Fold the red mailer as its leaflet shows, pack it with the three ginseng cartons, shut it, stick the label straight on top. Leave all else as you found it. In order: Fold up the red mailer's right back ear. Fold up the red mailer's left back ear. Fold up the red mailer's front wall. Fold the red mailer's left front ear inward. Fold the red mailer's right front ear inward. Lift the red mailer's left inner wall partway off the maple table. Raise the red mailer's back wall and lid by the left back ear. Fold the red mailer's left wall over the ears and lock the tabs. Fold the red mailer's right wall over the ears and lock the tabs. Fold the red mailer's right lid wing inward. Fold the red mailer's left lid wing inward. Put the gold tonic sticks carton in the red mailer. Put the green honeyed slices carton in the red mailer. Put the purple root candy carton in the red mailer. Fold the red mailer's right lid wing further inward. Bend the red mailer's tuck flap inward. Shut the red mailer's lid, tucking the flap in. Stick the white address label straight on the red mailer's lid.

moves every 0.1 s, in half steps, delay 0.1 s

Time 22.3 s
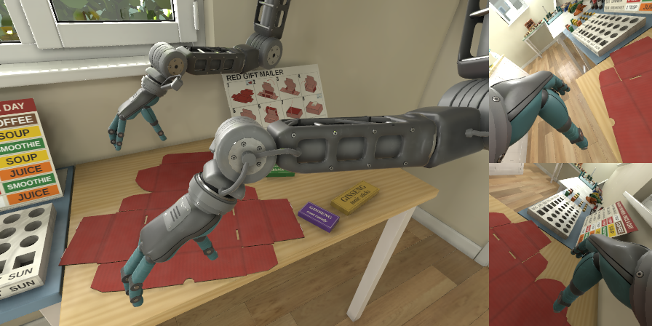C532 R431581400500600500411500454096t515488623i521606624m504606625r487607622e516535478 L477586309499600500589501546096t515512623i521394624m504394625r487393622e589532334

hold
R524504488e499498513 L519504512500502500500
R560514469500498500500e496496528 L552510529500506500500
R587522461e509498522 L575514540500510500500
R593522459500498498500e524502507 L580514541500510500500
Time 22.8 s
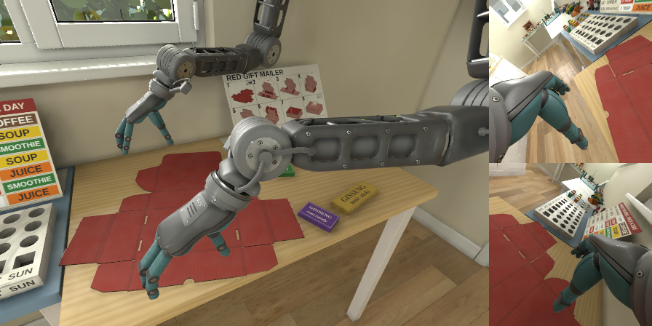C532 R439582396499600501411500454096t515488623i521606624m504606625r487607622e516534481 L484587313499600500590501543096t515512623i521394624m504394625r487393622e594531335

R591520458e522502505 L576514542500510500500
R589520460500496500500e525502502 L576516542500510500500
R593522469500494500500e520500507 L576514543502510500500
R597520475500494498500e520500514 L578514541501510498500
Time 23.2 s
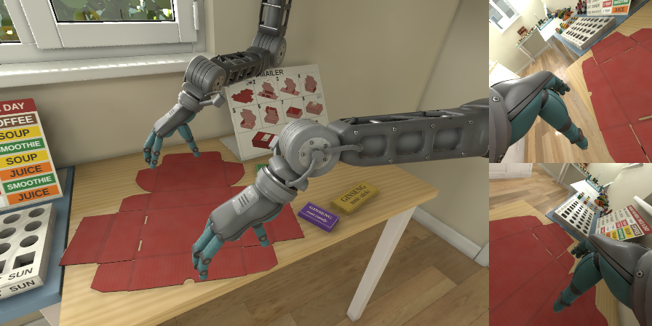C532 R459587387500600500412500452096t515488623i521606624m504606625r487607622e521535482 L501590323499600500593501536096t515512623i521394624m504394625r487393622e612528337

R596520487500494498500e530500515 L576514542500512498500
R597520493500494500500e543498515 L576514543500512500500
R601520501500494500500 L578514543500510500500
R599520509500492498500 L578516543500510500500
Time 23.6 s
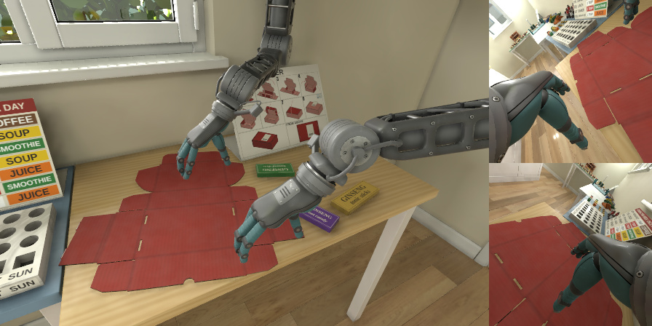C532 R480591385500600500415500448096t515488623i521606624m504606625r487607622e528535485 L518593332499600500596501528096t515512623i521394624m504394625r487393622e627521339

R597518518500492498500e558488529 L576516543500510500500
R596516524500492500500e559484533 L576514542500510500500
R597518526500490500500 L578514541501510498500
R595518527500490500500 L576514543501510498500
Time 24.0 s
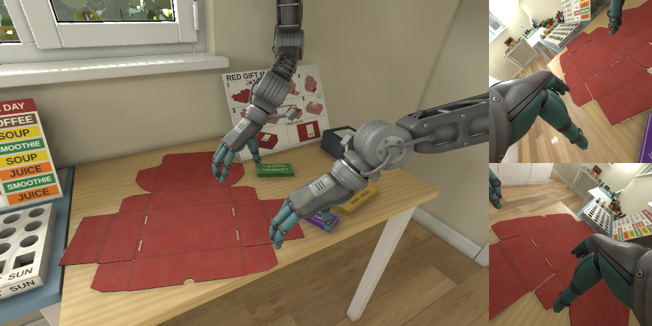C532 R502595389500600500418500443096t515488623i521606624m504606625r487607622e540532491 L534596341499600500598501521096t515512623i521394624m504394625r487393622e639512343

R593516529500490500500 L576514543500510500500
R595516529500490500500 L578514543500510500500
R571514522 L557510532500508500500
R531506509 L524506513
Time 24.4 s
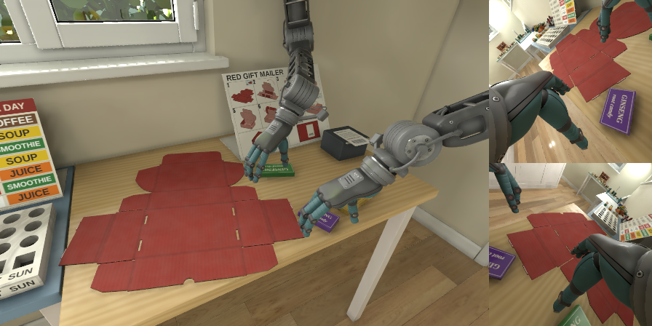C532 R522599395500600500422500437096t515488623i521606624m504606625r487607622e549528499 L551599350500600500599500513096t515512623i521394624m504394625r487393622e649502347

R502500500
hold
hold
Lm500502500
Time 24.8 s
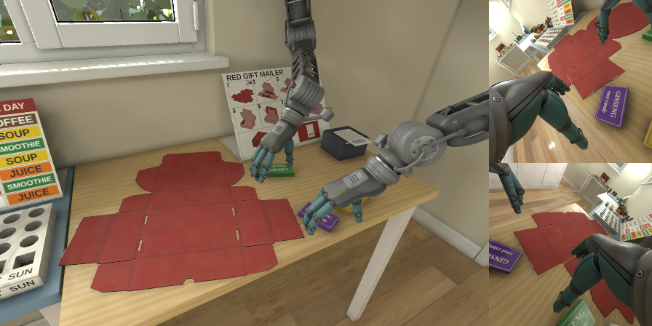C532 R523599395500600500422500437096t515488623i521606624m504606625r487607622e551527500 L552600351500600500599500513096t515512623i521394624m504394625r487393622e650500348

Li498500500m500519499r500511501
Li496500500m500544485r500542494
Li495500500m502556462r502564467
Lm502543456r503552448
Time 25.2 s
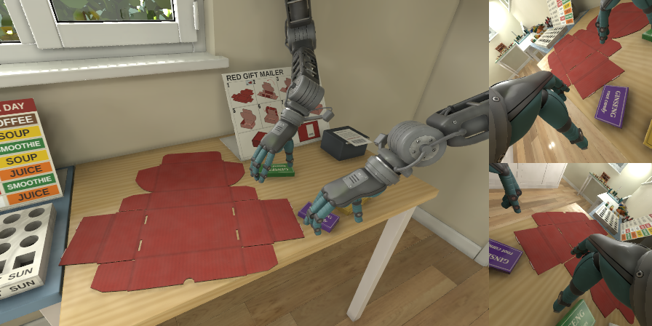C532 R523599395500600500422500437096t515488623i521606624m504606625r487607622e551527500 L552600351500600500599500513087t515512623i518395624m504426618r487421621e650500348

Li498500500m502519468r503525455
Lr501503475
Lm500501494r500500492
Lm500500495r500500496
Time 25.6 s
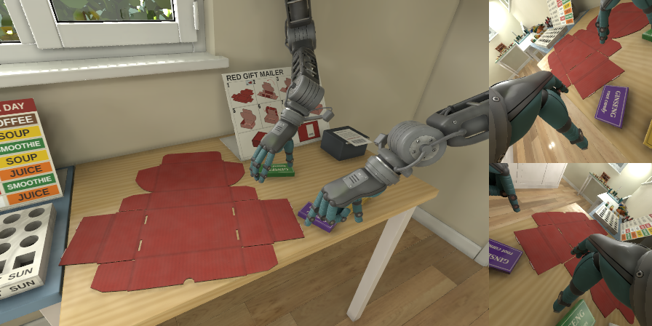C532 R523599395500600500422500437096t515488623i521606624m504606625r487607622e551527500 L552600351500600500599500513072t515512623i516395624m506456579r490460569e650500348

Rm500498500
Ri498500500m500481499r500489501
Ri496500500m500456485r500458494
Ri495500500m502444462r502436467
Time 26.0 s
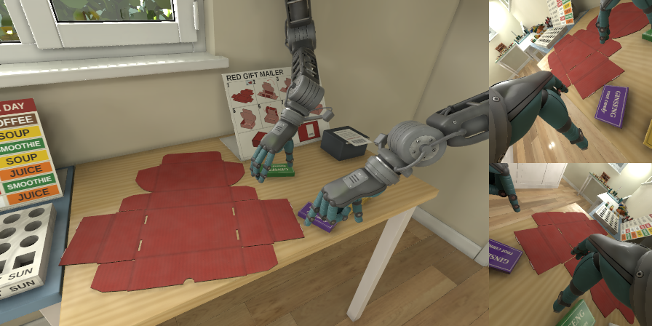C532 R523599395500600500422500437096t515488623i520606624m504595625r487600622e551527500 L552600351500600500599500513072t515512623i516395624m506456574r490460566e650500348

Rm502457456r503448447
Ri498500500m502481468r502476456
Rr501496478
Rm500499494r500499493
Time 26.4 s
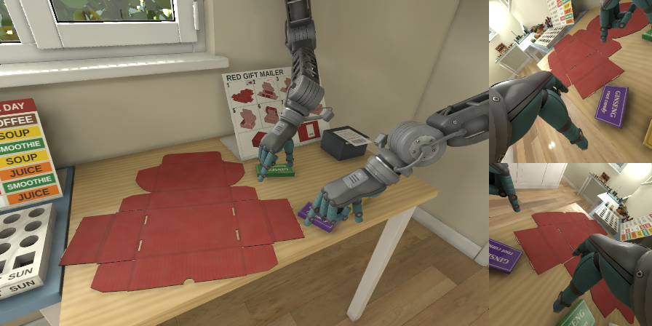C532 R523599395500600500422500437071t515488623i516604624m506544580r490540572e551527500 L552600351500600500599500513072t515512623i516395624m506456574r490460566e650500348

Rm500500495r500500495
R500494500e490496502 L500494500
R500480500e490482502 L500480500e500480498
R500464500e498466500 L500464500e500464498
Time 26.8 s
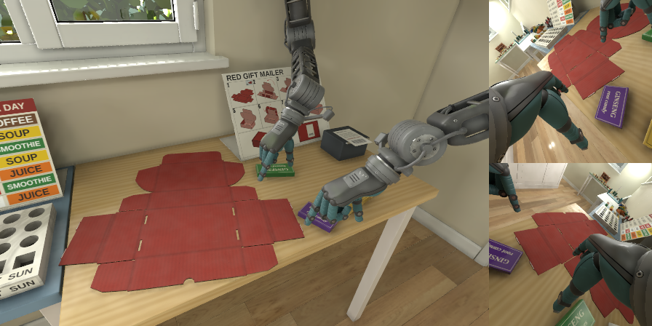C532 R523598395500600500422500437072t515488623i516605624m506544575r490540567e550526500 L552598351500600500599500513072t515512623i516395624m506456574r490460566e650500348

R502454500e502458501 L502452500e502456500
R500452500e502458501 L502450500e504454499
R500456500e500460502 L500456500e502458500
R500468500e498460499 L498468500e496466501
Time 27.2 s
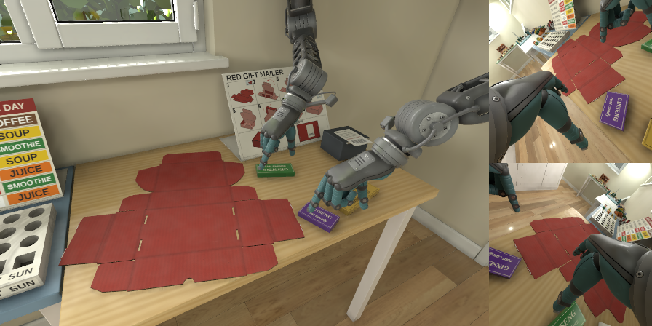C532 R523588395500600500422500437072t515488623i516605624m506544574r490540566e550518500 L552588351500600500599500513072t515512623i516395624m506456574r490460566e651491348

Re498474499 Le494480501
hold
hold
R500498500
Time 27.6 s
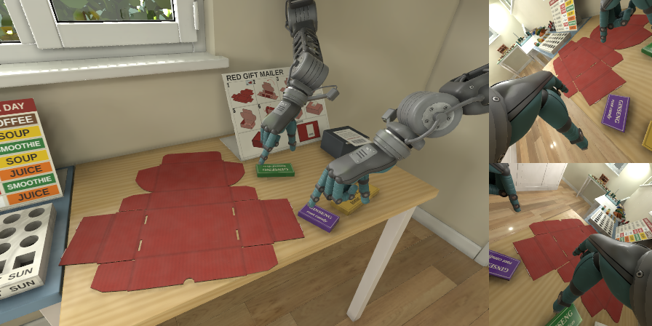C532 R523586395500600500422500437072t515488623i516605624m506544574r490540566e550513500 L552586351500600500599500513072t515512623i516395624m506456574r490460566e650486348

hold
hold
B501500497
B502500491
B504500484
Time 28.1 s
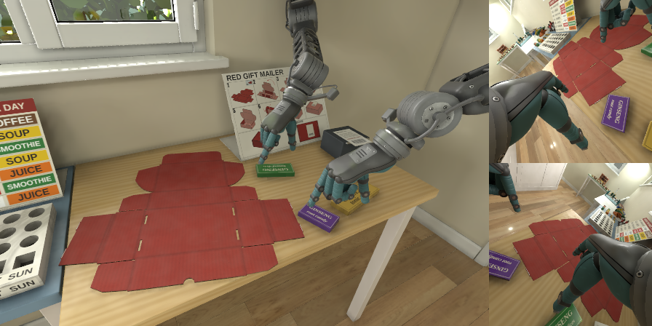C532 R523586395500600500422500437072t515488623i516605624m506544574r490540566e550513500 L551586351500600500599500512072t515512623i516395624m506456574r490460566e650486348

B506500477
B508500471
B510501465
B511501459
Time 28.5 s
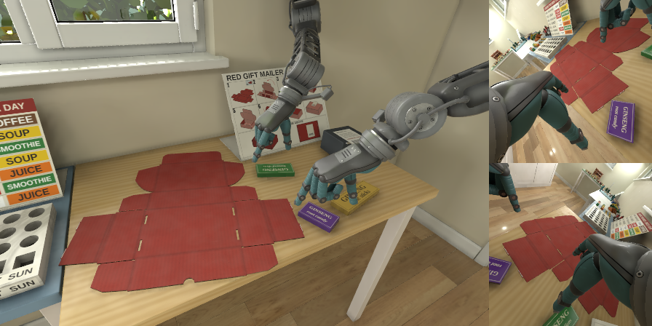C532 R519586397500600500418500443072t515488623i516605624m506544574r490540566e553513500 L544586351500600500600500505072t515512623i516395624m506456574r490460566e643486341

B513501453
B515502448
B517503443
B519504438
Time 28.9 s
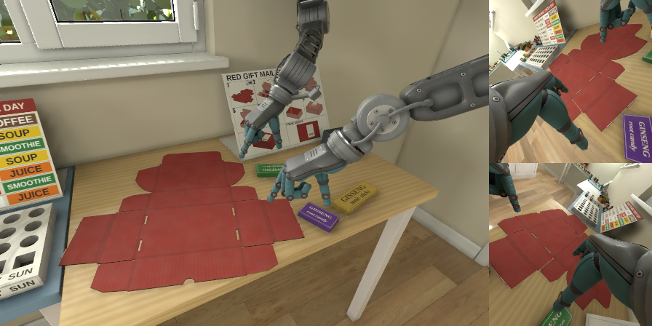C532 R511586401500600500410500456072t515488623i516605624m506544574r490540566e559513498 L529586351500600500599500490072t515512623i516395624m506456574r490460566e627486328

B521505434
B523507430
B524509426
B524510423
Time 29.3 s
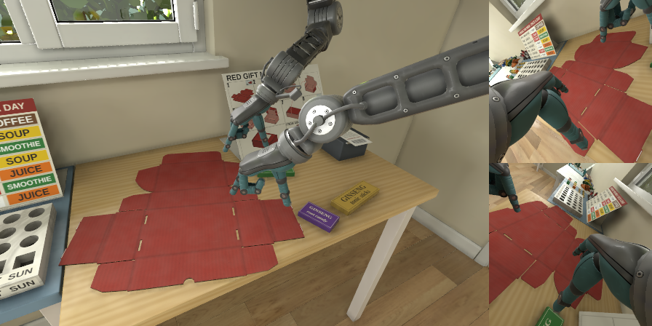C532 R500586406500600500403500475072t515488623i516605624m506544574r490540566e567513491 L508586354500600500595500470072t515512623i516395624m506456574r490460566e600486312

R500500500500498500500 B525512420
B525515418
R498500499500500500500 B525517417
B525519416
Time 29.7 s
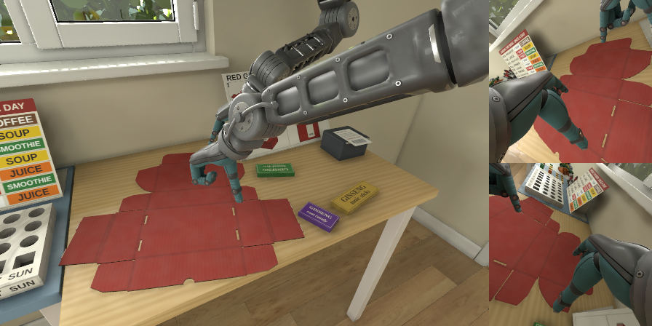C532 R490586412500600500400500499072t515488623i516605624m506544574r490540566e575513480 L484586359500600500585500448072t515512623i516395624m506456574r490460566e564486297

B524521415
B523522415
B521523415
B519524416
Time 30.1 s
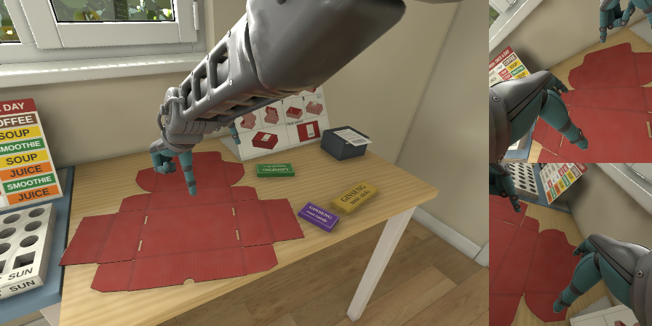C532 R480586417500600500403500524072t515488623i516605624m506544574r490540566e580513462 L462586368500600500569500428072t515512623i516395624m506456574r490460566e523486288

B517524418
B515524420
B512524423
B510524426
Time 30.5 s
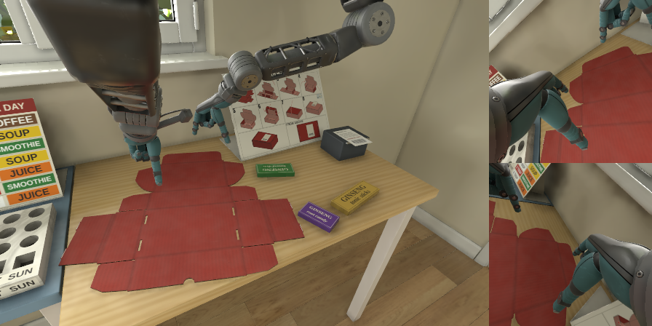C532 R475586422500600500412500547072t515488623i516605624m506544574r490540566e582513441 L445586379500600500549500413072t515512623i516395624m506456574r490460566e484486286

B509523429
B507521432
B505519437
B503517442
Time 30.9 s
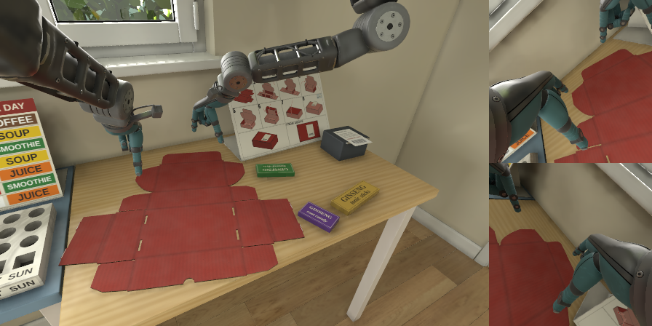C532 R473586424500600500424500565072t515488623i516605624m506544574r490540566e581513420 L434586389500600500530500405072t515512623i516395624m506456574r490460566e452486290

B502516447
B502514452
B501512458
B500510463
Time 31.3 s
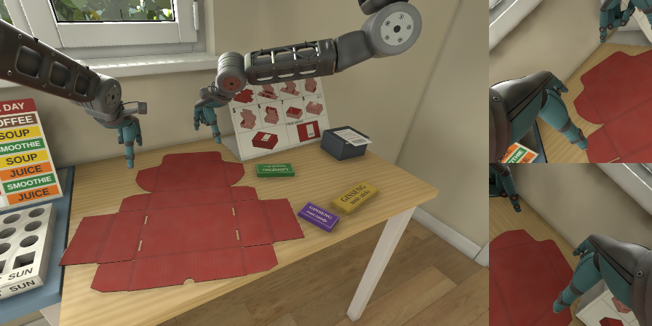C532 R473586426500600500435500576072t515488623i516605624m506544574r490540566e579513404 L429586397500600500515500401072t515512623i516395624m506456574r490460566e431486297

L501500498 B500508470
B500506476
B500504483
R502500500 B500503489
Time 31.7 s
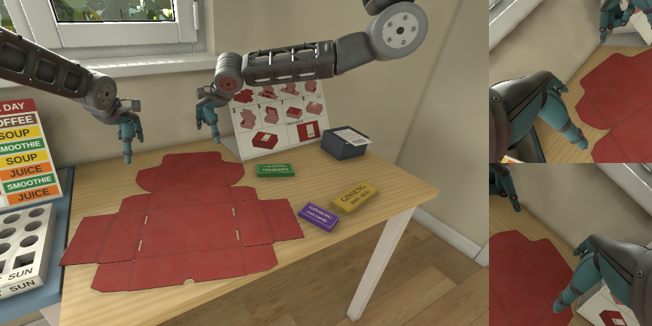C532 R474586426500600500442500581072t515488623i516605624m506544574r490540566e577513394 L427586401500600500506500400072t515512623i516395624m506456574r490460566e419486302

hold
hold
hold
hold
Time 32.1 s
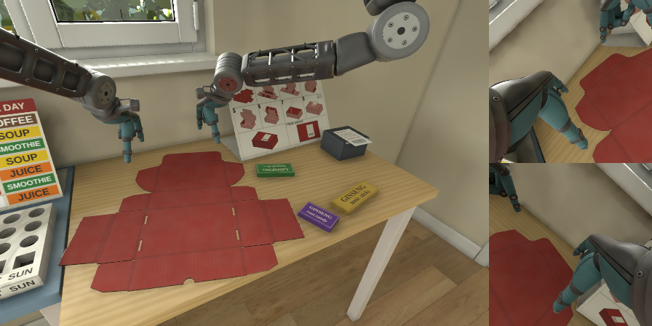C532 R474586426500600500443500582072t515488623i516605624m506544574r490540566e576513393 L427586401500600500505500400072t515512623i516395624m506456574r490460566e417486303

hold
R530530487505494503500t500505501i500495501 L496532501506512499500t500495501i499505501
R562562475508490508500t500512501i500489501 L490566502512524497500t500488501i499511501
R577576467510488508500t500513501i500487501 L488578503514530499500t500487501i500512501
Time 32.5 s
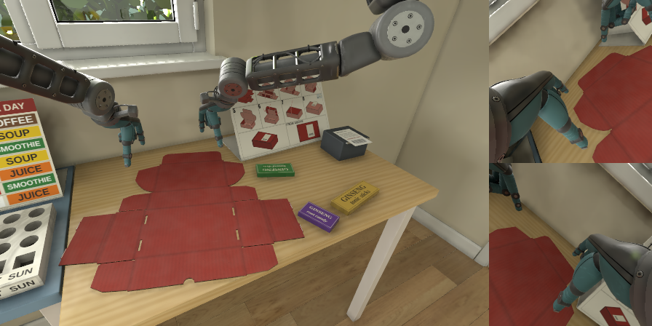C532 R478590425499600502440497580068t515490624i516602625m506544574r490540566e578512393 L427590402500600503499503400068t515510624i515398625m506456574r490460566e415487305

R573574470510488508500t500512498i499487494 L486576503514530499500t500488499i500513495
R573574468511486510500t500511493i500487487e535484510 L484576504514530499500t500489493i500513488
R571572471509488510500t500513485i500487483e527490516 L486576503514528497500t500487485i501513483
R556562478506490507500t500511485i500496493 L492562502510520498500t500489484i500504492
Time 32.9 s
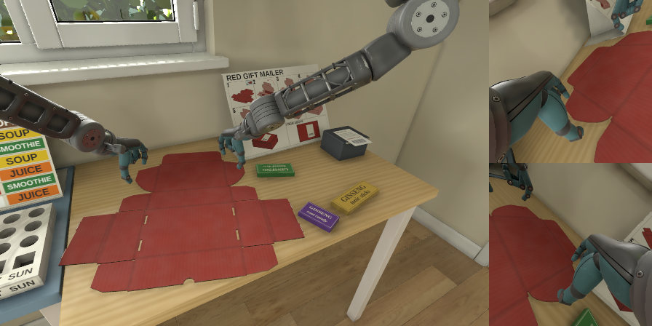C532 R493606419491599510434487574041t515507620i515583616m506544574r490540566e588508394 L424607403503599513477514404041t515493621i515417617m506456574r490460566e403494315

R536552485505494503500t500504491i501497494 L494544499504510499500t500497491i501503493
R517542492502498501500t500502497i501498498 L498532499502504500500t500499498i500501500
R505532497t499501498i500498497 L500526500t500496500i501506498m500500498r500500498
R500518500t501501498i500500499 L502516501t500497499i500502500m501500500r500500499
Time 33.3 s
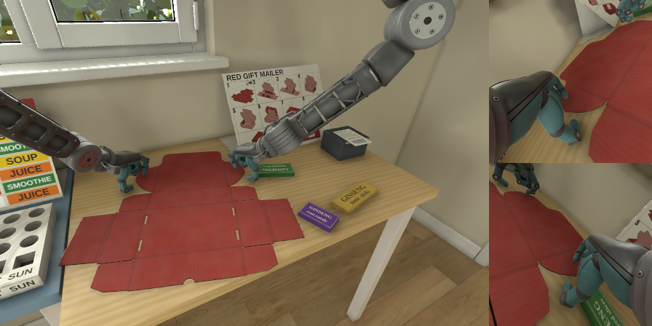C532 R500617416488598512431483570031t516515609i516577608m506544574r490540566e588508396 L423617403505598517470518406032t516486609i516422609m506456574r490460566e401499323

Lt501494499i501505498m500500498r500500498
Rt501500500 Lt501489497i501508496m500500497r500500497
Lt501501500i500498499m500500501r500500501
Lm500500502
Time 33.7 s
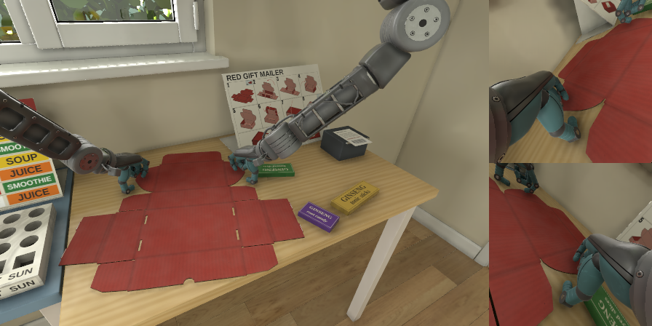C532 R500618416488599512431483571030t516516607i516578607m506544574r490540566e587509397 L423618403505599516470517406020t516478606i517429606m506456571r490460563e401500324

Lt501508501
Lt501507501
R500502500 Lt501507501
R500506500
R500508500 Lt501507500
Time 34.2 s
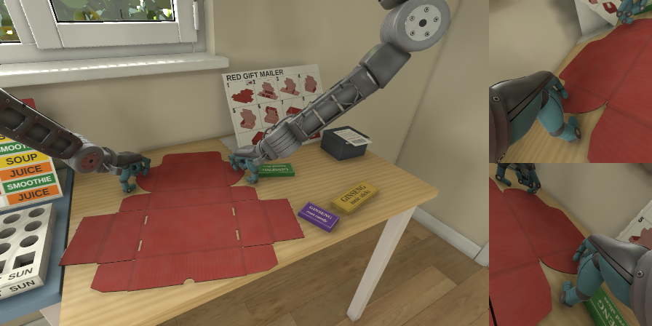C532 R500618416488599512431483571030t516516607i516578607m506544574r490540566e587509397 L424617404505598517470518406027t516482607i516423607m506456574r490460566e401501325

hold
Rt500499500 Lt501507500
hold
R500506500
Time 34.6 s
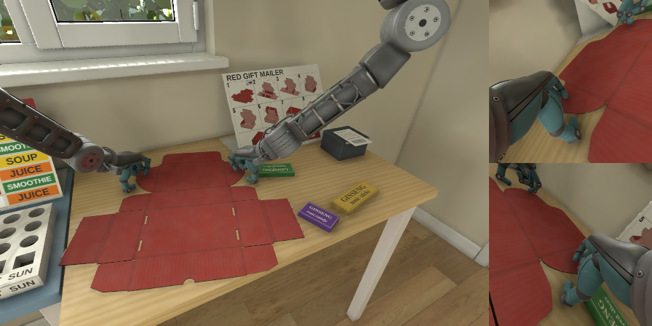C532 R500618416488599512431484571029t516517607i516578607m506544574r490540566e587509397 L424617404505598517470518406029t516483607i516423607m506456574r490460566e401501325

R492504494 L505506486
R476502485 L517504477
R461502474502494501500 L530504472t501506499
R458500469500482502500t502499500 L536504477
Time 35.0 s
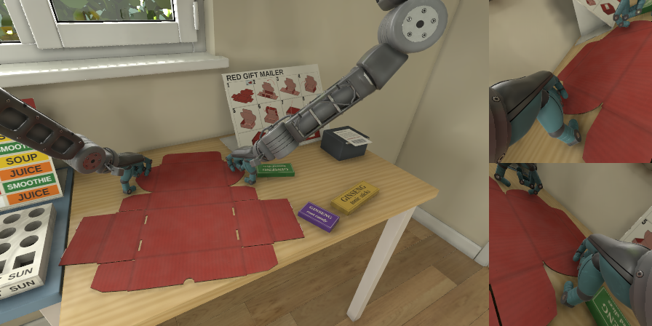C532 R497618414488599512431483570030t514516607i516578607m506544574r490540566e585510396 L426617402505598517470517406032t515486608i516423607m506456574r490460566e402500323

R464502471500474502500t503499500 L536504485t502503499
R470502476500472502500 L533504490t503502499
R477502483500470502500 L527504492500500498500t503501498
R483502488499470502500 L518504488
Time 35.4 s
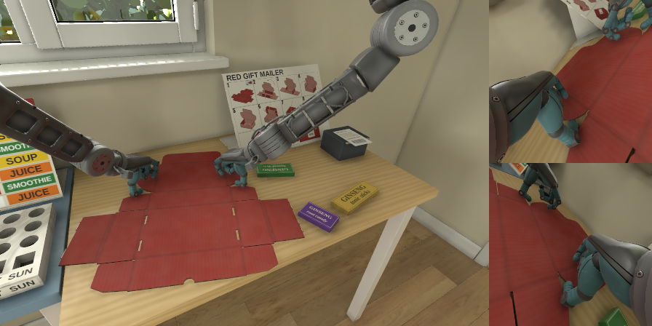C532 R489618409486599510419483556030t514516607i516578607m506544574r490540566e582512397 L432617400505599517470517406033t514487608i516423607m506456574r490460566e407500320

R486502495499472502500t504499500 L509504487t504500498
R480502501500472502500 L500504484
R471502507500472502500 L491504481
R462502511501472504500t503501500 L484504477t503502499
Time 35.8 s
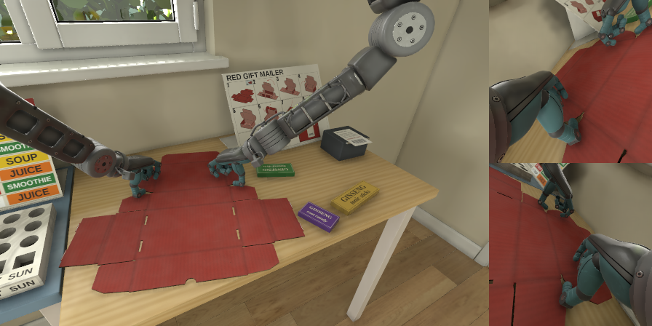C532 R487618408485599506409484537031t516514607i516578607m506544574r490540566e583512402 L433617398505599516469517406030t516484607i516423607m506456574r490460566e408500320

R458502514501472504500 L481504474
R455502517501472504500t501502499 L480504470
R450502516501470504500 L480504468
R450502514499470504500t499502499 L481504465
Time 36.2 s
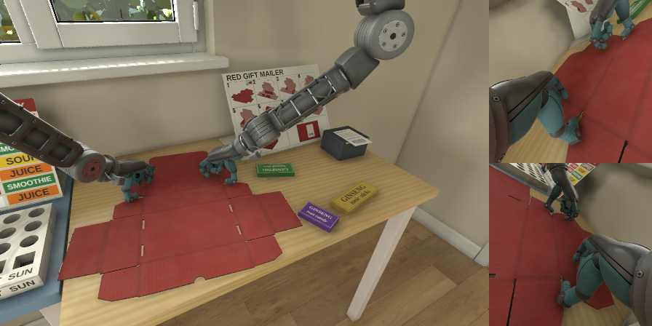C532 R480618410485599503403485517031t519515607i516578607m506544574r490540566e580515413 L429617393505599516469517406029t516484607i516423607m506456574r490460566e406498318

R453502511499472506500t499502499 L484504467
R458502506499472504500t498502499 L486504466
R463502501499470504500 L488504468
R467502502499470504500 L489504472
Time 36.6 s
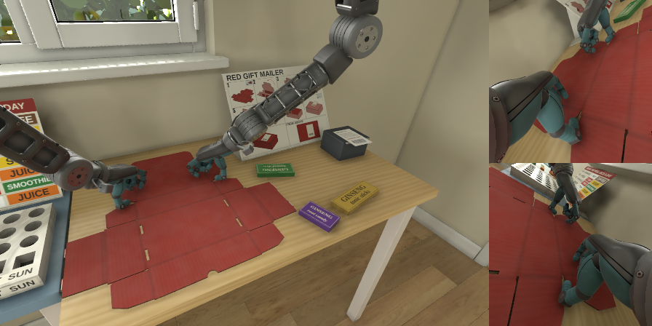C532 R471618412484599499401484496030t517516607i516578607m506544574r490540566e571517432 L426617386505599516470517406029t517484607i516423607m506456574r490460566e405495316

R479502497499470502500t499501499 L494504477t501502499
R485502497500470502500 L496504482t500502499
R491502498500478502500t499501500 L497502488
Rt499500500
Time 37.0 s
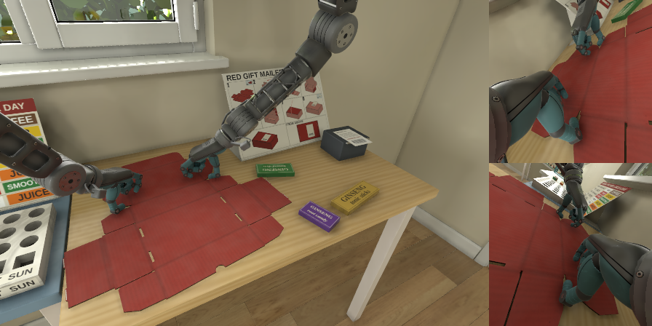C532 R467618412484599496405483475029t517517606i516578607m506544574r490540566e561516446 L424617383505599516470517406029t517484607i516423607m506456574r490460566e405494314

R499502496498496500500t498500500
Lt500502499
Rt499499500
Lt499502499
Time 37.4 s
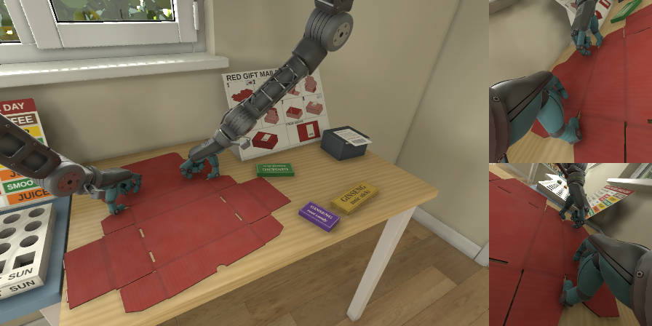C532 R467618411484599495405483472029t516517606i516578607m506544574r490540566e559515449 L425617382505599516470517406029t517484607i516423607m506456574r490460566e406494314

R507494502 L498496492500504500500
R520478507500496500500 L496480484497510503500
R537474508500486500500t501499500 L501476479495520503500
R551486506501476498500 L509488479491528506500t500500499
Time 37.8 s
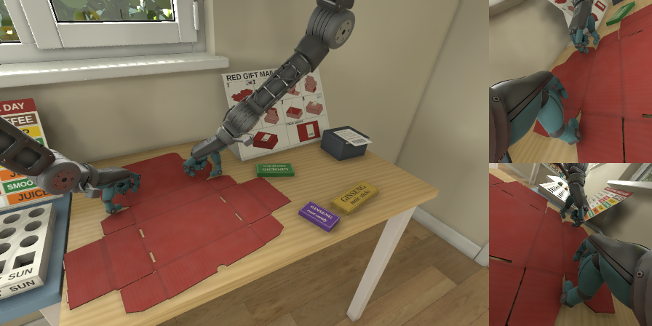C532 R470615412484599495406483470029t515517607i516578607m506544574r490540566e560513451 L424615380505599514465515408030t516484607i516423607m506456574r490460566e403492313

R562498502503470495500 L518500479489534507500t500499500
R564502501502468493500 L522502478489536507500
R558506501501470494500 L519504477489534507500
R548514503501476496500 L519508477489534505500t500501500
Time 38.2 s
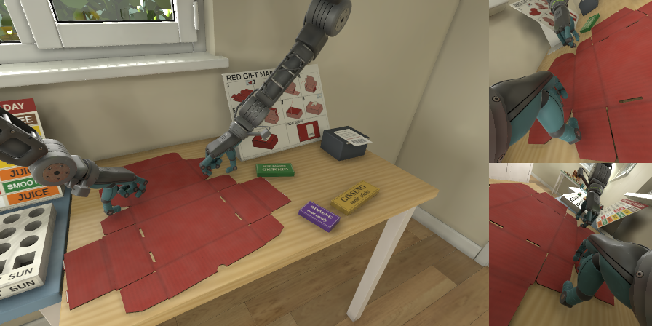C532 R483615413489599494414488450030t516516607i516578607m506544574r490540566e561507463 L428614375502600506442506419029t516483607i516423607m506456574r490460566e393488317

R533520500501484496500 L514516482491526504500
R515526501 L504526491495514503500
R502522500 L503524495
hold
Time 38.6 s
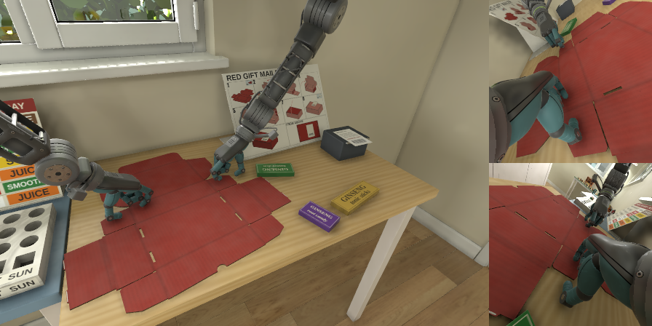C532 R489619413492599494419490442030t515516607i516578607m506544574r490540566e559505465 L430618371500600501430500429029t516484607i516423607m506456574r490460566e386490325

Li500499501
hold
hold
R496504493 L502514500
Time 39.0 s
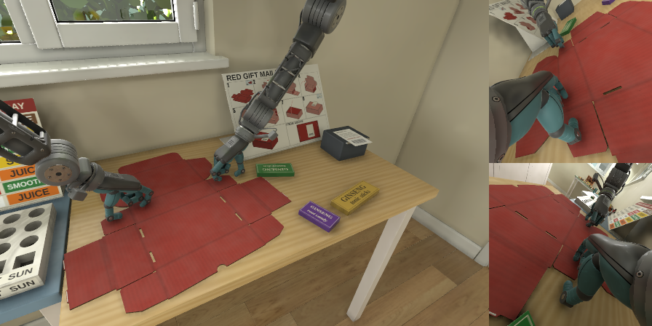C532 R489619413492600495419491442029t515517607i516578607m506544574r490540566e558505465 L430618371500600500430500429029t516484607i516423607m506456574r490460566e386490325

R492502485 L502518500i499499501
R490502482
R489502486t501499500 L502518500i499499502
R489502488
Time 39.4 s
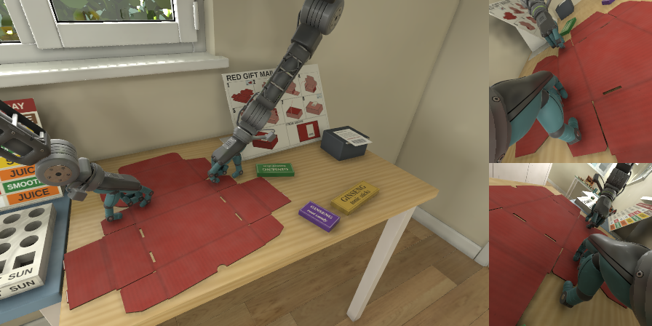C532 R487619411492600494419490442030t515516607i516578607m506544574r490540566e557506465 L430618371500600500430500429029t516483607i516422607m506456574r490460566e386490326

R489502490
Rt501501500
Li499498502
Lt500501501
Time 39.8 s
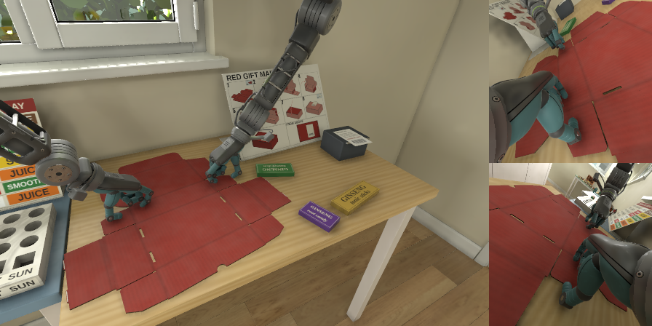C532 R486619410493600495419491442032t517514607i516578607m506544574r490540566e555506465 L430618371500600500430500429029t516484607i516423607m506456574r490460566e386490326

Rt500503499
Li499498503
L504518501
Rt500503499
R493500489t500504499 L504520501i499497503
R493496489 L504520501
R491490490t499504499 Li499496503
R491484488
R491480488t499505498
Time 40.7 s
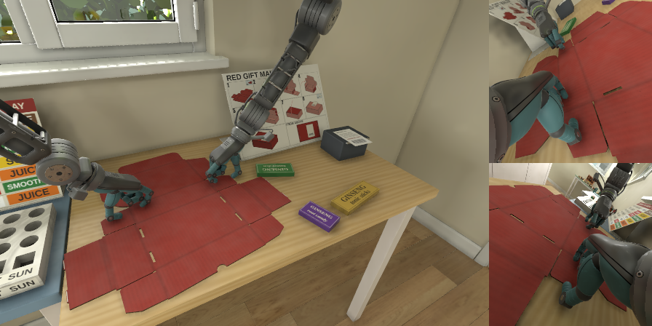C532 R486618410492600495419491442032t517514608i516578607m506544574r490540566e555506465 L431618371499600500430500429030t516484607i516423607m506456574r490460566e386490326

R491476488t499506497 Li499495503
R487472487 Lt501500500
R486470485
R484468483t498507496 Lt501499500i499494503
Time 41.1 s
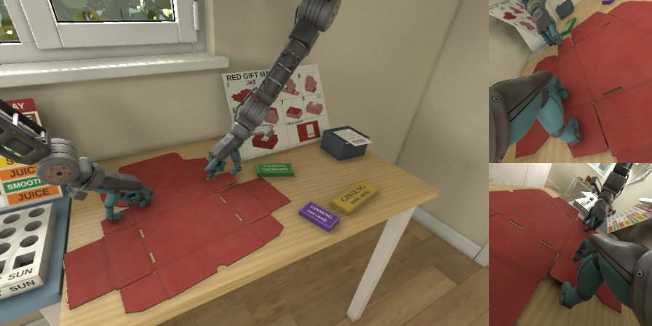C532 R485614410492600495419491442032t517514608i516578607m506544574r490540566e554504468 L431618371499600500430500429030t516485607i516423607m506456574r490460566e386490326

R479466480
R474466477t498507496
R472470478 Li499494503
R470474476t499503498 L504520501
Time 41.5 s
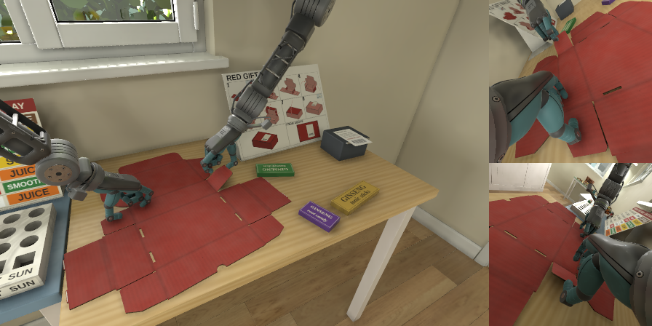C532 R483607407492600495419491442028t516518606i516578607m506544574r490540566e551501472 L430618371500600500430500429029t516484607i516423607m506456574r490460566e386490326

R470482476499502502500t500501499
R471492480495512505500t500498500 L502518501
R473498484492522510500t500497501e543536457 L502518501i499495504
R474504488493528514500t500496501e569546434
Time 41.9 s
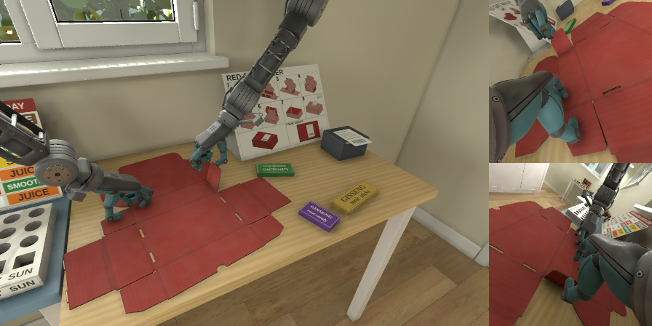C532 R475603403490599493418488445025t515521605i516578607m506544574r490540566e548502471 L430618371500600500430500429029t516483607i516422607m506456574r490460566e386490326

R472506488494532516500t500496501
R475512490494534516500t500496501 Lt501501501
R477514491494532518500
R482514492497528515500 Lt501502501
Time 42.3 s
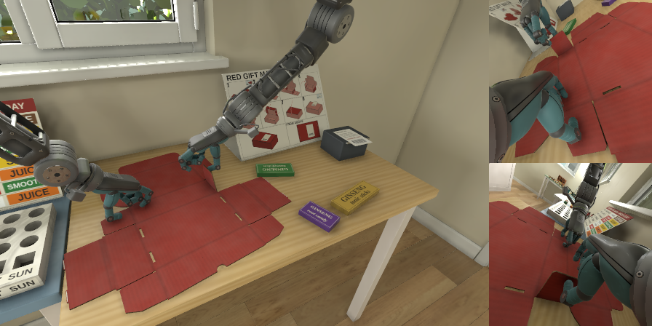C532 R469604399477597491409476465029t515517606i516578607m506544574r490540566e564512453 L430618371500600501430501429029t516483607i516422607m506456574r490460566e386490326

R488514495499522513500t501499500
R485512497499520513500
R485514497501520512500 Lt501502500
R489518498501522512500
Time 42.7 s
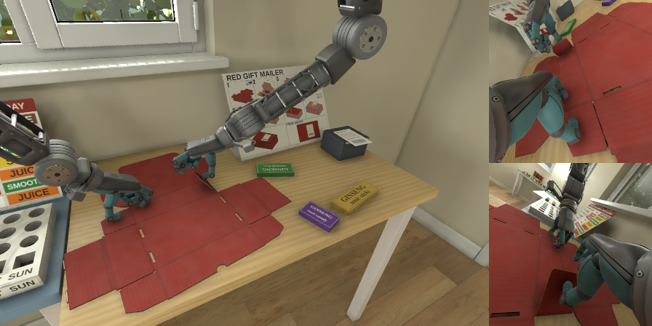C532 R464607398466594493408465482031t516515607i516578607m506544574r490540566e574517425 L430618371500600500430501429029t516484607i516422607m506456574r490460566e386490326

R496522499500526510500
R500526500501526506500
R499526502503526503500
R499520504503520503500 Li499494504
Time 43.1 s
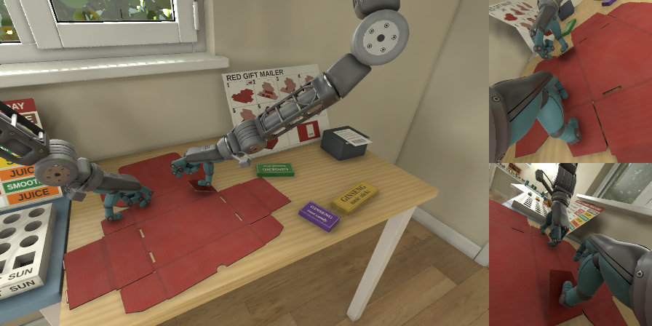C532 R462612396459591498409459498030t516515607i516578607m506544574r490540566e569515392 L430618371500600501430501429029t516484607i516422607m506456574r490460566e386490326

R500514500500510502500t500500499
R501508504500504500500
Lt501502501i498493504
hold
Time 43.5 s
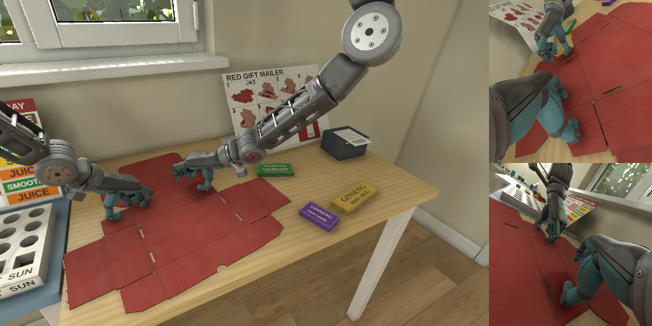C532 R461614396458591502410458506030t515516607i516578607m506544574r490540566e562513384 L430618371500600501430501429029t516484607i516423607m506456574r490460566e386490326

hold
R511476512501500498500t501494508i499508511 L502520500
R521446520501500496500t501484517i499519518
R533434527499500494500t499472515i500523514
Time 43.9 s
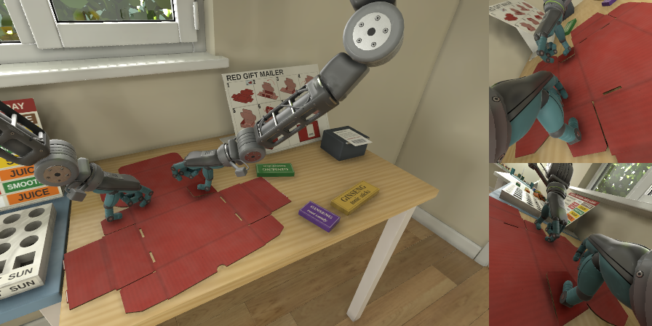C532 R462612397460591503409460506031t516515608i516580610m506544574r490540566e565513384 L430618371501600501430501429029t516484607i516422607m506456574r490460566e386490326

R536438530498500492500t498474506 Lt501503500
R537440524500500490500t499485500i500507500
R535444508499496486500t500496499i500504499 L502518500i498492504
R527456485498486482500t500501501 L501510498500500500500
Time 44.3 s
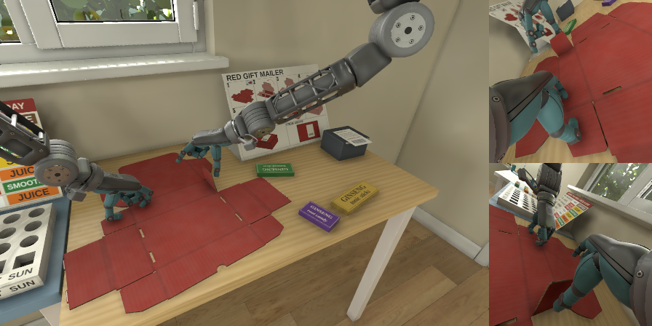C532 R469599402466594503406465507072t515487622i516603624m506544574r490540566e585512403 L430618371500600501430501429029t516484607i516423607m506456574r490460566e386490326

R521470468499478478500 L501502494500502498500
R514478456501472477500i500501500 L500494490501504498500
R510486455501470479500 L500488490501504498500t500499500i499494502
R498500457500468484500 L493486487503506497500i500499500
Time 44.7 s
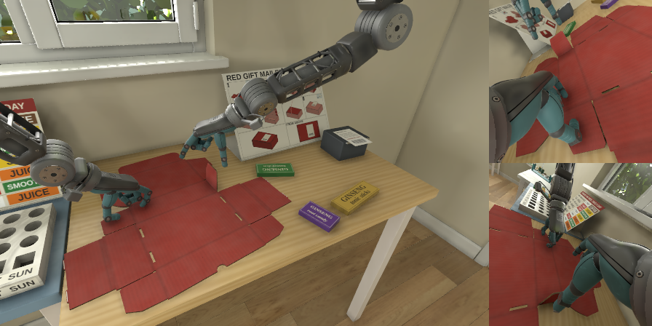C532 R474592397480598500402480493072t515488623i515606623m506544574r490540566e585512430 L430617370502600501429502430034t517486607i515417611m506456574r490460566e385489325

R484514461501466487500 L481486482503508497500i501505497
R479522462504464489500 L470492476503512495500i501507497
R479526462504464491500 L467498473505512495500
R477528462502466491500 L464502471505512495500
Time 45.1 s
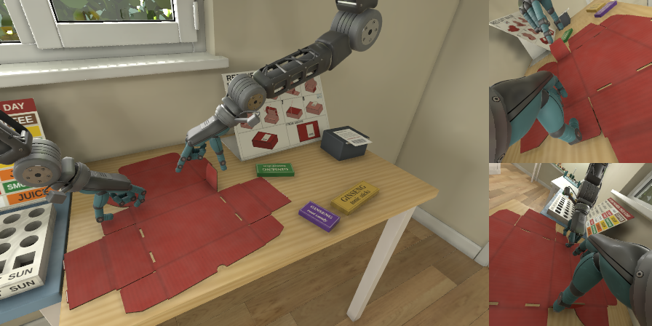C532 R473594388491600499405491469072t515488623i515606624m506544574r490540566e572514442 L427614366505600503424506435032t517485607i515420609m506456574r490460566e382486325

R479530462502468491500 L468504471503512495500i500501499
R482546467502470491500 L475508483501510498500
R486562475501474494500 L487512491501506498500
R492568485499486496500 L497514497
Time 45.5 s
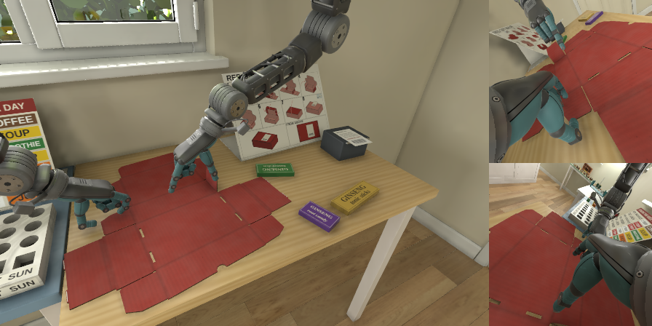C532 R469601380498600500415499447072t515488623i515606624m506544574r490540566e554516447 L420615361508600506419510442030t516485607i516422608m506456574r490460566e380485326

R497568495 L500514500
R500554498500500500500 L502514501
R500536500 L502512500
R502518500 L500508498
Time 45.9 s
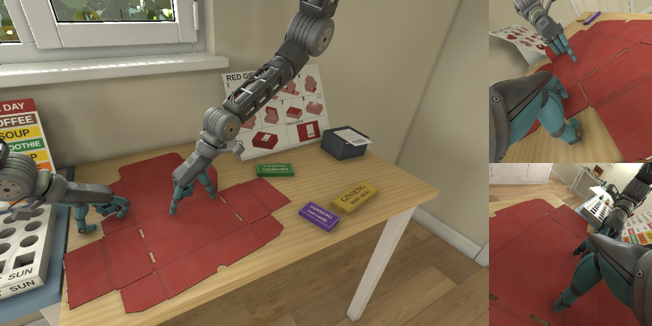C532 R468615379500600500419500441072t515488623i515606624m506544574r490540566e545518442 L420618361509599506419511442030t516485607i516422607m506456574r490460566e382487327

R504512501
Rt501503501
Rt501504502 Lt500501500
hold
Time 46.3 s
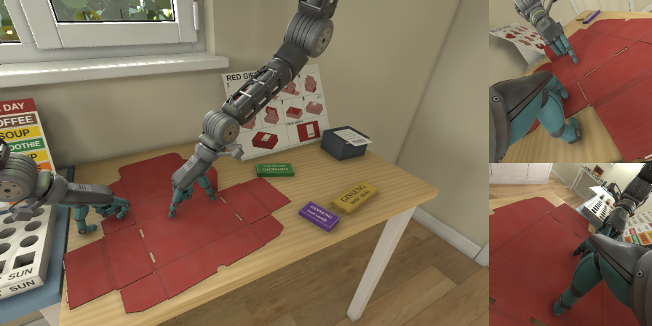C532 R468616378500600500419500441075t514485622i515605624m506544574r490540566e544518441 L420618361508600506419510442029t516483607i516422607m506456574r490460566e382487327

Rt502505502 Lt499501500
Rt502506502
Rt502506502
Rt502507502
Ri501501500
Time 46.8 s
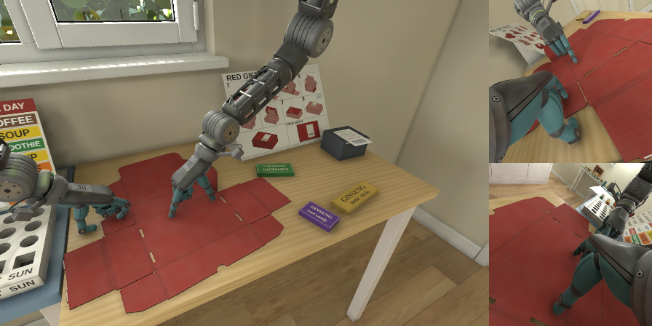C532 R468616378500600500419500441074t514485622i515605624m506544574r490540566e544518441 L420618361508600506419510442029t515483607i516422607m506456574r490460566e382487327

Rt502508503
Lt501502500
Rt503508503 L500506502
R505516503t503508503 L503504505t501502501
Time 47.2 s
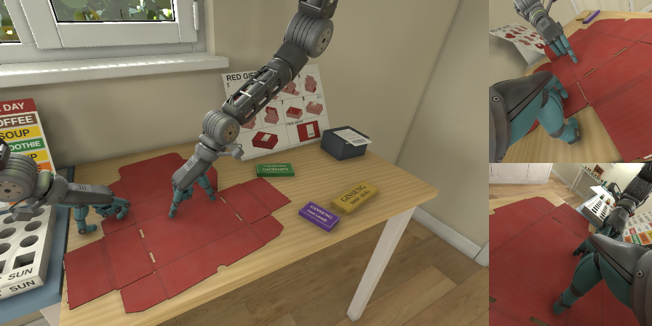C532 R468616378500600500419500441074t514486622i515606624m506544574r490540566e545518441 L420618361508600506419510442029t516483607i516422607m506456574r490460566e382487327

R505520503t503509503 L509502510
R505522503 L513502513
L515504513
Rt503511503i502501499 L515504511t499500500
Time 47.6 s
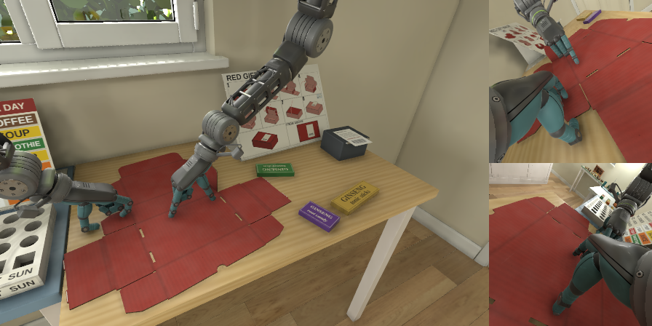C532 R467616378500600500419500441075t515485622i515605624m506544574r490540566e544518441 L421618362508600506419510442031t516485607i516422607m506456574r490460566e382487327

Rt503512504 L515504511
L513504509
Rt502514504 Lt499499499
Ri501504498 Lt499498499
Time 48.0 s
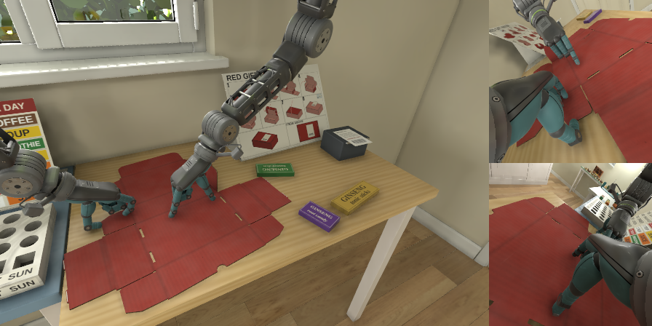C532 R467616378500600500419499441075t515484622i516603625m506544574r490540566e544518441 L423618363507600505419509442032t517486608i516422607m506456574r490460566e382488328

Rt502516505 Lt499497499
Ri501505498
R507522502t502517505 Lt499497499
Rt503518505i501505498 L512504507t499496499
R504522501 L513500509
Rt503519505i501506498 L514496509t498496499
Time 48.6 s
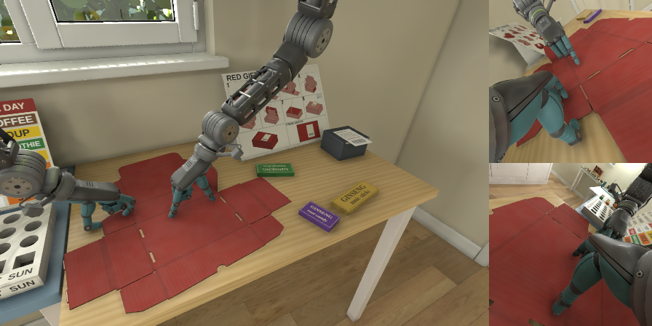C532 R467616378500600500419500441074t515485622i515604624m506544574r490540566e544518441 L422618363507600505419509442031t516486607i516422607m506456574r490460566e382488328

L514492509
Rt503520505 L514488509t498495498
Rt503520505i501505498 L515482511t498494497
Rt503521505i501505498 L515480511
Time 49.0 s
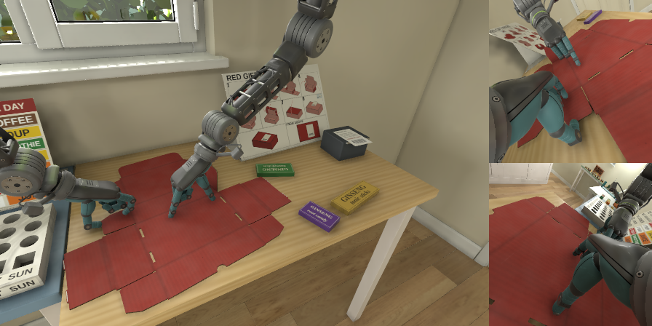C532 R467616378500600500419500441075t515485622i515606624m506544574r490540566e544518441 L423617363508600505419509442032t516486608i516422607m506456574r490460566e381487327

L517476512t498493496
Rt503522505 L520472514
L523470517t498493496
Rt503523505 L527470520t498493496
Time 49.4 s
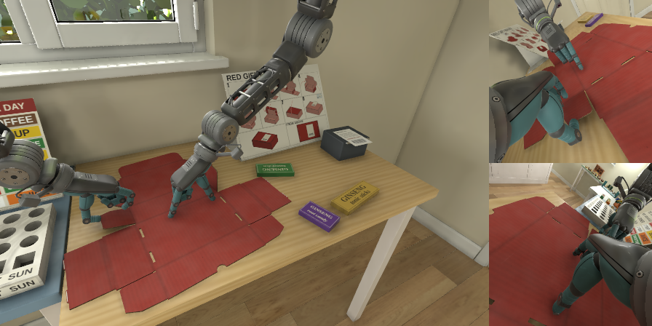C532 R467616378500600500419501441075t515485622i515606624m506544574r490540566e544518441 L423612364507600505419509442031t516485608i516422607m506456574r490460566e378483327

L532470523
Rt503524505 L532470523
R505522503 L537476526t498497498
R505522503t502523505 L535482527501498498500t498499499
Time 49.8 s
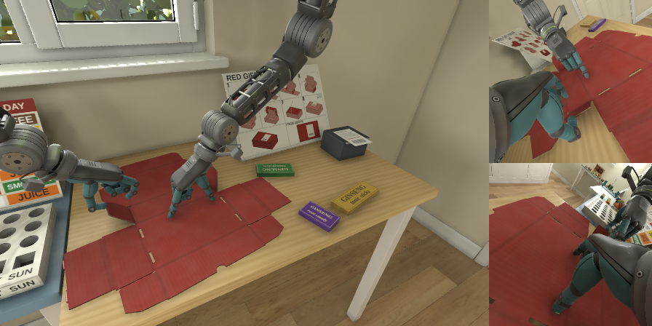C532 R467616378501600500419501441074t515486622i515607623m506544574r490540566e544518441 L427605366508600505419509442026t516480605i516422607m506456574r490460566e376478326

R505522503i501503499 L531494527505490495500t499501500
R505522503t502521505 L526500523508478490500t500503500
Ri501501500 L523504517509472487500t501504500
Rt502519504 L521506518511468487500t501504501
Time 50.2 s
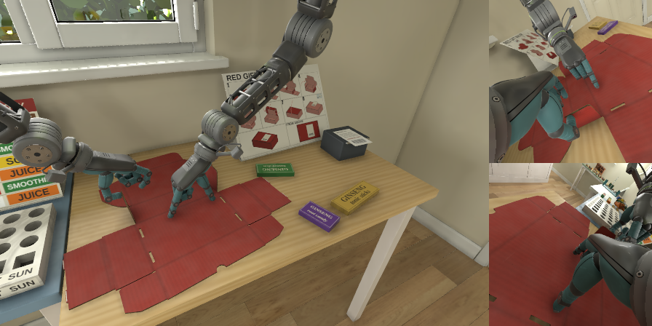C532 R468616378502600501419502441073t515488623i516609623m506544574r490540566e544518441 L434603372511599509424515436025t514479605i516422607m506456574r490460566e379480324

Ri500499500 L521510520514466489500t501504501
Ri500498501 L523514519516468488500t501504500
L523518517516468490500t501503500
Ri501497501 L520522516517466492500
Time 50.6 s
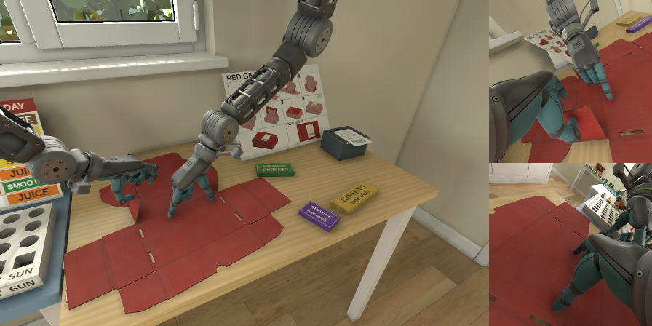C532 R468616378502600501419502441074t515488623i515609622m506544574r490540566e544518441 L439605377517596522443528423029t515483607i516422607m506456574r490460566e393486315

L518524514515466492500
Ri501496501 L515526513513468495500
L511526510510472498500
Ri500495502 L507526504506476499500
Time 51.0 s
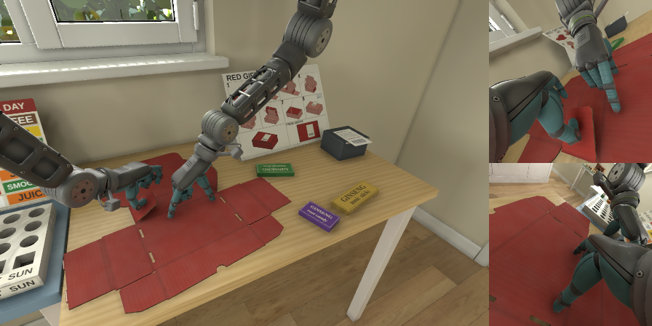C532 R468616378501600501419502441074t515487623i515608622m506544574r490540566e544518441 L442609381515592537465540415030t516484607i516422607m506456574r490460566e411494311

Ri500494502 L503520503502484500500
Ri500493502 L502514501500492500500
Ri501492503 L500508500500496500500
Ri501490503
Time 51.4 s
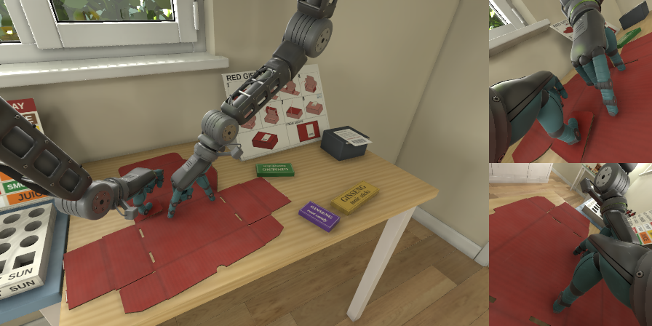C532 R467616378501600501419501441074t515487623i515608623m506544574r490540566e544518441 L443613382511591541477542412029t515484607i516422607m506456574r490460566e420497312

Rt502521505i501489504 L500508502t502502500
Ri501487504
Ri501487504
R507522504i501486503
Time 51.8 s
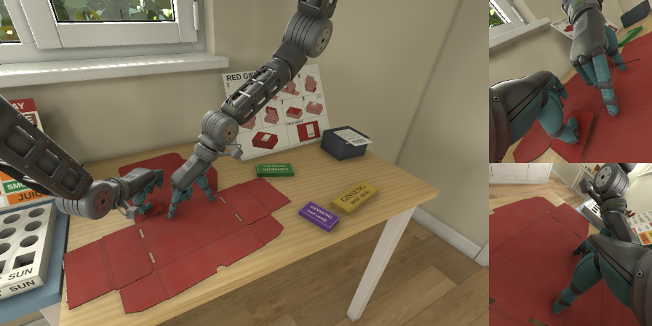C532 R467616378501600500419500441074t515486622i515606624m506544574r490540566e544518441 L443613382510591540477541412029t515483607i516422607m506456574r490460566e421497312

Rt502522505 Lt502503500
hold
Ri501486503
hold
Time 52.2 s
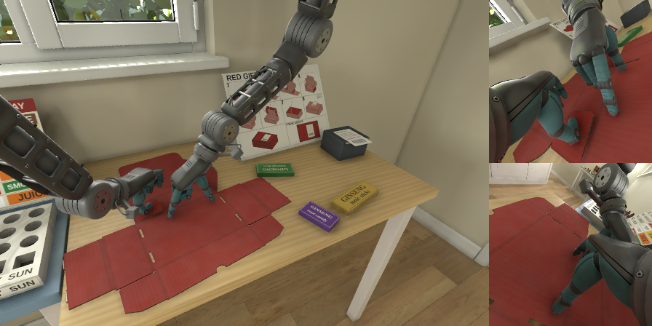C532 R467616378500600500419500441074t515485622i515605624m506544574r490540566e544518441 L443613382510591540477541412029t516483607i516422607m506456574r490460566e420497311

Rt502523505 L500502500t502503500
Rt502524505 L490478494500500500500
L480452486498500500500
L465440475494500501500
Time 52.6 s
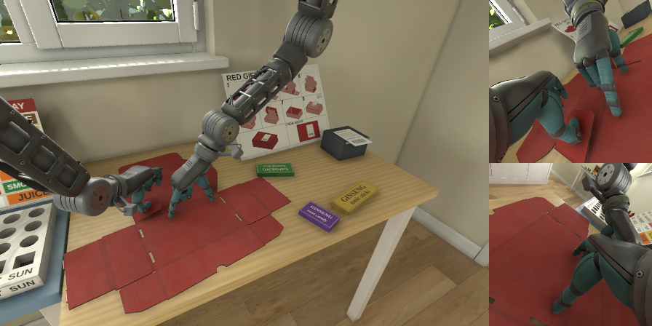C532 R467616378500600500419500441073t515487623i515605623m506544574r490540566e544518441 L442610382510591539477540411031t517485607i516422607m506456574r490460566e420495310

L460442470492498502500t499500500
L467442465492494502500t499499499
Rt502524505 L481446461492488502500e511436458
L503464460494486501500t499499500e531452466
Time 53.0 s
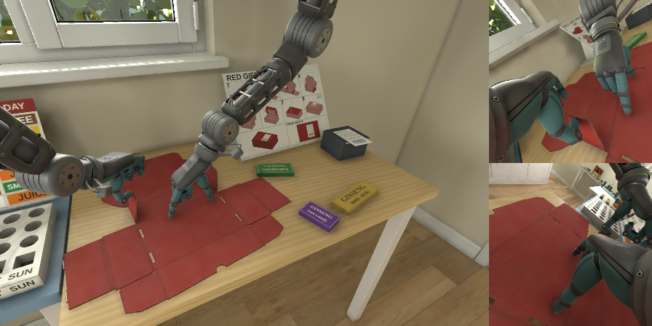C532 R467616378500600500419500441073t515486623i515605624m506544574r490540566e544518441 L434597375508594534480535408030t517485607i516422607m506456574r490460566e414482301

L526482463496486501500e512472483
L537488466498488500500e479484497
Rt502523505 L539494464496488501500e476490502
L554510452492482502500e516500496
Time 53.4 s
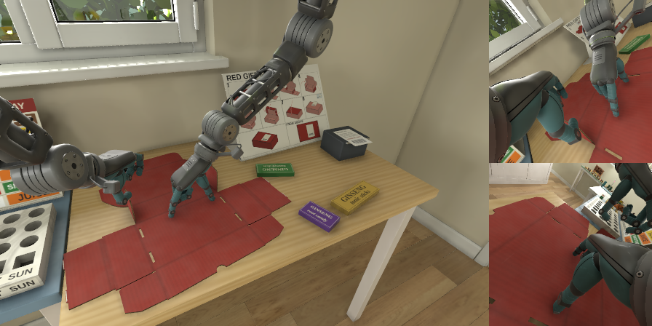C532 R467616378500600500419500441073t515486623i515605624m506544574r490540566e544518441 L440593367504595531489532406030t516484607i516422607m506456574r490460566e415474297

L573524445492478500500e558512492
Rt501523505 L584530445492476500500e583516493
L582530446492476500500
L584530445492476500500
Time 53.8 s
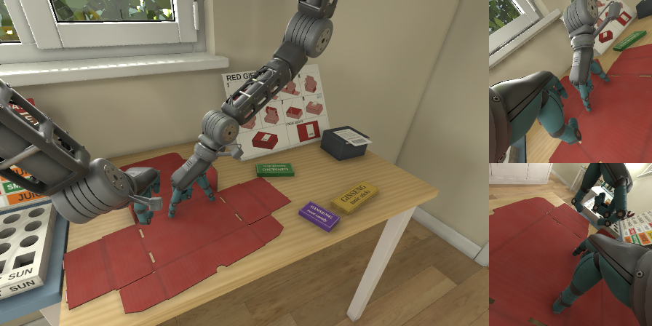C532 R467616378500600500419500441073t515486622i515605624m506544574r490540566e544518441 L455598356499597526505526404030t516484607i516422607m506456574r490460566e424476296

L582530446491478498500
L582530446491478498500
L578532446492476500500
L579536450489478498500e557538532
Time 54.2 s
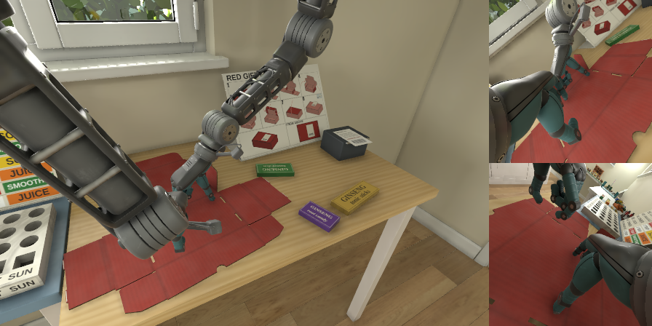C532 R467616378500600500419500441073t515486622i515605624m506544574r490540566e544518441 L472605344496598520522520405030t516484607i516422607m506456574r490460566e443480298

L572542456487482497500e532550540
L550546469487488497500e518552543
L534544479491492498500e510548543
Rt502522505 L514538490494496499500e503542536
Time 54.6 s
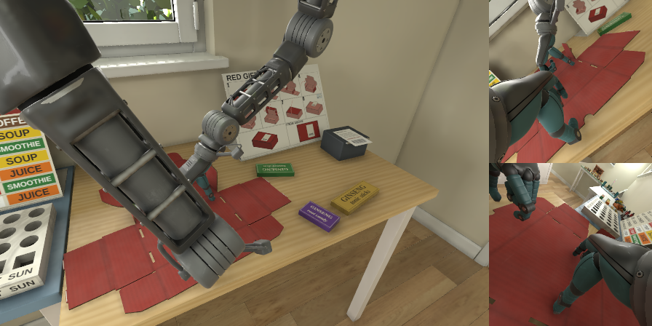C532 R467616378500600500419500441073t515486623i515605624m506544574r490540566e544518441 L486614335496599512534512407030t516484607i516422607m506456574r490460566e452489306

L503530495
L498516499
hold
L498504500
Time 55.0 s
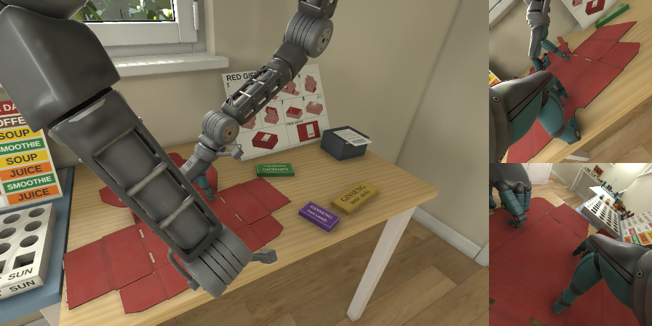C532 R467616378500600500419500441073t515486622i515604624m506544574r490540566e544518441 L487619334496599509535510407029t515483607i516422607m506456574r490460566e453496312

Lt501501500
Rt502523505
L498504500502500500500
hold
hold
Lt502502500
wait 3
Lt502502501
Rt503524505
hold
hold
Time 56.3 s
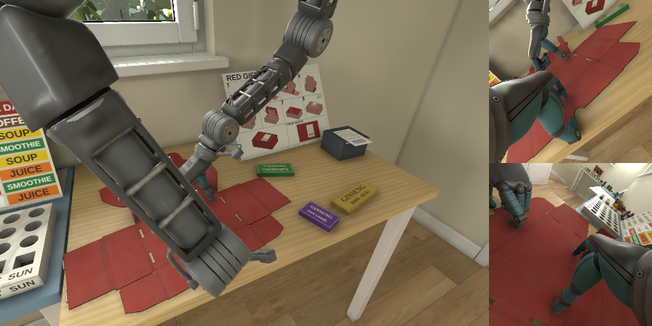C532 R467616378500600500419500441073t515487623i515605624m506544574r490540566e544518441 L487619334497600509535510407029t516483607i516422607m506456574r490460566e452496312

R507526504 L496502501t503503500
R507530504 L493502504
L490502509
L487504513
L487504515t500501500
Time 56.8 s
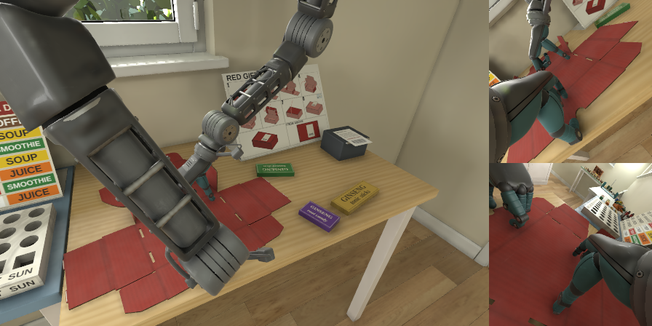C532 R467616378500600500419500441073t515486622i515604624m506544574r490540566e544518441 L486618335497600509535510407031t518485607i516422607m506456574r490460566e452495311

L485504516t499500500
hold
Lt497497499
L489506513
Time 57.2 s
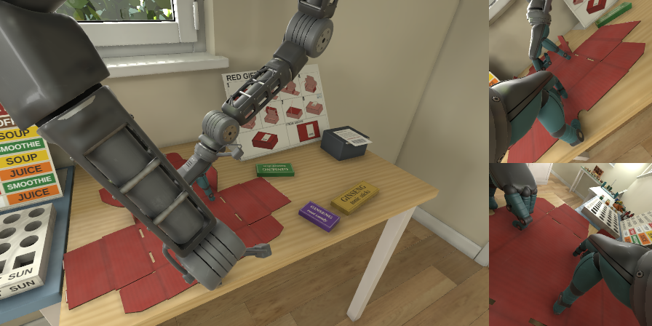C532 R467616378500600500419500441073t514486622i514604624m506544574r490540566e544518441 L486618335497600508535509407033t519487608i516422607m506456574r490460566e451494310

Lt496496498
Lt496495498
Lt495495498
R507530504i503487504 L485504516t495495498
R509530502 L484504518t495495498
R511530502t505525505 L482504521t495494498
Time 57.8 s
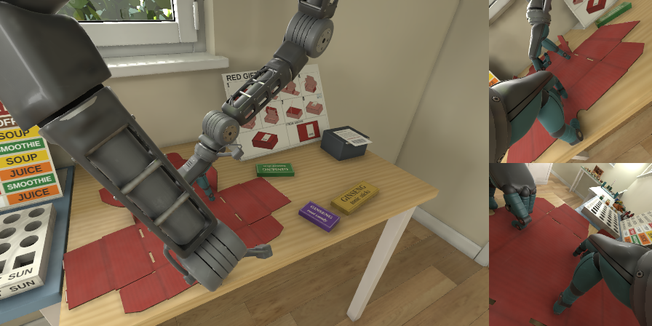C532 R467616378500600500419500441073t514486622i514604624m506544574r490540566e544518441 L486618335497600508535509407032t518486608i516422607m506456574r490460566e451495310

R512530499 L481502523e486506501
Ri504487503 L479500524t494493497e482506500
R510530500t507524505i505487503 L479498524e481504498
Rt508524505 L485494522t494492496e483500496
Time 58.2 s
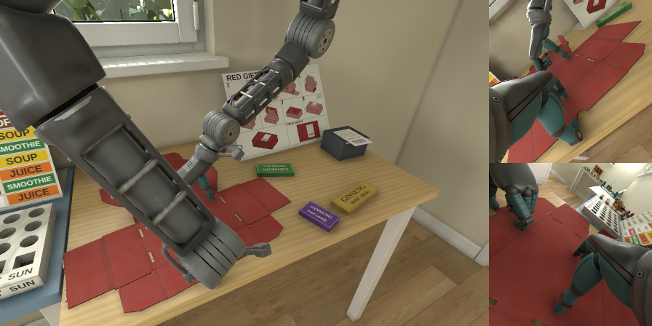C532 R467616377500600500419500442073t512486622i513604624m506544574r490540566e545518440 L485618336497600508535509407032t517486608i516422607m506456574r490460566e449495310

Ri507487504 L485488524t494492495e482498494
Rt508523505 L485486524e480494493
L483484525t495491494e479494491
Rt509522505i508487504 L481482525e480490486
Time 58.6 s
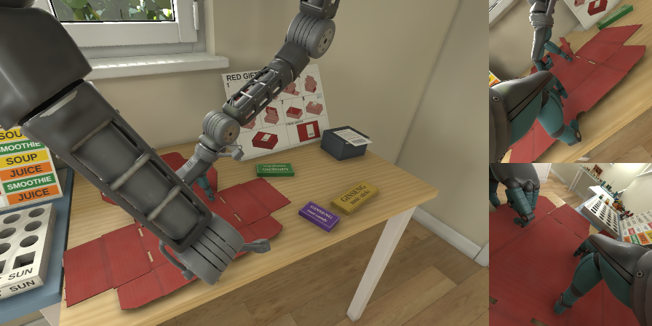C532 R467616378500600500418500442073t513486622i513604624m506544574r490540566e545518440 L485615336497600508535509407032t516486609i516422607m506456574r490460566e446494308

R514530497t509521505 L482480527t496491493e482486486
L480478529
R514530499t509520505 L478476530
R514530499 L477476534
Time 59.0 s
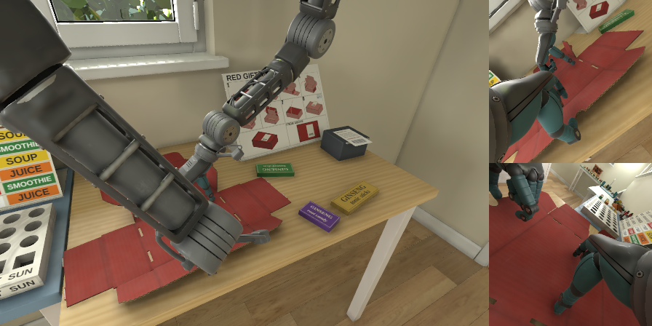C532 R467616378499600500418500442073t513486622i514604624m506544574r490540566e545518440 L484611336497600508535509407028t515483606i516422607m506456574r490460566e444490305

R512530499t509520505i507488503 L475476535t497496496
Rt509520505i507488503 L474478537t498498497
R515530501 L472482539t498500498e471492492
L468490538t499502499e465504500
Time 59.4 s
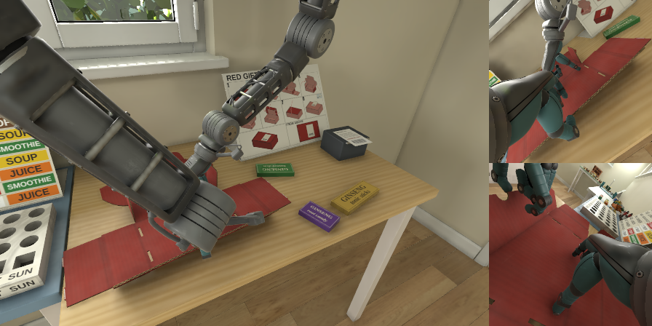C532 R467616378499600500418499442074t515485622i516603624m506544574r490540566e545518440 L482604341497600509535509407024t514478604i516422607m506456574r490460566e440485301

L467498535502498501500t499503500e470508503
Rt506520505 L465506525502492501500t500504500
Ri504488503 L460510520500488502500t500505500
Rt505520505 L453512517500486500500t500504500
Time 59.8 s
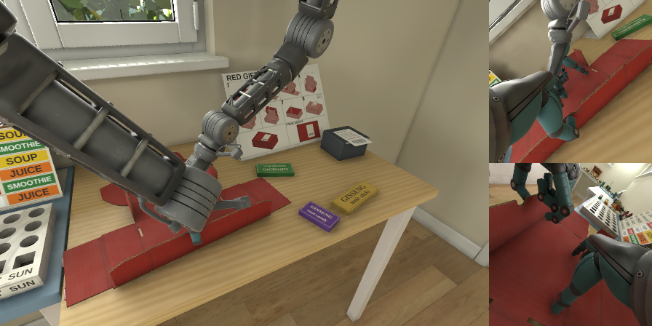C532 R467616378499600500419499442074t517485622i517604624m506544574r490540566e545518441 L476603347496599509538510408026t514480605i516422607m506456574r490460566e435486301

R516530496i503488503 L449514512502482500500t500504499
Rt504520505 L448518508502482501500t500503499
L452520505500482502500
Rt504520505i503488503 L456518504500482502500
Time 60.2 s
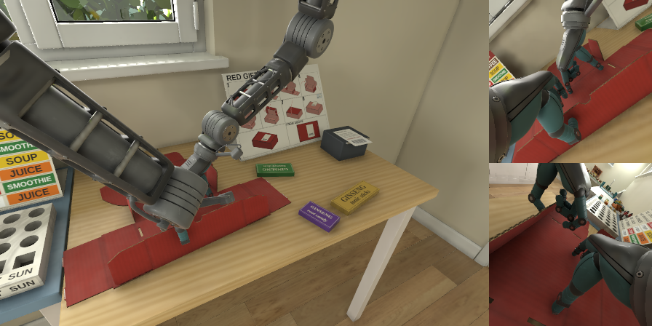C532 R467616378499600500419499442074t516485622i517604624m506544574r490540566e545518441 L466606349495599509549510413030t516484607i516422607m506456574r490460566e434487302

L462516503500484500500
Ri503488503 L470514503
L479512505500498502500t499500498
Rt504521505i503488503
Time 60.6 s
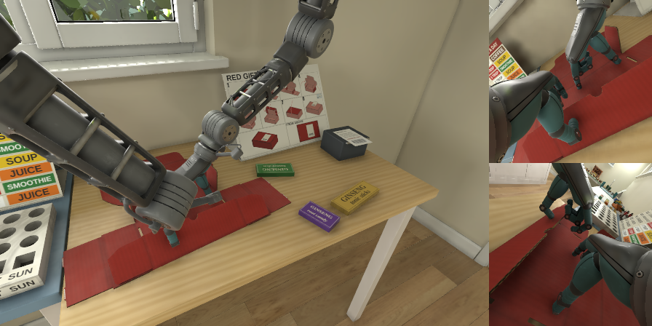C532 R467616378499600500419499442073t516485622i516604624m506544574r490540566e545518441 L460610350495600508557510419030t516485607i516422607m506456574r490460566e434488302

hold
Rt504521505 L487506505t497500498
hold
hold
L487506505
Lt496500498
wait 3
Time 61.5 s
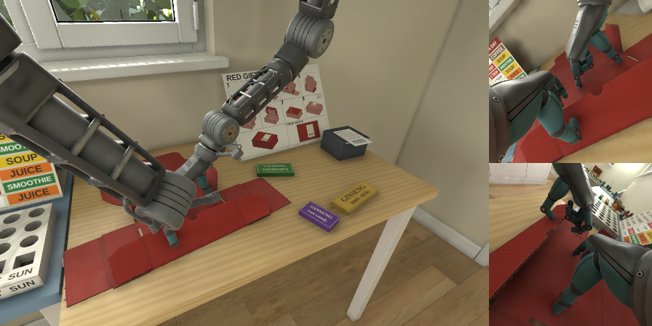C532 R467616378500600500419500442073t515486622i515604624m506544574r490540566e545518441 L459610350495600507558509419030t516484607i516422607m506456574r490460566e434488302

hold
Lt496500498
hold
Rt505521505
Lt496500498
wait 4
Lt496499499
hold
hold
Ri503487503
hold
hold
hold
Rt505522505
Lt497499499
hold
Ri504487504 L486504503t496502503i499495506
R513526501 L490484484502502501500t496507509i499494509
R512520499 L496462458502506501500t495508509i499494508e465476484
L512448438500512500500t497506507e441474487
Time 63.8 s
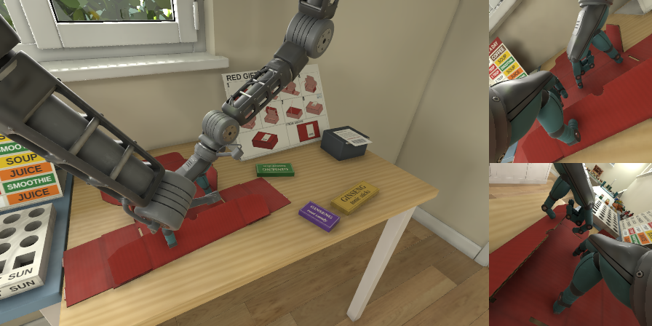C532 R467616378500600500419500442072t515487623i515604624m506544574r490540566e545519441 L459609349494600508558510419035t513487610i515418613m506456574r490460566e434487302

R512516497t505520504 L521444433500516498500t497503503e429478494
R516492496500502500500e512498505 L515446426498522499500t502500501e420482503
R520466491500504500500t505518504 L507452418493526498500t504498499e416486512
R533466474498504500500t503507502i501495501 L496466413493526498500t505498499e426492518
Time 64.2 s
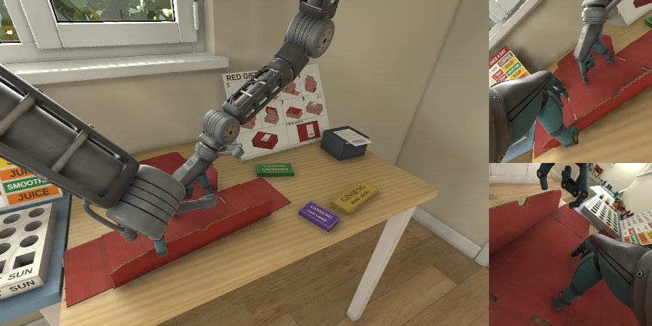C532 R469615378500600501418501442057t517498626i518597627m506544574r490540566e546518442 L462597334496600507548508413042t510493617i515415617m506456574r490460566e419482300

R550482453t497488498i497510498 L486484407493526498500e443498520
R566496439t496484496i497513496 L484502405493524496500e468500512
R566502439t496485496i497512496 L485516413493522496500e491502506
R550516449 L491550447496514499500
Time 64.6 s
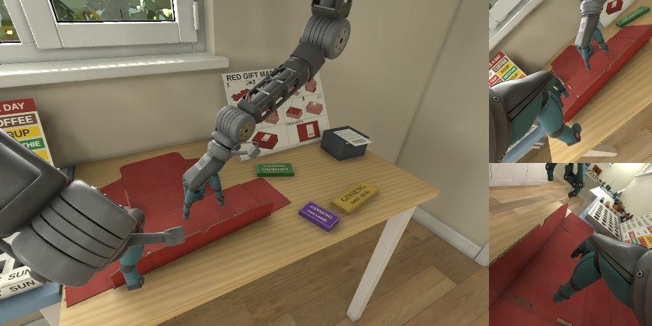C532 R479610369500600500417500444061t517496626i517600626m506544574r490540566e557519437 L460593314499600502531502405040t515491616i515415617m506456574r490460566e407481303

R531528460 L497578480
R517532477 L502562501498502500500
R506528492 L500524502
R498518499
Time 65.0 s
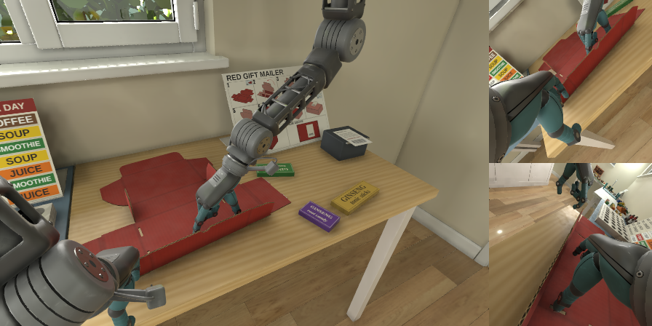C532 R487615360500600500417500444072t515488623i515605623m506544574r490540566e562520428 L459605307500600501524501403040t515491616i515415617m506456574r490460566e413487305

hold
Ri500501500
Rt500504501
hold
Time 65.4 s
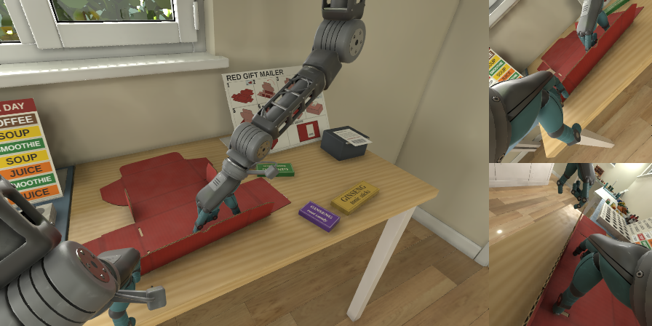C532 R486616360500600500417500444075t515485622i515605623m506544574r490540566e561520427 L459605307500600500524500403040t515491616i515415617m506456574r490460566e413487306

Rt501505502
hold
Rt501506502
Ri501499500
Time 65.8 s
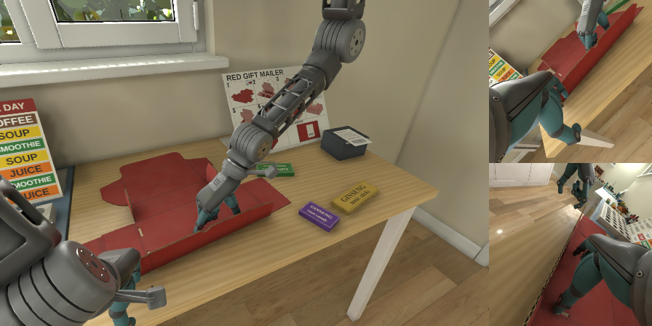C532 R486616360500600500417500444074t515485622i515605624m506544574r490540566e561520427 L459605307500600500524500403040t515491616i515415617m506456574r490460566e413487305

R501512504t501506502i501498500 L482500512500498500500
R501518504t501507502i501497501 L458502531
R501520504i501495501 L451502543500494500500
Ri501494502 L459500545500488500500
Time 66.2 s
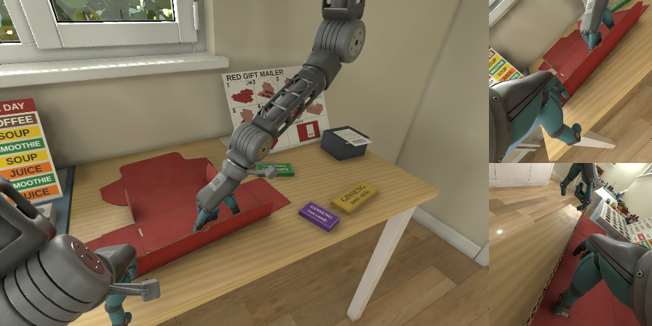C532 R486616359500600500417500444074t514485622i515605623m506544574r490540566e561520427 L455605310500600500525500403040t515491616i515416617m506456574r490460566e410486306

Rt502509503i501493502 L476500545500486500500
Rt502511503i501492503 L485500551500486500500
Ri503490503 L496502559502486500500i500496500e491506506
Rt500513503i505490503 L509504562502486500500i501493500e499512506
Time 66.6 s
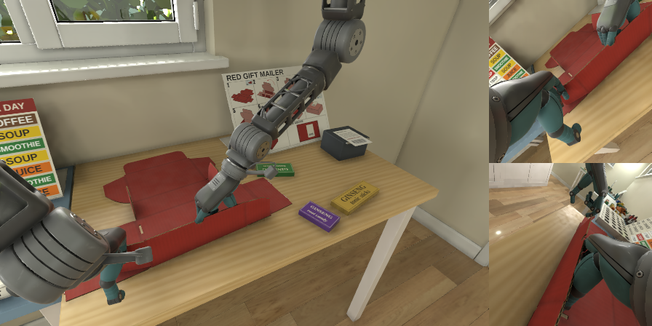C532 R485616360499600499417499444075t516484622i512603624m506544574r490540566e561520427 L449605319500600499534499406037t515491616i515421617m506456574r490460566e405484307

Rt498514504i506490503 L525504562500486500500i501490500
Rt496514504i507491503 L537504561500486500500i501487500
Rt496513503i507491503 L538502540498488500500i501490500
Rt496512503i508490503 L539500524498488500500
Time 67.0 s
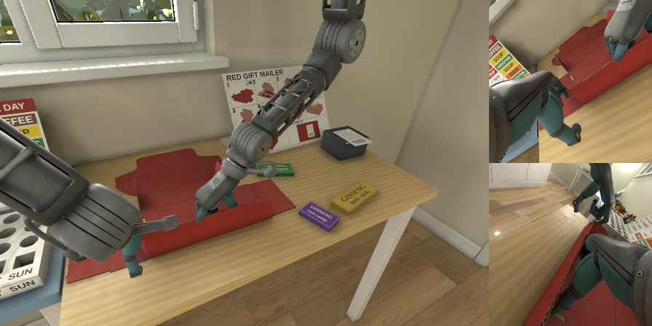C532 R485616360499600499417499445074t518484622i512601624m506544574r490540566e561520427 L453605331500600501544501410041t515491616i515415616m506456574r490460566e407487307

Rt496511502 L539500515500488500500i500498500
Rt496510502i508490503 L542498511500488498500
Rt496508501 L542500511500492498500i500502500
Rt496507501i507493502 L524504507i501503500m500500502
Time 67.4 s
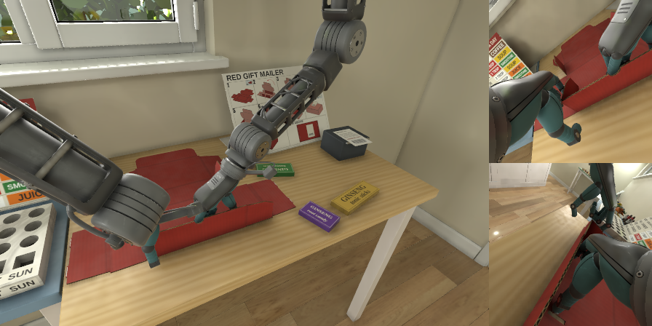C532 R485616360498600499417498445070t516486622i514598625m506544574r490540566e562520427 L459605334500600500553500415043t515491616i515410616m506456573r490460566e414489306

Li501504500
Ri504492502 L500504498500500500500i500505500
Ri503492502 Li500505500
Rt499505501 Li500505500
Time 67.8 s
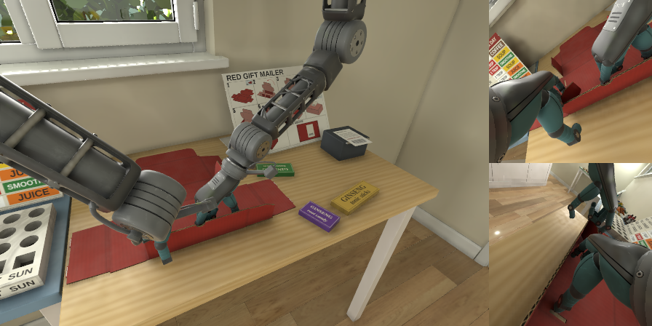C532 R485616360499600499417499445069t514487622i518599626m506544574r490540566e562520427 L462605335500600500554501416042t515491616i515412616m506457574r490460566e416490306

Ri502492502 Li500505500
Lt500497496i500503500
Ri502493501 L507508502498498499500t501488490i500501500m500500501
Rt500505501i501494501 L514514507500494498500
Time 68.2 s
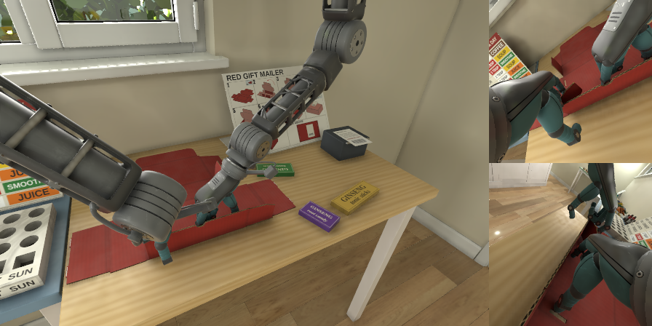C532 R485616359499600499417499445069t514487622i517599626m506544574r490540566e562520427 L462605335500600501554501416039t515490615i515415617m506457573r490460566e416490306

L519516512500494498500t501490494
Rt501505501 L519516512t501492498
L515514511t501491500
Rt502505501 L510512508t501493500
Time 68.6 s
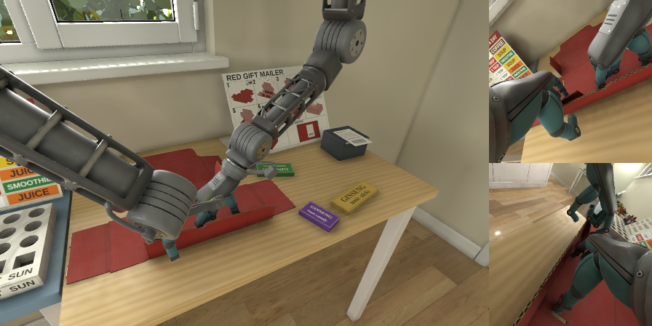C532 R485616359499600499417498444069t513487622i516599626m506544574r490540566e561520427 L465606337500600500557500418026t516477606i515416617m507458570r490460566e420491306

Ri501494501
Rt502505501
Rt503505501i501493502 L498504500
Ri501492502 Lt499507500i500502500
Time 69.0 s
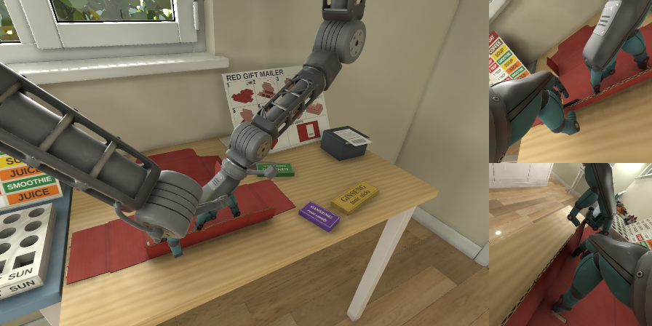C532 R485616359499600499417499444069t513487622i516599625m506544574r490540566e561520427 L466607338500600500557500418019t517471606i515416617m507457571r490460566e421492307

Li501505499m500499502r500500499
Rt504504501 Lt500503499i501509497m500499498r500500497
Lt500499499i501509497m500500497
Lt500497499m500500497r500500497
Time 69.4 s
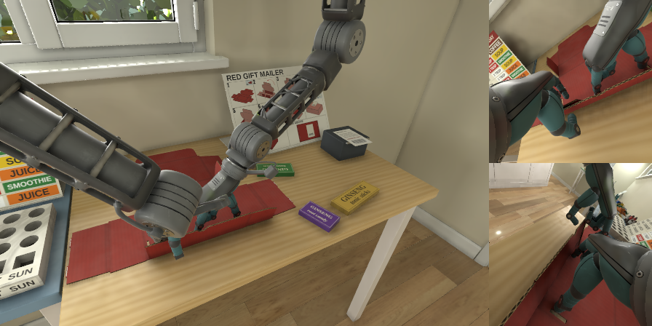C532 R486616359499600499417499444069t513487622i516599626m506544574r490540566e561520427 L466607338500600500557500418023t517476606i516421615m507457570r490460565e421492307

Rt505504501i501493501 Li500502498m500500497r500500497
Lm500500497r500500497
Lt500499500m500500497r500500497
Lt500499499i500501498m500499497r500500497
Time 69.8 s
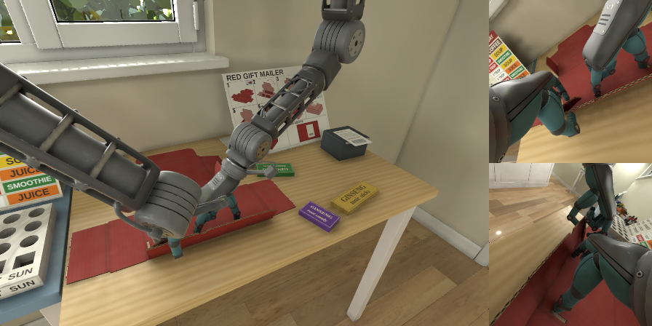C532 R485616359499600499418499443069t514487622i516599625m506544574r490540566e561520428 L466607338500600500557500418017t517473605i516426612m507457566r490460561e421492307

Lt500498499i500501497
Rt505504501 Lr500499498
Ri500492502 Lt501494499i501506495m500499499
Rt506504501 L498498500t501494499i501505496m500499500
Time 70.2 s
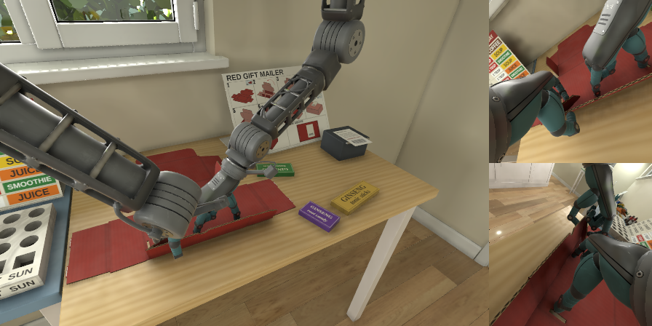C532 R485616359499600499418499443069t514487622i516599625m506544574r490540566e561520428 L466607338500600500557500418016t517472605i516427609m507456563r490460558e421492307

L492494500t500501502i500500498m500501504r500500503
L487490499500502500500t499511503i499493501m500503506r500501506
L483484498500504500500t497513502i498491501m500500507
R508512506 L484474500500508500500t498512501i499493501m499500507r500500506
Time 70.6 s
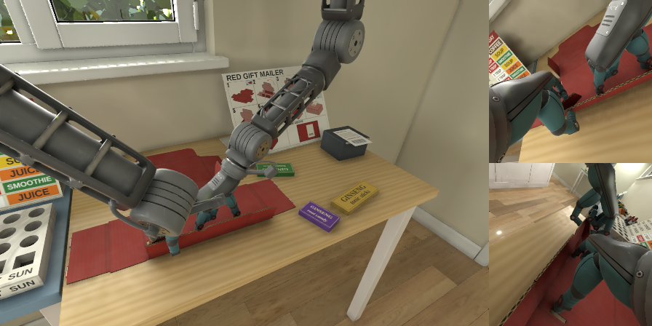C532 R485616359499600499418499443069t514487622i516599626m506544574r490540566e561520428 L465606338500600500557500418015t517472606i517429607m507457566r490459560e419491306

R508488508501500498500t507504501 L482460500500516502500t499506500m499499506e452476497
R508458508501504498500 L488448503500524500500t501503500
R502430510500516500500t500499501i500502500 L496444507500530500500
R498436509500520500500t496497500i500511497 L501456506500528500500
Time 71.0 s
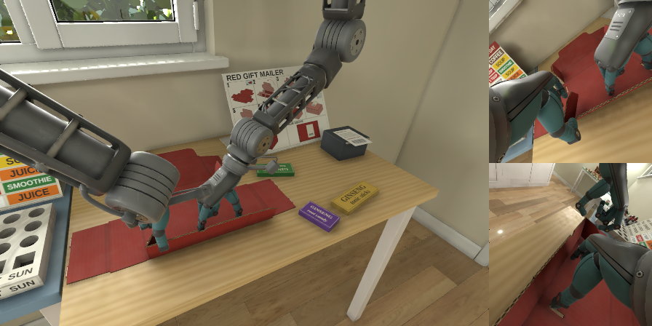C532 R487612361500600500417500444062t520491623i516592627m506544574r490540566e563520430 L461598338500600500547500412029t515483607i516422607m506456574r490459566e410486305

R501468504t495498500i499512497 L503480503
R499492502i499509497 L501496504
Rt498499500
L500502500
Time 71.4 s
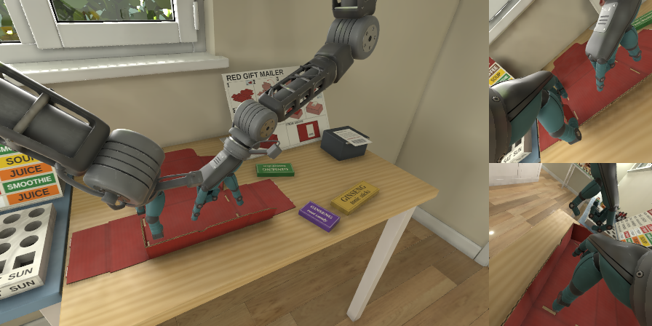C532 R487603362500600500413500451071t516488623i515605624m506544574r490540566e570518429 L461592339500600500535500406030t516484607i516422607m506456574r490459566e404482305

hold
hold
L500504500
hold
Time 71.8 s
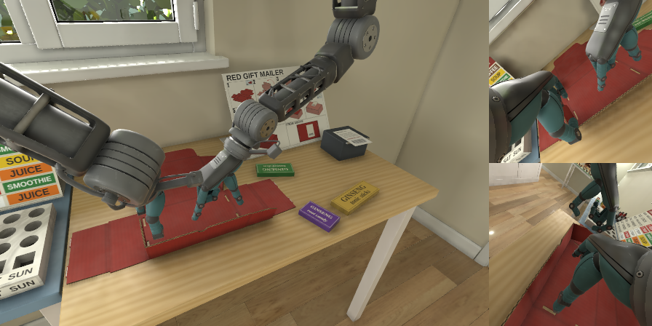C532 R487603362500600500413500451070t515488623i515602625m506544574r490540566e570518429 L461592339500600500536500407030t516484607i516422607m506456574r490459566e404482305

R500500500500502500500 L498502500
hold
R500502500500500500500
hold
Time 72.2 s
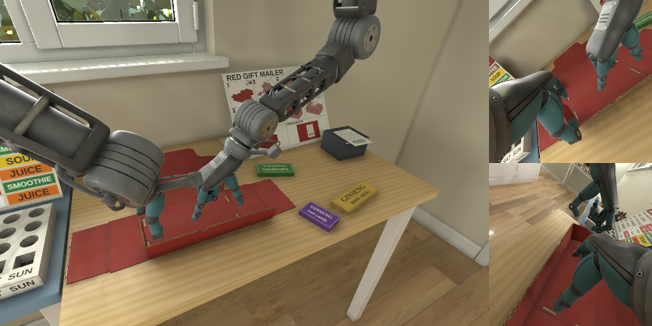C532 R487603361500600500412500452070t515488623i515602625m506544574r490540566e570518429 L461592339500600500536500407030t516484607i516422607m506456574r490459566e404482305

Rt500505501i500498500 L500500500500502500500
R504484501500508500500t500516501i500489500e514496497 L503500505500512500500
R510464506500520500500t500516500e536490487 L507502511500526500500
R514454507500526500500t500513496i500493499 L508502517500534500500
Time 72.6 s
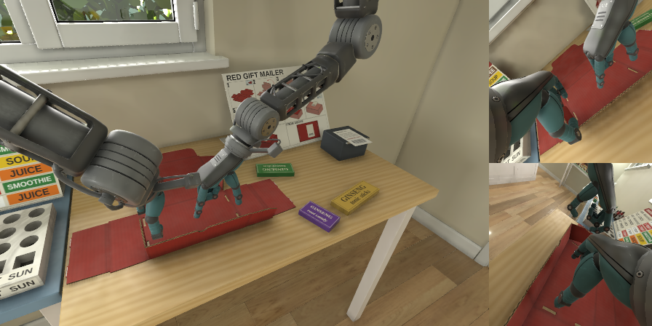C532 R487601362500600500410500455057t515497624i515594627m506544574r490540566e571518429 L462592340500600500530500405030t516484607i516422607m506456574r490459566e404482306

R516454506500528500500t500507495i500493491 L508502517500538500500
R521462503502528500500t500504494i500495493 L508500515500538500500
R529474501502528500500t500503495i500496493 L508500515500536498500
R538484495502528500500t500504499i500497499r500500499 L510502516500536498500
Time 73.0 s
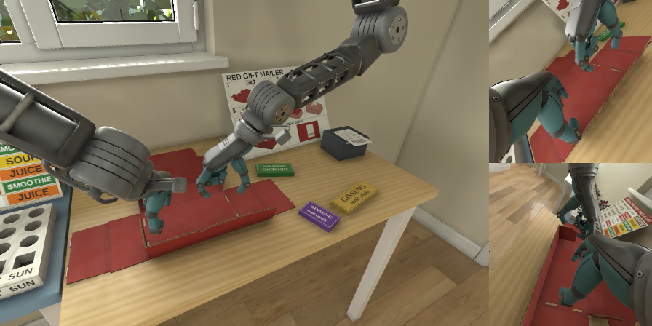C532 R491592363500600500403500475041t515508618i515585619m506544574r490540566e582514423 L464592343500600500502500400030t516484607i516422607m506456574r490459566e399483309

R545492491500528500500t499500499i500500498 L509502519500538500500
R549498490500528500500t499500499 L508502515500538500500
R549500490500528500500e538474470 L508504515500536498500
R549500490502528500500t500500499i500501500r500500501e533476474 L507508513500536498500
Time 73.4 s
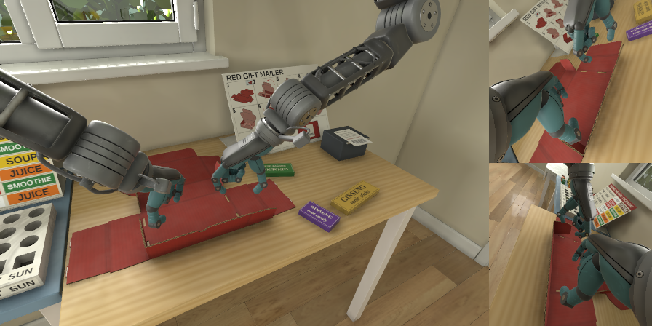C532 R501590361500600500400500496040t515510617i515584616m506544574r490540566e593508414 L465593347500600500474500403030t516484607i516422607m506456574r490459566e394483312

R549500490501528498500 L509512512500536500500
R549498488500528498500 L510522508500536500500
R549498490500528500500 L510536506500538500500
R549500490502528500500 L509548502500538500500
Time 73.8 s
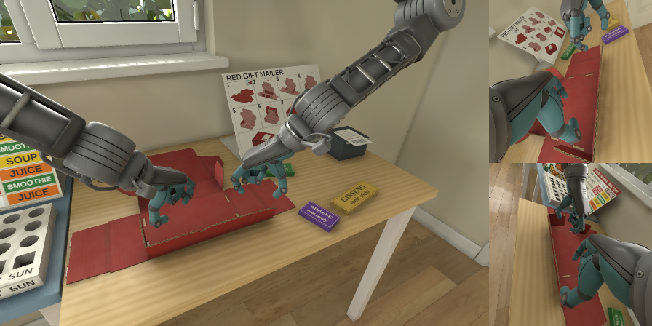C532 R512590359500600499402500517040t515510616i515585617m506544574r490540566e600503409 L468597349500600500449500414030t516484607i516422607m506456574r490459566e391484315

R549500490502528500500 L510556498498536499500
R547500489500528500500 L509558496498534499500
R547504491500528498500 L510558498500530500500
R535524492500526498500 L508552498500520500500
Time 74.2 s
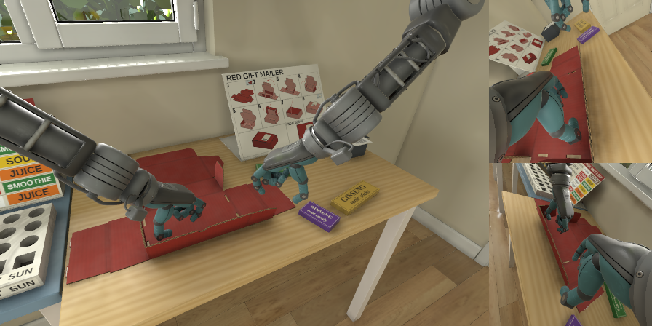C532 R522590357500600500407500538040t515510616i515585617m506544574r490540566e604499404 L470609348500600500428500431030t516484607i516422607m506456574r490459566e393491320

R522550491502524500500 L503540497500510498500
R506568492502524500500 L499532496
R500576492500522498500 L498530499
R499556496500514498500 L502520500
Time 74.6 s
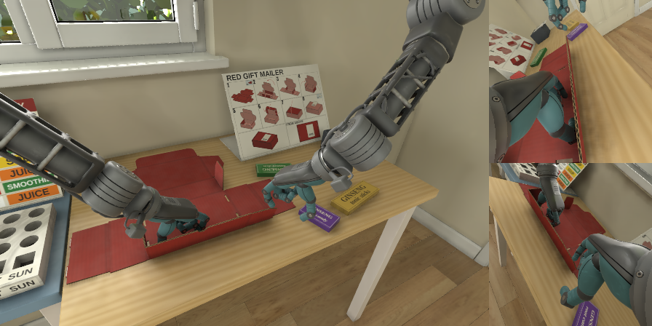C532 R526601355500600500416500554040t515510616i515585617m506544574r490540566e600500399 L470617348500600500423500436030t516484607i516422607m506456574r490459566e397497323

L500510500
R500510508 Li500501501
hold
Ri500504501
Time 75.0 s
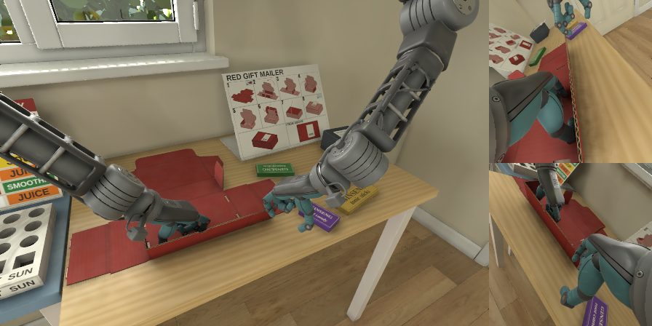C532 R526605354499600501418499558038t515510616i515582616m506544574r490540566e596503395 L471618347500600500423500436029t515483607i516422607m506456574r490459566e398498324

L498500507500502500500t502502500
Ri500505501 L495488512500506500500e489492498
L491488521500512500500t502501500i500500501e484492504
R497504505 L486496528500520502500t500501500e483500514
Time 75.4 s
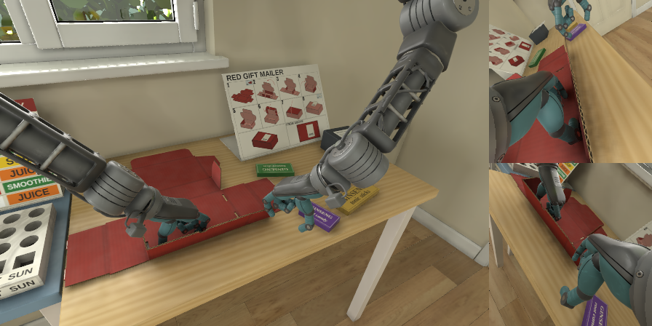C532 R526606355499600501418499558040t515509616i515585617m506544574r490540566e596503395 L470617349500600500421500438030t517484607i516423608m506456574r490459566e397497324

L493508522500518500500t499500500e494506516
L498516511
L500514500500502500500
Ri500499500 L500512498i500499500
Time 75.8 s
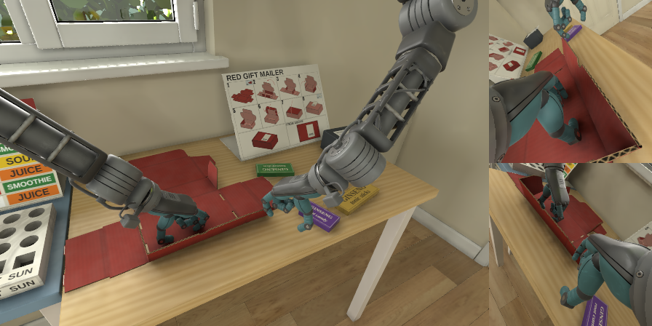C532 R526606355500600500418500558041t515510616i515586617m506544574r490540566e596503396 L469618352500600500416500446030t516484607i516423607m506456574r490459566e396498326

hold
hold
Ri500499500 L500510502i500500501
Ri500499499 Lt502501501i500500502
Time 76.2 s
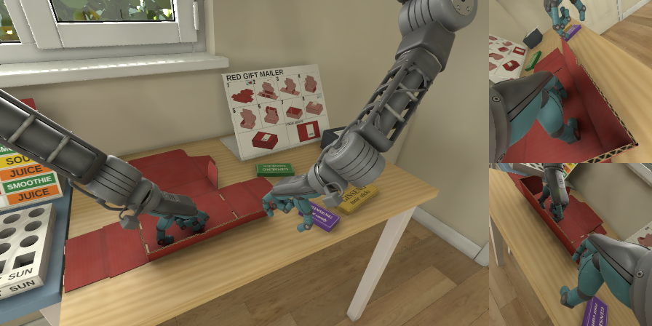C532 R526606355500600500418500558040t515510616i515585617m506544574r490540566e596503396 L469618352500600500416500446029t515483606i516422606m506456574r490459566e396498325

R505500497
R510500489e499504502 Lt502502501
R512498483e498502499
R510498483
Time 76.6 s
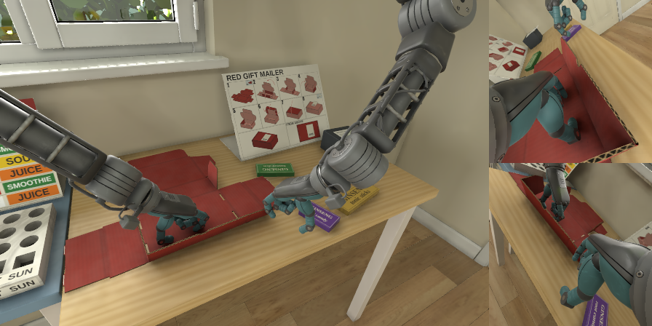C532 R527606353500600500418500558040t515510616i515584616m506544574r490540566e595503396 L469618352500600500415500447029t515483607i516422607m506456574r490459566e396498326

R509500487503498505500 L502510501t503502501i500500503
R505504497507498513500 L504510499500498500500
R505506503510498516500 L505510497500496500500
R505504505510498516500 L510510491500494500500
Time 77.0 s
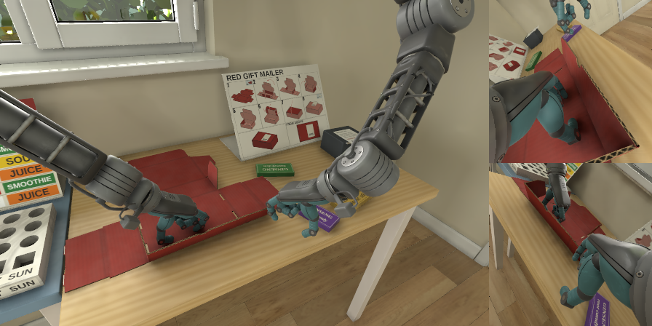C532 R528606352494600504418493557040t515510616i515584616m506544574r490540566e594504395 L469618352500600500416500446029t515484607i516423607m506456574r490459566e396498325

R507506504512498516500 L514510489498492500500
R507506502512498516500 L517510484498490500500
R506504501510498516500 L520510479500492500500t504502500
R507504502510498516500 L520510479500492498500t505502500i499497502
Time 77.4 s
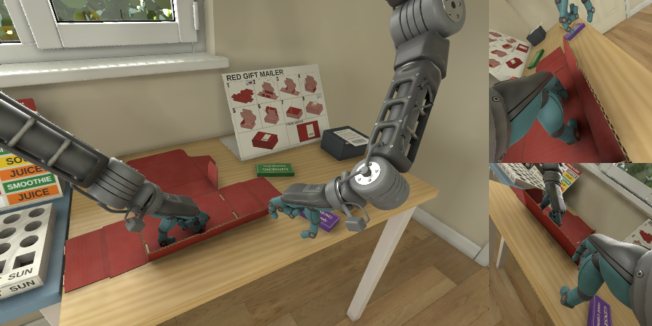C532 R528608353482598512419478554040t515510616i515584616m506544574r490540566e591506394 L470618351500600501419500441029t514484607i516424607m506456574r490459566e398498323

R505506505512498518500 L517510484498494499500i499496502
R505506503512498518500 L511510487498496500500t506502500
R504504501507498511500 Li499495502
L506510492t506502500i499495503
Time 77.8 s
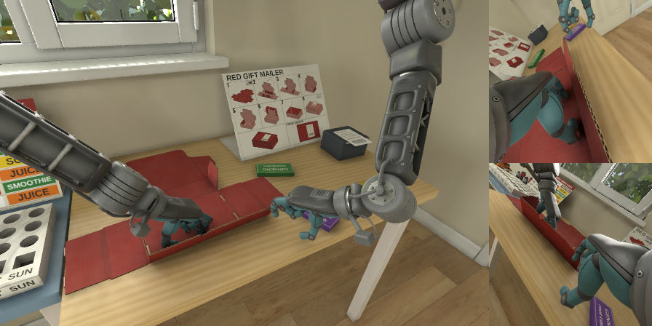C532 R528608354469593520422463550040t515510616i515584616m506544574r490540566e586508392 L472618349500600500421500438029t516484607i516424607m506456574r490459566e399498323

Li499495503
R504500499500500500500 Li499494503
R504500499
R502500500
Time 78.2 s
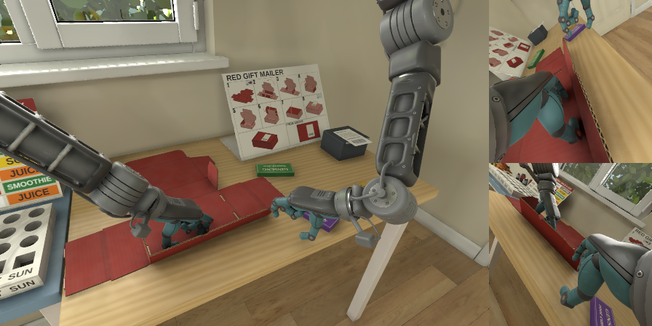C532 R528609355468593520422463550040t515510616i515584616m506544574r490540566e586508392 L472618349500600500421500438029t517484607i516424607m506456574r490459566e400498323

R488500511502508500500 L503512495i499493503
R469500526502516500500 L503516495t503503500
R470500538497516497500
R486502546496508493500 Li499493503
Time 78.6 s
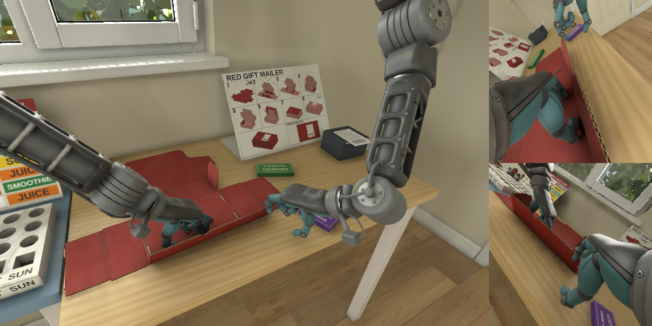C532 R523608358470593522426462555039t515510616i515584616m506544574r490540566e584509392 L472618349500600500421500438028t517483607i516423607m506456574r490459566e399498323

R492502545499506488500i500500501 Li499493503
R481500533506512482500 Li499492503
R471494523504516483500 Lt502504501
R462490523496514491500i500501500
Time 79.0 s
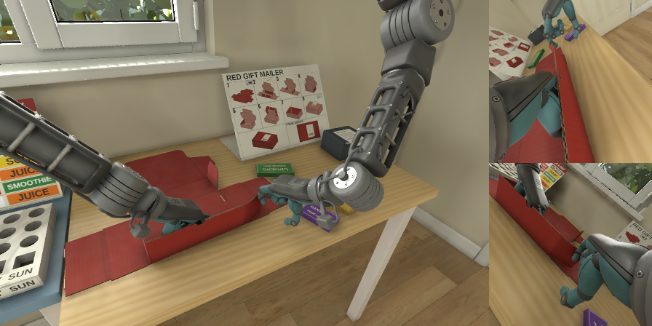C532 R520609366481595525427470561039t515510616i515583617m506544574r490540566e587508394 L472618349500600500421500438028t517483607i516423607m506456574r490459566e399498323

R458488520493514498500
R453490511494514499500i500502500 Li498492504
R452492495494514501500 L503516497
R454494488496512501500i500502500
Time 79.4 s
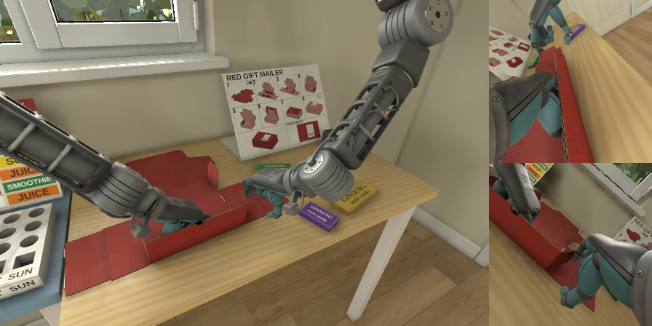C532 R510607370486596522433474570040t515510616i515584617m506544574r490540566e585509393 L472618349500600500421500438029t516483607i516422607m506456574r490459566e400498323

R458496481496512501500 Lt502504501
R464500478496514501500
R472500476494514499500 Lt503505501i499491504
R476500477491512498500
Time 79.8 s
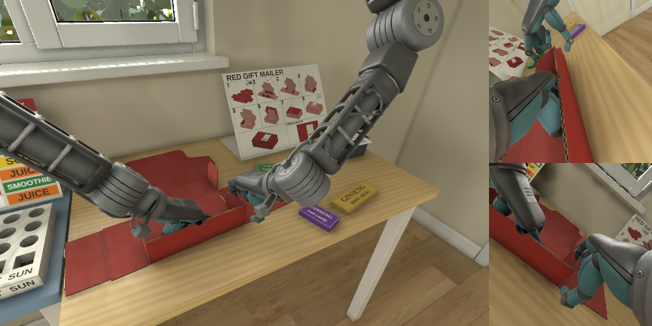C532 R501606365487597521441476577040t515510616i515585617m506544574r490540566e578510387 L472618349500600500421500438029t516484607i516422607m506456574r490459566e400498323

R486502483493508498500
hold
Ri500499500
R504502501500500500500
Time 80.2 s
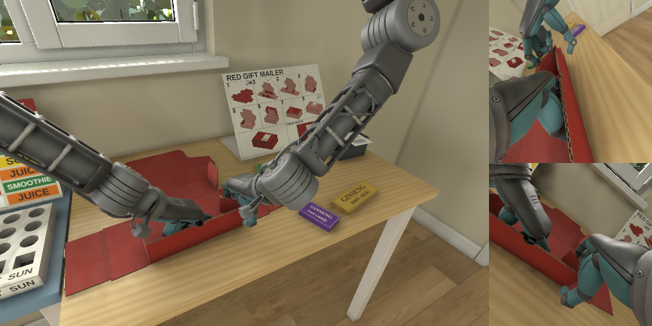C532 R498606362489598517444479581040t515510616i515586617m506544573r490540566e573510383 L473618349500600500421500438030t516484607i516422607m506456574r490459566e400498323

Rm500500502
Rt500501498i500497497
R498506499498502499500t502511491i502487491m500500501
R487512497493506498500t502511491
R481514496493506496500t502510493i500502502
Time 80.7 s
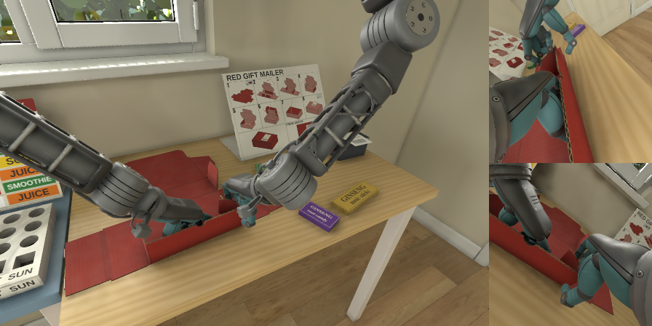C532 R497606362490598516446481582030t516516611i516577611m506543572r490540566e573510382 L473618349500600500421500438030t516484607i516422607m506456574r490459566e400498323

R483514496493502496500t501506497
R487512497491500496500t501509499
R492510500490500494500i500503501 Lt504504500
R497510503t500506500
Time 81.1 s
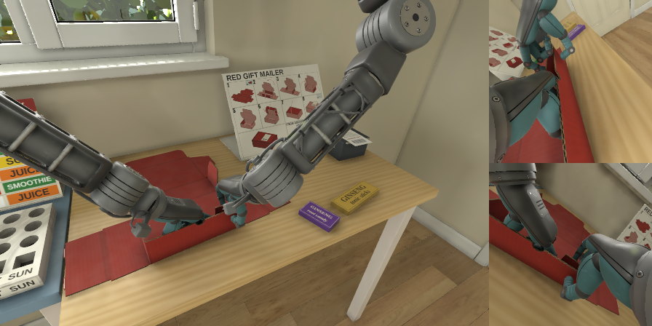C532 R493607361493599511447487584022t517526606i515583615m506543570r490540566e570510381 L473618349501600500421500438030t516484607i516422607m506456574r490459566e400498323

Rt500501500i500499500 Li498491504
Rt499496499i500496499m500500503r500500498
Rt500498499i501492499m500501500r500500497
Rt500500499i501492499m500500497 Li498490504
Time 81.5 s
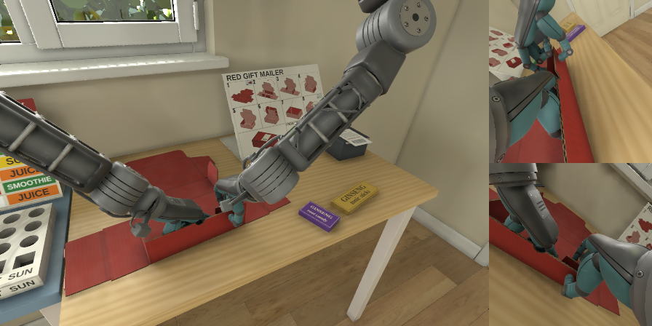C532 R493607361494599510447489584020t517527606i515581615m506543570r490540566e570510381 L473618349501600500421500439030t516484607i516422607m506456574r490459566e400498323

Rr500500497
Rm500500497r500500497
Rm500501498
Ri500500499m500501498r500500497
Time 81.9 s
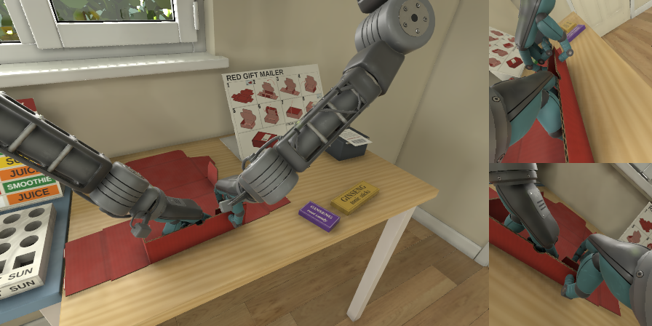C532 R493608361494599509447489584017t517527605i516574614m506544565r490540562e570510381 L473618349501600500421501438030t516484607i516422607m506456574r490459566e400498323

Ri500500498r500501497
Rt500502500i500499498m500500499
Ri500499498r500501497
Rt500503499i500499498 Lt504503500
Rr500501498
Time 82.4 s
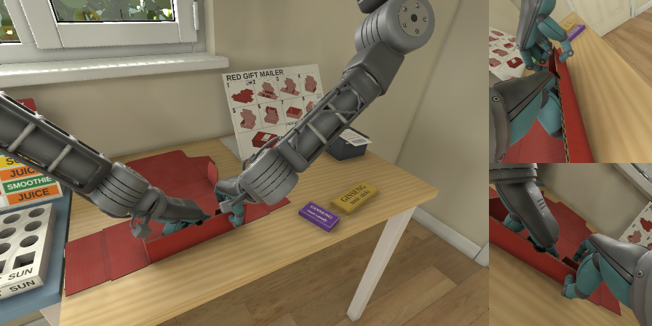C532 R493608361494599509447489584017t517528605i516573612m506545563r490541557e570510381 L473618349501600500421501438030t516484607i516422607m506456574r490459566e400498323

Rr500501499
Rt501509499i501495495r500502499
hold
hold
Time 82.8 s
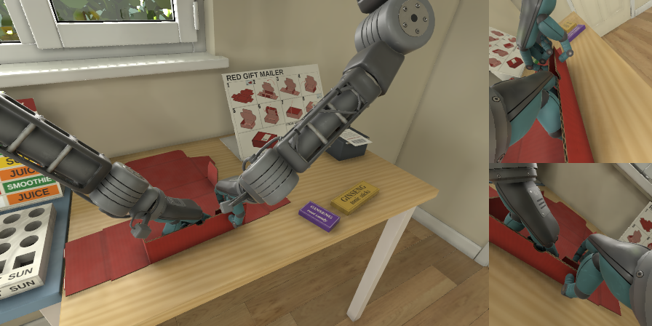C532 R493608360494599509447489584013t517530605i517570608m506545563r490543556e570510381 L473618349501600500421501438030t516484607i516422607m506456574r490459566e399498323

hold
R499504506500500500500
R499504506
hold
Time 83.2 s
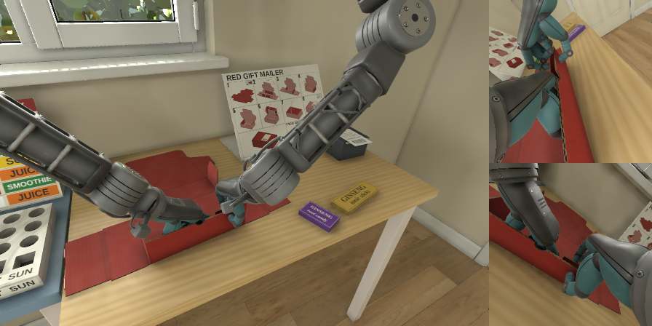C532 R493608360494599509447490584010t518532606i517568606m506545563r490544556e570510381 L473618349501600500421501439030t516484607i516422607m506456574r490459566e399498323

hold
hold
hold
hold
hold
hold
hold
Li498490504
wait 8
Lt504504501
hold
hold
hold
hold
hold
hold
hold
R501500514495500495500t500503501i499502504m500500501r500499501
R501494520488500493500t502490514i498512515m500500502r500498504
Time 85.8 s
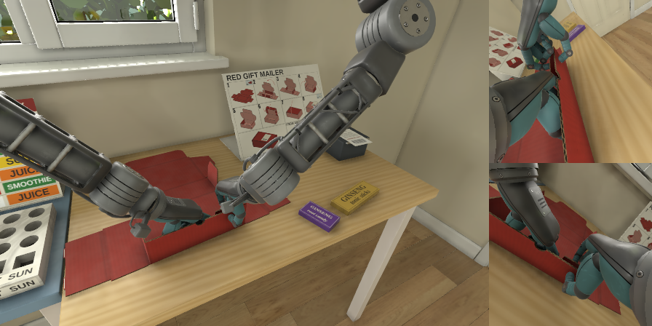C532 R493608360494599509447490584010t518532606i517568606m506545563r490544556e570510381 L473618349501600500421501439030t516484607i516422607m506456574r490459566e399498323

R502486526488498493500t498472519i497527519m500500506r500498507
R505476528492494494500t494466515i499528514m500500508r500500507
R507458521495484497500t494470505i500517505r500499506
R505446513498474499500t499486500i501507500m500500505r500499504
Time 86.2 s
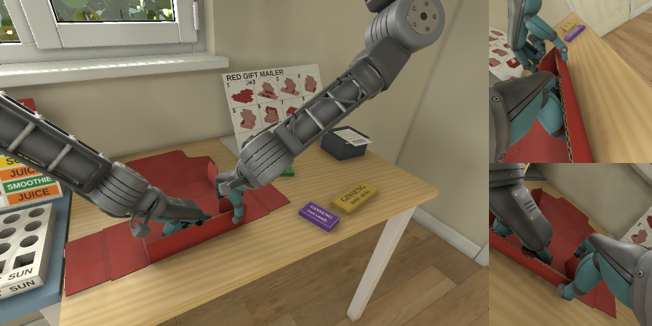C532 R494605364500600501445499583047t517507625i514594625m506545568r490542562e576509383 L473618349501600500421501439030t516484607i516422607m506456574r490459566e399498323

R498448509500468500500t501495499m500499504 Li499490504
R489458505502466501500e526500533 L500512500
R485474506504464499500 L491492506499502502500
R482486504504462499500 L481464515500504500500
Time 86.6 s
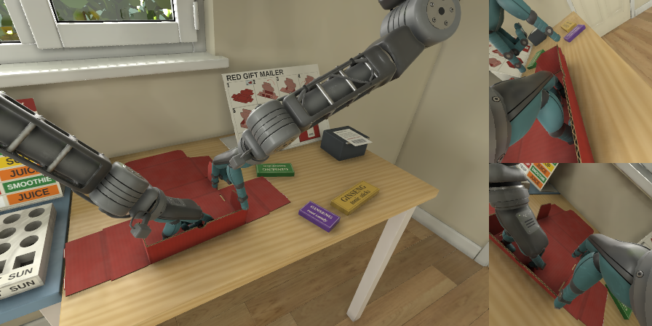C532 R493594366500600501428500569065t515493624i515600625m506544574r490541566e585508389 L473618349501600500421501438030t517484607i516422608m506456574r490459566e399498323

R480492503504462499500 L478432520503506497500t498499499i499497500
R478496503504464499500 L478412511505506497500t497497499i501507497
R476496504502464500500 L478404503511506493500t497497499i501509496
R481498505502464500500 L472410496515506492500i501508497
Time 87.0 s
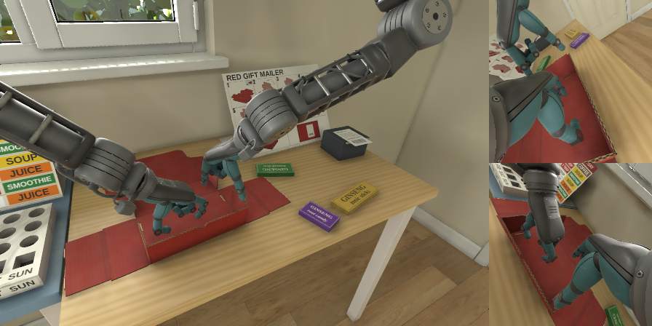C532 R489592367501600504411499546065t515492624i515601625m506544574r490541566e586510395 L468605351502600502419503442036t518486607i515414610m506456574r490459566e390490321

R484498502502470500500 L462442487515504492500
R486500503502478500500 L453478483513502493500
R488500503502480500500 L450494479513502493500
R488502503502478500500 L443496475513502493500
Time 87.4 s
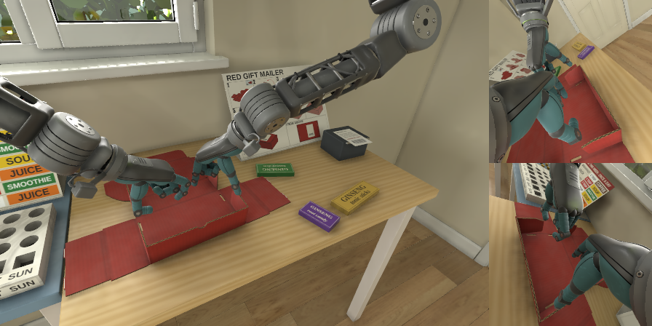C532 R485591368501600506403500525065t515492624i515601625m506544574r490541566e584511400 L461592350507599511417512445030t516484607i516422607m506456574r490459566e379478322

R486504501504472499500 L426496464513502493500
R482508502504466501500 L408500458511504493500
R478514503504464501500e475518543 L403510457
R482520502504464501500e472518546 L407526465500502498500
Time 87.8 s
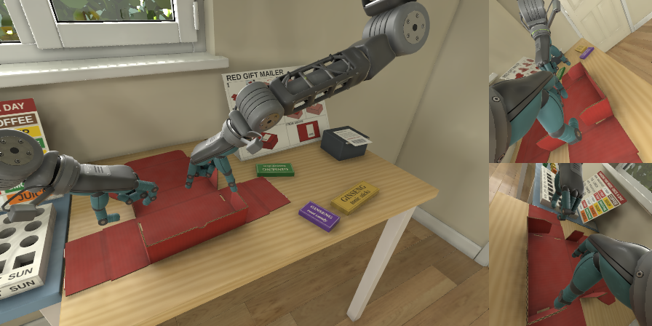C532 R482592368500600509400500505065t515492624i515601625m506544574r490541566e582514405 L445591343512597520417521448030t516484607i516422607m506456574r490459566e371473329

R484524502504464501500 L418550474492502502500
R486528501504464501500 L428570482486502503500
R484528502505464503500 L433578487482500504500
R484530502505462503500 L436576491483498506500
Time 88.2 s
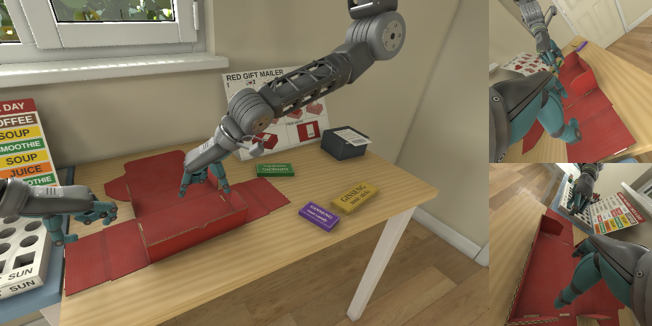C532 R478597369497599513403500477065t515492624i515601625m506544574r490541566e576517414 L427601336512598516416519449030t516484607i516422607m506456574r490459566e370475332

R482538502504462501500 L449564494487500505500
R482548502504468501500 L468552495491500504500
R484564502502478500500 L480542494
R485568499498488500500 L486530493t499504500
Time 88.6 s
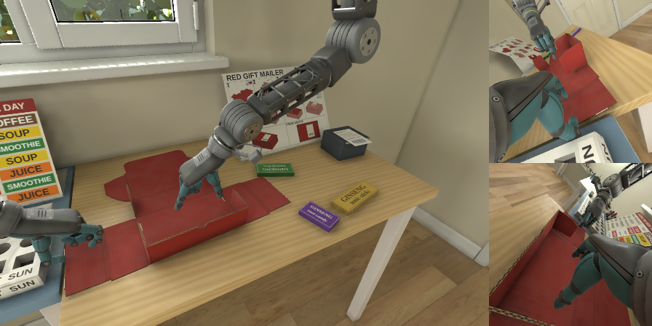C532 R474605370492598516412500452065t515492624i515601625m506544574r490541566e566520423 L417615335510599506416512447026t517481607i516422607m506456574r490459566e374484335

R489554498 L488516493t499506500
R498534499 Lt499509501
R500516500500500500500 Lt499511501
Rt502504501 Lt500512501
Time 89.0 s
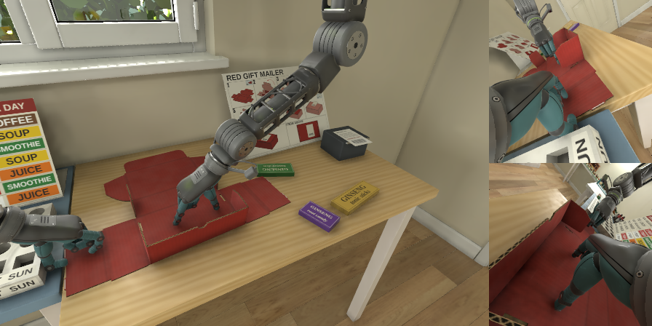C532 R472616369491598514415500447068t513489623i515600625m506544574r490541566e559521421 L416618334508600505416510447023t516477606i516422607m506456574r490459566e375486336

R503514505i501501500 Lt500514501
Rt503505502i501502500 Lt500515501
R503516505t504506502 L491508498t501517501
R503520505t504507502 L493504498t501518501
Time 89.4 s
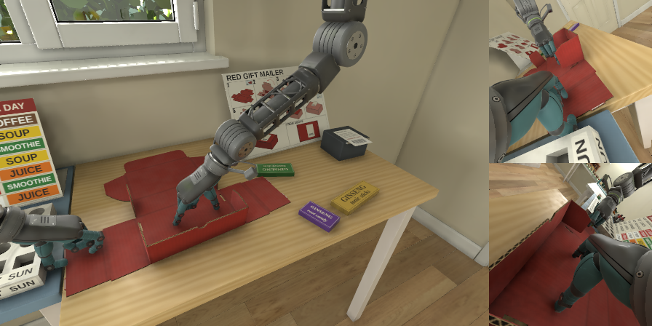C532 R472616369490598515415500447068t513489623i514600625m506544574r490541566e559521421 L417618334508600505416510447023t515478606i516422607m506456574r490459566e375486336

R505522505t505508502i502503499 L496502499t501518500
Rt505509503 L498504500t501517499
Rt506510503 L503506503
R506522507t506511503i503504499 L505508505t502514498
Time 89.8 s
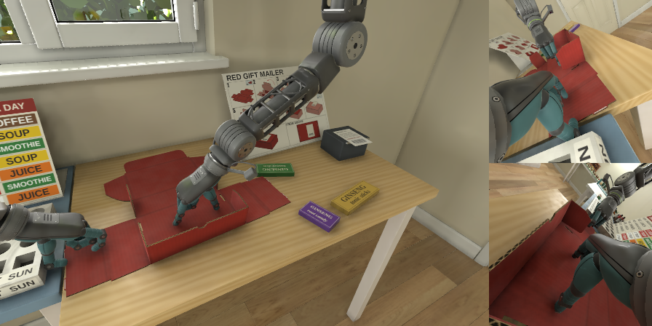C532 R471616369490598515415499447068t513488623i514599626m506544574r490541566e559521421 L418617335508600505416510447031t515485609i516422607m506456574r490459566e375485335

Rt504509503i502499501 L503508505t502512497
Rt503518504i502487502m500500497r500500498 L500510502t503509497
Rt503531505i502473503r500500497 Lt502506496
R506522507501500498500t503533504i502470502m500500497 L496510499501502498500t503504496
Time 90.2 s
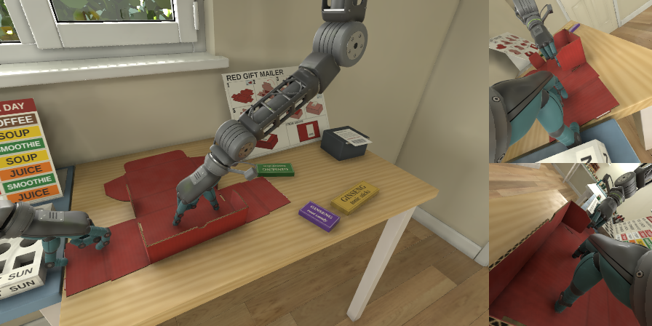C532 R471616369490598514415499447068t512488623i514598626m506544573r490541565e559521421 L420617336508600505416509447037t515491608i516422607m506456574r490459566e375485335

Rt503530505i502474503m500500497r500500497 Lt503502496
Rt504521503i503483501m500500497r500500497 Lt503502496
Rt504510502i502494501m500500497 L500508502t502502496
Rt504507502i502497501m500500497r500501497 L505508505t502502496
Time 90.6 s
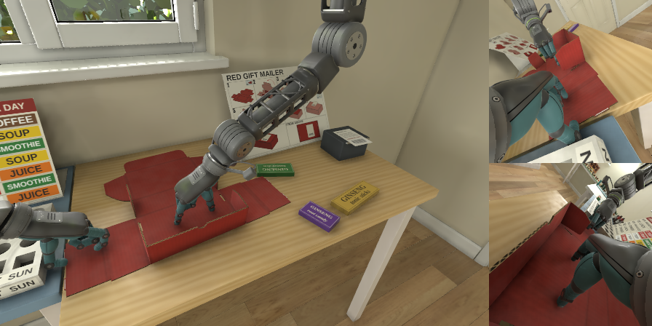C532 R471615368490598514415499447056t511496625i513591627m506544569r490541561e559521421 L419617336508600505415509448033t516487608i516422607m506456574r490459566e375486335

Rt504505501i502499500m500500497 L510506506t502503496
Rt504502501i502502500m500500497r500501497
Rt504503501i502501500m500500497r500501498
Rt504501501i502503500m500501498
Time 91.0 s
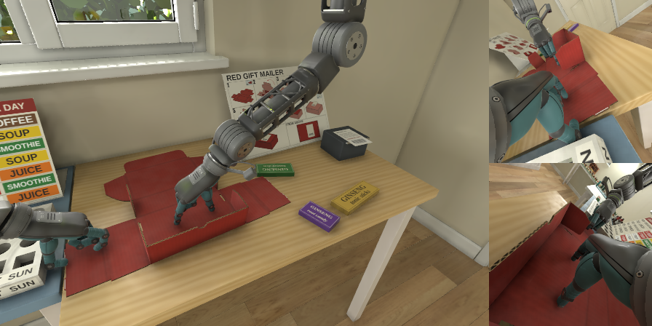C532 R471615368489598514415498447057t511496625i513591627m506544565r490542558e559521421 L419617336508600505415509448032t517486607i516422607m506456574r490459566e375486335

Rm500501500 L510506506
Rm500500501r500500501
Rt504503501i502501500 L514506509t501504496
Rt504506501i502498500m500500499r500501500 L517506510
Rt504507502r500501499 Lt500504497
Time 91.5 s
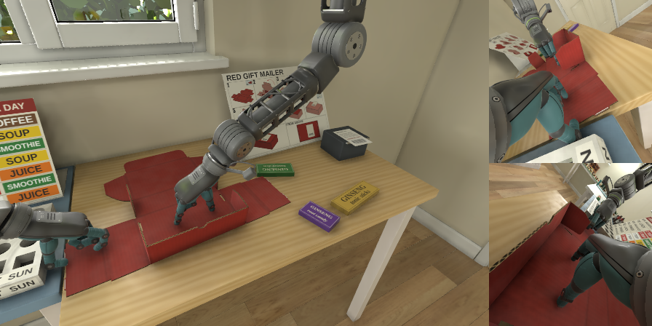C532 R471615368490598514415499447057t511496625i513591627m506544565r490542558e559521421 L419617336508600504415509448032t517486607i516422607m506456574r490459566e375486336

Rt504506501i502499500
Rt504504501i502502500r500500499 Lt500503497
Rt504501501i502504500r500499500
Rt504500500i502505499m500500502r500499502 L510506508
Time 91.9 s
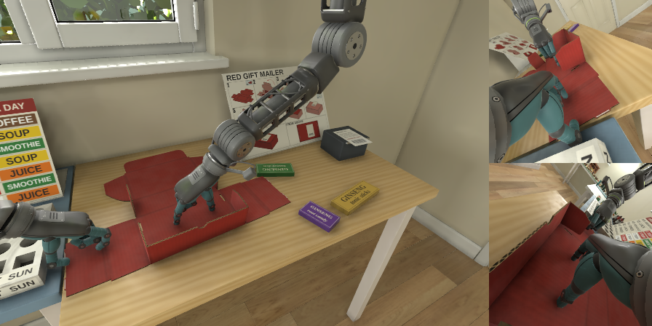C532 R471615368490598514415499447058t511495625i513592627m506545564r490543557e559521421 L419617336508600504415509448033t516487608i516422607m506456574r490459566e375486335

Rt504499500i502506499m500499504r500499503 L514506509t500503497
Rm500499505r500499504 L517506510
Rt504506502i501500500m500499503r500499502
Rt504505502i501500500m500500499r500499500
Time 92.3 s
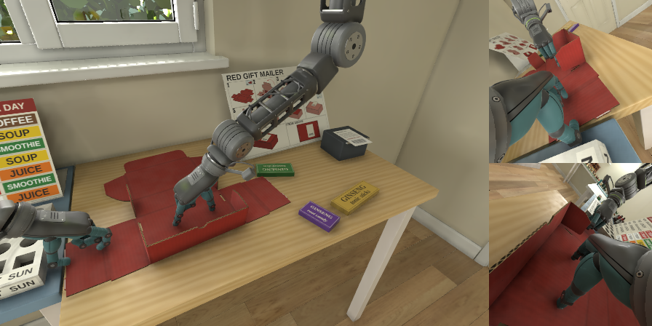C532 R470615368490598514415499447060t510494624i514594627m506544567r490542560e559521421 L420617336508600504415509448033t516487608i516422607m506456574r490459566e375486335

Rt504504501r500500498
Rt504506502i501498501r500501498
Rt504509502i501495501m500501498r500501498 L511506510
Ri501496501m500501497r500501498 L515506511
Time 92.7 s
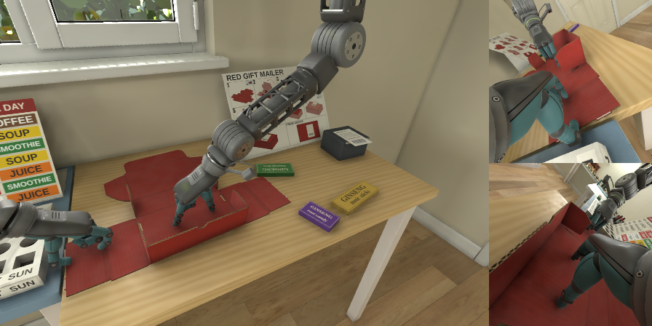C532 R470615368490598514415499447059t510494625i514594627m506544567r490542559e559521421 L420617336508600505415509448033t516487608i516422607m506456574r490459566e375486335

Ri502494501r500501498 L515506511
hold
hold
Rt505507502i502496501m500500499r500500499
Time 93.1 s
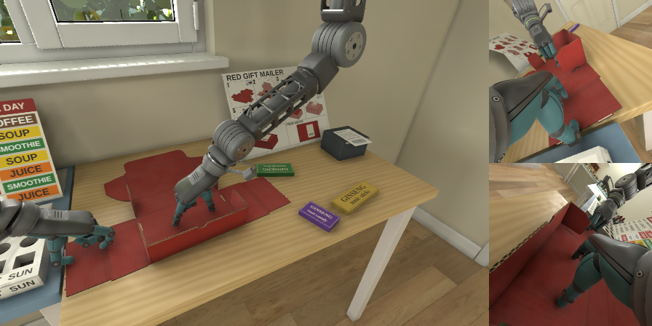C532 R470615368490598514415499447060t510495625i514595627m506545564r490543557e559521421 L421617337508600504415509448033t516487608i516422607m506456574r490459566e375486335

Rt504504501i501498500
Rt504502501i501501500m500500501r500500501 L510504508t500502497
R513522513t504500501i501502500m500499503r500499503 L510494508
R513518513i502503500m500499504r500499504 L510484506
R513518513t505498500i501502500m500499504r500499504 L503486497502498500500t500500498
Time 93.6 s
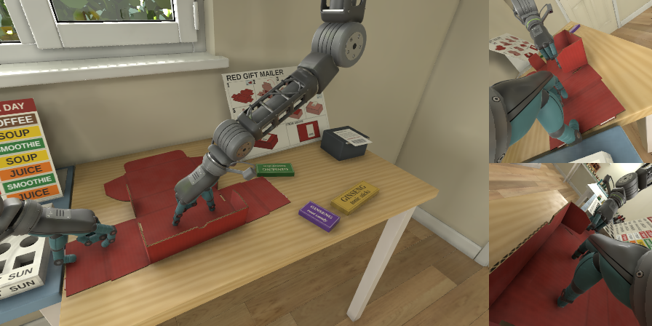C532 R471615368491598515415500447059t510497625i514597626m506544565r490542558e559521421 L422616338509600505415510448032t516487607i516422607m506456574r490459566e375486335

R517518510t504499500i501500500m500500503r500499503 L502494491t500498499
R523518509500498500500 L504498489
R529518508500496500500i501499500 L504500489500498500500
R532518507498496500500i501499500 L504500489
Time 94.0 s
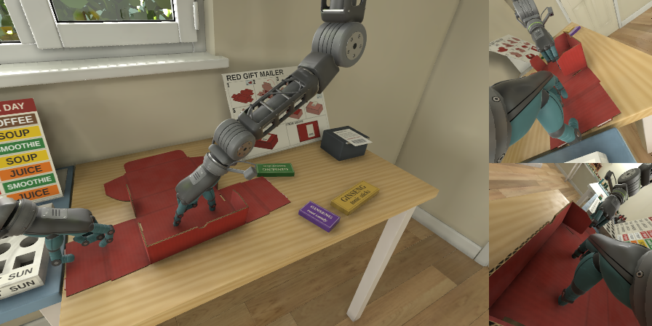C532 R472615368491598515416501446057t509499625i514598626m506544569r490541561e559521421 L422615336508599506416510447030t516484607i516422607m506456574r490459566e374484334

R534518506498496500500t506494500i501500500 L505500488500498498500
R532518507m500500501e513496509 L504500489500498498500
R530518505500498500500i501500500m500500502r500500501 L503500487500498500500
R526516504500498500500t508496500r500500502 L503502487
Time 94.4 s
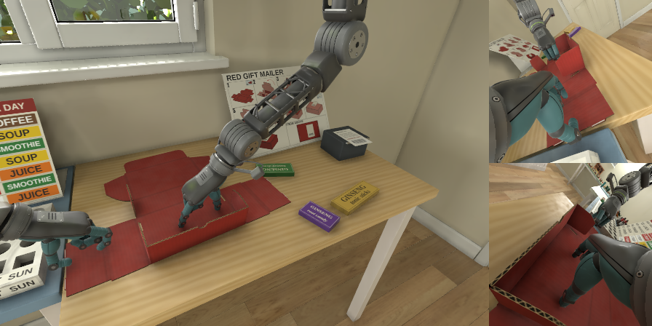C532 R476615368490598515418500443060t507497625i514601625m506544569r490541561e561521423 L422614333509599506417511445030t516484607i516422607m506456574r490459566e375484333

R522516505m500500502 L504502489500498500500
R514514505i501498501 L504500489
R508514506498502500500m500500502r500499501 L504498489500498500500
hold
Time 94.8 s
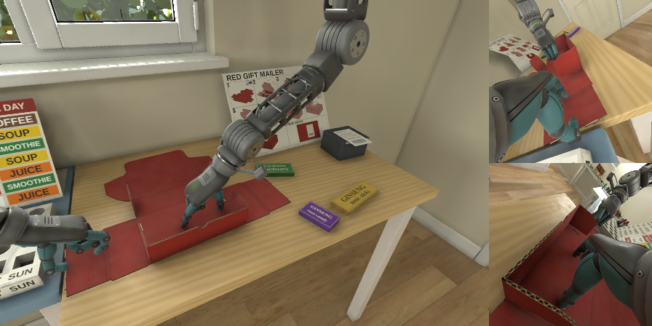C532 R477616368490598515418500443063t507495624i514602625m506544571r490541563e562520424 L422614330509599506418510444030t516484607i516422607m506456574r490459566e376484332

hold
Rr500500501 L500502502
Ri501498501
R508510506
R498500507500506500500t508500501i501497501r500500499
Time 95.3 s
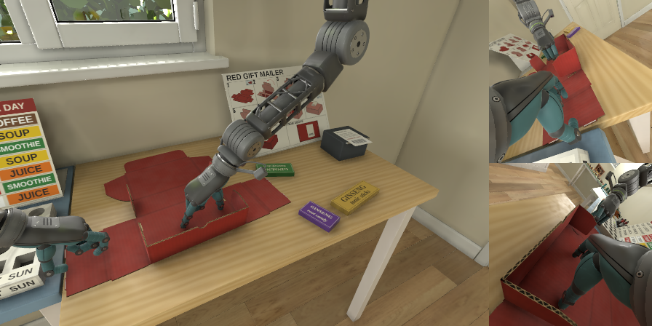C532 R477616368490598515418500443063t508494624i514601625m506544573r490540565e562520423 L422614330508599506418510444030t516484607i516422607m506456574r490459566e376484332

R483488508498510500500t507504502i501494502m500500498r500500498
R462482511498508500500t504506502i500493502m500500497r500500497
R452484514500504500500t501507501i500493501m500500497r500500497
R469492509500502500500t501507501i500493501m500500497r500500497
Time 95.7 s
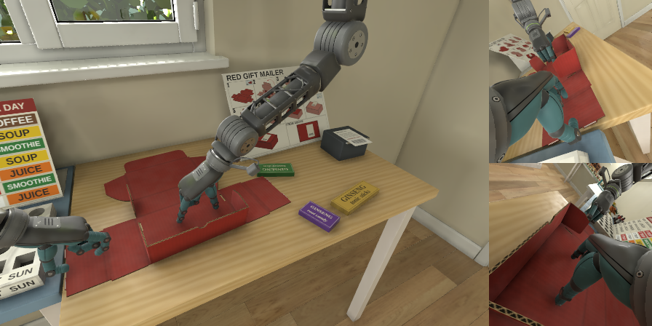C532 R471613370491598515415500447056t515498626i515595627m506544570r490540562e560521423 L423614330509599506418510444030t516484607i516422607m506456574r490459566e376484332

R492498502t500494498i499507498m500500504r500500504
Rt500491498i500512497
Rm500500505
Ri500507498
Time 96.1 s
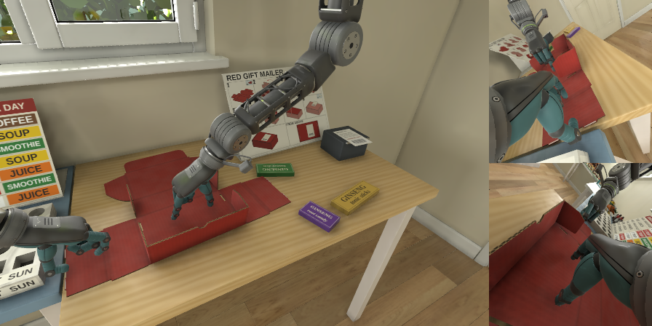C532 R469612371491598515415500447060t515495625i515595627m506544573r490540565e558521424 L423614330509599506418510444030t516484607i516422607m506456574r490459566e376484332

hold
L500500500
R502500500
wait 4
Rt500499500i502505499m499500509
Rt500497499i505507498m499510531
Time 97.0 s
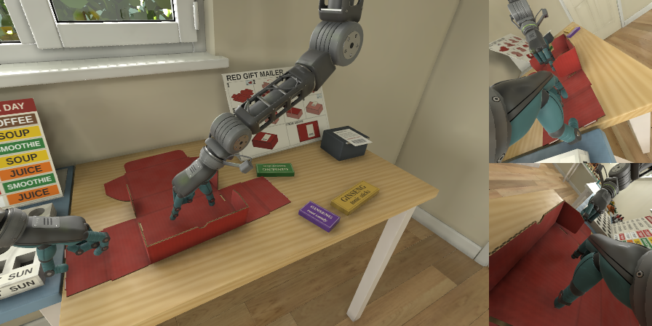C532 R469612371491598515415500447063t515493624i515597626m506544574r490540566e558521424 L423614330508599506418510444030t516484607i516422607m506456574r490459566e376484332

Rt500496499i507508498m499538547
Rt500496499i507506499m501554541
Rm501550520
Ri502503499m501530503
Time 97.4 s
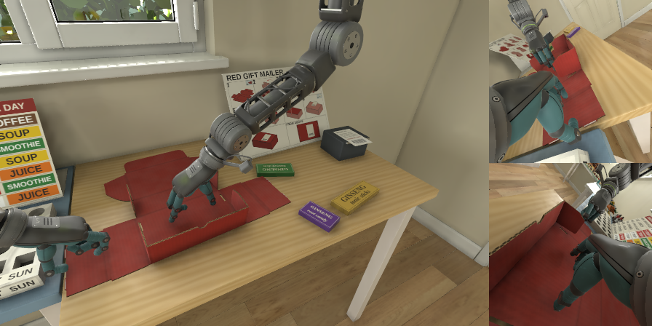C532 R469612371491598515415500447085t515489623i522603625m505575622r490540566e558521424 L423614330508599506418510444030t516484607i516422607m506456574r490459566e376484332

Rm500514499
hold
R500504500t500502500i500496501m500498500
R500512500t500512503i499491503m500491501r500500499
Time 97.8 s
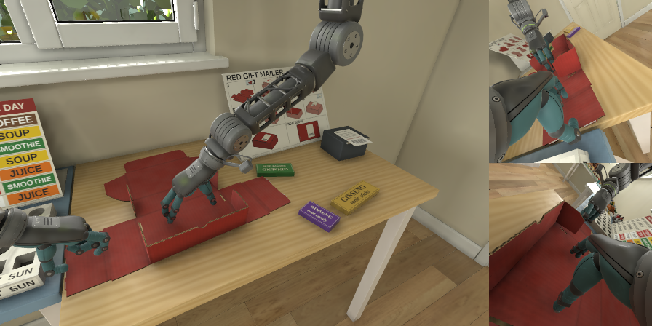C532 R469612371491598515415500447096t515488623i524606624m506606625r490540566e558521424 L423614330508599506418510444030t516484607i516422607m506456574r490459566e376484332

R500518498t500507502i500496501m500498500r500500501
R500520498t500501501m500499500
R500518500i500502499r500500501
Ri501503499
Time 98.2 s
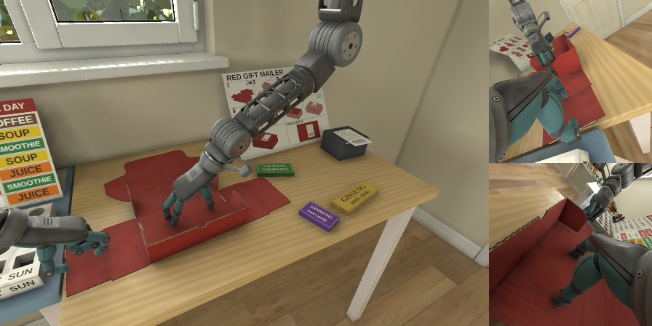C532 R469615370490598515415500447091t515494625i523598627m506601625r490540566e557521422 L423614330508599506418510444030t516484607i516422607m506456574r490459566e376484332

Rt501503501i501505499m500498500r500500499
R505514505t501509502i501502499m500496500r500500497
Rt501513502i501500500m500494500
Rr500500497
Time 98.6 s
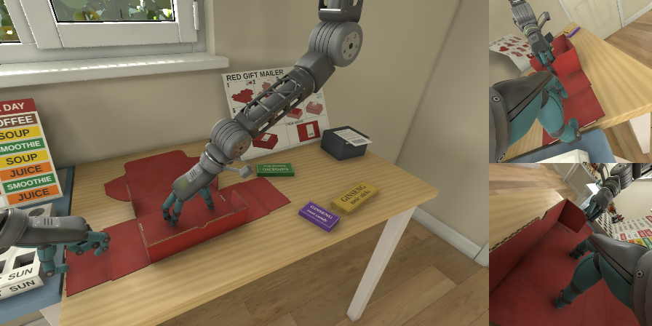C532 R469615370490599514415499447091t514493625i523599626m506599625r490540565e557521422 L423614330509599506418510444030t516484607i516422607m506456574r490459566e376484332

R503514503t501508502m500499501r500500497
Rt501506501i501498500m500502500
R504514501t501504501i501499500m500503500r500500497
R511514502t502502501i501500500r500501498
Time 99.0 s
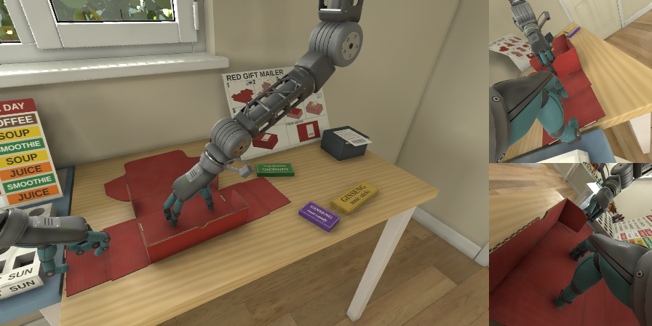C532 R469615370490599514415499447088t513495625i523599626m506595626r490540562e557521422 L423614330509599506418510444030t516484607i516422607m506456574r490459566e376484332

R516512500501498498500t502502501i501501500m500503500r500501499
R522512499501496498500t502500500r500500501
R526512496500494500500r500500502
R530512497t504501500i501498500m501499500
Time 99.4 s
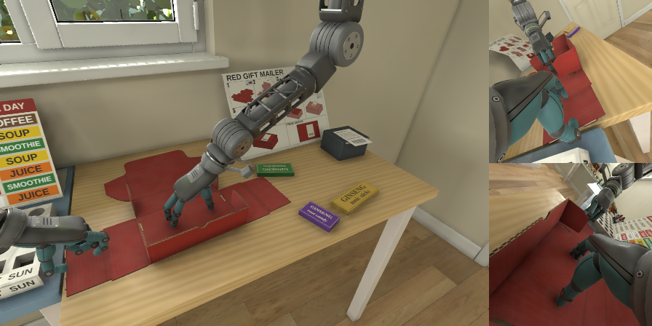C532 R470615370490598515416500446089t511497625i522602626m505600625r490541560e558521422 L422614330508599506418510444030t516484607i516422607m506456574r490459566e376484332

R531512499500496498500
R527512500t506499500
R520512499500498500500
Rt507496500m500501500
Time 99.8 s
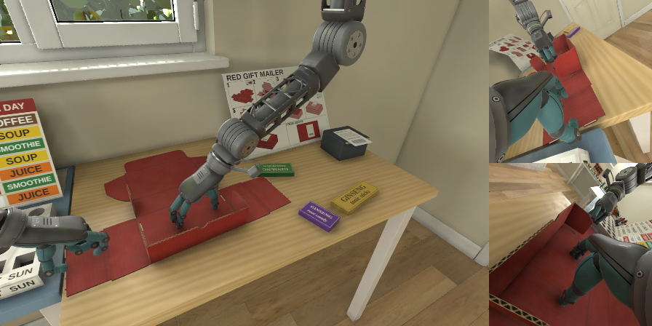C532 R474615369490598514417500444087t508499625i523602625m506600625r490541562e560521423 L422614330508599506418510444030t516484607i516422607m506456574r490459566e376484332

R511512502r500500501
R507512502500502498500
Ri501499500r500499502
Rt506498500
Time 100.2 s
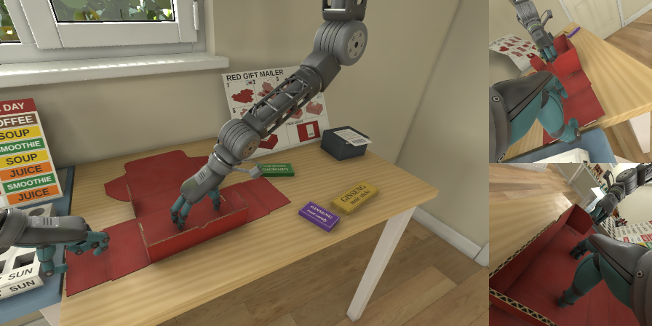C532 R474615369490598514417499444090t509496624i523602625m506600625r490541562e560521423 L422614330508599506418510444030t516484607i516422607m506456574r490459566e376484332

hold
R507512504r500500501
R507506504
R509496502500502498500
R513488495497506497500
R519488483490516494500t501499500
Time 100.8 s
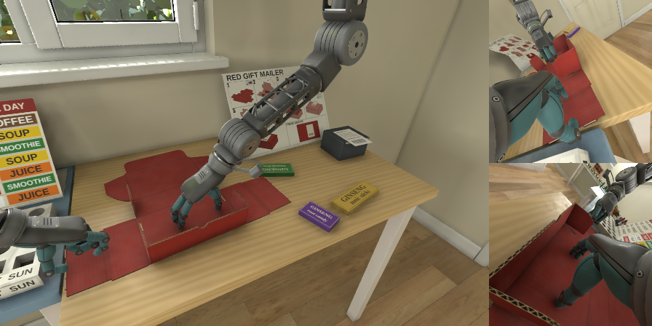C532 R475615369490599514417500444092t514494624i524601625m506601625r490540564e561521423 L422614330508599506418510444030t516484607i516422607m506456574r490459566e376484332

R525494477488522493500t500499500r500500502
R529500475488522493500t500499500
R521502483493514496500
hold
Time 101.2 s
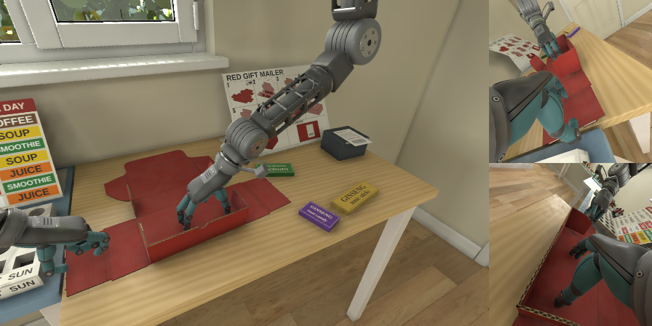C532 R480614364497600507410500456093t515493624i524601625m506601625r490540566e567520418 L423614330509599506418510444030t516484607i516422607m506456574r490459566e376484332

hold
R502500500498502500500
R507500496
R517502492498502499500
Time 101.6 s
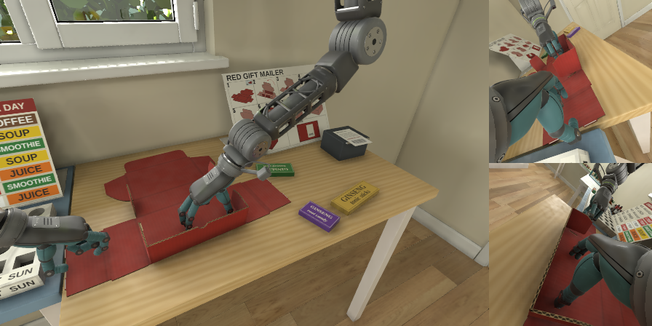C532 R481614363497600506409500459093t515493624i524601625m506601625r490540566e568519416 L423614330508599506418510444030t516484607i516422607m506456574r490459566e376484332

R524502488
R519502491
hold
hold
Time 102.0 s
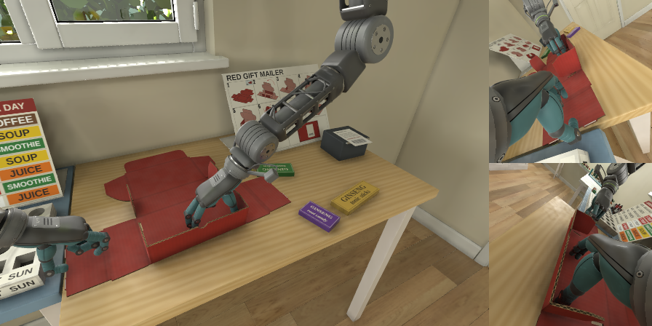C532 R485614361498600505409500459093t515493624i524601625m506601625r490540566e571519415 L423614330509599506418510444030t516484607i516422607m506456574r490459566e376484332

hold
hold
R502500500
R508500498
R512500497
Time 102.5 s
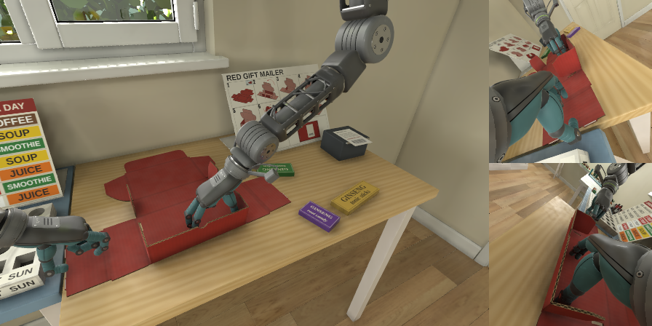C532 R485614361498600505409500459093t515493624i524601625m506601625r490540566e571519415 L423614330508599506418510444030t516484607i516422607m506456574r490459566e376484332

R512500499
R510500500
R512500499
R514500499
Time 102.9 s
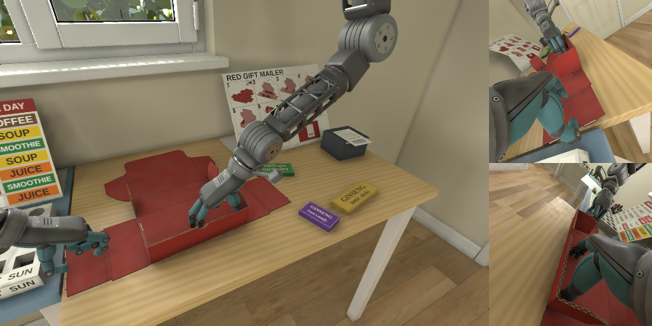C532 R488614361498600505409500459093t515493624i524601625m506601625r490540566e573518415 L423614330508599506418510444030t516484607i516422607m506456574r490459566e376484332

R512500499t500499500
R512500499
R512500499
R512500499
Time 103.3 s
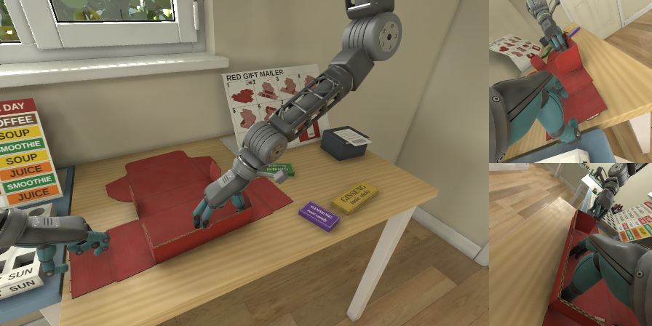C532 R490614361498600505409500459093t515493625i524601625m506601625r490540566e575517414 L423614330508599506418510444030t516484607i516422607m506456574r490459566e376484332

R510500500
R510500500
R512500499
hold
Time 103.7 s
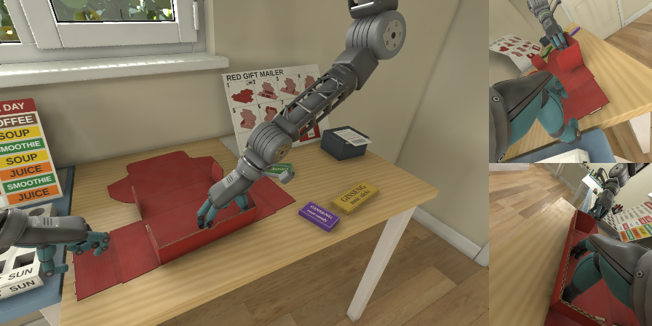C532 R493614361498600505409500459093t515493625i524601625m506601625r490540566e577516414 L423614330508599506418510444030t516484607i516422607m506456574r490459566e376484332

hold
Rt500498499
Rt500499499
hold
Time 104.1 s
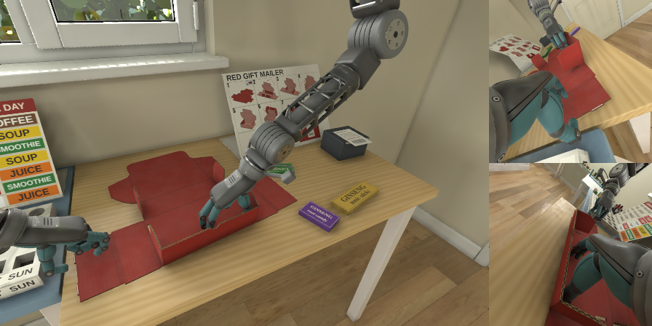C532 R493614361498600505409500459093t515493624i524601625m506601625r490540566e578516414 L423614330508599506418510444030t516484607i516422607m506456574r490459566e376484332

Le496502511
Rt500499500 Le491506521
Le490508525
L500500502e492508527
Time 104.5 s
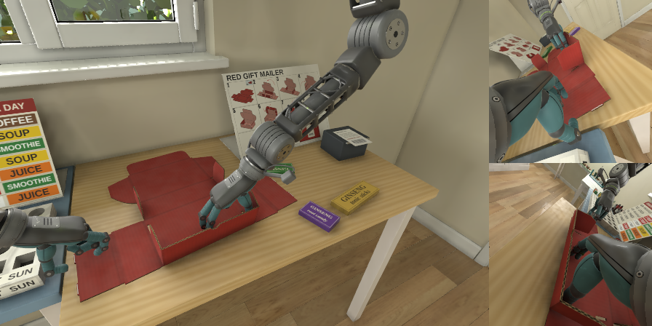C532 R493614360498600505409500459093t515492624i524601625m506601625r490540566e578516414 L423614330508599506418510444030t516484607i516422607m506456574r490459566e375485334

Le492508527
Le492510529
Le494510528
Le495510530
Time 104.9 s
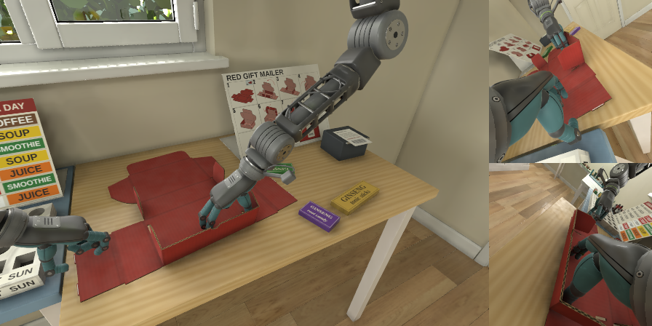C532 R493614360498600505409500459094t515492624i524601625m506601625r490540566e578516414 L423614330509599506418510444030t516484607i516422607m506456574r490459566e373487340

Rt500500501 Le495512532
L500500502e497512532
Le499506521
hold
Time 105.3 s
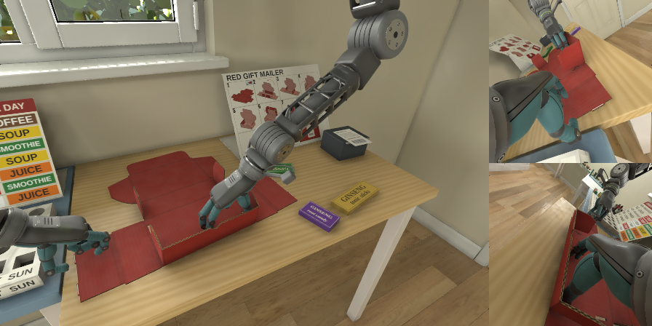C532 R494614361498600505409500459093t515492624i524601625m506601625r490540566e578516414 L423614330509599506418510444030t516484607i516422607m506456574r490459566e372489346

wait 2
L498500500
R498500500
R486500503 L500504502
R471498509502498501500 L500510502
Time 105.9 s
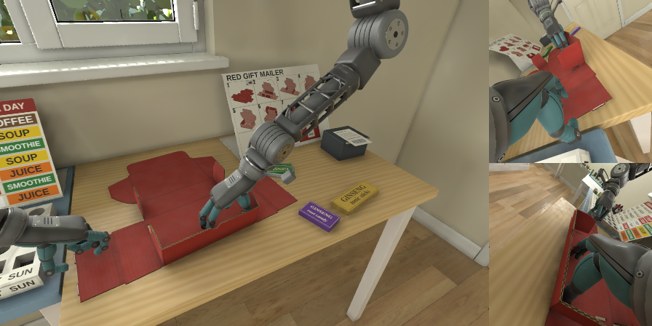C532 R493614361498600505409500459093t515493624i524601625m506601625r490540566e578516414 L423614330509599505418510444030t516484607i516422607m506456574r490459566e372489347

R452496522505490503500 L500512502502500500500e508508492
R440494533507480504500 L499510502e508504490
R443500536510476506500 L499510502
R454508532510480506500 L499512504
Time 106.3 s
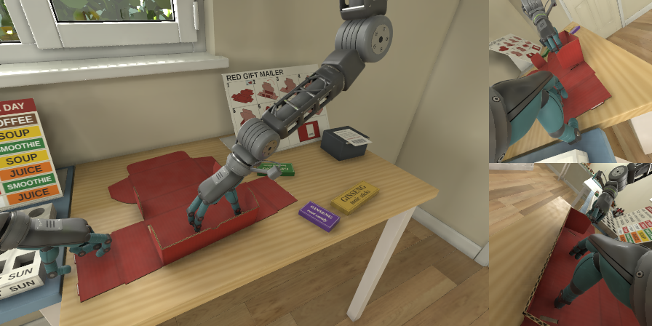C532 R484613365495600508412500453093t515492624i524601625m506601625r490540566e570519420 L423616330509599506418511444030t516484607i516422607m506456574r490459566e374491346

R474516519505488503500 L504512499
R489520507 L500510500
R498516500500498500500
R504512501i500501500m500501500 L500506502
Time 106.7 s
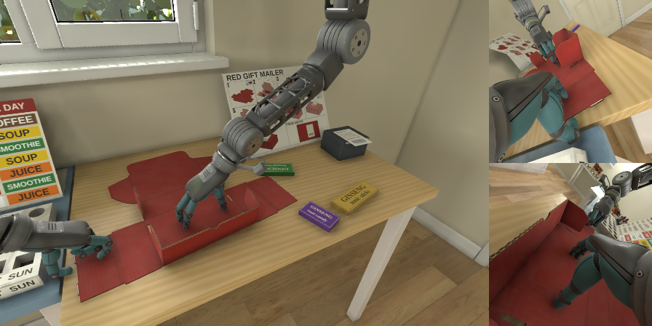C532 R477615369492599511417499444094t515491624i523600625m506600625r490540566e562520425 L423618331509599506418511444029t515483607i516422607m506456574r490459566e375492346

Rm501502500
Rt501503500i501502500
hold
R503516503t501504501i502502500 L505504503
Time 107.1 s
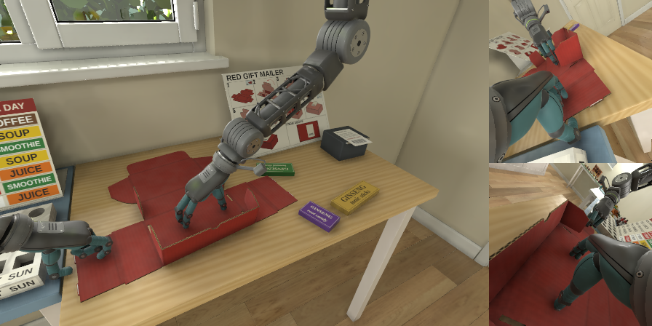C532 R477615369491599511417499444095t514490624i523600625m506601625r490540566e562520425 L423618331508600506418510444029t515483606i516422607m506456574r490459566e375492346

R502522501i502502500 L509502504t502502501
Rt501505502i502503500 L514502507
Rt502507502m500499500 L517504510
Rt502508502i503505498 L517504512
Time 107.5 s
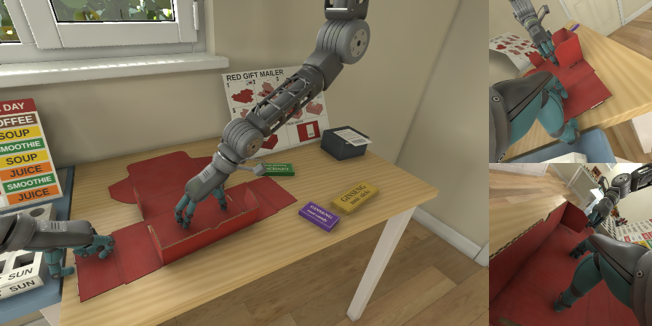C532 R477615369491599510418498443096t514489623i522599626m507602625r490540566e562520425 L424618331508600506418510444030t516484607i516422607m506456574r490459566e375492346

Ri502504499 L517504512
Rt502511503i502504499 L513504511
Rt502512503i502504498m499501501 Lt501499499
Rt503513504i502505498 Lt501498499
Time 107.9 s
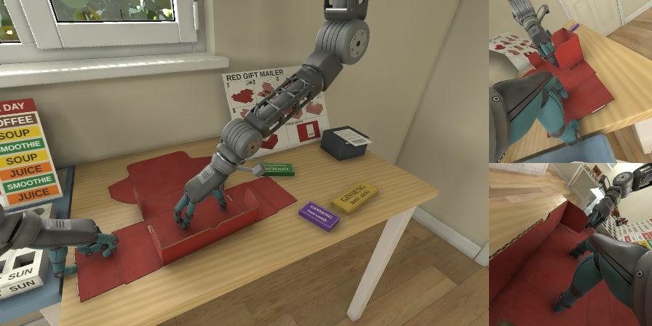C532 R476616369491599511417498444096t514488623i523601626m507601624r490540566e562520424 L425618332508600505418509444032t516486608i516422607m506456574r490459566e375492346

Rt503513504i502503499m499500502 Lt501497499
Rt503514504i502502499
Rt504515504i501499500 L515506511t501497499
R505520505i500498500m500501502 L518504514t501496499
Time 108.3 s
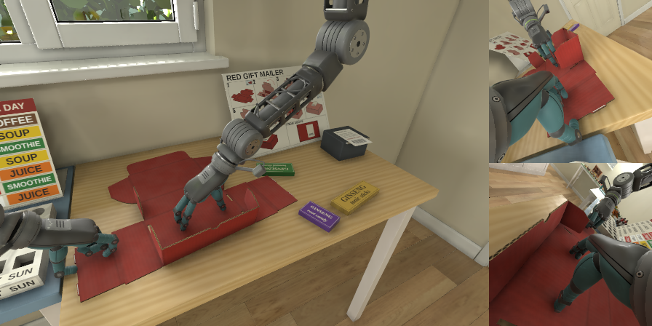C532 R476616369491599511418498443096t514489623i525605624m506601624r490540566e562520424 L425618332508600505418509444032t516486607i516422607m506456574r490459566e375492346

R503520503t504516503 L520500514t500496499
R503520503i499498501 L520496514
Rt504516503i499498501m500503502 L522490513t500495498
Rt504517503m500504502 L520484514t500494497
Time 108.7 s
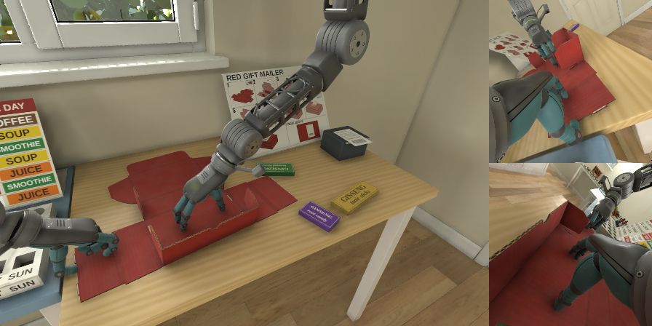C532 R476615368490599511418498443096t514489623i525603625m506599625r490540566e562520424 L425618332507600505418509444033t517487608i516422607m506456574r490459566e375491346

Rt504517503 L522480513t499493496
R506522507t504517503i499499500m500506501 L522480515t499492496
Rt504517503m500507501 L524480515
Rt504517503m500508501 L527480516t499492495
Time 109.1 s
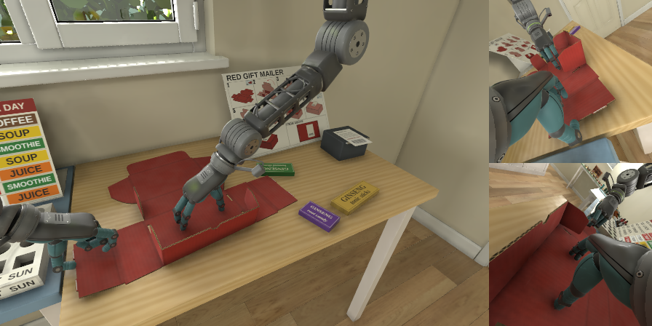C532 R476615368491599511418498443094t514491624i524601625m506598626r490540566e562520424 L426614332507600505418509444032t517487609i516422607m506456574r490459566e372488345

Rt504518503 L529472520500500500500t499492495
Rm500509500 L532460521499500502500t499492495
Rm500510500 L537454526499500504500
Rt505518503m500510500 L534452523497498505500
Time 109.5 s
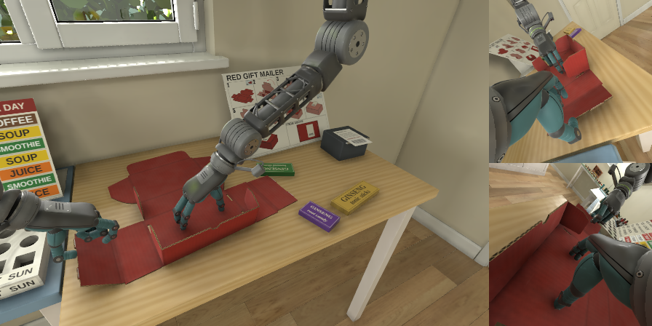C532 R476615368491599511418499443093t515492624i524601625m506598626r490540566e562520424 L428607334506600504417507444027t516481606i516422607m506456574r490459566e369482343

R505524505m500510500 L532450521495498505500t500499498
Rt505515503 L530450522496500507500t500502499e486466491
R505524505 L535456525t500503500e490476494
R506524507m500509500 L539462528t500505501
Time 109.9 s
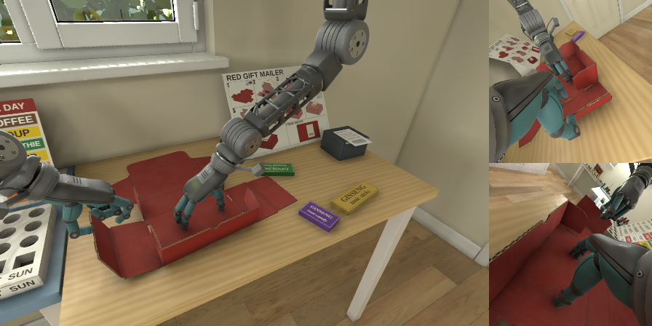C532 R476615368492599512418500443092t515494625i524601625m506600625r490540566e561520424 L435597338501600501417501444023t516478604i516422607m506456574r490459566e366474340

L551468533500500500500t500505500
Rt505512502 L561472541t500505500
Ri500500501 L562480543t500504500
Rt505511502 L557490540
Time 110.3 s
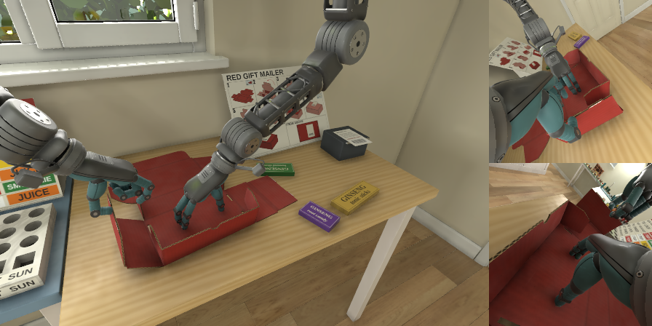C532 R477615369492599512418500443091t515496625i524601625m506602625r490540566e562520424 L445589346500600501417500444028t516482606i516422607m506456574r490459566e366473339

Rt505510502m501507500 L549496534
L542500529
Rt505509502 L523502517
Rt505509502m501504500 L508502506
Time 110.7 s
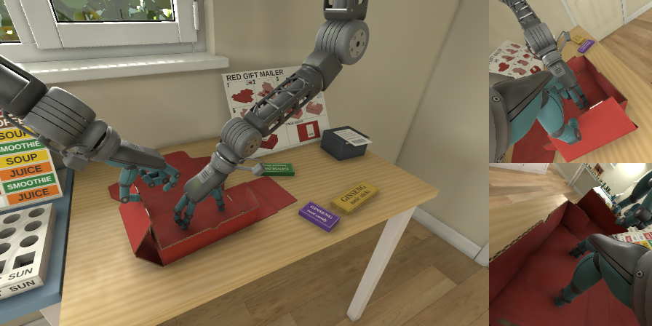C532 R476615369492599512418500443092t515495625i524601626m506604625r490540566e561520424 L456588353500600501417500444030t516484607i516422607m506456574r490459566e368479340

Rt505508502
Rt505507501m501503499
Ri500500499m501502500 L498498500i501504500
R505522505t505506501 L497476503t500496499i500504499m500500499r500500499
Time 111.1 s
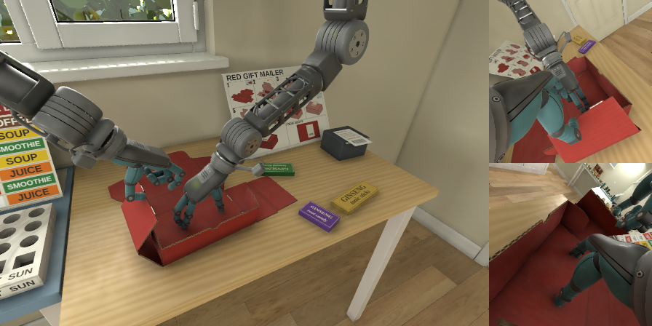C532 R476615369492599512418500443093t515495625i524601626m506604625r490540566e561520424 L458588354500600501417501444030t516484607i516422607m506456574r490459566e368480341

Rm500499500 L492456508m501500498r500500498
Rm499496500 L467470524503500503500t500494499i500503499m501500497
Rt506507501i501500500m499495500 L438498542505500505500t500495500i500503500r500500498
Rm499495500 L429522554507500504500t501496500i501504500m500500497r500500498
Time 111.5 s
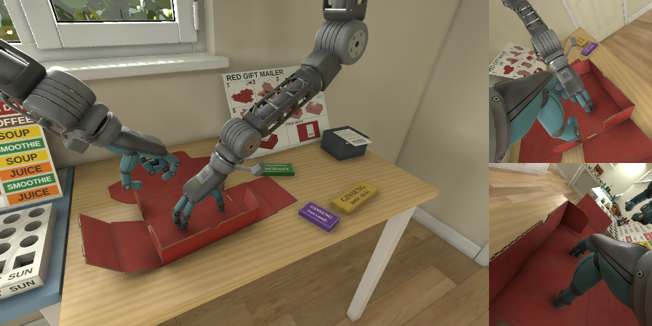C532 R476615368492599511418500443095t515493624i523601625m507606625r490540566e561521424 L454582356499600502417500444024t516480606i517426606m506456573r490459564e366474340

R508520506m500496500 L431536557505500503500t500501500i500501501m500500502r500500502
Rt505507502 L442548559505500503500i499498501
Rm500498501 L450556557505500503500t500503500i499497501
Rm500498501 L470560538
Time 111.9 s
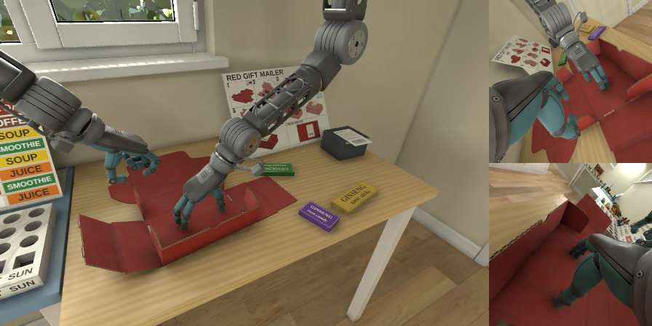C532 R476615369492599511418500443093t515493624i524601625m506601625r490540566e561521424 L440589369496600506417500444021t516479606i517429607m507456573r490459565e364472342

Rt505506502i501500501 L484558520502500501500
L495558505e518542514
L500554500
Rt505505501 L500534500
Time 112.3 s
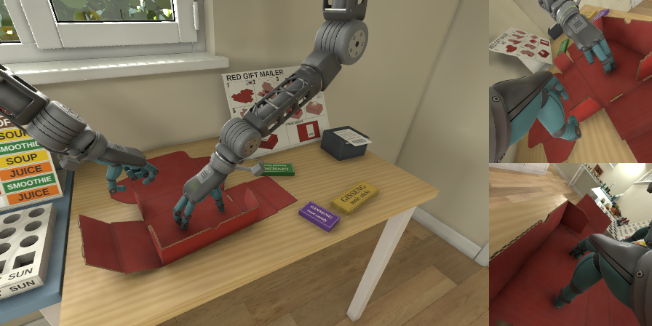C532 R476615368492599511418500443092t515494625i524601626m506601625r490540566e561521424 L435602374495600508417500444024t516480606i516427608m507456574r490459566e367480345

L501512498
Rt505504501 L500502500
Ri500501499m500499501
hold
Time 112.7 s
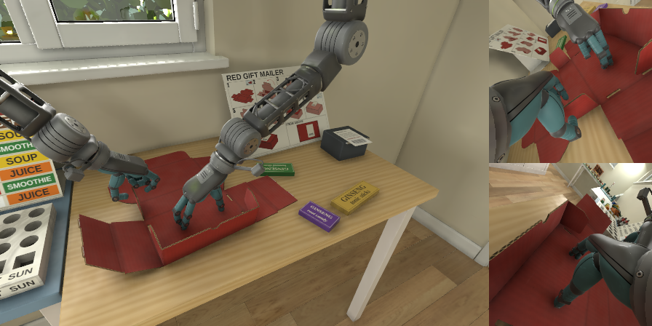C532 R476615368492599511418500443093t515493625i524600626m506601625r490540566e561521424 L435606374495600508417500444024t516480606i516427608m507456574r490459566e368483346

Rt504504501
Ri500501499
Rm500500501 L500498500
hold
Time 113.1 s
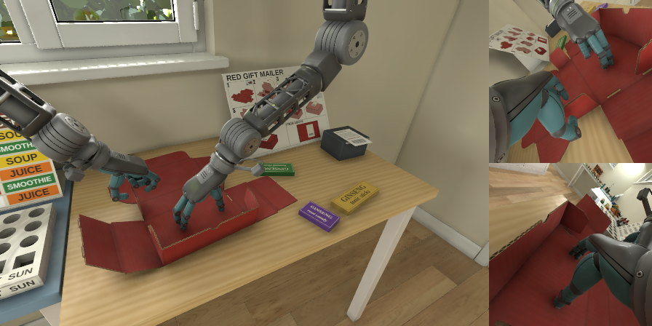C532 R476615368491599511418499443093t515493624i524601625m506600625r490540566e561521424 L435606374495600508417500444024t516480606i516427608m507456574r490459566e368483346

hold
Ri500500501m500501501
hold
R508522506 L499500502t500496500i500505500
R508524506t504504501 L497500505
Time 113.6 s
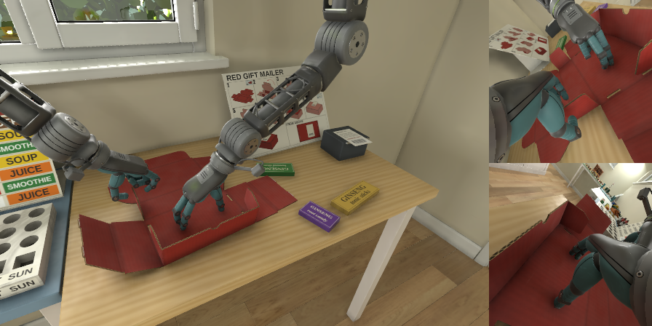C532 R476615368491599511418499443094t515493624i524602625m506600625r490540566e561521424 L435606374495600508417500444024t516480606i516427608m507456574r490459566e368483346

R510526508m500502500 L495500505500502500500i501505500
R510526508i499499500 L497500503t501497500i501505500
Li501505500
Rm500503501 Lt500498500i500505500
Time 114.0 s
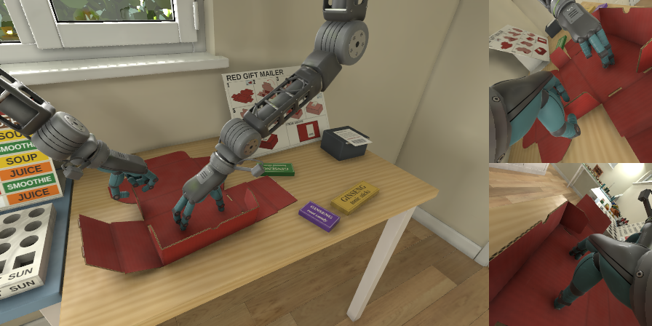C532 R476615368491599511418499443094t515492624i524601626m506599625r490540566e561521424 L435606375495600508416500445017t517476606i517433608m507456574r490459566e368483347

Rt505506501m501504501 Lt500497500i500505500
Lt500497500i500505500
Lt501496500i501505500
Ri500499500m501505501 Lt500496500i500505500
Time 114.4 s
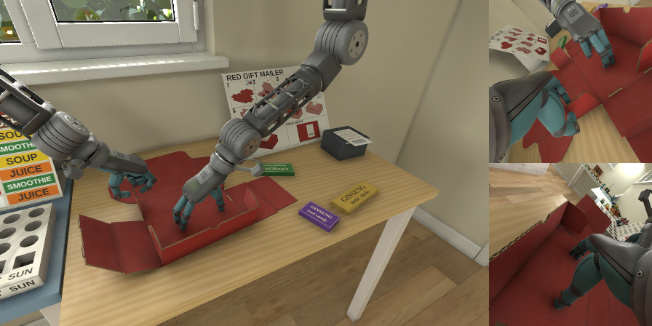C532 R476615368491599511418499443094t515492624i523601625m506600625r490540566e561521424 L435606375495600508417500445010t517472606i518439608m507456574r490459566e368483347

Lt500496500i500505500
Rt504507502 Lt500496500i501505500
Lt500496500i501505500
Rm501506500 Lt500496500i501505500
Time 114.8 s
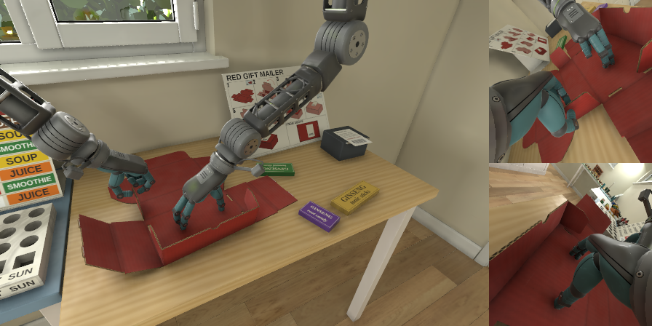C532 R476615368491599511418499443094t515492624i523601625m506600625r490540566e561521424 L435606375495600508417500445002t517468606i519445608m507456574r490459566e368483347

L501498498t500496500i500503500
L505494495502500501500t500496500
L509492487503500503500t500498499i500503498
Rt504507502m500506501 L514488482505500503500t501491494i502510493m500500498r500500498
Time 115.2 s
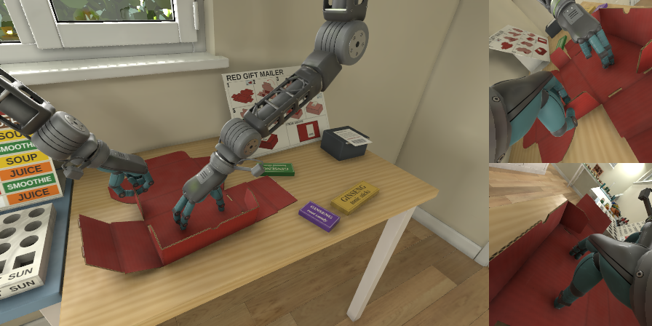C532 R476615368492599511418500443094t515492624i524601625m506600625r490540566e561521424 L435605375495599509417500445000t517464607i519448609m507456574r490459566e368483346

Rt505508502i500499501m500507501 L515488478507500504500t503485490i504516488m500500497r500500497
L521488475507500504500t503483488i504517487
Rt505508502 L525490467507500504500t503481488i504518486m500500497r500500497
Rt504508502 L528494461507500504500m500500497r500500497
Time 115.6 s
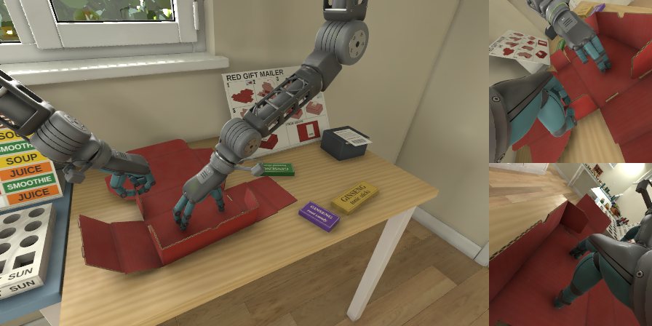C532 R476615368491599511418499443093t515493624i524602626m507601625r490540566e561521424 L438603372492599513417500445000t517463606i519450608m507456571r490459563e368482344

Rm500507500 L532498455507502504500m500500497
Ri500499500 L534506453508502506500m500500497r500500497
L534514453508500506500
L532520455508500506500m500500497r500499497
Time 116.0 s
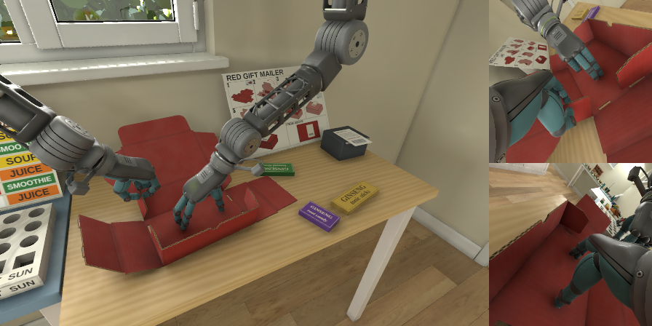C532 R476615368491599511418499443093t515493625i524601626m507601625r490540566e561521424 L443601366487597520417501444000t516463606i519449608m507456568r490459560e371484341

Ri500499500 L526526463508502506500
Rm500508500 L522530470508502506500t504482489m500500497r500499498
L516528480507502504500
Rm500508500 L511524487507500504500m500499498r499499499
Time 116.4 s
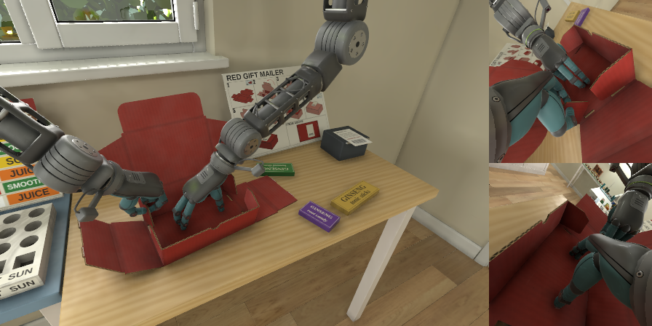C532 R476615368491599511418499443093t515493625i524601625m506600625r490540566e561521424 L449605357483595525417500444000t517463605i519449608m507456565r490458557e377490339

L506520492505500503500
L503518495
Rt505507502 L500514500
Rm500508500
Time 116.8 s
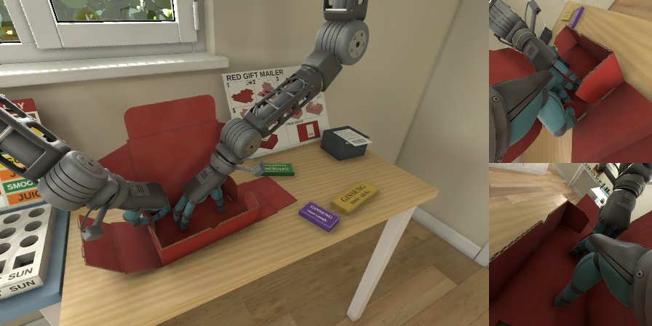C532 R476615368491599511418499443093t515493625i524601625m506601625r490540566e561521424 L450608355481594529417500444000t518463605i519449609m507455563r489457556e380493338

L499506504
hold
Rt505506501 Lt502482490i505519484
R510514506502502500500i500498500 L499506506
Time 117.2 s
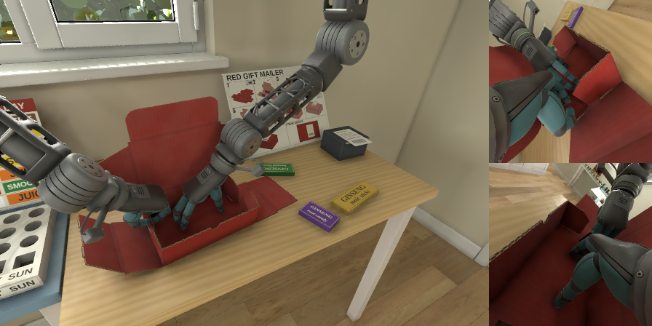C532 R476615368491599511418499443093t515494625i524601625m506601625r490540566e561521424 L450609354481594529417500444000t518463605i519449609m507455563r489457556e381494338

R517488504502502501500t505505501 L499508506
R523458501499502504500e538490513 L499510506
R522428497493502506500t500498500i500501500m500495500e544484531
R525414500487502505500t497495499m500493500
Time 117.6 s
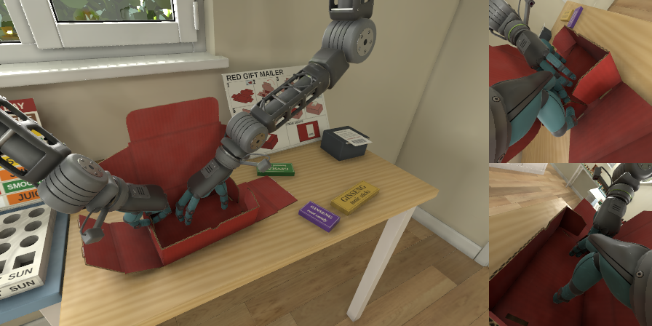C532 R479609368490599512417498444091t519498626i524599625m506608625r490540566e566520425 L450609354481594529417500444000t518463605i519449608m507455563r489457556e381494338

R535412502479500505500t496495499
R549428507473498507500
R567452515471496507500
R581472520469496509500
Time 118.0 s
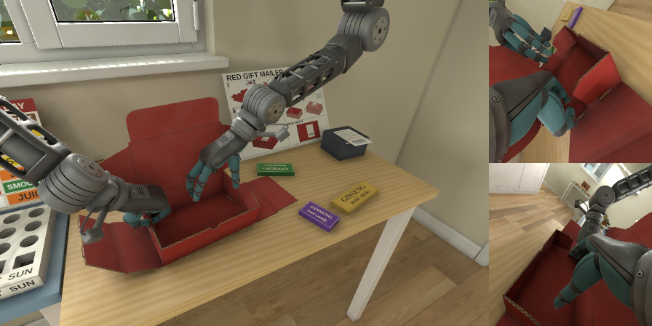C532 R488592368486599495418485445094t515493625i524601625m506602625r490540566e577514435 L451609354481594529417500444000t518463605i519449608m507455563r489457556e381494338

R586482525467496510500
R571490520473498508500
R536496514484500504500
R511500502 Lt502483491i505519483
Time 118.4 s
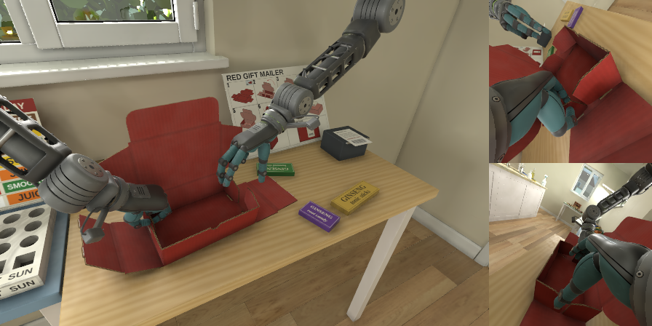C532 R503589371480595475421469447094t515493625i524601625m506602625r490540566e589504447 L451609354481594529417500444000t518463605i519449608m507455563r489457556e381494338

hold
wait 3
R500502502
hold
R500502502
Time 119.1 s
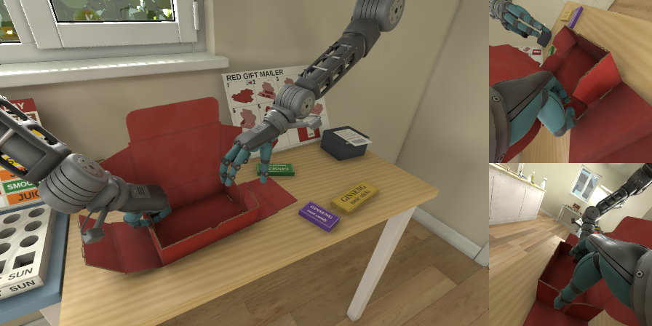C532 R503589371480595474421469448094t515493625i524601625m506602625r490540566e590504448 L451609354481594529417500444000t518463605i519449608m507455563r489457556e381494338

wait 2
Ri500501500
Rt514508502i500507498m500502500
Rt545534496i501516494m500514498r500499514
Rt559563480i502532481m499532492r498519544
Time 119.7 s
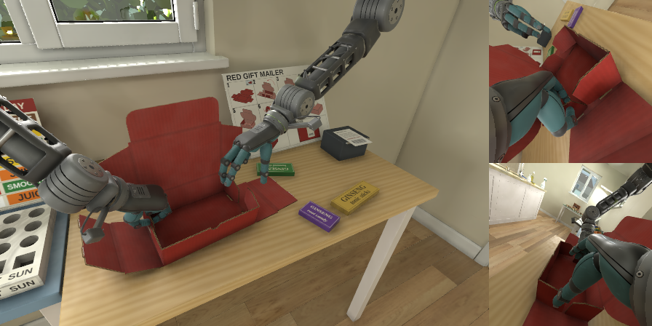C532 R503589371480594474421469448093t523496626i524605624m506603625r490540567e589504448 L451609354481594529417500444000t518463605i519449608m507455563r489457556e381494338

Rt542584460i502531479m499542483r494568550
Rt503580453i502527477m498533482r493598521
Rt482553468i501514486m499520485r495581493
Rt480525485i501507492m499509491r498540482 Lt501483492i505520482
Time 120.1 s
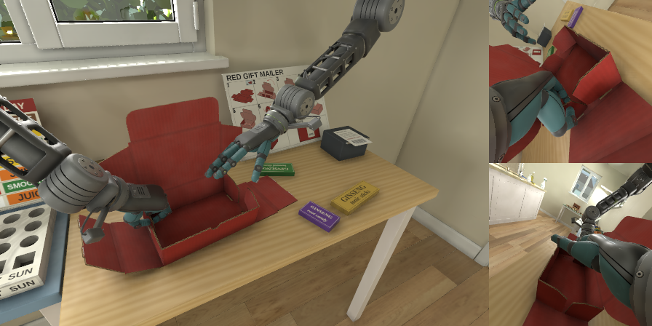C532 R503589371480594474421469448041t573588584i526639602m505647609r484617617e589504448 L451609354481594529417500444000t518463605i519449608m507455563r489457556e381494338

Rt489509495i500502497m500505495r500512491
R502504501t494504499i500501499r500507494
R507534502489496505500i500501499r500506494
R510570506477494508500
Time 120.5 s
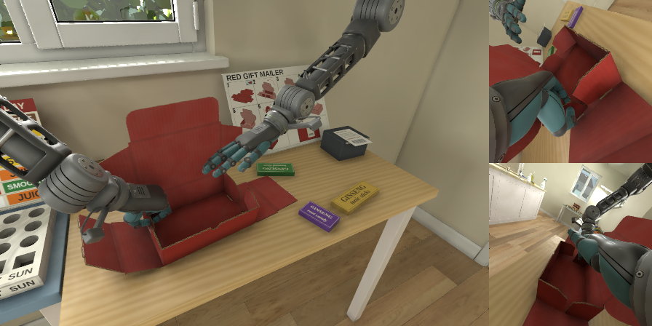C532 R504590371480594473421468448029t557603575i526641601m504654602r483642601e589504448 L451609354481594529417500444000t518463606i519449608m507455563r489457556e381494338

R509588510473494508500i500501498
R512586505473494508500i501502497
R509576504482496504500
R503564503
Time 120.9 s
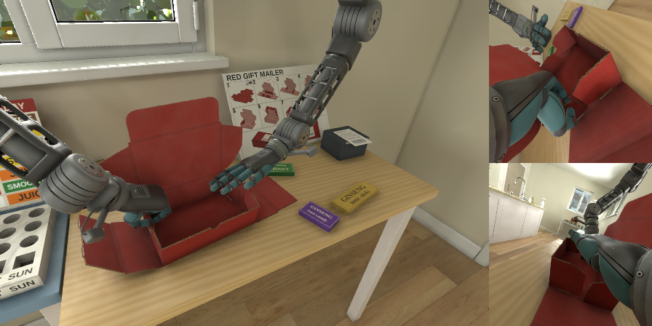C532 R506608372476586455426454451028t556604575i526640601m504654602r483645597e577510448 L451609354481594529417500444000t518464606i519450608m507455563r489457556e381494338

R499546502i500503496
R498528507500500500500
R495516514
R492512516
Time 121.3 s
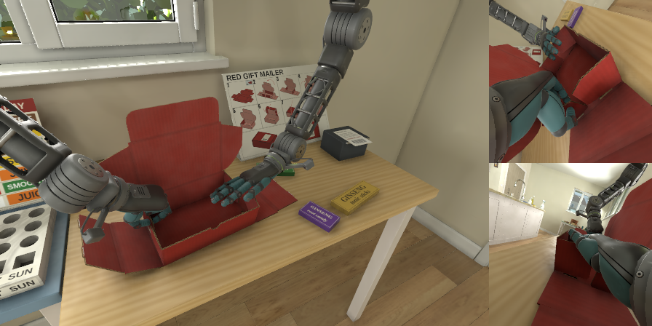C532 R505616373476585453426453452029t556604575i526640601m504654602r483645597e570514444 L451609354481594529417500444000t518464606i519450608m507455563r489457556e381494338

R488508519
R489508521
R489506521
R490504519
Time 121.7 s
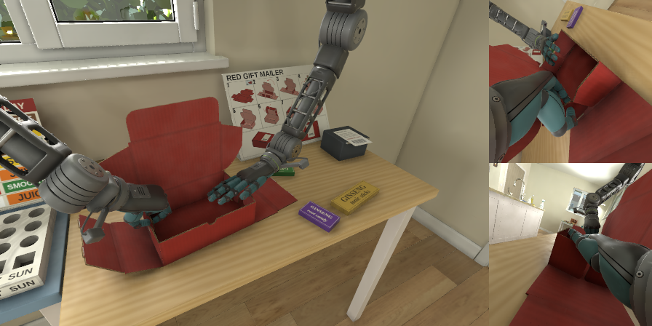C532 R502618377476585454426453452028t556604574i526640601m504654602r483645597e568515445 L451609354481594529417500444000t518464606i519450608m507455563r489457556e381494338

R491506514t499500500
R493506512
R495506512
R496508511r499500500
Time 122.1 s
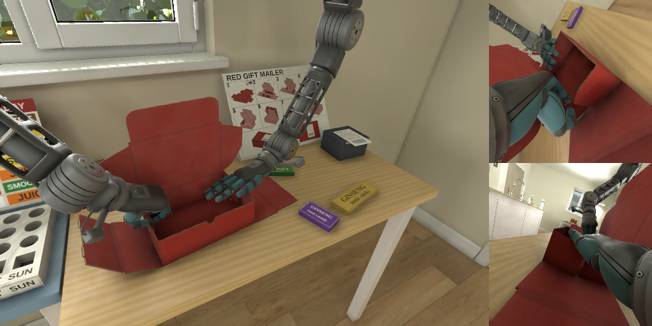C532 R501618379475585453426452452028t555604574i526640601m504654602r483645597e566515445 L451609354481594529417500444000t518464606i519450608m507455563r489457556e381494338

Rt499501500
hold
Rr499499501
hold
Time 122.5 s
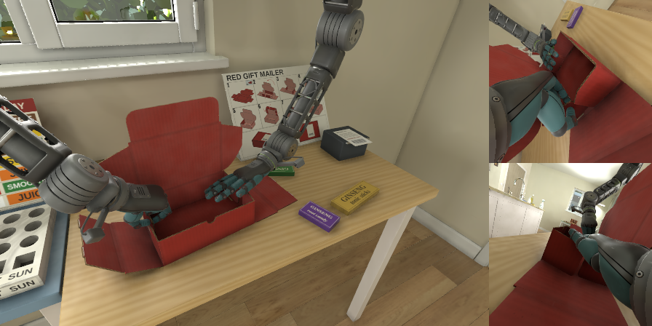C532 R500619380475585454427452451028t555604574i526641601m504654602r483645597e565515445 L451609354481594529417500444000t518464606i519450608m507455563r489457556e381494338

Rt500500501 Lt500486493i504516486
R499510506t501499501r498499501 L497504505t500494498i501507496
R499512506 L497500505t500501500i500499500e496500507
Rr498499502 L499494504t500503500i499497500
Rr499499502 L499490506t500505501i498495500
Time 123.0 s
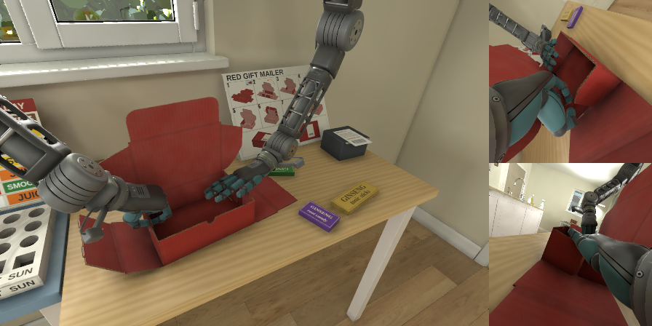C532 R500619380474585454427452451028t556604574i526641601m504654602r482645597e565515445 L450609354481594529417500445000t518464606i521449608m507455563r489457556e380494338

R501512506t499500501 L499488502t498516499i498481499m500501505r500501504
L498486500498500499500t497521506i496472503m500502507r501502506
L500466502493498496500t497520512i496474509m499501508r501503507
Rt499500501 L496442501490498492500t498514509m499500506r500501505
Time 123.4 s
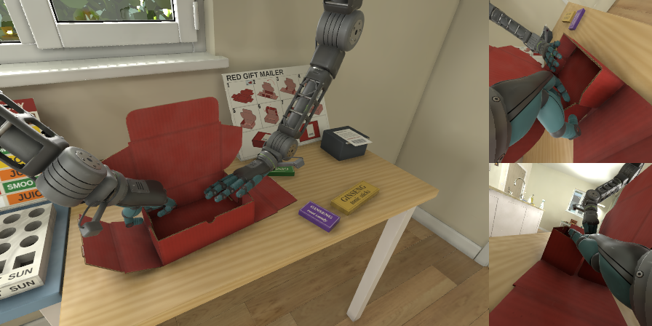C532 R500619380474585454427452451028t556604574i526641601m504654602r482646597e565515445 L451605355482595527417500444025t516482609i517426610m507457568r490459561e379492338

L491426490491498490500t498507505i499492506m499500505r500500504
Rt501499501 L488422474493498487500m500500503
Rt499499501 L483424453496498482500
Rr499498501 L474428436499500480500t501500500
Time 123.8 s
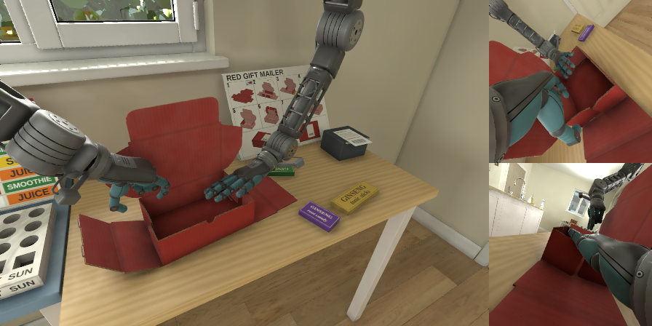C532 R500619380474585454427452451029t556604574i526641601m504654602r482646597e565515445 L449589351490597521418503443041t514492617i515414618m506457574r490460565e371480336

L452448427499502478500t501500500
Rt499500500r499500500 L431472426499502478500
Rt500499501r499499501 L417488427497502478500
Rt501499501r499499501 L418494433497502480500
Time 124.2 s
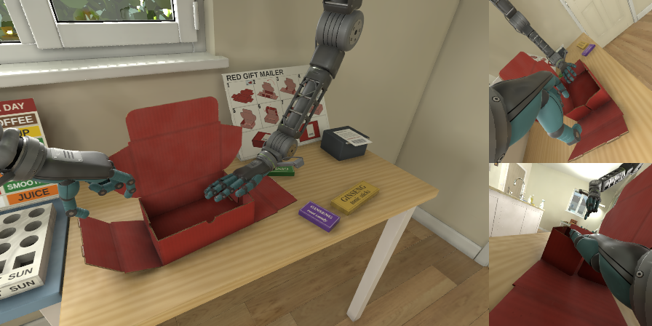C532 R500619380474585454427452451028t554604574i526641601m504654602r482646596e565515445 L438580336505598520419516443041t515492617i515414618m506457574r490460566e365466334

Rt502499501 L445498458497502486500
Rr499499502 L480500484
Rr499498503 L500502498
Rr499498502
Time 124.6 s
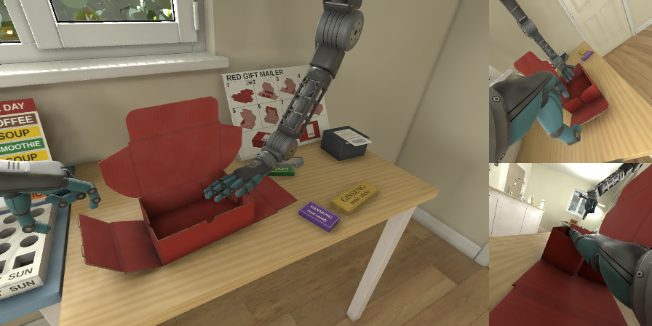C532 R500619380474585454427452451028t555604574i526641601m504654602r482645597e565515445 L429579328513597518420521444041t515492617i515414618m506457574r490460566e363462335

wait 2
Rr499499501 Li500500501m500500501
Rt501499501r499500501 Lt501504503i501496504m500499510r500501504
Lt501511506i503488506m499492529r499500523
Lt497516506i505483505m498465547r498476550
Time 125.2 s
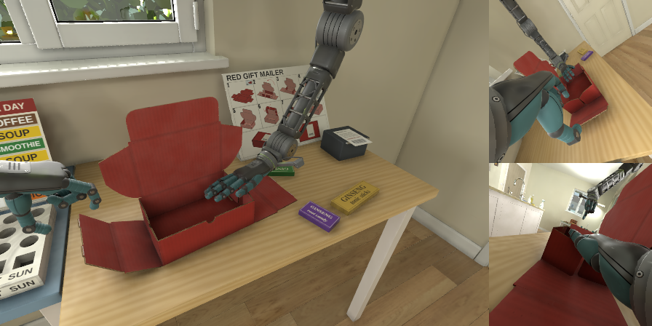C532 R500619380474585454427452451028t555604574i526641600m504654602r482644598e565515445 L429580328513598518420521444043t515493618i515413620m506457576r490460566e363462335

Rt502499501 Lt496515503i505486502m498446540r497448552
Rr499499501 Lt501509501m499451522r498435532
Lt502505499r500459508
Lm500485500r500482498
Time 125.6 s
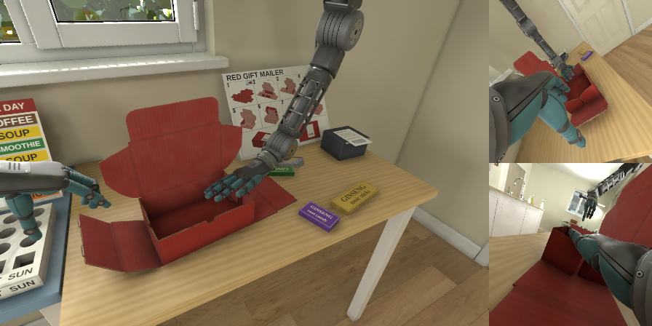C532 R500619380474585454427452451029t556604574i526641600m504654602r482645597e565515445 L429580328513598518420521444093t513510623i521395624m504409626r487415624e363462335

Rt501499500 Lm500492499r500492498
Rr500498502
L493502498t500485501i500513501m500510499r500508499
Rt504498501 L483508490499500502500t500483502i500516501m500512500
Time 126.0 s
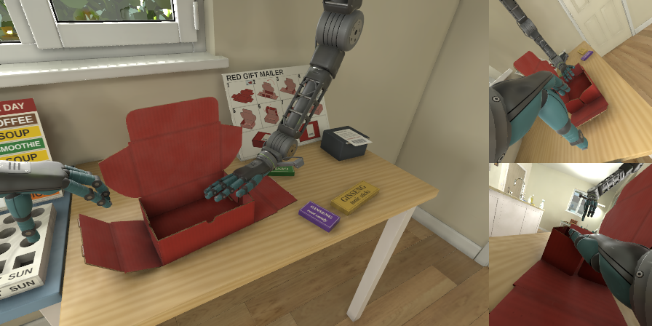C532 R500619380474585454427452451029t556604574i526641600m504654602r482645597e565515445 L429580328513598518420521444096t515512623i521395624m504394625r487394622e363462335

Rt505498501r499499501 L475512483t500484501i500514500m500512500r500511500
L473512482499500502500t500487500i500511500m500512500r500512500
Rt500499501 L471514480497500505500t500488500i500513500m500512500r500512500
Rt497500501 L471514480497500505500t500487500i500513500m500512500r500512500
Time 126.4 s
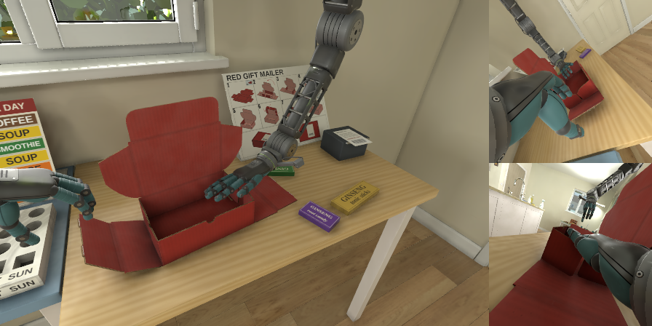C532 R500619380474585454427452451030t559603574i526641600m504654602r483645598e565515445 L425582325512598517420519444069t515494625i521412625m504409625r488408622e363463335

Rt497501501r498499501 L471514482497500505500t500489500i500512500m500512500r500512500e499510506
Rt501499501 L471516482i500505500m500511500r500511500
Rt501499501 L474520488499500502500t500498500i500504500m500505500r500505500
Rt499500501 L485522489499500502500t500502500i500501500r500504500
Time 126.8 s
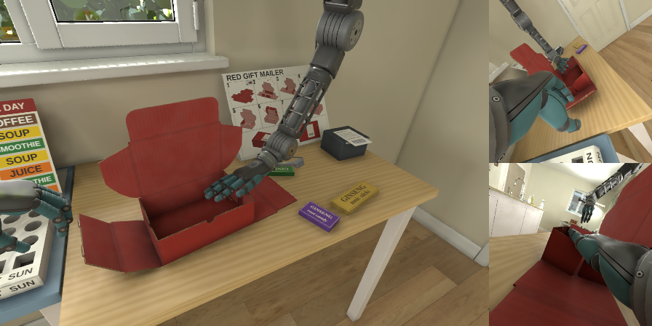C532 R500619380474585454427452451029t556604574i526641600m504654602r482645597e565515445 L418585321509598515419516443040t515480625i521427625m504424625r488424622e363464335

L493526498t500496499i500504499m500501499
Rt498500501r499499502 L500526502t500499500i500501500m500502500
L503526503t500495499i500503500
Rr499499502 L503526503t500500501i500498500
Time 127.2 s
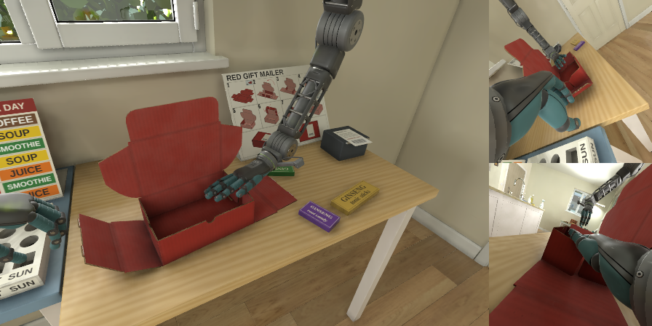C532 R500619380474585454427452451029t556604574i526641600m504654602r482645597e565515445 L417590319508599515419515443035t515478624i521430625m504427625r488427622e365469336

Rt500499501r499499501 L503526503i500499500
Rr499500500 L503526503t500501500
Rr499498502 L505526503
Rt501499500r499499501 L503528505
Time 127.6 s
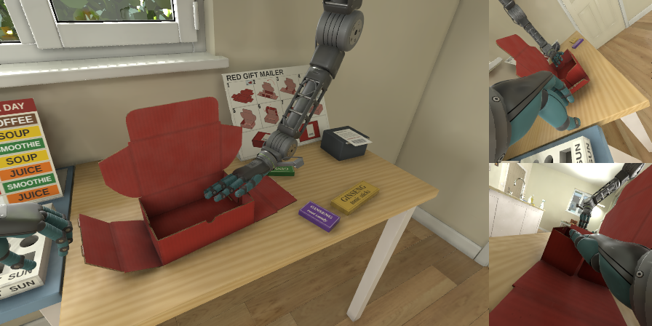C532 R500619380474585454427452451029t554604575i526641600m504654602r482645598e565515445 L417596320508599514419515443035t515478625i521428625m504428625r488428622e367474336

Rr499500500 L503528505
Rt501500500r499500499 L503526505
Rt502500500 L504520501
Rt501500500r499500499 L502512501
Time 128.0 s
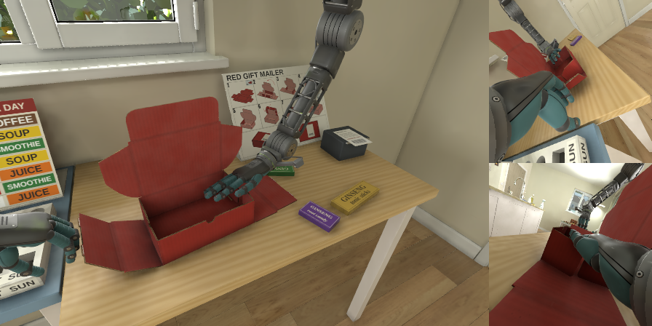C532 R500619380474585454427452451029t554604574i526641600m504654602r482645598e565515445 L418602320508599514419515443035t515478624i521428625m504428625r488428622e370480337

Rt498500500
Rt497501500r499501498 L500500502
Rr499501497
Rt500500501r499501497 L504498507504500499500
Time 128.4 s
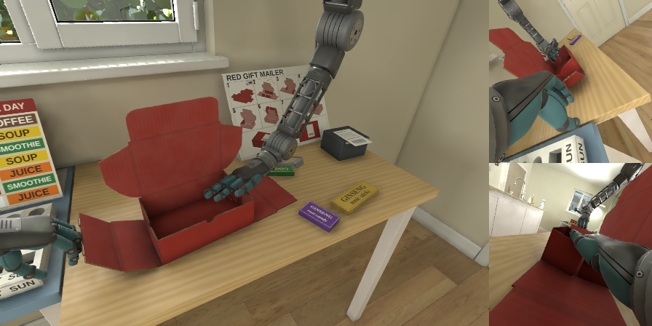C532 R500618380474585455427452451028t553604574i526641600m504654602r482643600e565515445 L418603320508599514419515443035t515478624i521428625m504428625r488428622e371481337

Rt499500501r499502496 L512494526517500494500
Rr499503495 L522488540526500490500
Rr499503494 L531476544528498489500
Rr499504493 L537468543527496493500
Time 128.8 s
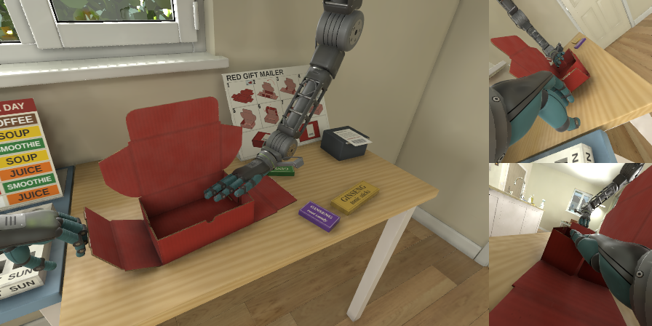C532 R500619380474585455427452451028t552605574i526641600m504654602r482644599e566515445 L421602325512596525420524445035t515478624i521428625m504428625r488428622e372482337

Rr499504493 L543466543525492502500
Rr499503493 L546468545525490509500
R503508503r499503493 L549472550521492511500e505504497
R503504503r499503493 L553480551519494512500
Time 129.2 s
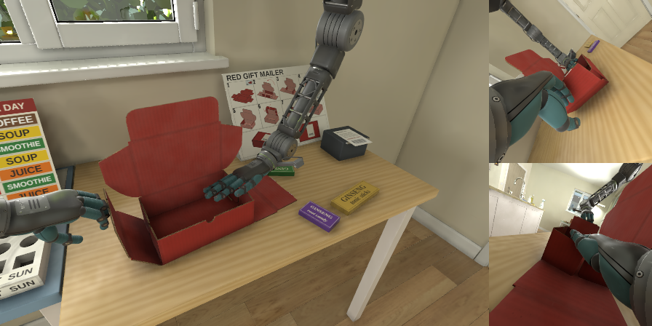C532 R500619380474585455427452451028t552605574i526641600m504654602r482649593e566515445 L430594336510590544422534447035t515478624i521428625m504428625r488428622e372482335

R503498503r500499499 L558488554517494510500
R502494501r500499501 L559496548512494507500
R502492501r500498503 L555504542507496504500
R500494500t503500500r500499503 L549508534
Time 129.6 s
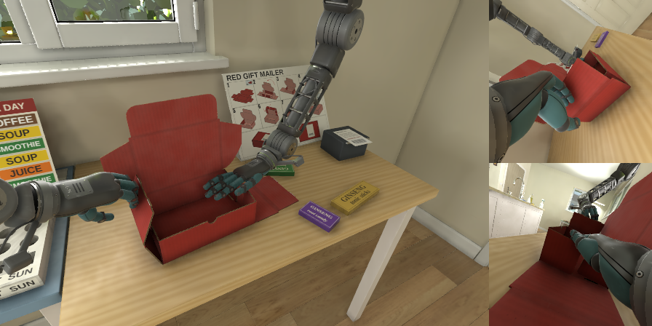C532 R500618380475585454426453452028t552605575i526641600m504654602r481649589e566514446 L441591347500584554422534447034t515478624i521430625m504428625r488428622e375485334

Rr501498503 L539510526i501498501
Rt503499499r501498504 L529514520i501497501
Rr501498503 L520524516
Rt501500500r500498503 L515530511
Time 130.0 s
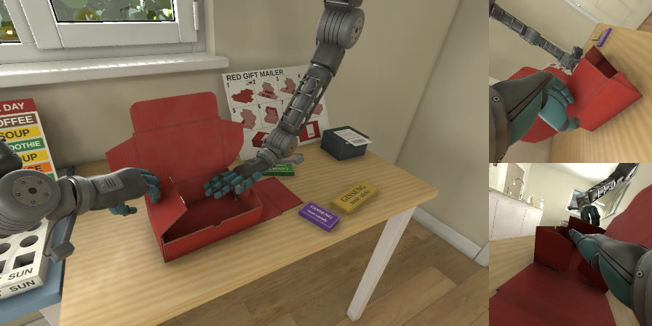C532 R500617380476585454426453452028t555604575i526641600m504654602r482648592e566514447 L450593353500583555422534447034t515478624i521431625m504428625r488428622e378489335

Rr500498503 L508532506i500495501
L505534505497500503500i500495501e515524511
Rr500499503 L504544507492500510500
Ri500501499r500499502 L506558515488500517500
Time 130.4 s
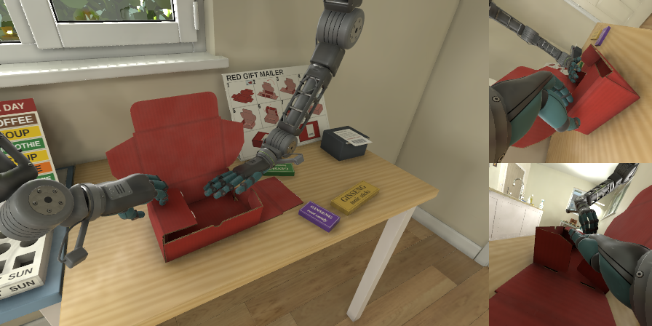C532 R500617380475585454426453452029t556604574i526641600m504654602r482646595e566514447 L452597354500583555422535448036t515478624i518426625m504428625r488428622e382493336

L506566517485500522500i505505501
Rr500498502 L498572511479500525500i505511500m501499504
R507500504i500501498 L505500503501500498500t500505500i507510500m502495505r500495500
Li508514500m503494507
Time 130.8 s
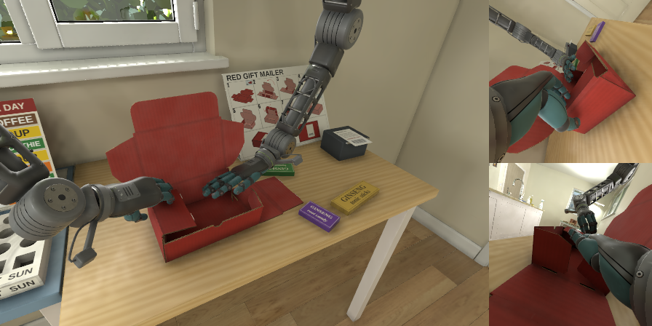C532 R499617380475585454426452452029t556604574i526642599m504654602r482645597e566514447 L453599354494584553421528446042t515478624i515413625m501429619r487428622e384495335

Rr500499502 Li505512499m503494503
Ri500500499 Lm501498501
Rr500499501
Ri500501499r500500499 Li501507499
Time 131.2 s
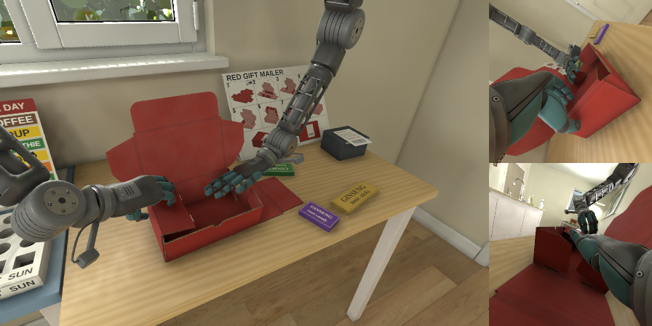C532 R500617381475585454426453452028t556604574i526640601m504654602r482645598e567514448 L454598355498583556422534447045t515483624i523423625m504422626r487423622e383495335

Ri501504495r500500499
hold
Rr500499502 Li500507499
Ri500503496r500500501
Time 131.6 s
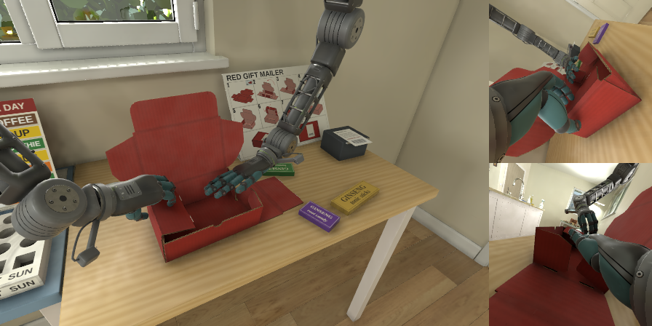C532 R500617381476585454426453452028t556604574i527640601m504654602r482644597e567514447 L454598355497583556422533447045t515483624i523423625m504423626r487423622e383495335

Rr500499501 Li499506500
Rr500500501 Li499506500
Li499506500
R507502496500502500500r500501500
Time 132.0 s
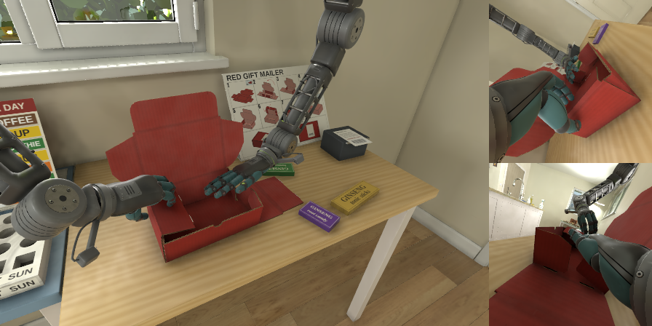C532 R500617381475585454426453452028t556604574i526640601m504654602r482644598e566514447 L454598355497583555422533447045t515483624i522424626m504423626r487423622e383494335

R520500487500506498500r500499501
R528500481500506498500r500499500 L494500501498502500500i499506499
R518506488r501496503 L489486505496508499500
R502512500500502500500r500502496 L481476505494512499500
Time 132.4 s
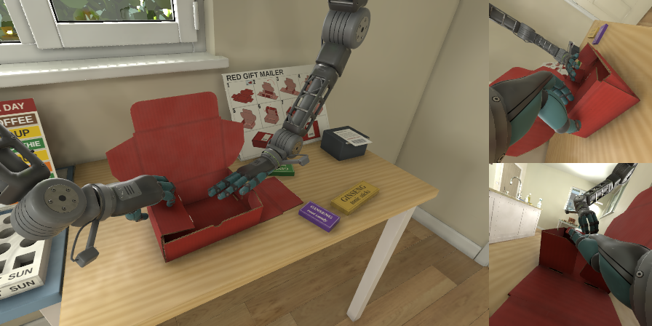C532 R504616378475585454424453454028t556604574i526640601m504654602r483642601e570514445 L455598355498583555421533447044t515483624i521425626m504423626r487423622e383494335

R495516505r500504494 L472474496i500501500
R498520509r499506492 L472478486
R498520511r499504493 L469486481i500498500
R496522511r499504494 L464492480i500497500
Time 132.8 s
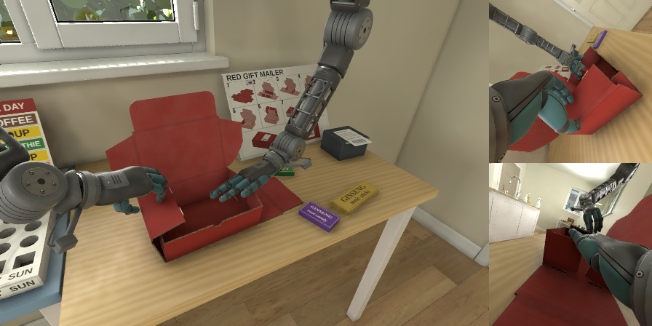C532 R504617378473585455425452455028t555605574i526640601m504654602r483643601e570514444 L450593354501585553419532451042t515483624i521428625m504423626r487423622e376487335

Rr499503494 L465496482e489488505
Rr499503494 L470498485i501497500
R501520512t502498502r499502494 L484498494
Rr498503493 L496500499i501498500
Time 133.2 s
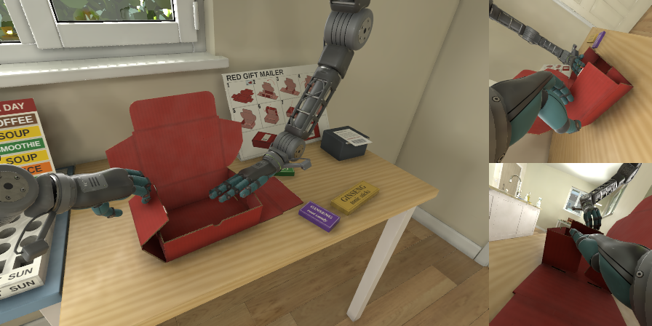C532 R503618378472585456425452454027t554605573i526640601m504654602r483645598e570514443 L443592350501585553419532451044t515483624i521425625m504423626r487423622e374484336

Rt503497502r498501496 Li500498501
Rt504497502r498502495
hold
Rt502498502r499500499
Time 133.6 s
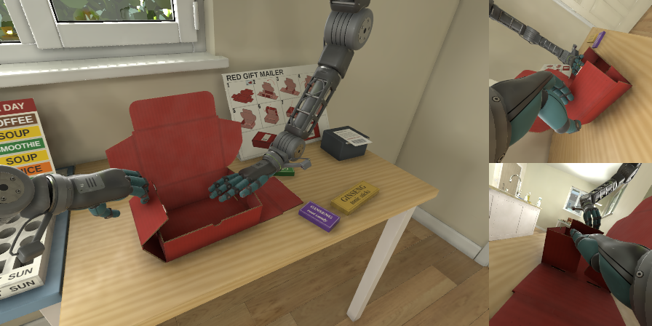C532 R503618378472585456425452454027t553605574i526641601m504654602r482648592e570514443 L443592349501585553419532451045t515483624i521423626m504423626r487423622e374484336

Rt502498503r500500501
R503516503490500492500r500499503
R509506496480500484500t503497502r500499503
R512502489473500480500t505497501r500498503
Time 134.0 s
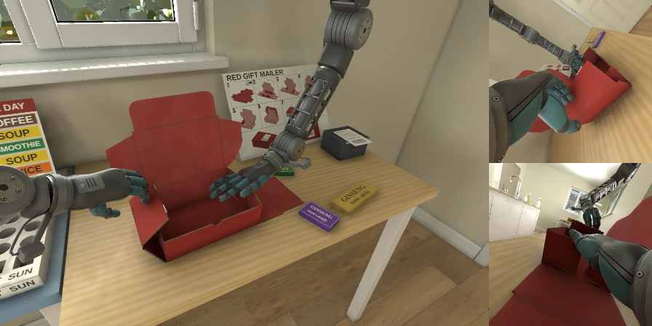C532 R504617378473585454425452455028t554604575i526641601m504654602r482648591e570514444 L443592349501585553419532451045t515483624i521423626m504423626r487423622e374484336

R511500485469500481500r500498503
R511500485471500482500t503499500r500498503
R509502487475500483500t500501500r500498503 Li500500499
R510506489478500487500t498502499r500498503 Li500501499
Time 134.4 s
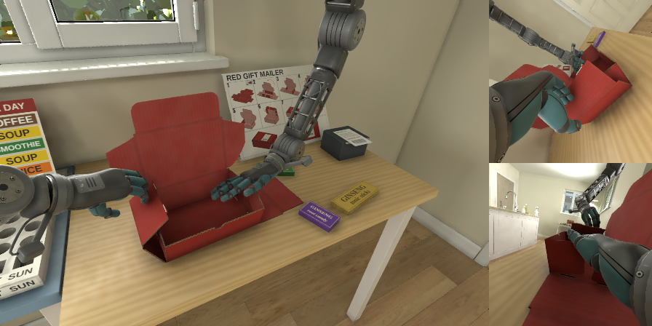C532 R507616373482578440420453463031t558602576i526641601m504654602r482646594e566515445 L443592349501585553419532451045t515483624i521423626m504423626r487423622e374484336

R508506490481500488500r500498503
R506506490485498489500t500501499r500499503
R506508492490498492500r500499502
R505510495r500499502
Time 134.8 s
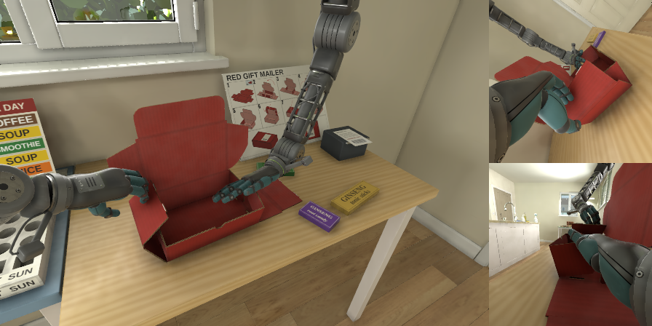C532 R508616370487572432417455468029t557603575i526641601m504654602r482645597e563516443 L443592350501585553419532451044t515483624i521424625m504423626r487423622e374484336

R505510497495500495500
Rt498501500 Li500499501
Rt496501500r500501500
hold
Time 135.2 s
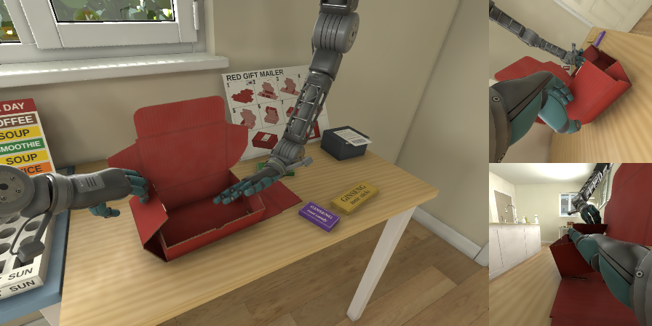C532 R509616369488571431416455469029t558603574i526641601m504654602r482644599e562516443 L443592350501585553419532451044t515483624i521424625m504423626r487423622e374484336

Rt496500501r500499501
Rt497500501r500496504 L488502495
R502510500493500496500r499501498 L467504481
R504510499490500494500t500500502 L445506468
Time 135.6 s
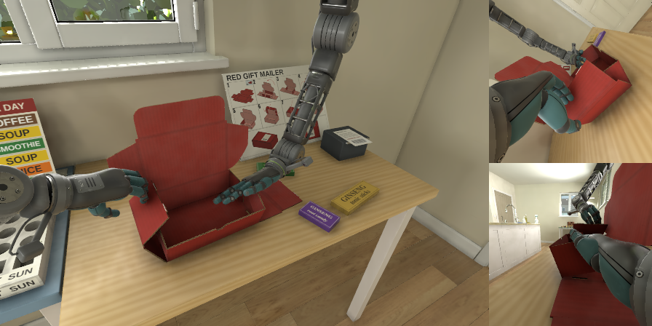C532 R509616369488571431416455469028t554604573i526641600m504654602r483642602e562516443 L442592349501585553419532451045t515483624i521423626m504423626r487423622e374484336

R504512499490500492500r499505493 L434510458
R504514499492500492500t499500502r499504494 L454512447
R502514501t500499501r499504494 L497514429
Rr499504494 L535512414499498502500
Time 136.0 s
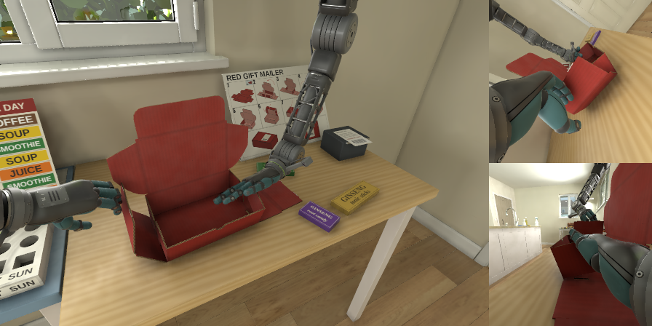C532 R509615369489569428416455470028t555604574i526641600m504654602r483642601e561517442 L430594340501585553419532451045t515483624i521423626m504423626r487423622e374483334

R502514501494500493500t501499501r499503494 L551510412e551538473
R502514501t500499501r499503494 L555508413499500504500e556538474
Rt499500501r499503494 L560510416
Rr499503493 L570512430497500505500
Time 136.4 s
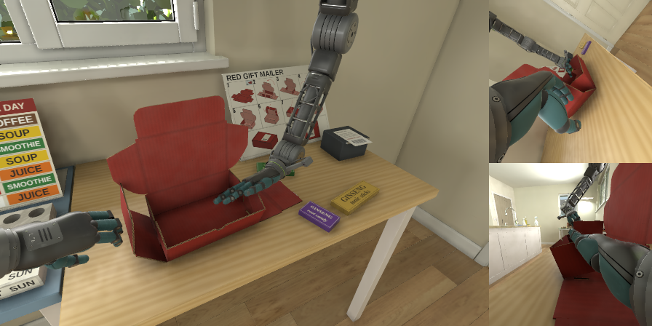C532 R509615369489569428416456470029t556604574i526641600m504654602r483644599e562517442 L440596322499585552419530450045t515483624i521423626m504423626r487423622e384491329

Rt498500501r499503493 L586516463496500507500
Rt498500501 L597520491494500508500
Rr499502495 L601520509494500508500
Rt498500501 L596522522494500508500e548526501
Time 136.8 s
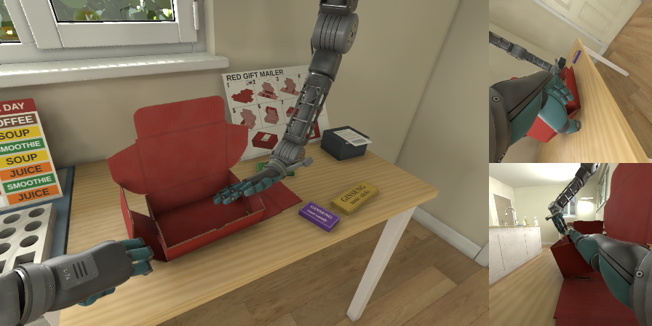C532 R509616369489569428415456470029t555604574i526641600m504654602r482647592e562517442 L458600312496586550418526450045t515483624i521423626m504423626r487423622e398497323

Rr499500499 L590524542495500505500e544528510
Rr499500501 L579526557497500505500e536526514
Rt499500501r499499502 L568524562497500505500
Rt500500501r499499503 L548518556
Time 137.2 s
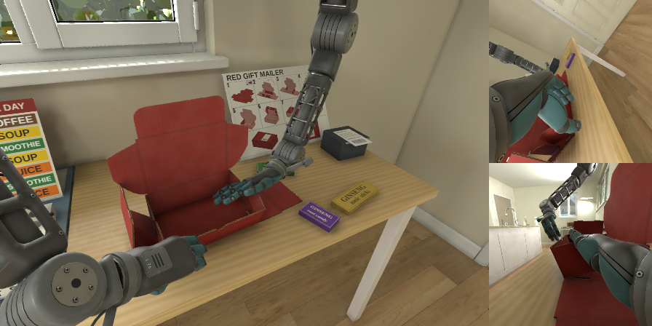C532 R509616369489569428415456470028t555604574i526641600m504654602r482648590e561517442 L477605320492587548417520449045t515483624i521423626m504423626r487423622e408503324

Rr499498503 L518510543498500500500
Rt498500502r500498503 L495506530
Rt498500502r500498503 L485504524
Rt497500502r500499503 L485502522
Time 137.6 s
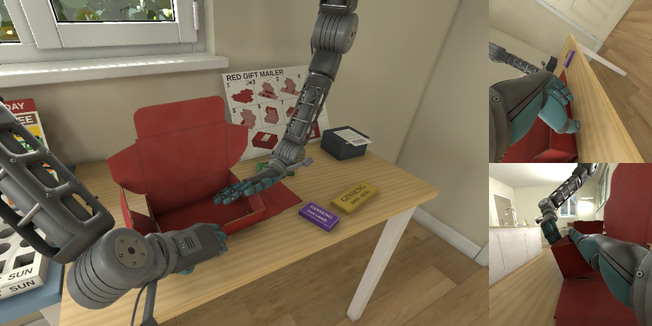C532 R509615368489569428415456470029t557604574i526641600m504654602r482647593e561517442 L483608330490588546416518448045t515483624i521423626m504423626r487423622e409505326

Rr500499503 L485500522
Rt500499501r500498503 L487502522
Rt501500499
Rr500498503 L497500505
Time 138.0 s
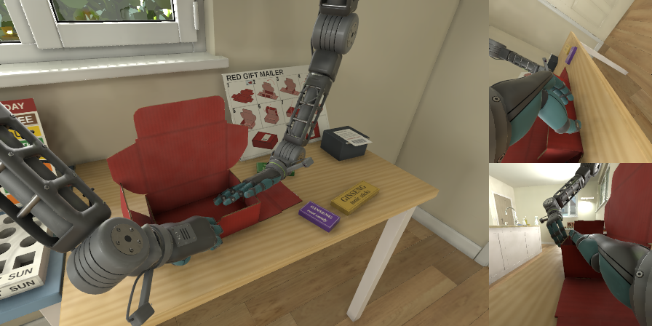C532 R510616368489569429416456470029t554604576i526641600m504654602r482646596e561517442 L481608334491588547416518449045t515483624i521423626m504423626r488423622e406505327

Rr499498503
Rr499498503
Rr499499502
Rr499500500 Lr499500500
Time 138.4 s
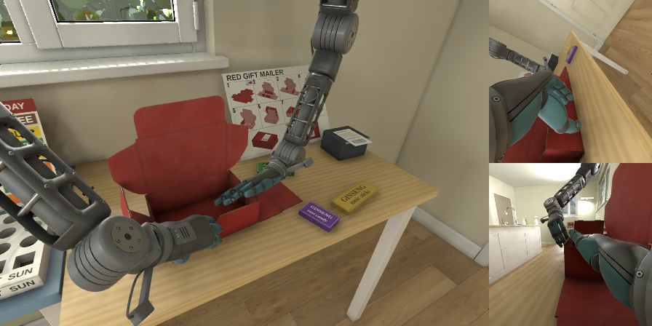C532 R510616368489569429416456470029t555604575i526641600m504654602r482644599e562517442 L481608335491588547416518449045t515483624i521423626m504423626r488423622e406505327

L496502501
hold
hold
hold
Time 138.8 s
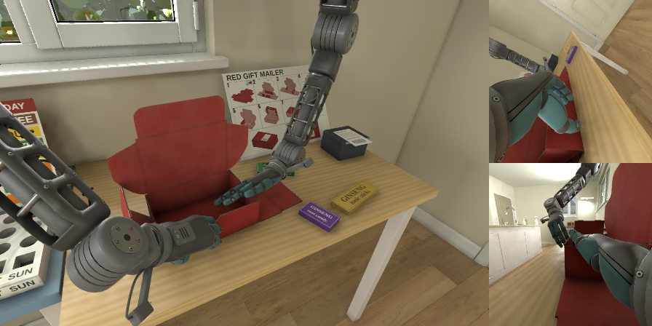C532 R510616368489569429416456470029t555604575i526641600m504654602r483641602e561517442 L480608334491588547416518449045t515483624i521423626m504423626r487422622e406505327

R498514509500500498500r499503496
R496518511506500501500 Lr500501500
R496520511509500502500r499504495
R496520511509500504500r499504495
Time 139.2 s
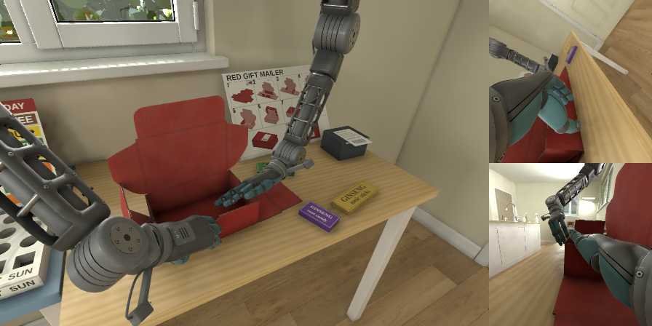C532 R509617369487573433417455467029t555604575i526641600m504654602r483642602e562517441 L480608334491588547416518449045t515483624i521423626m504423626r487422622e406505327

R496520511507500504500r499504494
R496518511507500502500r499504494
R496518509504500501500r499503494
R498518509502500500500r499503494 L499500502r500501500
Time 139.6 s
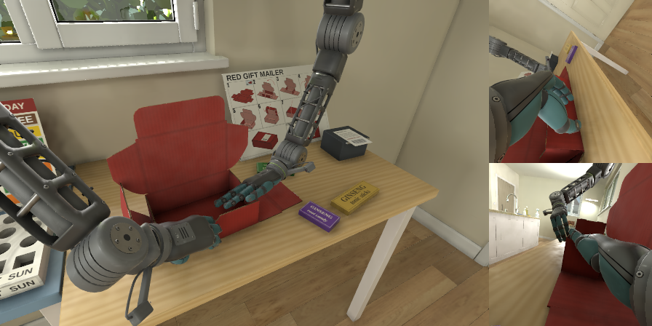C532 R508619370482578440420453463028t556604573i526641600m504654602r482644599e565517440 L480608335491588547416518449045t515483624i521423626m504423626r487423622e406505327

R498516509501500498500r499503494
Rt499499503r499504493
Ri500502496r499504492
Rt498499504i500500499r499504492
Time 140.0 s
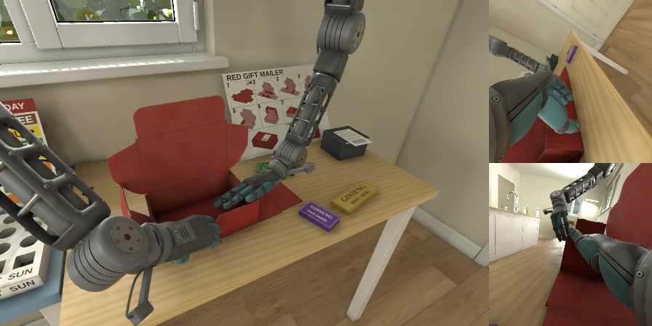C532 R508619370481578441421452462028t557605572i526641600m504654602r482646597e565517440 L480608335491588547416518449045t515483624i521423626m504423626r487423622e406505327

Rt498498504i500503496r499504492
Rt499498504i500501499r500500497 Lr500499500
R501516506t497499504r500500499
Rt496499505r500498502 L500500498
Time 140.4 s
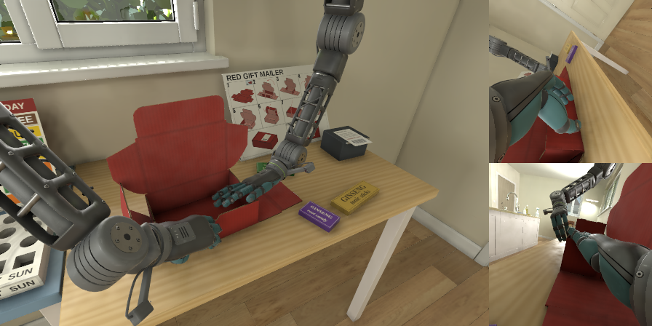C532 R508619370481578441420452462030t559604573i526644596m504654602r482649589e565517440 L480608335491588547416518448045t515483624i521423626m504423626r487423622e406505328

Rt497498505r500499502 L509498479
Rt497498505r500499503 L516494455500498500500
Rr500499503 L495486437502496500500e517496484
Rt496498505r500499503 L461478431501498498500e494488485
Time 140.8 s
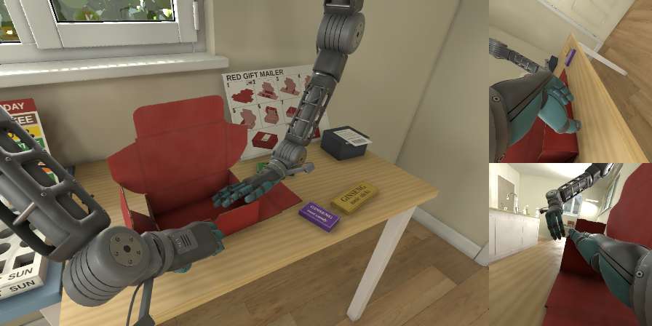C532 R508619370481578441420452463030t556604574i526643597m504654602r482648591e565517440 L482607328490588546417519448045t515483624i521423626m504423626r487423622e409505326

Rr499498503 L433476434503500495500e476480487
Rr499498503 L421476437503500495500e472478486
Rt496499504r499498503 L414482449503500495500e469480491
L406488461503500495500e468482497
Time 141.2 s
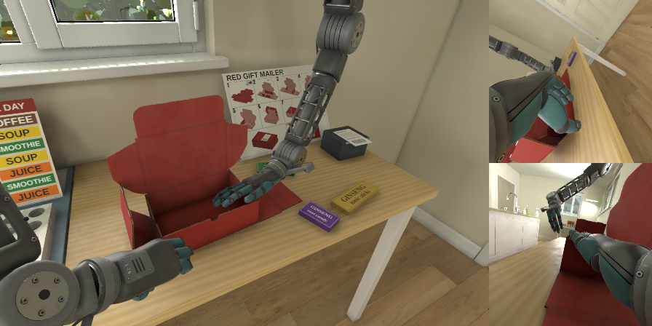C532 R508619370481578440420452463030t554604575i526643597m504654602r482646595e565516440 L468602314493587548418522447045t515483624i521423626m504423626r487423622e405501323

Rr500499502 L400492470505500495500e471484501
Rt498499503 L402492476502500493500e472486503
L407494506496502491500e446480517
Rt499499503r500499502 L413496541489504488500e418470536
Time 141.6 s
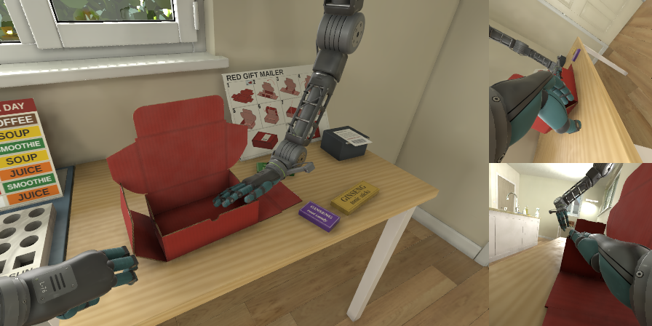C532 R508619370481578440420452463030t554604575i526643597m504654602r482646596e565516440 L448600308498587549419527448045t515483624i521423626m504423626r487423622e398497323

L422498570483506488500
L433500582481508488500
Rt498498505r500497503 L435500588480508486500
Rt497498505r500496504 L438500583480508486500
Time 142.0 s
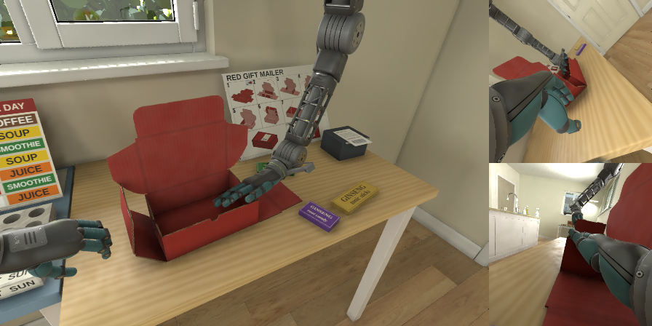C532 R508619370481578440421452463030t556604574i526643597m504654602r482645598e565517440 L432600323508592538419528449045t515483624i521423626m504423626r487423622e380489332

Rr500497502 L459498553
Rt498498504r500500499 L486500520495502497500
Rt497498504r500502497 L500500500
Rt498498504r500504496
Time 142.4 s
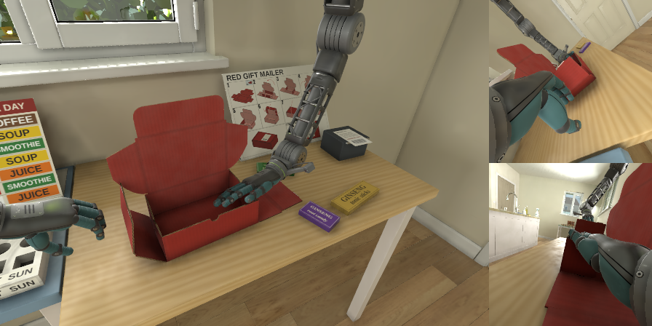C532 R508619370481578440420452463030t556604575i526643597m504654602r483642600e565517440 L426600332514594530419528449045t515483624i521423626m504423626r487423622e371482338

Rr500503497
Rt497499503r499502498
L500500502
L508494515506500501500
Rt499499503 L515486529511500504500
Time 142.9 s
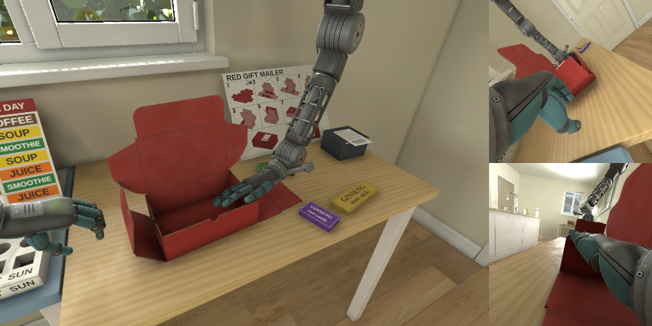C532 R508619370481578440420452463030t555604575i526643597m504654602r482646596e565517440 L425600332514594530419528449045t515483624i521423626m504423626r487423622e371482338

L527478537515496505500
Rt498499503 L536476539520494506500e503502497
Rr500499501 L547478540518494508500e506508499
L551480543517494510500
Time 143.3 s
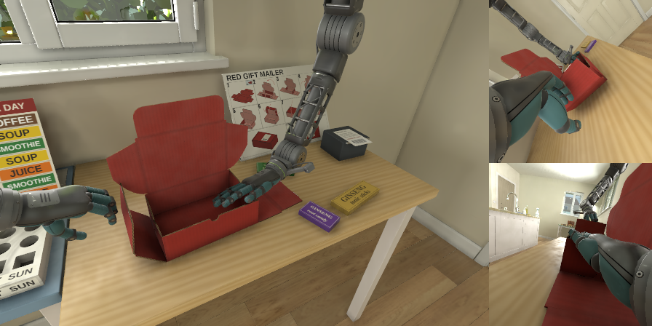C532 R508619370481578440420452462030t556604574i526643597m504654602r482646596e565517440 L431596339510591541419532450045t515483624i521423626m504423626r487423622e371481337

L554486545516494508500m500500499
L554492545514494509500
Rr500500501 L553500543510496506500
L552506535
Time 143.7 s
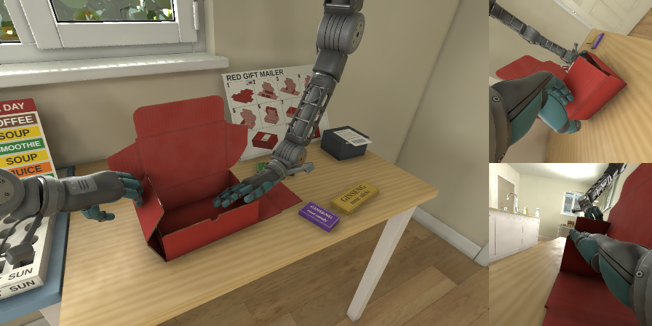C532 R508619370481578440420452462029t554604574i526643597m504654602r483645597e565517440 L442592349502586551419532450044t515483624i521424626m504423625r487423622e374484336

L544510529
Rr499500500 L534512523
Rt499498504r499500500 L525520517
L515526511i501499499
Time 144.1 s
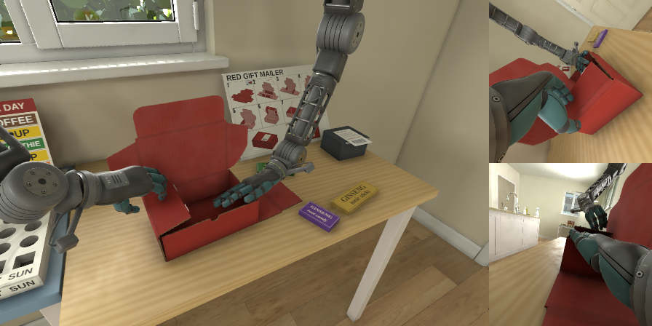C532 R508619370481578441421452462029t554604574i526643597m504654602r483645597e565517440 L451594355501585553419532450044t515483624i521424626m504423625r487423622e377489336

L508528506i501499499
Rt499498504 L503526503e515520511
L500516502e508514508
Rr499499500 Le503506503
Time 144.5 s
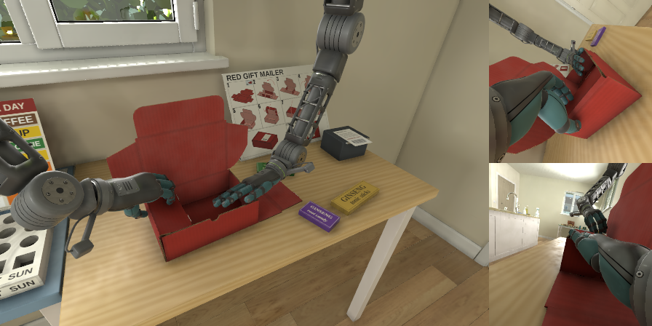C532 R508619370481578441420452462030t555604574i526643597m504654602r482646597e565516440 L454599357501585553419532451045t515483624i521423625m504423625r487423622e381494338

hold
Rr499501498 Li500501501
Rr500500499 L498504500
L501518504496500507500
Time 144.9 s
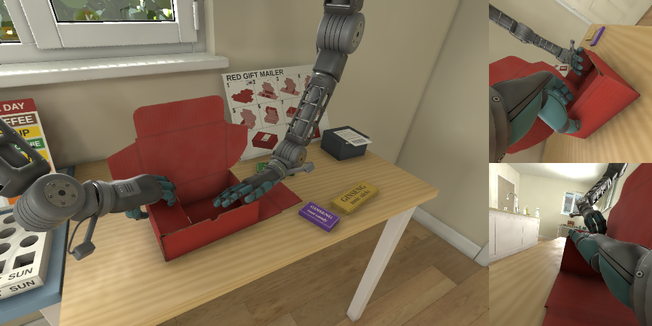C532 R508619370481578441420452463030t556604574i526643597m504654602r482645597e565516440 L454600357501585553419532450046t515483624i521422625m504423625r487423622e381494338

L506536507493500514500
Rr500498501 L506540507490500517500i499502500
Rt497499504r500499500 L503536505488500519500
L501530504488500519500i500503500
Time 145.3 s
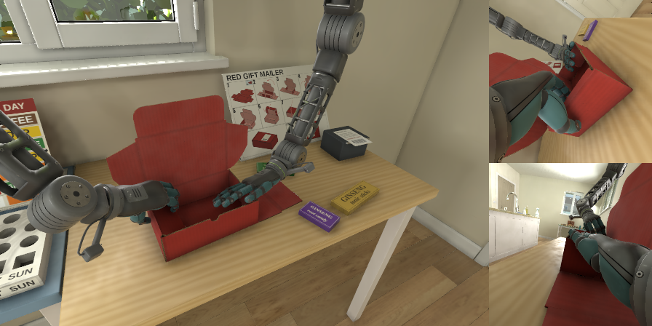C532 R508619370481578440420452463030t556604574i526643597m504654602r482644597e565517440 L455606358494587549417523449046t515483624i521422626m504423625r487423622e384497338

L502526501490498517500
Rr500501500 L500520502491498514500
Rr500500501 L500514500493500512500
R502518508r500501501 L500508500496500507500
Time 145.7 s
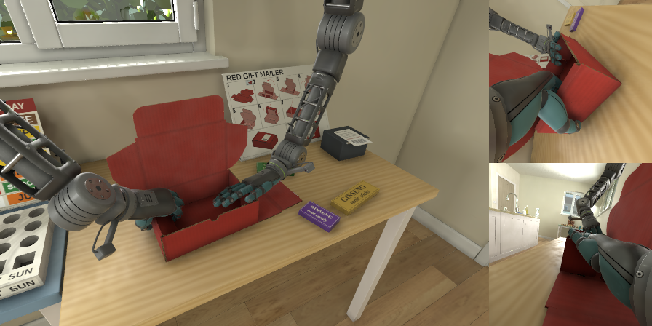C532 R508619370481578440420452463030t557604574i526643597m504654602r482644597e565517440 L455612358483589542415509447045t515483624i521423626m504423625r487423622e387498336

Rr500499502 Li500499500m500501501
hold
Rr499500500
Rr499500500 Li500506500m500501500r500505500
R502514508 L497500503499500502500i500506500
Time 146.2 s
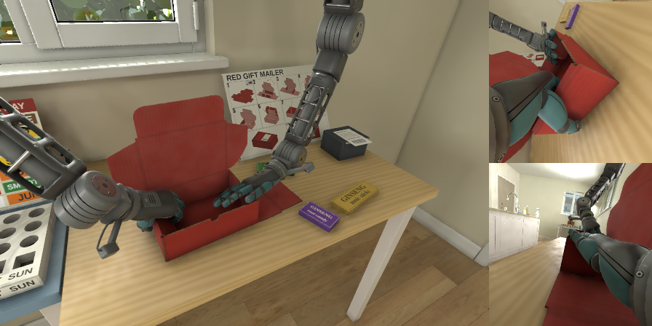C532 R508619370481578440420452463030t557604574i526643597m504654602r483644598e565516440 L455613358480589540415505447046t515483624i521424626m504422626r487423622e388499336

R502512508t496498505r499501500 L496502501497500505500i500506500r500505500
R502508508 Li500501499r500505500
R501504506t497498504 L496502499t501487498i500507498m500505498
R501502506t498499502r500501499 L493502498t502474494i500515496m500509497
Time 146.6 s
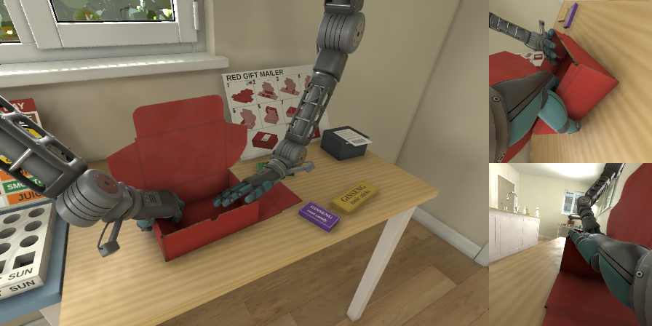C532 R508618371482578441420453462031t555603576i526643597m504654602r482645597e565516441 L455613358479589539415503447043t515483624i521428626m504422626r487428622e388498335

R501500504t498499502 L493500498t503466490i499520495m500511497r500506499
Rt498501500r501500500 L496500499t502473492i499517495
L496500499t502475492i499519494m500507499
Rt498502499r501499501 L498500499t502479492i500518494m500504499r500504499
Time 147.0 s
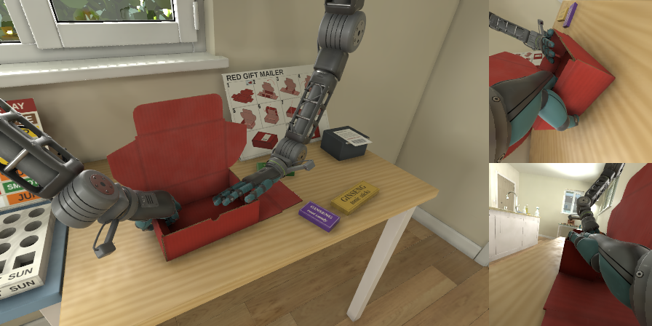C532 R508618371482579441420453462032t553602578i526643597m504654602r482646596e566516442 L453613357478589539415503447020t516469622i520435624m504432623r487434621e387498335

Rt499501498 L498502499
Rt500500499r500500499 L498502499t502477491i500522493m500505499
Rt501500498 L497500497t501477491m500505500r501502500
Rt500501499r499499500 L495500497t501475490i499523492m500506499
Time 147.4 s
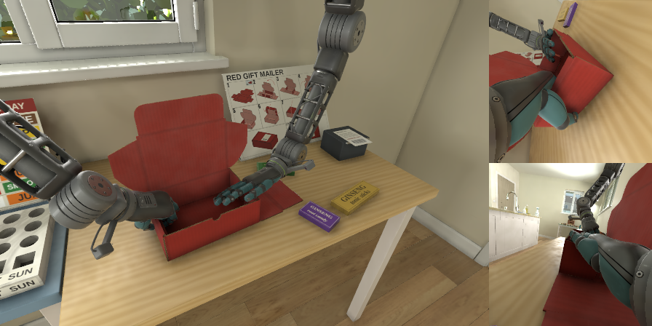C532 R508618371482579441420453462030t552604576i526643597m504654602r483645597e566516442 L453613357479589539415503447016t516467622i521436624m504436622r487437620e387498335

Rt501501498 L495502495t501474489i498524491m500506499r500502500
Rt502501499r500498502 L495502497
Rr500501500 Lt502474489i500523491m501506498r500502500
Rr500501500 Lt504480493i504519493m501505499
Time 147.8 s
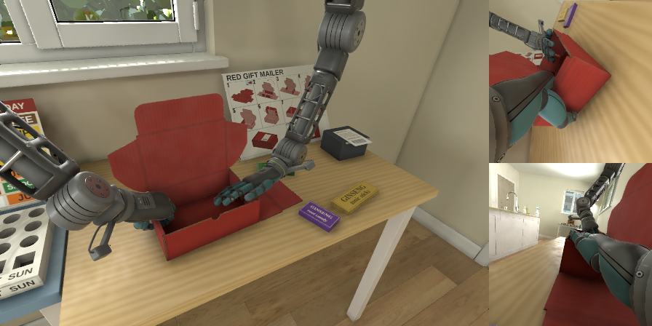C532 R508618371482579441420453462029t554604575i526643597m504654602r482644597e566516442 L452613356479589539415503447009t513464622i516441624m504440623r488439620e387497335

Rr500500501
Rr500499501 Lt503478491i502520492r500502500
R500502500 Lt501474488m500505498
Rr500500499 Lt501472488i498522491m500507498r500502500
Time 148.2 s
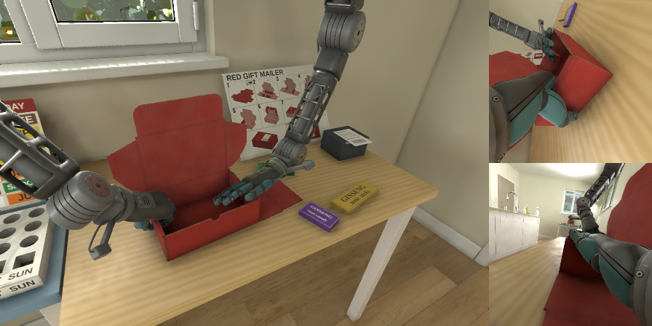C532 R508618371482579441420453462030t555604574i526643597m504654602r482645598e566516442 L452613356479589539415503447008t517465623i521442625m505441623r488441620e387497335

Rr500500499 Li501522491r500503499
Lm500508497
Rr500499501 L499504496493502498500t499471486i496518492m500505497
L498504500484502492500
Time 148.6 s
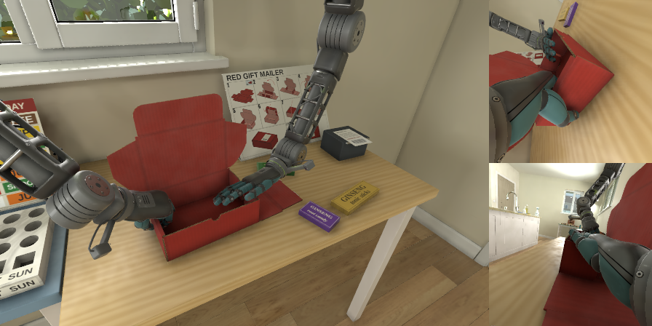C532 R508618371482579441420453462030t555604574i526643597m504654602r482644597e566516442 L452612357479589540415503447006t518465623i523444625m505443623r488443620e387497335

Rr500499502 L499504502477502483500e473490523
L497506503479502474500
L497506503487504472500t499472487i496519491m500505498
Rr500501499 L499506502495504472500
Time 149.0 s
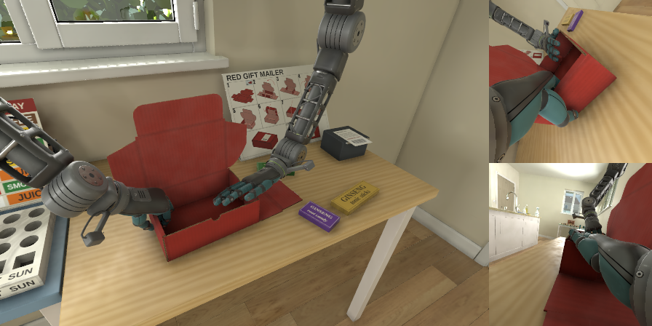C532 R508618371482579441420453462030t555604574i526643597m504654602r482644599e566516442 L451613356490595528415507448004t517463623i524445625m505444622r488443620e382495339

L499504502500502475500
Rr500502498 L499500502t504475489i502520491m500507497r501503499
L500500502502500500500
L504500501504498509500
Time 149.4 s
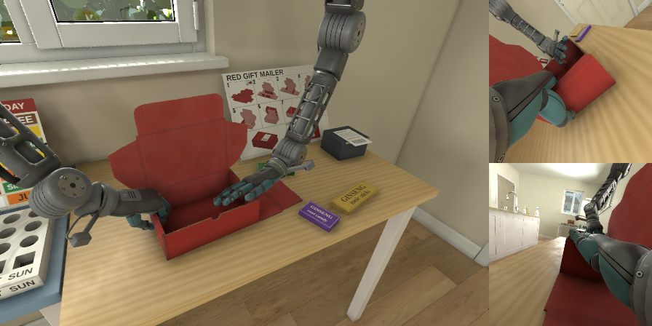C532 R508618371482579441420453462030t555604574i526643597m504654602r482645598e566516442 L451613356506596527416519449004t512462622i517444625m504442623r488441621e380496344

Rr500501499 L506498499508498515500
Rr499500500 L506498499508498517500
L504500499506496517500
Rr500499500 L504500499507498519500
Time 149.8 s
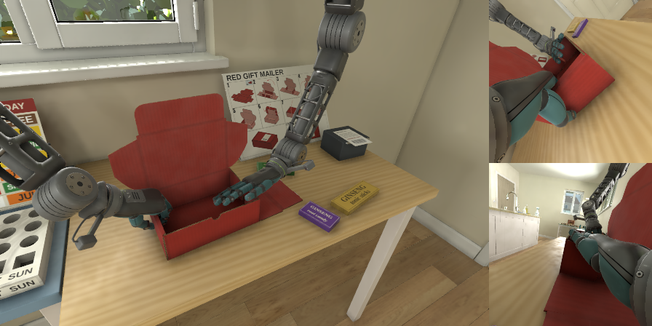C532 R508618371482579441420453462030t555604574i526643597m504654602r482646596e566516442 L452613356496595532415513449004t513462622i519444625m504443623r488442621e382496340

L504500499509498519500
L504500499509498519500
Rr500499500 L501500498508498515500
L500500498504500507500
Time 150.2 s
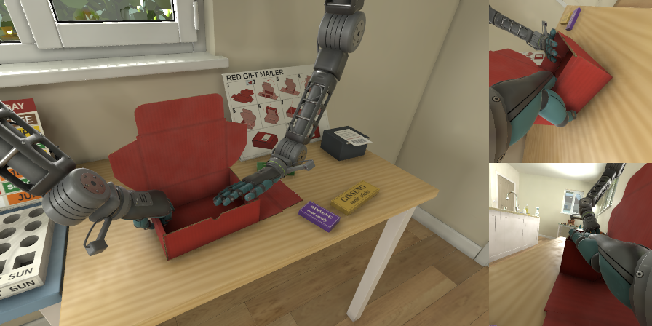C532 R508618371482579441420453462030t555604574i526643597m504654602r482645596e566516442 L452613356483591536415505448004t514463623i519445625m504443623r488442620e385497336

Rr500499501
Rr500500501 L499500502
hold
L498504500503500503500t503480492i501514494m501505497r499501500
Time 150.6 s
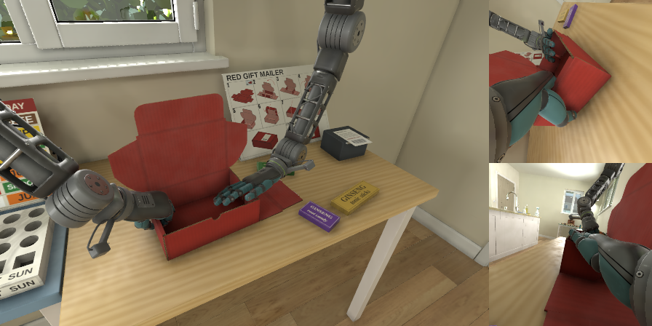C532 R508618371482579441420454462030t555604574i526643597m504654602r482644597e566516442 L452613356480590538415503448004t514463623i519445625m504444623r489443620e386497335

Rr500500501 L495510497506500507500t502487496i502510496m501503498r499500500
L495514495511498512500t502491497i502508497m500502498
Rt500499500 L495516495518498516500t501494498i501506498m500501499
Rr500501499 L493516496523500519500t501492498i500505499m500497502r500499501
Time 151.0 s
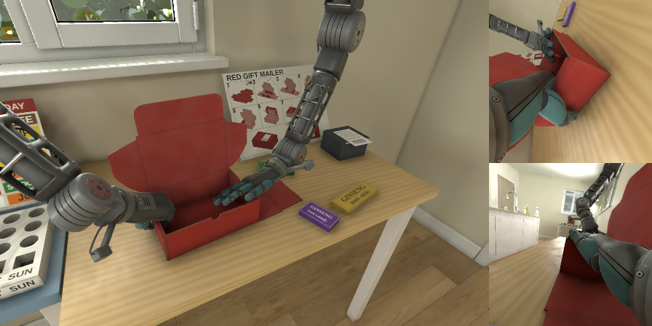C532 R508618371482579441420454462030t555604574i526643597m504654602r482645598e566516442 L452613357476587542415503447005t515464623i520445625m504444622r488443620e388498334

L491514498523500519500t501493498i500504499
Rt501500500 L486514503523498517500t501494498i500503499m500497502
Rt499501500r500501499 L485514506523500517500t501495498i500502499
Rt499501500 L487516505522502515500
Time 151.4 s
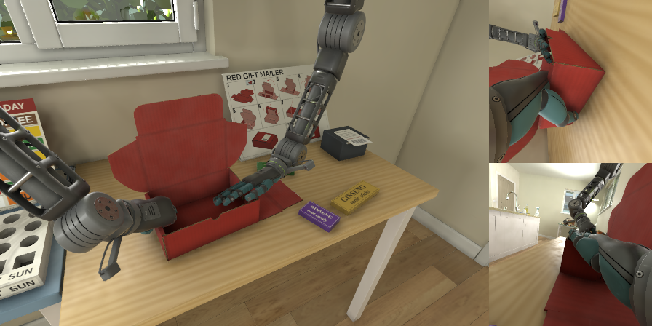C532 R508618371482579441420454462030t556603574i526643597m504654602r482646597e566516442 L452613357467577554416502446007t516466624i521445625m504441624r488442621e395501332

Rt500501500 L486514503517502512500t499496499m500499500
Rt499500500r500499501
Rt500500501 L488514501
Rt497501500r500499501
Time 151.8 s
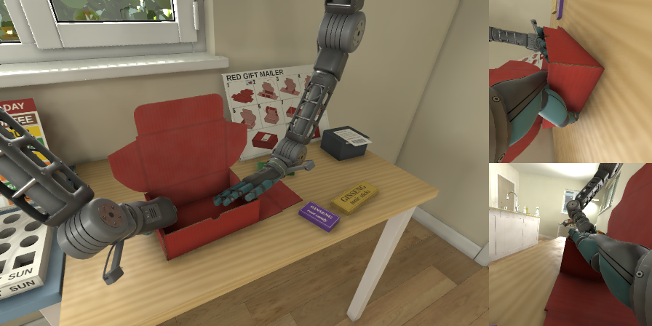C532 R508618371482579441420453462030t557604574i526643597m504654602r482646596e566516442 L451613357464573558416501445009t517466624i521445625m504440624r488442621e397502331

Rt493503500r500500499 Li500502499
Rt496502500
R500494502t499500500r500499500 L488510501513504509500t499498500i500501500
R499478502 L488498501517506510500t500499500i500501500
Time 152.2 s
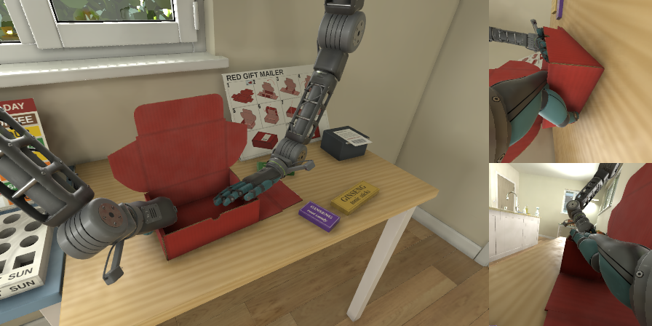C532 R508618371482579441420454462028t553605574i526643597m504654602r482645596e566516442 L451613358464573558416501445009t517466624i521445624m504440624r488442621e397502331

R501464504500500500500t502499500r500498502 L488486501518506506500t500502500i500498500m500498500r500498500
R506460509502500501500t502499500r500500501 L492474500510504500500t500505500i500497500m500496500r500495500
R512460518500502502500 L501462498499504494500t499510500i500487500m500490501r500488500
R521464526497502505500r500501500 L505458495487504487500t499521500i500479500m500479501r500482501
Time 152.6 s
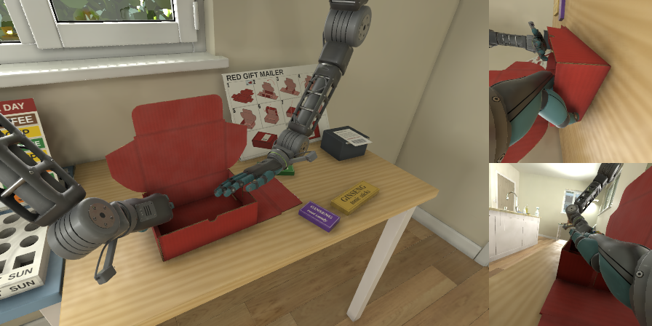C532 R509611372482579442420454462030t555604574i526643597m504654602r482644598e571513447 L450608358465570562415503448015t517469624i521442625m504437624r488439621e395501330

R526468533498502507500 L504456491477502483500t499526500i500473501m500474501r500477501
R527468535503502503500 L504456491475502481500i500477500
R523470529510502500500 L506462490477502483500t499511500r500486499
R519476520518500498500 L507472494482502486500
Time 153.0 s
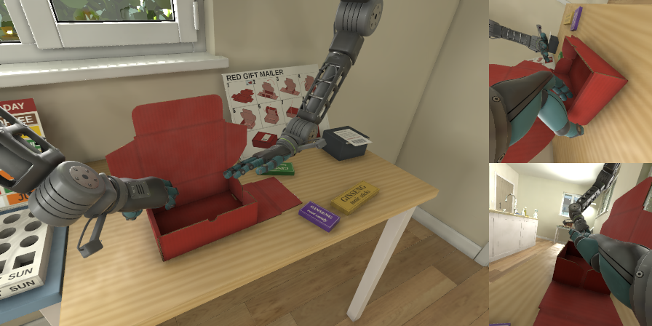C532 R514603379479579443421452463030t555604574i526643597m504654602r482645598e579507453 L451599355475583550414505449068t516495624i521413626m504411626r487415622e384492330

R514482515522500497500 L507478496485500489500
R511484514522500497500 L508480498487500491500
R511484514521500495500 L513482501487500491500e484488510
R513484513521502495500 L523488509486502491500
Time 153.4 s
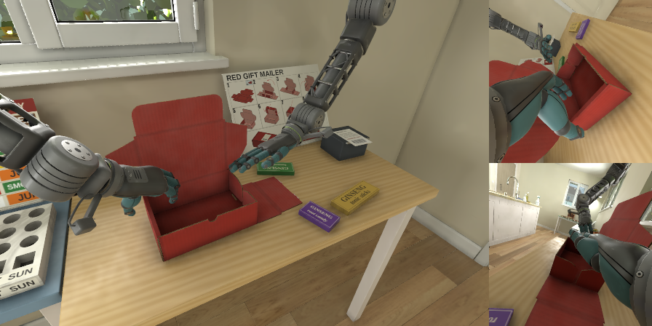C532 R518599383481588456419461456030t555604574i526643597m504654602r482645598e587500456 L453594354483590540415506448072t515497624i521410625m504410625r487409621e379486330

R513484513520502497500 L531492517486502493500
R515484513520500497500 L533492519486500493500
R514480517520500497500 L541492525484500492500
R520474524520500497500 L561492539479500491500
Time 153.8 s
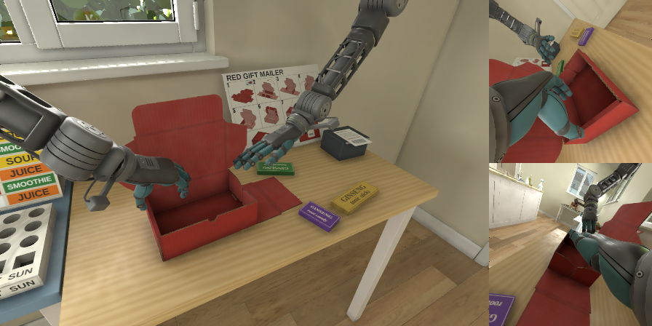C532 R521596387483594471418470451030t555604574i526643597m504654602r482645598e595495455 L460592357488595530415506448072t515497624i521410625m504410625r487409621e378486332

R522476524516502498500 L563492540479500491500
R513488513 L536494522
R500498502502500500500 L507498504
R496500499
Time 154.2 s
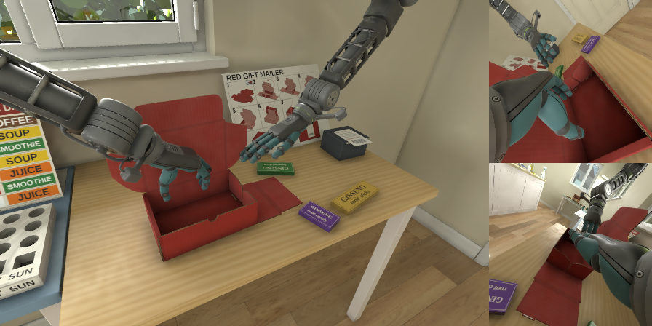C532 R524592391484597479417476449030t555604574i526643597m504654602r482645598e602489454 L470591363493598520415504448072t515497624i521410625m504410625r487409621e380490333

hold
hold
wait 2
R500500498 L500500498
R497500497
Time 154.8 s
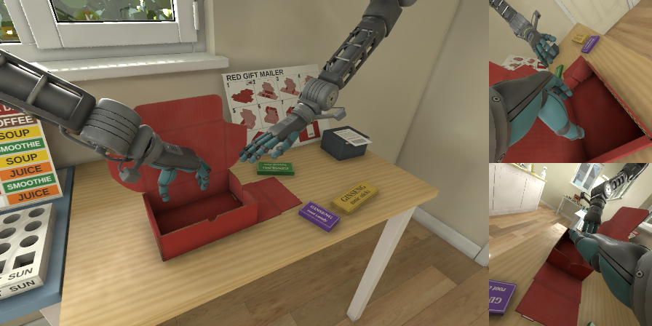C532 R524592391484597479417476449030t555604574i526643597m504654602r482645598e601489454 L470591363493598520415504448072t515497624i521410625m504410625r487409621e380490333

hold
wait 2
Lt500501500i500499500
Lt500504500i500496501m500497500r500505500
Lt500509500i501494501m501493500r500527493
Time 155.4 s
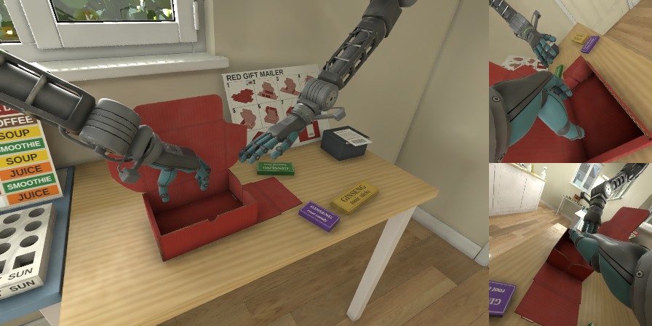C532 R524592391484597479417476449030t555604574i526643597m504654602r482645598e601490454 L470591363493598520415504448072t515497624i521410625m504410625r487409621e380490333

Lt500512499i502488499m501488500r502547470
Lt500511499i502492500m502487500r502543452
Lt500507499i501493499r503523454
Li501496499
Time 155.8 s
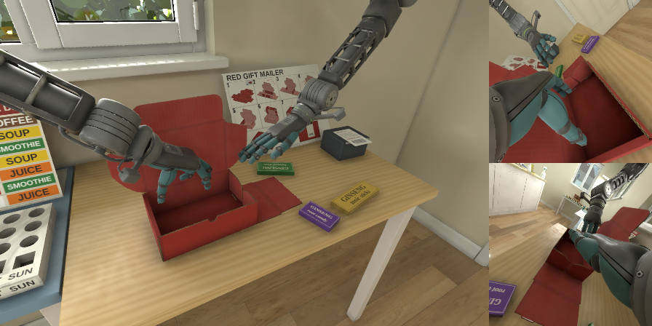C532 R524592391484597479417476449030t555604574i526643597m504654602r482645598e601490454 L470591363493598520415504448096t515509624i523398625m505398626r489455594e380490333

Lr500500491
Lr500500497
Rt503499501i500499501m500499501
Rt518484510i497492509m499483514r500493506
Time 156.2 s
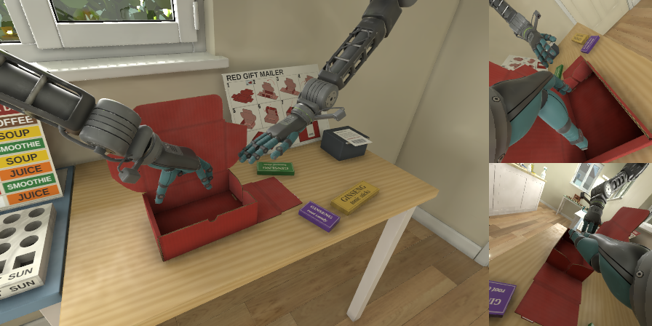C532 R524592391484597479417476449030t555604574i526643597m504654602r482645598e601490454 L470591363493598520415504448096t515512623i524397625m506394626r490460567e380490333

Rt522456528i492483516m499436523r502460522
Rt503426544i490468523m501400495r505413509
Rt462409542i492475516m502411460r507406467
Rt441423524i497479511r506437448
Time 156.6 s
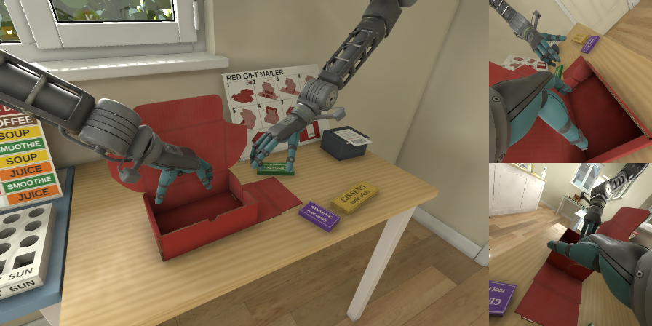C532 R524592391484597480417476449029t574551609i518620617m507569617r486580618e601490454 L470591363493598520415504448096t515512623i524397625m506394626r490460566e380490333

Rt455454506i497490504m500489471r503480458
Rt474478497m501499491
Rt490492498m501500496r500500496
hold
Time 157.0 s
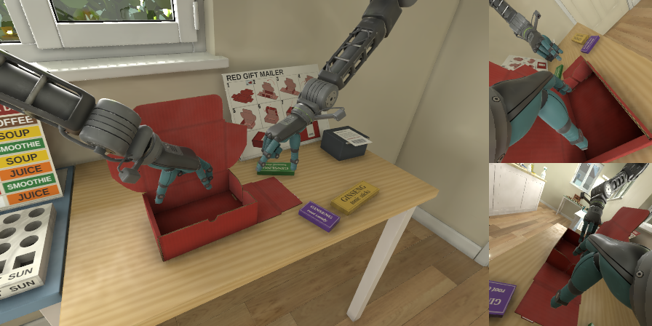C532 R524592391484597479417476449070t519490624i515606623m506544576r490540567e601490454 L470591363493598520415504448096t515512623i524397625m506394626r490460566e380490333

Rr500500499
hold
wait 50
R509524512511504495500t499506502i500494502 L502518500498502500500t500494501i500502500m500503500
R517548527520506489500t500516501i500482498 L504534501496502501500t500485501i500510500m500512500
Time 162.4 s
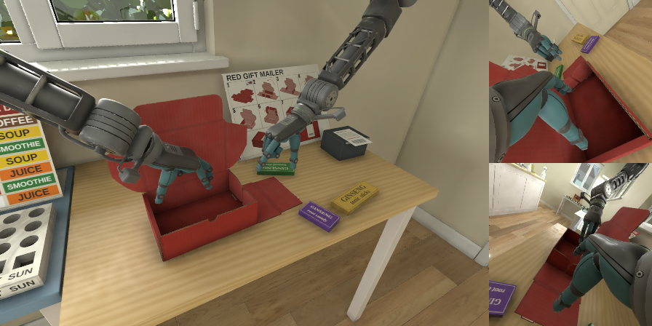C532 R524592391484597479417476449072t515488623i515606623m506544575r490540566e601490454 L470591363493598520415504448096t515512623i524397625m506394626r490460566e380490333

R522564530520506489500t500515500 L506540501494500499500t500486501
R514572534517504492500t500511498i500487493 L504540501494500499500t500494500i500506499m500511500
R510574526509502496500t500507493i501489484 L502542501496502501500t500497500m500505500
R508570525t501510487i501493490 L502542501496502501500t500496500m500501500
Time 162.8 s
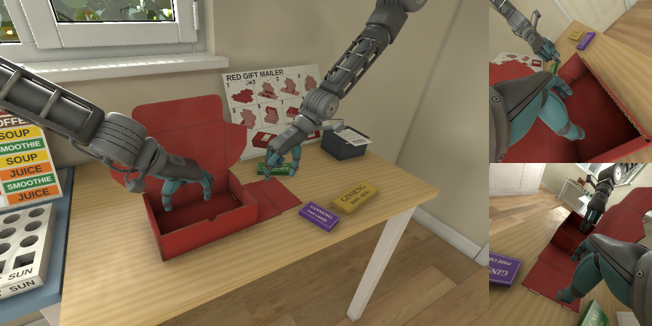C532 R527605397491599493414488450047t515504624i515587621m506544575r490540566e602493447 L471599363493598516414502449076t515498624i523408626m506406626r490460566e383494335

R506554517t501510485i501497493 L504540501496500499500t500491500i500502500m500502499r500500498
R504534507t500506494i500499500m500500499 L504538501496500499500t500500501m500501500r500500499
R502526500t499508500i501491495m500500497r500500498 L504534499496502501500t500503500r500500501
R500522500t500501498i500499499m500500499r499500500 L502528501496500501500r500500501
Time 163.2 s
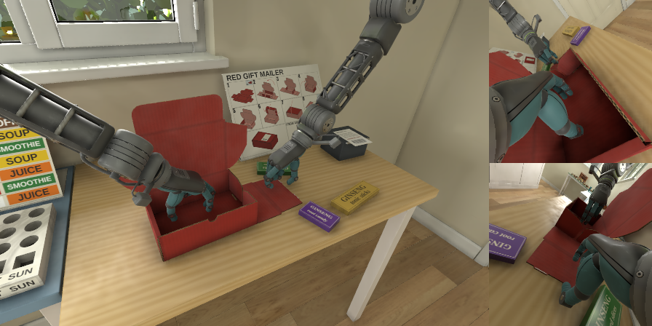C532 R529617401491599494414489450032t516515610i516579610m506544575r490540566e598499444 L472608363493599513414501449069t515493625i523409626m506409625r490460565e387499337

R498514500t500505497i500496499m500500499r500500499 L500522500
Rt500498497i499504500m500500502r500500501 L498516499
Rt500498499i500502499m500500501 L498512499
R498504499t500497499 L498514499
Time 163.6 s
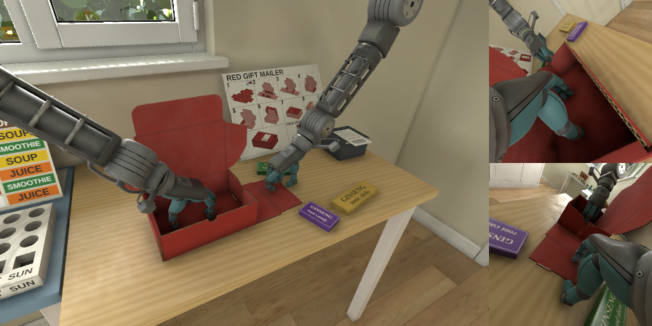C532 R529619401492599495414490450027t516518607i516575609m506544573r490540565e597500443 L472613363493599512414500450073t515497624i523410626m506409625r490460566e390501338

L496518499i501499500
L496522499i502499500
Li503498500
hold
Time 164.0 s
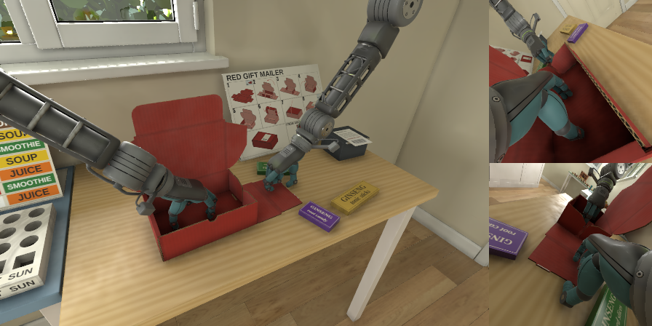C532 R528619401491599495414490450030t516516607i516578608m506544574r490540566e597500443 L473613363495599512414502449073t514498624i522411625m506409625r490460566e391501337

hold
R498502500 L494522499t501498501i504496501
R494502499t501499499
R486502495 Lt501498500i505496501
R484502492 Li505495501
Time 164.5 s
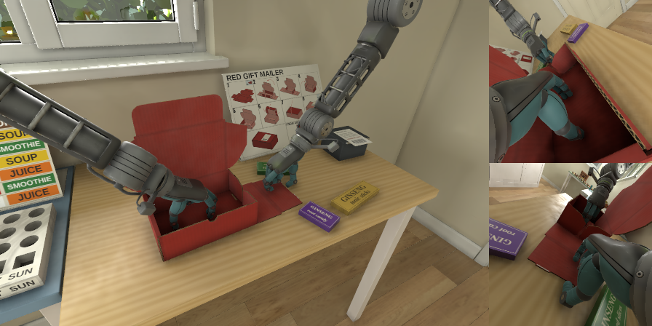C532 R528619401492600495414490450030t516516607i516578608m506544574r490540566e597500443 L473613363495599512414502449073t515498625i522412625m506409625r490460566e391502337

R486502491 Lt501498500i505495500
R483502490 Lt501497500i505494500
R483502490 Li505493500
Rt499502499 Li505492500
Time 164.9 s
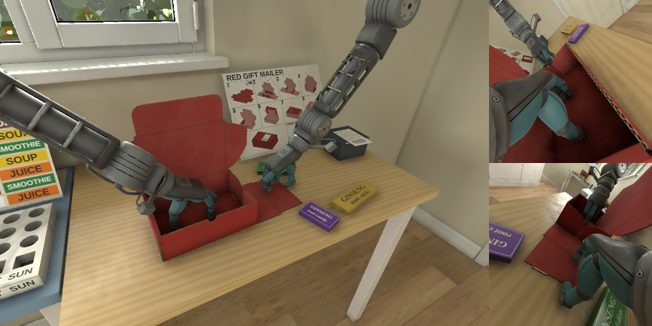C532 R526619400492600495414491450032t517514607i516578608m506544574r490540566e596501443 L473613363496599512414503449073t515499624i523413626m506409625r490460566e390501337

Lt500496501i505491500
Rt499503498
Lt500495501i505490500
Rt499504498 L495524497i505489499
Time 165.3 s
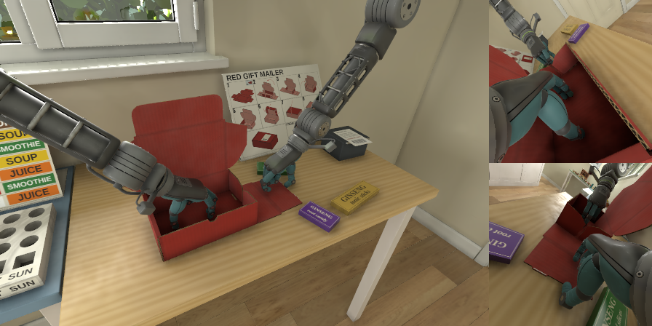C532 R526619400493600496414491450032t517514607i516578608m506544574r490540566e596501443 L473613363496599512414503449072t515498625i523412626m506409625r490460566e390501337

R483502490 L498524499
R483498488t499505498 L500524500i501496499m500502499
R481492488t498505498 L500524500t500492501i500501500m500504500r500500498
R481484488 L500524500t500489500i500501500m500505500r500500497
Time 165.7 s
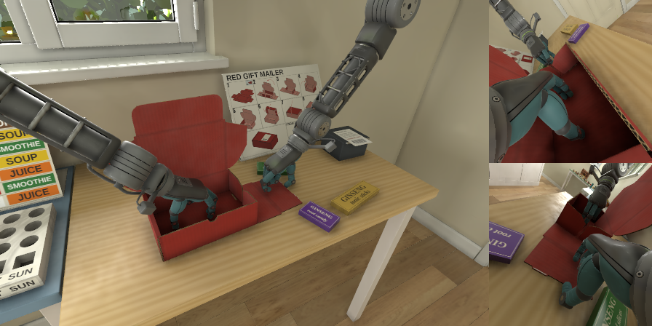C532 R526619400493600496414492450032t516514608i516578608m506544574r490540566e596501443 L473613363496599512414503449073t515499625i523414625m506410625r490460566e390501337

R481478488t498506497 Lt501490500m500502500
R478476487 Lt501492500i502497501r500500497
R478476487t498507496 Lt502495500i502495501m500498500r500500497
R476474485t498507495 Lt501497500m500498500r500499498
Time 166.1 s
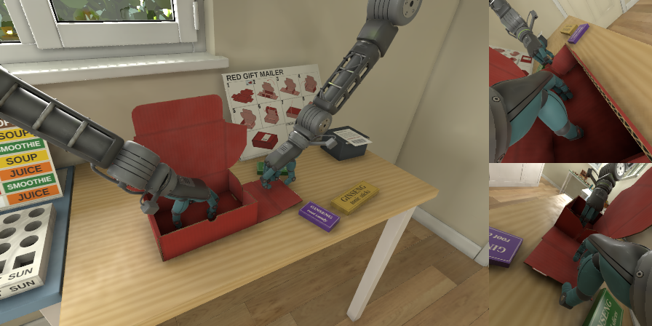C532 R526616400493600496414491450032t516514608i516578608m506544574r490540566e597500444 L474613363496599512414502449066t514496624i521417625m506413625r490460562e391502338

R473472484t498508495 Lt501498500m500498500
R469462483500500500500 Li502493500r500500501
R466452479501500498500 Lt501499500m500499500r500500502
R462446478501498496500t499506496 Lm500499500
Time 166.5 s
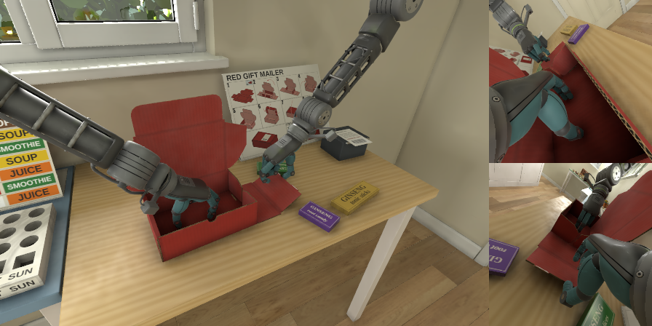C532 R524609399494600496413493451028t515518606i516578608m506544574r490540566e598497446 L474613364496599512414503450067t514496624i521418625m506411625r490459561e391502338

R467446481502498493500t499503497 Lr500500502
R468446485504500493500t500500499
R467448481504500493500t500497500 L489522498i502494501
R459456477t500496501 Lr500500501
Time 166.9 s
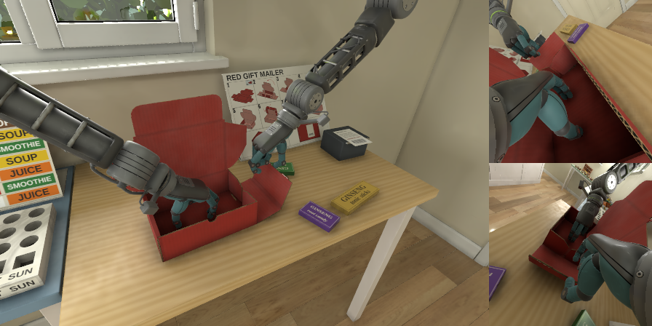C532 R517598395499600499413498450023t515522604i516578608m506544574r490540566e598496450 L474613363495599512414502449066t514495624i522416624m506410625r490459564e391502338

R452464472t500495501 L489522498
R443468466t500496500
R435474462t500496500
R435482462
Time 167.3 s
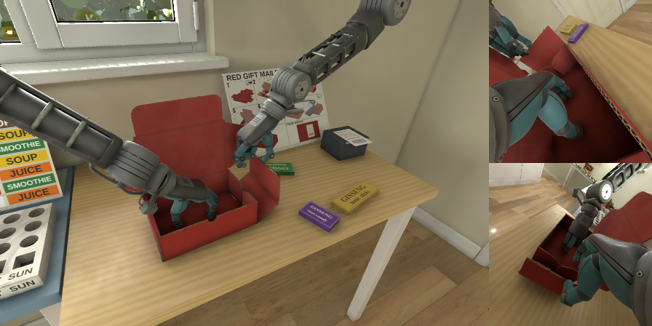C532 R506591389500600500413500450028t516518606i516578608m506544574r490540566e593500449 L474613363495599512414502449066t514494624i522415625m506410625r490459564e391502338

R440490465 Lr500500501
R450496471t500498499
R459500477
R476502487
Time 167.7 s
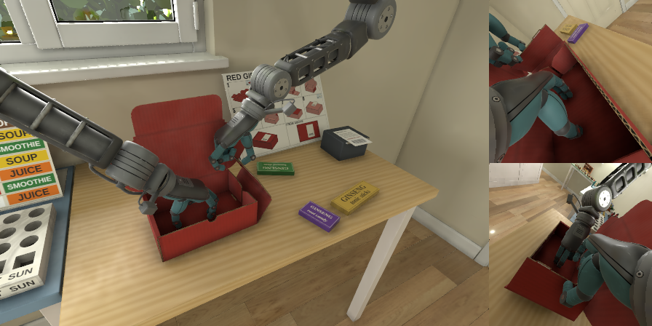C532 R494588381500600500413500450030t516516607i516578608m506544574r490540566e584508445 L474613363495599512414502449066t514493624i522415625m506410625r490459565e391502338

hold
hold
hold
R502476501t500495504i499505507
R509454504t499489511i499506509
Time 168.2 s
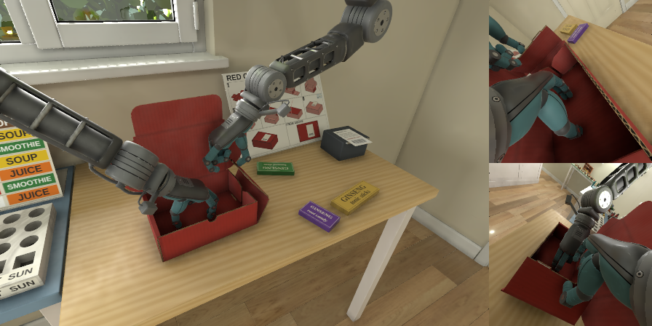C532 R492589380500600500413500450030t516516607i516578608m506544574r490540566e581510444 L474613363495599512414502449066t514493624i522415625m506410625r490459565e391502338

R536458514499500506500t499489511
R564476526496500511500t498492508i500503504
R582492534497500513500t496498503i500502502
R585500535497502515500t500503500
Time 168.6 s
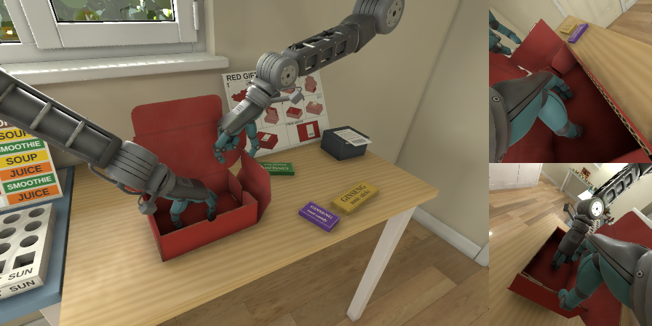C532 R499581383496600499414496450045t515504618i515584617m506544574r490540566e591503447 L473613363495599512414502449065t514493624i522414625m506410625r490459565e391502338

R588500534497502515500t501505499
R587502537497500513500t502504498
R585502537497500513500t501502499
R580502532497502513500
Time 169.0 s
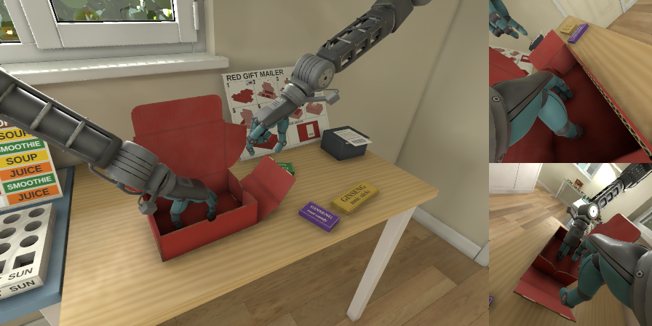C532 R517581390485599497414485451042t514508618i515586618m506544574r490540566e608487447 L473613363495599512414502449066t514493624i522415625m506410625r490459565e391502338

R554502518498500509500
R520502507
hold
hold
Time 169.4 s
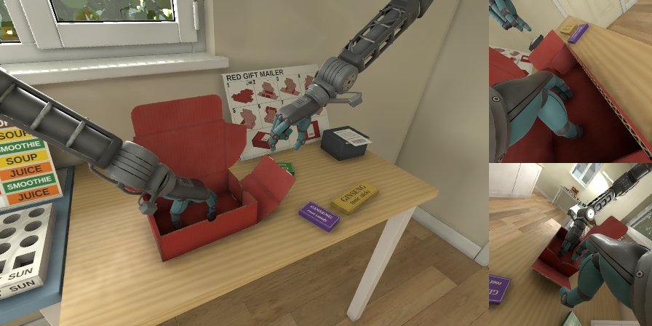C532 R528581395478598495416479451041t515508617i515586618m506544574r490540566e616477443 L474613363495599512414502449066t514493624i522415625m506410625r490459565e391502338

hold
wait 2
R502498501
hold
hold
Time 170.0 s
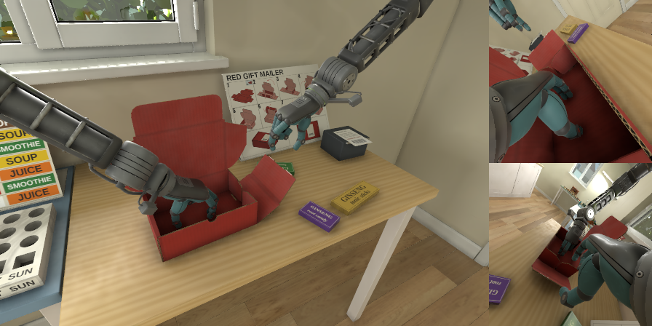C532 R528581395479598495415479451041t515508617i515586618m506544574r490540566e616477443 L473613363495599512414502449066t514493624i522415625m506410625r490459565e391502338

hold
Rt500499500i500501501m500500501
Rt501495503i501506504m499501511r500499505
Rt503489506i503513507m498512533r499502527
Rt499484506i505514506m498541547r498529551
Rt499485502i505510502m498554539r498557550
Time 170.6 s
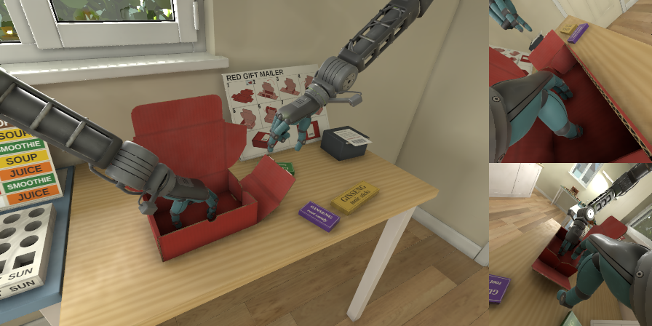C532 R528581395479598495415479451057t517500622i516596624m505547597r489538582e616477443 L473613363495599512414502449066t514493624i522415625m506410625r490459565e391502338

Rt499491500i504505500m500545518r499558529
Rt500496499i502503499m500528503r499542505
Rm500513500r500517498
Rm500507500r500509498
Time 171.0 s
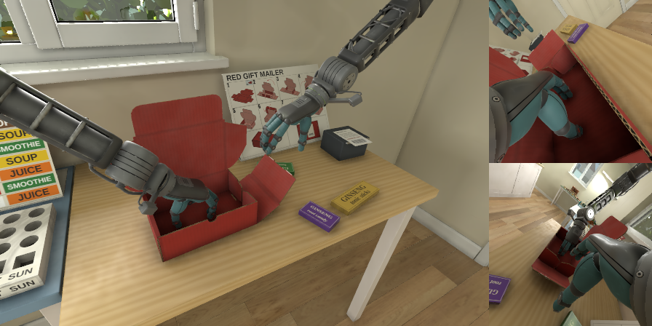C532 R528581395479598495415479451096t515488623i521603625m504602626r488601623e616477443 L473613363495599512414502449066t514493624i522415625m506410625r490459565e391502338

Rt500502501i500499500m500500499r500501499
R510504506t500516501i500489500m500489499r500489500
R521510511501500498500
R529514518503500495500t500512500i500492499m500487500r500488500
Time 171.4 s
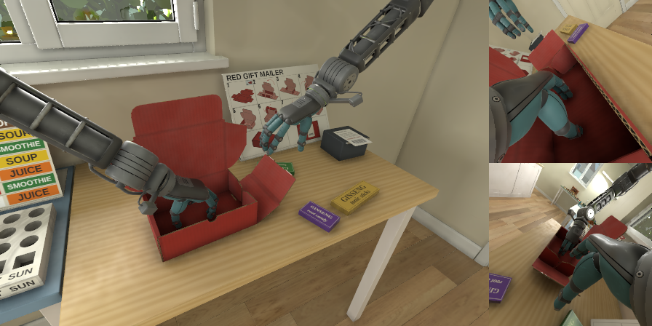C532 R529581396479598495415479451088t515495624i521596627m504599625r488599622e616477443 L473613363495599512414502449066t514493624i522415625m506410625r490459565e391502338

R531514519503500495500t500505500i500491499m500487500r500489500
R533514519503500497500t500506499i500488500m500488500r500489500
R531514517503500497500t500501498i500488500m500488500r500488500
R531514517501500496500t500508499i500488500m500488500r500488500
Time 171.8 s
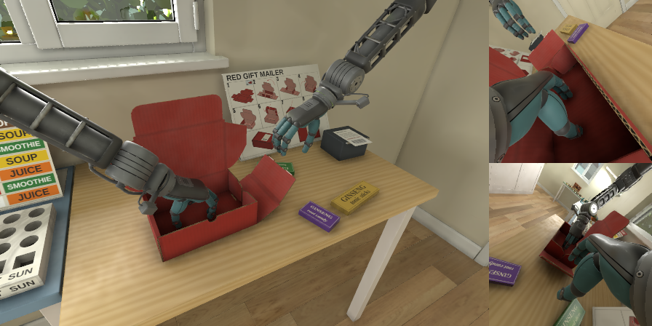C532 R536584399482598497415483451062t515506625i521583625m504584625r488585622e618474443 L473613363495599512414502449066t514493624i522415625m506410625r490459565e391502338

R529518518501500496500t500510499i500495500m500490500r500490500
R524522515503500497500t500511500i500495500m500495500r500495500
R512524507t500502500i500499500m500500501r500497500
R504526501t501508499i500492499m500497499
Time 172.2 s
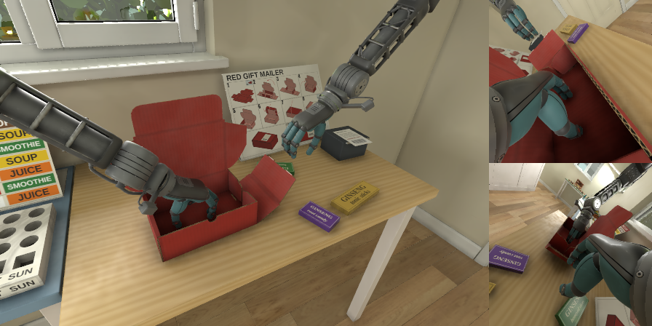C532 R541588403484599499414485450043t515516624i521575625m504573625r488574622e619473442 L473613363495599512414502449066t514493624i522415625m506410625r490459565e391502338

R500526500500500498500t500504500i500498500m500499500
R500526498
R498526499t500507500i500497500m500498500
R497526497t501517496i500490498m500494499
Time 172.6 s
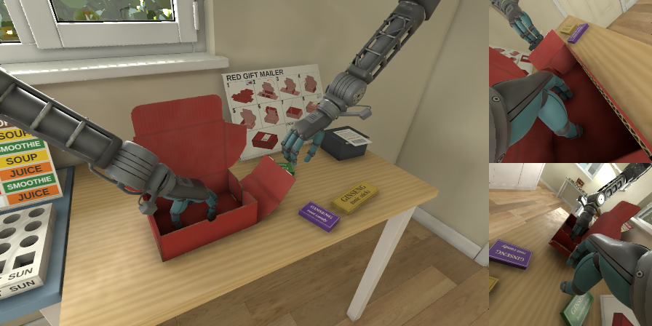C532 R541594403485599499414486450036t515521624i521572625m504572625r488573622e617477441 L474613363495599512414502449066t514493624i522415625m506410625r490459565e391502338

R498526499t500505500i500497500m500498500
R498526499t499495501i500505501m500502501
R498526499t499490502m500504501
R497526497
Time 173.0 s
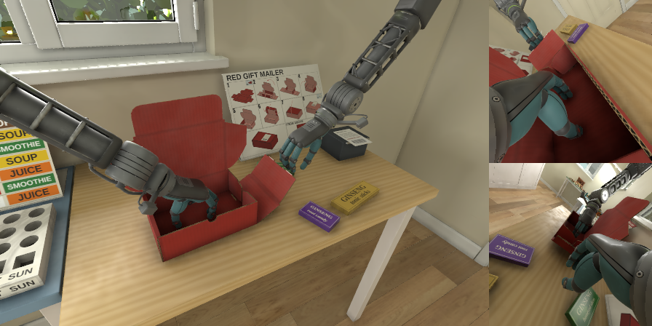C532 R540600402485599499414486450029t515526624i521569625m504570625r488573622e615482439 L474613363495599512414502449066t514493624i522415625m506410625r490459565e391502338

R498526499i500501500
R498518499
R500508500
hold
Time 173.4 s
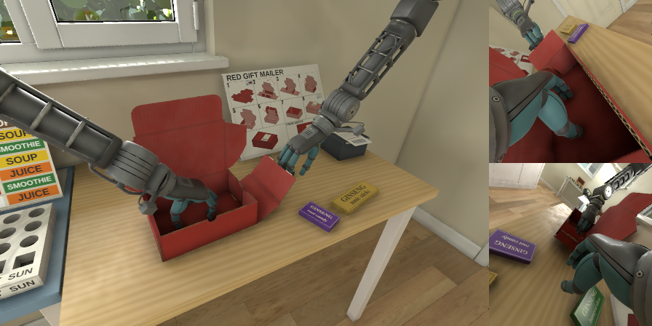C532 R539605401485599498414486450035t515522624i521572626m504572625r488573622e613486438 L473613363495599512414502449066t514493624i522415625m506410625r490459565e391502338

hold
R498498500500500502500
R483496496501500514500
R465490490502502526500
R455478484503504530500e508510432
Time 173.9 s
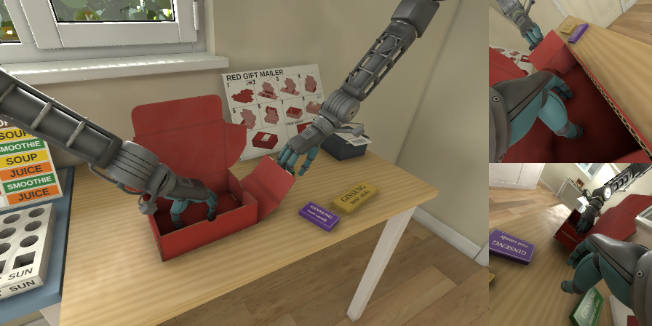C532 R537604401480598499415482450035t515522624i521572626m504572625r488573622e613486435 L474613363495599512414502449066t514493624i522415625m506410625r490459565e391502338

R449468483505506530500e507506435
R446464482512508524500
R441466483519510520500
R437472478520508516500
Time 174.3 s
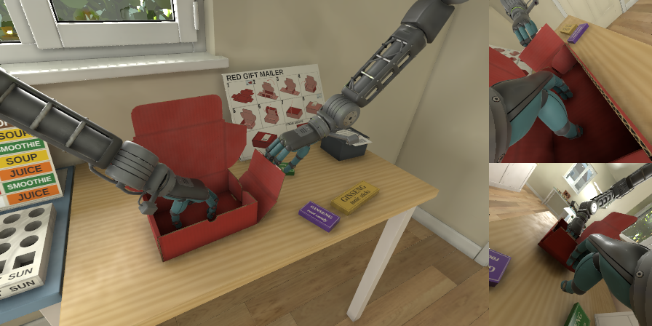C532 R526598397460592504419467452035t515522624i521572626m504572625r488573622e614488421 L474613363495599512414502449066t514493624i522415625m506410625r490459565e391502338

R433478477519508512500
R430486474517508510500
R431492469514508509500
R440500471509504504500
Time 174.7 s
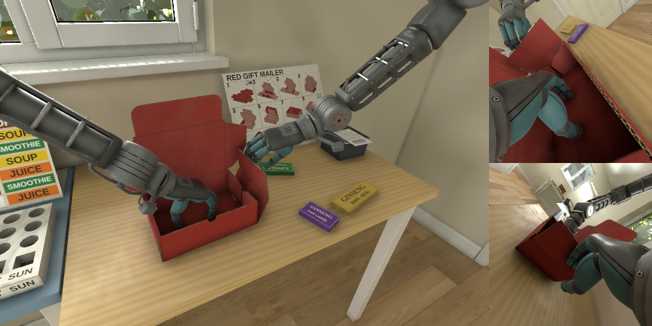C532 R511593393452586519419465452035t515522624i521572626m504571625r488573622e611491406 L474613363495599512414502449066t514493624i522415625m506410625r490459565e391502338

R448506471
R457510475
R466512479i500503500
R476520485i500506501
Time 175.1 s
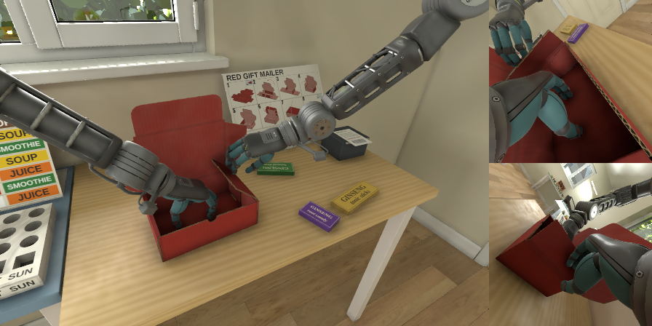C532 R499593387451584523419466452033t515522624i521567625m504572625r488573622e605496397 L474613363495599512414502449066t514493624i522415625m506410625r490459565e391502338

R483528490500500500500i501507501
R493530496i501507501
R498530499
R496536499504500493500
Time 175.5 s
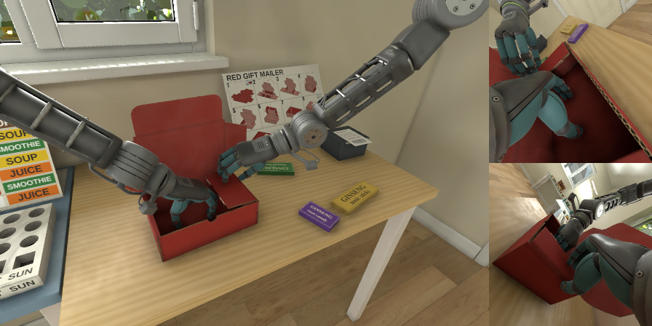C532 R495598384451584523419466452037t514521624i521573625m504572625r488573622e600499395 L474613363495599512414502449066t514493624i522415625m506410625r490459565e391502338

R491544498507500486500
R493548498510500481500t502506500i501497500m500499500r500495500
R496540499511500479500t502510498i500494499m500497499
R497530497512500481500t502512498
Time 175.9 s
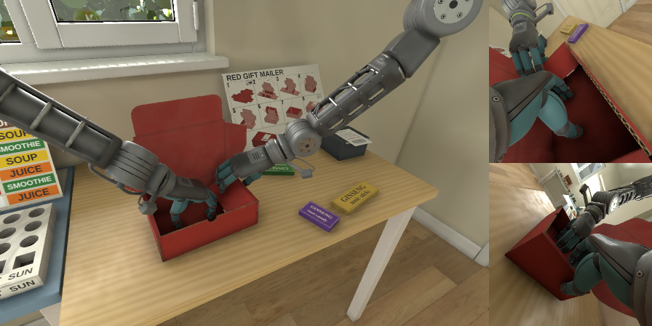C532 R494606384457586527417474451042t513518624i521577626m504572625r488572622e594503392 L473613363495599512414502449065t514493624i522415625m506411625r490459565e391502338

R497526497510500483500t502512498
R497522497508500484500t503512499i500497500
R498518499507500486500t504513498i500497500m500499500
Rt504514498i500496500m500498500
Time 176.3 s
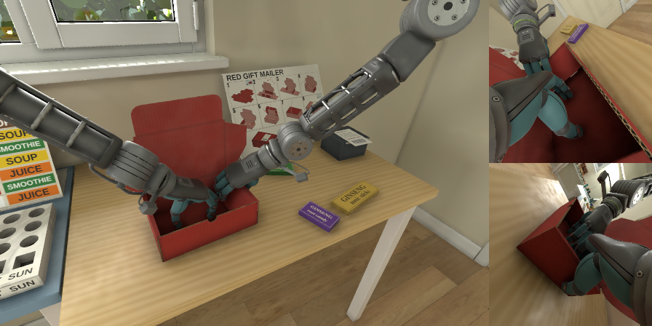C532 R494611384469589534414489450036t513520624i521573625m504570625r488568622e590503387 L474613363495599512414502449066t514494624i522415625m506410625r490459565e391502338

hold
Rt504511498i500499500
Rt504507499i500501500m500501500
Rt504509499
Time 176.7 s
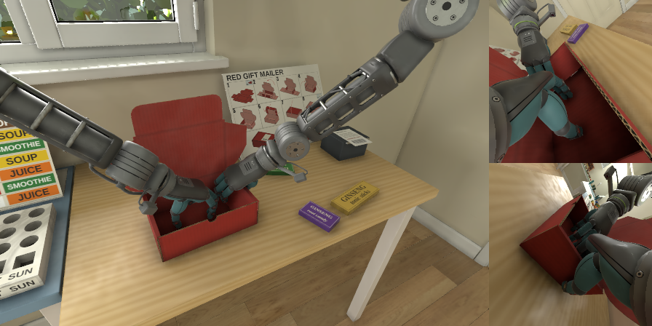C532 R495612384472589536414493450033t513522624i521571625m504569625r488568622e589503386 L474613363495599512414502449066t514494624i522415625m506410625r490459565e391502338

R497504497500500498500t504518496i500494499m500497499
Rt504520496
R500504498500500498500t505522495i500491498m500495499r500499500
R500502498t505522494
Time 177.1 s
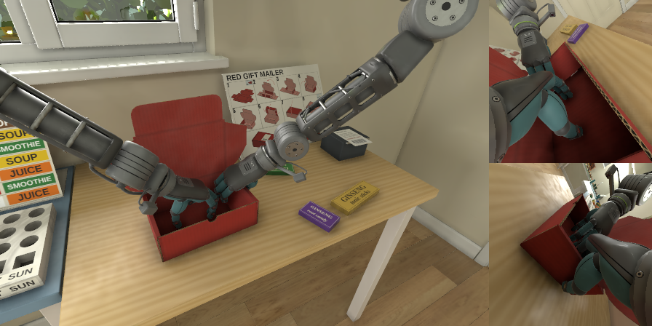C532 R495613384473589537414494450031t513523624i521570625m504568624r488568622e589504386 L474613363495599512414502449066t514494624i522415625m506410625r490459565e391502338

R500502498t505522494i500493498m500497499
R500500498t505521494m500497499
R500500498t506523494i500493499m500495499r500498500
R501500498t506523493i500491498
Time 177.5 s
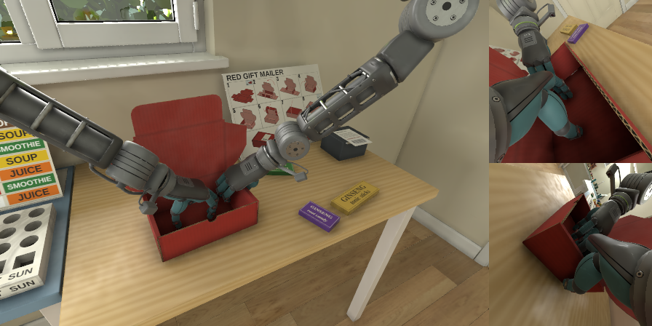C532 R496613385474589537414495450024t513528623i521567624m504565624r488567622e590503387 L474613363496599512414502449066t514494624i522416625m506410625r490459565e391502338

R502500500t506524493i499490498m500494499r500497500
R502502500t506524492i499488497m500493498
R502502500t506526491i499487497m500492498r500497500
R502502500t506527490i500486496m501491497
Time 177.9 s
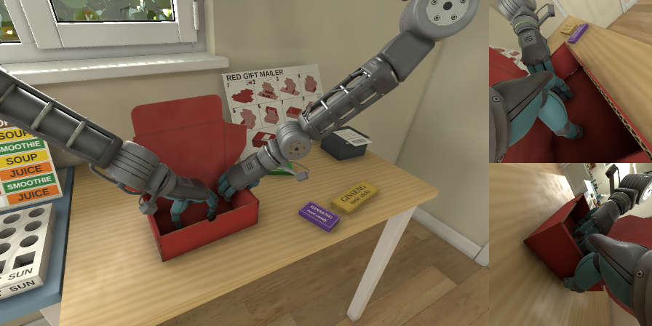C532 R496613385473589537414495449021t513530623i520566624m504565624r488564622e590503387 L474613363495599512414502449066t514494624i522415625m506410625r490459565e391502338

R504502501500500500500t506528489
Rt506529488i500485495m501490496r500495498
R504502501
R504502501t506530487i499484494r500494498
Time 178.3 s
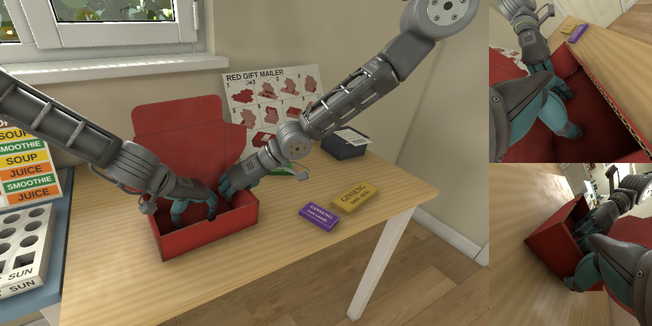C532 R496613386473589537414494449020t514531623i521566625m504565625r488563622e590503387 L474613363495599512414502449066t514493624i522415625m506410625r490459565e391502338

hold
Rt506530487i499486495m500491497
R501500498i500488497m500492498
Rt506528488r501497499
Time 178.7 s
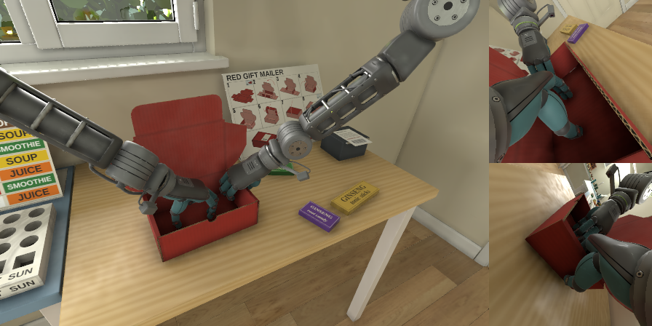C532 R497613386473589537414495449011t514535622i520560623m504560623r488560621e591503388 L474613363495599512414502449066t514494624i522415625m506410625r490459565e391502338

Rt506527488i500491497m500493498
R494498493t506527488i499491497m500493498
R492498494489500496500
R488498495477498489500
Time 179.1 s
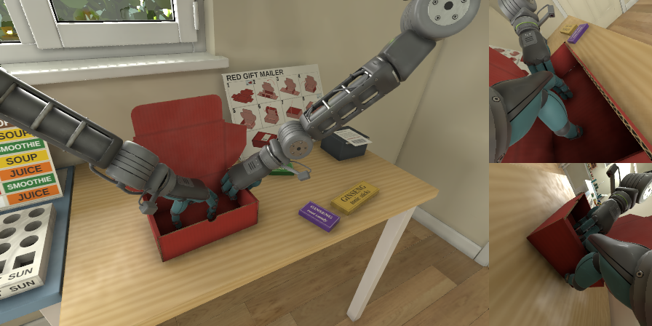C532 R498613387473589537414495449004t514538622i521556623m504557623r488558620e591503388 L474613363495599512414502449066t514494624i522416625m506410625r490459565e391502338

R491498496467498491500t507528487
R493500498465498500500
R497502497467498510500
R497502497473498515500
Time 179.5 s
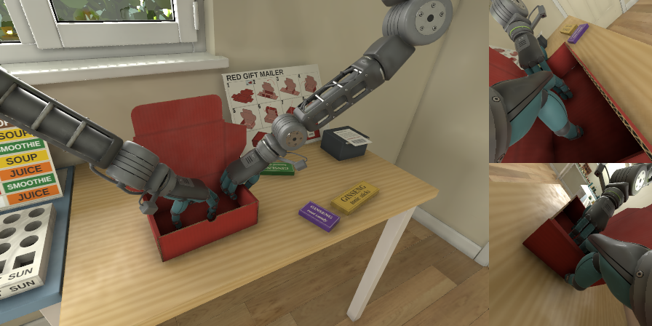C532 R497613387478596519414490450004t513537622i520556623m504556623r488558620e592508409 L474613363496599512414502449066t514495624i522416625m506410625r490459565e391502338

R497502495482498510500r500498499
hold
R494500491502502501500
R493500489513504501500
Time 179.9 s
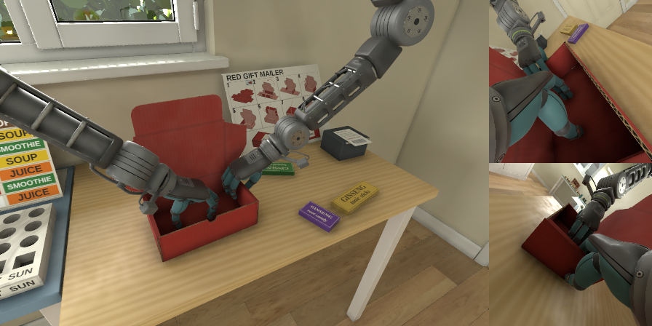C532 R498613387471595508416479450004t513537622i520556623m504557624r488559620e592509419 L474613363496599512414502449066t514495624i522416625m506410625r490459565e391502338

R493500489516504500500
R491500490518504500500
R491500490518502500500
R493500489518502500500r500497499
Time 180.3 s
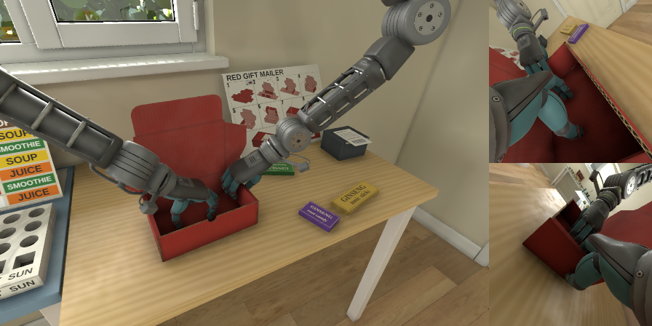C532 R498613387472594520415485450004t513537622i520556623m504557624r488559620e593507406 L474613363496599512414502449066t514495624i522416625m506410625r490459565e391502338

R493500489518502500500
R494500491518502500500r500497499
R494500491512502499500i500493497r500497499
hold
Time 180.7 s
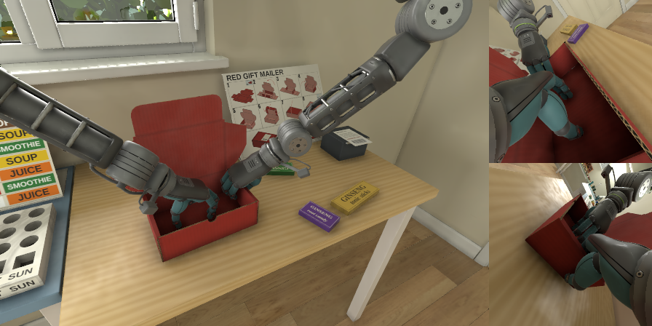C532 R498613386473591533414493449004t514537622i520556623m504557624r488558620e592504392 L474613363496599512414502449066t514494624i522416625m506410625r490459565e391502338

Rr500497499
hold
R494500493500500502500t507526489i501494498m500496498
R497504495505500503500t506518493i501499500m500498499r500498499
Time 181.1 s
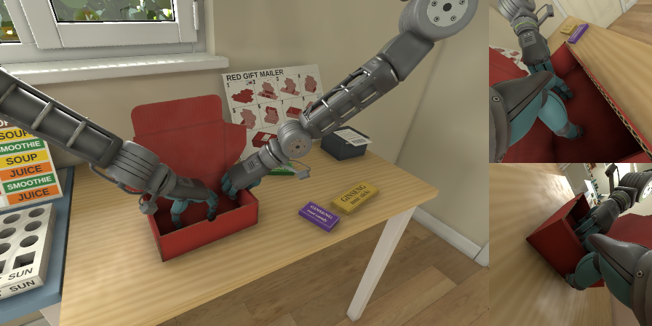C532 R498613386474590535414495449004t514537622i520556623m504557624r488558620e591504390 L474613363496599512414502449066t514494624i522416625m506410625r490459565e391502338

R499510496511500504500t505513496i501502501m500499500
R499512496519502510500t504509498i500503502r500499499
R498512499526502514500t504506499i500503501
R498510500526502514500t503504500i499500500m500499500r500501500
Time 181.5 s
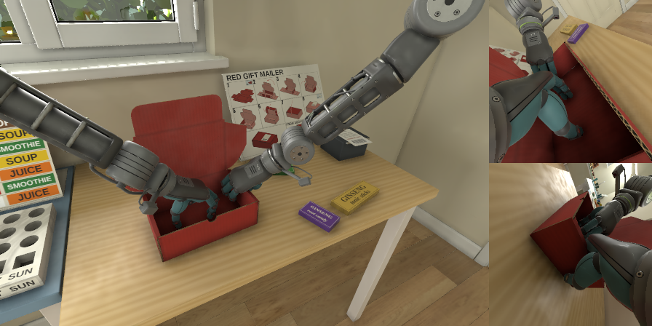C532 R498614386470584545414496449007t515537623i521559624m504558624r488558620e588502381 L474613363495599512414502449066t514494624i522416625m506410625r490459565e391502338

R497510505526502514500t502504499i500501500m500501500
R498512507526500512500i500501500r500503502
R502516508523500511500t498505498
R504516509519500510500t498506498i500501500m500501500r500502501
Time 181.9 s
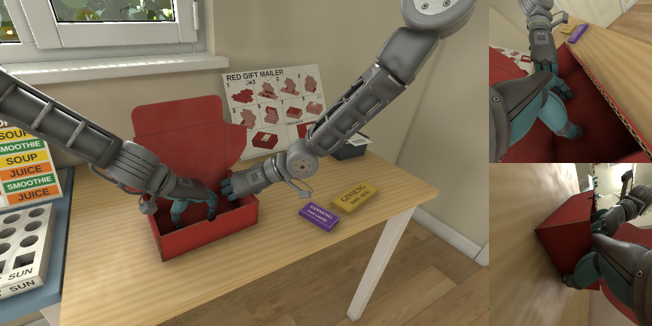C532 R496614387463574557414496450011t518532624i521559624m504558624r488560621e579499370 L474613363495599512414502449066t514494624i522415625m506410625r490459565e391502338

R506516509i500501500r500499500
R500500502500498498500r500499500 L500500502500500500500
hold
L504502501t501502500
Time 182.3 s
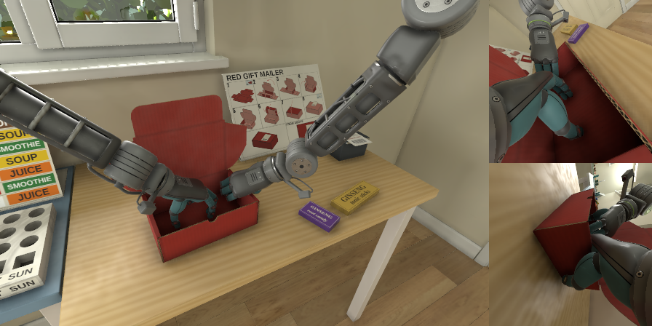C532 R496614386465576555413497450010t516535624i521560624m504559624r488560621e579498369 L473613363496599512414503449069t514495624i523411625m506410625r490459565e390502338

R500500502505500505500m500499500r500499500
hold
R503502503508500506500
R506504509517498510500
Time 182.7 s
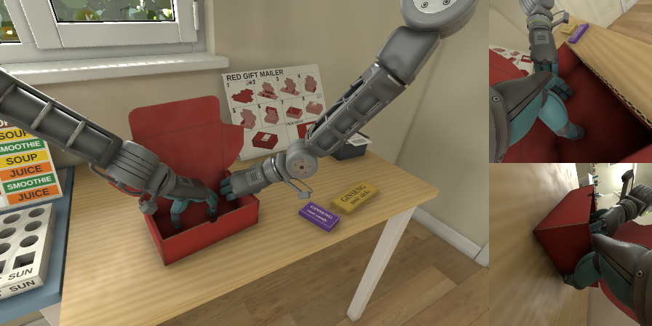C532 R496613387464574557413496450009t516536623i521560624m504559625r488560622e578499369 L474613363496599512414502449071t515496624i523410625m506410625r490459565e391502338

R509504510516498508500 Lt500501500m500499500r500500501
R510508508511498504500 Li501500500
Rt499502500
hold
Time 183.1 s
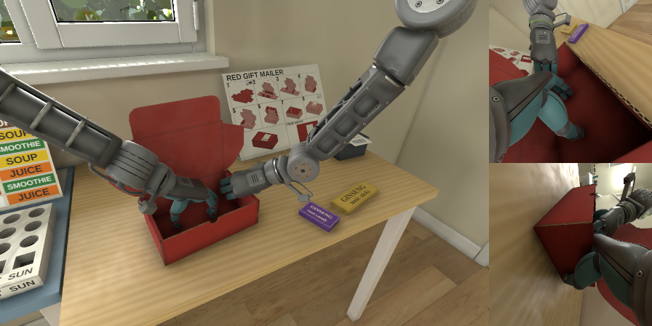C532 R495613387461569561413496450009t516536623i521560624m504559625r488560622e576498367 L473613363495599512414502449072t515497624i524409625m506410625r490459566e391502338

hold
R512498505505492503500t500501499 L502508500
R511484502504488501500t501500500m500499500r501500500 L502514500
R508472500496490499500t500498500i500502500m500502500r500502500 L502514501
R505460497486492495500t500495500i500505500m500504499r500504500 L498514500t501499501i501499501
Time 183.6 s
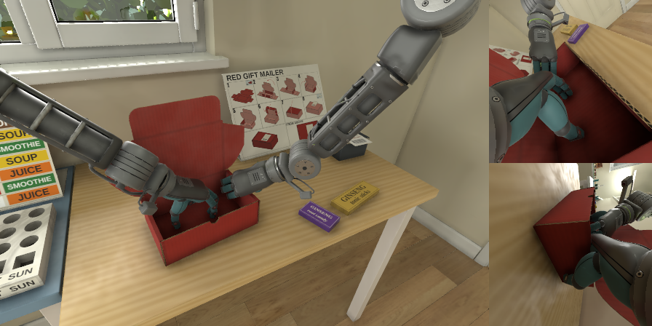C532 R496611387460569560415497447009t516536623i521560624m504560625r488561622e579497368 L474613363496599512414503449073t514498624i523410625m506409625r490459566e391502338

R505454497477494491500t500488501i500512501m500513500r500513500
R506454492472496488500t499476501i500523501m500521500r500519500 Lt502498501
R506454492472498484500t499467501i500533501m500525501r500526501 Li502498500
R510454489472498484500t500467500i500530500m500530501r500533500 Li502497500
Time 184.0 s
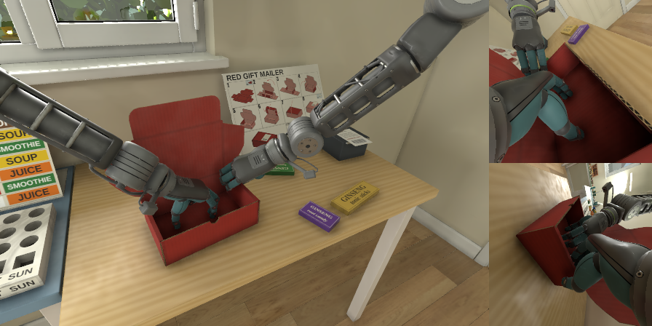C532 R497603386463580547417494444033t516525624i521573625m504572625r488572622e594496379 L474613363496599512414503449073t514498624i523411626m506409625r490459566e391502338

R521456495470500487500m500524500r500524500 Lt503498500
R536460504468502487500t500486498i500508499m500517499r500516498
R555470524473506492500i500504499 Lt503498500
R572480542477510497500 Li503497500
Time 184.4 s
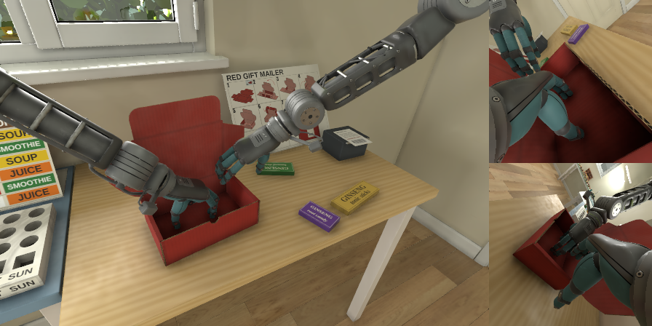C532 R502594385472592528416491446096t516492624i521603625m504603626r488604622e605496401 L474613363496599512414503449073t514498624i523410626m506409625r490459566e391502338

R581484548480514501500 Lt503498501
R576486552482514502500
R548490530490508500500 Lt503497501
R517496512
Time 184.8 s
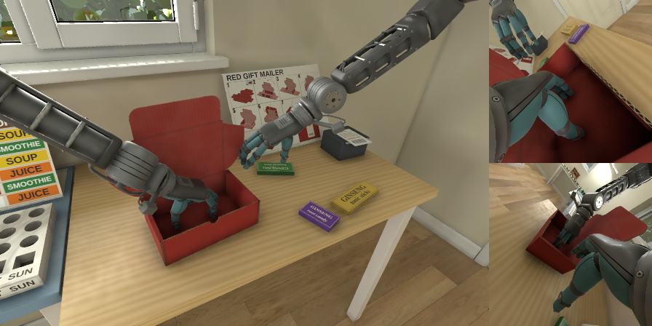C532 R518590394475596516412484456096t515488623i521605624m504606625r488607621e616486415 L474613363496599512414503449073t515498624i524410626m506409625r490459566e391502338

R502500500500500500500 Li502496499
Li502496499
L500516500
hold
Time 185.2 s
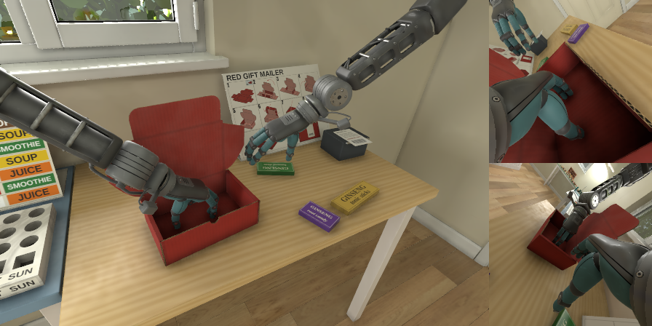C532 R520589395475596515411484457096t515488623i521605624m504606625r488607621e617484416 L474613363496599512414502449073t515497625i524410625m506409625r490459566e391502338

hold
hold
R504502499 Lt504497500
hold
hold
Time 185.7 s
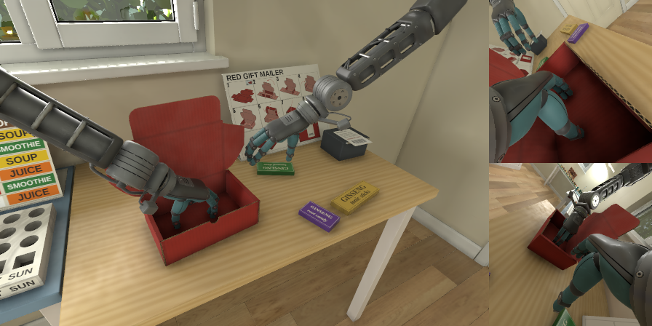C532 R520590395475596515411484457096t515488623i521605624m504606625r488607621e617484416 L474613363495599512414502449073t515497624i524409625m506409625r490459566e391502338

Li502497501
hold
hold
Ri501501500m501500500r500492501
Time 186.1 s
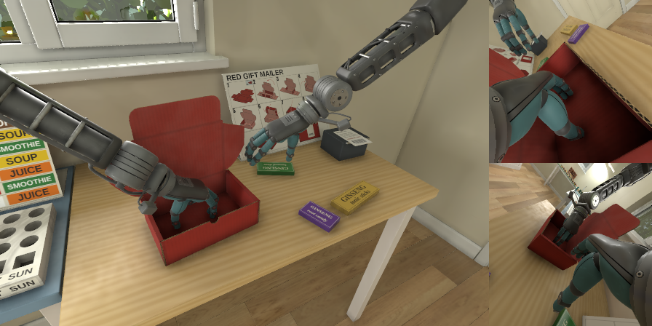C532 R520590395475596515411484457096t515488623i521605624m504606625r488607621e617484416 L474613363496599512414503449073t515497624i524409626m506409625r490459566e391502338

Ri502501500r500462497
Ri503500500m502500500r502437471
Rm502500500r502445450
Ri501500500r503471453
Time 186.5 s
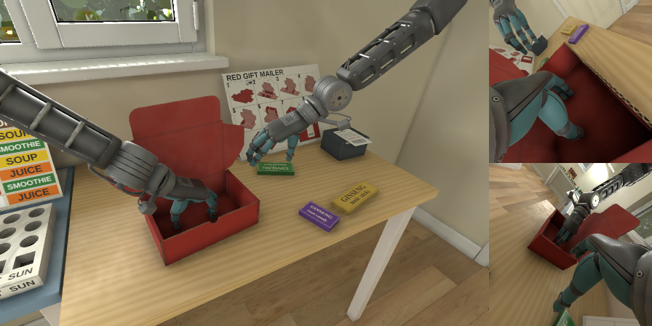C532 R520590395475596515411484457096t515488623i523605624m505606625r488554608e617484416 L474613363496599512414503449073t515497624i524409626m506409625r490459566e391502338

Rr501494474 Li502497499
Rr500499491
Rr500500495 Lt504497500
Rr500501496 Lt505497501
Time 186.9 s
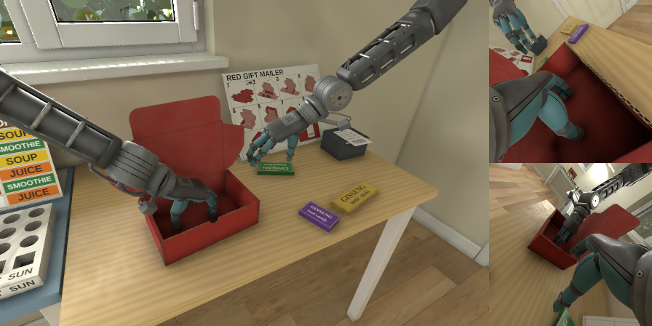C532 R520590395475596515411484457096t515488623i524606624m506606625r490539569e617484416 L474613363496599512414502449073t515497624i524409625m506409625r490459566e391502338

R498498509495502497500
R494498528483506490500
R490498545476508485500
R492498551472508486500
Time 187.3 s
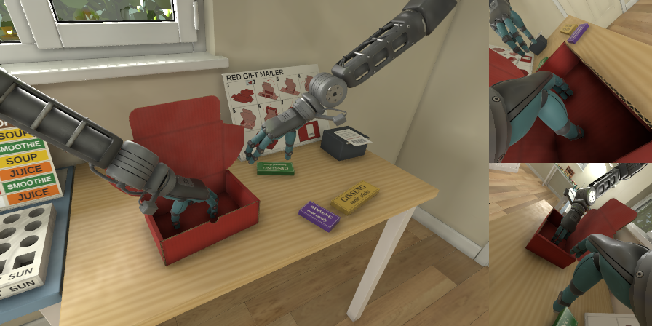C532 R519589399480598508409485461096t515488623i524606624m506606625r490540566e616485422 L474613363495599512414502449073t515497625i524409625m506409625r490459566e391502338

R496498544471506490500
R499500537475504498500
R499500529478504503500 Li502497501
R496500526479504505500
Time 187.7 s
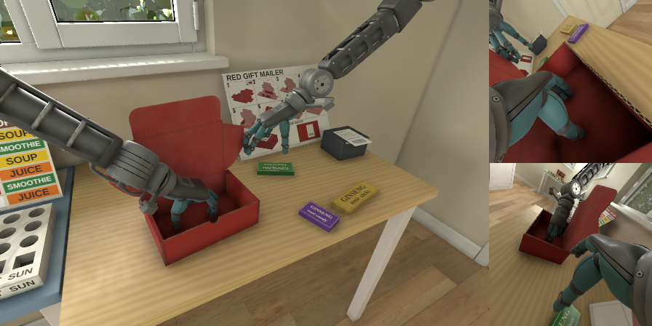C532 R518589407484598490407482468096t515488623i524606624m507606625r490540566e610486444 L474613363495599512414502449073t515497625i524409625m506409625r490459566e391502338

R495500532479504499500
R491500541480504484500 Lt505497500
R487498540482504476500
R484498528488504476500
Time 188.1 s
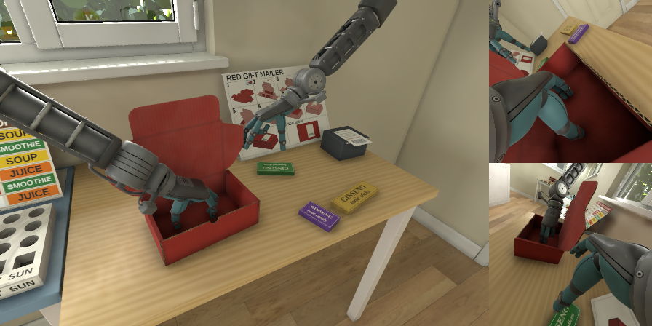C532 R516589414489596476405483474096t515488623i524606624m506606625r490540566e602484460 L474613363496599512414503449073t515497624i524409626m506409625r490459566e391502338

R483500516493504479500
R482500510493502481500e469504524
R471498501494502485500 Li501497499
R449500475498500490500
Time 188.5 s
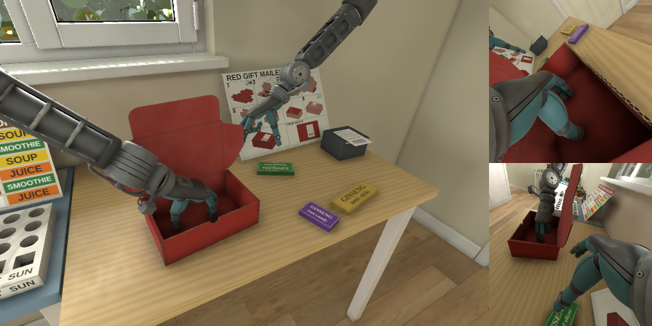C532 R512589417503595470403496477096t515488623i524606624m506606625r490540566e593483470 L474613363496599512414503450073t515497624i524409626m506409625r490459566e391502338

R444500464
R468498479500500500500
hold
R504500501
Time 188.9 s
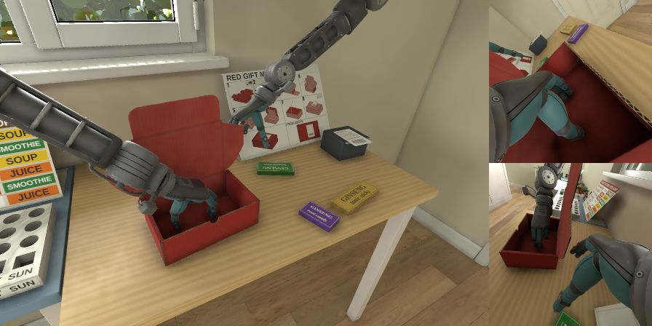C532 R504588412506595469403499477096t515488623i524606624m506606625r490540566e589490467 L474613363496599512414502450073t515497624i524409625m506409625r490459566e391502338

hold
R507500494
R519500483
R529500475502504500500 L500514500
R530500472504510501500
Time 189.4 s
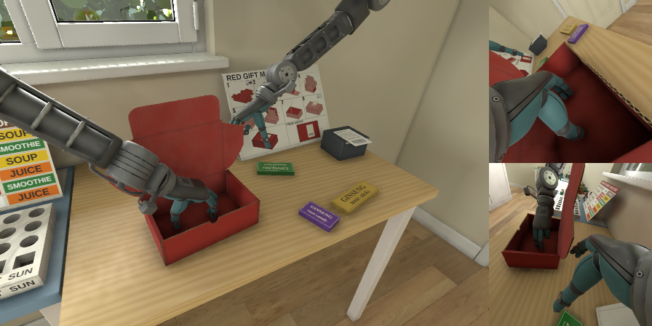C532 R505589411506595469403498477096t515488623i524606624m506606625r490540566e591490466 L474613363496599512414502450073t515497624i524409625m506409625r490459566e391502338

R529500468507516502500
R528498462509520502500 Li502498500
R529498456512520499500 Lt505497501i502498501
R524498455516520500500e548498398
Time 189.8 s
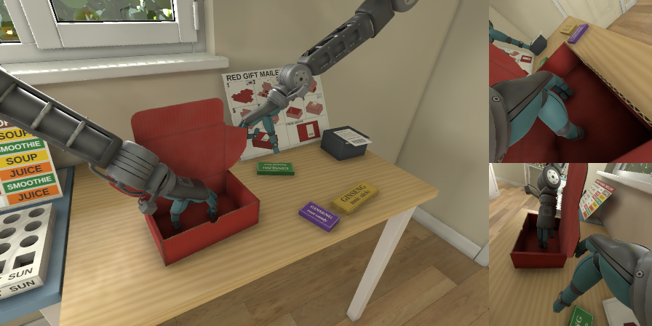C532 R511588404501596473401498488096t515488623i523607624m506606625r490540566e602491450 L474613363496599512414502450073t515497624i524409625m506409625r490459566e391502338

R519496450518522500500i502498501e539498396
R508492440520526499500i503498501e529500388 Li500499500
R496490433522528499500i504498501e516502379
R482486434520530499500i504498501e501504376 Li499499500
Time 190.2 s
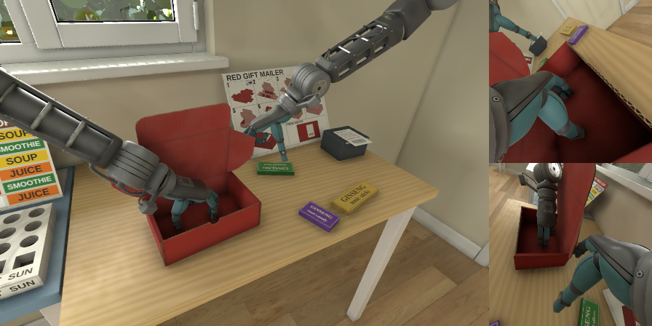C532 R514588395498599486400499506096t515488623i521606624m506606625r490540566e611491428 L474613363496599512413503450072t515496625i526409626m506409625r490459566e391502338

R469484440516532498500i505500500 Li498499500
R457486449512532497500
R449488461508530498500i506503499
R445490476504530499500i505506498
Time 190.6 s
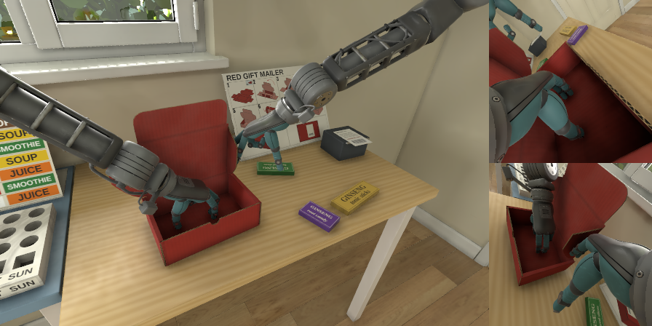C532 R509585384498600499405499530096t515488623i523601626m506606625r490540566e609492403 L474613363496599511413503450072t514497625i524409626m506409625r490459566e391502338

R441492485500528502500i503506498m502503500
R441496494500526502500i499504499m502504499 Li499499499
R447498500500526500500i497501500m502505499 Lt507498500
R456500506500522500500m502505499
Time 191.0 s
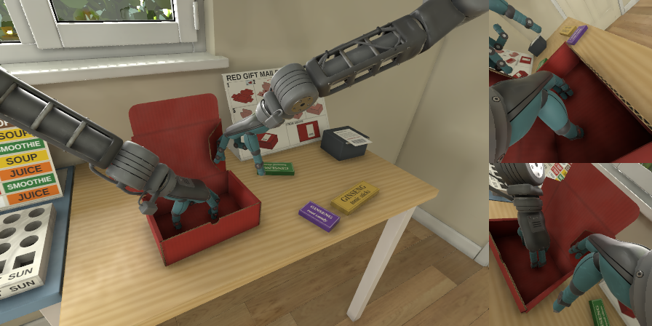C532 R498584380498600501413498550096t515488623i527606624m506603626r490540566e601496389 L474613363496599512413502450072t514497625i524409626m506409625r490459566e391502338

R465500510500514500500m502506499 L495514505i499500500
R476500512500506500500
R484500512 Lt508499501
R490500509m500505498 Li499501501
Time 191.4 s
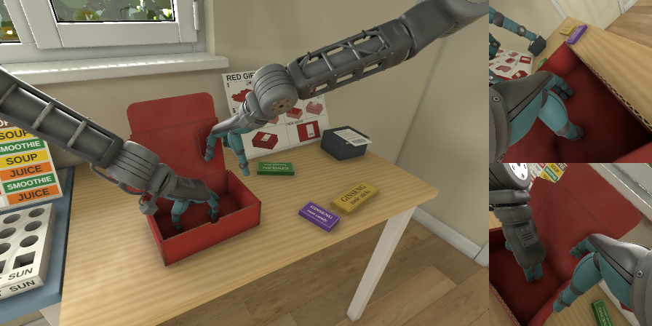C532 R491584381499600501420498560096t515488623i524604625m507605626r490540566e594498383 L474613363496599511413502450073t514497624i524408625m506409625r490459566e391502338

Rm500506498
hold
Rm500507498
hold
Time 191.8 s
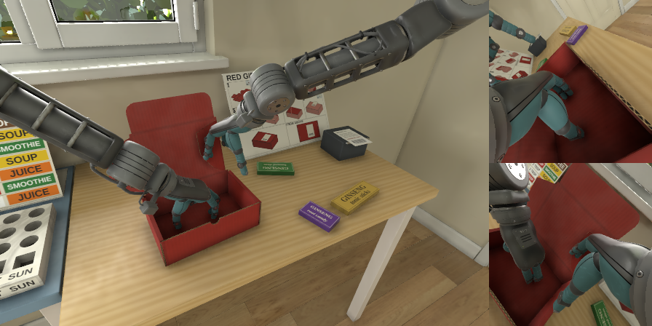C532 R490584382499600501420499560096t515488623i524604625m507605625r490540566e594498383 L474613363496599512413502450073t514497625i524409625m506409625r490459566e391502338

Rm499507498 Lt509498500
R500498502500498500500
R518498498500490502500m499506499
R535500494500482502500
R544502494500478500500
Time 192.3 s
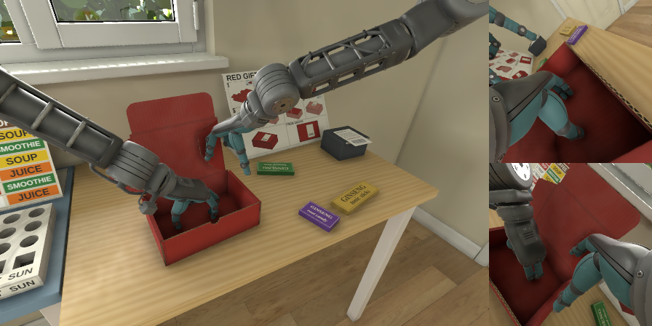C532 R493584381498600501417498556096t515488623i524604625m507610624r490540566e596498384 L474613363496599512413502450073t514497624i524409625m506409625r490459566e391502338

R543502498500478500500m499501500e535490543
R540502503500478500500m499500500 Li498501500
R537504510498478500500m499499500
R536504512498480500500m500498500
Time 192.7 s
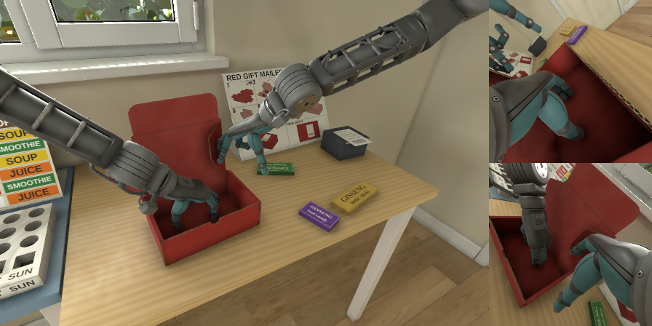C532 R502584381498600501409498541096t515488623i524604625m506610625r490540566e603495393 L474613363496599512413503450073t515497624i524409625m506409625r490459566e391502338

R534504514498480500500m500498500 L492500502t509498501
R533504511496480501500m500498500 L485462497502494500500
R531504501497482503500 L484418492505492497500i500501500
R525500474499488504500m500498501 L481396488505494497500t495501500i501500500
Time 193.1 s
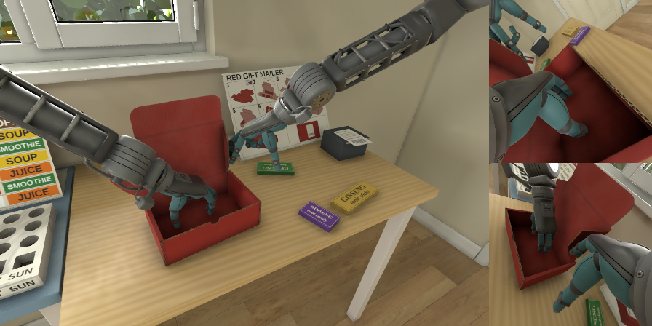C532 R509585383498600499404498527096t515488623i524604625m506608625r490540566e609492403 L473607363496599512414503449071t523495625i522410625m506409625r490459566e389500337

R518494448501496506500 L476400487505494497500t493502499i502500500
R510492438502502508500e501488463 L461418476505492497500t493502499i501499500
R500494440502504508500e494496466 L443442460507490496500
R478500452499500506500e483508471 L424472450508488498500
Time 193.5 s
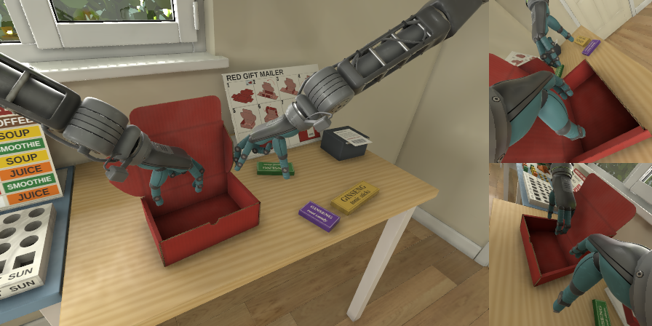C532 R512584373492600499403493524096t515488623i524604625m506606626r490540566e611489400 L466588358498599516417507444072t516497624i524410625m506409625r490459566e377486332

R459506465498496507500 L414496442508488498500t499500500
R448510480496494507500 L411504437510488498500
R443510487493494506500 L411504437510488498500
R442510489495494505500 L411502437507488496500
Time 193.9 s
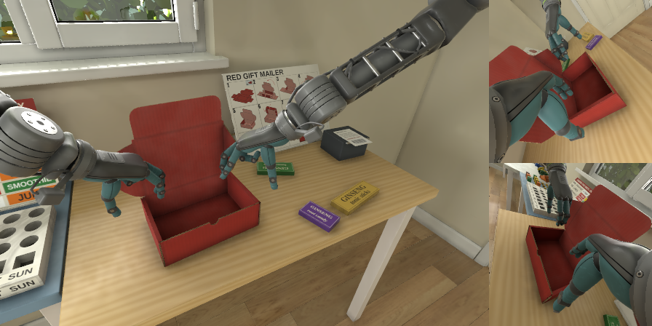C532 R503585366487599497403488522096t515488623i524604625m506606626r490540566e606492395 L448586346498598522423512438073t515497624i523409625m506409625r490459566e371474330

R440510490495492505500 L413504445505488495500
R440512490497492503500 L416506467497488488500
R441514494498494500500 L425506495490490482500
R442520497500494498500 L433508522482492477500
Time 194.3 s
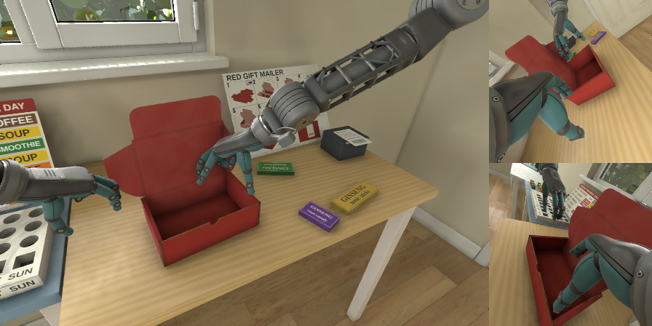C532 R490587363485599493402487517096t515488623i524604625m506606626r490540566e598500393 L429587336503597522430517431073t515497624i523409625m506409625r490459566e368469330

R445526501500494498500 L447508537477494475500
R451536503501494496500 L451508547475494473500
R464546504503496495500 L453508546473492474500
R478554503504498493500 L458508549473492474500
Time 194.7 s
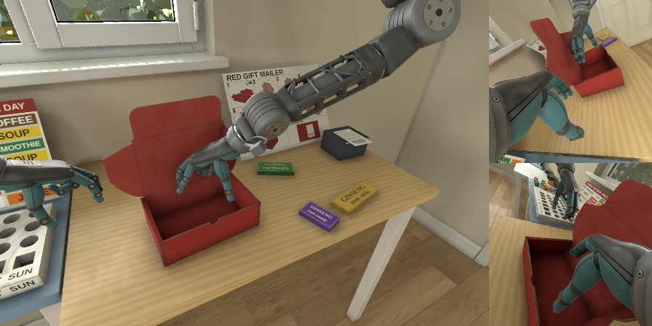C532 R479594364488599494401489513096t515488623i524604625m506606626r490540566e587507393 L418589344521598507436518425073t515497624i523409625m506409625r490459566e364463335

R492560500504500491500e460520495 L480508552477494475500
R496562501506500490500e460518495 L528506557488496484500
R498558500506500490500 L562502553
R501550498504500491500 L548500530500500498500
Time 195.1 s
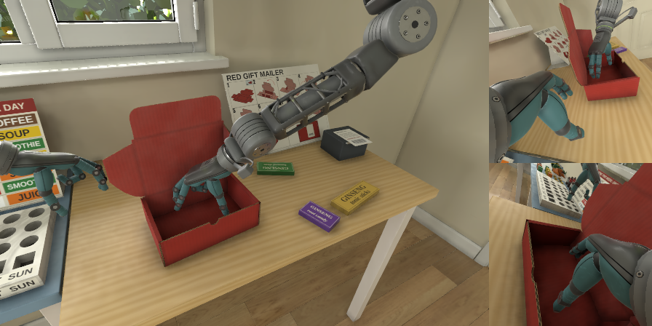C532 R477607364495600498401495512096t515488623i524604625m506606626r490540566e578512391 L419590355534594495441517421073t515497624i523409625m506409625r490459566e362464339

R498540500502500493500 L514500509
R498528500503500495500
R500520498
R501518498500500498500
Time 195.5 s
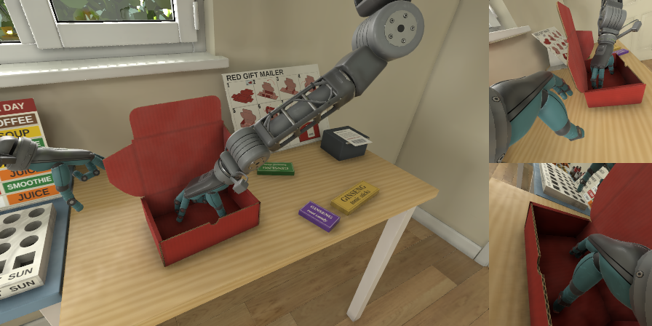C532 R477615364499600500401499512096t515488623i524604625m506606625r490540566e571513390 L423590357534594495441517421073t515497624i523409625m506409625r490459566e362466339

R502518500m501501500
R504518501
Rm502502501
Rm502503501
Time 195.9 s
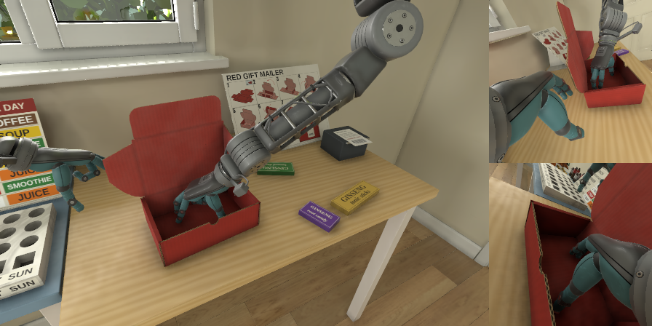C532 R476615364497600500401497513096t515488623i524604625m505605624r490540566e570513389 L423590357535594495441517421073t515497624i523409625m506409625r490459566e362466339

Rm503503501
L503498495t500508500i500492500m500492500
R504518501m503504501 L513500485t500515499i500488500m500484500
R504518499499498494500 L523500474
Rm503505502 L521500468501494504500i500494499
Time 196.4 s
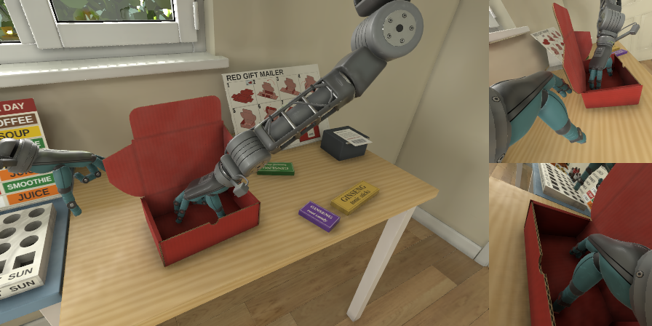C532 R476615364497600500401497513096t515487623i524604625m506604624r490540566e570513389 L425590355535594495441517421094t515508624i524399626m506398625r490459566e363466339

L518498465503486505500i500497499
Rm503506502 L521498458506480507500i500497499e511510485
L527498457506476509500i501497499
L535496459507474513500
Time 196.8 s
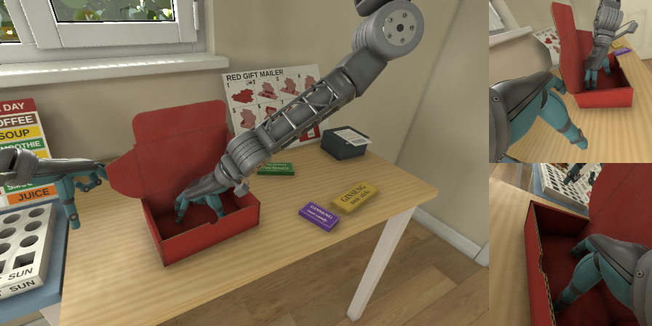C532 R476615364496600501401496513096t515487623i524604625m506604626r490540566e570513389 L430590348531595502450518415096t515512623i522394624m506394625r490459566e365468336

Rt499501500m504507500 L540494460508476517500i503499500
Rm504508500 L538492470506480515500
R504520501 L535492481505482513500i504500500
Rm502508500 L534492486505484511500
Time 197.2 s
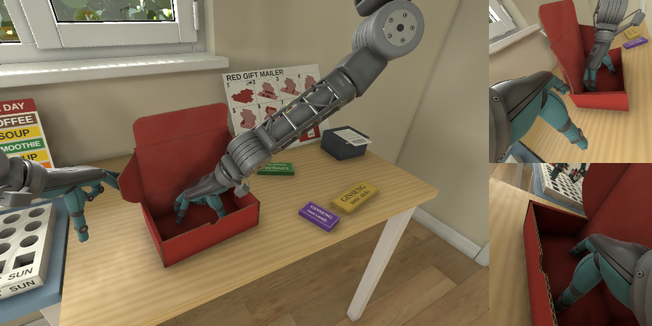C532 R476615364496600501401496512096t515488623i524604625m507605626r490540566e570513389 L436589342519598510465517408096t515512623i521394624m506394625r490459566e369472331

L540492488505484511500i505499500
L550490496505478513500i506498499
L562488508505470513500i506497499
Rm502508499 L564486518502466510500i506497499
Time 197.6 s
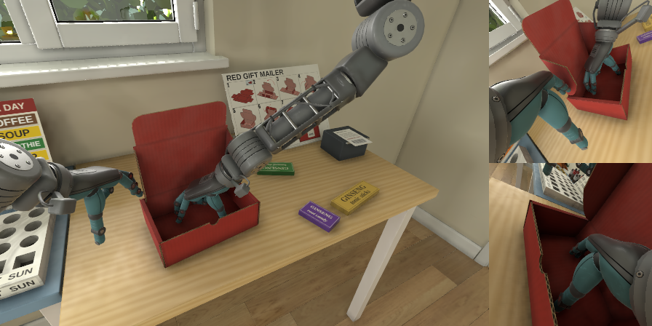C532 R476615364496600501401496512096t515488623i524604625m507606626r490540566e571513389 L444588340508599515479517404096t515512623i523397625m506394625r490459566e375477326

Rt500501500m502508499 L555488532501468506500i504496499
L545490541501470504500i503496499
L534492547502470501500i501496498
L526496549502472500500i500497499
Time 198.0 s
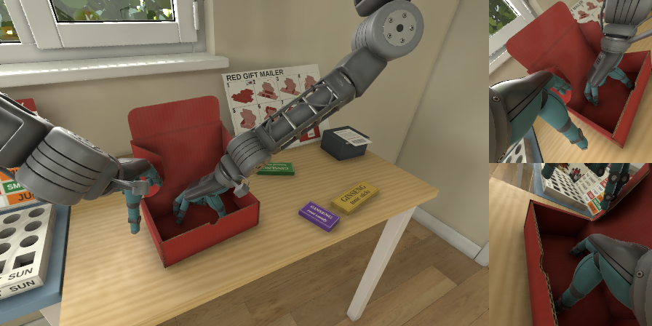C532 R476615364497600500401497512096t514488623i524604625m507609625r490540566e570513389 L455585347499599516502516401096t515512623i527394624m506394625r490459566e385484321

L517498547500474500500i498498499
Rt501501500m501503501 L512500542500478500500i497499500
Rt501502500 L504500534502484501500m501497500
Rt501504500m501502501 L498500525e504510507
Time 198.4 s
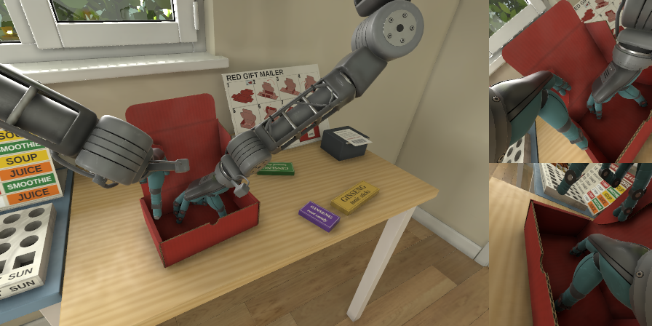C532 R477615364497600500401497512096t515488623i524604625m507610625r490540566e570513389 L459585356497599516520517403096t515512623i525393624m506396626r490459566e391488319

Rt501504501m500501501 L494500518500498500500
Rt502504501m501500501 L495500512m501496499
Rm500499501 L497500505m501495499
Rm501499501 Lm501494499
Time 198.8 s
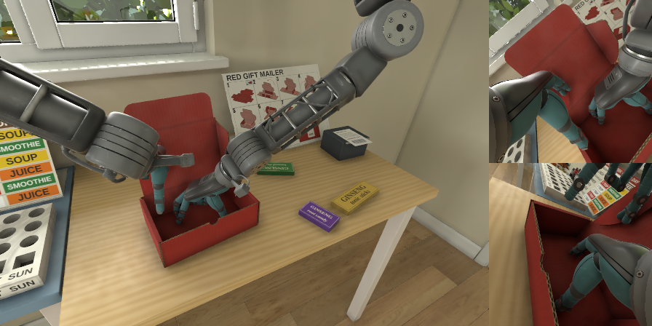C532 R477615364497600500401497512096t515488622i524604625m506610625r490540566e570513389 L458585358496599517522517404096t515512623i524394624m506396626r490459566e391489320

Rm501498501
Rm501498502 Lm501493498
Rm501497502
Lm501492498
Rm500496502
Lm500492498
Rm500495502
Lm500491498
Rm501494502 Lm500492499
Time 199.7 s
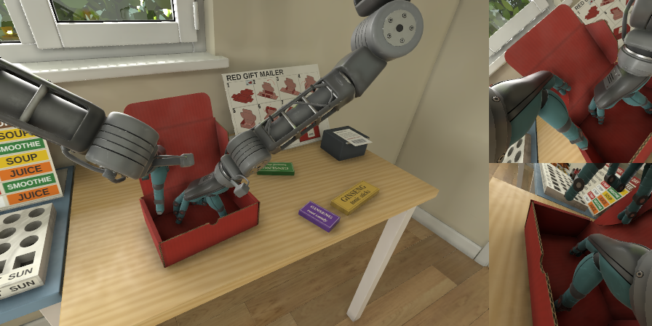C532 R476615364497600500401497512096t515488622i524604625m506609625r490540566e570513389 L458585358496599516522517404096t515512623i524394624m507395625r490459566e391489320

Lm500492499
Rt502505501m501494502
Rm501493502
Rm501493503
hold
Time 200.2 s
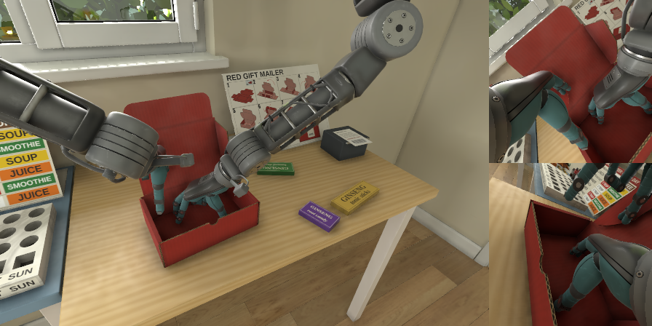C532 R476615364497600500401497512096t515489622i524604625m506608625r490540566e570513389 L458585358496599516522517404096t515512623i524394624m506393625r490459566e391489320

Rm501492503
hold
hold
hold
hold
Rm500492502
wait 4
Lm499494498
Rm501492502
Rt500504501
Lm499494499
hold
hold
hold
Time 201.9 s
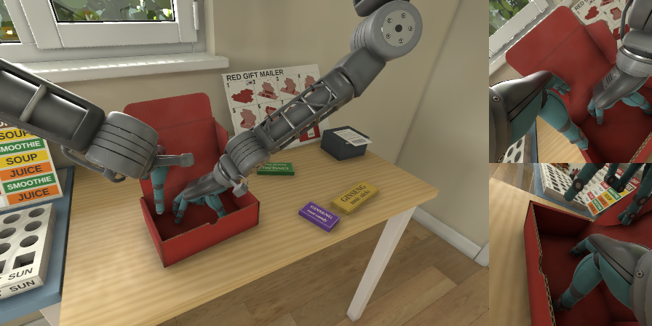C532 R476615364497600500401497512096t516489622i524604625m506607625r490540566e570513389 L458585358496599516522517404096t515512623i524394624m506393625r490459566e391489320

hold
L491500471500516500500m500494499
L482502441500532500500
Rt499504501m500491502 L469504429500538500500
L461506439500538498500m500499500
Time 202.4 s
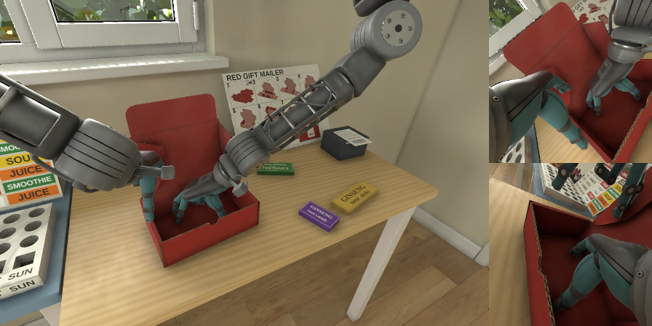C532 R476615364497600500401497512096t516489622i524604625m507606625r490540566e570513389 L456585350498599517507517402096t515512623i524394624m506389624r490459566e388487320

R509520502500500492500 L448508453499538496500m500501500
R509520502504500491500 L436510464499538494500m500502500
R511520502506500490500t499504501 L425510479498536492500m500504501
R511512502506500490500 L420510492500536492500m500504501
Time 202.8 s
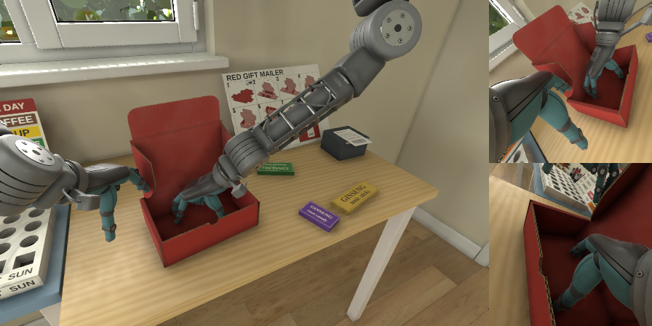C532 R475615364497600503401497512096t516489622i524604625m507606625r490540566e569513388 L444587341506598516480517404096t515512623i524394624m506390624r490459566e378479324

R513474501508500490500m500493502 L433508512501536496500
R513430501510500491500m499492502 L452506524502536500500m500502500
R515400492509502494500t500497500m499502500 L464504531502538501500
R521400485509506496500t500495500m500506499e550470478 L465504533502538501500
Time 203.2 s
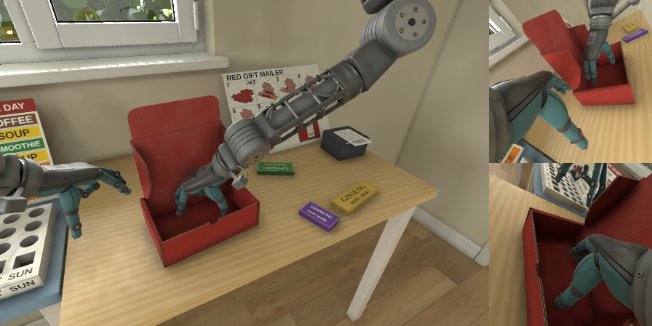C532 R478605364502600509401500512094t515493623i524604625m506599627r490540566e573511386 L432589343513598515455519413096t515512623i524394624m506393625r490459566e369471330

R541416472510516498500m500507498e551462471 L467504535502538501500
R565436464508524498500e552456469 L471506536504536501500
R588460471506526501500 L476506539504536501500
R598478489507528502500 L482506545502538501500
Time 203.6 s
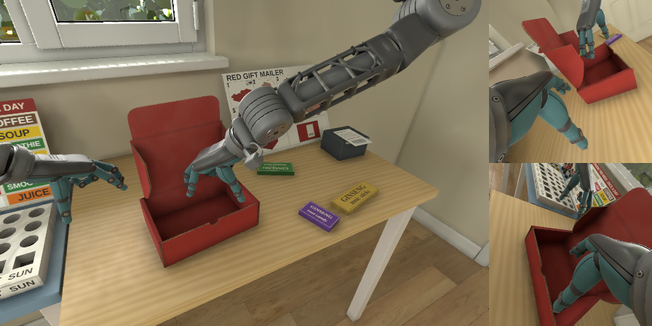C532 R489589358505599514403501525096t515488623i524604625m506606625r490540566e585503381 L425590351515598514432520430096t515512623i524394624m506394625r490459566e365466334

R604492506505528503500 L495508557500538502500
R605500516503526503500 L511510561500538502500
R604508529499522504500 L525512568500538500500
R601512536497520503500 L532512575500538500500
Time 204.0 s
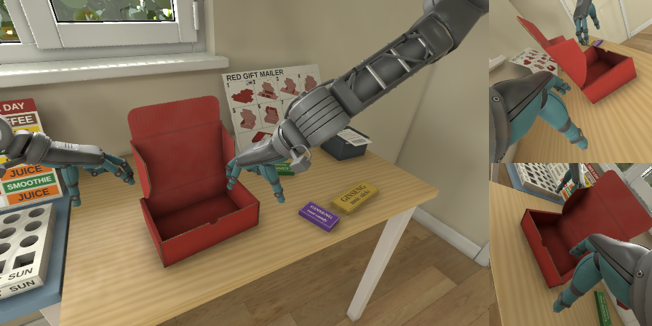C532 R511587360504599515410497543096t515488623i524604625m506606625r490540566e598495383 L425591363517598510414520452096t515512623i524394624m506394625r490459566e362466339

R597516545495518503500 L533512578500538502500
R595518545493516504500 L533512577499536502500e489530601
R594520549493516504500 L533512578498536500500
R595520551493516504500 L532512581499538502500
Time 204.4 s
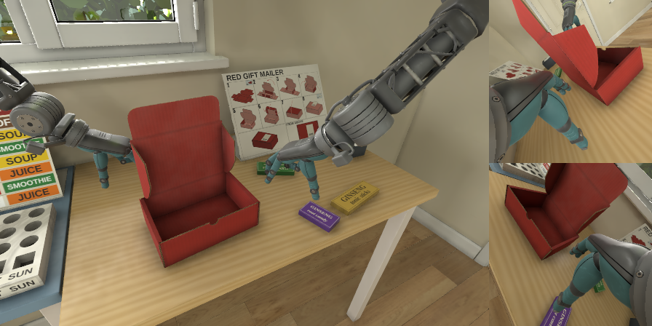C532 R532590369503599510417497555096t515488623i524604625m506606625r490540566e609488393 L433594379518598505404519477096t515512623i524394624m506394625r490459566e360472355

R594518549490516502500 L533512578499540502500
R594518548490516502500 L533512578499538502500
R594520549492518502500 L538516571499538502500
R594520548494516501500 L545522551500536502500
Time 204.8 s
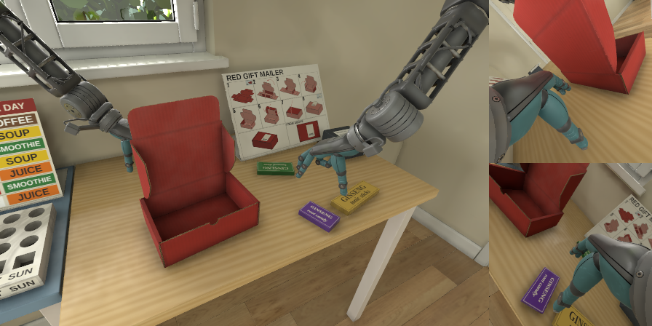C532 R552595380501600503424499565096t515488623i524604625m506606625r490540566e617482405 L440597395517598499402517506096t515512623i524394624m506394625r490459566e363476385

R594518548496516501500 L554536502500524500500
R593518546498516500500 L553544456498510500500
R593518544498516500500 L534530455
R587518545500516500500 L513510485
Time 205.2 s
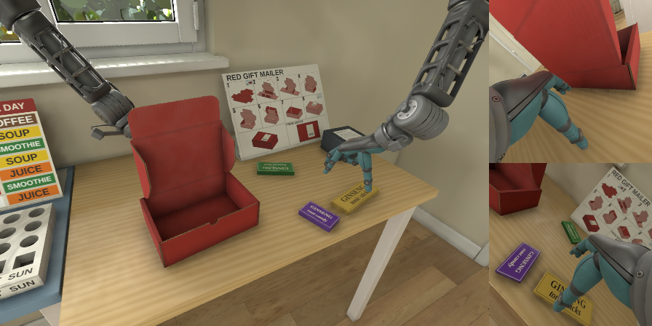C532 R573598389499600500432500574096t515488623i524604625m506606625r490540566e621477413 L451604393517598496404517520096t515512623i524394624m506394625r490459566e373483400

R553512531
R518504508 L500500498500502500500
hold
hold
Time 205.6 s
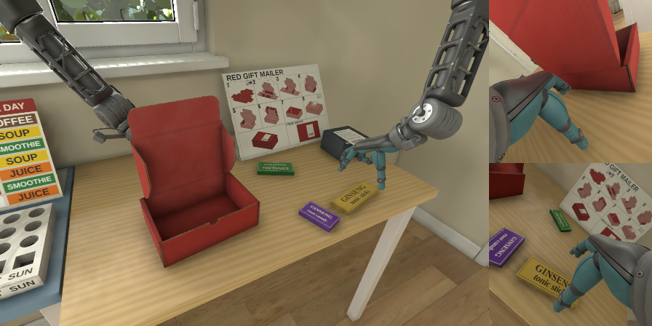C532 R582600395499600500436499577096t515488623i524604625m506606625r490540566e622475417 L451605392516599496404517521096t515512623i524394624m506394625r490459566e374485400

hold
hold
R498500499
R496500499
hold
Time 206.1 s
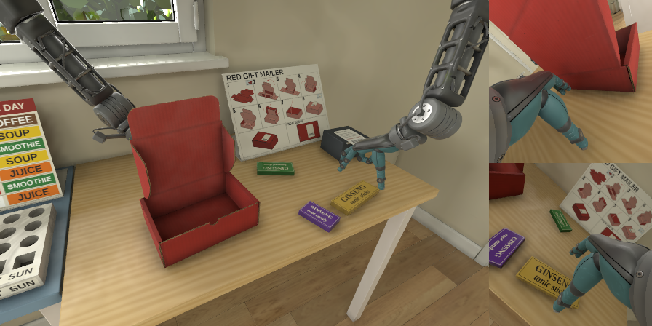C532 R582600395499600500436499577096t515488623i524604625m506606625r490540566e622475416 L451605392516599496404517521096t515512623i524394624m506394625r490459566e374485400

hold
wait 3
R503536497500498500500t500506501i500497500m500496500
R505568495500494500500t500516501i500488500m500487500
R501564494t500516501i500489500
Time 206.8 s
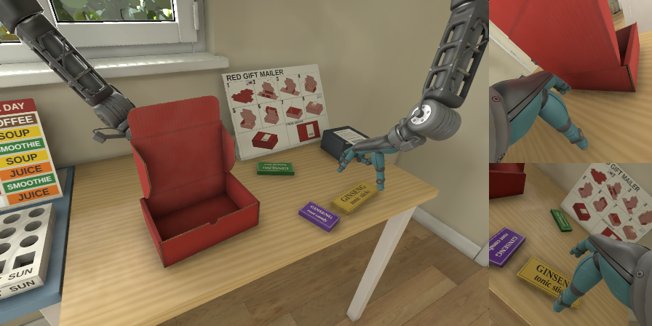C532 R582603394499600500436500577096t515489623i524603625m506606625r490540566e621477415 L451605392517599496404517521096t515512623i524394624m506394625r490459566e374485400

R500542498t500513500m500488500
R502526500t500513500i500492499m500488500
R500514500t500514500i500488500m500488500
R500506502t500514500i500488500m500488500
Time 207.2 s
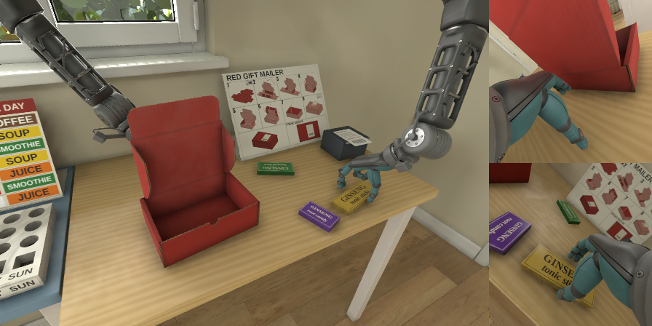C532 R582614394499600500434499575068t515507624i524591625m506590625r490540566e616485411 L451605392516599496404517521096t515512623i524394624m506394625r490459566e374485400

Rt500499500i500488500m500488500
R500500500t500501500i500499500m500499500
Rt500510499i499497500m500498499r500500498
Rt501522497i499497500m500498499r500500497
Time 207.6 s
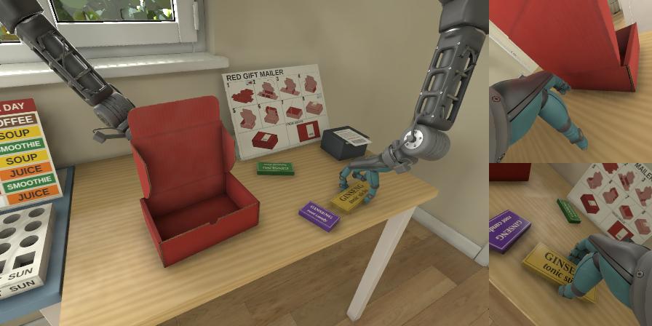C532 R582614394499600500434499575053t515511625i524579626m506579626r490540566e616485411 L451605392516599496404517521096t515512623i524394624m506394625r490459566e374485400

Rt501522496i499493499m500494498
Rt502521496i499489499m500490498r500500497
Ri499488499m500488498r500500497
R500494500
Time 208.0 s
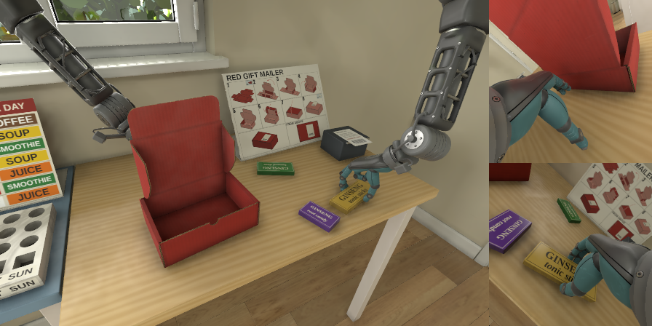C532 R582614394499600500434500575050t515517624i524582626m506582625r490540563e616485411 L451605392516599496404517521096t515512623i524394624m506394625r490459566e374485400

R500486500r500500497
R500472500
R500462502
R500472500t501520496m499490498r500501497
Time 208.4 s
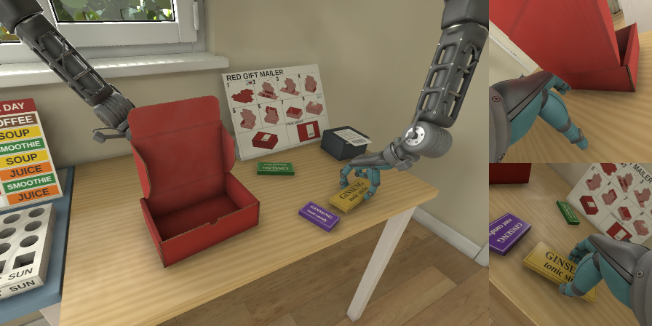C532 R582611394499600500434500575050t515516624i523581626m506581625r490540559e617483412 L451605392516599496404517521096t515512623i524394624m506394625r490459566e374485400

hold
hold
Rr500501499
hold
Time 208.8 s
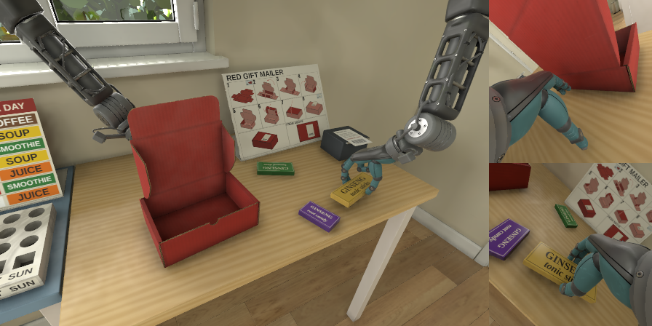C532 R582608394499600500434500575050t515516624i523581626m506581625r490542556e619480413 L451605392516599496404517521096t515512623i524394624m506394625r490459566e374485400

hold
R500500502
R502500501
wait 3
R489458496
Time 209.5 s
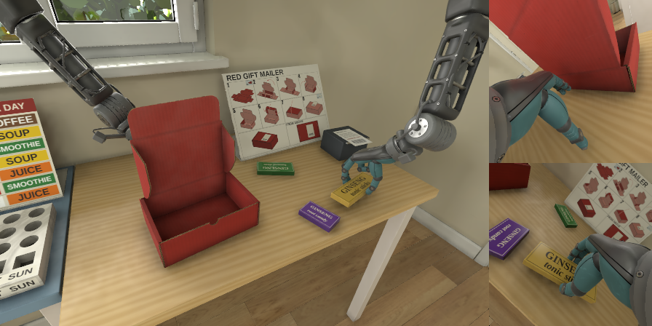C532 R582608394499600500434500575050t515516624i523581626m506581625r490542556e619480413 L451605392516599496404517521096t515512623i524394624m506394625r490459566e374485400

R473422490
R445432478500502500500
R414464469500504500500
R396480461500506500500
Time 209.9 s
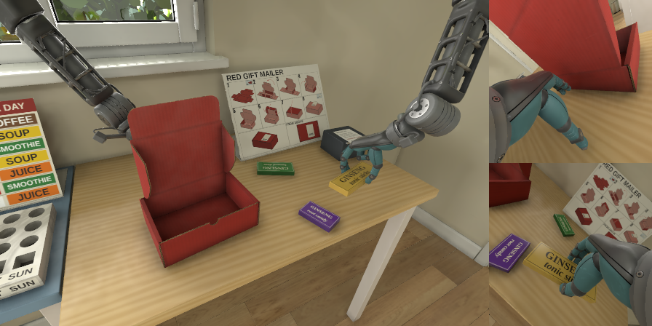C532 R577597392500600500435500576050t515516624i523581626m506581625r490542556e622474416 L451605393517599496404517521096t515512623i524394624m506394625r490459566e374485400

R398484461500506500500e482530461
R402486462500504502500t500520496r500501500
R400488462500504502500
R400486460500506500500
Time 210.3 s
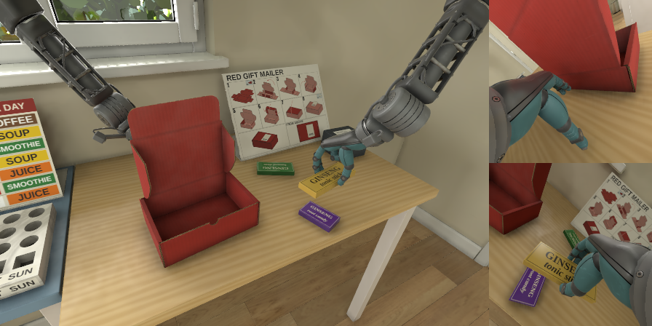C532 R555593383500600500438500578050t515516624i523581626m506581625r490542556e619480407 L451605392516599496404517521096t515512623i524394624m506394625r490459566e374485400

R400486460500506500500
R400486462500504500500
R400488462500504500500
R400488460499504502500
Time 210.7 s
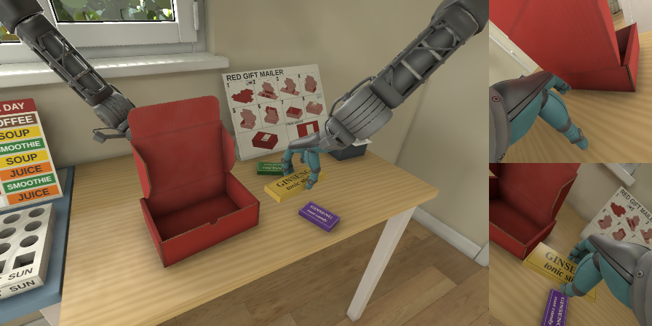C532 R533590375500600500441500581050t514516624i523581626m506581625r490543556e611487394 L451605392516599496404517521096t515512623i524394624m506394625r490459566e374485400

R400488460499504502500
R399492464500504500500
R399496464
R399498463
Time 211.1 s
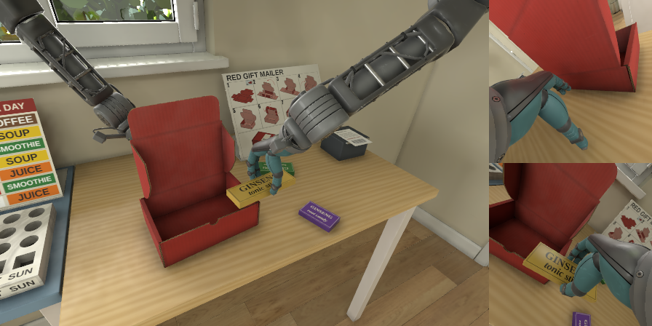C532 R511588367500600500444500583050t514516624i523581626m506581625r490543556e598494381 L451605392516599496404517521096t515512623i524394624m506394625r490459566e374485400

R399500466
R400508479
R404520494
R425544514
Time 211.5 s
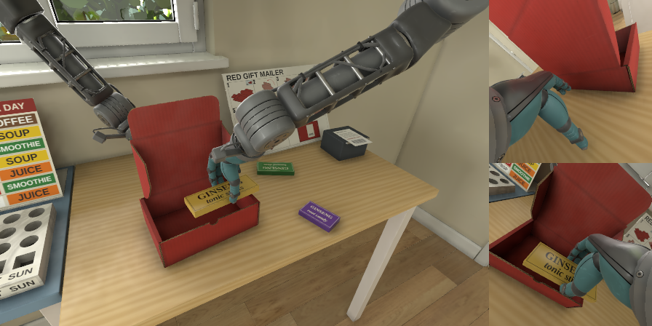C532 R489589360500600500444500583050t514516624i523581626m506581625r490543556e580500372 L451605392516599496404517521096t515512623i524394624m506394625r490459566e374485400

R451566526
R478580522
R494578510
R500560500
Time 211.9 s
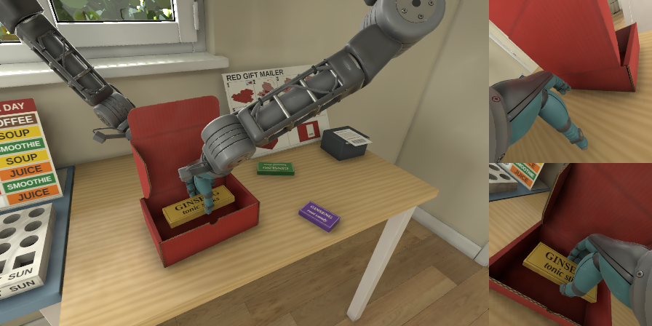C532 R477602364500600500444500583050t514516624i523581626m506581625r490543556e565506373 L451605392516599496404517521096t515512623i524394624m506394625r490459566e374485400

R500540500
R500532498
R501528498
R500516500
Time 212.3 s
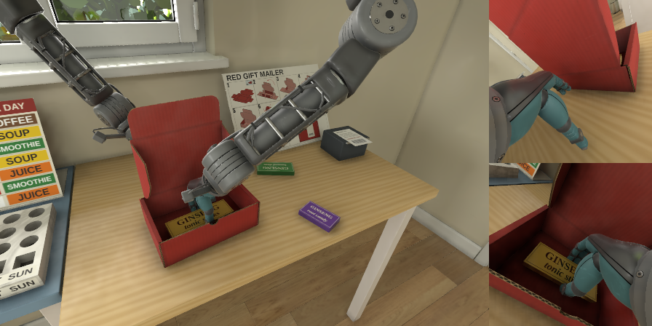C532 R477612364500600500444500583050t514516624i523581626m506581625r490543556e558509376 L451605392516599496404517521096t515512623i524394624m506394625r490459566e374485400

hold
R502506501
Rt503520496
R500500500500500500500
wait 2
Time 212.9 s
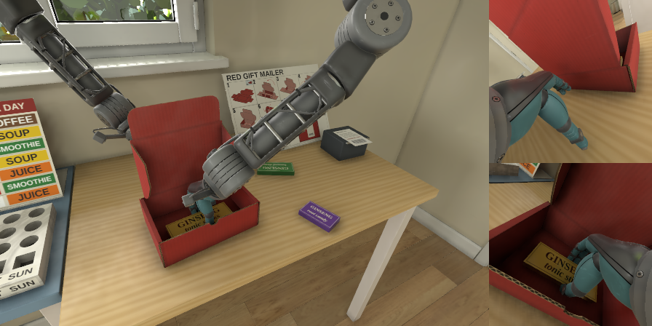C532 R477613364499600500444499583050t514516624i523580626m506581625r490543556e557510376 L451605392517599496404517521096t515512623i524394624m506394625r490459566e374485400

hold
R500500500
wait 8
Rt501512499i500494499m500495499
Rt500501500i500499500m500499500
Rt500498500i500502500m500502500
Rt500496500i500504500m500504500
Rt500490500i500509500m500509500r500499502
Rt501477500i500520500m500521500r500499505
Ri500521498m500521500r500499505
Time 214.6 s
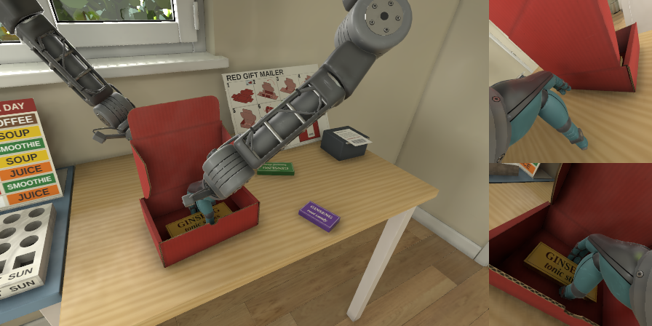C532 R477613364499600500444500583065t514508624i523588626m506587625r490543557e557510376 L451605392516599496404517521096t515512623i524394624m506394625r490459566e374485400

Rt501484498i500514498r500499505
Rr500499505
Rr500499504
Rr500499503
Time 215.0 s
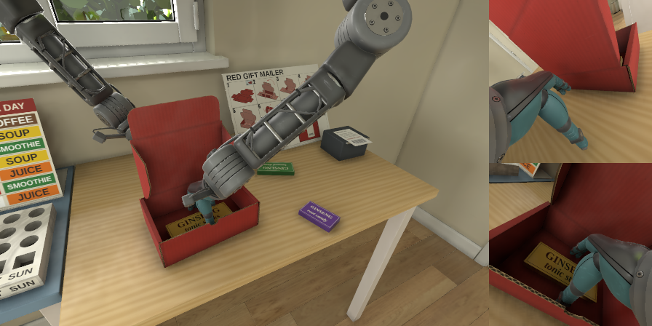C532 R477613364499600500444500583096t515488623i523605625m506606625r490541564e557510376 L451605392516599496404517521096t515512623i524394624m506394625r490459566e374485400

hold
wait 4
R500492500
R500474502
R502460501 L500500500
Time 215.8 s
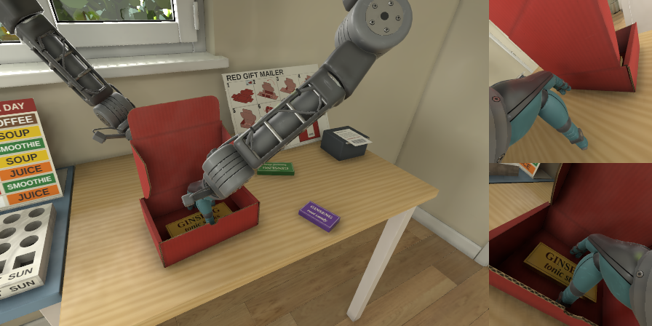C532 R477613364499600500444500583096t515488623i524606624m506606625r490540566e557510376 L451605392516599496404517521096t515512623i524394624m506394625r490459566e374485400

R502452501
R503442497m501500500
R504424493
R523420484
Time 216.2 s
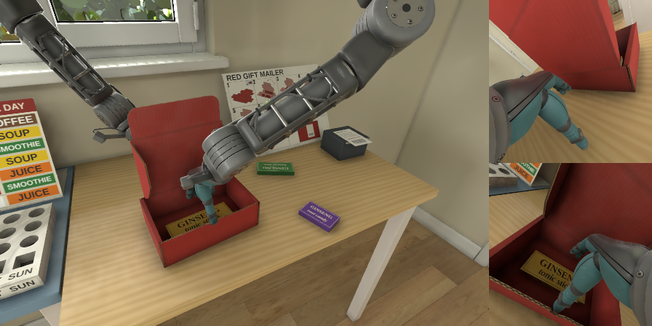C532 R477602364499600500444500583096t515488623i524606624m506606625r490540566e565507373 L451605392517599496404517521096t515512623i524394624m506394625r490459566e374485400

R552436475
R577460479
R593480502
R598492524
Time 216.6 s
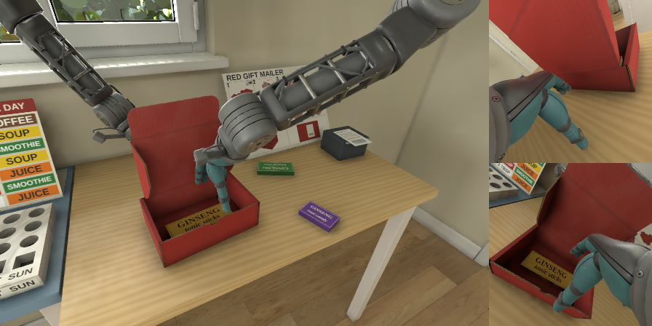C532 R487589359499600500444500583096t515488623i524606624m507606625r490540566e579500371 L451605392517599496404517521096t515512623i524394624m506394625r490459566e374485400

R599500536
R589504547500504500500
R575508562500510498500
R557514577501518498500
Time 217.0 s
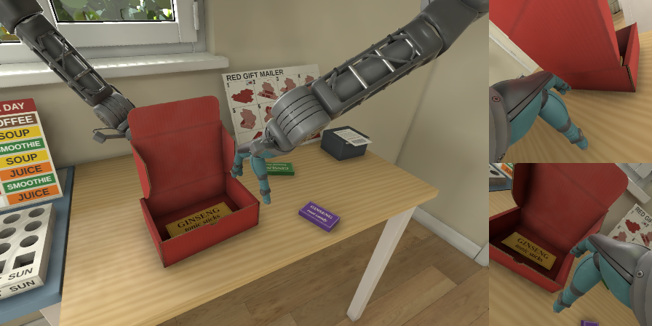C532 R508588367499600500445500583096t515488623i524606624m507606625r490540566e596494379 L451605392517599496404517521096t515512623i524394624m506394625r490459566e374485400

R538518590502524500500
R525520597500526500500
R522522602500528500500
R522522602502528500500
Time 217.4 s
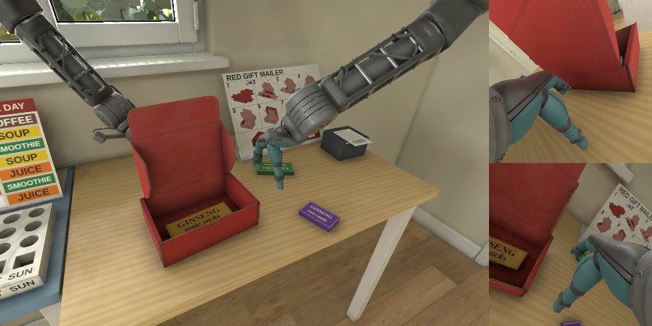C532 R518591385499600499459500591096t515488623i524606624m507606625r490540566e602493386 L451605392517599496404517521096t515512623i524394624m506394625r490459566e374485400

R520520600502528500500e503512528
R519520598500528498500
R522522600500528498500
R521522598502528500500
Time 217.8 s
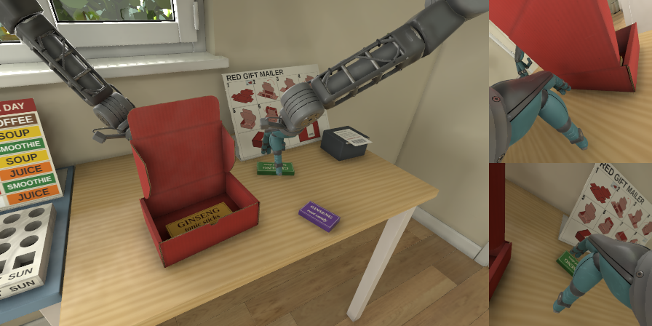C532 R522596407500600500479500598096t515488623i524606624m507606625r490540566e603495392 L451605392516599496404517521096t515512623i524394624m506394625r490459566e374485400

R522520600502526500500
R517516580500522500500
R508508541
R502502510
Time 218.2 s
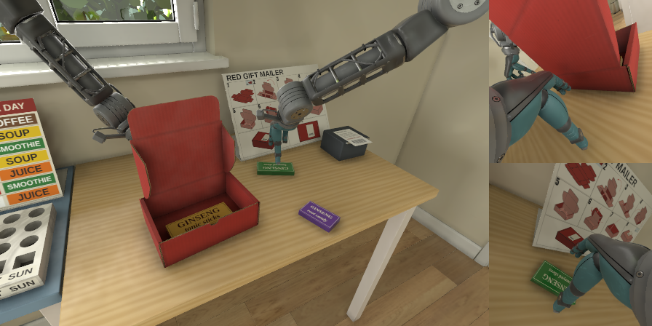C532 R527600427499600500498500600096t515488623i524606624m507606625r490540566e602497396 L451605393516599496404517521096t515512623i524394624m506394625r490459566e374485400

hold
hold
R508534492500506500500t500515501i500489501m500489500
R517566486500512500500t500516501i500488501m500488500e470524493
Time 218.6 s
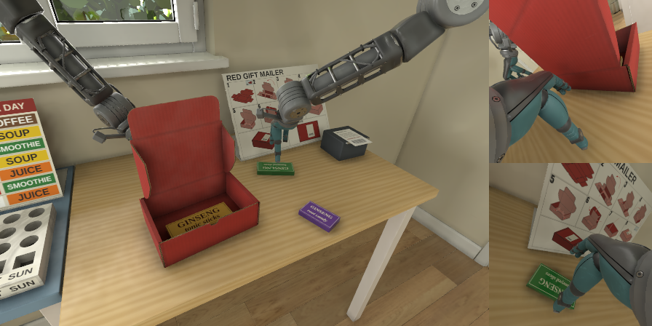C532 R527600429500600500499500600096t515488623i524606624m507606625r490540566e602498396 L451605392516599496404517521096t515512623i524394624m506394625r490459566e374485400

R512564489t500515501i500487500m500488500
R503544497t500512500i500489500m500488500
R502526500t500514500i500488500m500488500
R500514500t500513500i500488500m500488500
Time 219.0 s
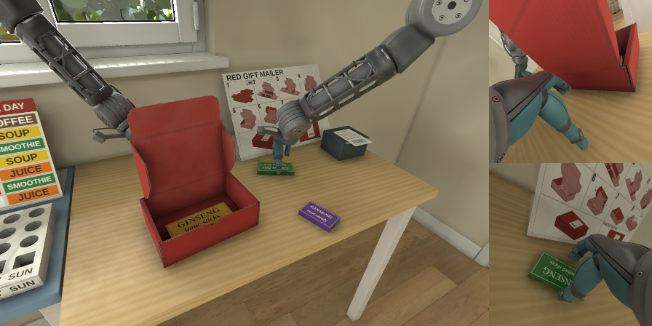C532 R529613427499600500505500600071t515505624i523590625m507592625r490540566e596502395 L451605392516599496404517521096t515512623i524394624m506394625r490459566e374485400

Rt500499500i500489500m500488500
Rt500498500i500497500m500495500
Rt501508500m500499500r500500499
Rt501520498i500498500m500499499r500500497
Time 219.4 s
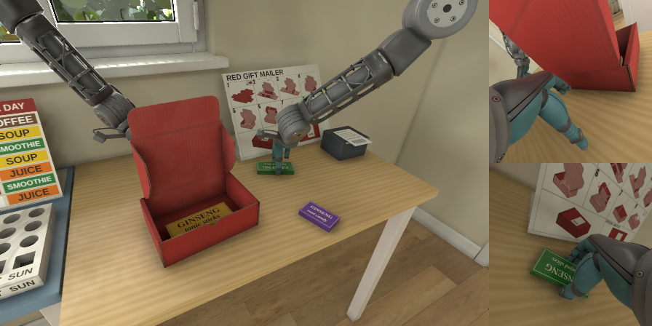C532 R529614427499600500505500600054t515510625i523578626m507579625r490540566e595503395 L451605392516599496404517521096t515512623i524394624m506394625r490459566e374485400

Rt501524496i499493499m499496498
Rt501520496i499491498m499493498r500500497
Rt501520496i499486498m499488498r500500497
hold
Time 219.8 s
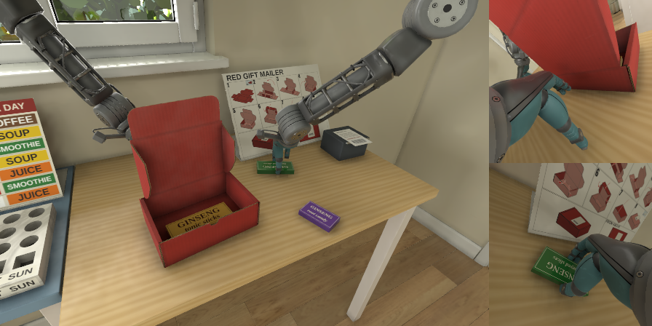C532 R529614427499600500504500600051t515516624i523581625m506583625r490540563e595503395 L451605392516599496404517521096t515512623i524394624m506394625r490459566e374485400

R500494500r500500497
R500486500i499488499r500501497
R500472500
R500464500
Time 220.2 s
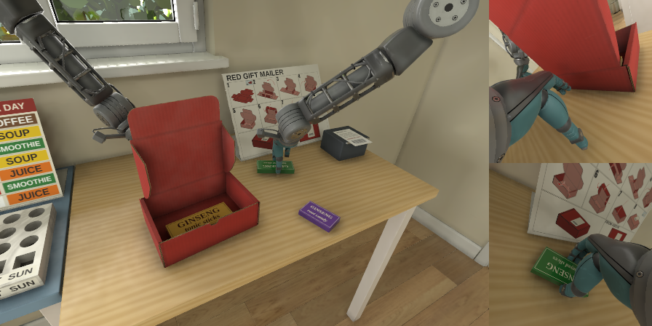C532 R529613427499600500505500600051t515515624i523580625m506581625r490541559e596502395 L451605392516599496404517521096t515512623i524394624m506394625r490459566e374485400

R498474500m500490498r500501498
R498490500
hold
Rr500501499
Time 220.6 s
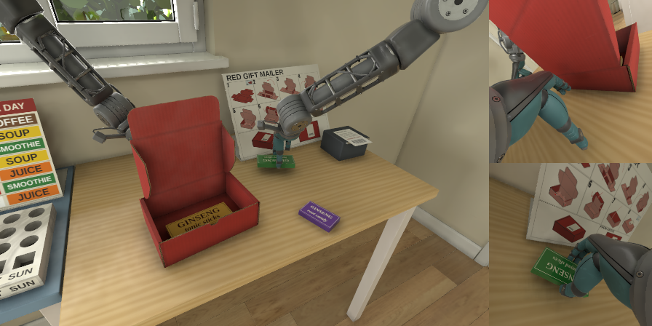C532 R529608427499600500505500600051t515515624i523580625m506581625r490542557e599500395 L451605392517599496404517521096t515512623i524394624m506394625r490459566e374485400

R501494498
R498460490500498500500
R494428477500494500500
R487434446500484500500e529470493
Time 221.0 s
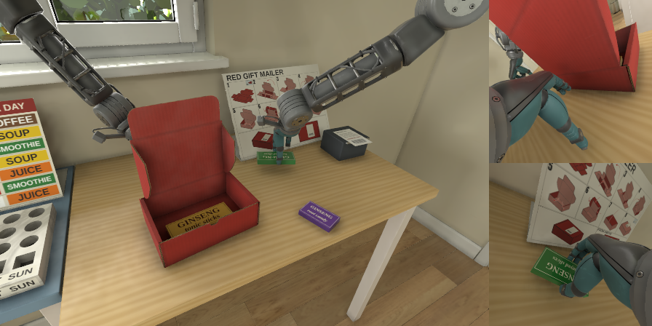C532 R529602425499600500503500600051t515515624i523580625m506581625r490543556e600498394 L451605392517599496404517521096t515512623i524394624m506394625r490459566e374485400

R479460419500476500500e514480489
R475478403500472500500e504488481
R474484399500470500500e499492478
R476486399500470500500e495494479
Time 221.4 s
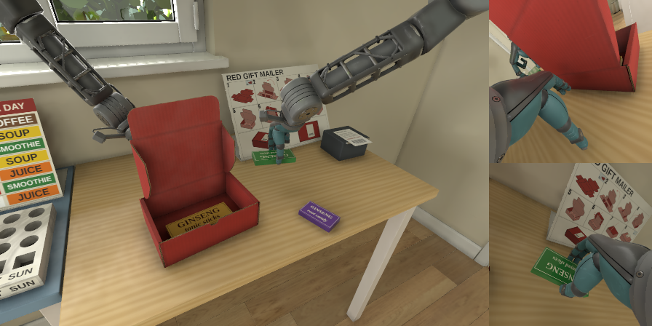C532 R525594408500600500486500599051t515515624i523580625m506581625r490543556e604493391 L451605392516599496404517521096t515512623i524394624m506394625r490459566e374485400

R476484399500470500500
R474486399500470502500
R474486401499472502500
R474484401498472500500
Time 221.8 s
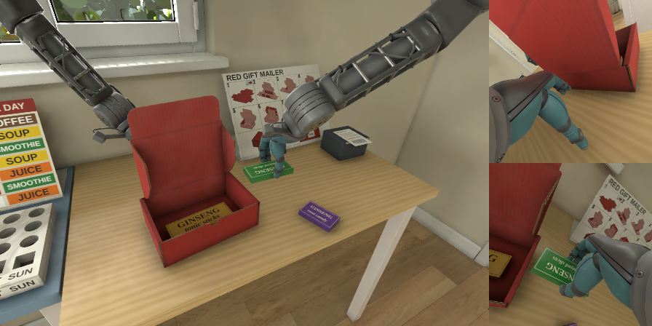C532 R519591386500600501464499593051t515515624i523580625m506581625r490543556e603492386 L451605392516599496404517521096t515512623i524394624m506394625r490459566e374485400

R469486405500472500500
R451490415500478500500
R432492430498484500500
R415496446
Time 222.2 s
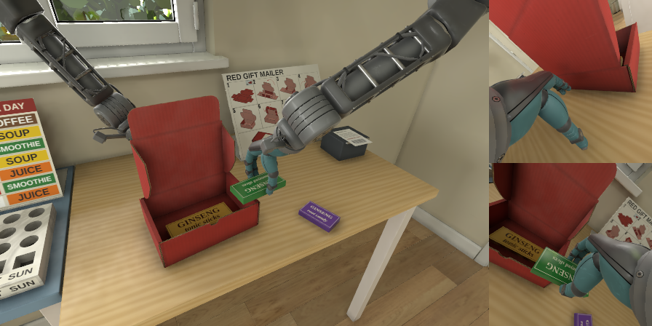C532 R510588367500600500447500585051t515515624i523580625m506581625r490543556e597493380 L451605392517599496404517521096t515512623i524394624m506394625r490459566e374485400

R408500460
R401502472
R403510482
R416528508
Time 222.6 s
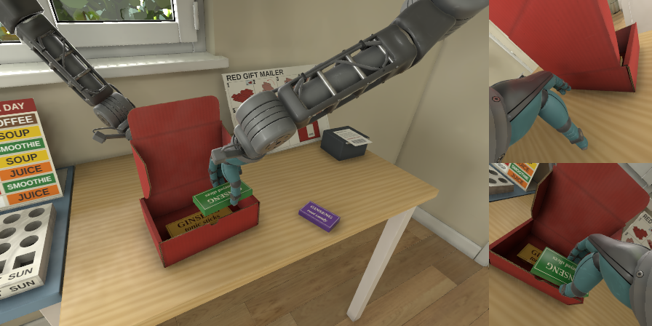C532 R490588358500600500446500584051t515515624i523580625m506581625r490543556e582498371 L451605392516599496404517521096t515512623i524394624m506394625r490459566e374485400

R433548528
R459568528
R482574512
R499560502
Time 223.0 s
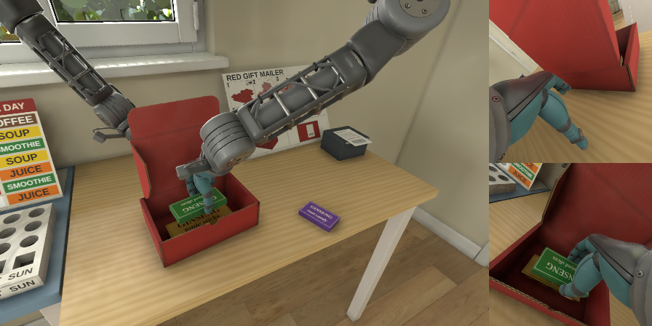C532 R477600363500600500446500584051t515515624i523580625m506581625r490543556e566504371 L451605392516599496404517521096t515512623i524394624m506394625r490459566e374485400

R500540502
R502530500500500500500
R500526500
R500516500
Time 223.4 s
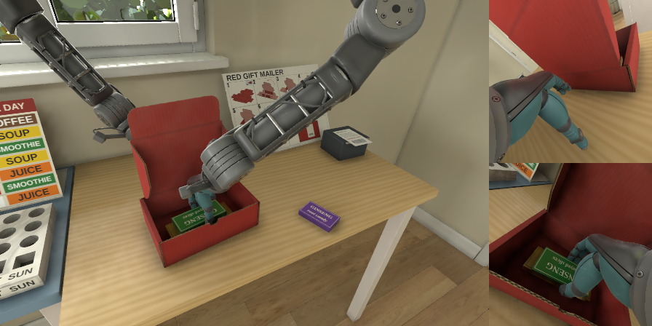C532 R477609363500600500446500584051t515515624i523580625m506581625r490543556e560508373 L451605392516599496404517521096t515512623i524394624m506394625r490459566e374485400

hold
hold
R500500500
hold
hold
hold
R500500500
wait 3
Rt501520497m500491499
Rt500510499i500495499m500496499
Rt500499500i500501500m500501500
Rt500498500i500503500m500502500
Rt500496500i500504500m500504500
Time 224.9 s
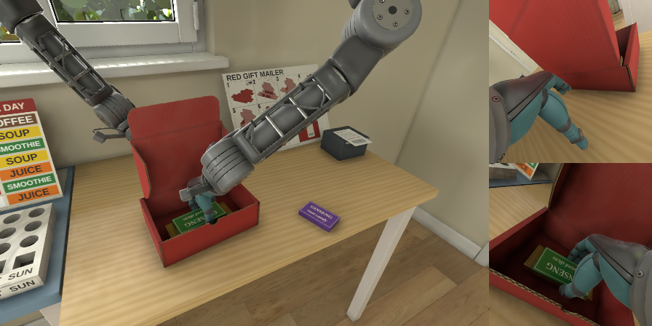C532 R477610363500600500446500584054t515513624i523581625m506582625r490543556e559508374 L451605392516599496404517521096t515512623i524394624m506394625r490459566e374485400

Rt500488500i500511500m500511500r500499503
Rt501479500i500521500m500523500r500498506
Rt501479499r500497507
Rt500486498r500499506
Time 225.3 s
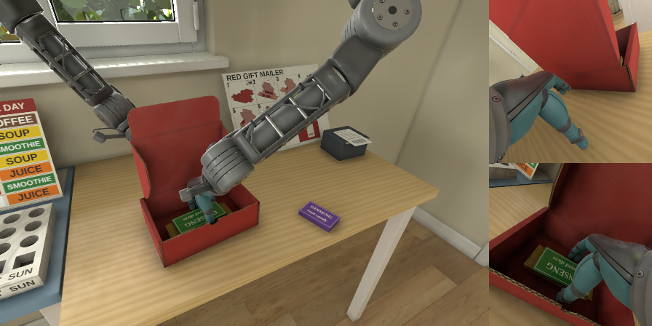C532 R477610363500600500446500584087t515497625i523599626m506599626r490541560e559508374 L451605392516599496404517521096t515512623i524394624m506394625r490459566e374485400

Ri500504499r500500504
Rr500500503
hold
hold
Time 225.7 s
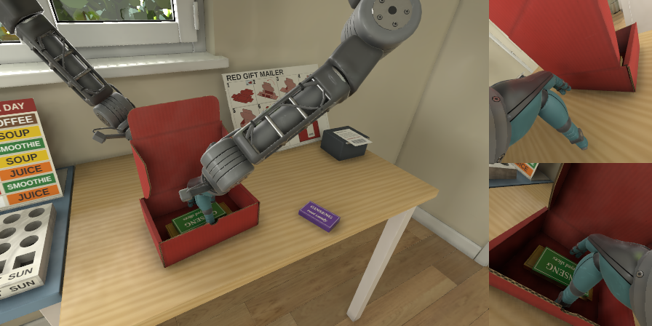C532 R477610363500600500446500584096t515489623i523605624m506606625r490540565e559508374 L451605392516599496404517521096t515512623i524394624m506394625r490459566e374485400

Rt500498499
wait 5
Rt500498499
hold
hold
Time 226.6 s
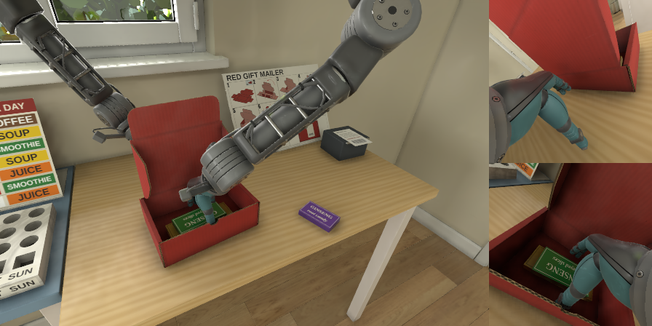C532 R477610363500600500446500584096t515488623i524606624m506606625r490540566e559508374 L451605392516599496404517521096t515512623i524394624m506394625r490459566e374485400

Rt500499499
Rt501501500
hold
Rt501502501
Rt500502501
Rt500500501
Rt499498500
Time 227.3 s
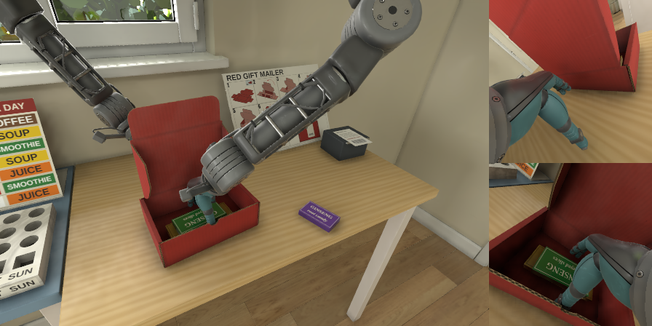C532 R477610363500600500446500584096t516490623i524606624m506606625r490540566e559508374 L451605392516599496404517521096t515512623i524394624m506394625r490459566e374485400

hold
hold
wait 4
R500488500
R500468500
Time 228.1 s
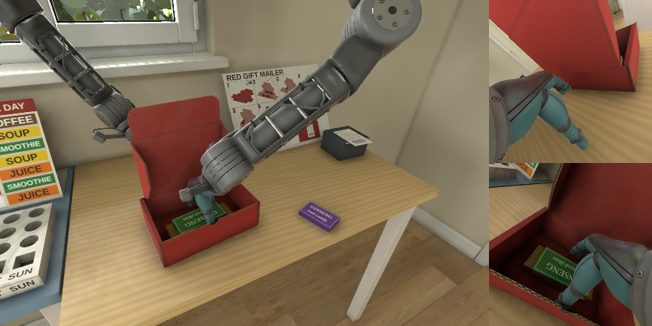C532 R477610363500600500446500584096t515488623i524606624m506606625r490540566e559508374 L451605392516599496404517521096t515512623i524394624m506394625r490459566e374485400

R502452500
R502448500
R510440491
R527428475
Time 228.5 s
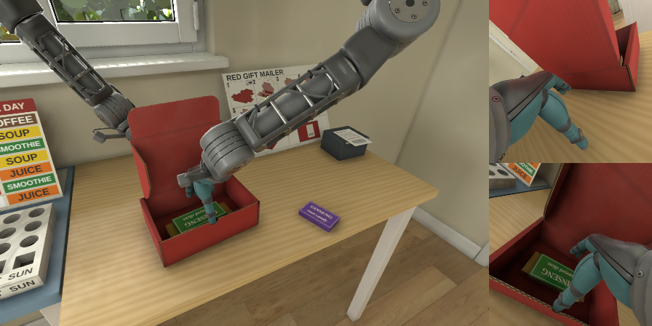C532 R477601363500600500446500584096t515489623i524606624m506606625r490540566e565505371 L451605392517599496404517521096t515512623i524394624m506394625r490459566e374485400

R555436472t500498499
R583458486
R598482507t500499500
R603494525
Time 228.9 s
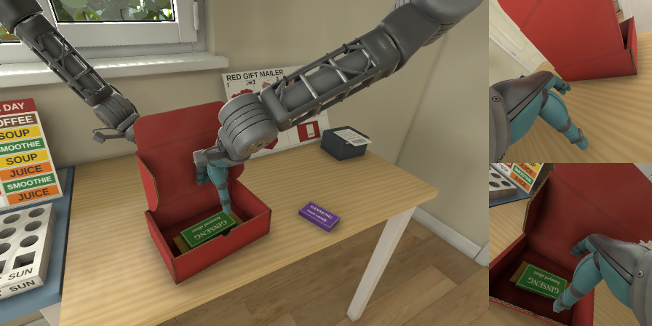C532 R488588359500600500446500584096t515488623i524606624m506606625r490540566e579499369 L451605392517599496404517521096t515512623i524394624m506394625r490459566e374485400

R601502534500506500500
R598506532500514500500
R585508527502524500500
R566510519502532500500
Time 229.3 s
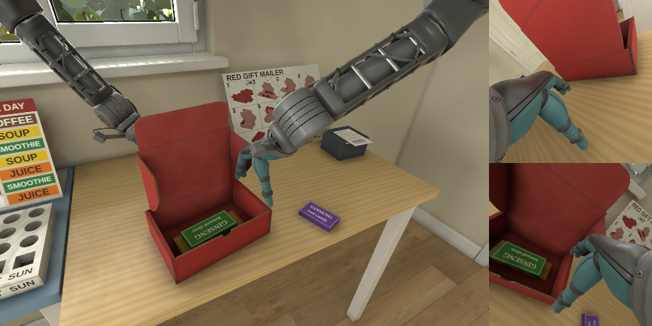C532 R510588364500600499450500586096t515487623i524606624m507606625r490540566e595493377 L451605392517599496404517521096t515512623i524394624m506394625r490459566e374485400

R548512513500536500500
R540514511500536498500
R537512508501538498500
R537512508501538498500
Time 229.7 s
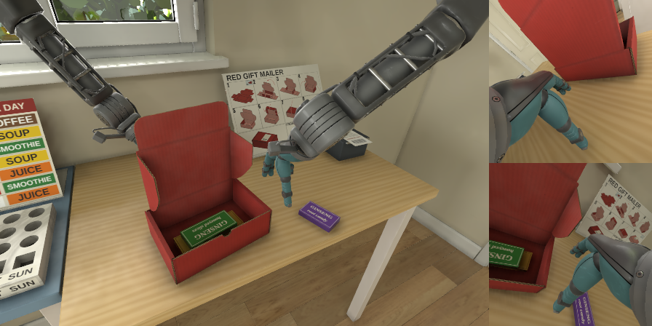C532 R522591368499600500473500596096t515488623i524606624m506606625r490540566e598490376 L451605392517599496404517521096t515512623i524394624m506394625r490459566e374485400

R535512508500536498500
R535514508500536500500
R535512508500538500500
R535512508500538498500
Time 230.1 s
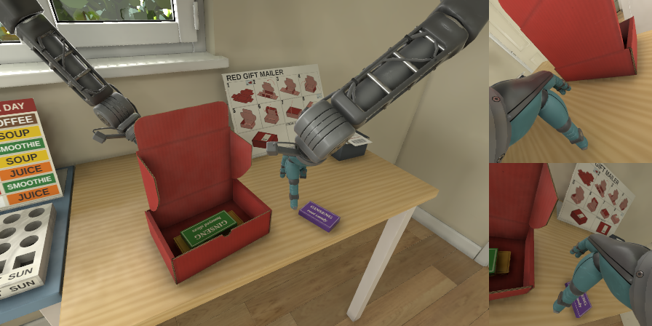C532 R530593370499600500501500600096t515488623i524606624m506606625r490540566e597489373 L451605392516599496404517521096t515512623i524394624m506394625r490459566e374485400

R535512508500536498500e496504501
R535512508500536498500e499512513
R535512510502538500500e498508507
R535512508500538500500
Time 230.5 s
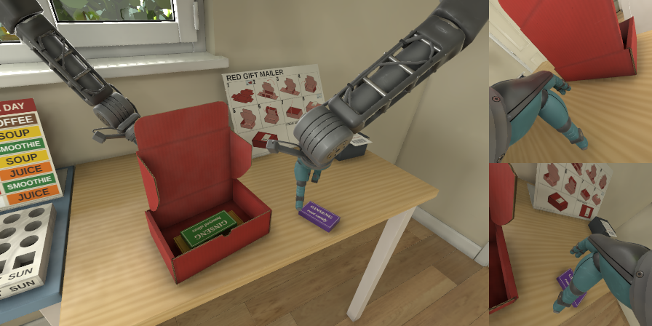C532 R538596372500600500528500596096t515488623i524606624m506606625r490540566e596489373 L451605392516599496404517521096t515512623i524394624m506394625r490459566e374485400

R534512506500536498500
R535512508500536498500
R535512508500536500500
R535512508500536500500
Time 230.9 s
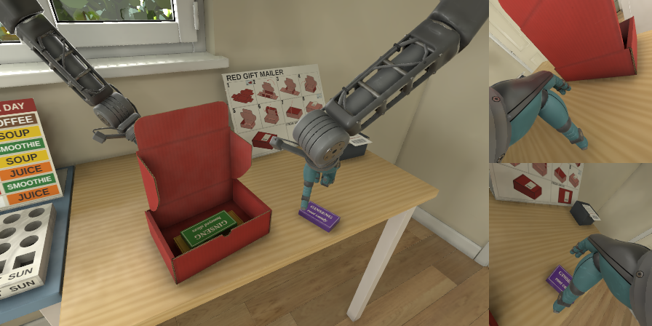C532 R546599373500600500554500584096t515488623i524606624m506606625r490540566e595488372 L451605392516599496404517521096t515512623i524394624m506394625r490459566e374485400

R526508506500528498500
R511504504
hold
hold
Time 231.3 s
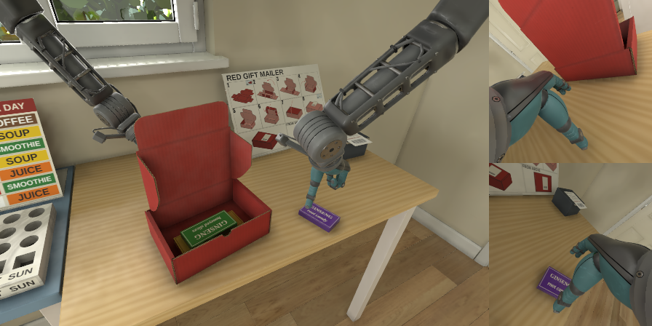C532 R551600374500600500569500572096t515488623i524606624m506606625r490540566e595487370 L451605392517599496404517521096t515512623i524394624m506394625r490459566e374485400

R501506498500500500500t500501500i500498500m500498500
R507534488500502500500t500512501i500485501m500488500
R514562480500504500500i500485501m500488500
R509562486t500515501i500487500m500488500
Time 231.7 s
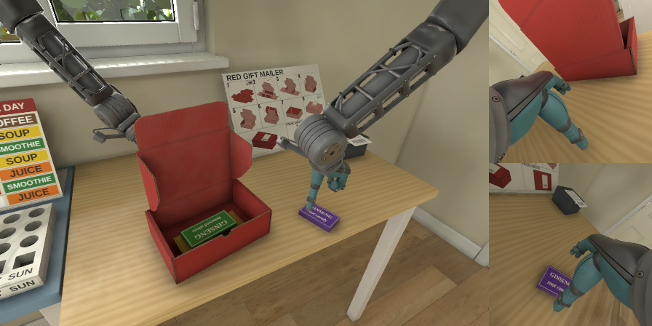C532 R552604373500600500570500572096t515491624i523601625m506603625r490540566e593489370 L451605392517599496404517521096t515512623i524394624m506394625r490459566e374485400

R503544495t500513500i500488500m500488500
R502526500t500514500i500488500m500488500
R502514500t500513500i500487500m500488500
Rt500512500i500489500m500488500
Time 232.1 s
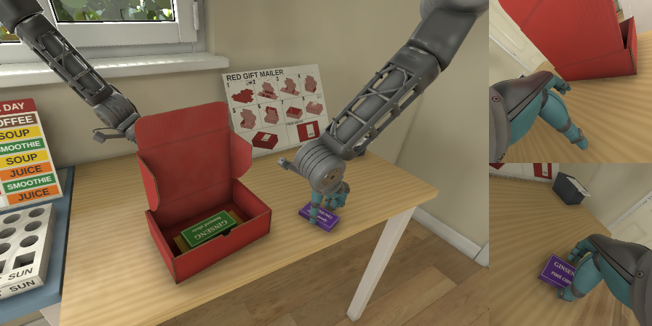C532 R553614372500600500570500571061t515508624i523583625m506586625r490540566e587494371 L451605392516599496404517521096t515512623i524394624m506394625r490459566e374485400

Rt500499500i501500500m500496500
Rt500506500i500497500r500500499
Rt501515498i499494499m500497499r500500497
Rt501521497i499490499m500494498
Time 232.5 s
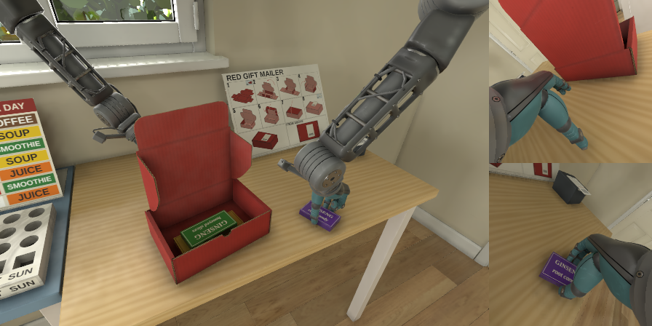C532 R553614372500600500570500571052t515512625i524579626m506580625r490540565e587495371 L451605392517599496404517521096t515512623i524394624m506394625r490459566e374485400

Rr500500497
Rt502521497i499487498m500490498r500500497
Ri499486498
R500494500r500500497
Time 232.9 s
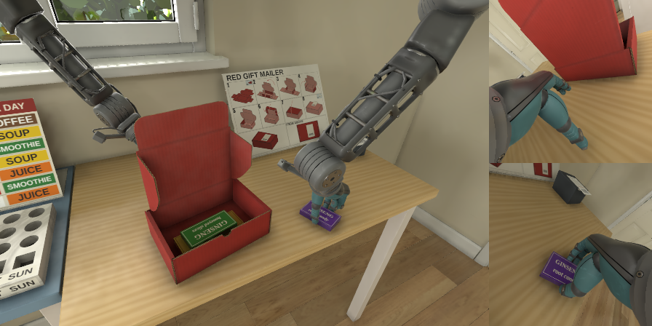C532 R553614372500600500570500571050t515514624i524579626m507580625r490540561e587495371 L451605392516599496404517521096t515512623i524394624m506394625r490459566e374485400

R500486500r500501497
R500472500
R500464500
R500474500t502522496i498488498m499491498r500501498
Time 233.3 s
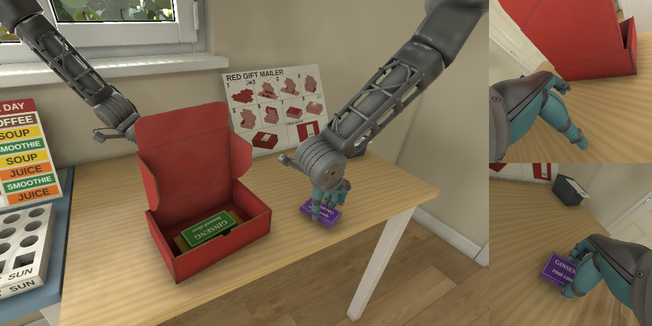C532 R553610372500600500570500571050t515514624i524578626m507579625r490541558e589493370 L451605392517599496404517521096t515512623i524394624m506394625r490459566e374485400

R500490500
hold
Rr500501499
R500494500
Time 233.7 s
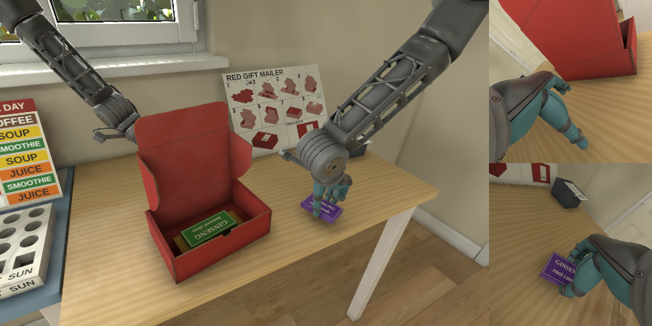C532 R553608372500600500570500571050t515514624i523578625m506579625r490542556e591491370 L451605392516599496404517521096t515512623i524394624m506394625r490459566e374485400

R494462499500494500500
R489434496500484500500e536470504
R481440490500474500500e530478507
R473464490502466501500
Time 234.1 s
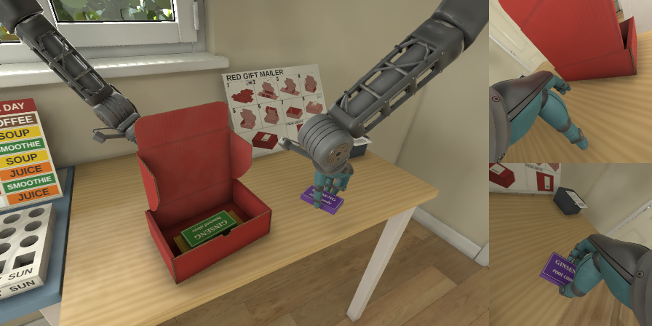C532 R551599371500600500565500576050t515514624i523578625m506579625r490543556e595487370 L451605392517599496404517521096t515512623i524394624m506394625r490459566e374485400

R469482489502464501500
R469488489500464500500
R471490490500462500500
R471490490500462502500
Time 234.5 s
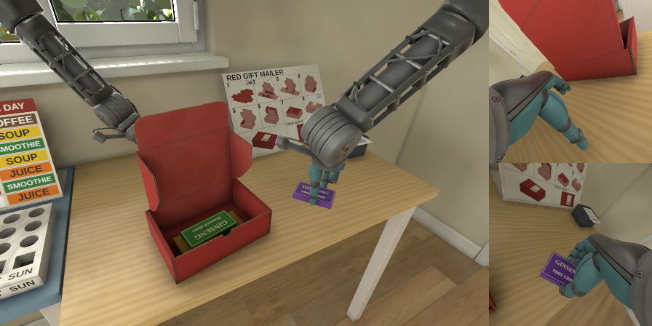C532 R545594369500600500542500591050t515514624i523578625m506579625r490543556e597486371 L451605392516599496404517521096t515512623i524394624m506394625r490459566e374485400

R472492488500462502500
R471492489500462500500
R471492489498464500500
R471492489498464500500
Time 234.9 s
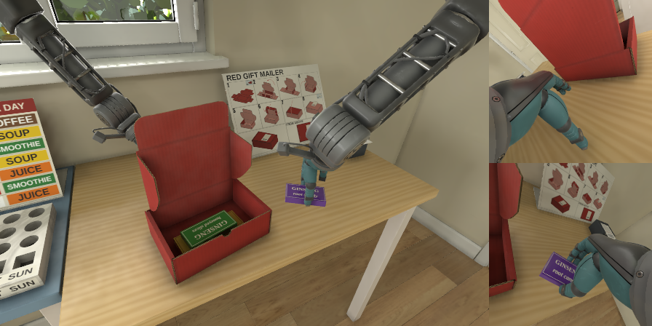C532 R538593366500600501514499599050t515514624i523578625m506579625r490543556e598488374 L451605392516599496404517521096t515512623i524394624m506394625r490459566e374485400

R471492489500462502500
R471492490500462502500
R471492490500464500500
R471492489500464500500
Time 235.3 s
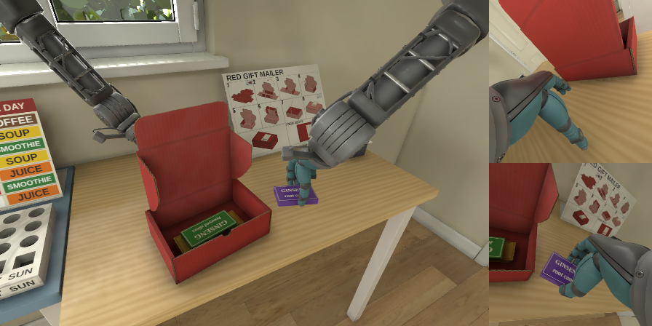C532 R532591364500600500486500599050t515514624i523578625m506579625r490543556e599489376 L451605392516599496404517521096t515512623i524394624m506394625r490459566e374485400

R468492487499462502500
R466490488499462502500
R462490487500464500500
R453492483500464500500
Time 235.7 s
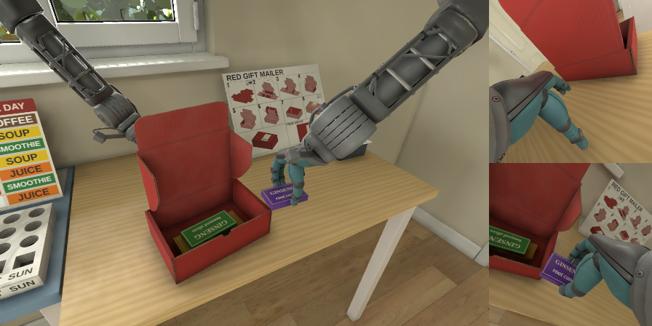C532 R525589361500600500459500591050t515514624i523578625m506579625r490543556e600490379 L451605392517599496404517521096t515512623i524394624m506394625r490459566e374485400

R434494475500470502500
R416494467499478502500
R404498461498488500500
R401502464
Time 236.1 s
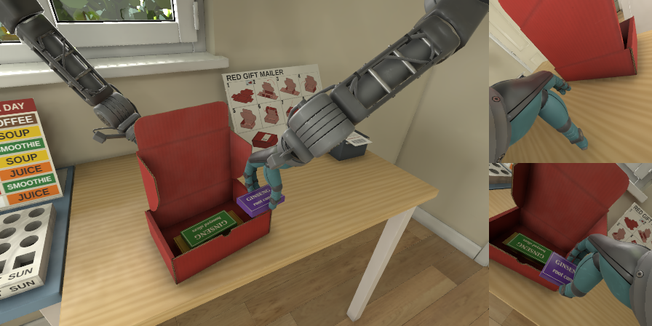C532 R510588355500600500442500581050t515514624i523578625m506579625r490543556e595494377 L451605392516599496404517521096t515512623i524394624m506394625r490459566e374485400

R400510477
R404520494
R426544516
R452562524
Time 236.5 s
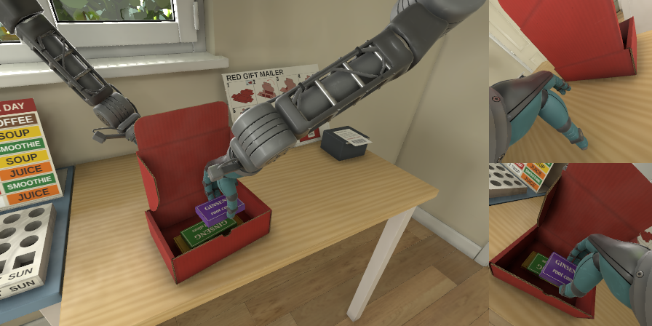C532 R488591352500600500442500581050t515514624i523578625m506579625r490543556e578499370 L451605392516599496404517521096t515512623i524394624m506394625r490459566e374485400

R478560520
R494548508
R502538500
R501530498
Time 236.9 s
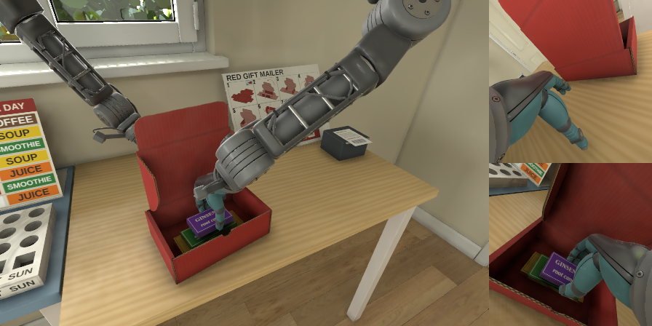C532 R484603355500600500442500581050t515514624i523578625m506579625r490543556e567505372 L451605392516599496404517521096t515512623i524394624m506394625r490459566e374485400

R500518500
hold
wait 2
R500500500
hold
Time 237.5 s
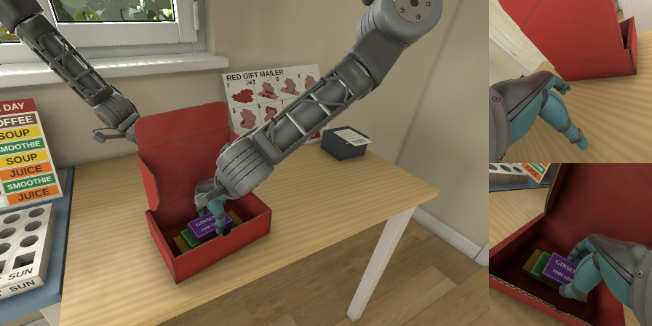C532 R484606355500600500442500581050t515514624i523578625m506579625r490543556e565506372 L451605392517599496404517521096t515512623i524394624m506394625r490459566e374485400

hold
hold
R500500500
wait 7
Rt502518498i500490499m500494499 L485472481500488500500t500496501i500507501m500505500
R500498500t501507500i500496500m500498500 L473448457500474500500i500508501
R496486499t500499500i500501500m500501500 L470456433500468500500i500508501m500505500
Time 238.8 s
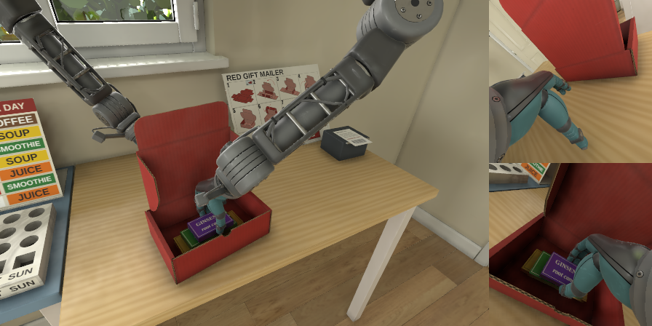C532 R484606355500600500442500581050t515513624i523578625m506579625r490543556e565506372 L450602391517599497403517518096t515511623i524395625m506395625r490459566e371483398

R499472502t500497500i499503500m500503500 L480476425500466500500t500493500i500506500m500505500
R501464506t500495500i499505500m500505500 L483486422500466500500t500494500i500506500m500505500
R499460504t500485500i500516500m500515500r500499504 L479488423501468498500t500494500i500505500m500505500
R508456500t500481500i500521500m500520500r500499505 L478490427501472498500t500495500i500505500m500505500
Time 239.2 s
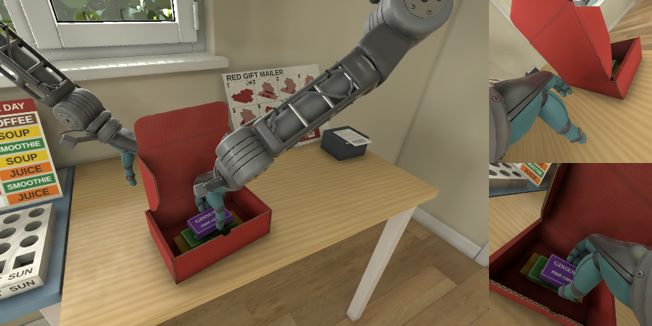C532 R484601356500600500442500581056t515510625i523581626m506582625r490543556e569504371 L445595377517599501402517493085t515503624i524406625m506402625r490459566e362479370

R523454492502498500500i501516500m500516500r500499506 L481492430501474498500t500494500i500506500m500505500e511478390
R535456490t500493499r500499505 L485492436503472495500t500494500m500505500e514476410
R549464488500496502500t500499500r500499505 L481490430502470493500t500494500i500505500m500505500e512472423
R563474489500494502500 L478488425502470493500t500494500i500506500m500505500e513476435
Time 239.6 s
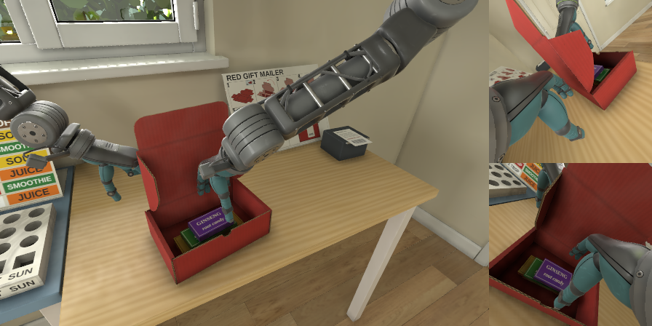C532 R488591354500600500441500581094t515492624i524601626m506601625r490541562e576500370 L441593362518598505406519473072t515497624i524412625m506408625r490459566e364474345

R573486505500492500500 L481490422502468493500t500494500m500505500e514480447
R573492522500490500500 L488490423502466493500t500495500i500505500m500505500e515488459
R574498534500486500500 L499492428501466494500t500495500i500505500m500505500
R574500536500484500500 L515494435499466494500t500495500i500505500m500505500
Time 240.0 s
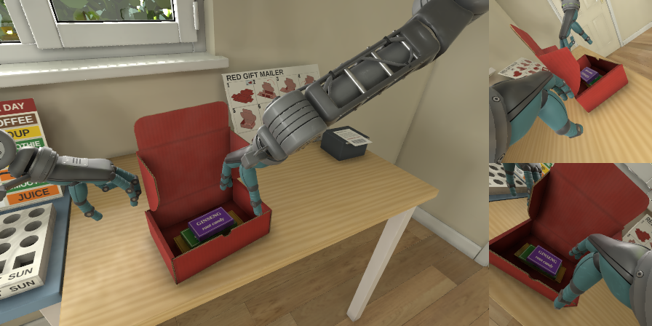C532 R503587355500600500436500577094t515492624i524601626m506601625r490541565e591496376 L437591346522597511416524451059t515490624i524418625m506414625r490459566e367469333

R567500540502480500500 L535496440499466494500t500496500i500505500m500505500
R557502540504476499500 L547496446497466497500t500496500i500505500m500505500
R544502537504474501500 L552496451495466497500t500496500i500505500m500505500
R531502534504474501500 L552496453495466497500t500496500i500505500m500505500
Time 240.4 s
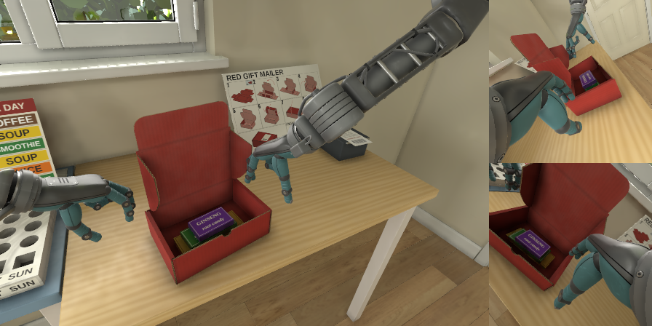C532 R517587363500600501425500567094t515492624i524601626m506601625r490541565e604492387 L443590333522596515432526431048t515485624i524425625m506420625r490459566e373473326

R520500530504472501500 L554498452494466499500t500496500i500505500m500505500
R515500529506472501500 L557498455492468502500t500496500i500505500m500505500
R515502529506472499500 L567498472491468504500t500496500i500505500m500505500
R513502528504472499500 L577496494491468506500t500496500i500505500m500505500
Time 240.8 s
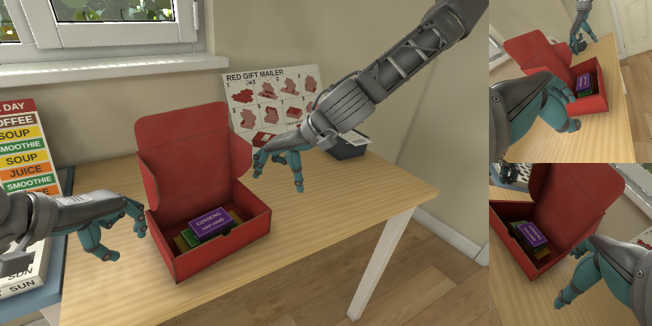C532 R522587371500600505413497550094t515492624i524601626m506601625r490541565e610489397 L454589323519597516452523415037t515481624i524431625m506426625r490459566e382477318

R511502530504472501500 L582498524489472507500t500496500i500505500m500505500
R511500530502472501500 L583500548489478507500t500496500i500505500m500505500e552522477
R508500533500472500500 L582502561490480509500t500496500i500505500m500505500e555526481
R506502534498472499500 L579506565490482511500t500496500i500505500m500505500e563526481
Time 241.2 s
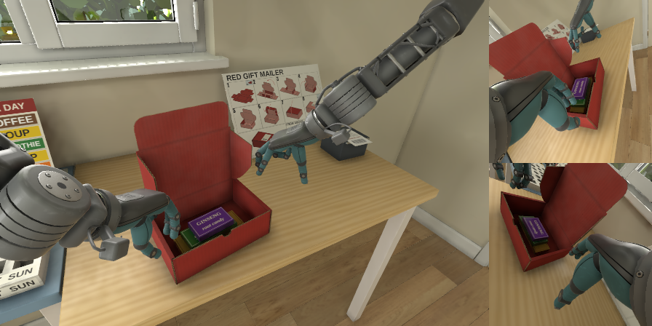C532 R525588377499600507405496530094t515492624i524601626m506601625r490541565e613488406 L471589327511599511470514406027t515476624i524437625m506432625r490459566e394482311

R498502535492474500500 L564516571488486509500t500496500i500505500m500505500e561528488
R491500539488476501500 L543528578487490507500t500496500i500505500m500505500
R483500541484478502500 L524536574489492507500t500495500i500505500m500505500
R480500536478482503500 L513538556493496506500t500495500i500505500m500505500
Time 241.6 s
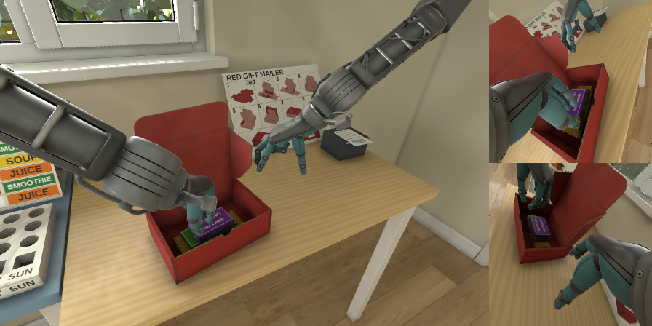C532 R525588385498600502401498511094t515492624i524601626m506601625r490541565e615486417 L484593342504600504480504402016t515472624i524443626m506438625r490459566e407488308

R477500534476484502500 L505534532495498505500t500495500i500505500m500505500
R477500532477484499500 L501530514t500495500m500505500
R487500522 L499528504t499495500m500505500
L499528502t499495500m500505500
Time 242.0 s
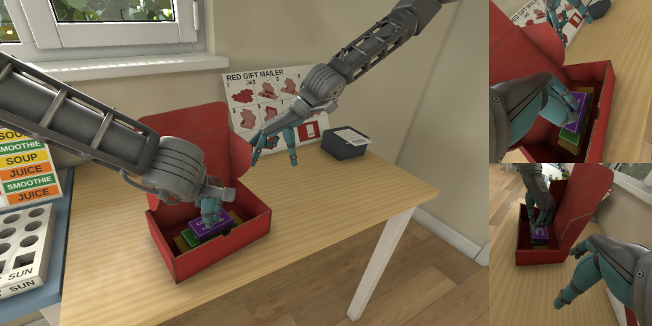C532 R520588392499599486400498497094t515492624i524601626m506601625r490541565e612488433 L486600350500600500483500402005t516466624i524448626m506444625r490459566e414493310

R503500495498500500500 Lt500495500
L496516499t501495500
Lt502495500
Lt502492498i499504499m500504499
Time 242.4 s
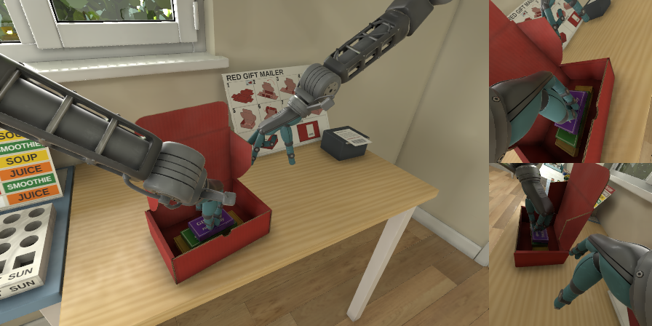C532 R520588392499599484400498496094t515492624i524601626m506601625r490541565e611488435 L486602350500600499482499402000t513462625i524449626m506449625r490459566e415494311

L497518503t504479492i497510496m499510495r500500497
Lt505469484i495515492m499515491
R501498504 Lt506469484i496513493r500500497
R501498506 Lt506468483i496512494m499515491r500500497
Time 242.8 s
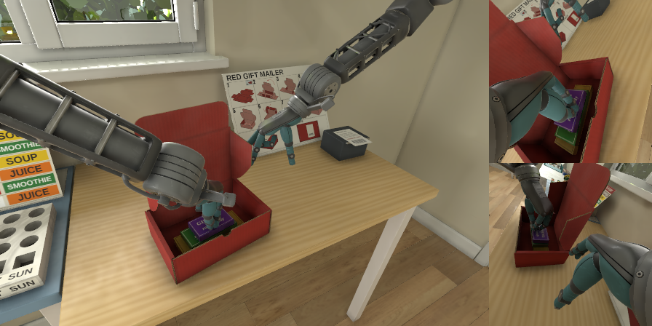C532 R520588392499599484400498496094t515492624i524601626m506601625r490541565e611489434 L486602349500600499482499402000t513458624i523454624m505451625r490459564e415494311

Li495509495
Li496511494r500500497
Lm499514491r500500497
hold
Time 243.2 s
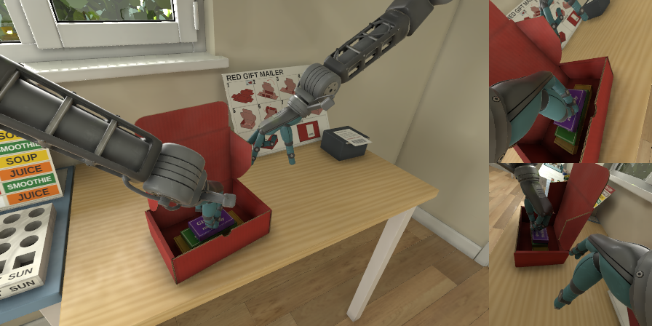C532 R520588392499599484400498496094t515492624i524601626m506601625r490541565e611488435 L486602349500600499482499402000t514455623i524455623m506452624r490459561e415494311

R501498485504506499500t500495499i500505499m500505500e503502479 Li495509495r500499497
R497494453512518499500e509506428
R490490432518528498500e507510393 Lt505473485r500499498
R480488435518532498500 Lr500499499
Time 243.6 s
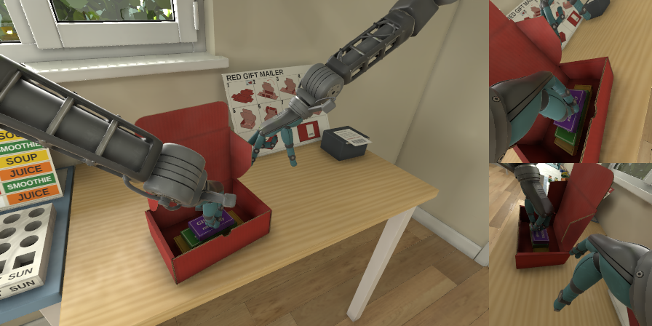C532 R519588388498599488400498502096t515489623i524604625m506605626r490541565e612489428 L487602349500600499482499402000t514453622i523456623m505452624r490458557e415494311

R468488452516532498500 Li496510495r500499499
R458488461512532497500
R451490468508532498500i500503499
R448492480502532500500 Li497511494
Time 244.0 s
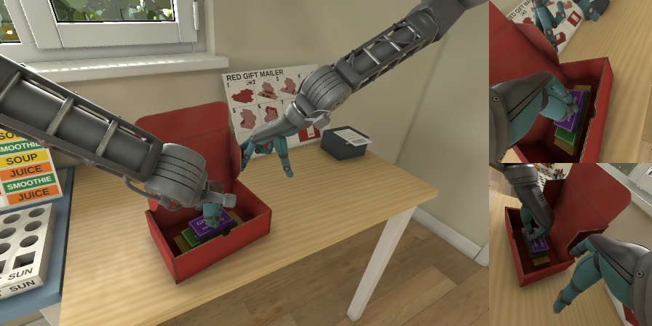C532 R513585376498600499403498526096t515487623i523604625m506606625r490541565e610492407 L487602349500600499482499402000t514453622i522455623m505452624r490457556e415494311

R448494490500530500500
R448496498500528500500
R453498503500524500500i500499500m501503499
R463500507502518500500m502504499
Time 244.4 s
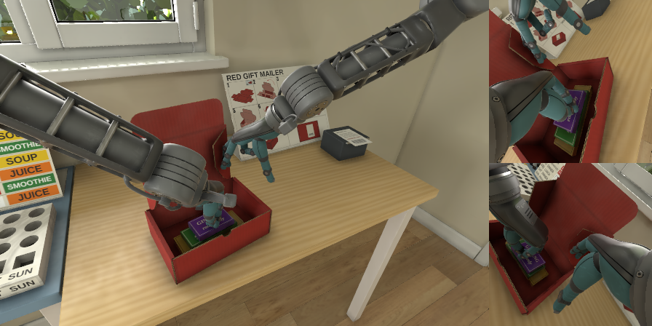C532 R502584373498600500412498548096t515487623i524607624m505604626r490541565e602496393 L487602350500600499482499402000t514453622i522455623m505452624r490457556e415494311

R472500511502512500500
R477500516m501505499
R482500519
R486500518m500506498
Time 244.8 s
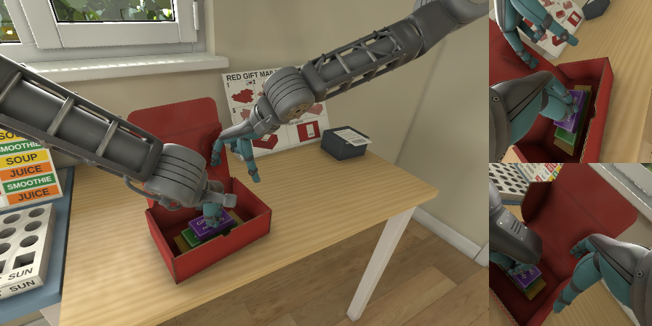C532 R496584374498600501417498556096t515487623i523605624m507604626r490541565e597499389 L487602350500600499482499402000t514453622i522455623m505452624r490457556e415494311

R491500514
Rm500507498
R498500507500500500500
R498502507m500508498
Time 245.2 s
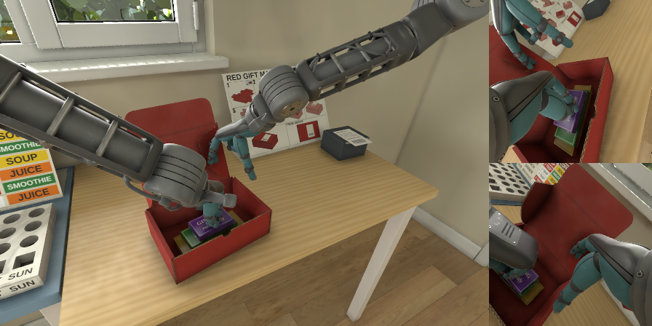C532 R495584376498600501417498556096t515487623i523605624m507603625r490541565e596499389 L487602350500600499482500402000t514453622i522455623m505452624r490457556e415494311

Rm500509498
R498500507
R498500507
Rm499509498
Rm499510498
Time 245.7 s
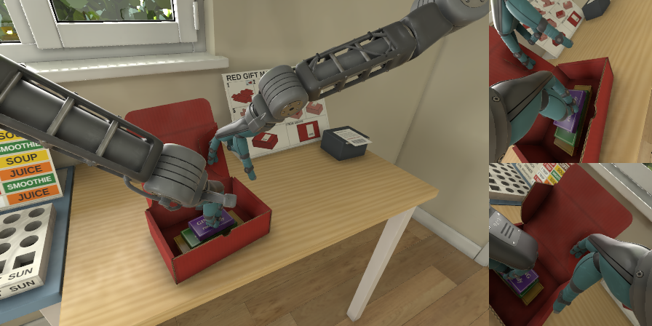C532 R494584376499600501417498556096t515487623i523605624m507604625r490541565e596499389 L487602350500600499482500402000t514453622i522455623m505452624r490457556e415494311

hold
hold
Rm499510498
hold
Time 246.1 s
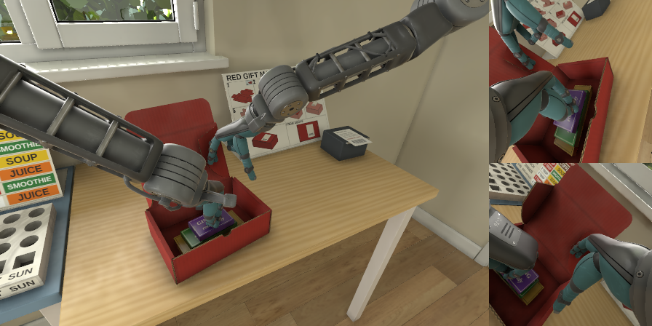C532 R494584376499600501417498556096t515487623i523605624m506605625r490541565e596499389 L487602350500600499482500402000t514453622i522455623m505452624r490457556e415494311

hold
Rm500509498
hold
Rm500509499
hold
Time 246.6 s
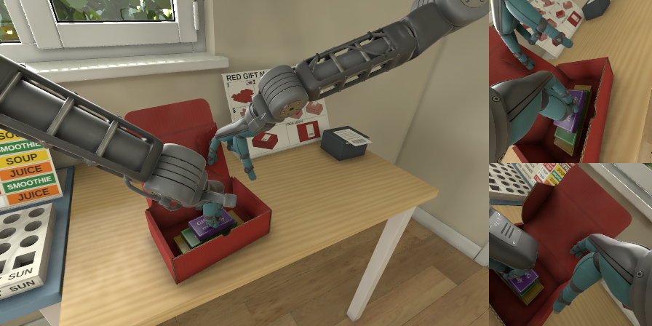C532 R494584376499600501417498556096t515487623i523605624m506606625r490541565e596499389 L487602350500600499482500402000t514453622i522455623m505452624r490457556e415494311

hold
hold
Rm500507498
hold
hold
hold
Rm500506498
hold
hold
Rm500506498
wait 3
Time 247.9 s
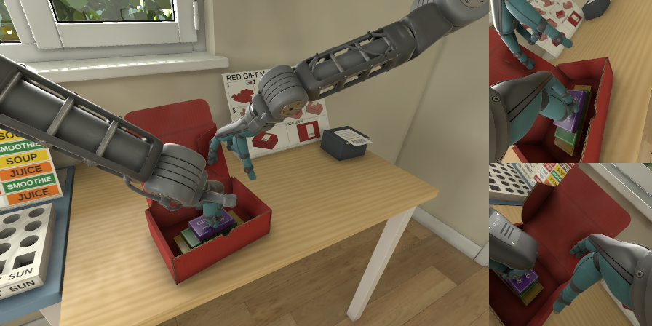C532 R494584376498600501417498556096t515487623i523605624m506607625r490541565e596499389 L487602350500600499482500402000t514453622i522455623m505452624r490457556e415494311

hold
Rm500505498
hold
Rm500505499
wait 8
Rm500506500
hold
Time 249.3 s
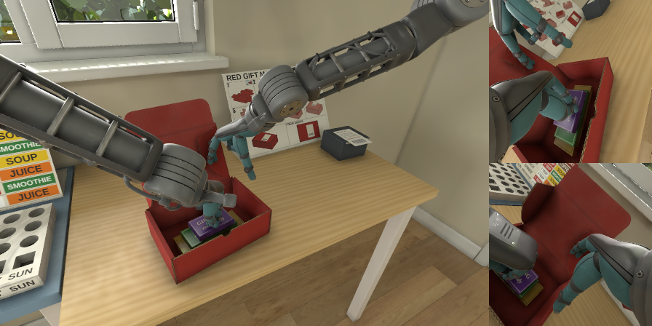C532 R494584376498600501417498556096t515487623i523605624m506606625r490541565e596499389 L487602350500600499482500402000t514453622i522455623m505452624r490457556e415494311

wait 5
Rm500505498
hold
hold
R496502501500510500500
R493502496500524500500
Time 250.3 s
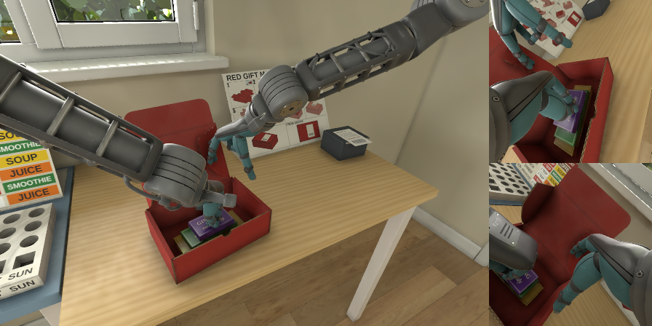C532 R494584376498600501418498557096t515487623i523605624m507607625r490541565e596499389 L487602350500600499482500402000t514453622i522455623m505452624r490457556e415494311

R490502492500530500500e476502467
R488502493500532498500m499504499e472504468
R488502495500532498500
R490502494500528500500
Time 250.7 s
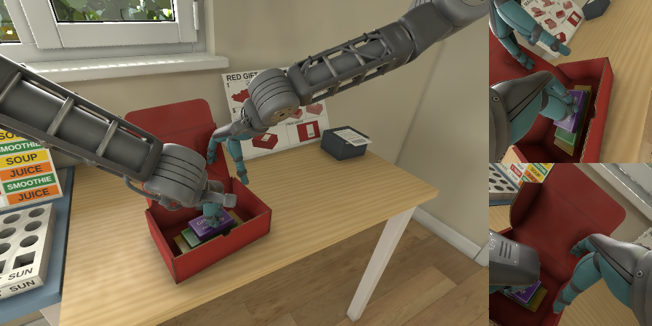C532 R492584374498600501433498574096t515487623i523605624m507608625r490541565e592500382 L487602350500600499482500402000t514453622i522455623m505452624r490457556e415494311

R495502497500518500500m498502500
hold
Ri500501500
Rm499501500
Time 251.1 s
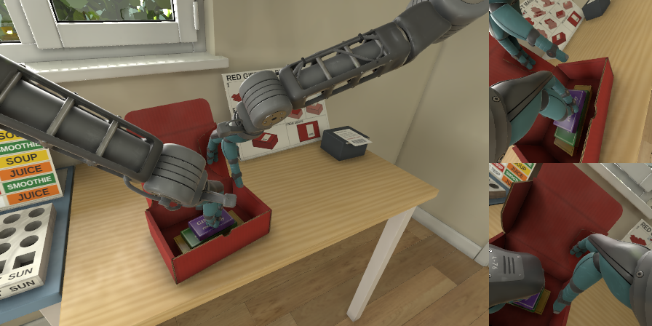C532 R491584373498600501441498581096t515487623i524605624m506608625r490541565e588499378 L487602350500600499482500402000t514453622i522455623m505452624r490457556e415494311

hold
Ri500502499
Rm500500501
R497502503500506498500
R490504502500514498500i500503499m501500500
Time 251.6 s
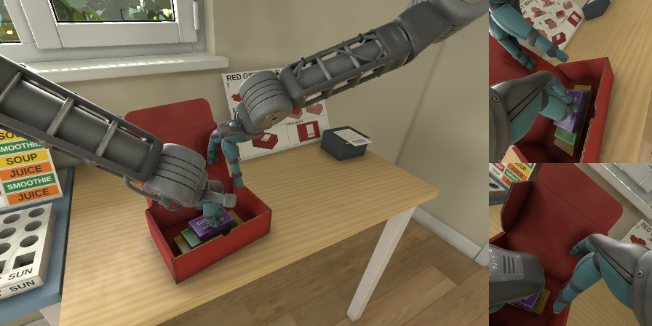C532 R491584373498600501441498581096t515487623i524605624m505608625r490541565e588499378 L487602350500600499482500402000t514453622i522455623m505452624r490457556e415494311

R488504503500516500500m501500500
R489506505500516500500i501503499m501499500
Ri501502499m500499500
R495504505500504498500
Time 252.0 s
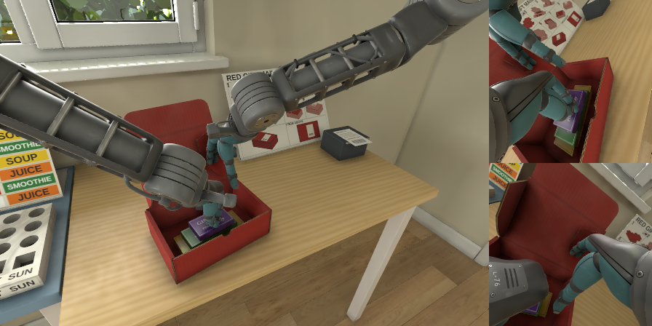C532 R489584373498600501450498587096t515487623i524604625m506607626r490541565e584500375 L487602350500600499482500402000t514453622i522455623m505452624r490457556e415494311

Ri501500500
Ri500498501
Ri500497501
Ri500498501
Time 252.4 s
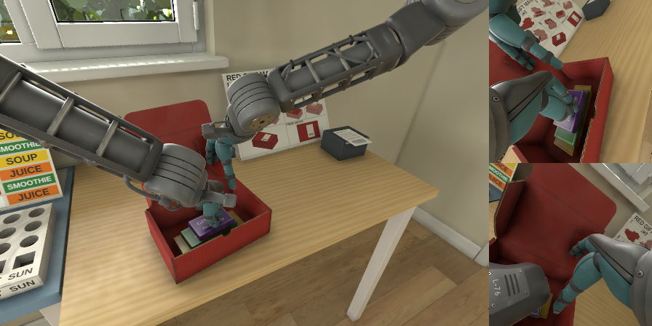C532 R489584373499600502452498588096t515487623i524602625m506607626r490541565e583500374 L487602350500600499482500402000t514453622i522455623m505452624r490457556e415494311

hold
hold
hold
Ri500501499 L500500502500500500500
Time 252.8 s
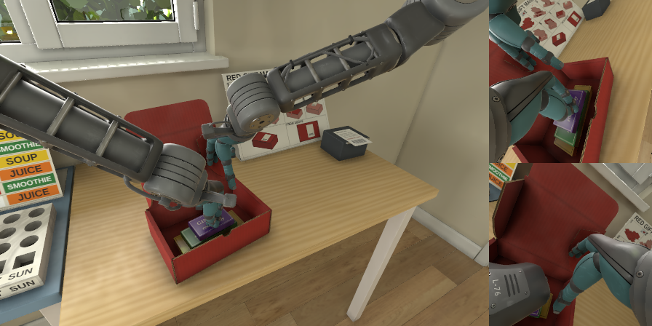C532 R489584373499600502452498588096t515487623i523599626m506606626r490541565e583500374 L487602350500600499482500402000t514453622i522455623m505452624r490457556e415494311

Ri500502499m501501499
Ri500503499m501502499
hold
Ri500504499
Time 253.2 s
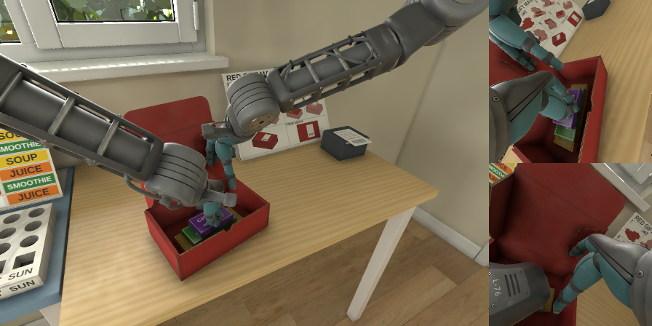C532 R489584373499600501452498588096t515487623i523600626m506606625r490541565e583500374 L487602350500600499482499402000t514452622i523455623m505451624r490457556e415494311

R500500500500498500500t500510501i500498500m500494500 Lt505475486i497511494m499514492
R508500498500488500500t500516502i500489500m500487500 Lt503492496i500497501m500499499r500501502
R518500496500480500500i501488500m500487500 Lt500528505i505469506m501469505r500502506
R521500495500476500500i501490500m500487501 Lt499547504i506452504m500450503r500503507
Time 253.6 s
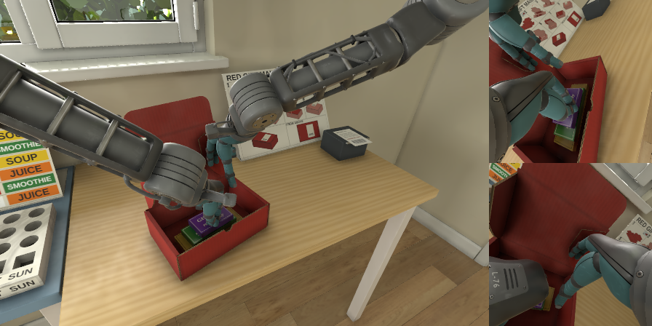C532 R490584373499600501447498585083t515498624i523593626m506597625r490541565e584500375 L487602350500600499482499402000t513452621i522452624m505449624r490458557e415494311

R521498495500474500500t500507500i500497499m500494500 Lt498551503i504452502r500501506
R520498499500474502500t500500498i500496499m500495500 Lt500537498i501459497m500466498r500500505
R521500501500474502500t500500498i500497500m500495500 Li498479495m500474495
R521500501500474500500t500498500i500496501m500496500 Lt502508498i498493498m500478495r500500502
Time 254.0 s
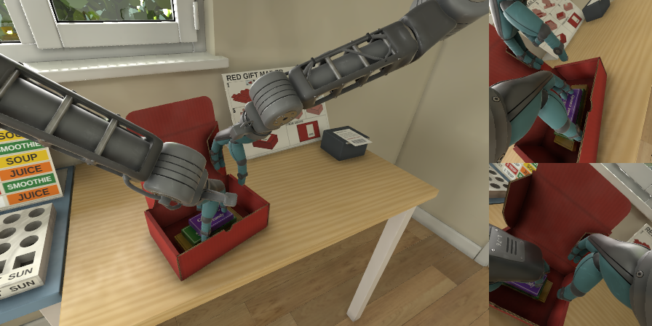C532 R494584372498600502432498573066t515506625i523586625m506588625r490541565e591499380 L487601350501600500482500402086t512504625i526401626m506404626r490460565e415494310

R521500503500474500500t500512500i500493500m500491499r500500499 Li499500500m501486496
R521498503500474500500t501523498i499488499m500488498r500500497 Lt501500500m501498499
R523500503498474500500t501526497i499488499m500488498 L498498500t501500501i499503501m501509503
R523500503498474500500t500494500i500507500m500506501r500499502 L498486499500498502500i499503500m500511503
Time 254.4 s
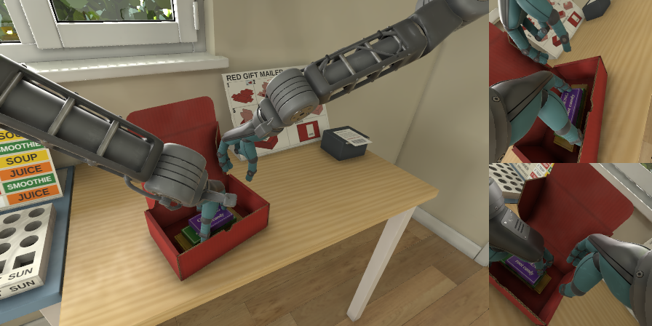C532 R499584373498600501419498558041t516520624i523576625m506576624r490541564e598498387 L487602350500600500482500402096t514508624i525397625m507388622r490460566e415494311

R526500504500474500500i501511501 L498470492502498501500i499503500m500509502
R532502505500474500500r500500503 L505448468506494499500i499500500
R536502506500476500500 L505438443508492498500i500499500
R540504511498476500500 L486452423508496498500
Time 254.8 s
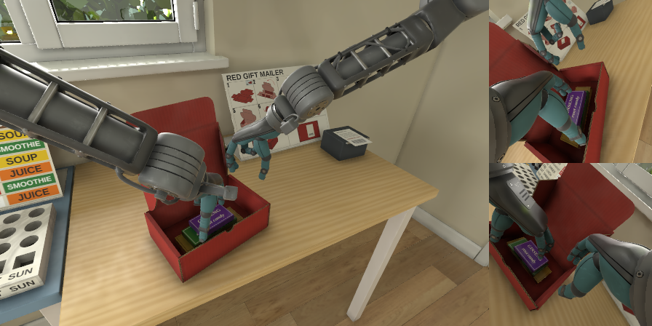C532 R505584374498600501409498542059t515510625i524584626m506584625r490540566e604496395 L487594346501600502486503401093t514507625i523399625m507398625r490460566e413490308

R541506515497474503500 L456476418508502500500
R537506526497474503500 L429492426506512501500
R538506530496476501500 L419498435504520499500
R539506542494478501500 L408502444504526499500
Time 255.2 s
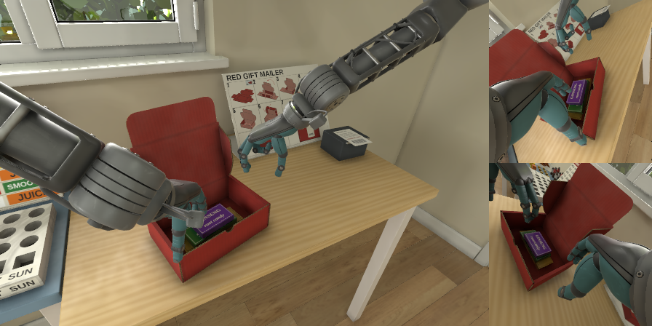C532 R514585378498600498403498524061t515509625i524584626m506585625r490540566e610492406 L477589330501600507481507402094t515507624i524399626m507398625r490460566e405483306

R538502546492480502500 L406502451502528500500e425474530
R527476526497492503500 L408500467500530500500
R510450498501504504500 L408502487500534502500
R500436475503512505500e518474488 L419502515497534503500
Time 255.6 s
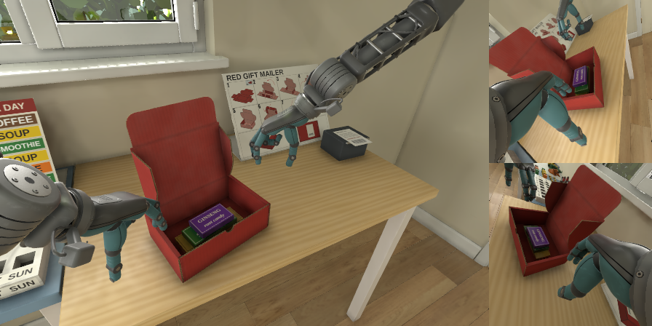C532 R521582384496600495401497514061t515509625i524584626m506585625r490540566e615486418 L457589321503600508460509409094t515507624i524399626m507398625r490460566e389477312

R493436471505516505500 L429504546493534506500
R493434469507518504500 L435504563493534506500
R490434465507518504500 L437502562493536506500
R484436469505518505500 L437502562493536506500
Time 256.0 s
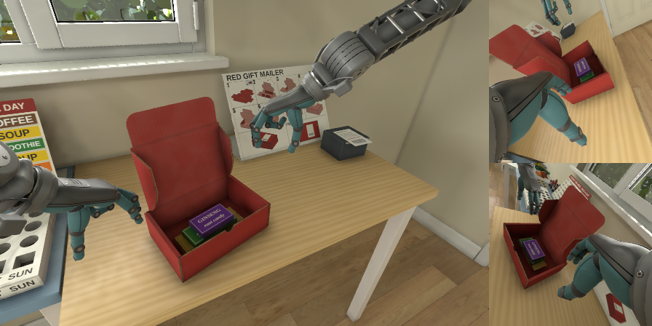C532 R519568378492600500404492525061t515509625i524584626m506585625r490540566e619481413 L441589330501600503437503422094t515507624i524399626m507398625r490460566e375469320

R477440475505520505500 L438502566493534506500
R469450483505522505500 L442504565493534506500
R459458491505524505500 L452504567493534504500
R452464499505524505500 L473506576495534503500
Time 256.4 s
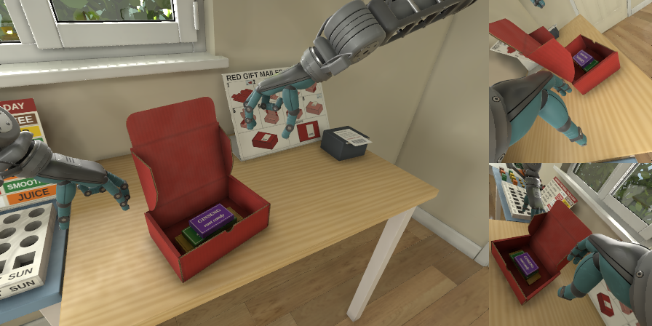C532 R514555373489599505409488540061t515509625i524584626m506585625r490540566e619479404 L428590344497600499419497442094t515507624i524399626m507398625r490460566e367463328

R451466501505524505500 L499506582498534500500
R453466501505526505500 L522508585500536498500
R453466501503526505500 L530510590500536498500
R451466499503524505500e462522454 L536508590500536498500
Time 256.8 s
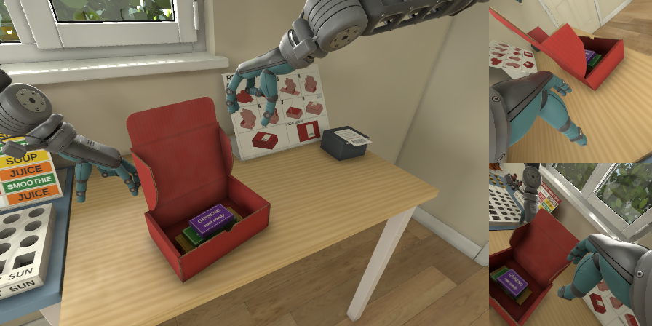C532 R503548374486598511419482556061t515509625i524584626m506585625r490540566e613482392 L429592361496600498406496465094t515507624i524399626m507398625r490460566e365465334

R451468501503524503500e455536466 L536508590500536498500
R451468501505524505500e454532462 L534508591500536498500
R451468501505524505500e453520451 L534510591500534498500
R449468500503524503500 L537510588500534498500
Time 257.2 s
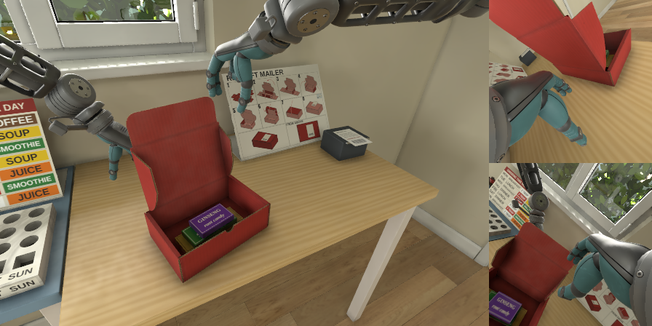C532 R492540374485597517431478569061t515509625i524584626m506585625r490540566e604488383 L436593381497600500400497492094t515507624i524399626m507398625r490460566e367478340

R441472504503522505500 L539512579500534498500
R436484509503516503500 L551520531500526498500
R431496512500510502500 L562528477500516500500
R429506513 L563532436500508500500
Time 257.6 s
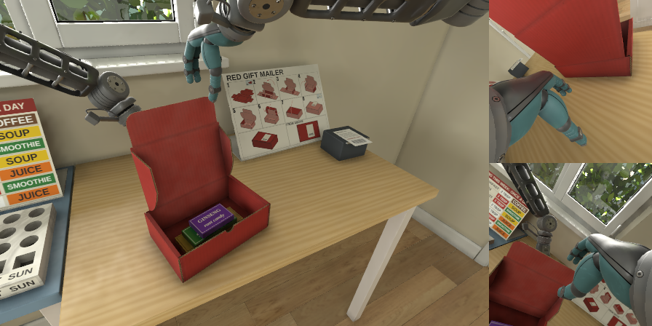C532 R479535375485597521442474578061t515509625i524584626m506585625r490540566e592491371 L446597392498600500401498514094t515507624i524399626m507398625r490460566e373491350

R434510516 L555530429
R460508512 L534518453
R486502503500500502500 L514506482
hold
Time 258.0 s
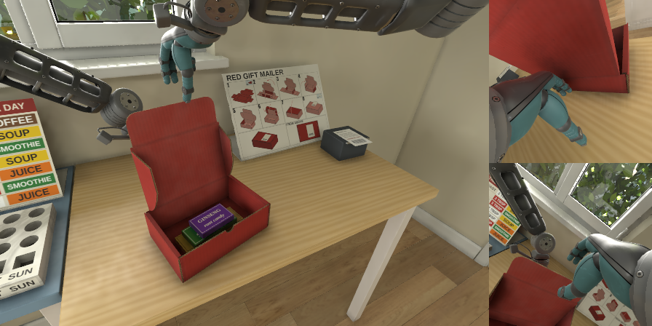C532 R468537378485597520443475578061t515509625i524584626m506585625r490540566e581495367 L456602381498600500401498516094t515507624i524399626m507398625r490460566e379496347

hold
R500500500500500500500
hold
hold
L500500502
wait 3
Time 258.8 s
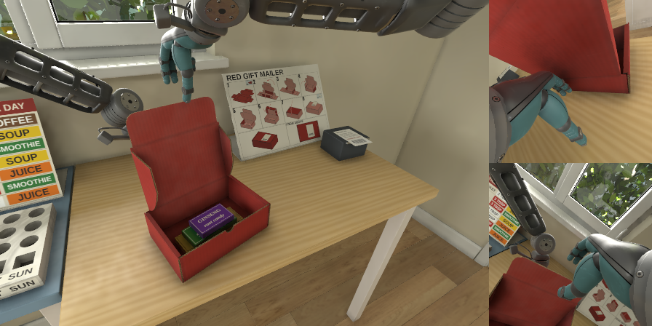C532 R468537378484597521443474578061t515509625i524584626m506585625r490540566e581495367 L456602381498600500401498516094t515507624i524399626m507398625r490460566e379496347

R495516505500496500500t500506500i500496500m500495500 L501500494500498500500
R490534511500494500500 L504500489500494500500
R488542511500492500500i500496500m500495500 L505500486500492498500
R488544509500492500500t500504500i500495500m500495500 L505500486500492498500
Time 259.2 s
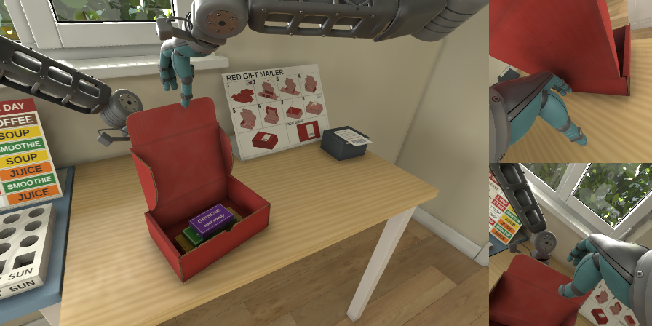C532 R467541379484597520441474576052t515514625i524581626m506581625r490540566e580497368 L456602379498600500401498513094t515507624i524399626m507398625r490460566e379496346

R488542511500492500500t500504500i500495500m500495500 L505502485500492498500
R490538511500492500500i500495500m500495500 L505500486501492498500
R494524508t500504500i500494500m500495500 L502500491
Rt500504500i500494500m500495500
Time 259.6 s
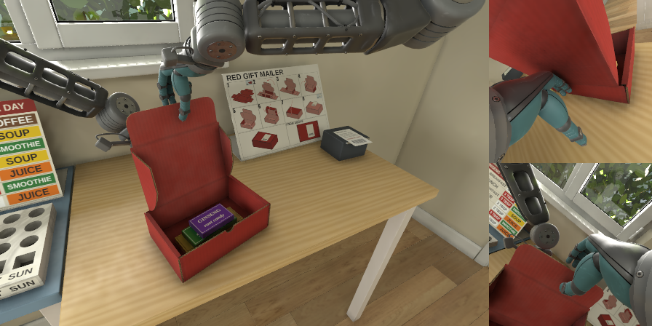C532 R464550382483597520437474573043t515518625i524576626m506575625r490540566e579500372 L458602377500600500400500507094t515507624i524399626m507399625r490460566e379495344

Rt500505500i500494500m500495500
Rt500505500i500494500m500495500
Rt499505500i500494500m500495500
Rt499505500i500494500m500495500
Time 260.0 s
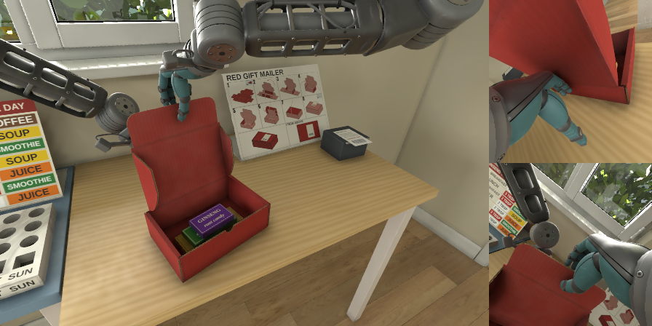C532 R464550382483597520437474573031t516523625i524568626m506569625r490540566e579501372 L458602376500600500400500507094t515507624i524399626m507399625r490460566e379495343

Rt500506500i500493500m500495500
Rt500506500i500493500m500495500
Rt500506500i500493500m500495500
Rt500501500i500493500m500495500 Lm500500501
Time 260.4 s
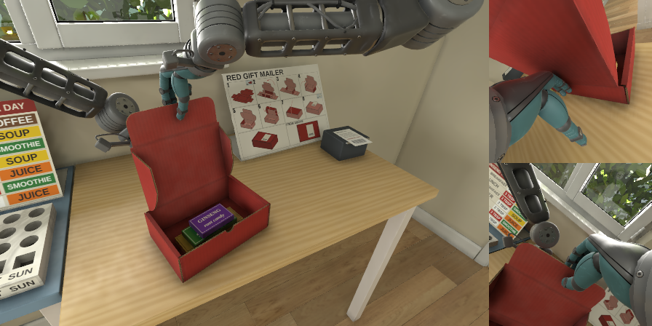C532 R464550382483597520437474573018t515529625i524560626m506562625r490540566e579501372 L457602377500600500400500507094t515507624i524399626m506399625r490460566e379495343

Ri500493500m500495500
Rt500499499i500493499m500495500
Rm500495500
Rm500495500
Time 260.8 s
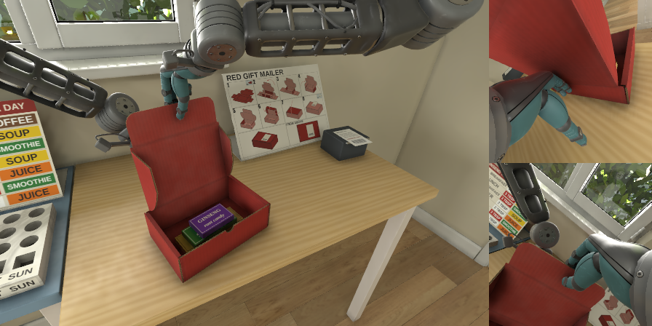C532 R464550382483597520437474573010t515529625i524552626m506556626r490540566e579501372 L457602377500600500400500507094t515507624i524399626m506399626r490460566e379495343

Rt500501500
Rt501509498i499497499m500498498r500500499
R500502498t500505500i500500501m500497500r500500499 L501500498
Rt500504499i499499499m500498499
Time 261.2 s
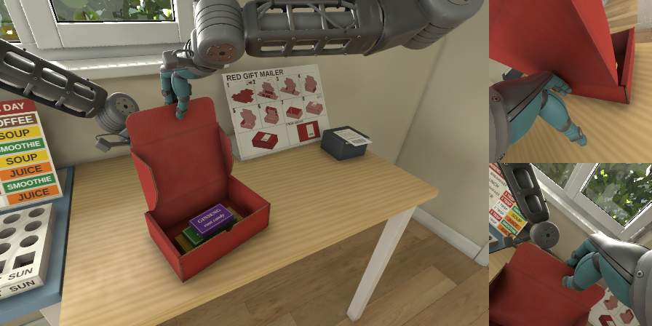C532 R464550382483597520437474573004t515532624i524549625m506552625r490540566e579501372 L457602377500600500400500507094t515507624i524399626m506399626r490460566e379495343

R500500498t501512496i498494497m499494497r500500498 Li500499500
R500500498t503522492i496488494m499490494r500500497
Rt503525490i497487494m499489494
Rr500500497 Lm500500499
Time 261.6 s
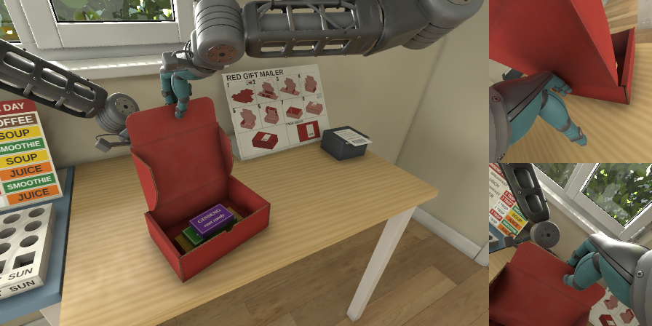C532 R464551381483597520436474573000t515535623i522549624m506549624r490540563e579501372 L458602376500600500400500507093t515507624i523399626m506399626r490460566e379495343

Rt503524490m499489494r500500497
R506500492505500505500t502525490m499490495
R518500479518500514500r500501497 Lm500498499
R527502469525500521500
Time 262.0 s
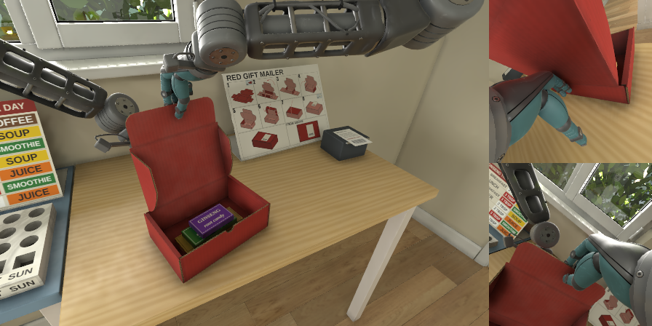C532 R465550380480595522438470572000t516534623i526547624m505548624r490540560e579501372 L457602376500600500400500507093t515507624i523399626m506400625r490460566e379495343

R532506463526500523500
R534512461526500523500t503525490i493488495m499490494r500501498
R535518459526498523500 Lm500500501
R536526461524498521500
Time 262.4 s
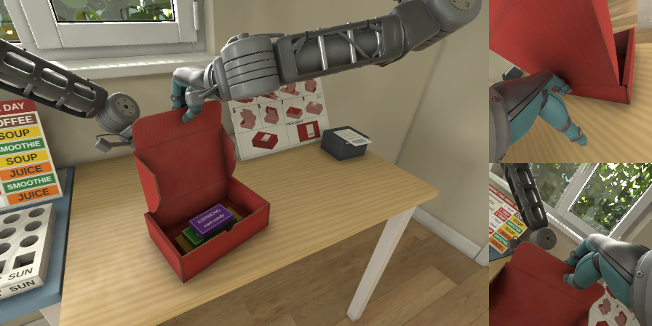C532 R471550373465585540445447564000t516535623i527548625m507548624r490542557e583502377 L458602376500600500400500507094t515507624i523399626m506398625r490460566e379495343

R532532463523500517500i492486493r500501499
R526538469523500517500i493489494
R520542479523498517500
R512544489520498516500 Li501500499
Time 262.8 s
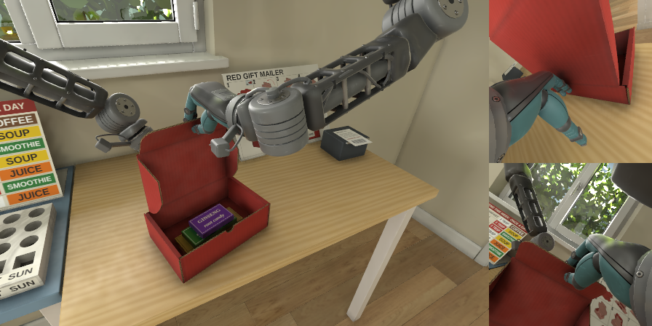C532 R477553366453570553454429553000t515539622i525550625m509551625r490543556e580505380 L458602376500600500400500507094t515507624i523399626m506398626r490460566e379495343

R508542492518500514500
R507538494517502512500
R503536497515500511500 Li500499500
R502534500512500507500
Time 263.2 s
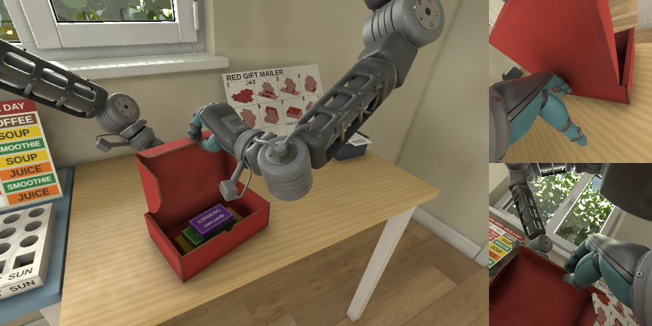C532 R478558364445555563464417542000t515537623i525550625m509552625r490543556e572508380 L458602376500600500400500507093t515507624i524400625m506398626r490460566e379495343

R502530500507500504500
R500524500t503523490i495485494
R500520502499498496500
hold
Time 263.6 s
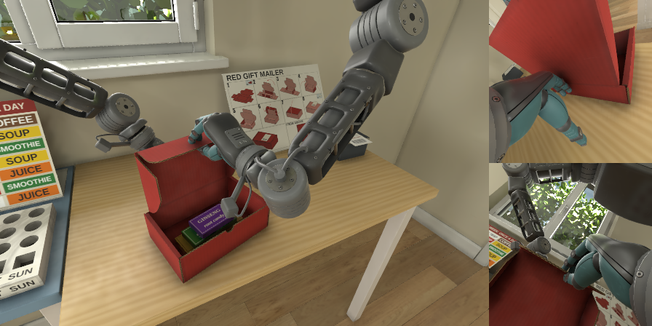C532 R479560364442548566470412537001t515536623i528551626m509553625r490543556e566510380 L458602376500600500400500507094t515507624i524399625m506398626r490460566e379495343

hold
hold
R501508496493498489500t501512496i495493498m497492497
R502500493490496486500t500499500i501500500m500499500
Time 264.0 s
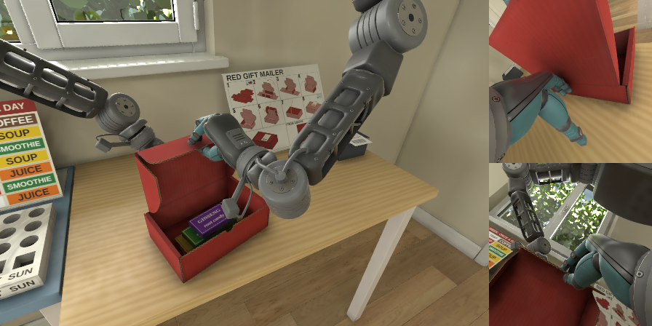C532 R479560364441547566470412537001t516536623i528551626m509553625r490543556e566510380 L458602376500600500400500507094t515507624i524399625m506398626r490460566e379495343

R499494496483496481500t500498500i501502500m501502500
R491490504478498478500t500496500i501504500m501505500
R487484513476500477500t500491500i500514499m501514500r500499502
R484480518473500474500t500476500i498530496m501523499r500499505
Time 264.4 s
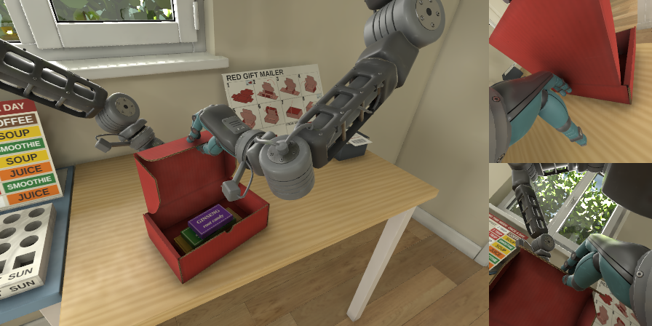C532 R478559364447562558459421546007t516532624i527552626m510556626r490543556e573509380 L458602376500600500400500507094t515507624i524399625m506398626r490460566e379495343

R484478518471500474500t500473500i496538494m499525499r500499505
R485474516472500476500t499483500i496532494m497519500r500499506
R491462513474500475500t499495500i497511500r500499505
R492450510474498475500i499497503m498503500r500499504
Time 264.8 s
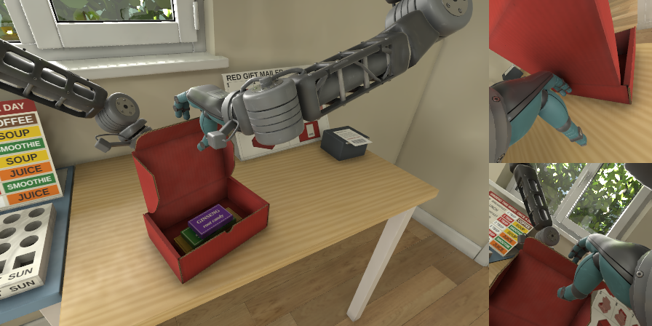C532 R475554367461581543446442561065t515507624i524592621m508583625r490541563e582504379 L458602376500600500400500507094t515507624i524399625m506398626r490460566e379495343

R488446511474498475500i500492504
R484446518474500475500m499500500e511460458
R476454528474502475500e497464453
R468466537474500477500e478474452
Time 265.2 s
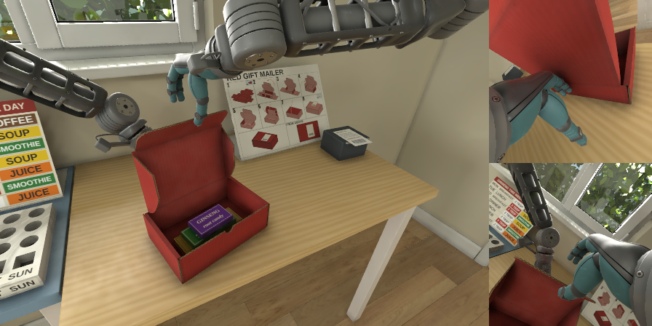C532 R473543370478594525437467570061t515509624i524585625m507584625r490541566e587496373 L458602376500600500400500507094t515507624i524399625m506398626r490460566e379494343

R459484545475500479500e461494464
R458496547477500481500e447518486
R473502531487500487500e461522501
R490502511
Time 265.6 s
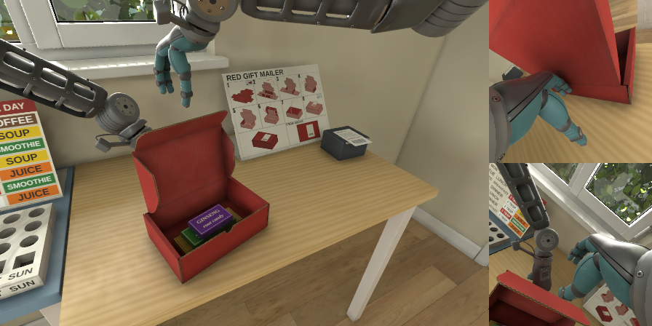C532 R465540378493599507434490574061t515509624i524585625m506585625r490541566e579495365 L458602376500600500400500507094t515507624i524399625m506398626r490460566e379494343

hold
hold
R500500500
hold
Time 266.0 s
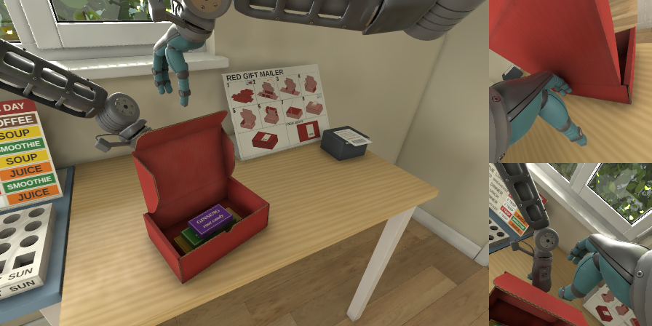C532 R465541379494600506434491574061t515509624i524585625m506585625r490541566e577496366 L458602376500600500400500507094t515507624i524399625m506398626r490460566e379494343

R498514500498500499500
R494540501492498492500
R501554496489498490500
R513550485492500494500
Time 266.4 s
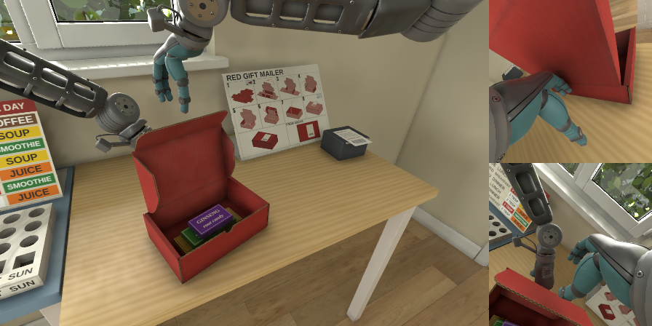C532 R465546379498600503433497574061t515509624i524585625m506585625r490541566e575497366 L458602376500600500400500507094t515507624i524399625m506398626r490460566e379494343

R531542466495500497500e518504516
R544532450e532510529
R552530442e535504525
R555534439e534492512
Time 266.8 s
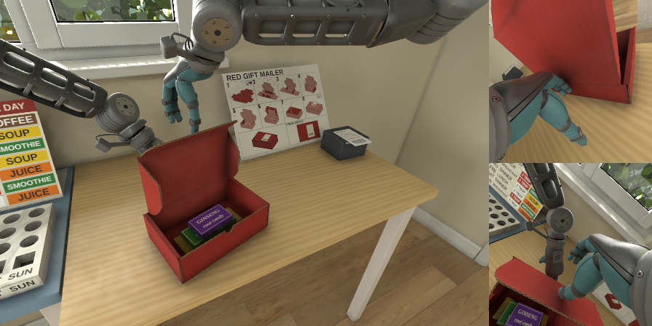C532 R472555370499600500433500574061t515509624i524585625m506585625r490541566e579498369 L458602376500600500400500507094t515507624i524399625m506398626r490460566e379494343

R555542439e529488508
R552550442e520492507
R549558445e512498507
R544562450e504502507
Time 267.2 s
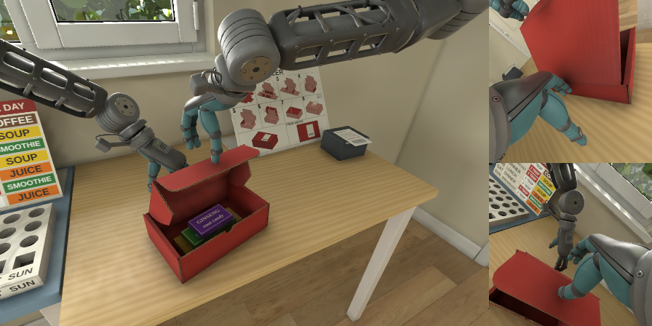C532 R483564358499600500433499574060t515510624i524585625m506585625r490541566e585496371 L458602376500600500400500507094t515507624i524399625m506398626r490460566e379494343

R537564458e498506507
R531562466t500498500e493510504
R525554474505500503500e489512505
R522542478513502509500
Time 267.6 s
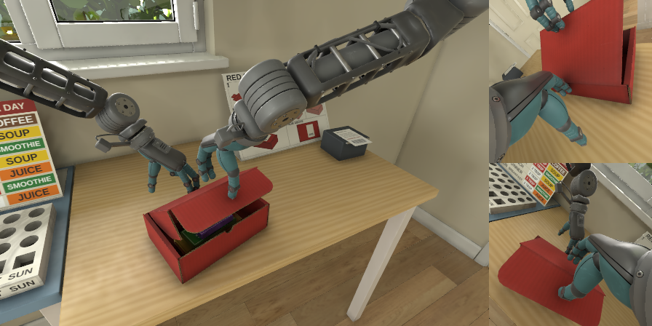C532 R491578349499600501433499574061t515509624i524585625m506585625r490541566e585498373 L458602376500600500400500507094t515507624i524399625m506398626r490460566e379495343

R513526485513500513500t501499501
R504512493
hold
hold
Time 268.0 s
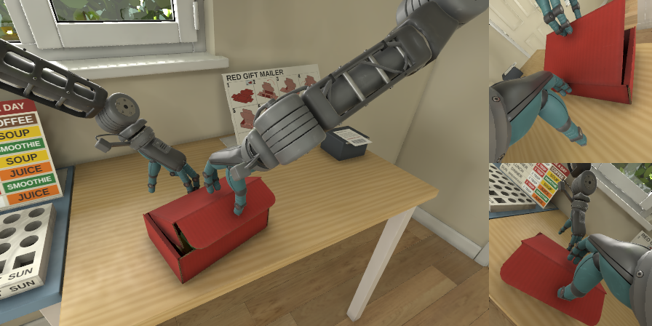C532 R493582347492599508433489574062t515508625i524585625m506585625r490541566e583500374 L458602376500600500400500507094t515507624i524399625m506398626r490460566e379494343

hold
R500502500505502505500t500501500
R499504502511502510500
R495508505513500511500t500501499
R492510510513500511500t501502499
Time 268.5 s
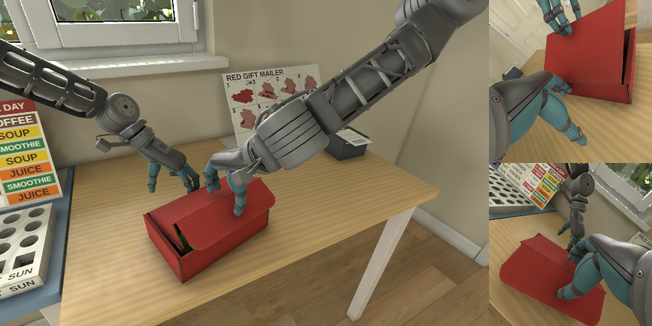C532 R493582347489599511434484574062t515507625i524585625m506585625r490541566e582500374 L458602376500600500400500507094t515507624i524399625m506398626r490460566e379494343

R487512513508500508500
R483512516t501505500
R482512519500500500500
R482512519497500497500t501508500
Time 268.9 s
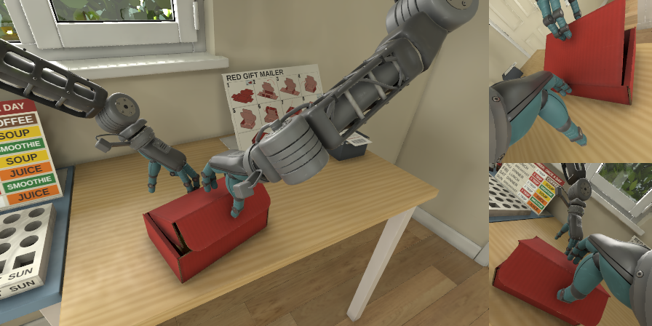C532 R491584350484597517435476572065t515505624i524585625m506585625r490541566e579502375 L458602376500600500400500507093t515507624i523400626m506398626r490460566e379494343

R482512521494500493500
R480510521492500494500t500510500
R484508518492500494500 Li502497500
R487508515495500495500t500511500 Li502496499
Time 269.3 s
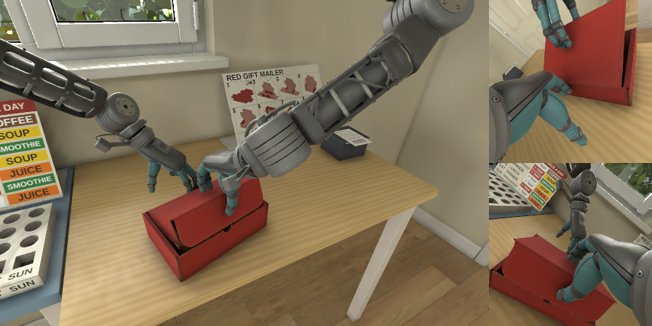C532 R488587353488598513434482573065t515505624i524585625m506585625r490541566e578503376 L458602376500600501400500507093t515507624i522401626m506398626r490460566e379494343

R492506510t500511501
R494504508t500511501 Li503495499
Rt500511500
R497502505t500511500
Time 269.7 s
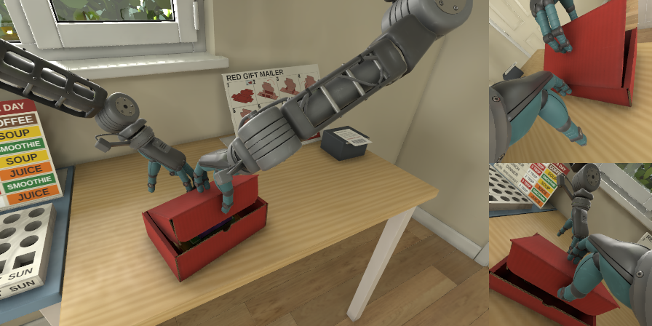C532 R486588354490599510433486573062t515507624i524585625m506585625r490541566e578503376 L457602377500600501400500507093t515507624i522401626m506398626r490460566e379494343

Li503495498
R500510502t500511500 Li503494498
R502518500502502501500 Li504494498
R505520497503502503500t500511500
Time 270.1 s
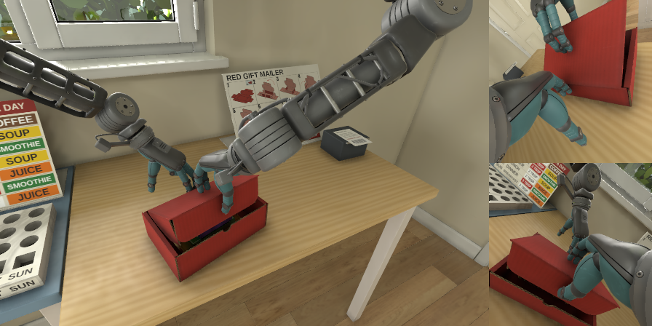C532 R487588354490599510433486573061t515509625i524585625m506585625r490541566e578503376 L457602377500600501400500507093t515507624i523401626m506398626r490460566e379494343

R509520494 Li504493498
R514518489498500499500
R517516484495500495500t500509499m500497501
R517516484489500490500t500506499m500498500
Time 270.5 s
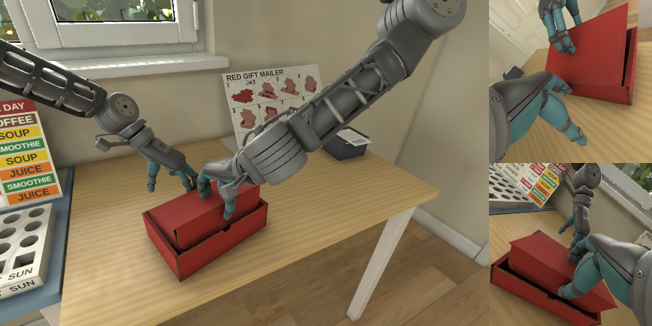C532 R488591352488599512434483573062t515511625i524586625m506589625r490541566e576504375 L457602377500600501400500507094t515507624i524399626m506398626r490460566e379494343

R512516489487500487500i500496500m500494500
R508518492487500487500t500509499i499493500m500491499r500500497 Li501497499
R506520492487500489500t500510499
R507520494489500490500t500512499i499493500m499491499r500500497 Li500498499
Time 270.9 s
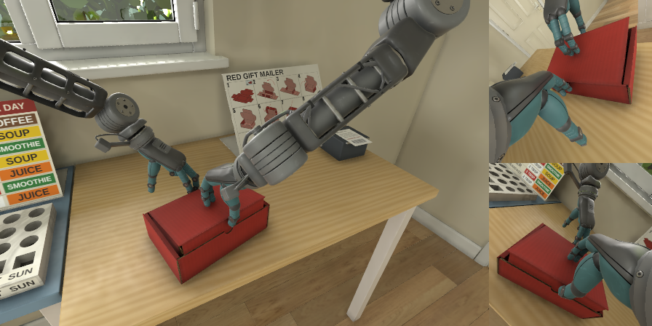C532 R490594350495600505433493574061t515511624i524585625m507590625r490541565e576503374 L457602376500600501400500507095t515507624i526397625m506398626r490460566e379494343

R503520497492500494500t500507500i500495500m500495500r500500497 Li500498499
R501516498t500498500i500499500 Li499499499
R502512500t500487501i501505500m500503501r500500504
Ri501507500 Li499500500
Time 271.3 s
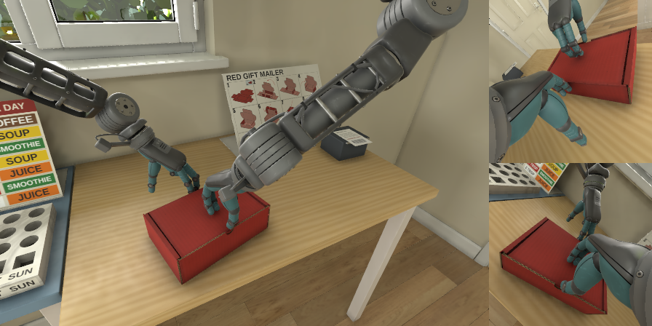C532 R491597349499600501433499575045t515521624i523579625m506581624r490541561e575504374 L458602376500600500400500507095t515507624i525396624m506398626r490460566e379494343

Ri501507501m500504502 Li499501501
Rt500497500i502507501
Ri502507501m500503502 Li500502501
R500512502i502507501m500503502
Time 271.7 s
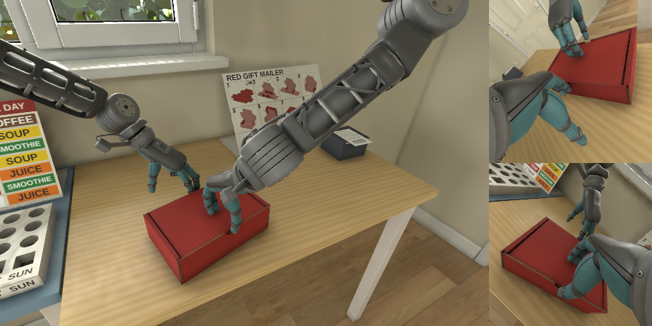C532 R491597349498600501433498575059t515509625i523582625m506584625r490541566e575504374 L458602376500600500400500507095t515507624i524397625m506398626r490460566e379494343

R503506503497498497500i502507500 L495498503
R508484508497494497500 L484494512
R518464514498488499500 L472484521500498500500
R536456522498476499500i499497500m500500499 L473466523
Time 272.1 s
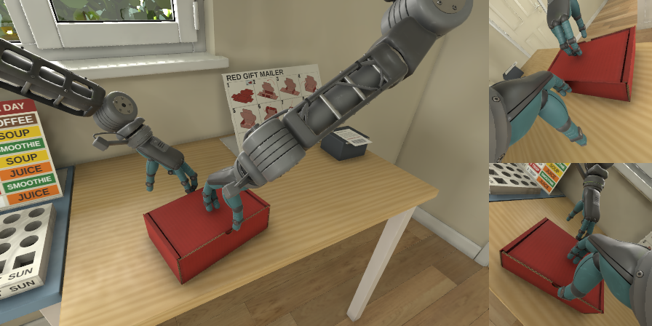C532 R492595350499600501431499572064t515509624i525589626m506586626r490541566e577503375 L455601378500600501400500507094t515507624i524398625m506398626r490460566e378494344

R550462529498468500500i499495500m500498499 L482448512
R560470535500464500500 L505434488
R560474535500462502500i499498500 L526430461
R561476533500460502500 L541436439
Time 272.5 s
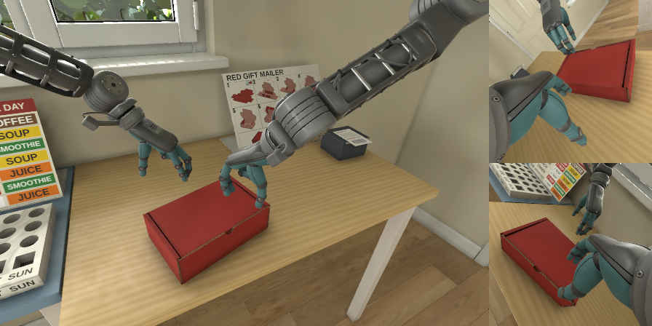C532 R504587356500600500416500554061t515509624i524585625m506585626r490541566e594499384 L454589378500600500400500507094t515507624i524398625m506398626r490460566e373487342

R562478537500460500500 L543450438
R562478537500462500500 L528472462
R560478535500462502500 L509492487
R558480537500462502500
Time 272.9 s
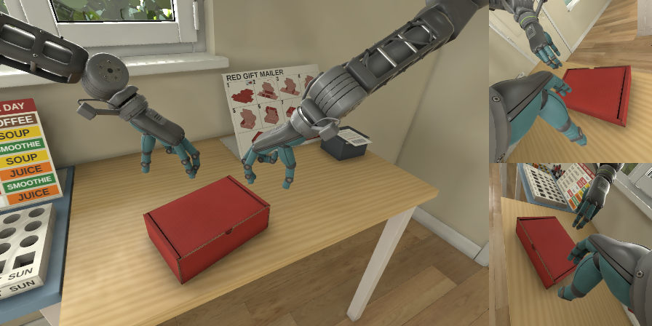C532 R517582363500600500404500527061t515509624i524585626m506585626r490541566e608493400 L461580368500600501400500506094t515507624i524398625m506398626r490460566e372482336

R560480537500462500500
R560480535500460500500
R560480535500460500500
R560480537500462500500
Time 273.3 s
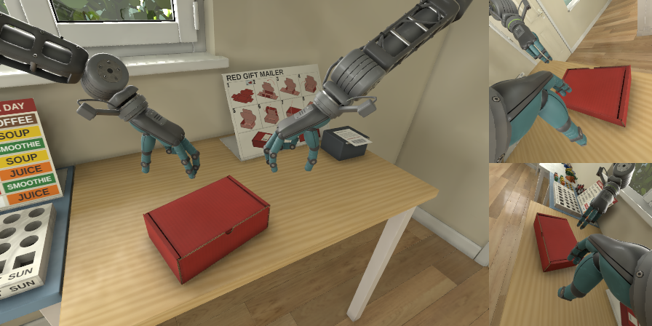C532 R530578371500600500400500497061t515509624i524585626m506585626r490541566e617483417 L461580368500600500400500506094t515507624i524398625m506398626r490460566e372482336

R560482537502462500500
R558486537504462499500
R556488538505462497500
R554490538507462496500
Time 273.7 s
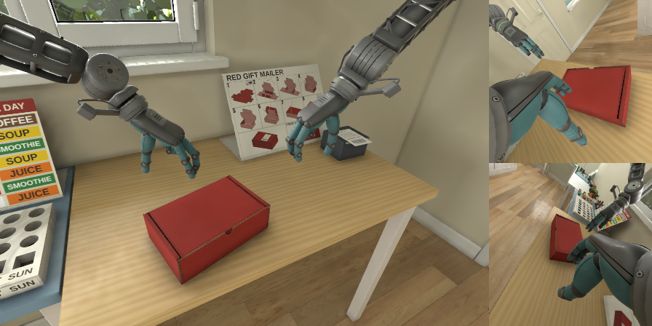C532 R543574380501600502405502469061t515509624i524585626m506585626r490541566e622472432 L461580368500600500400500506094t515507624i524398625m506398626r490460566e372482336

R554494538509464496500
R554496538511464495500
R551498539513464495500
R549502540515464494500
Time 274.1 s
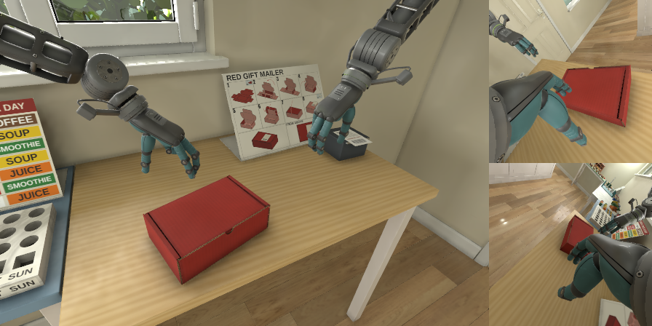C532 R555572388503599511417508444061t515509624i524585626m506585626r490541566e623462441 L461580368500600500400500506094t515507624i524398625m506398626r490460566e372482336

R549504540517466494500
R548504538517466492500
R546506538519466491500
R544508539521468493500
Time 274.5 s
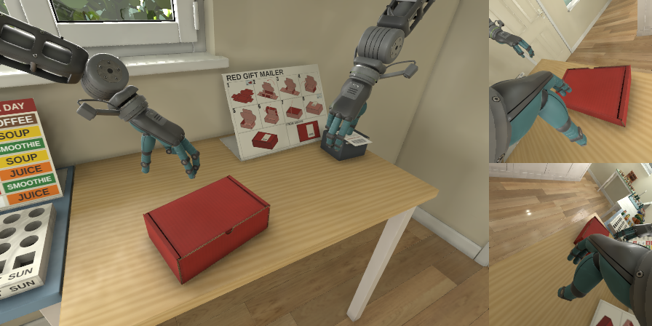C532 R566573397504597523435520427061t515509624i524585626m506585626r490541566e623455445 L461580368500600500400500506094t515507624i524398625m506398626r490460566e372482336

R544510539521468493500
R544512539521468493500
R544512539521468493500
R544512539521468493500
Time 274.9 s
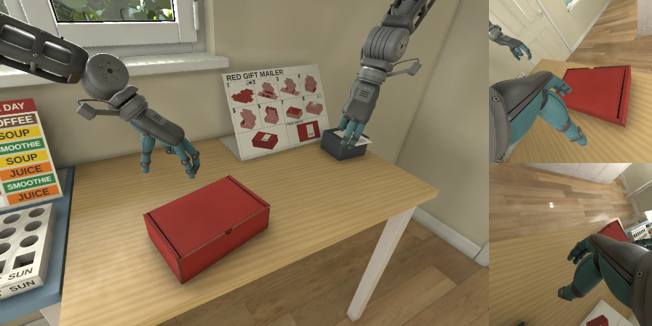C532 R575575407501592539456536418061t515509624i524585626m506585626r490541566e624451446 L461580368500600500400500506094t515507624i524398625m506398626r490460566e372482336

R544512539521468493500
R544510539521468493500
R544510539521468493500
R545512541521468493500
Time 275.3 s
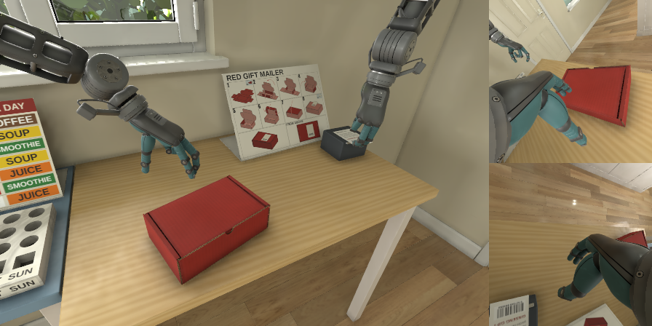C532 R585577416495585553478551416061t515509624i524585626m506585626r490541566e624448447 L461580368500600500400500506094t515507624i524398625m506398626r490460566e372482336

R545512541521468493500
R545512541521468493500
R546512538521468493500
R547512540523468494500
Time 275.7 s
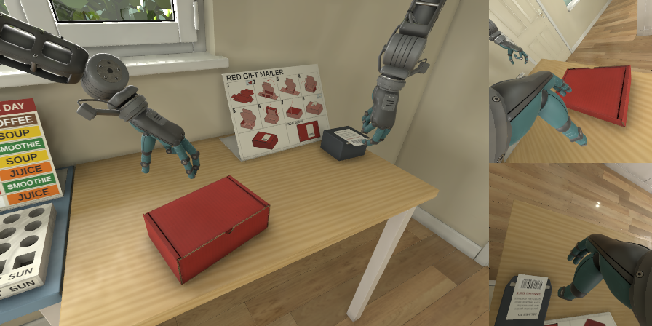C532 R594579425485576563501564423061t515509624i524585626m506585626r490541566e624447447 L461580368500600500400500506094t515507624i524398625m506398626r490460566e372482336

R547512540523468494500
R545512541521470493500
R541510535519472493500
R525506521511482495500
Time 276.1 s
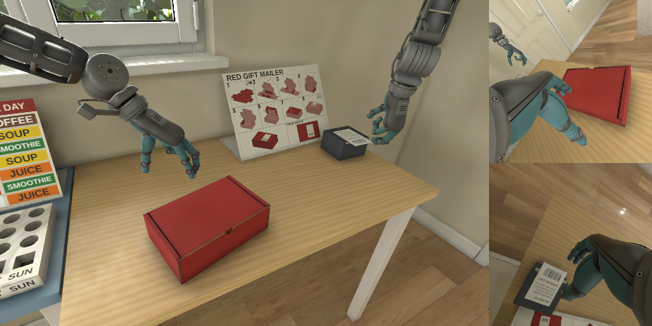C532 R603581434473566570521575437061t515509624i524585626m506585626r490541566e624448447 L461580368500600500400500506094t515507624i524398625m506398626r490460566e372482336

hold
hold
hold
R503520497509500504500t500507500i500493500m500493500 Lt500495500i500505500m500504500
R505542495518500508500t500512500i500488500m500488500
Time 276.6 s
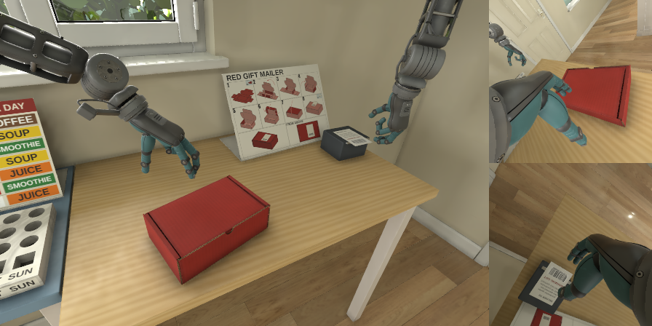C532 R605582436470564570525576441061t515509624i524585626m506585626r490541566e624448447 L461580368500600500400500506094t515507624i524398625m506398626r490460566e372482336

R502550489521500509500i500488500m500488500 Li500504500m500504500
R502548491523498509500t500510500i500489500m500489500e487576480 Lt500497500i500504500m500504500
R503548495523498509500t500503500i500494500m500494500 Lt500496500i500504500m500504500
R499546502520498507500t500503500i500496500 Lt500496500i500504500m500504500
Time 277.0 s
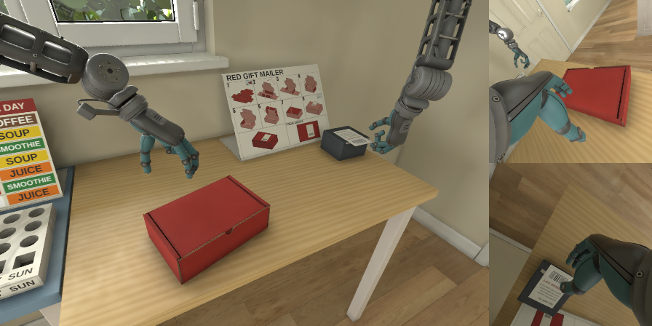C532 R606591434466551579520586453037t515520625i524572626m506572626r490541566e622463442 L461580368500600500400500506084t515502624i524404626m506403626r490460566e372482336

R496532507516500506500t500504500 Lt500496500i500504500m500505500
R494520516511500504500t500505499i500497499m500497499 Lt500496500i500504500m500505500
R493512520507500502500t500503500i500500499m500499500 Lt500496500i500504500m500505500
R491508523505500503500i500501500 Lt500496500i500504500m500505500
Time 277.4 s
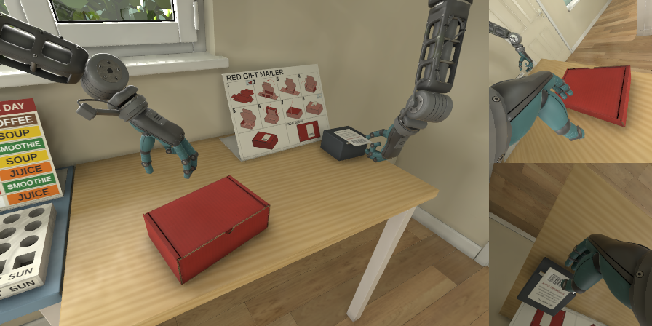C532 R604597436462539584516592465028t515525624i524567625m506568625r490541566e619473439 L461580368500600500400500506073t515497625i524410626m506409626r490460566e372482336

R489506523505500503500m500501500 Lt500496500i500504500m500505500
R491506521504500501500 Lt500496500i500504500m500505500
R495504514 Lt500496500i500504500m500505500
Ri500499500 Lt500496500i500504500m500505500
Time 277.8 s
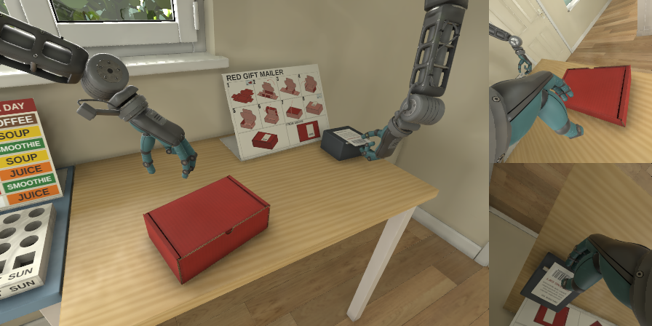C532 R602599441461535585514594468027t515526625i524568625m506568625r490541566e618475439 L461580368500600500400500506063t515493625i524415626m506415626r490460566e372482336

Lt500496500i500504500m500505500
R500498500 Lt500496500i500505500m500505500
Lt500496500i500505500m500505500
R500500500 Lt500496500i500505500m500505500
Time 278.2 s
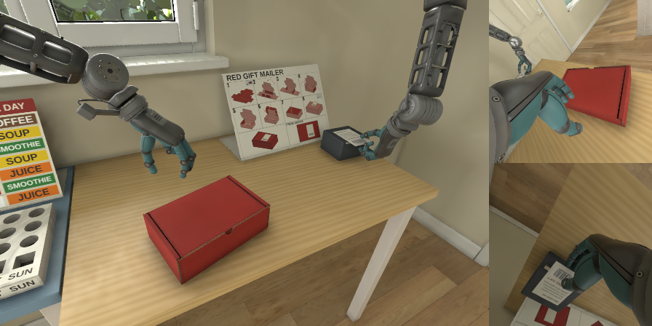C532 R602599442462535586514594468027t515526625i524568625m506568625r490541566e618475439 L461580368500600500400500506053t515488625i524420626m506421626r490460566e372482336

Rt500506500i500495500m500495500 Lt500496500i500505500m500506500
Lt500496500i500506500m500506500
Ri500495500 Lt500496500i500506500m500506500
Rt500505500i500495500m500495500 Lt500495500i500506500m500506500
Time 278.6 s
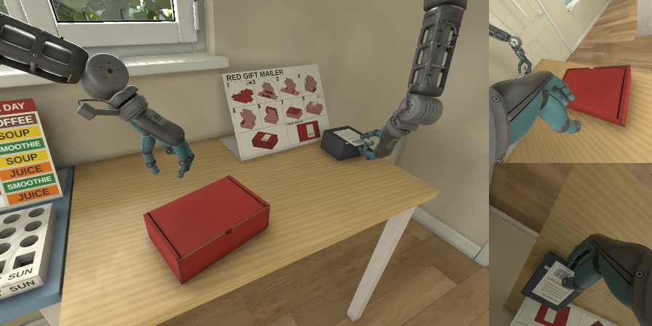C532 R602599442462535586514594468020t515530625i524564625m506564625r490541566e618475439 L461580368500600500400500506041t515483625i524426626m506428626r490460566e372482336

Rt500505500i500495500m500495500 Lt500495500i500506500m500506500
Rt500505500i500495500m500495500 Lt500495500i500506500m500506500
Rt500505500i500494500m500495500 Lt500495500i500506500m500506500
Rt500505500i500494500m500495500 Lt500495500i500506500m500506500
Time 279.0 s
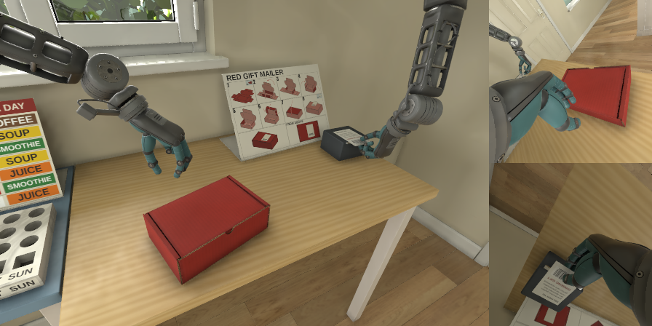C532 R602599442462535586514594468008t515535625i524558626m506559625r490541566e618475439 L461580368500600500400500506029t515478625i524434626m506435626r490460566e372482336

Rt500505500i500494500m500495500 Lt500495500i500506500m500506500
Rt500505500i500495500m500495500 Lt500494500i500506500m500506500
Rt500504498i499497499m500499499 Lt500494500i500506500m500506500
Rt500509497i499496498m500498498r500500498 Lt500494500i500506500m500506500
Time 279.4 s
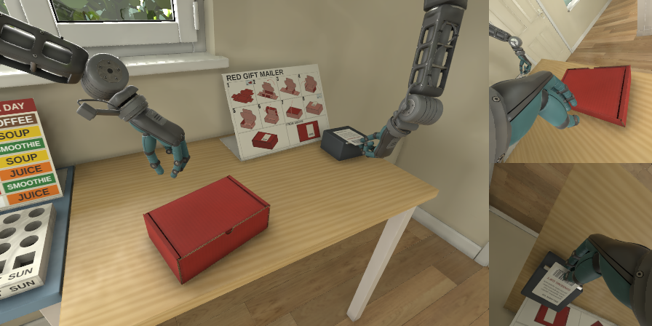C532 R602599442462535585515594468000t515539625i524553626m506553626r490541566e618475439 L461580368500600500400500506015t515472625i524441626m506443626r490460566e372482336

Rt501513495i498494497m500496497r500500497 Lt500494500i500507500m500505500
Rt501514495i499497498 Lt500494499m500503499
Ri499498498r500500497 Lt500494499i500504499
R498498500t501513495i500498498m499498499r500500497 Lt500495500
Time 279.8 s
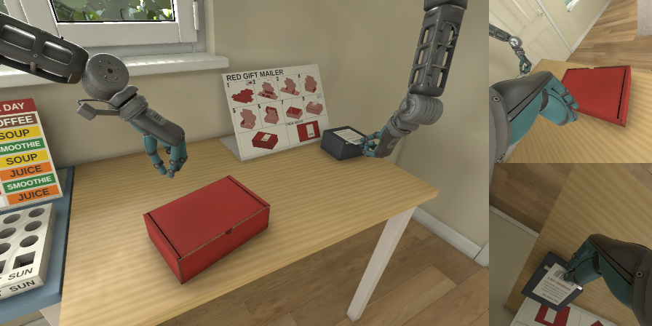C532 R602599442462535586514594468000t515539625i523550626m506551624r490541563e618475439 L461580368500600500400500506002t515465625i524448626m506449626r490460566e372482336

R499492502i500498498 Lt500496500
R497484503i500498498r500500497 Lt500496500
R497474505 Lt500498500i499501500m500501500
R496464507 Lt501491497i498505498m500505498r500500499
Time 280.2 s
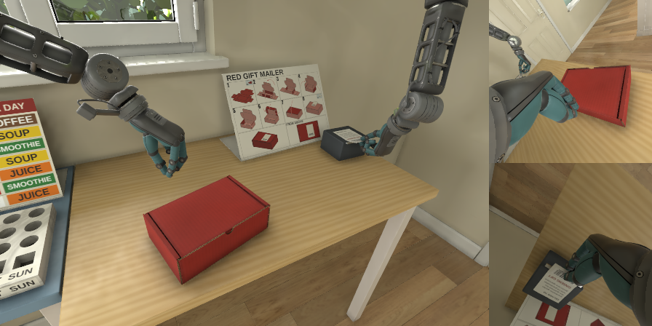C532 R602597442462535586514594468000t515540624i523550626m506551624r490541560e619473440 L461580368500600500400500506000t515460624i524449625m506449625r490460566e372482336

R495456512i499498498r500501497 Lt502481492i497510496m499510495r500500497
R495450512 Lt503474487i496513494m499512493
R496444509 Lt502483493i498508496m500507496r500500497
R485446499t502512496i500499499r500501499 Lt501493498i500504498m501502499r500500497
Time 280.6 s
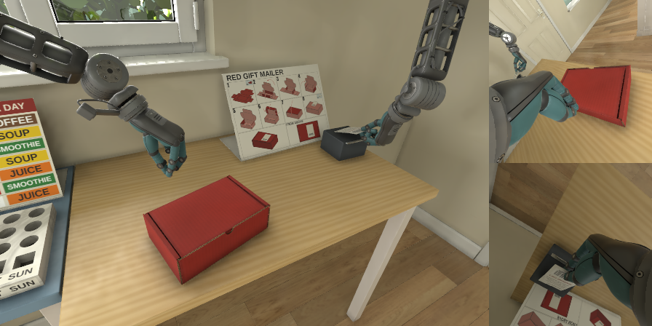C532 R601588444462535585515594468000t515540624i523550625m506552624r490542557e622465442 L461580368500600500400500506000t515456623i523450625m505452624r490460564e372482336

R457462467500496500500 Lt501500500i502502500m500499501
R430480439498492500500 Lt500500499r500500497
R420488424496492499500 Lr500499498
R421488426498492499500
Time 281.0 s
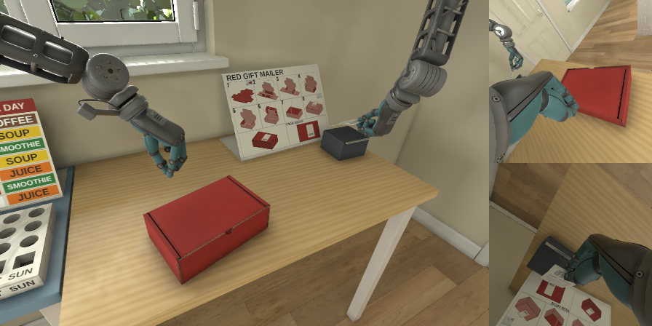C532 R592579438460536584516593468000t515540624i523550625m506552624r490543556e623460443 L461580368500600500400500506000t516458624i524449626m506451625r490460560e372482336

R421488428498492499500 Li500501499r500499500
R419488427496492499500 Lr500500501
R419488427496490499500
R421488426497490497500
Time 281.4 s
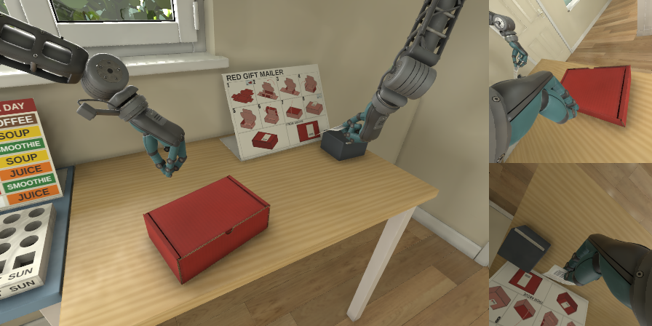C532 R575577422456539581519592466000t515540624i523550625m506552624r490543556e622468439 L461580368500600500400500506000t515459623i524452625m506451625r490459559e372482336

R421490426497492497500e480558470
R419490427496492499500
R420492431496492499500 Lt500497499
R423494426495492497500 Lm501501499
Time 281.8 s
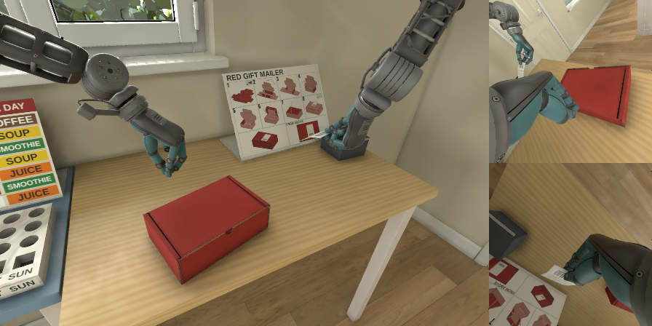C532 R557575406451542576523591465000t515540624i523550625m506552624r490543556e618480432 L461580368500600500400500506000t515460623i523452625m506451625r490459560e372482336

R421496426497492497500
R419498427496492499500
R419502429496492499500 Lt500497499
R419504429495490497500i500499499m500496498r500501500e448556447
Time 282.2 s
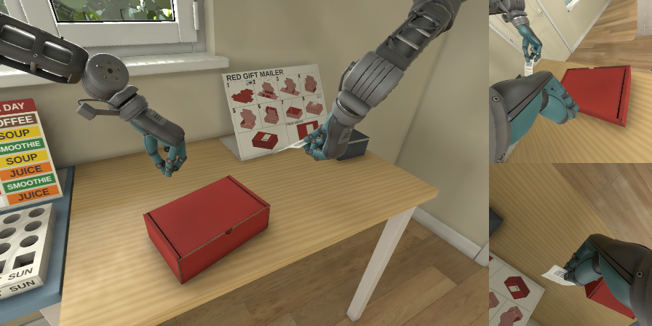C532 R540574389448545572527589464000t515540624i523550625m506552624r490543556e611492421 L461580368500600500400500506000t515460623i523452625m507452624r490459560e372482336

R417504429495492497500e442552446 Li501498500
R416506432496492499500 Lt500497499
R416510434496492499500
R413512438498494499500
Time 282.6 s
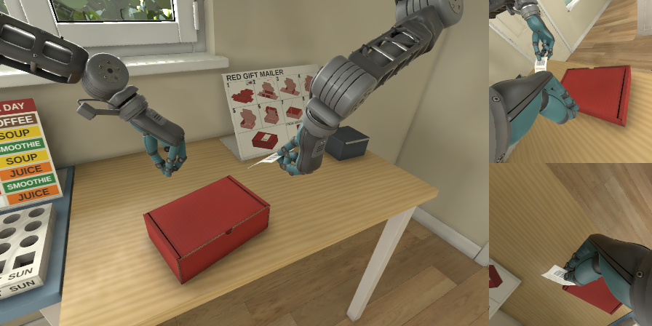C532 R522575374444548567531588463000t515540624i523550625m506552624r490543556e598503408 L461580368500600500400500506000t515460623i524452625m507452624r490459560e372482336

R406514444498496499500
R404516449
R403520455
R414518465
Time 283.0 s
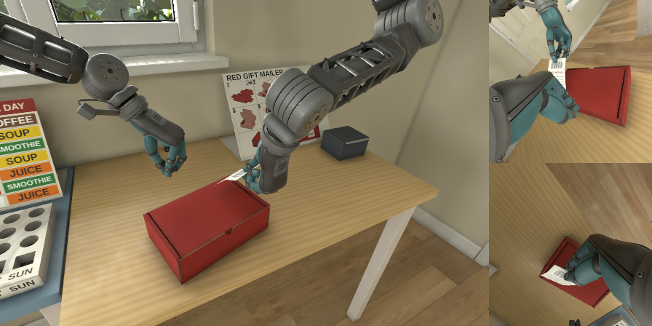C532 R502578361443550565533587463000t515540624i523550625m506552624r490543556e582510395 L461580368500600500400500506000t515460623i524452625m507452624r490459560e372482336

R450510481
hold
hold
hold
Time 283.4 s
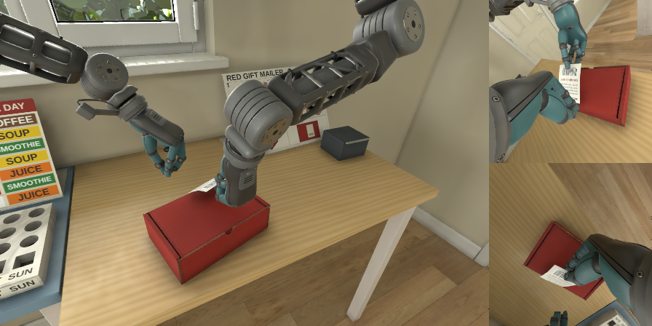C532 R490581357443550565533587463000t515540624i523550625m506552624r490543556e572512389 L461580368500600500400500506000t515460623i524452625m507452624r490459560e372482336

R498514499495504505500
R501528498490508509500
R505530497491506504500
R507526494491502498500 L504500499
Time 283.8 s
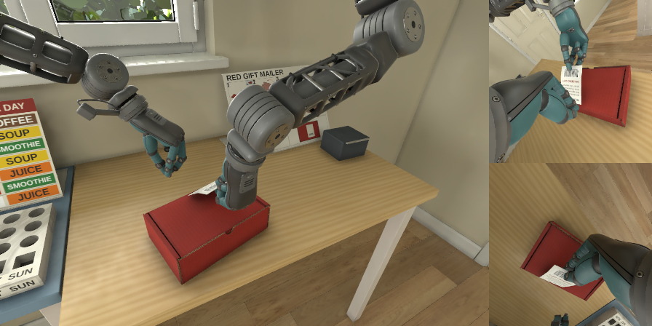C532 R490584357443550565529586459000t515540624i523550625m506552624r490543556e572513389 L461580368500600500400500506000t515460623i524452625m507452624r490459560e372482336

R504524493490500492500 L518500496
R506522492487500489500 L533500492
R506522492487500487500 L543500490
R505520495487500487500 L542502488
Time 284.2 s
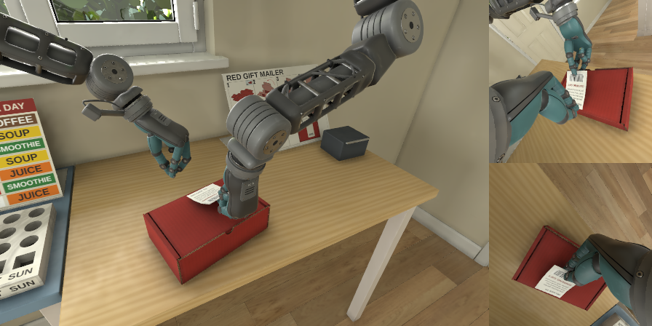C532 R492589355446558561533582452000t515540624i523550625m506552624r490543556e572513389 L464580367500600501400500506000t515460623i524452625m507452624r490459560e374484335

R501516498487500489500 L541502490t500498499
R500512498488500493500 L539500491
R500506498493500496500 L523500494
hold
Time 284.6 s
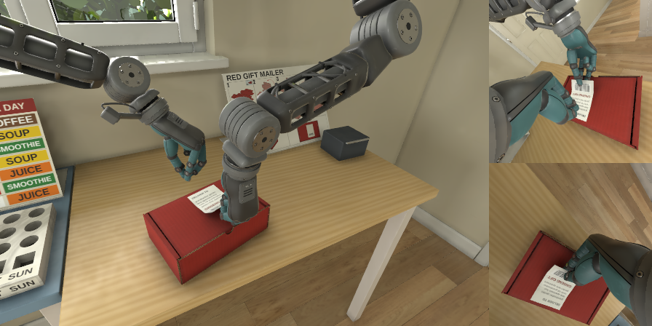C532 R493594354451567556539574445000t515540624i523550625m506552624r490543556e571513390 L473581365500600500400500506000t515461623i524452625m507452624r490459560e380489333

hold
hold
R500494500505500503500
R499490502508500508500
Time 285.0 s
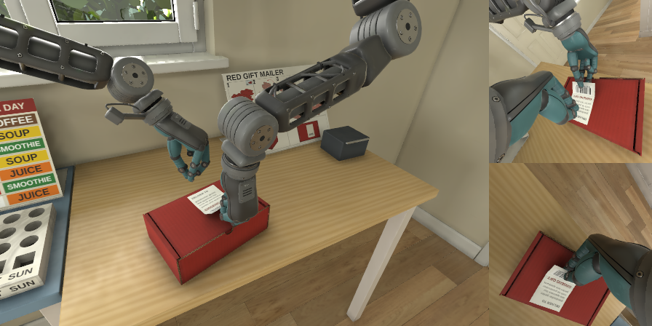C532 R493594354452568555540573444000t515540624i523550625m506552624r490543556e570513390 L474581364500600500400500506000t515461623i524452625m507452624r490459560e381490332

R499486502511500510500
R497482505513500511500t502512496i499500499m500495497
R496480507515500513500 L500500500
R496478507515500513500
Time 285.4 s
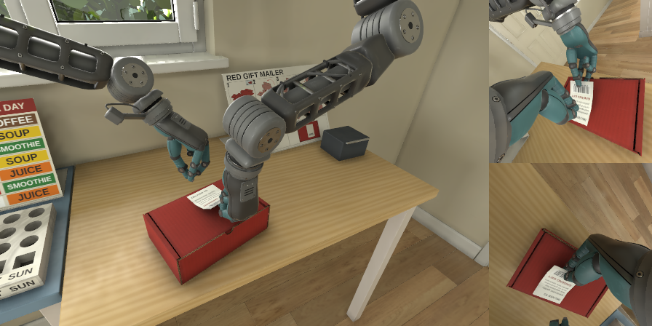C532 R492590355447560560534579450000t515540624i523550625m506552624r490543556e571513389 L474581364500600500400500506000t515461623i524452625m507452624r490459560e381490333

R494476508513500509500
R493476506508500506500 Lt500497499
R500486492
R507498480
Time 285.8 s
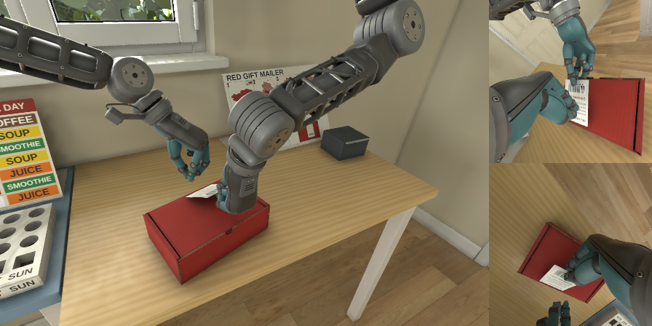C532 R490585357443551565528586457000t515540624i523550625m506552623r490543556e572513389 L474581364500600500400500506000t515461623i524452625m507452624r490459560e381490332

R509510479498502499500
R507518488495502495500
R506524492490500492500
R506524492487500489500
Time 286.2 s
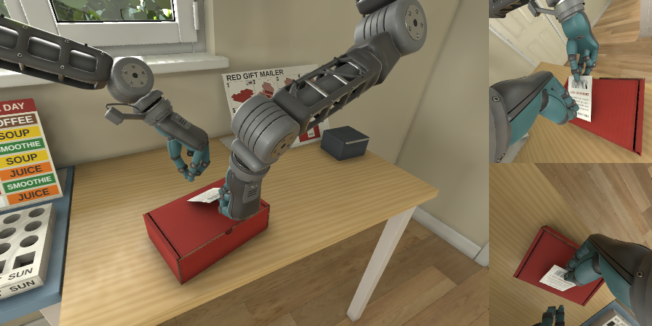C532 R492587353444553564529585456000t515540624i523550625m506552623r490543556e572512387 L474581364500600500400500506000t515460623i524452625m507452624r490459560e381490332

R505522495487500487500
R503520495487500487500
R503516497487500489500
R501512498488500493500
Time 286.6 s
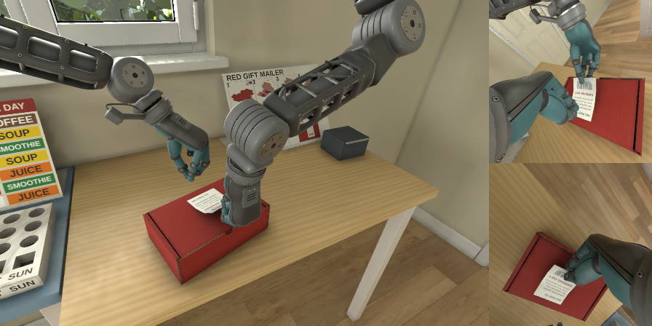C532 R493592351450563559536577448000t515540624i523550625m506552623r490543556e571512387 L474581364500600500400500506000t515460623i524452625m507452624r490459560e381490332

R500506500493500496500
hold
hold
L527530508
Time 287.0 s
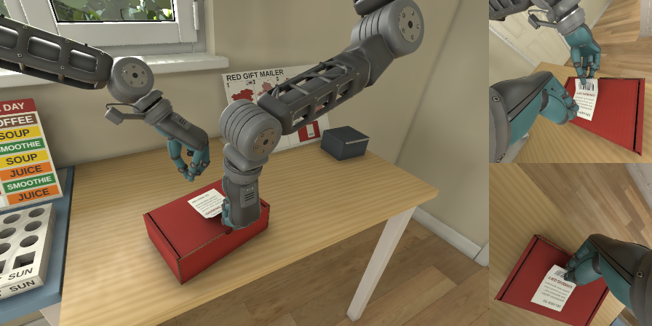C532 R494594351452568555539573444000t515540624i523550625m506552623r490543556e570513388 L474581364500600500400500506000t515460623i524452625m507452624r490459560e381490332

L547558517
R504500499 L543558516
L518544508
L502536501
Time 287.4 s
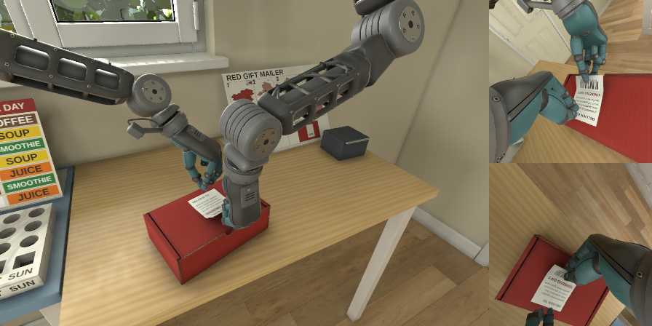C532 R494594351452568555539573444000t515540624i523550625m506552623r490543556e570513388 L481590367500600500400500506000t515460623i524452625m507452624r490459560e388498335

L500532500
L500518500
Lt500493498i500500499m499502499r500500501
Lt501483493i498505497m499506496
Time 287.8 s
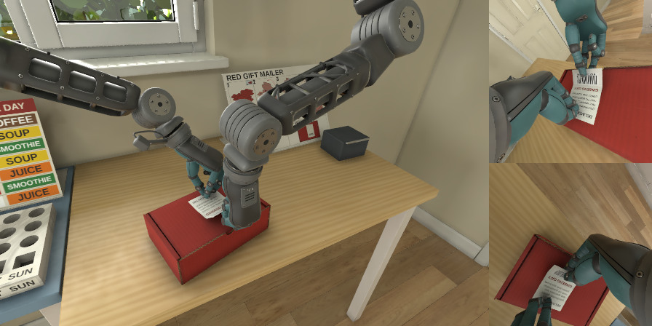C532 R494594351452568555539573444000t515540624i523550625m506552623r490543556e570512388 L482595367500600500400500506000t515460623i524452625m507452624r490459560e390500336

Lt503473488i497510495m498511494r500499499
Rt502509497m499497499 L500508500i497509495m499510494r500499497
Rt501503499m500499499 L502510500
Rt500499500i500501501m500501500 Lr500499497
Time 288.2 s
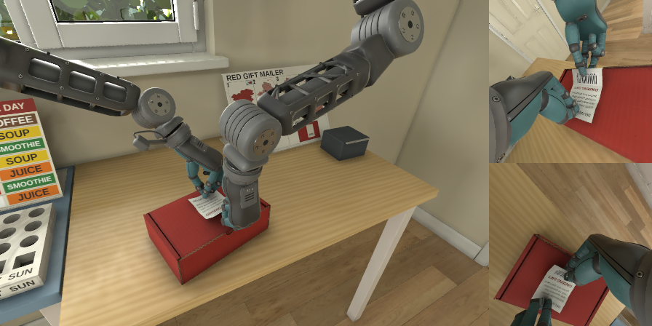C532 R494594351452568555539573444000t515539624i523550625m506552624r490543556e570512388 L481595367500600500400500506000t516458623i525455624m507454623r490458559e390500336

Rt500497500i500507502m501503500
Rt500495500i500509502m500505500 Lt503477490
R500498502500500498500t500489500i501515500m500514501r500498504 Lr500500499
R500496502497500497500t500492500i500516499m500514501r500497506
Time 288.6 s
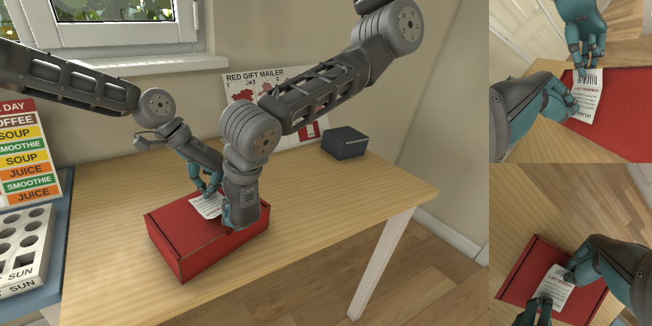C532 R494594351452568555539573444003t515537624i522554627m507556624r490543556e570513388 L482595367500600500400500506000t515455622i525454623m505453623r490457557e390501336

R502496500i501514497m499513501r500497507
R505496497i501507498m500503501r500499506 Lt503479489
R507496496i501499500m500497500r500500504
R509496494i500496501m500495500
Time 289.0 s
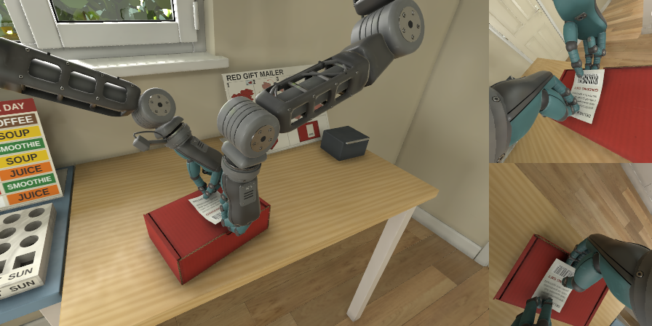C532 R494593351453570554540571443026t515529624i523569624m506570625r490540563e571512388 L482595367500600500400500506000t515453622i525454624m505453624r490457556e390501336

R514498489i500496501m500496500r500500501
R517500484r500500501
R525498474
R529496468i500499500
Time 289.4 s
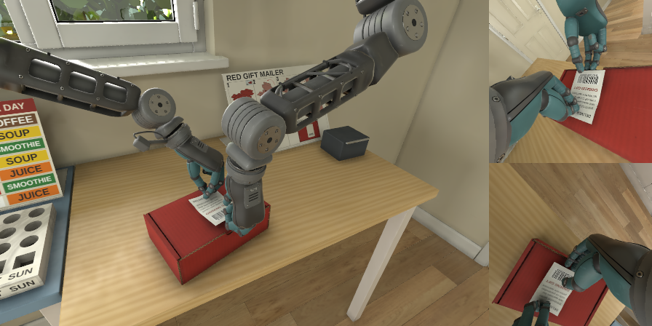C532 R496593348453570554540572443022t515528624i524565625m506565625r490540566e572512387 L482595367500600500400500506000t515453622i525454623m505453623r490457556e390501336

R522496478
R507498494
hold
hold
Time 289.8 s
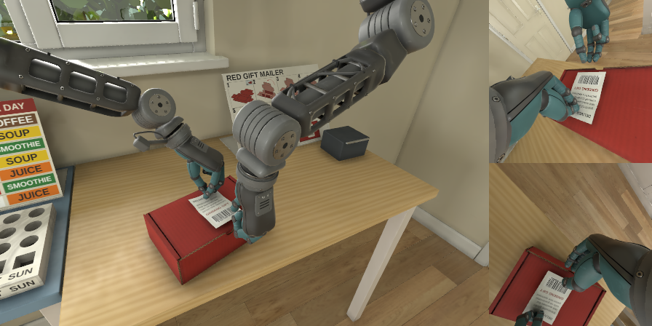C532 R500592344453570554540572443021t515528625i524565625m506565625r490540566e573511385 L482595367500600500400500506000t515453622i525454623m505453623r490457556e390501336

R518484479498500499500 L501508498
R535468459495500495500 L506508492
R545460448492500494500e521486487 L515508484
R542462453492500494500 L521508475
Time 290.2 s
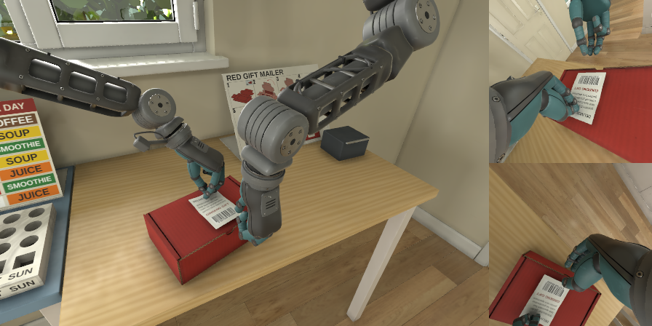C532 R504589339454571553541570441021t515528625i524564625m506565625r490540566e575509383 L482595367500600501400500506000t515453622i525455623m505453623r490457556e391501336

R542462453494500493500 L529508464
R538462452494500493500 L534508455
R526478469 L537508450498502500500i496507497
R510494489498500499500 L539510448
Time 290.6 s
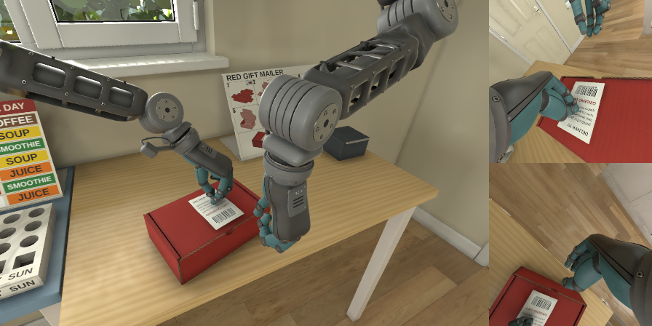C532 R512581329458576549544565438021t515528625i524564625m506565625r490540566e579506380 L488596361500600501400500506000t515453622i524456623m505453623r490457556e395501332

L536510452
L531508460i496508496
L522508470
L512506481
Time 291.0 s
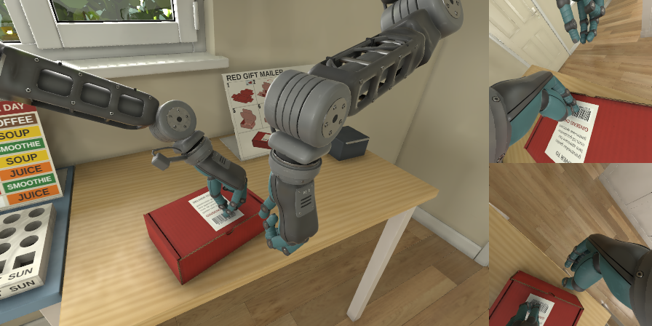C532 R514580327458577548545564437021t515528625i524564625m506565625r490540566e580505379 L495596352500600500400500507000t514453622i523455623m505453623r490457556e401502327

L499506496
L488506509i499509495
L472506529
L456506548i498510495
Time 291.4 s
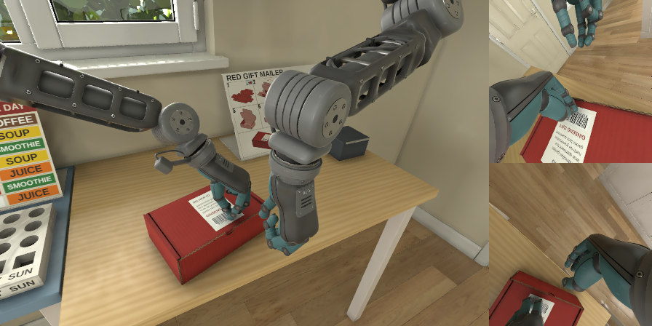C532 R514580327458577548545564437021t515528625i524564625m506565625r490540566e580505379 L496596351500600500400500507000t514452622i522453624m505452624r490457556e401502327

L446504556i496508496
L446504558i495507497
L451504555
L456504548e478496520
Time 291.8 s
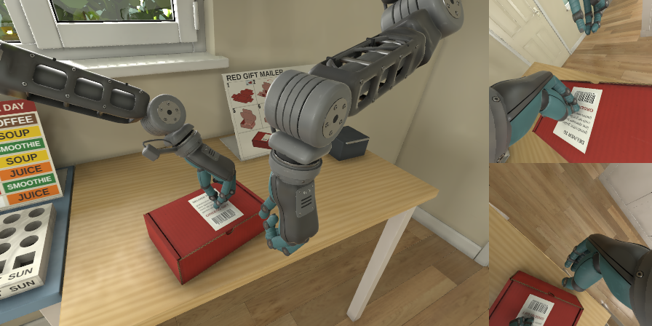C532 R514580327458577548545564437021t515528625i524564625m506565625r490540566e580505379 L487596361501600499400501507000t515451621i525454624m505453623r490457556e394502334

L467506535i497510495e486496511
L478508522t502490494i499506497m500506497r500499498e492498508
L486508511t500498499i500502500m500502500e495500505
R498500500 Lt498507501i500497502m500498502e499500502
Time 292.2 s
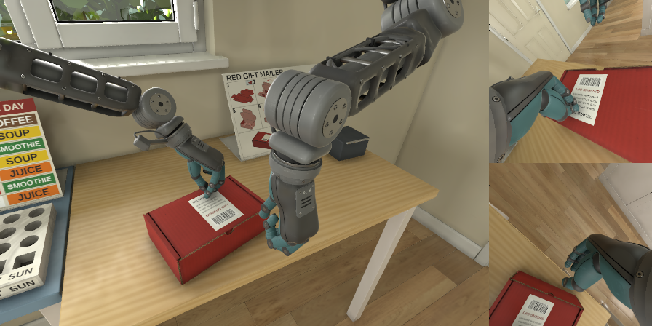C532 R514580327458577548545564437021t515528625i524564625m506565625r490540566e579505379 L482595368501600499400501507000t515450621i525454624m505453623r490457555e390501337

Lr500501502
Li500497501r500501504
Li501497501m500498501r500502504
Lt498504501r500501503
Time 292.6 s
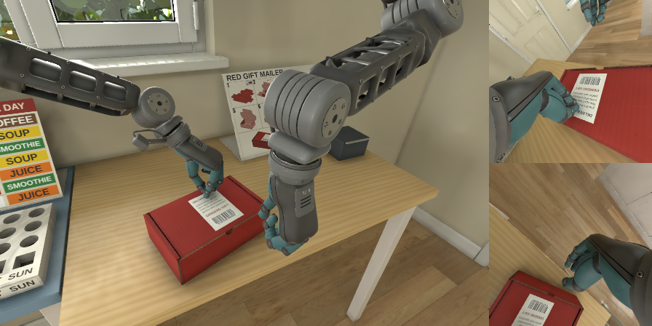C532 R514580327458577548545564437021t515528625i524564625m506565625r490540566e579505379 L481595368501600499400501507000t515454621i525452625m505452624r490457556e390501337

Lr500501502
Lm500497502r500500502
R500500502 Lt497505501
Lt498505500i502496501m499497502r500500501
hold
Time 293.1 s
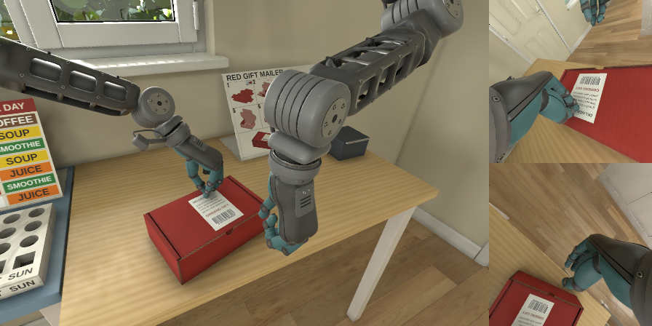C532 R513580327458577548545564437021t515528625i524564625m506565625r490540566e579505379 L481595368501600499400501507000t515454621i525452625m505452624r490458560e390501337

R500500502 Lm499496502
hold
hold
R507496502t500489500i500512500m500512500 L495490503t498508502i502493502m499493503r500500501
R513490503t500477500i500523500m500521500 L495472503t498524505i505477504m499476506r500501503
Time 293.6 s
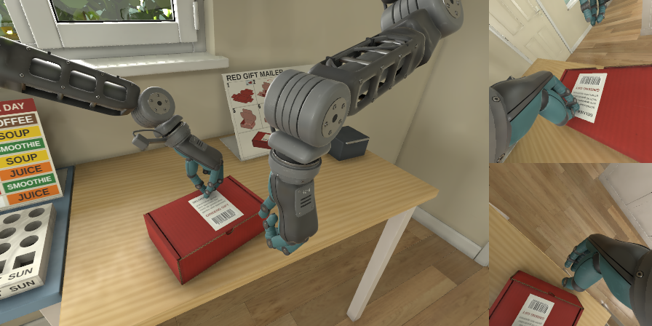C532 R514580328458577548545564437021t515528625i524564625m506565625r490540566e580505380 L481595368501600499400501507000t514456620i526451625m504452624r490458560e390501337

R515486501t500466500i500534500m500529501 L494460499t499545504i502459502m499455503r500501505
R513488501t500475500i500524500m500526500 L485456495t501542501i500460500m500454499r500501505
R513490503t500484499m500517499 L467454491t501528499i496469497m502470496
R513490503t500495499i500504499 L454454488t501514498i497485497m503487496
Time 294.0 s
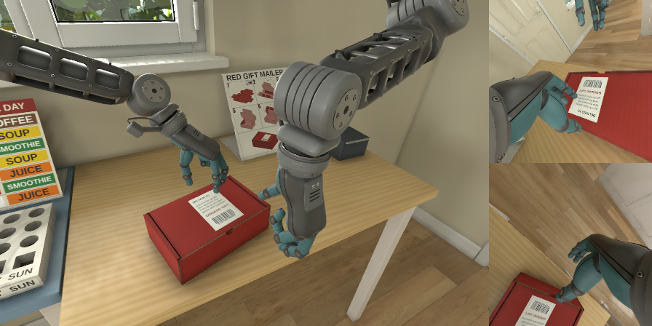C532 R516578328458577548545564437083t515497625i524597626m507593627r490540566e582504381 L479588368500600500400500507068t513495626i529413629m503411630r490460565e386497335

R513488501 L448456488i497493498
R513488501i500502500 L446458488i498498499
R513490503 L446458488t501500500
R513490503 L445458486
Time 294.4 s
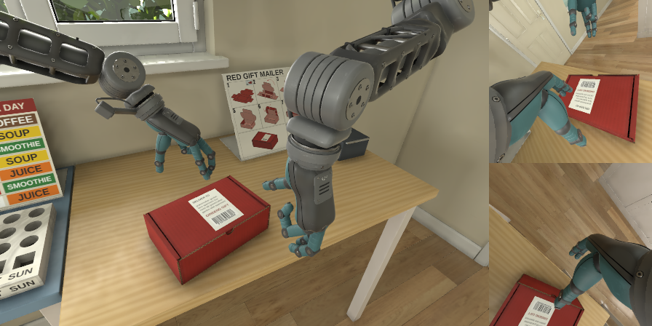C532 R519575328458577548545564437094t515493624i524601625m507601625r490540566e585503382 L468578366500600500400500507095t514509624i525400626m505398626r490460566e376485334

R513488501 L443458487t501499501i499497499m501501500
R515488501 L448462490500498502500
L470478493
L491494496500500500500
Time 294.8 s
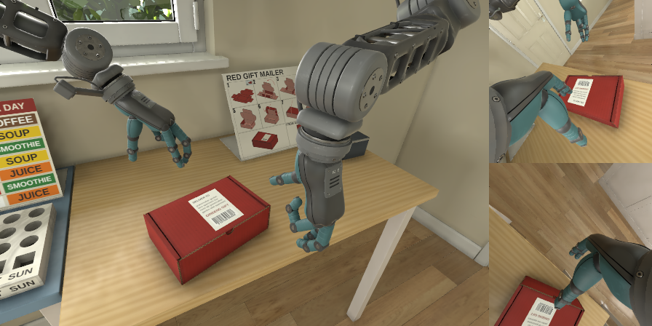C532 R522573329458577548545564437094t515492624i524601626m507601625r490540566e588502383 L457569363500600500400500507093t515508624i524402627m506398626r490460566e367470334

L500500500
R500500500
hold
hold
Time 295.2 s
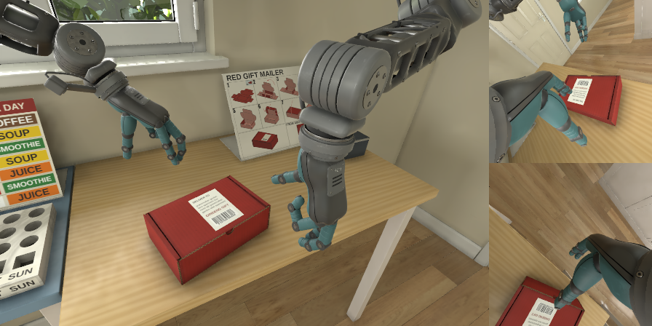C532 R523573329458577548545564437094t515492624i524601626m507601625r490540566e588502383 L455568363500600500400500506092t515508624i523402627m506399626r490460566e366468334

hold
hold
hold
hold
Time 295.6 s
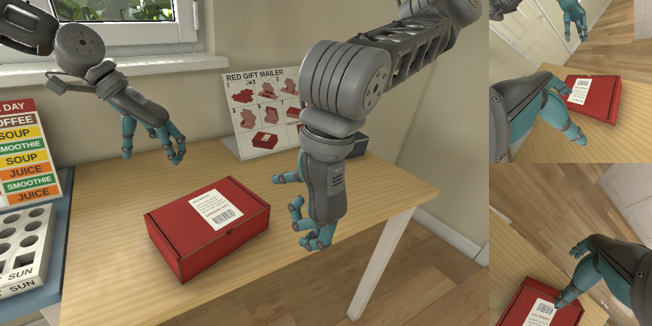C532 R523572329458577548545564437094t515492624i524601626m507601625r490540566e588502383 L455568362500600500400499507092t515508624i523402627m506399626r490460566e366469334

hold
hold
hold
hold
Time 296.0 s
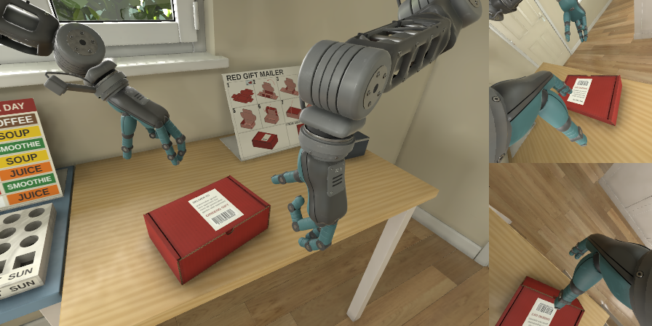C532 R523572329458577548545564437094t515492624i524601626m507601625r490540566e588502383 L455568362499600500400499507092t515508624i523402627m506399626r490460566e366469334

done
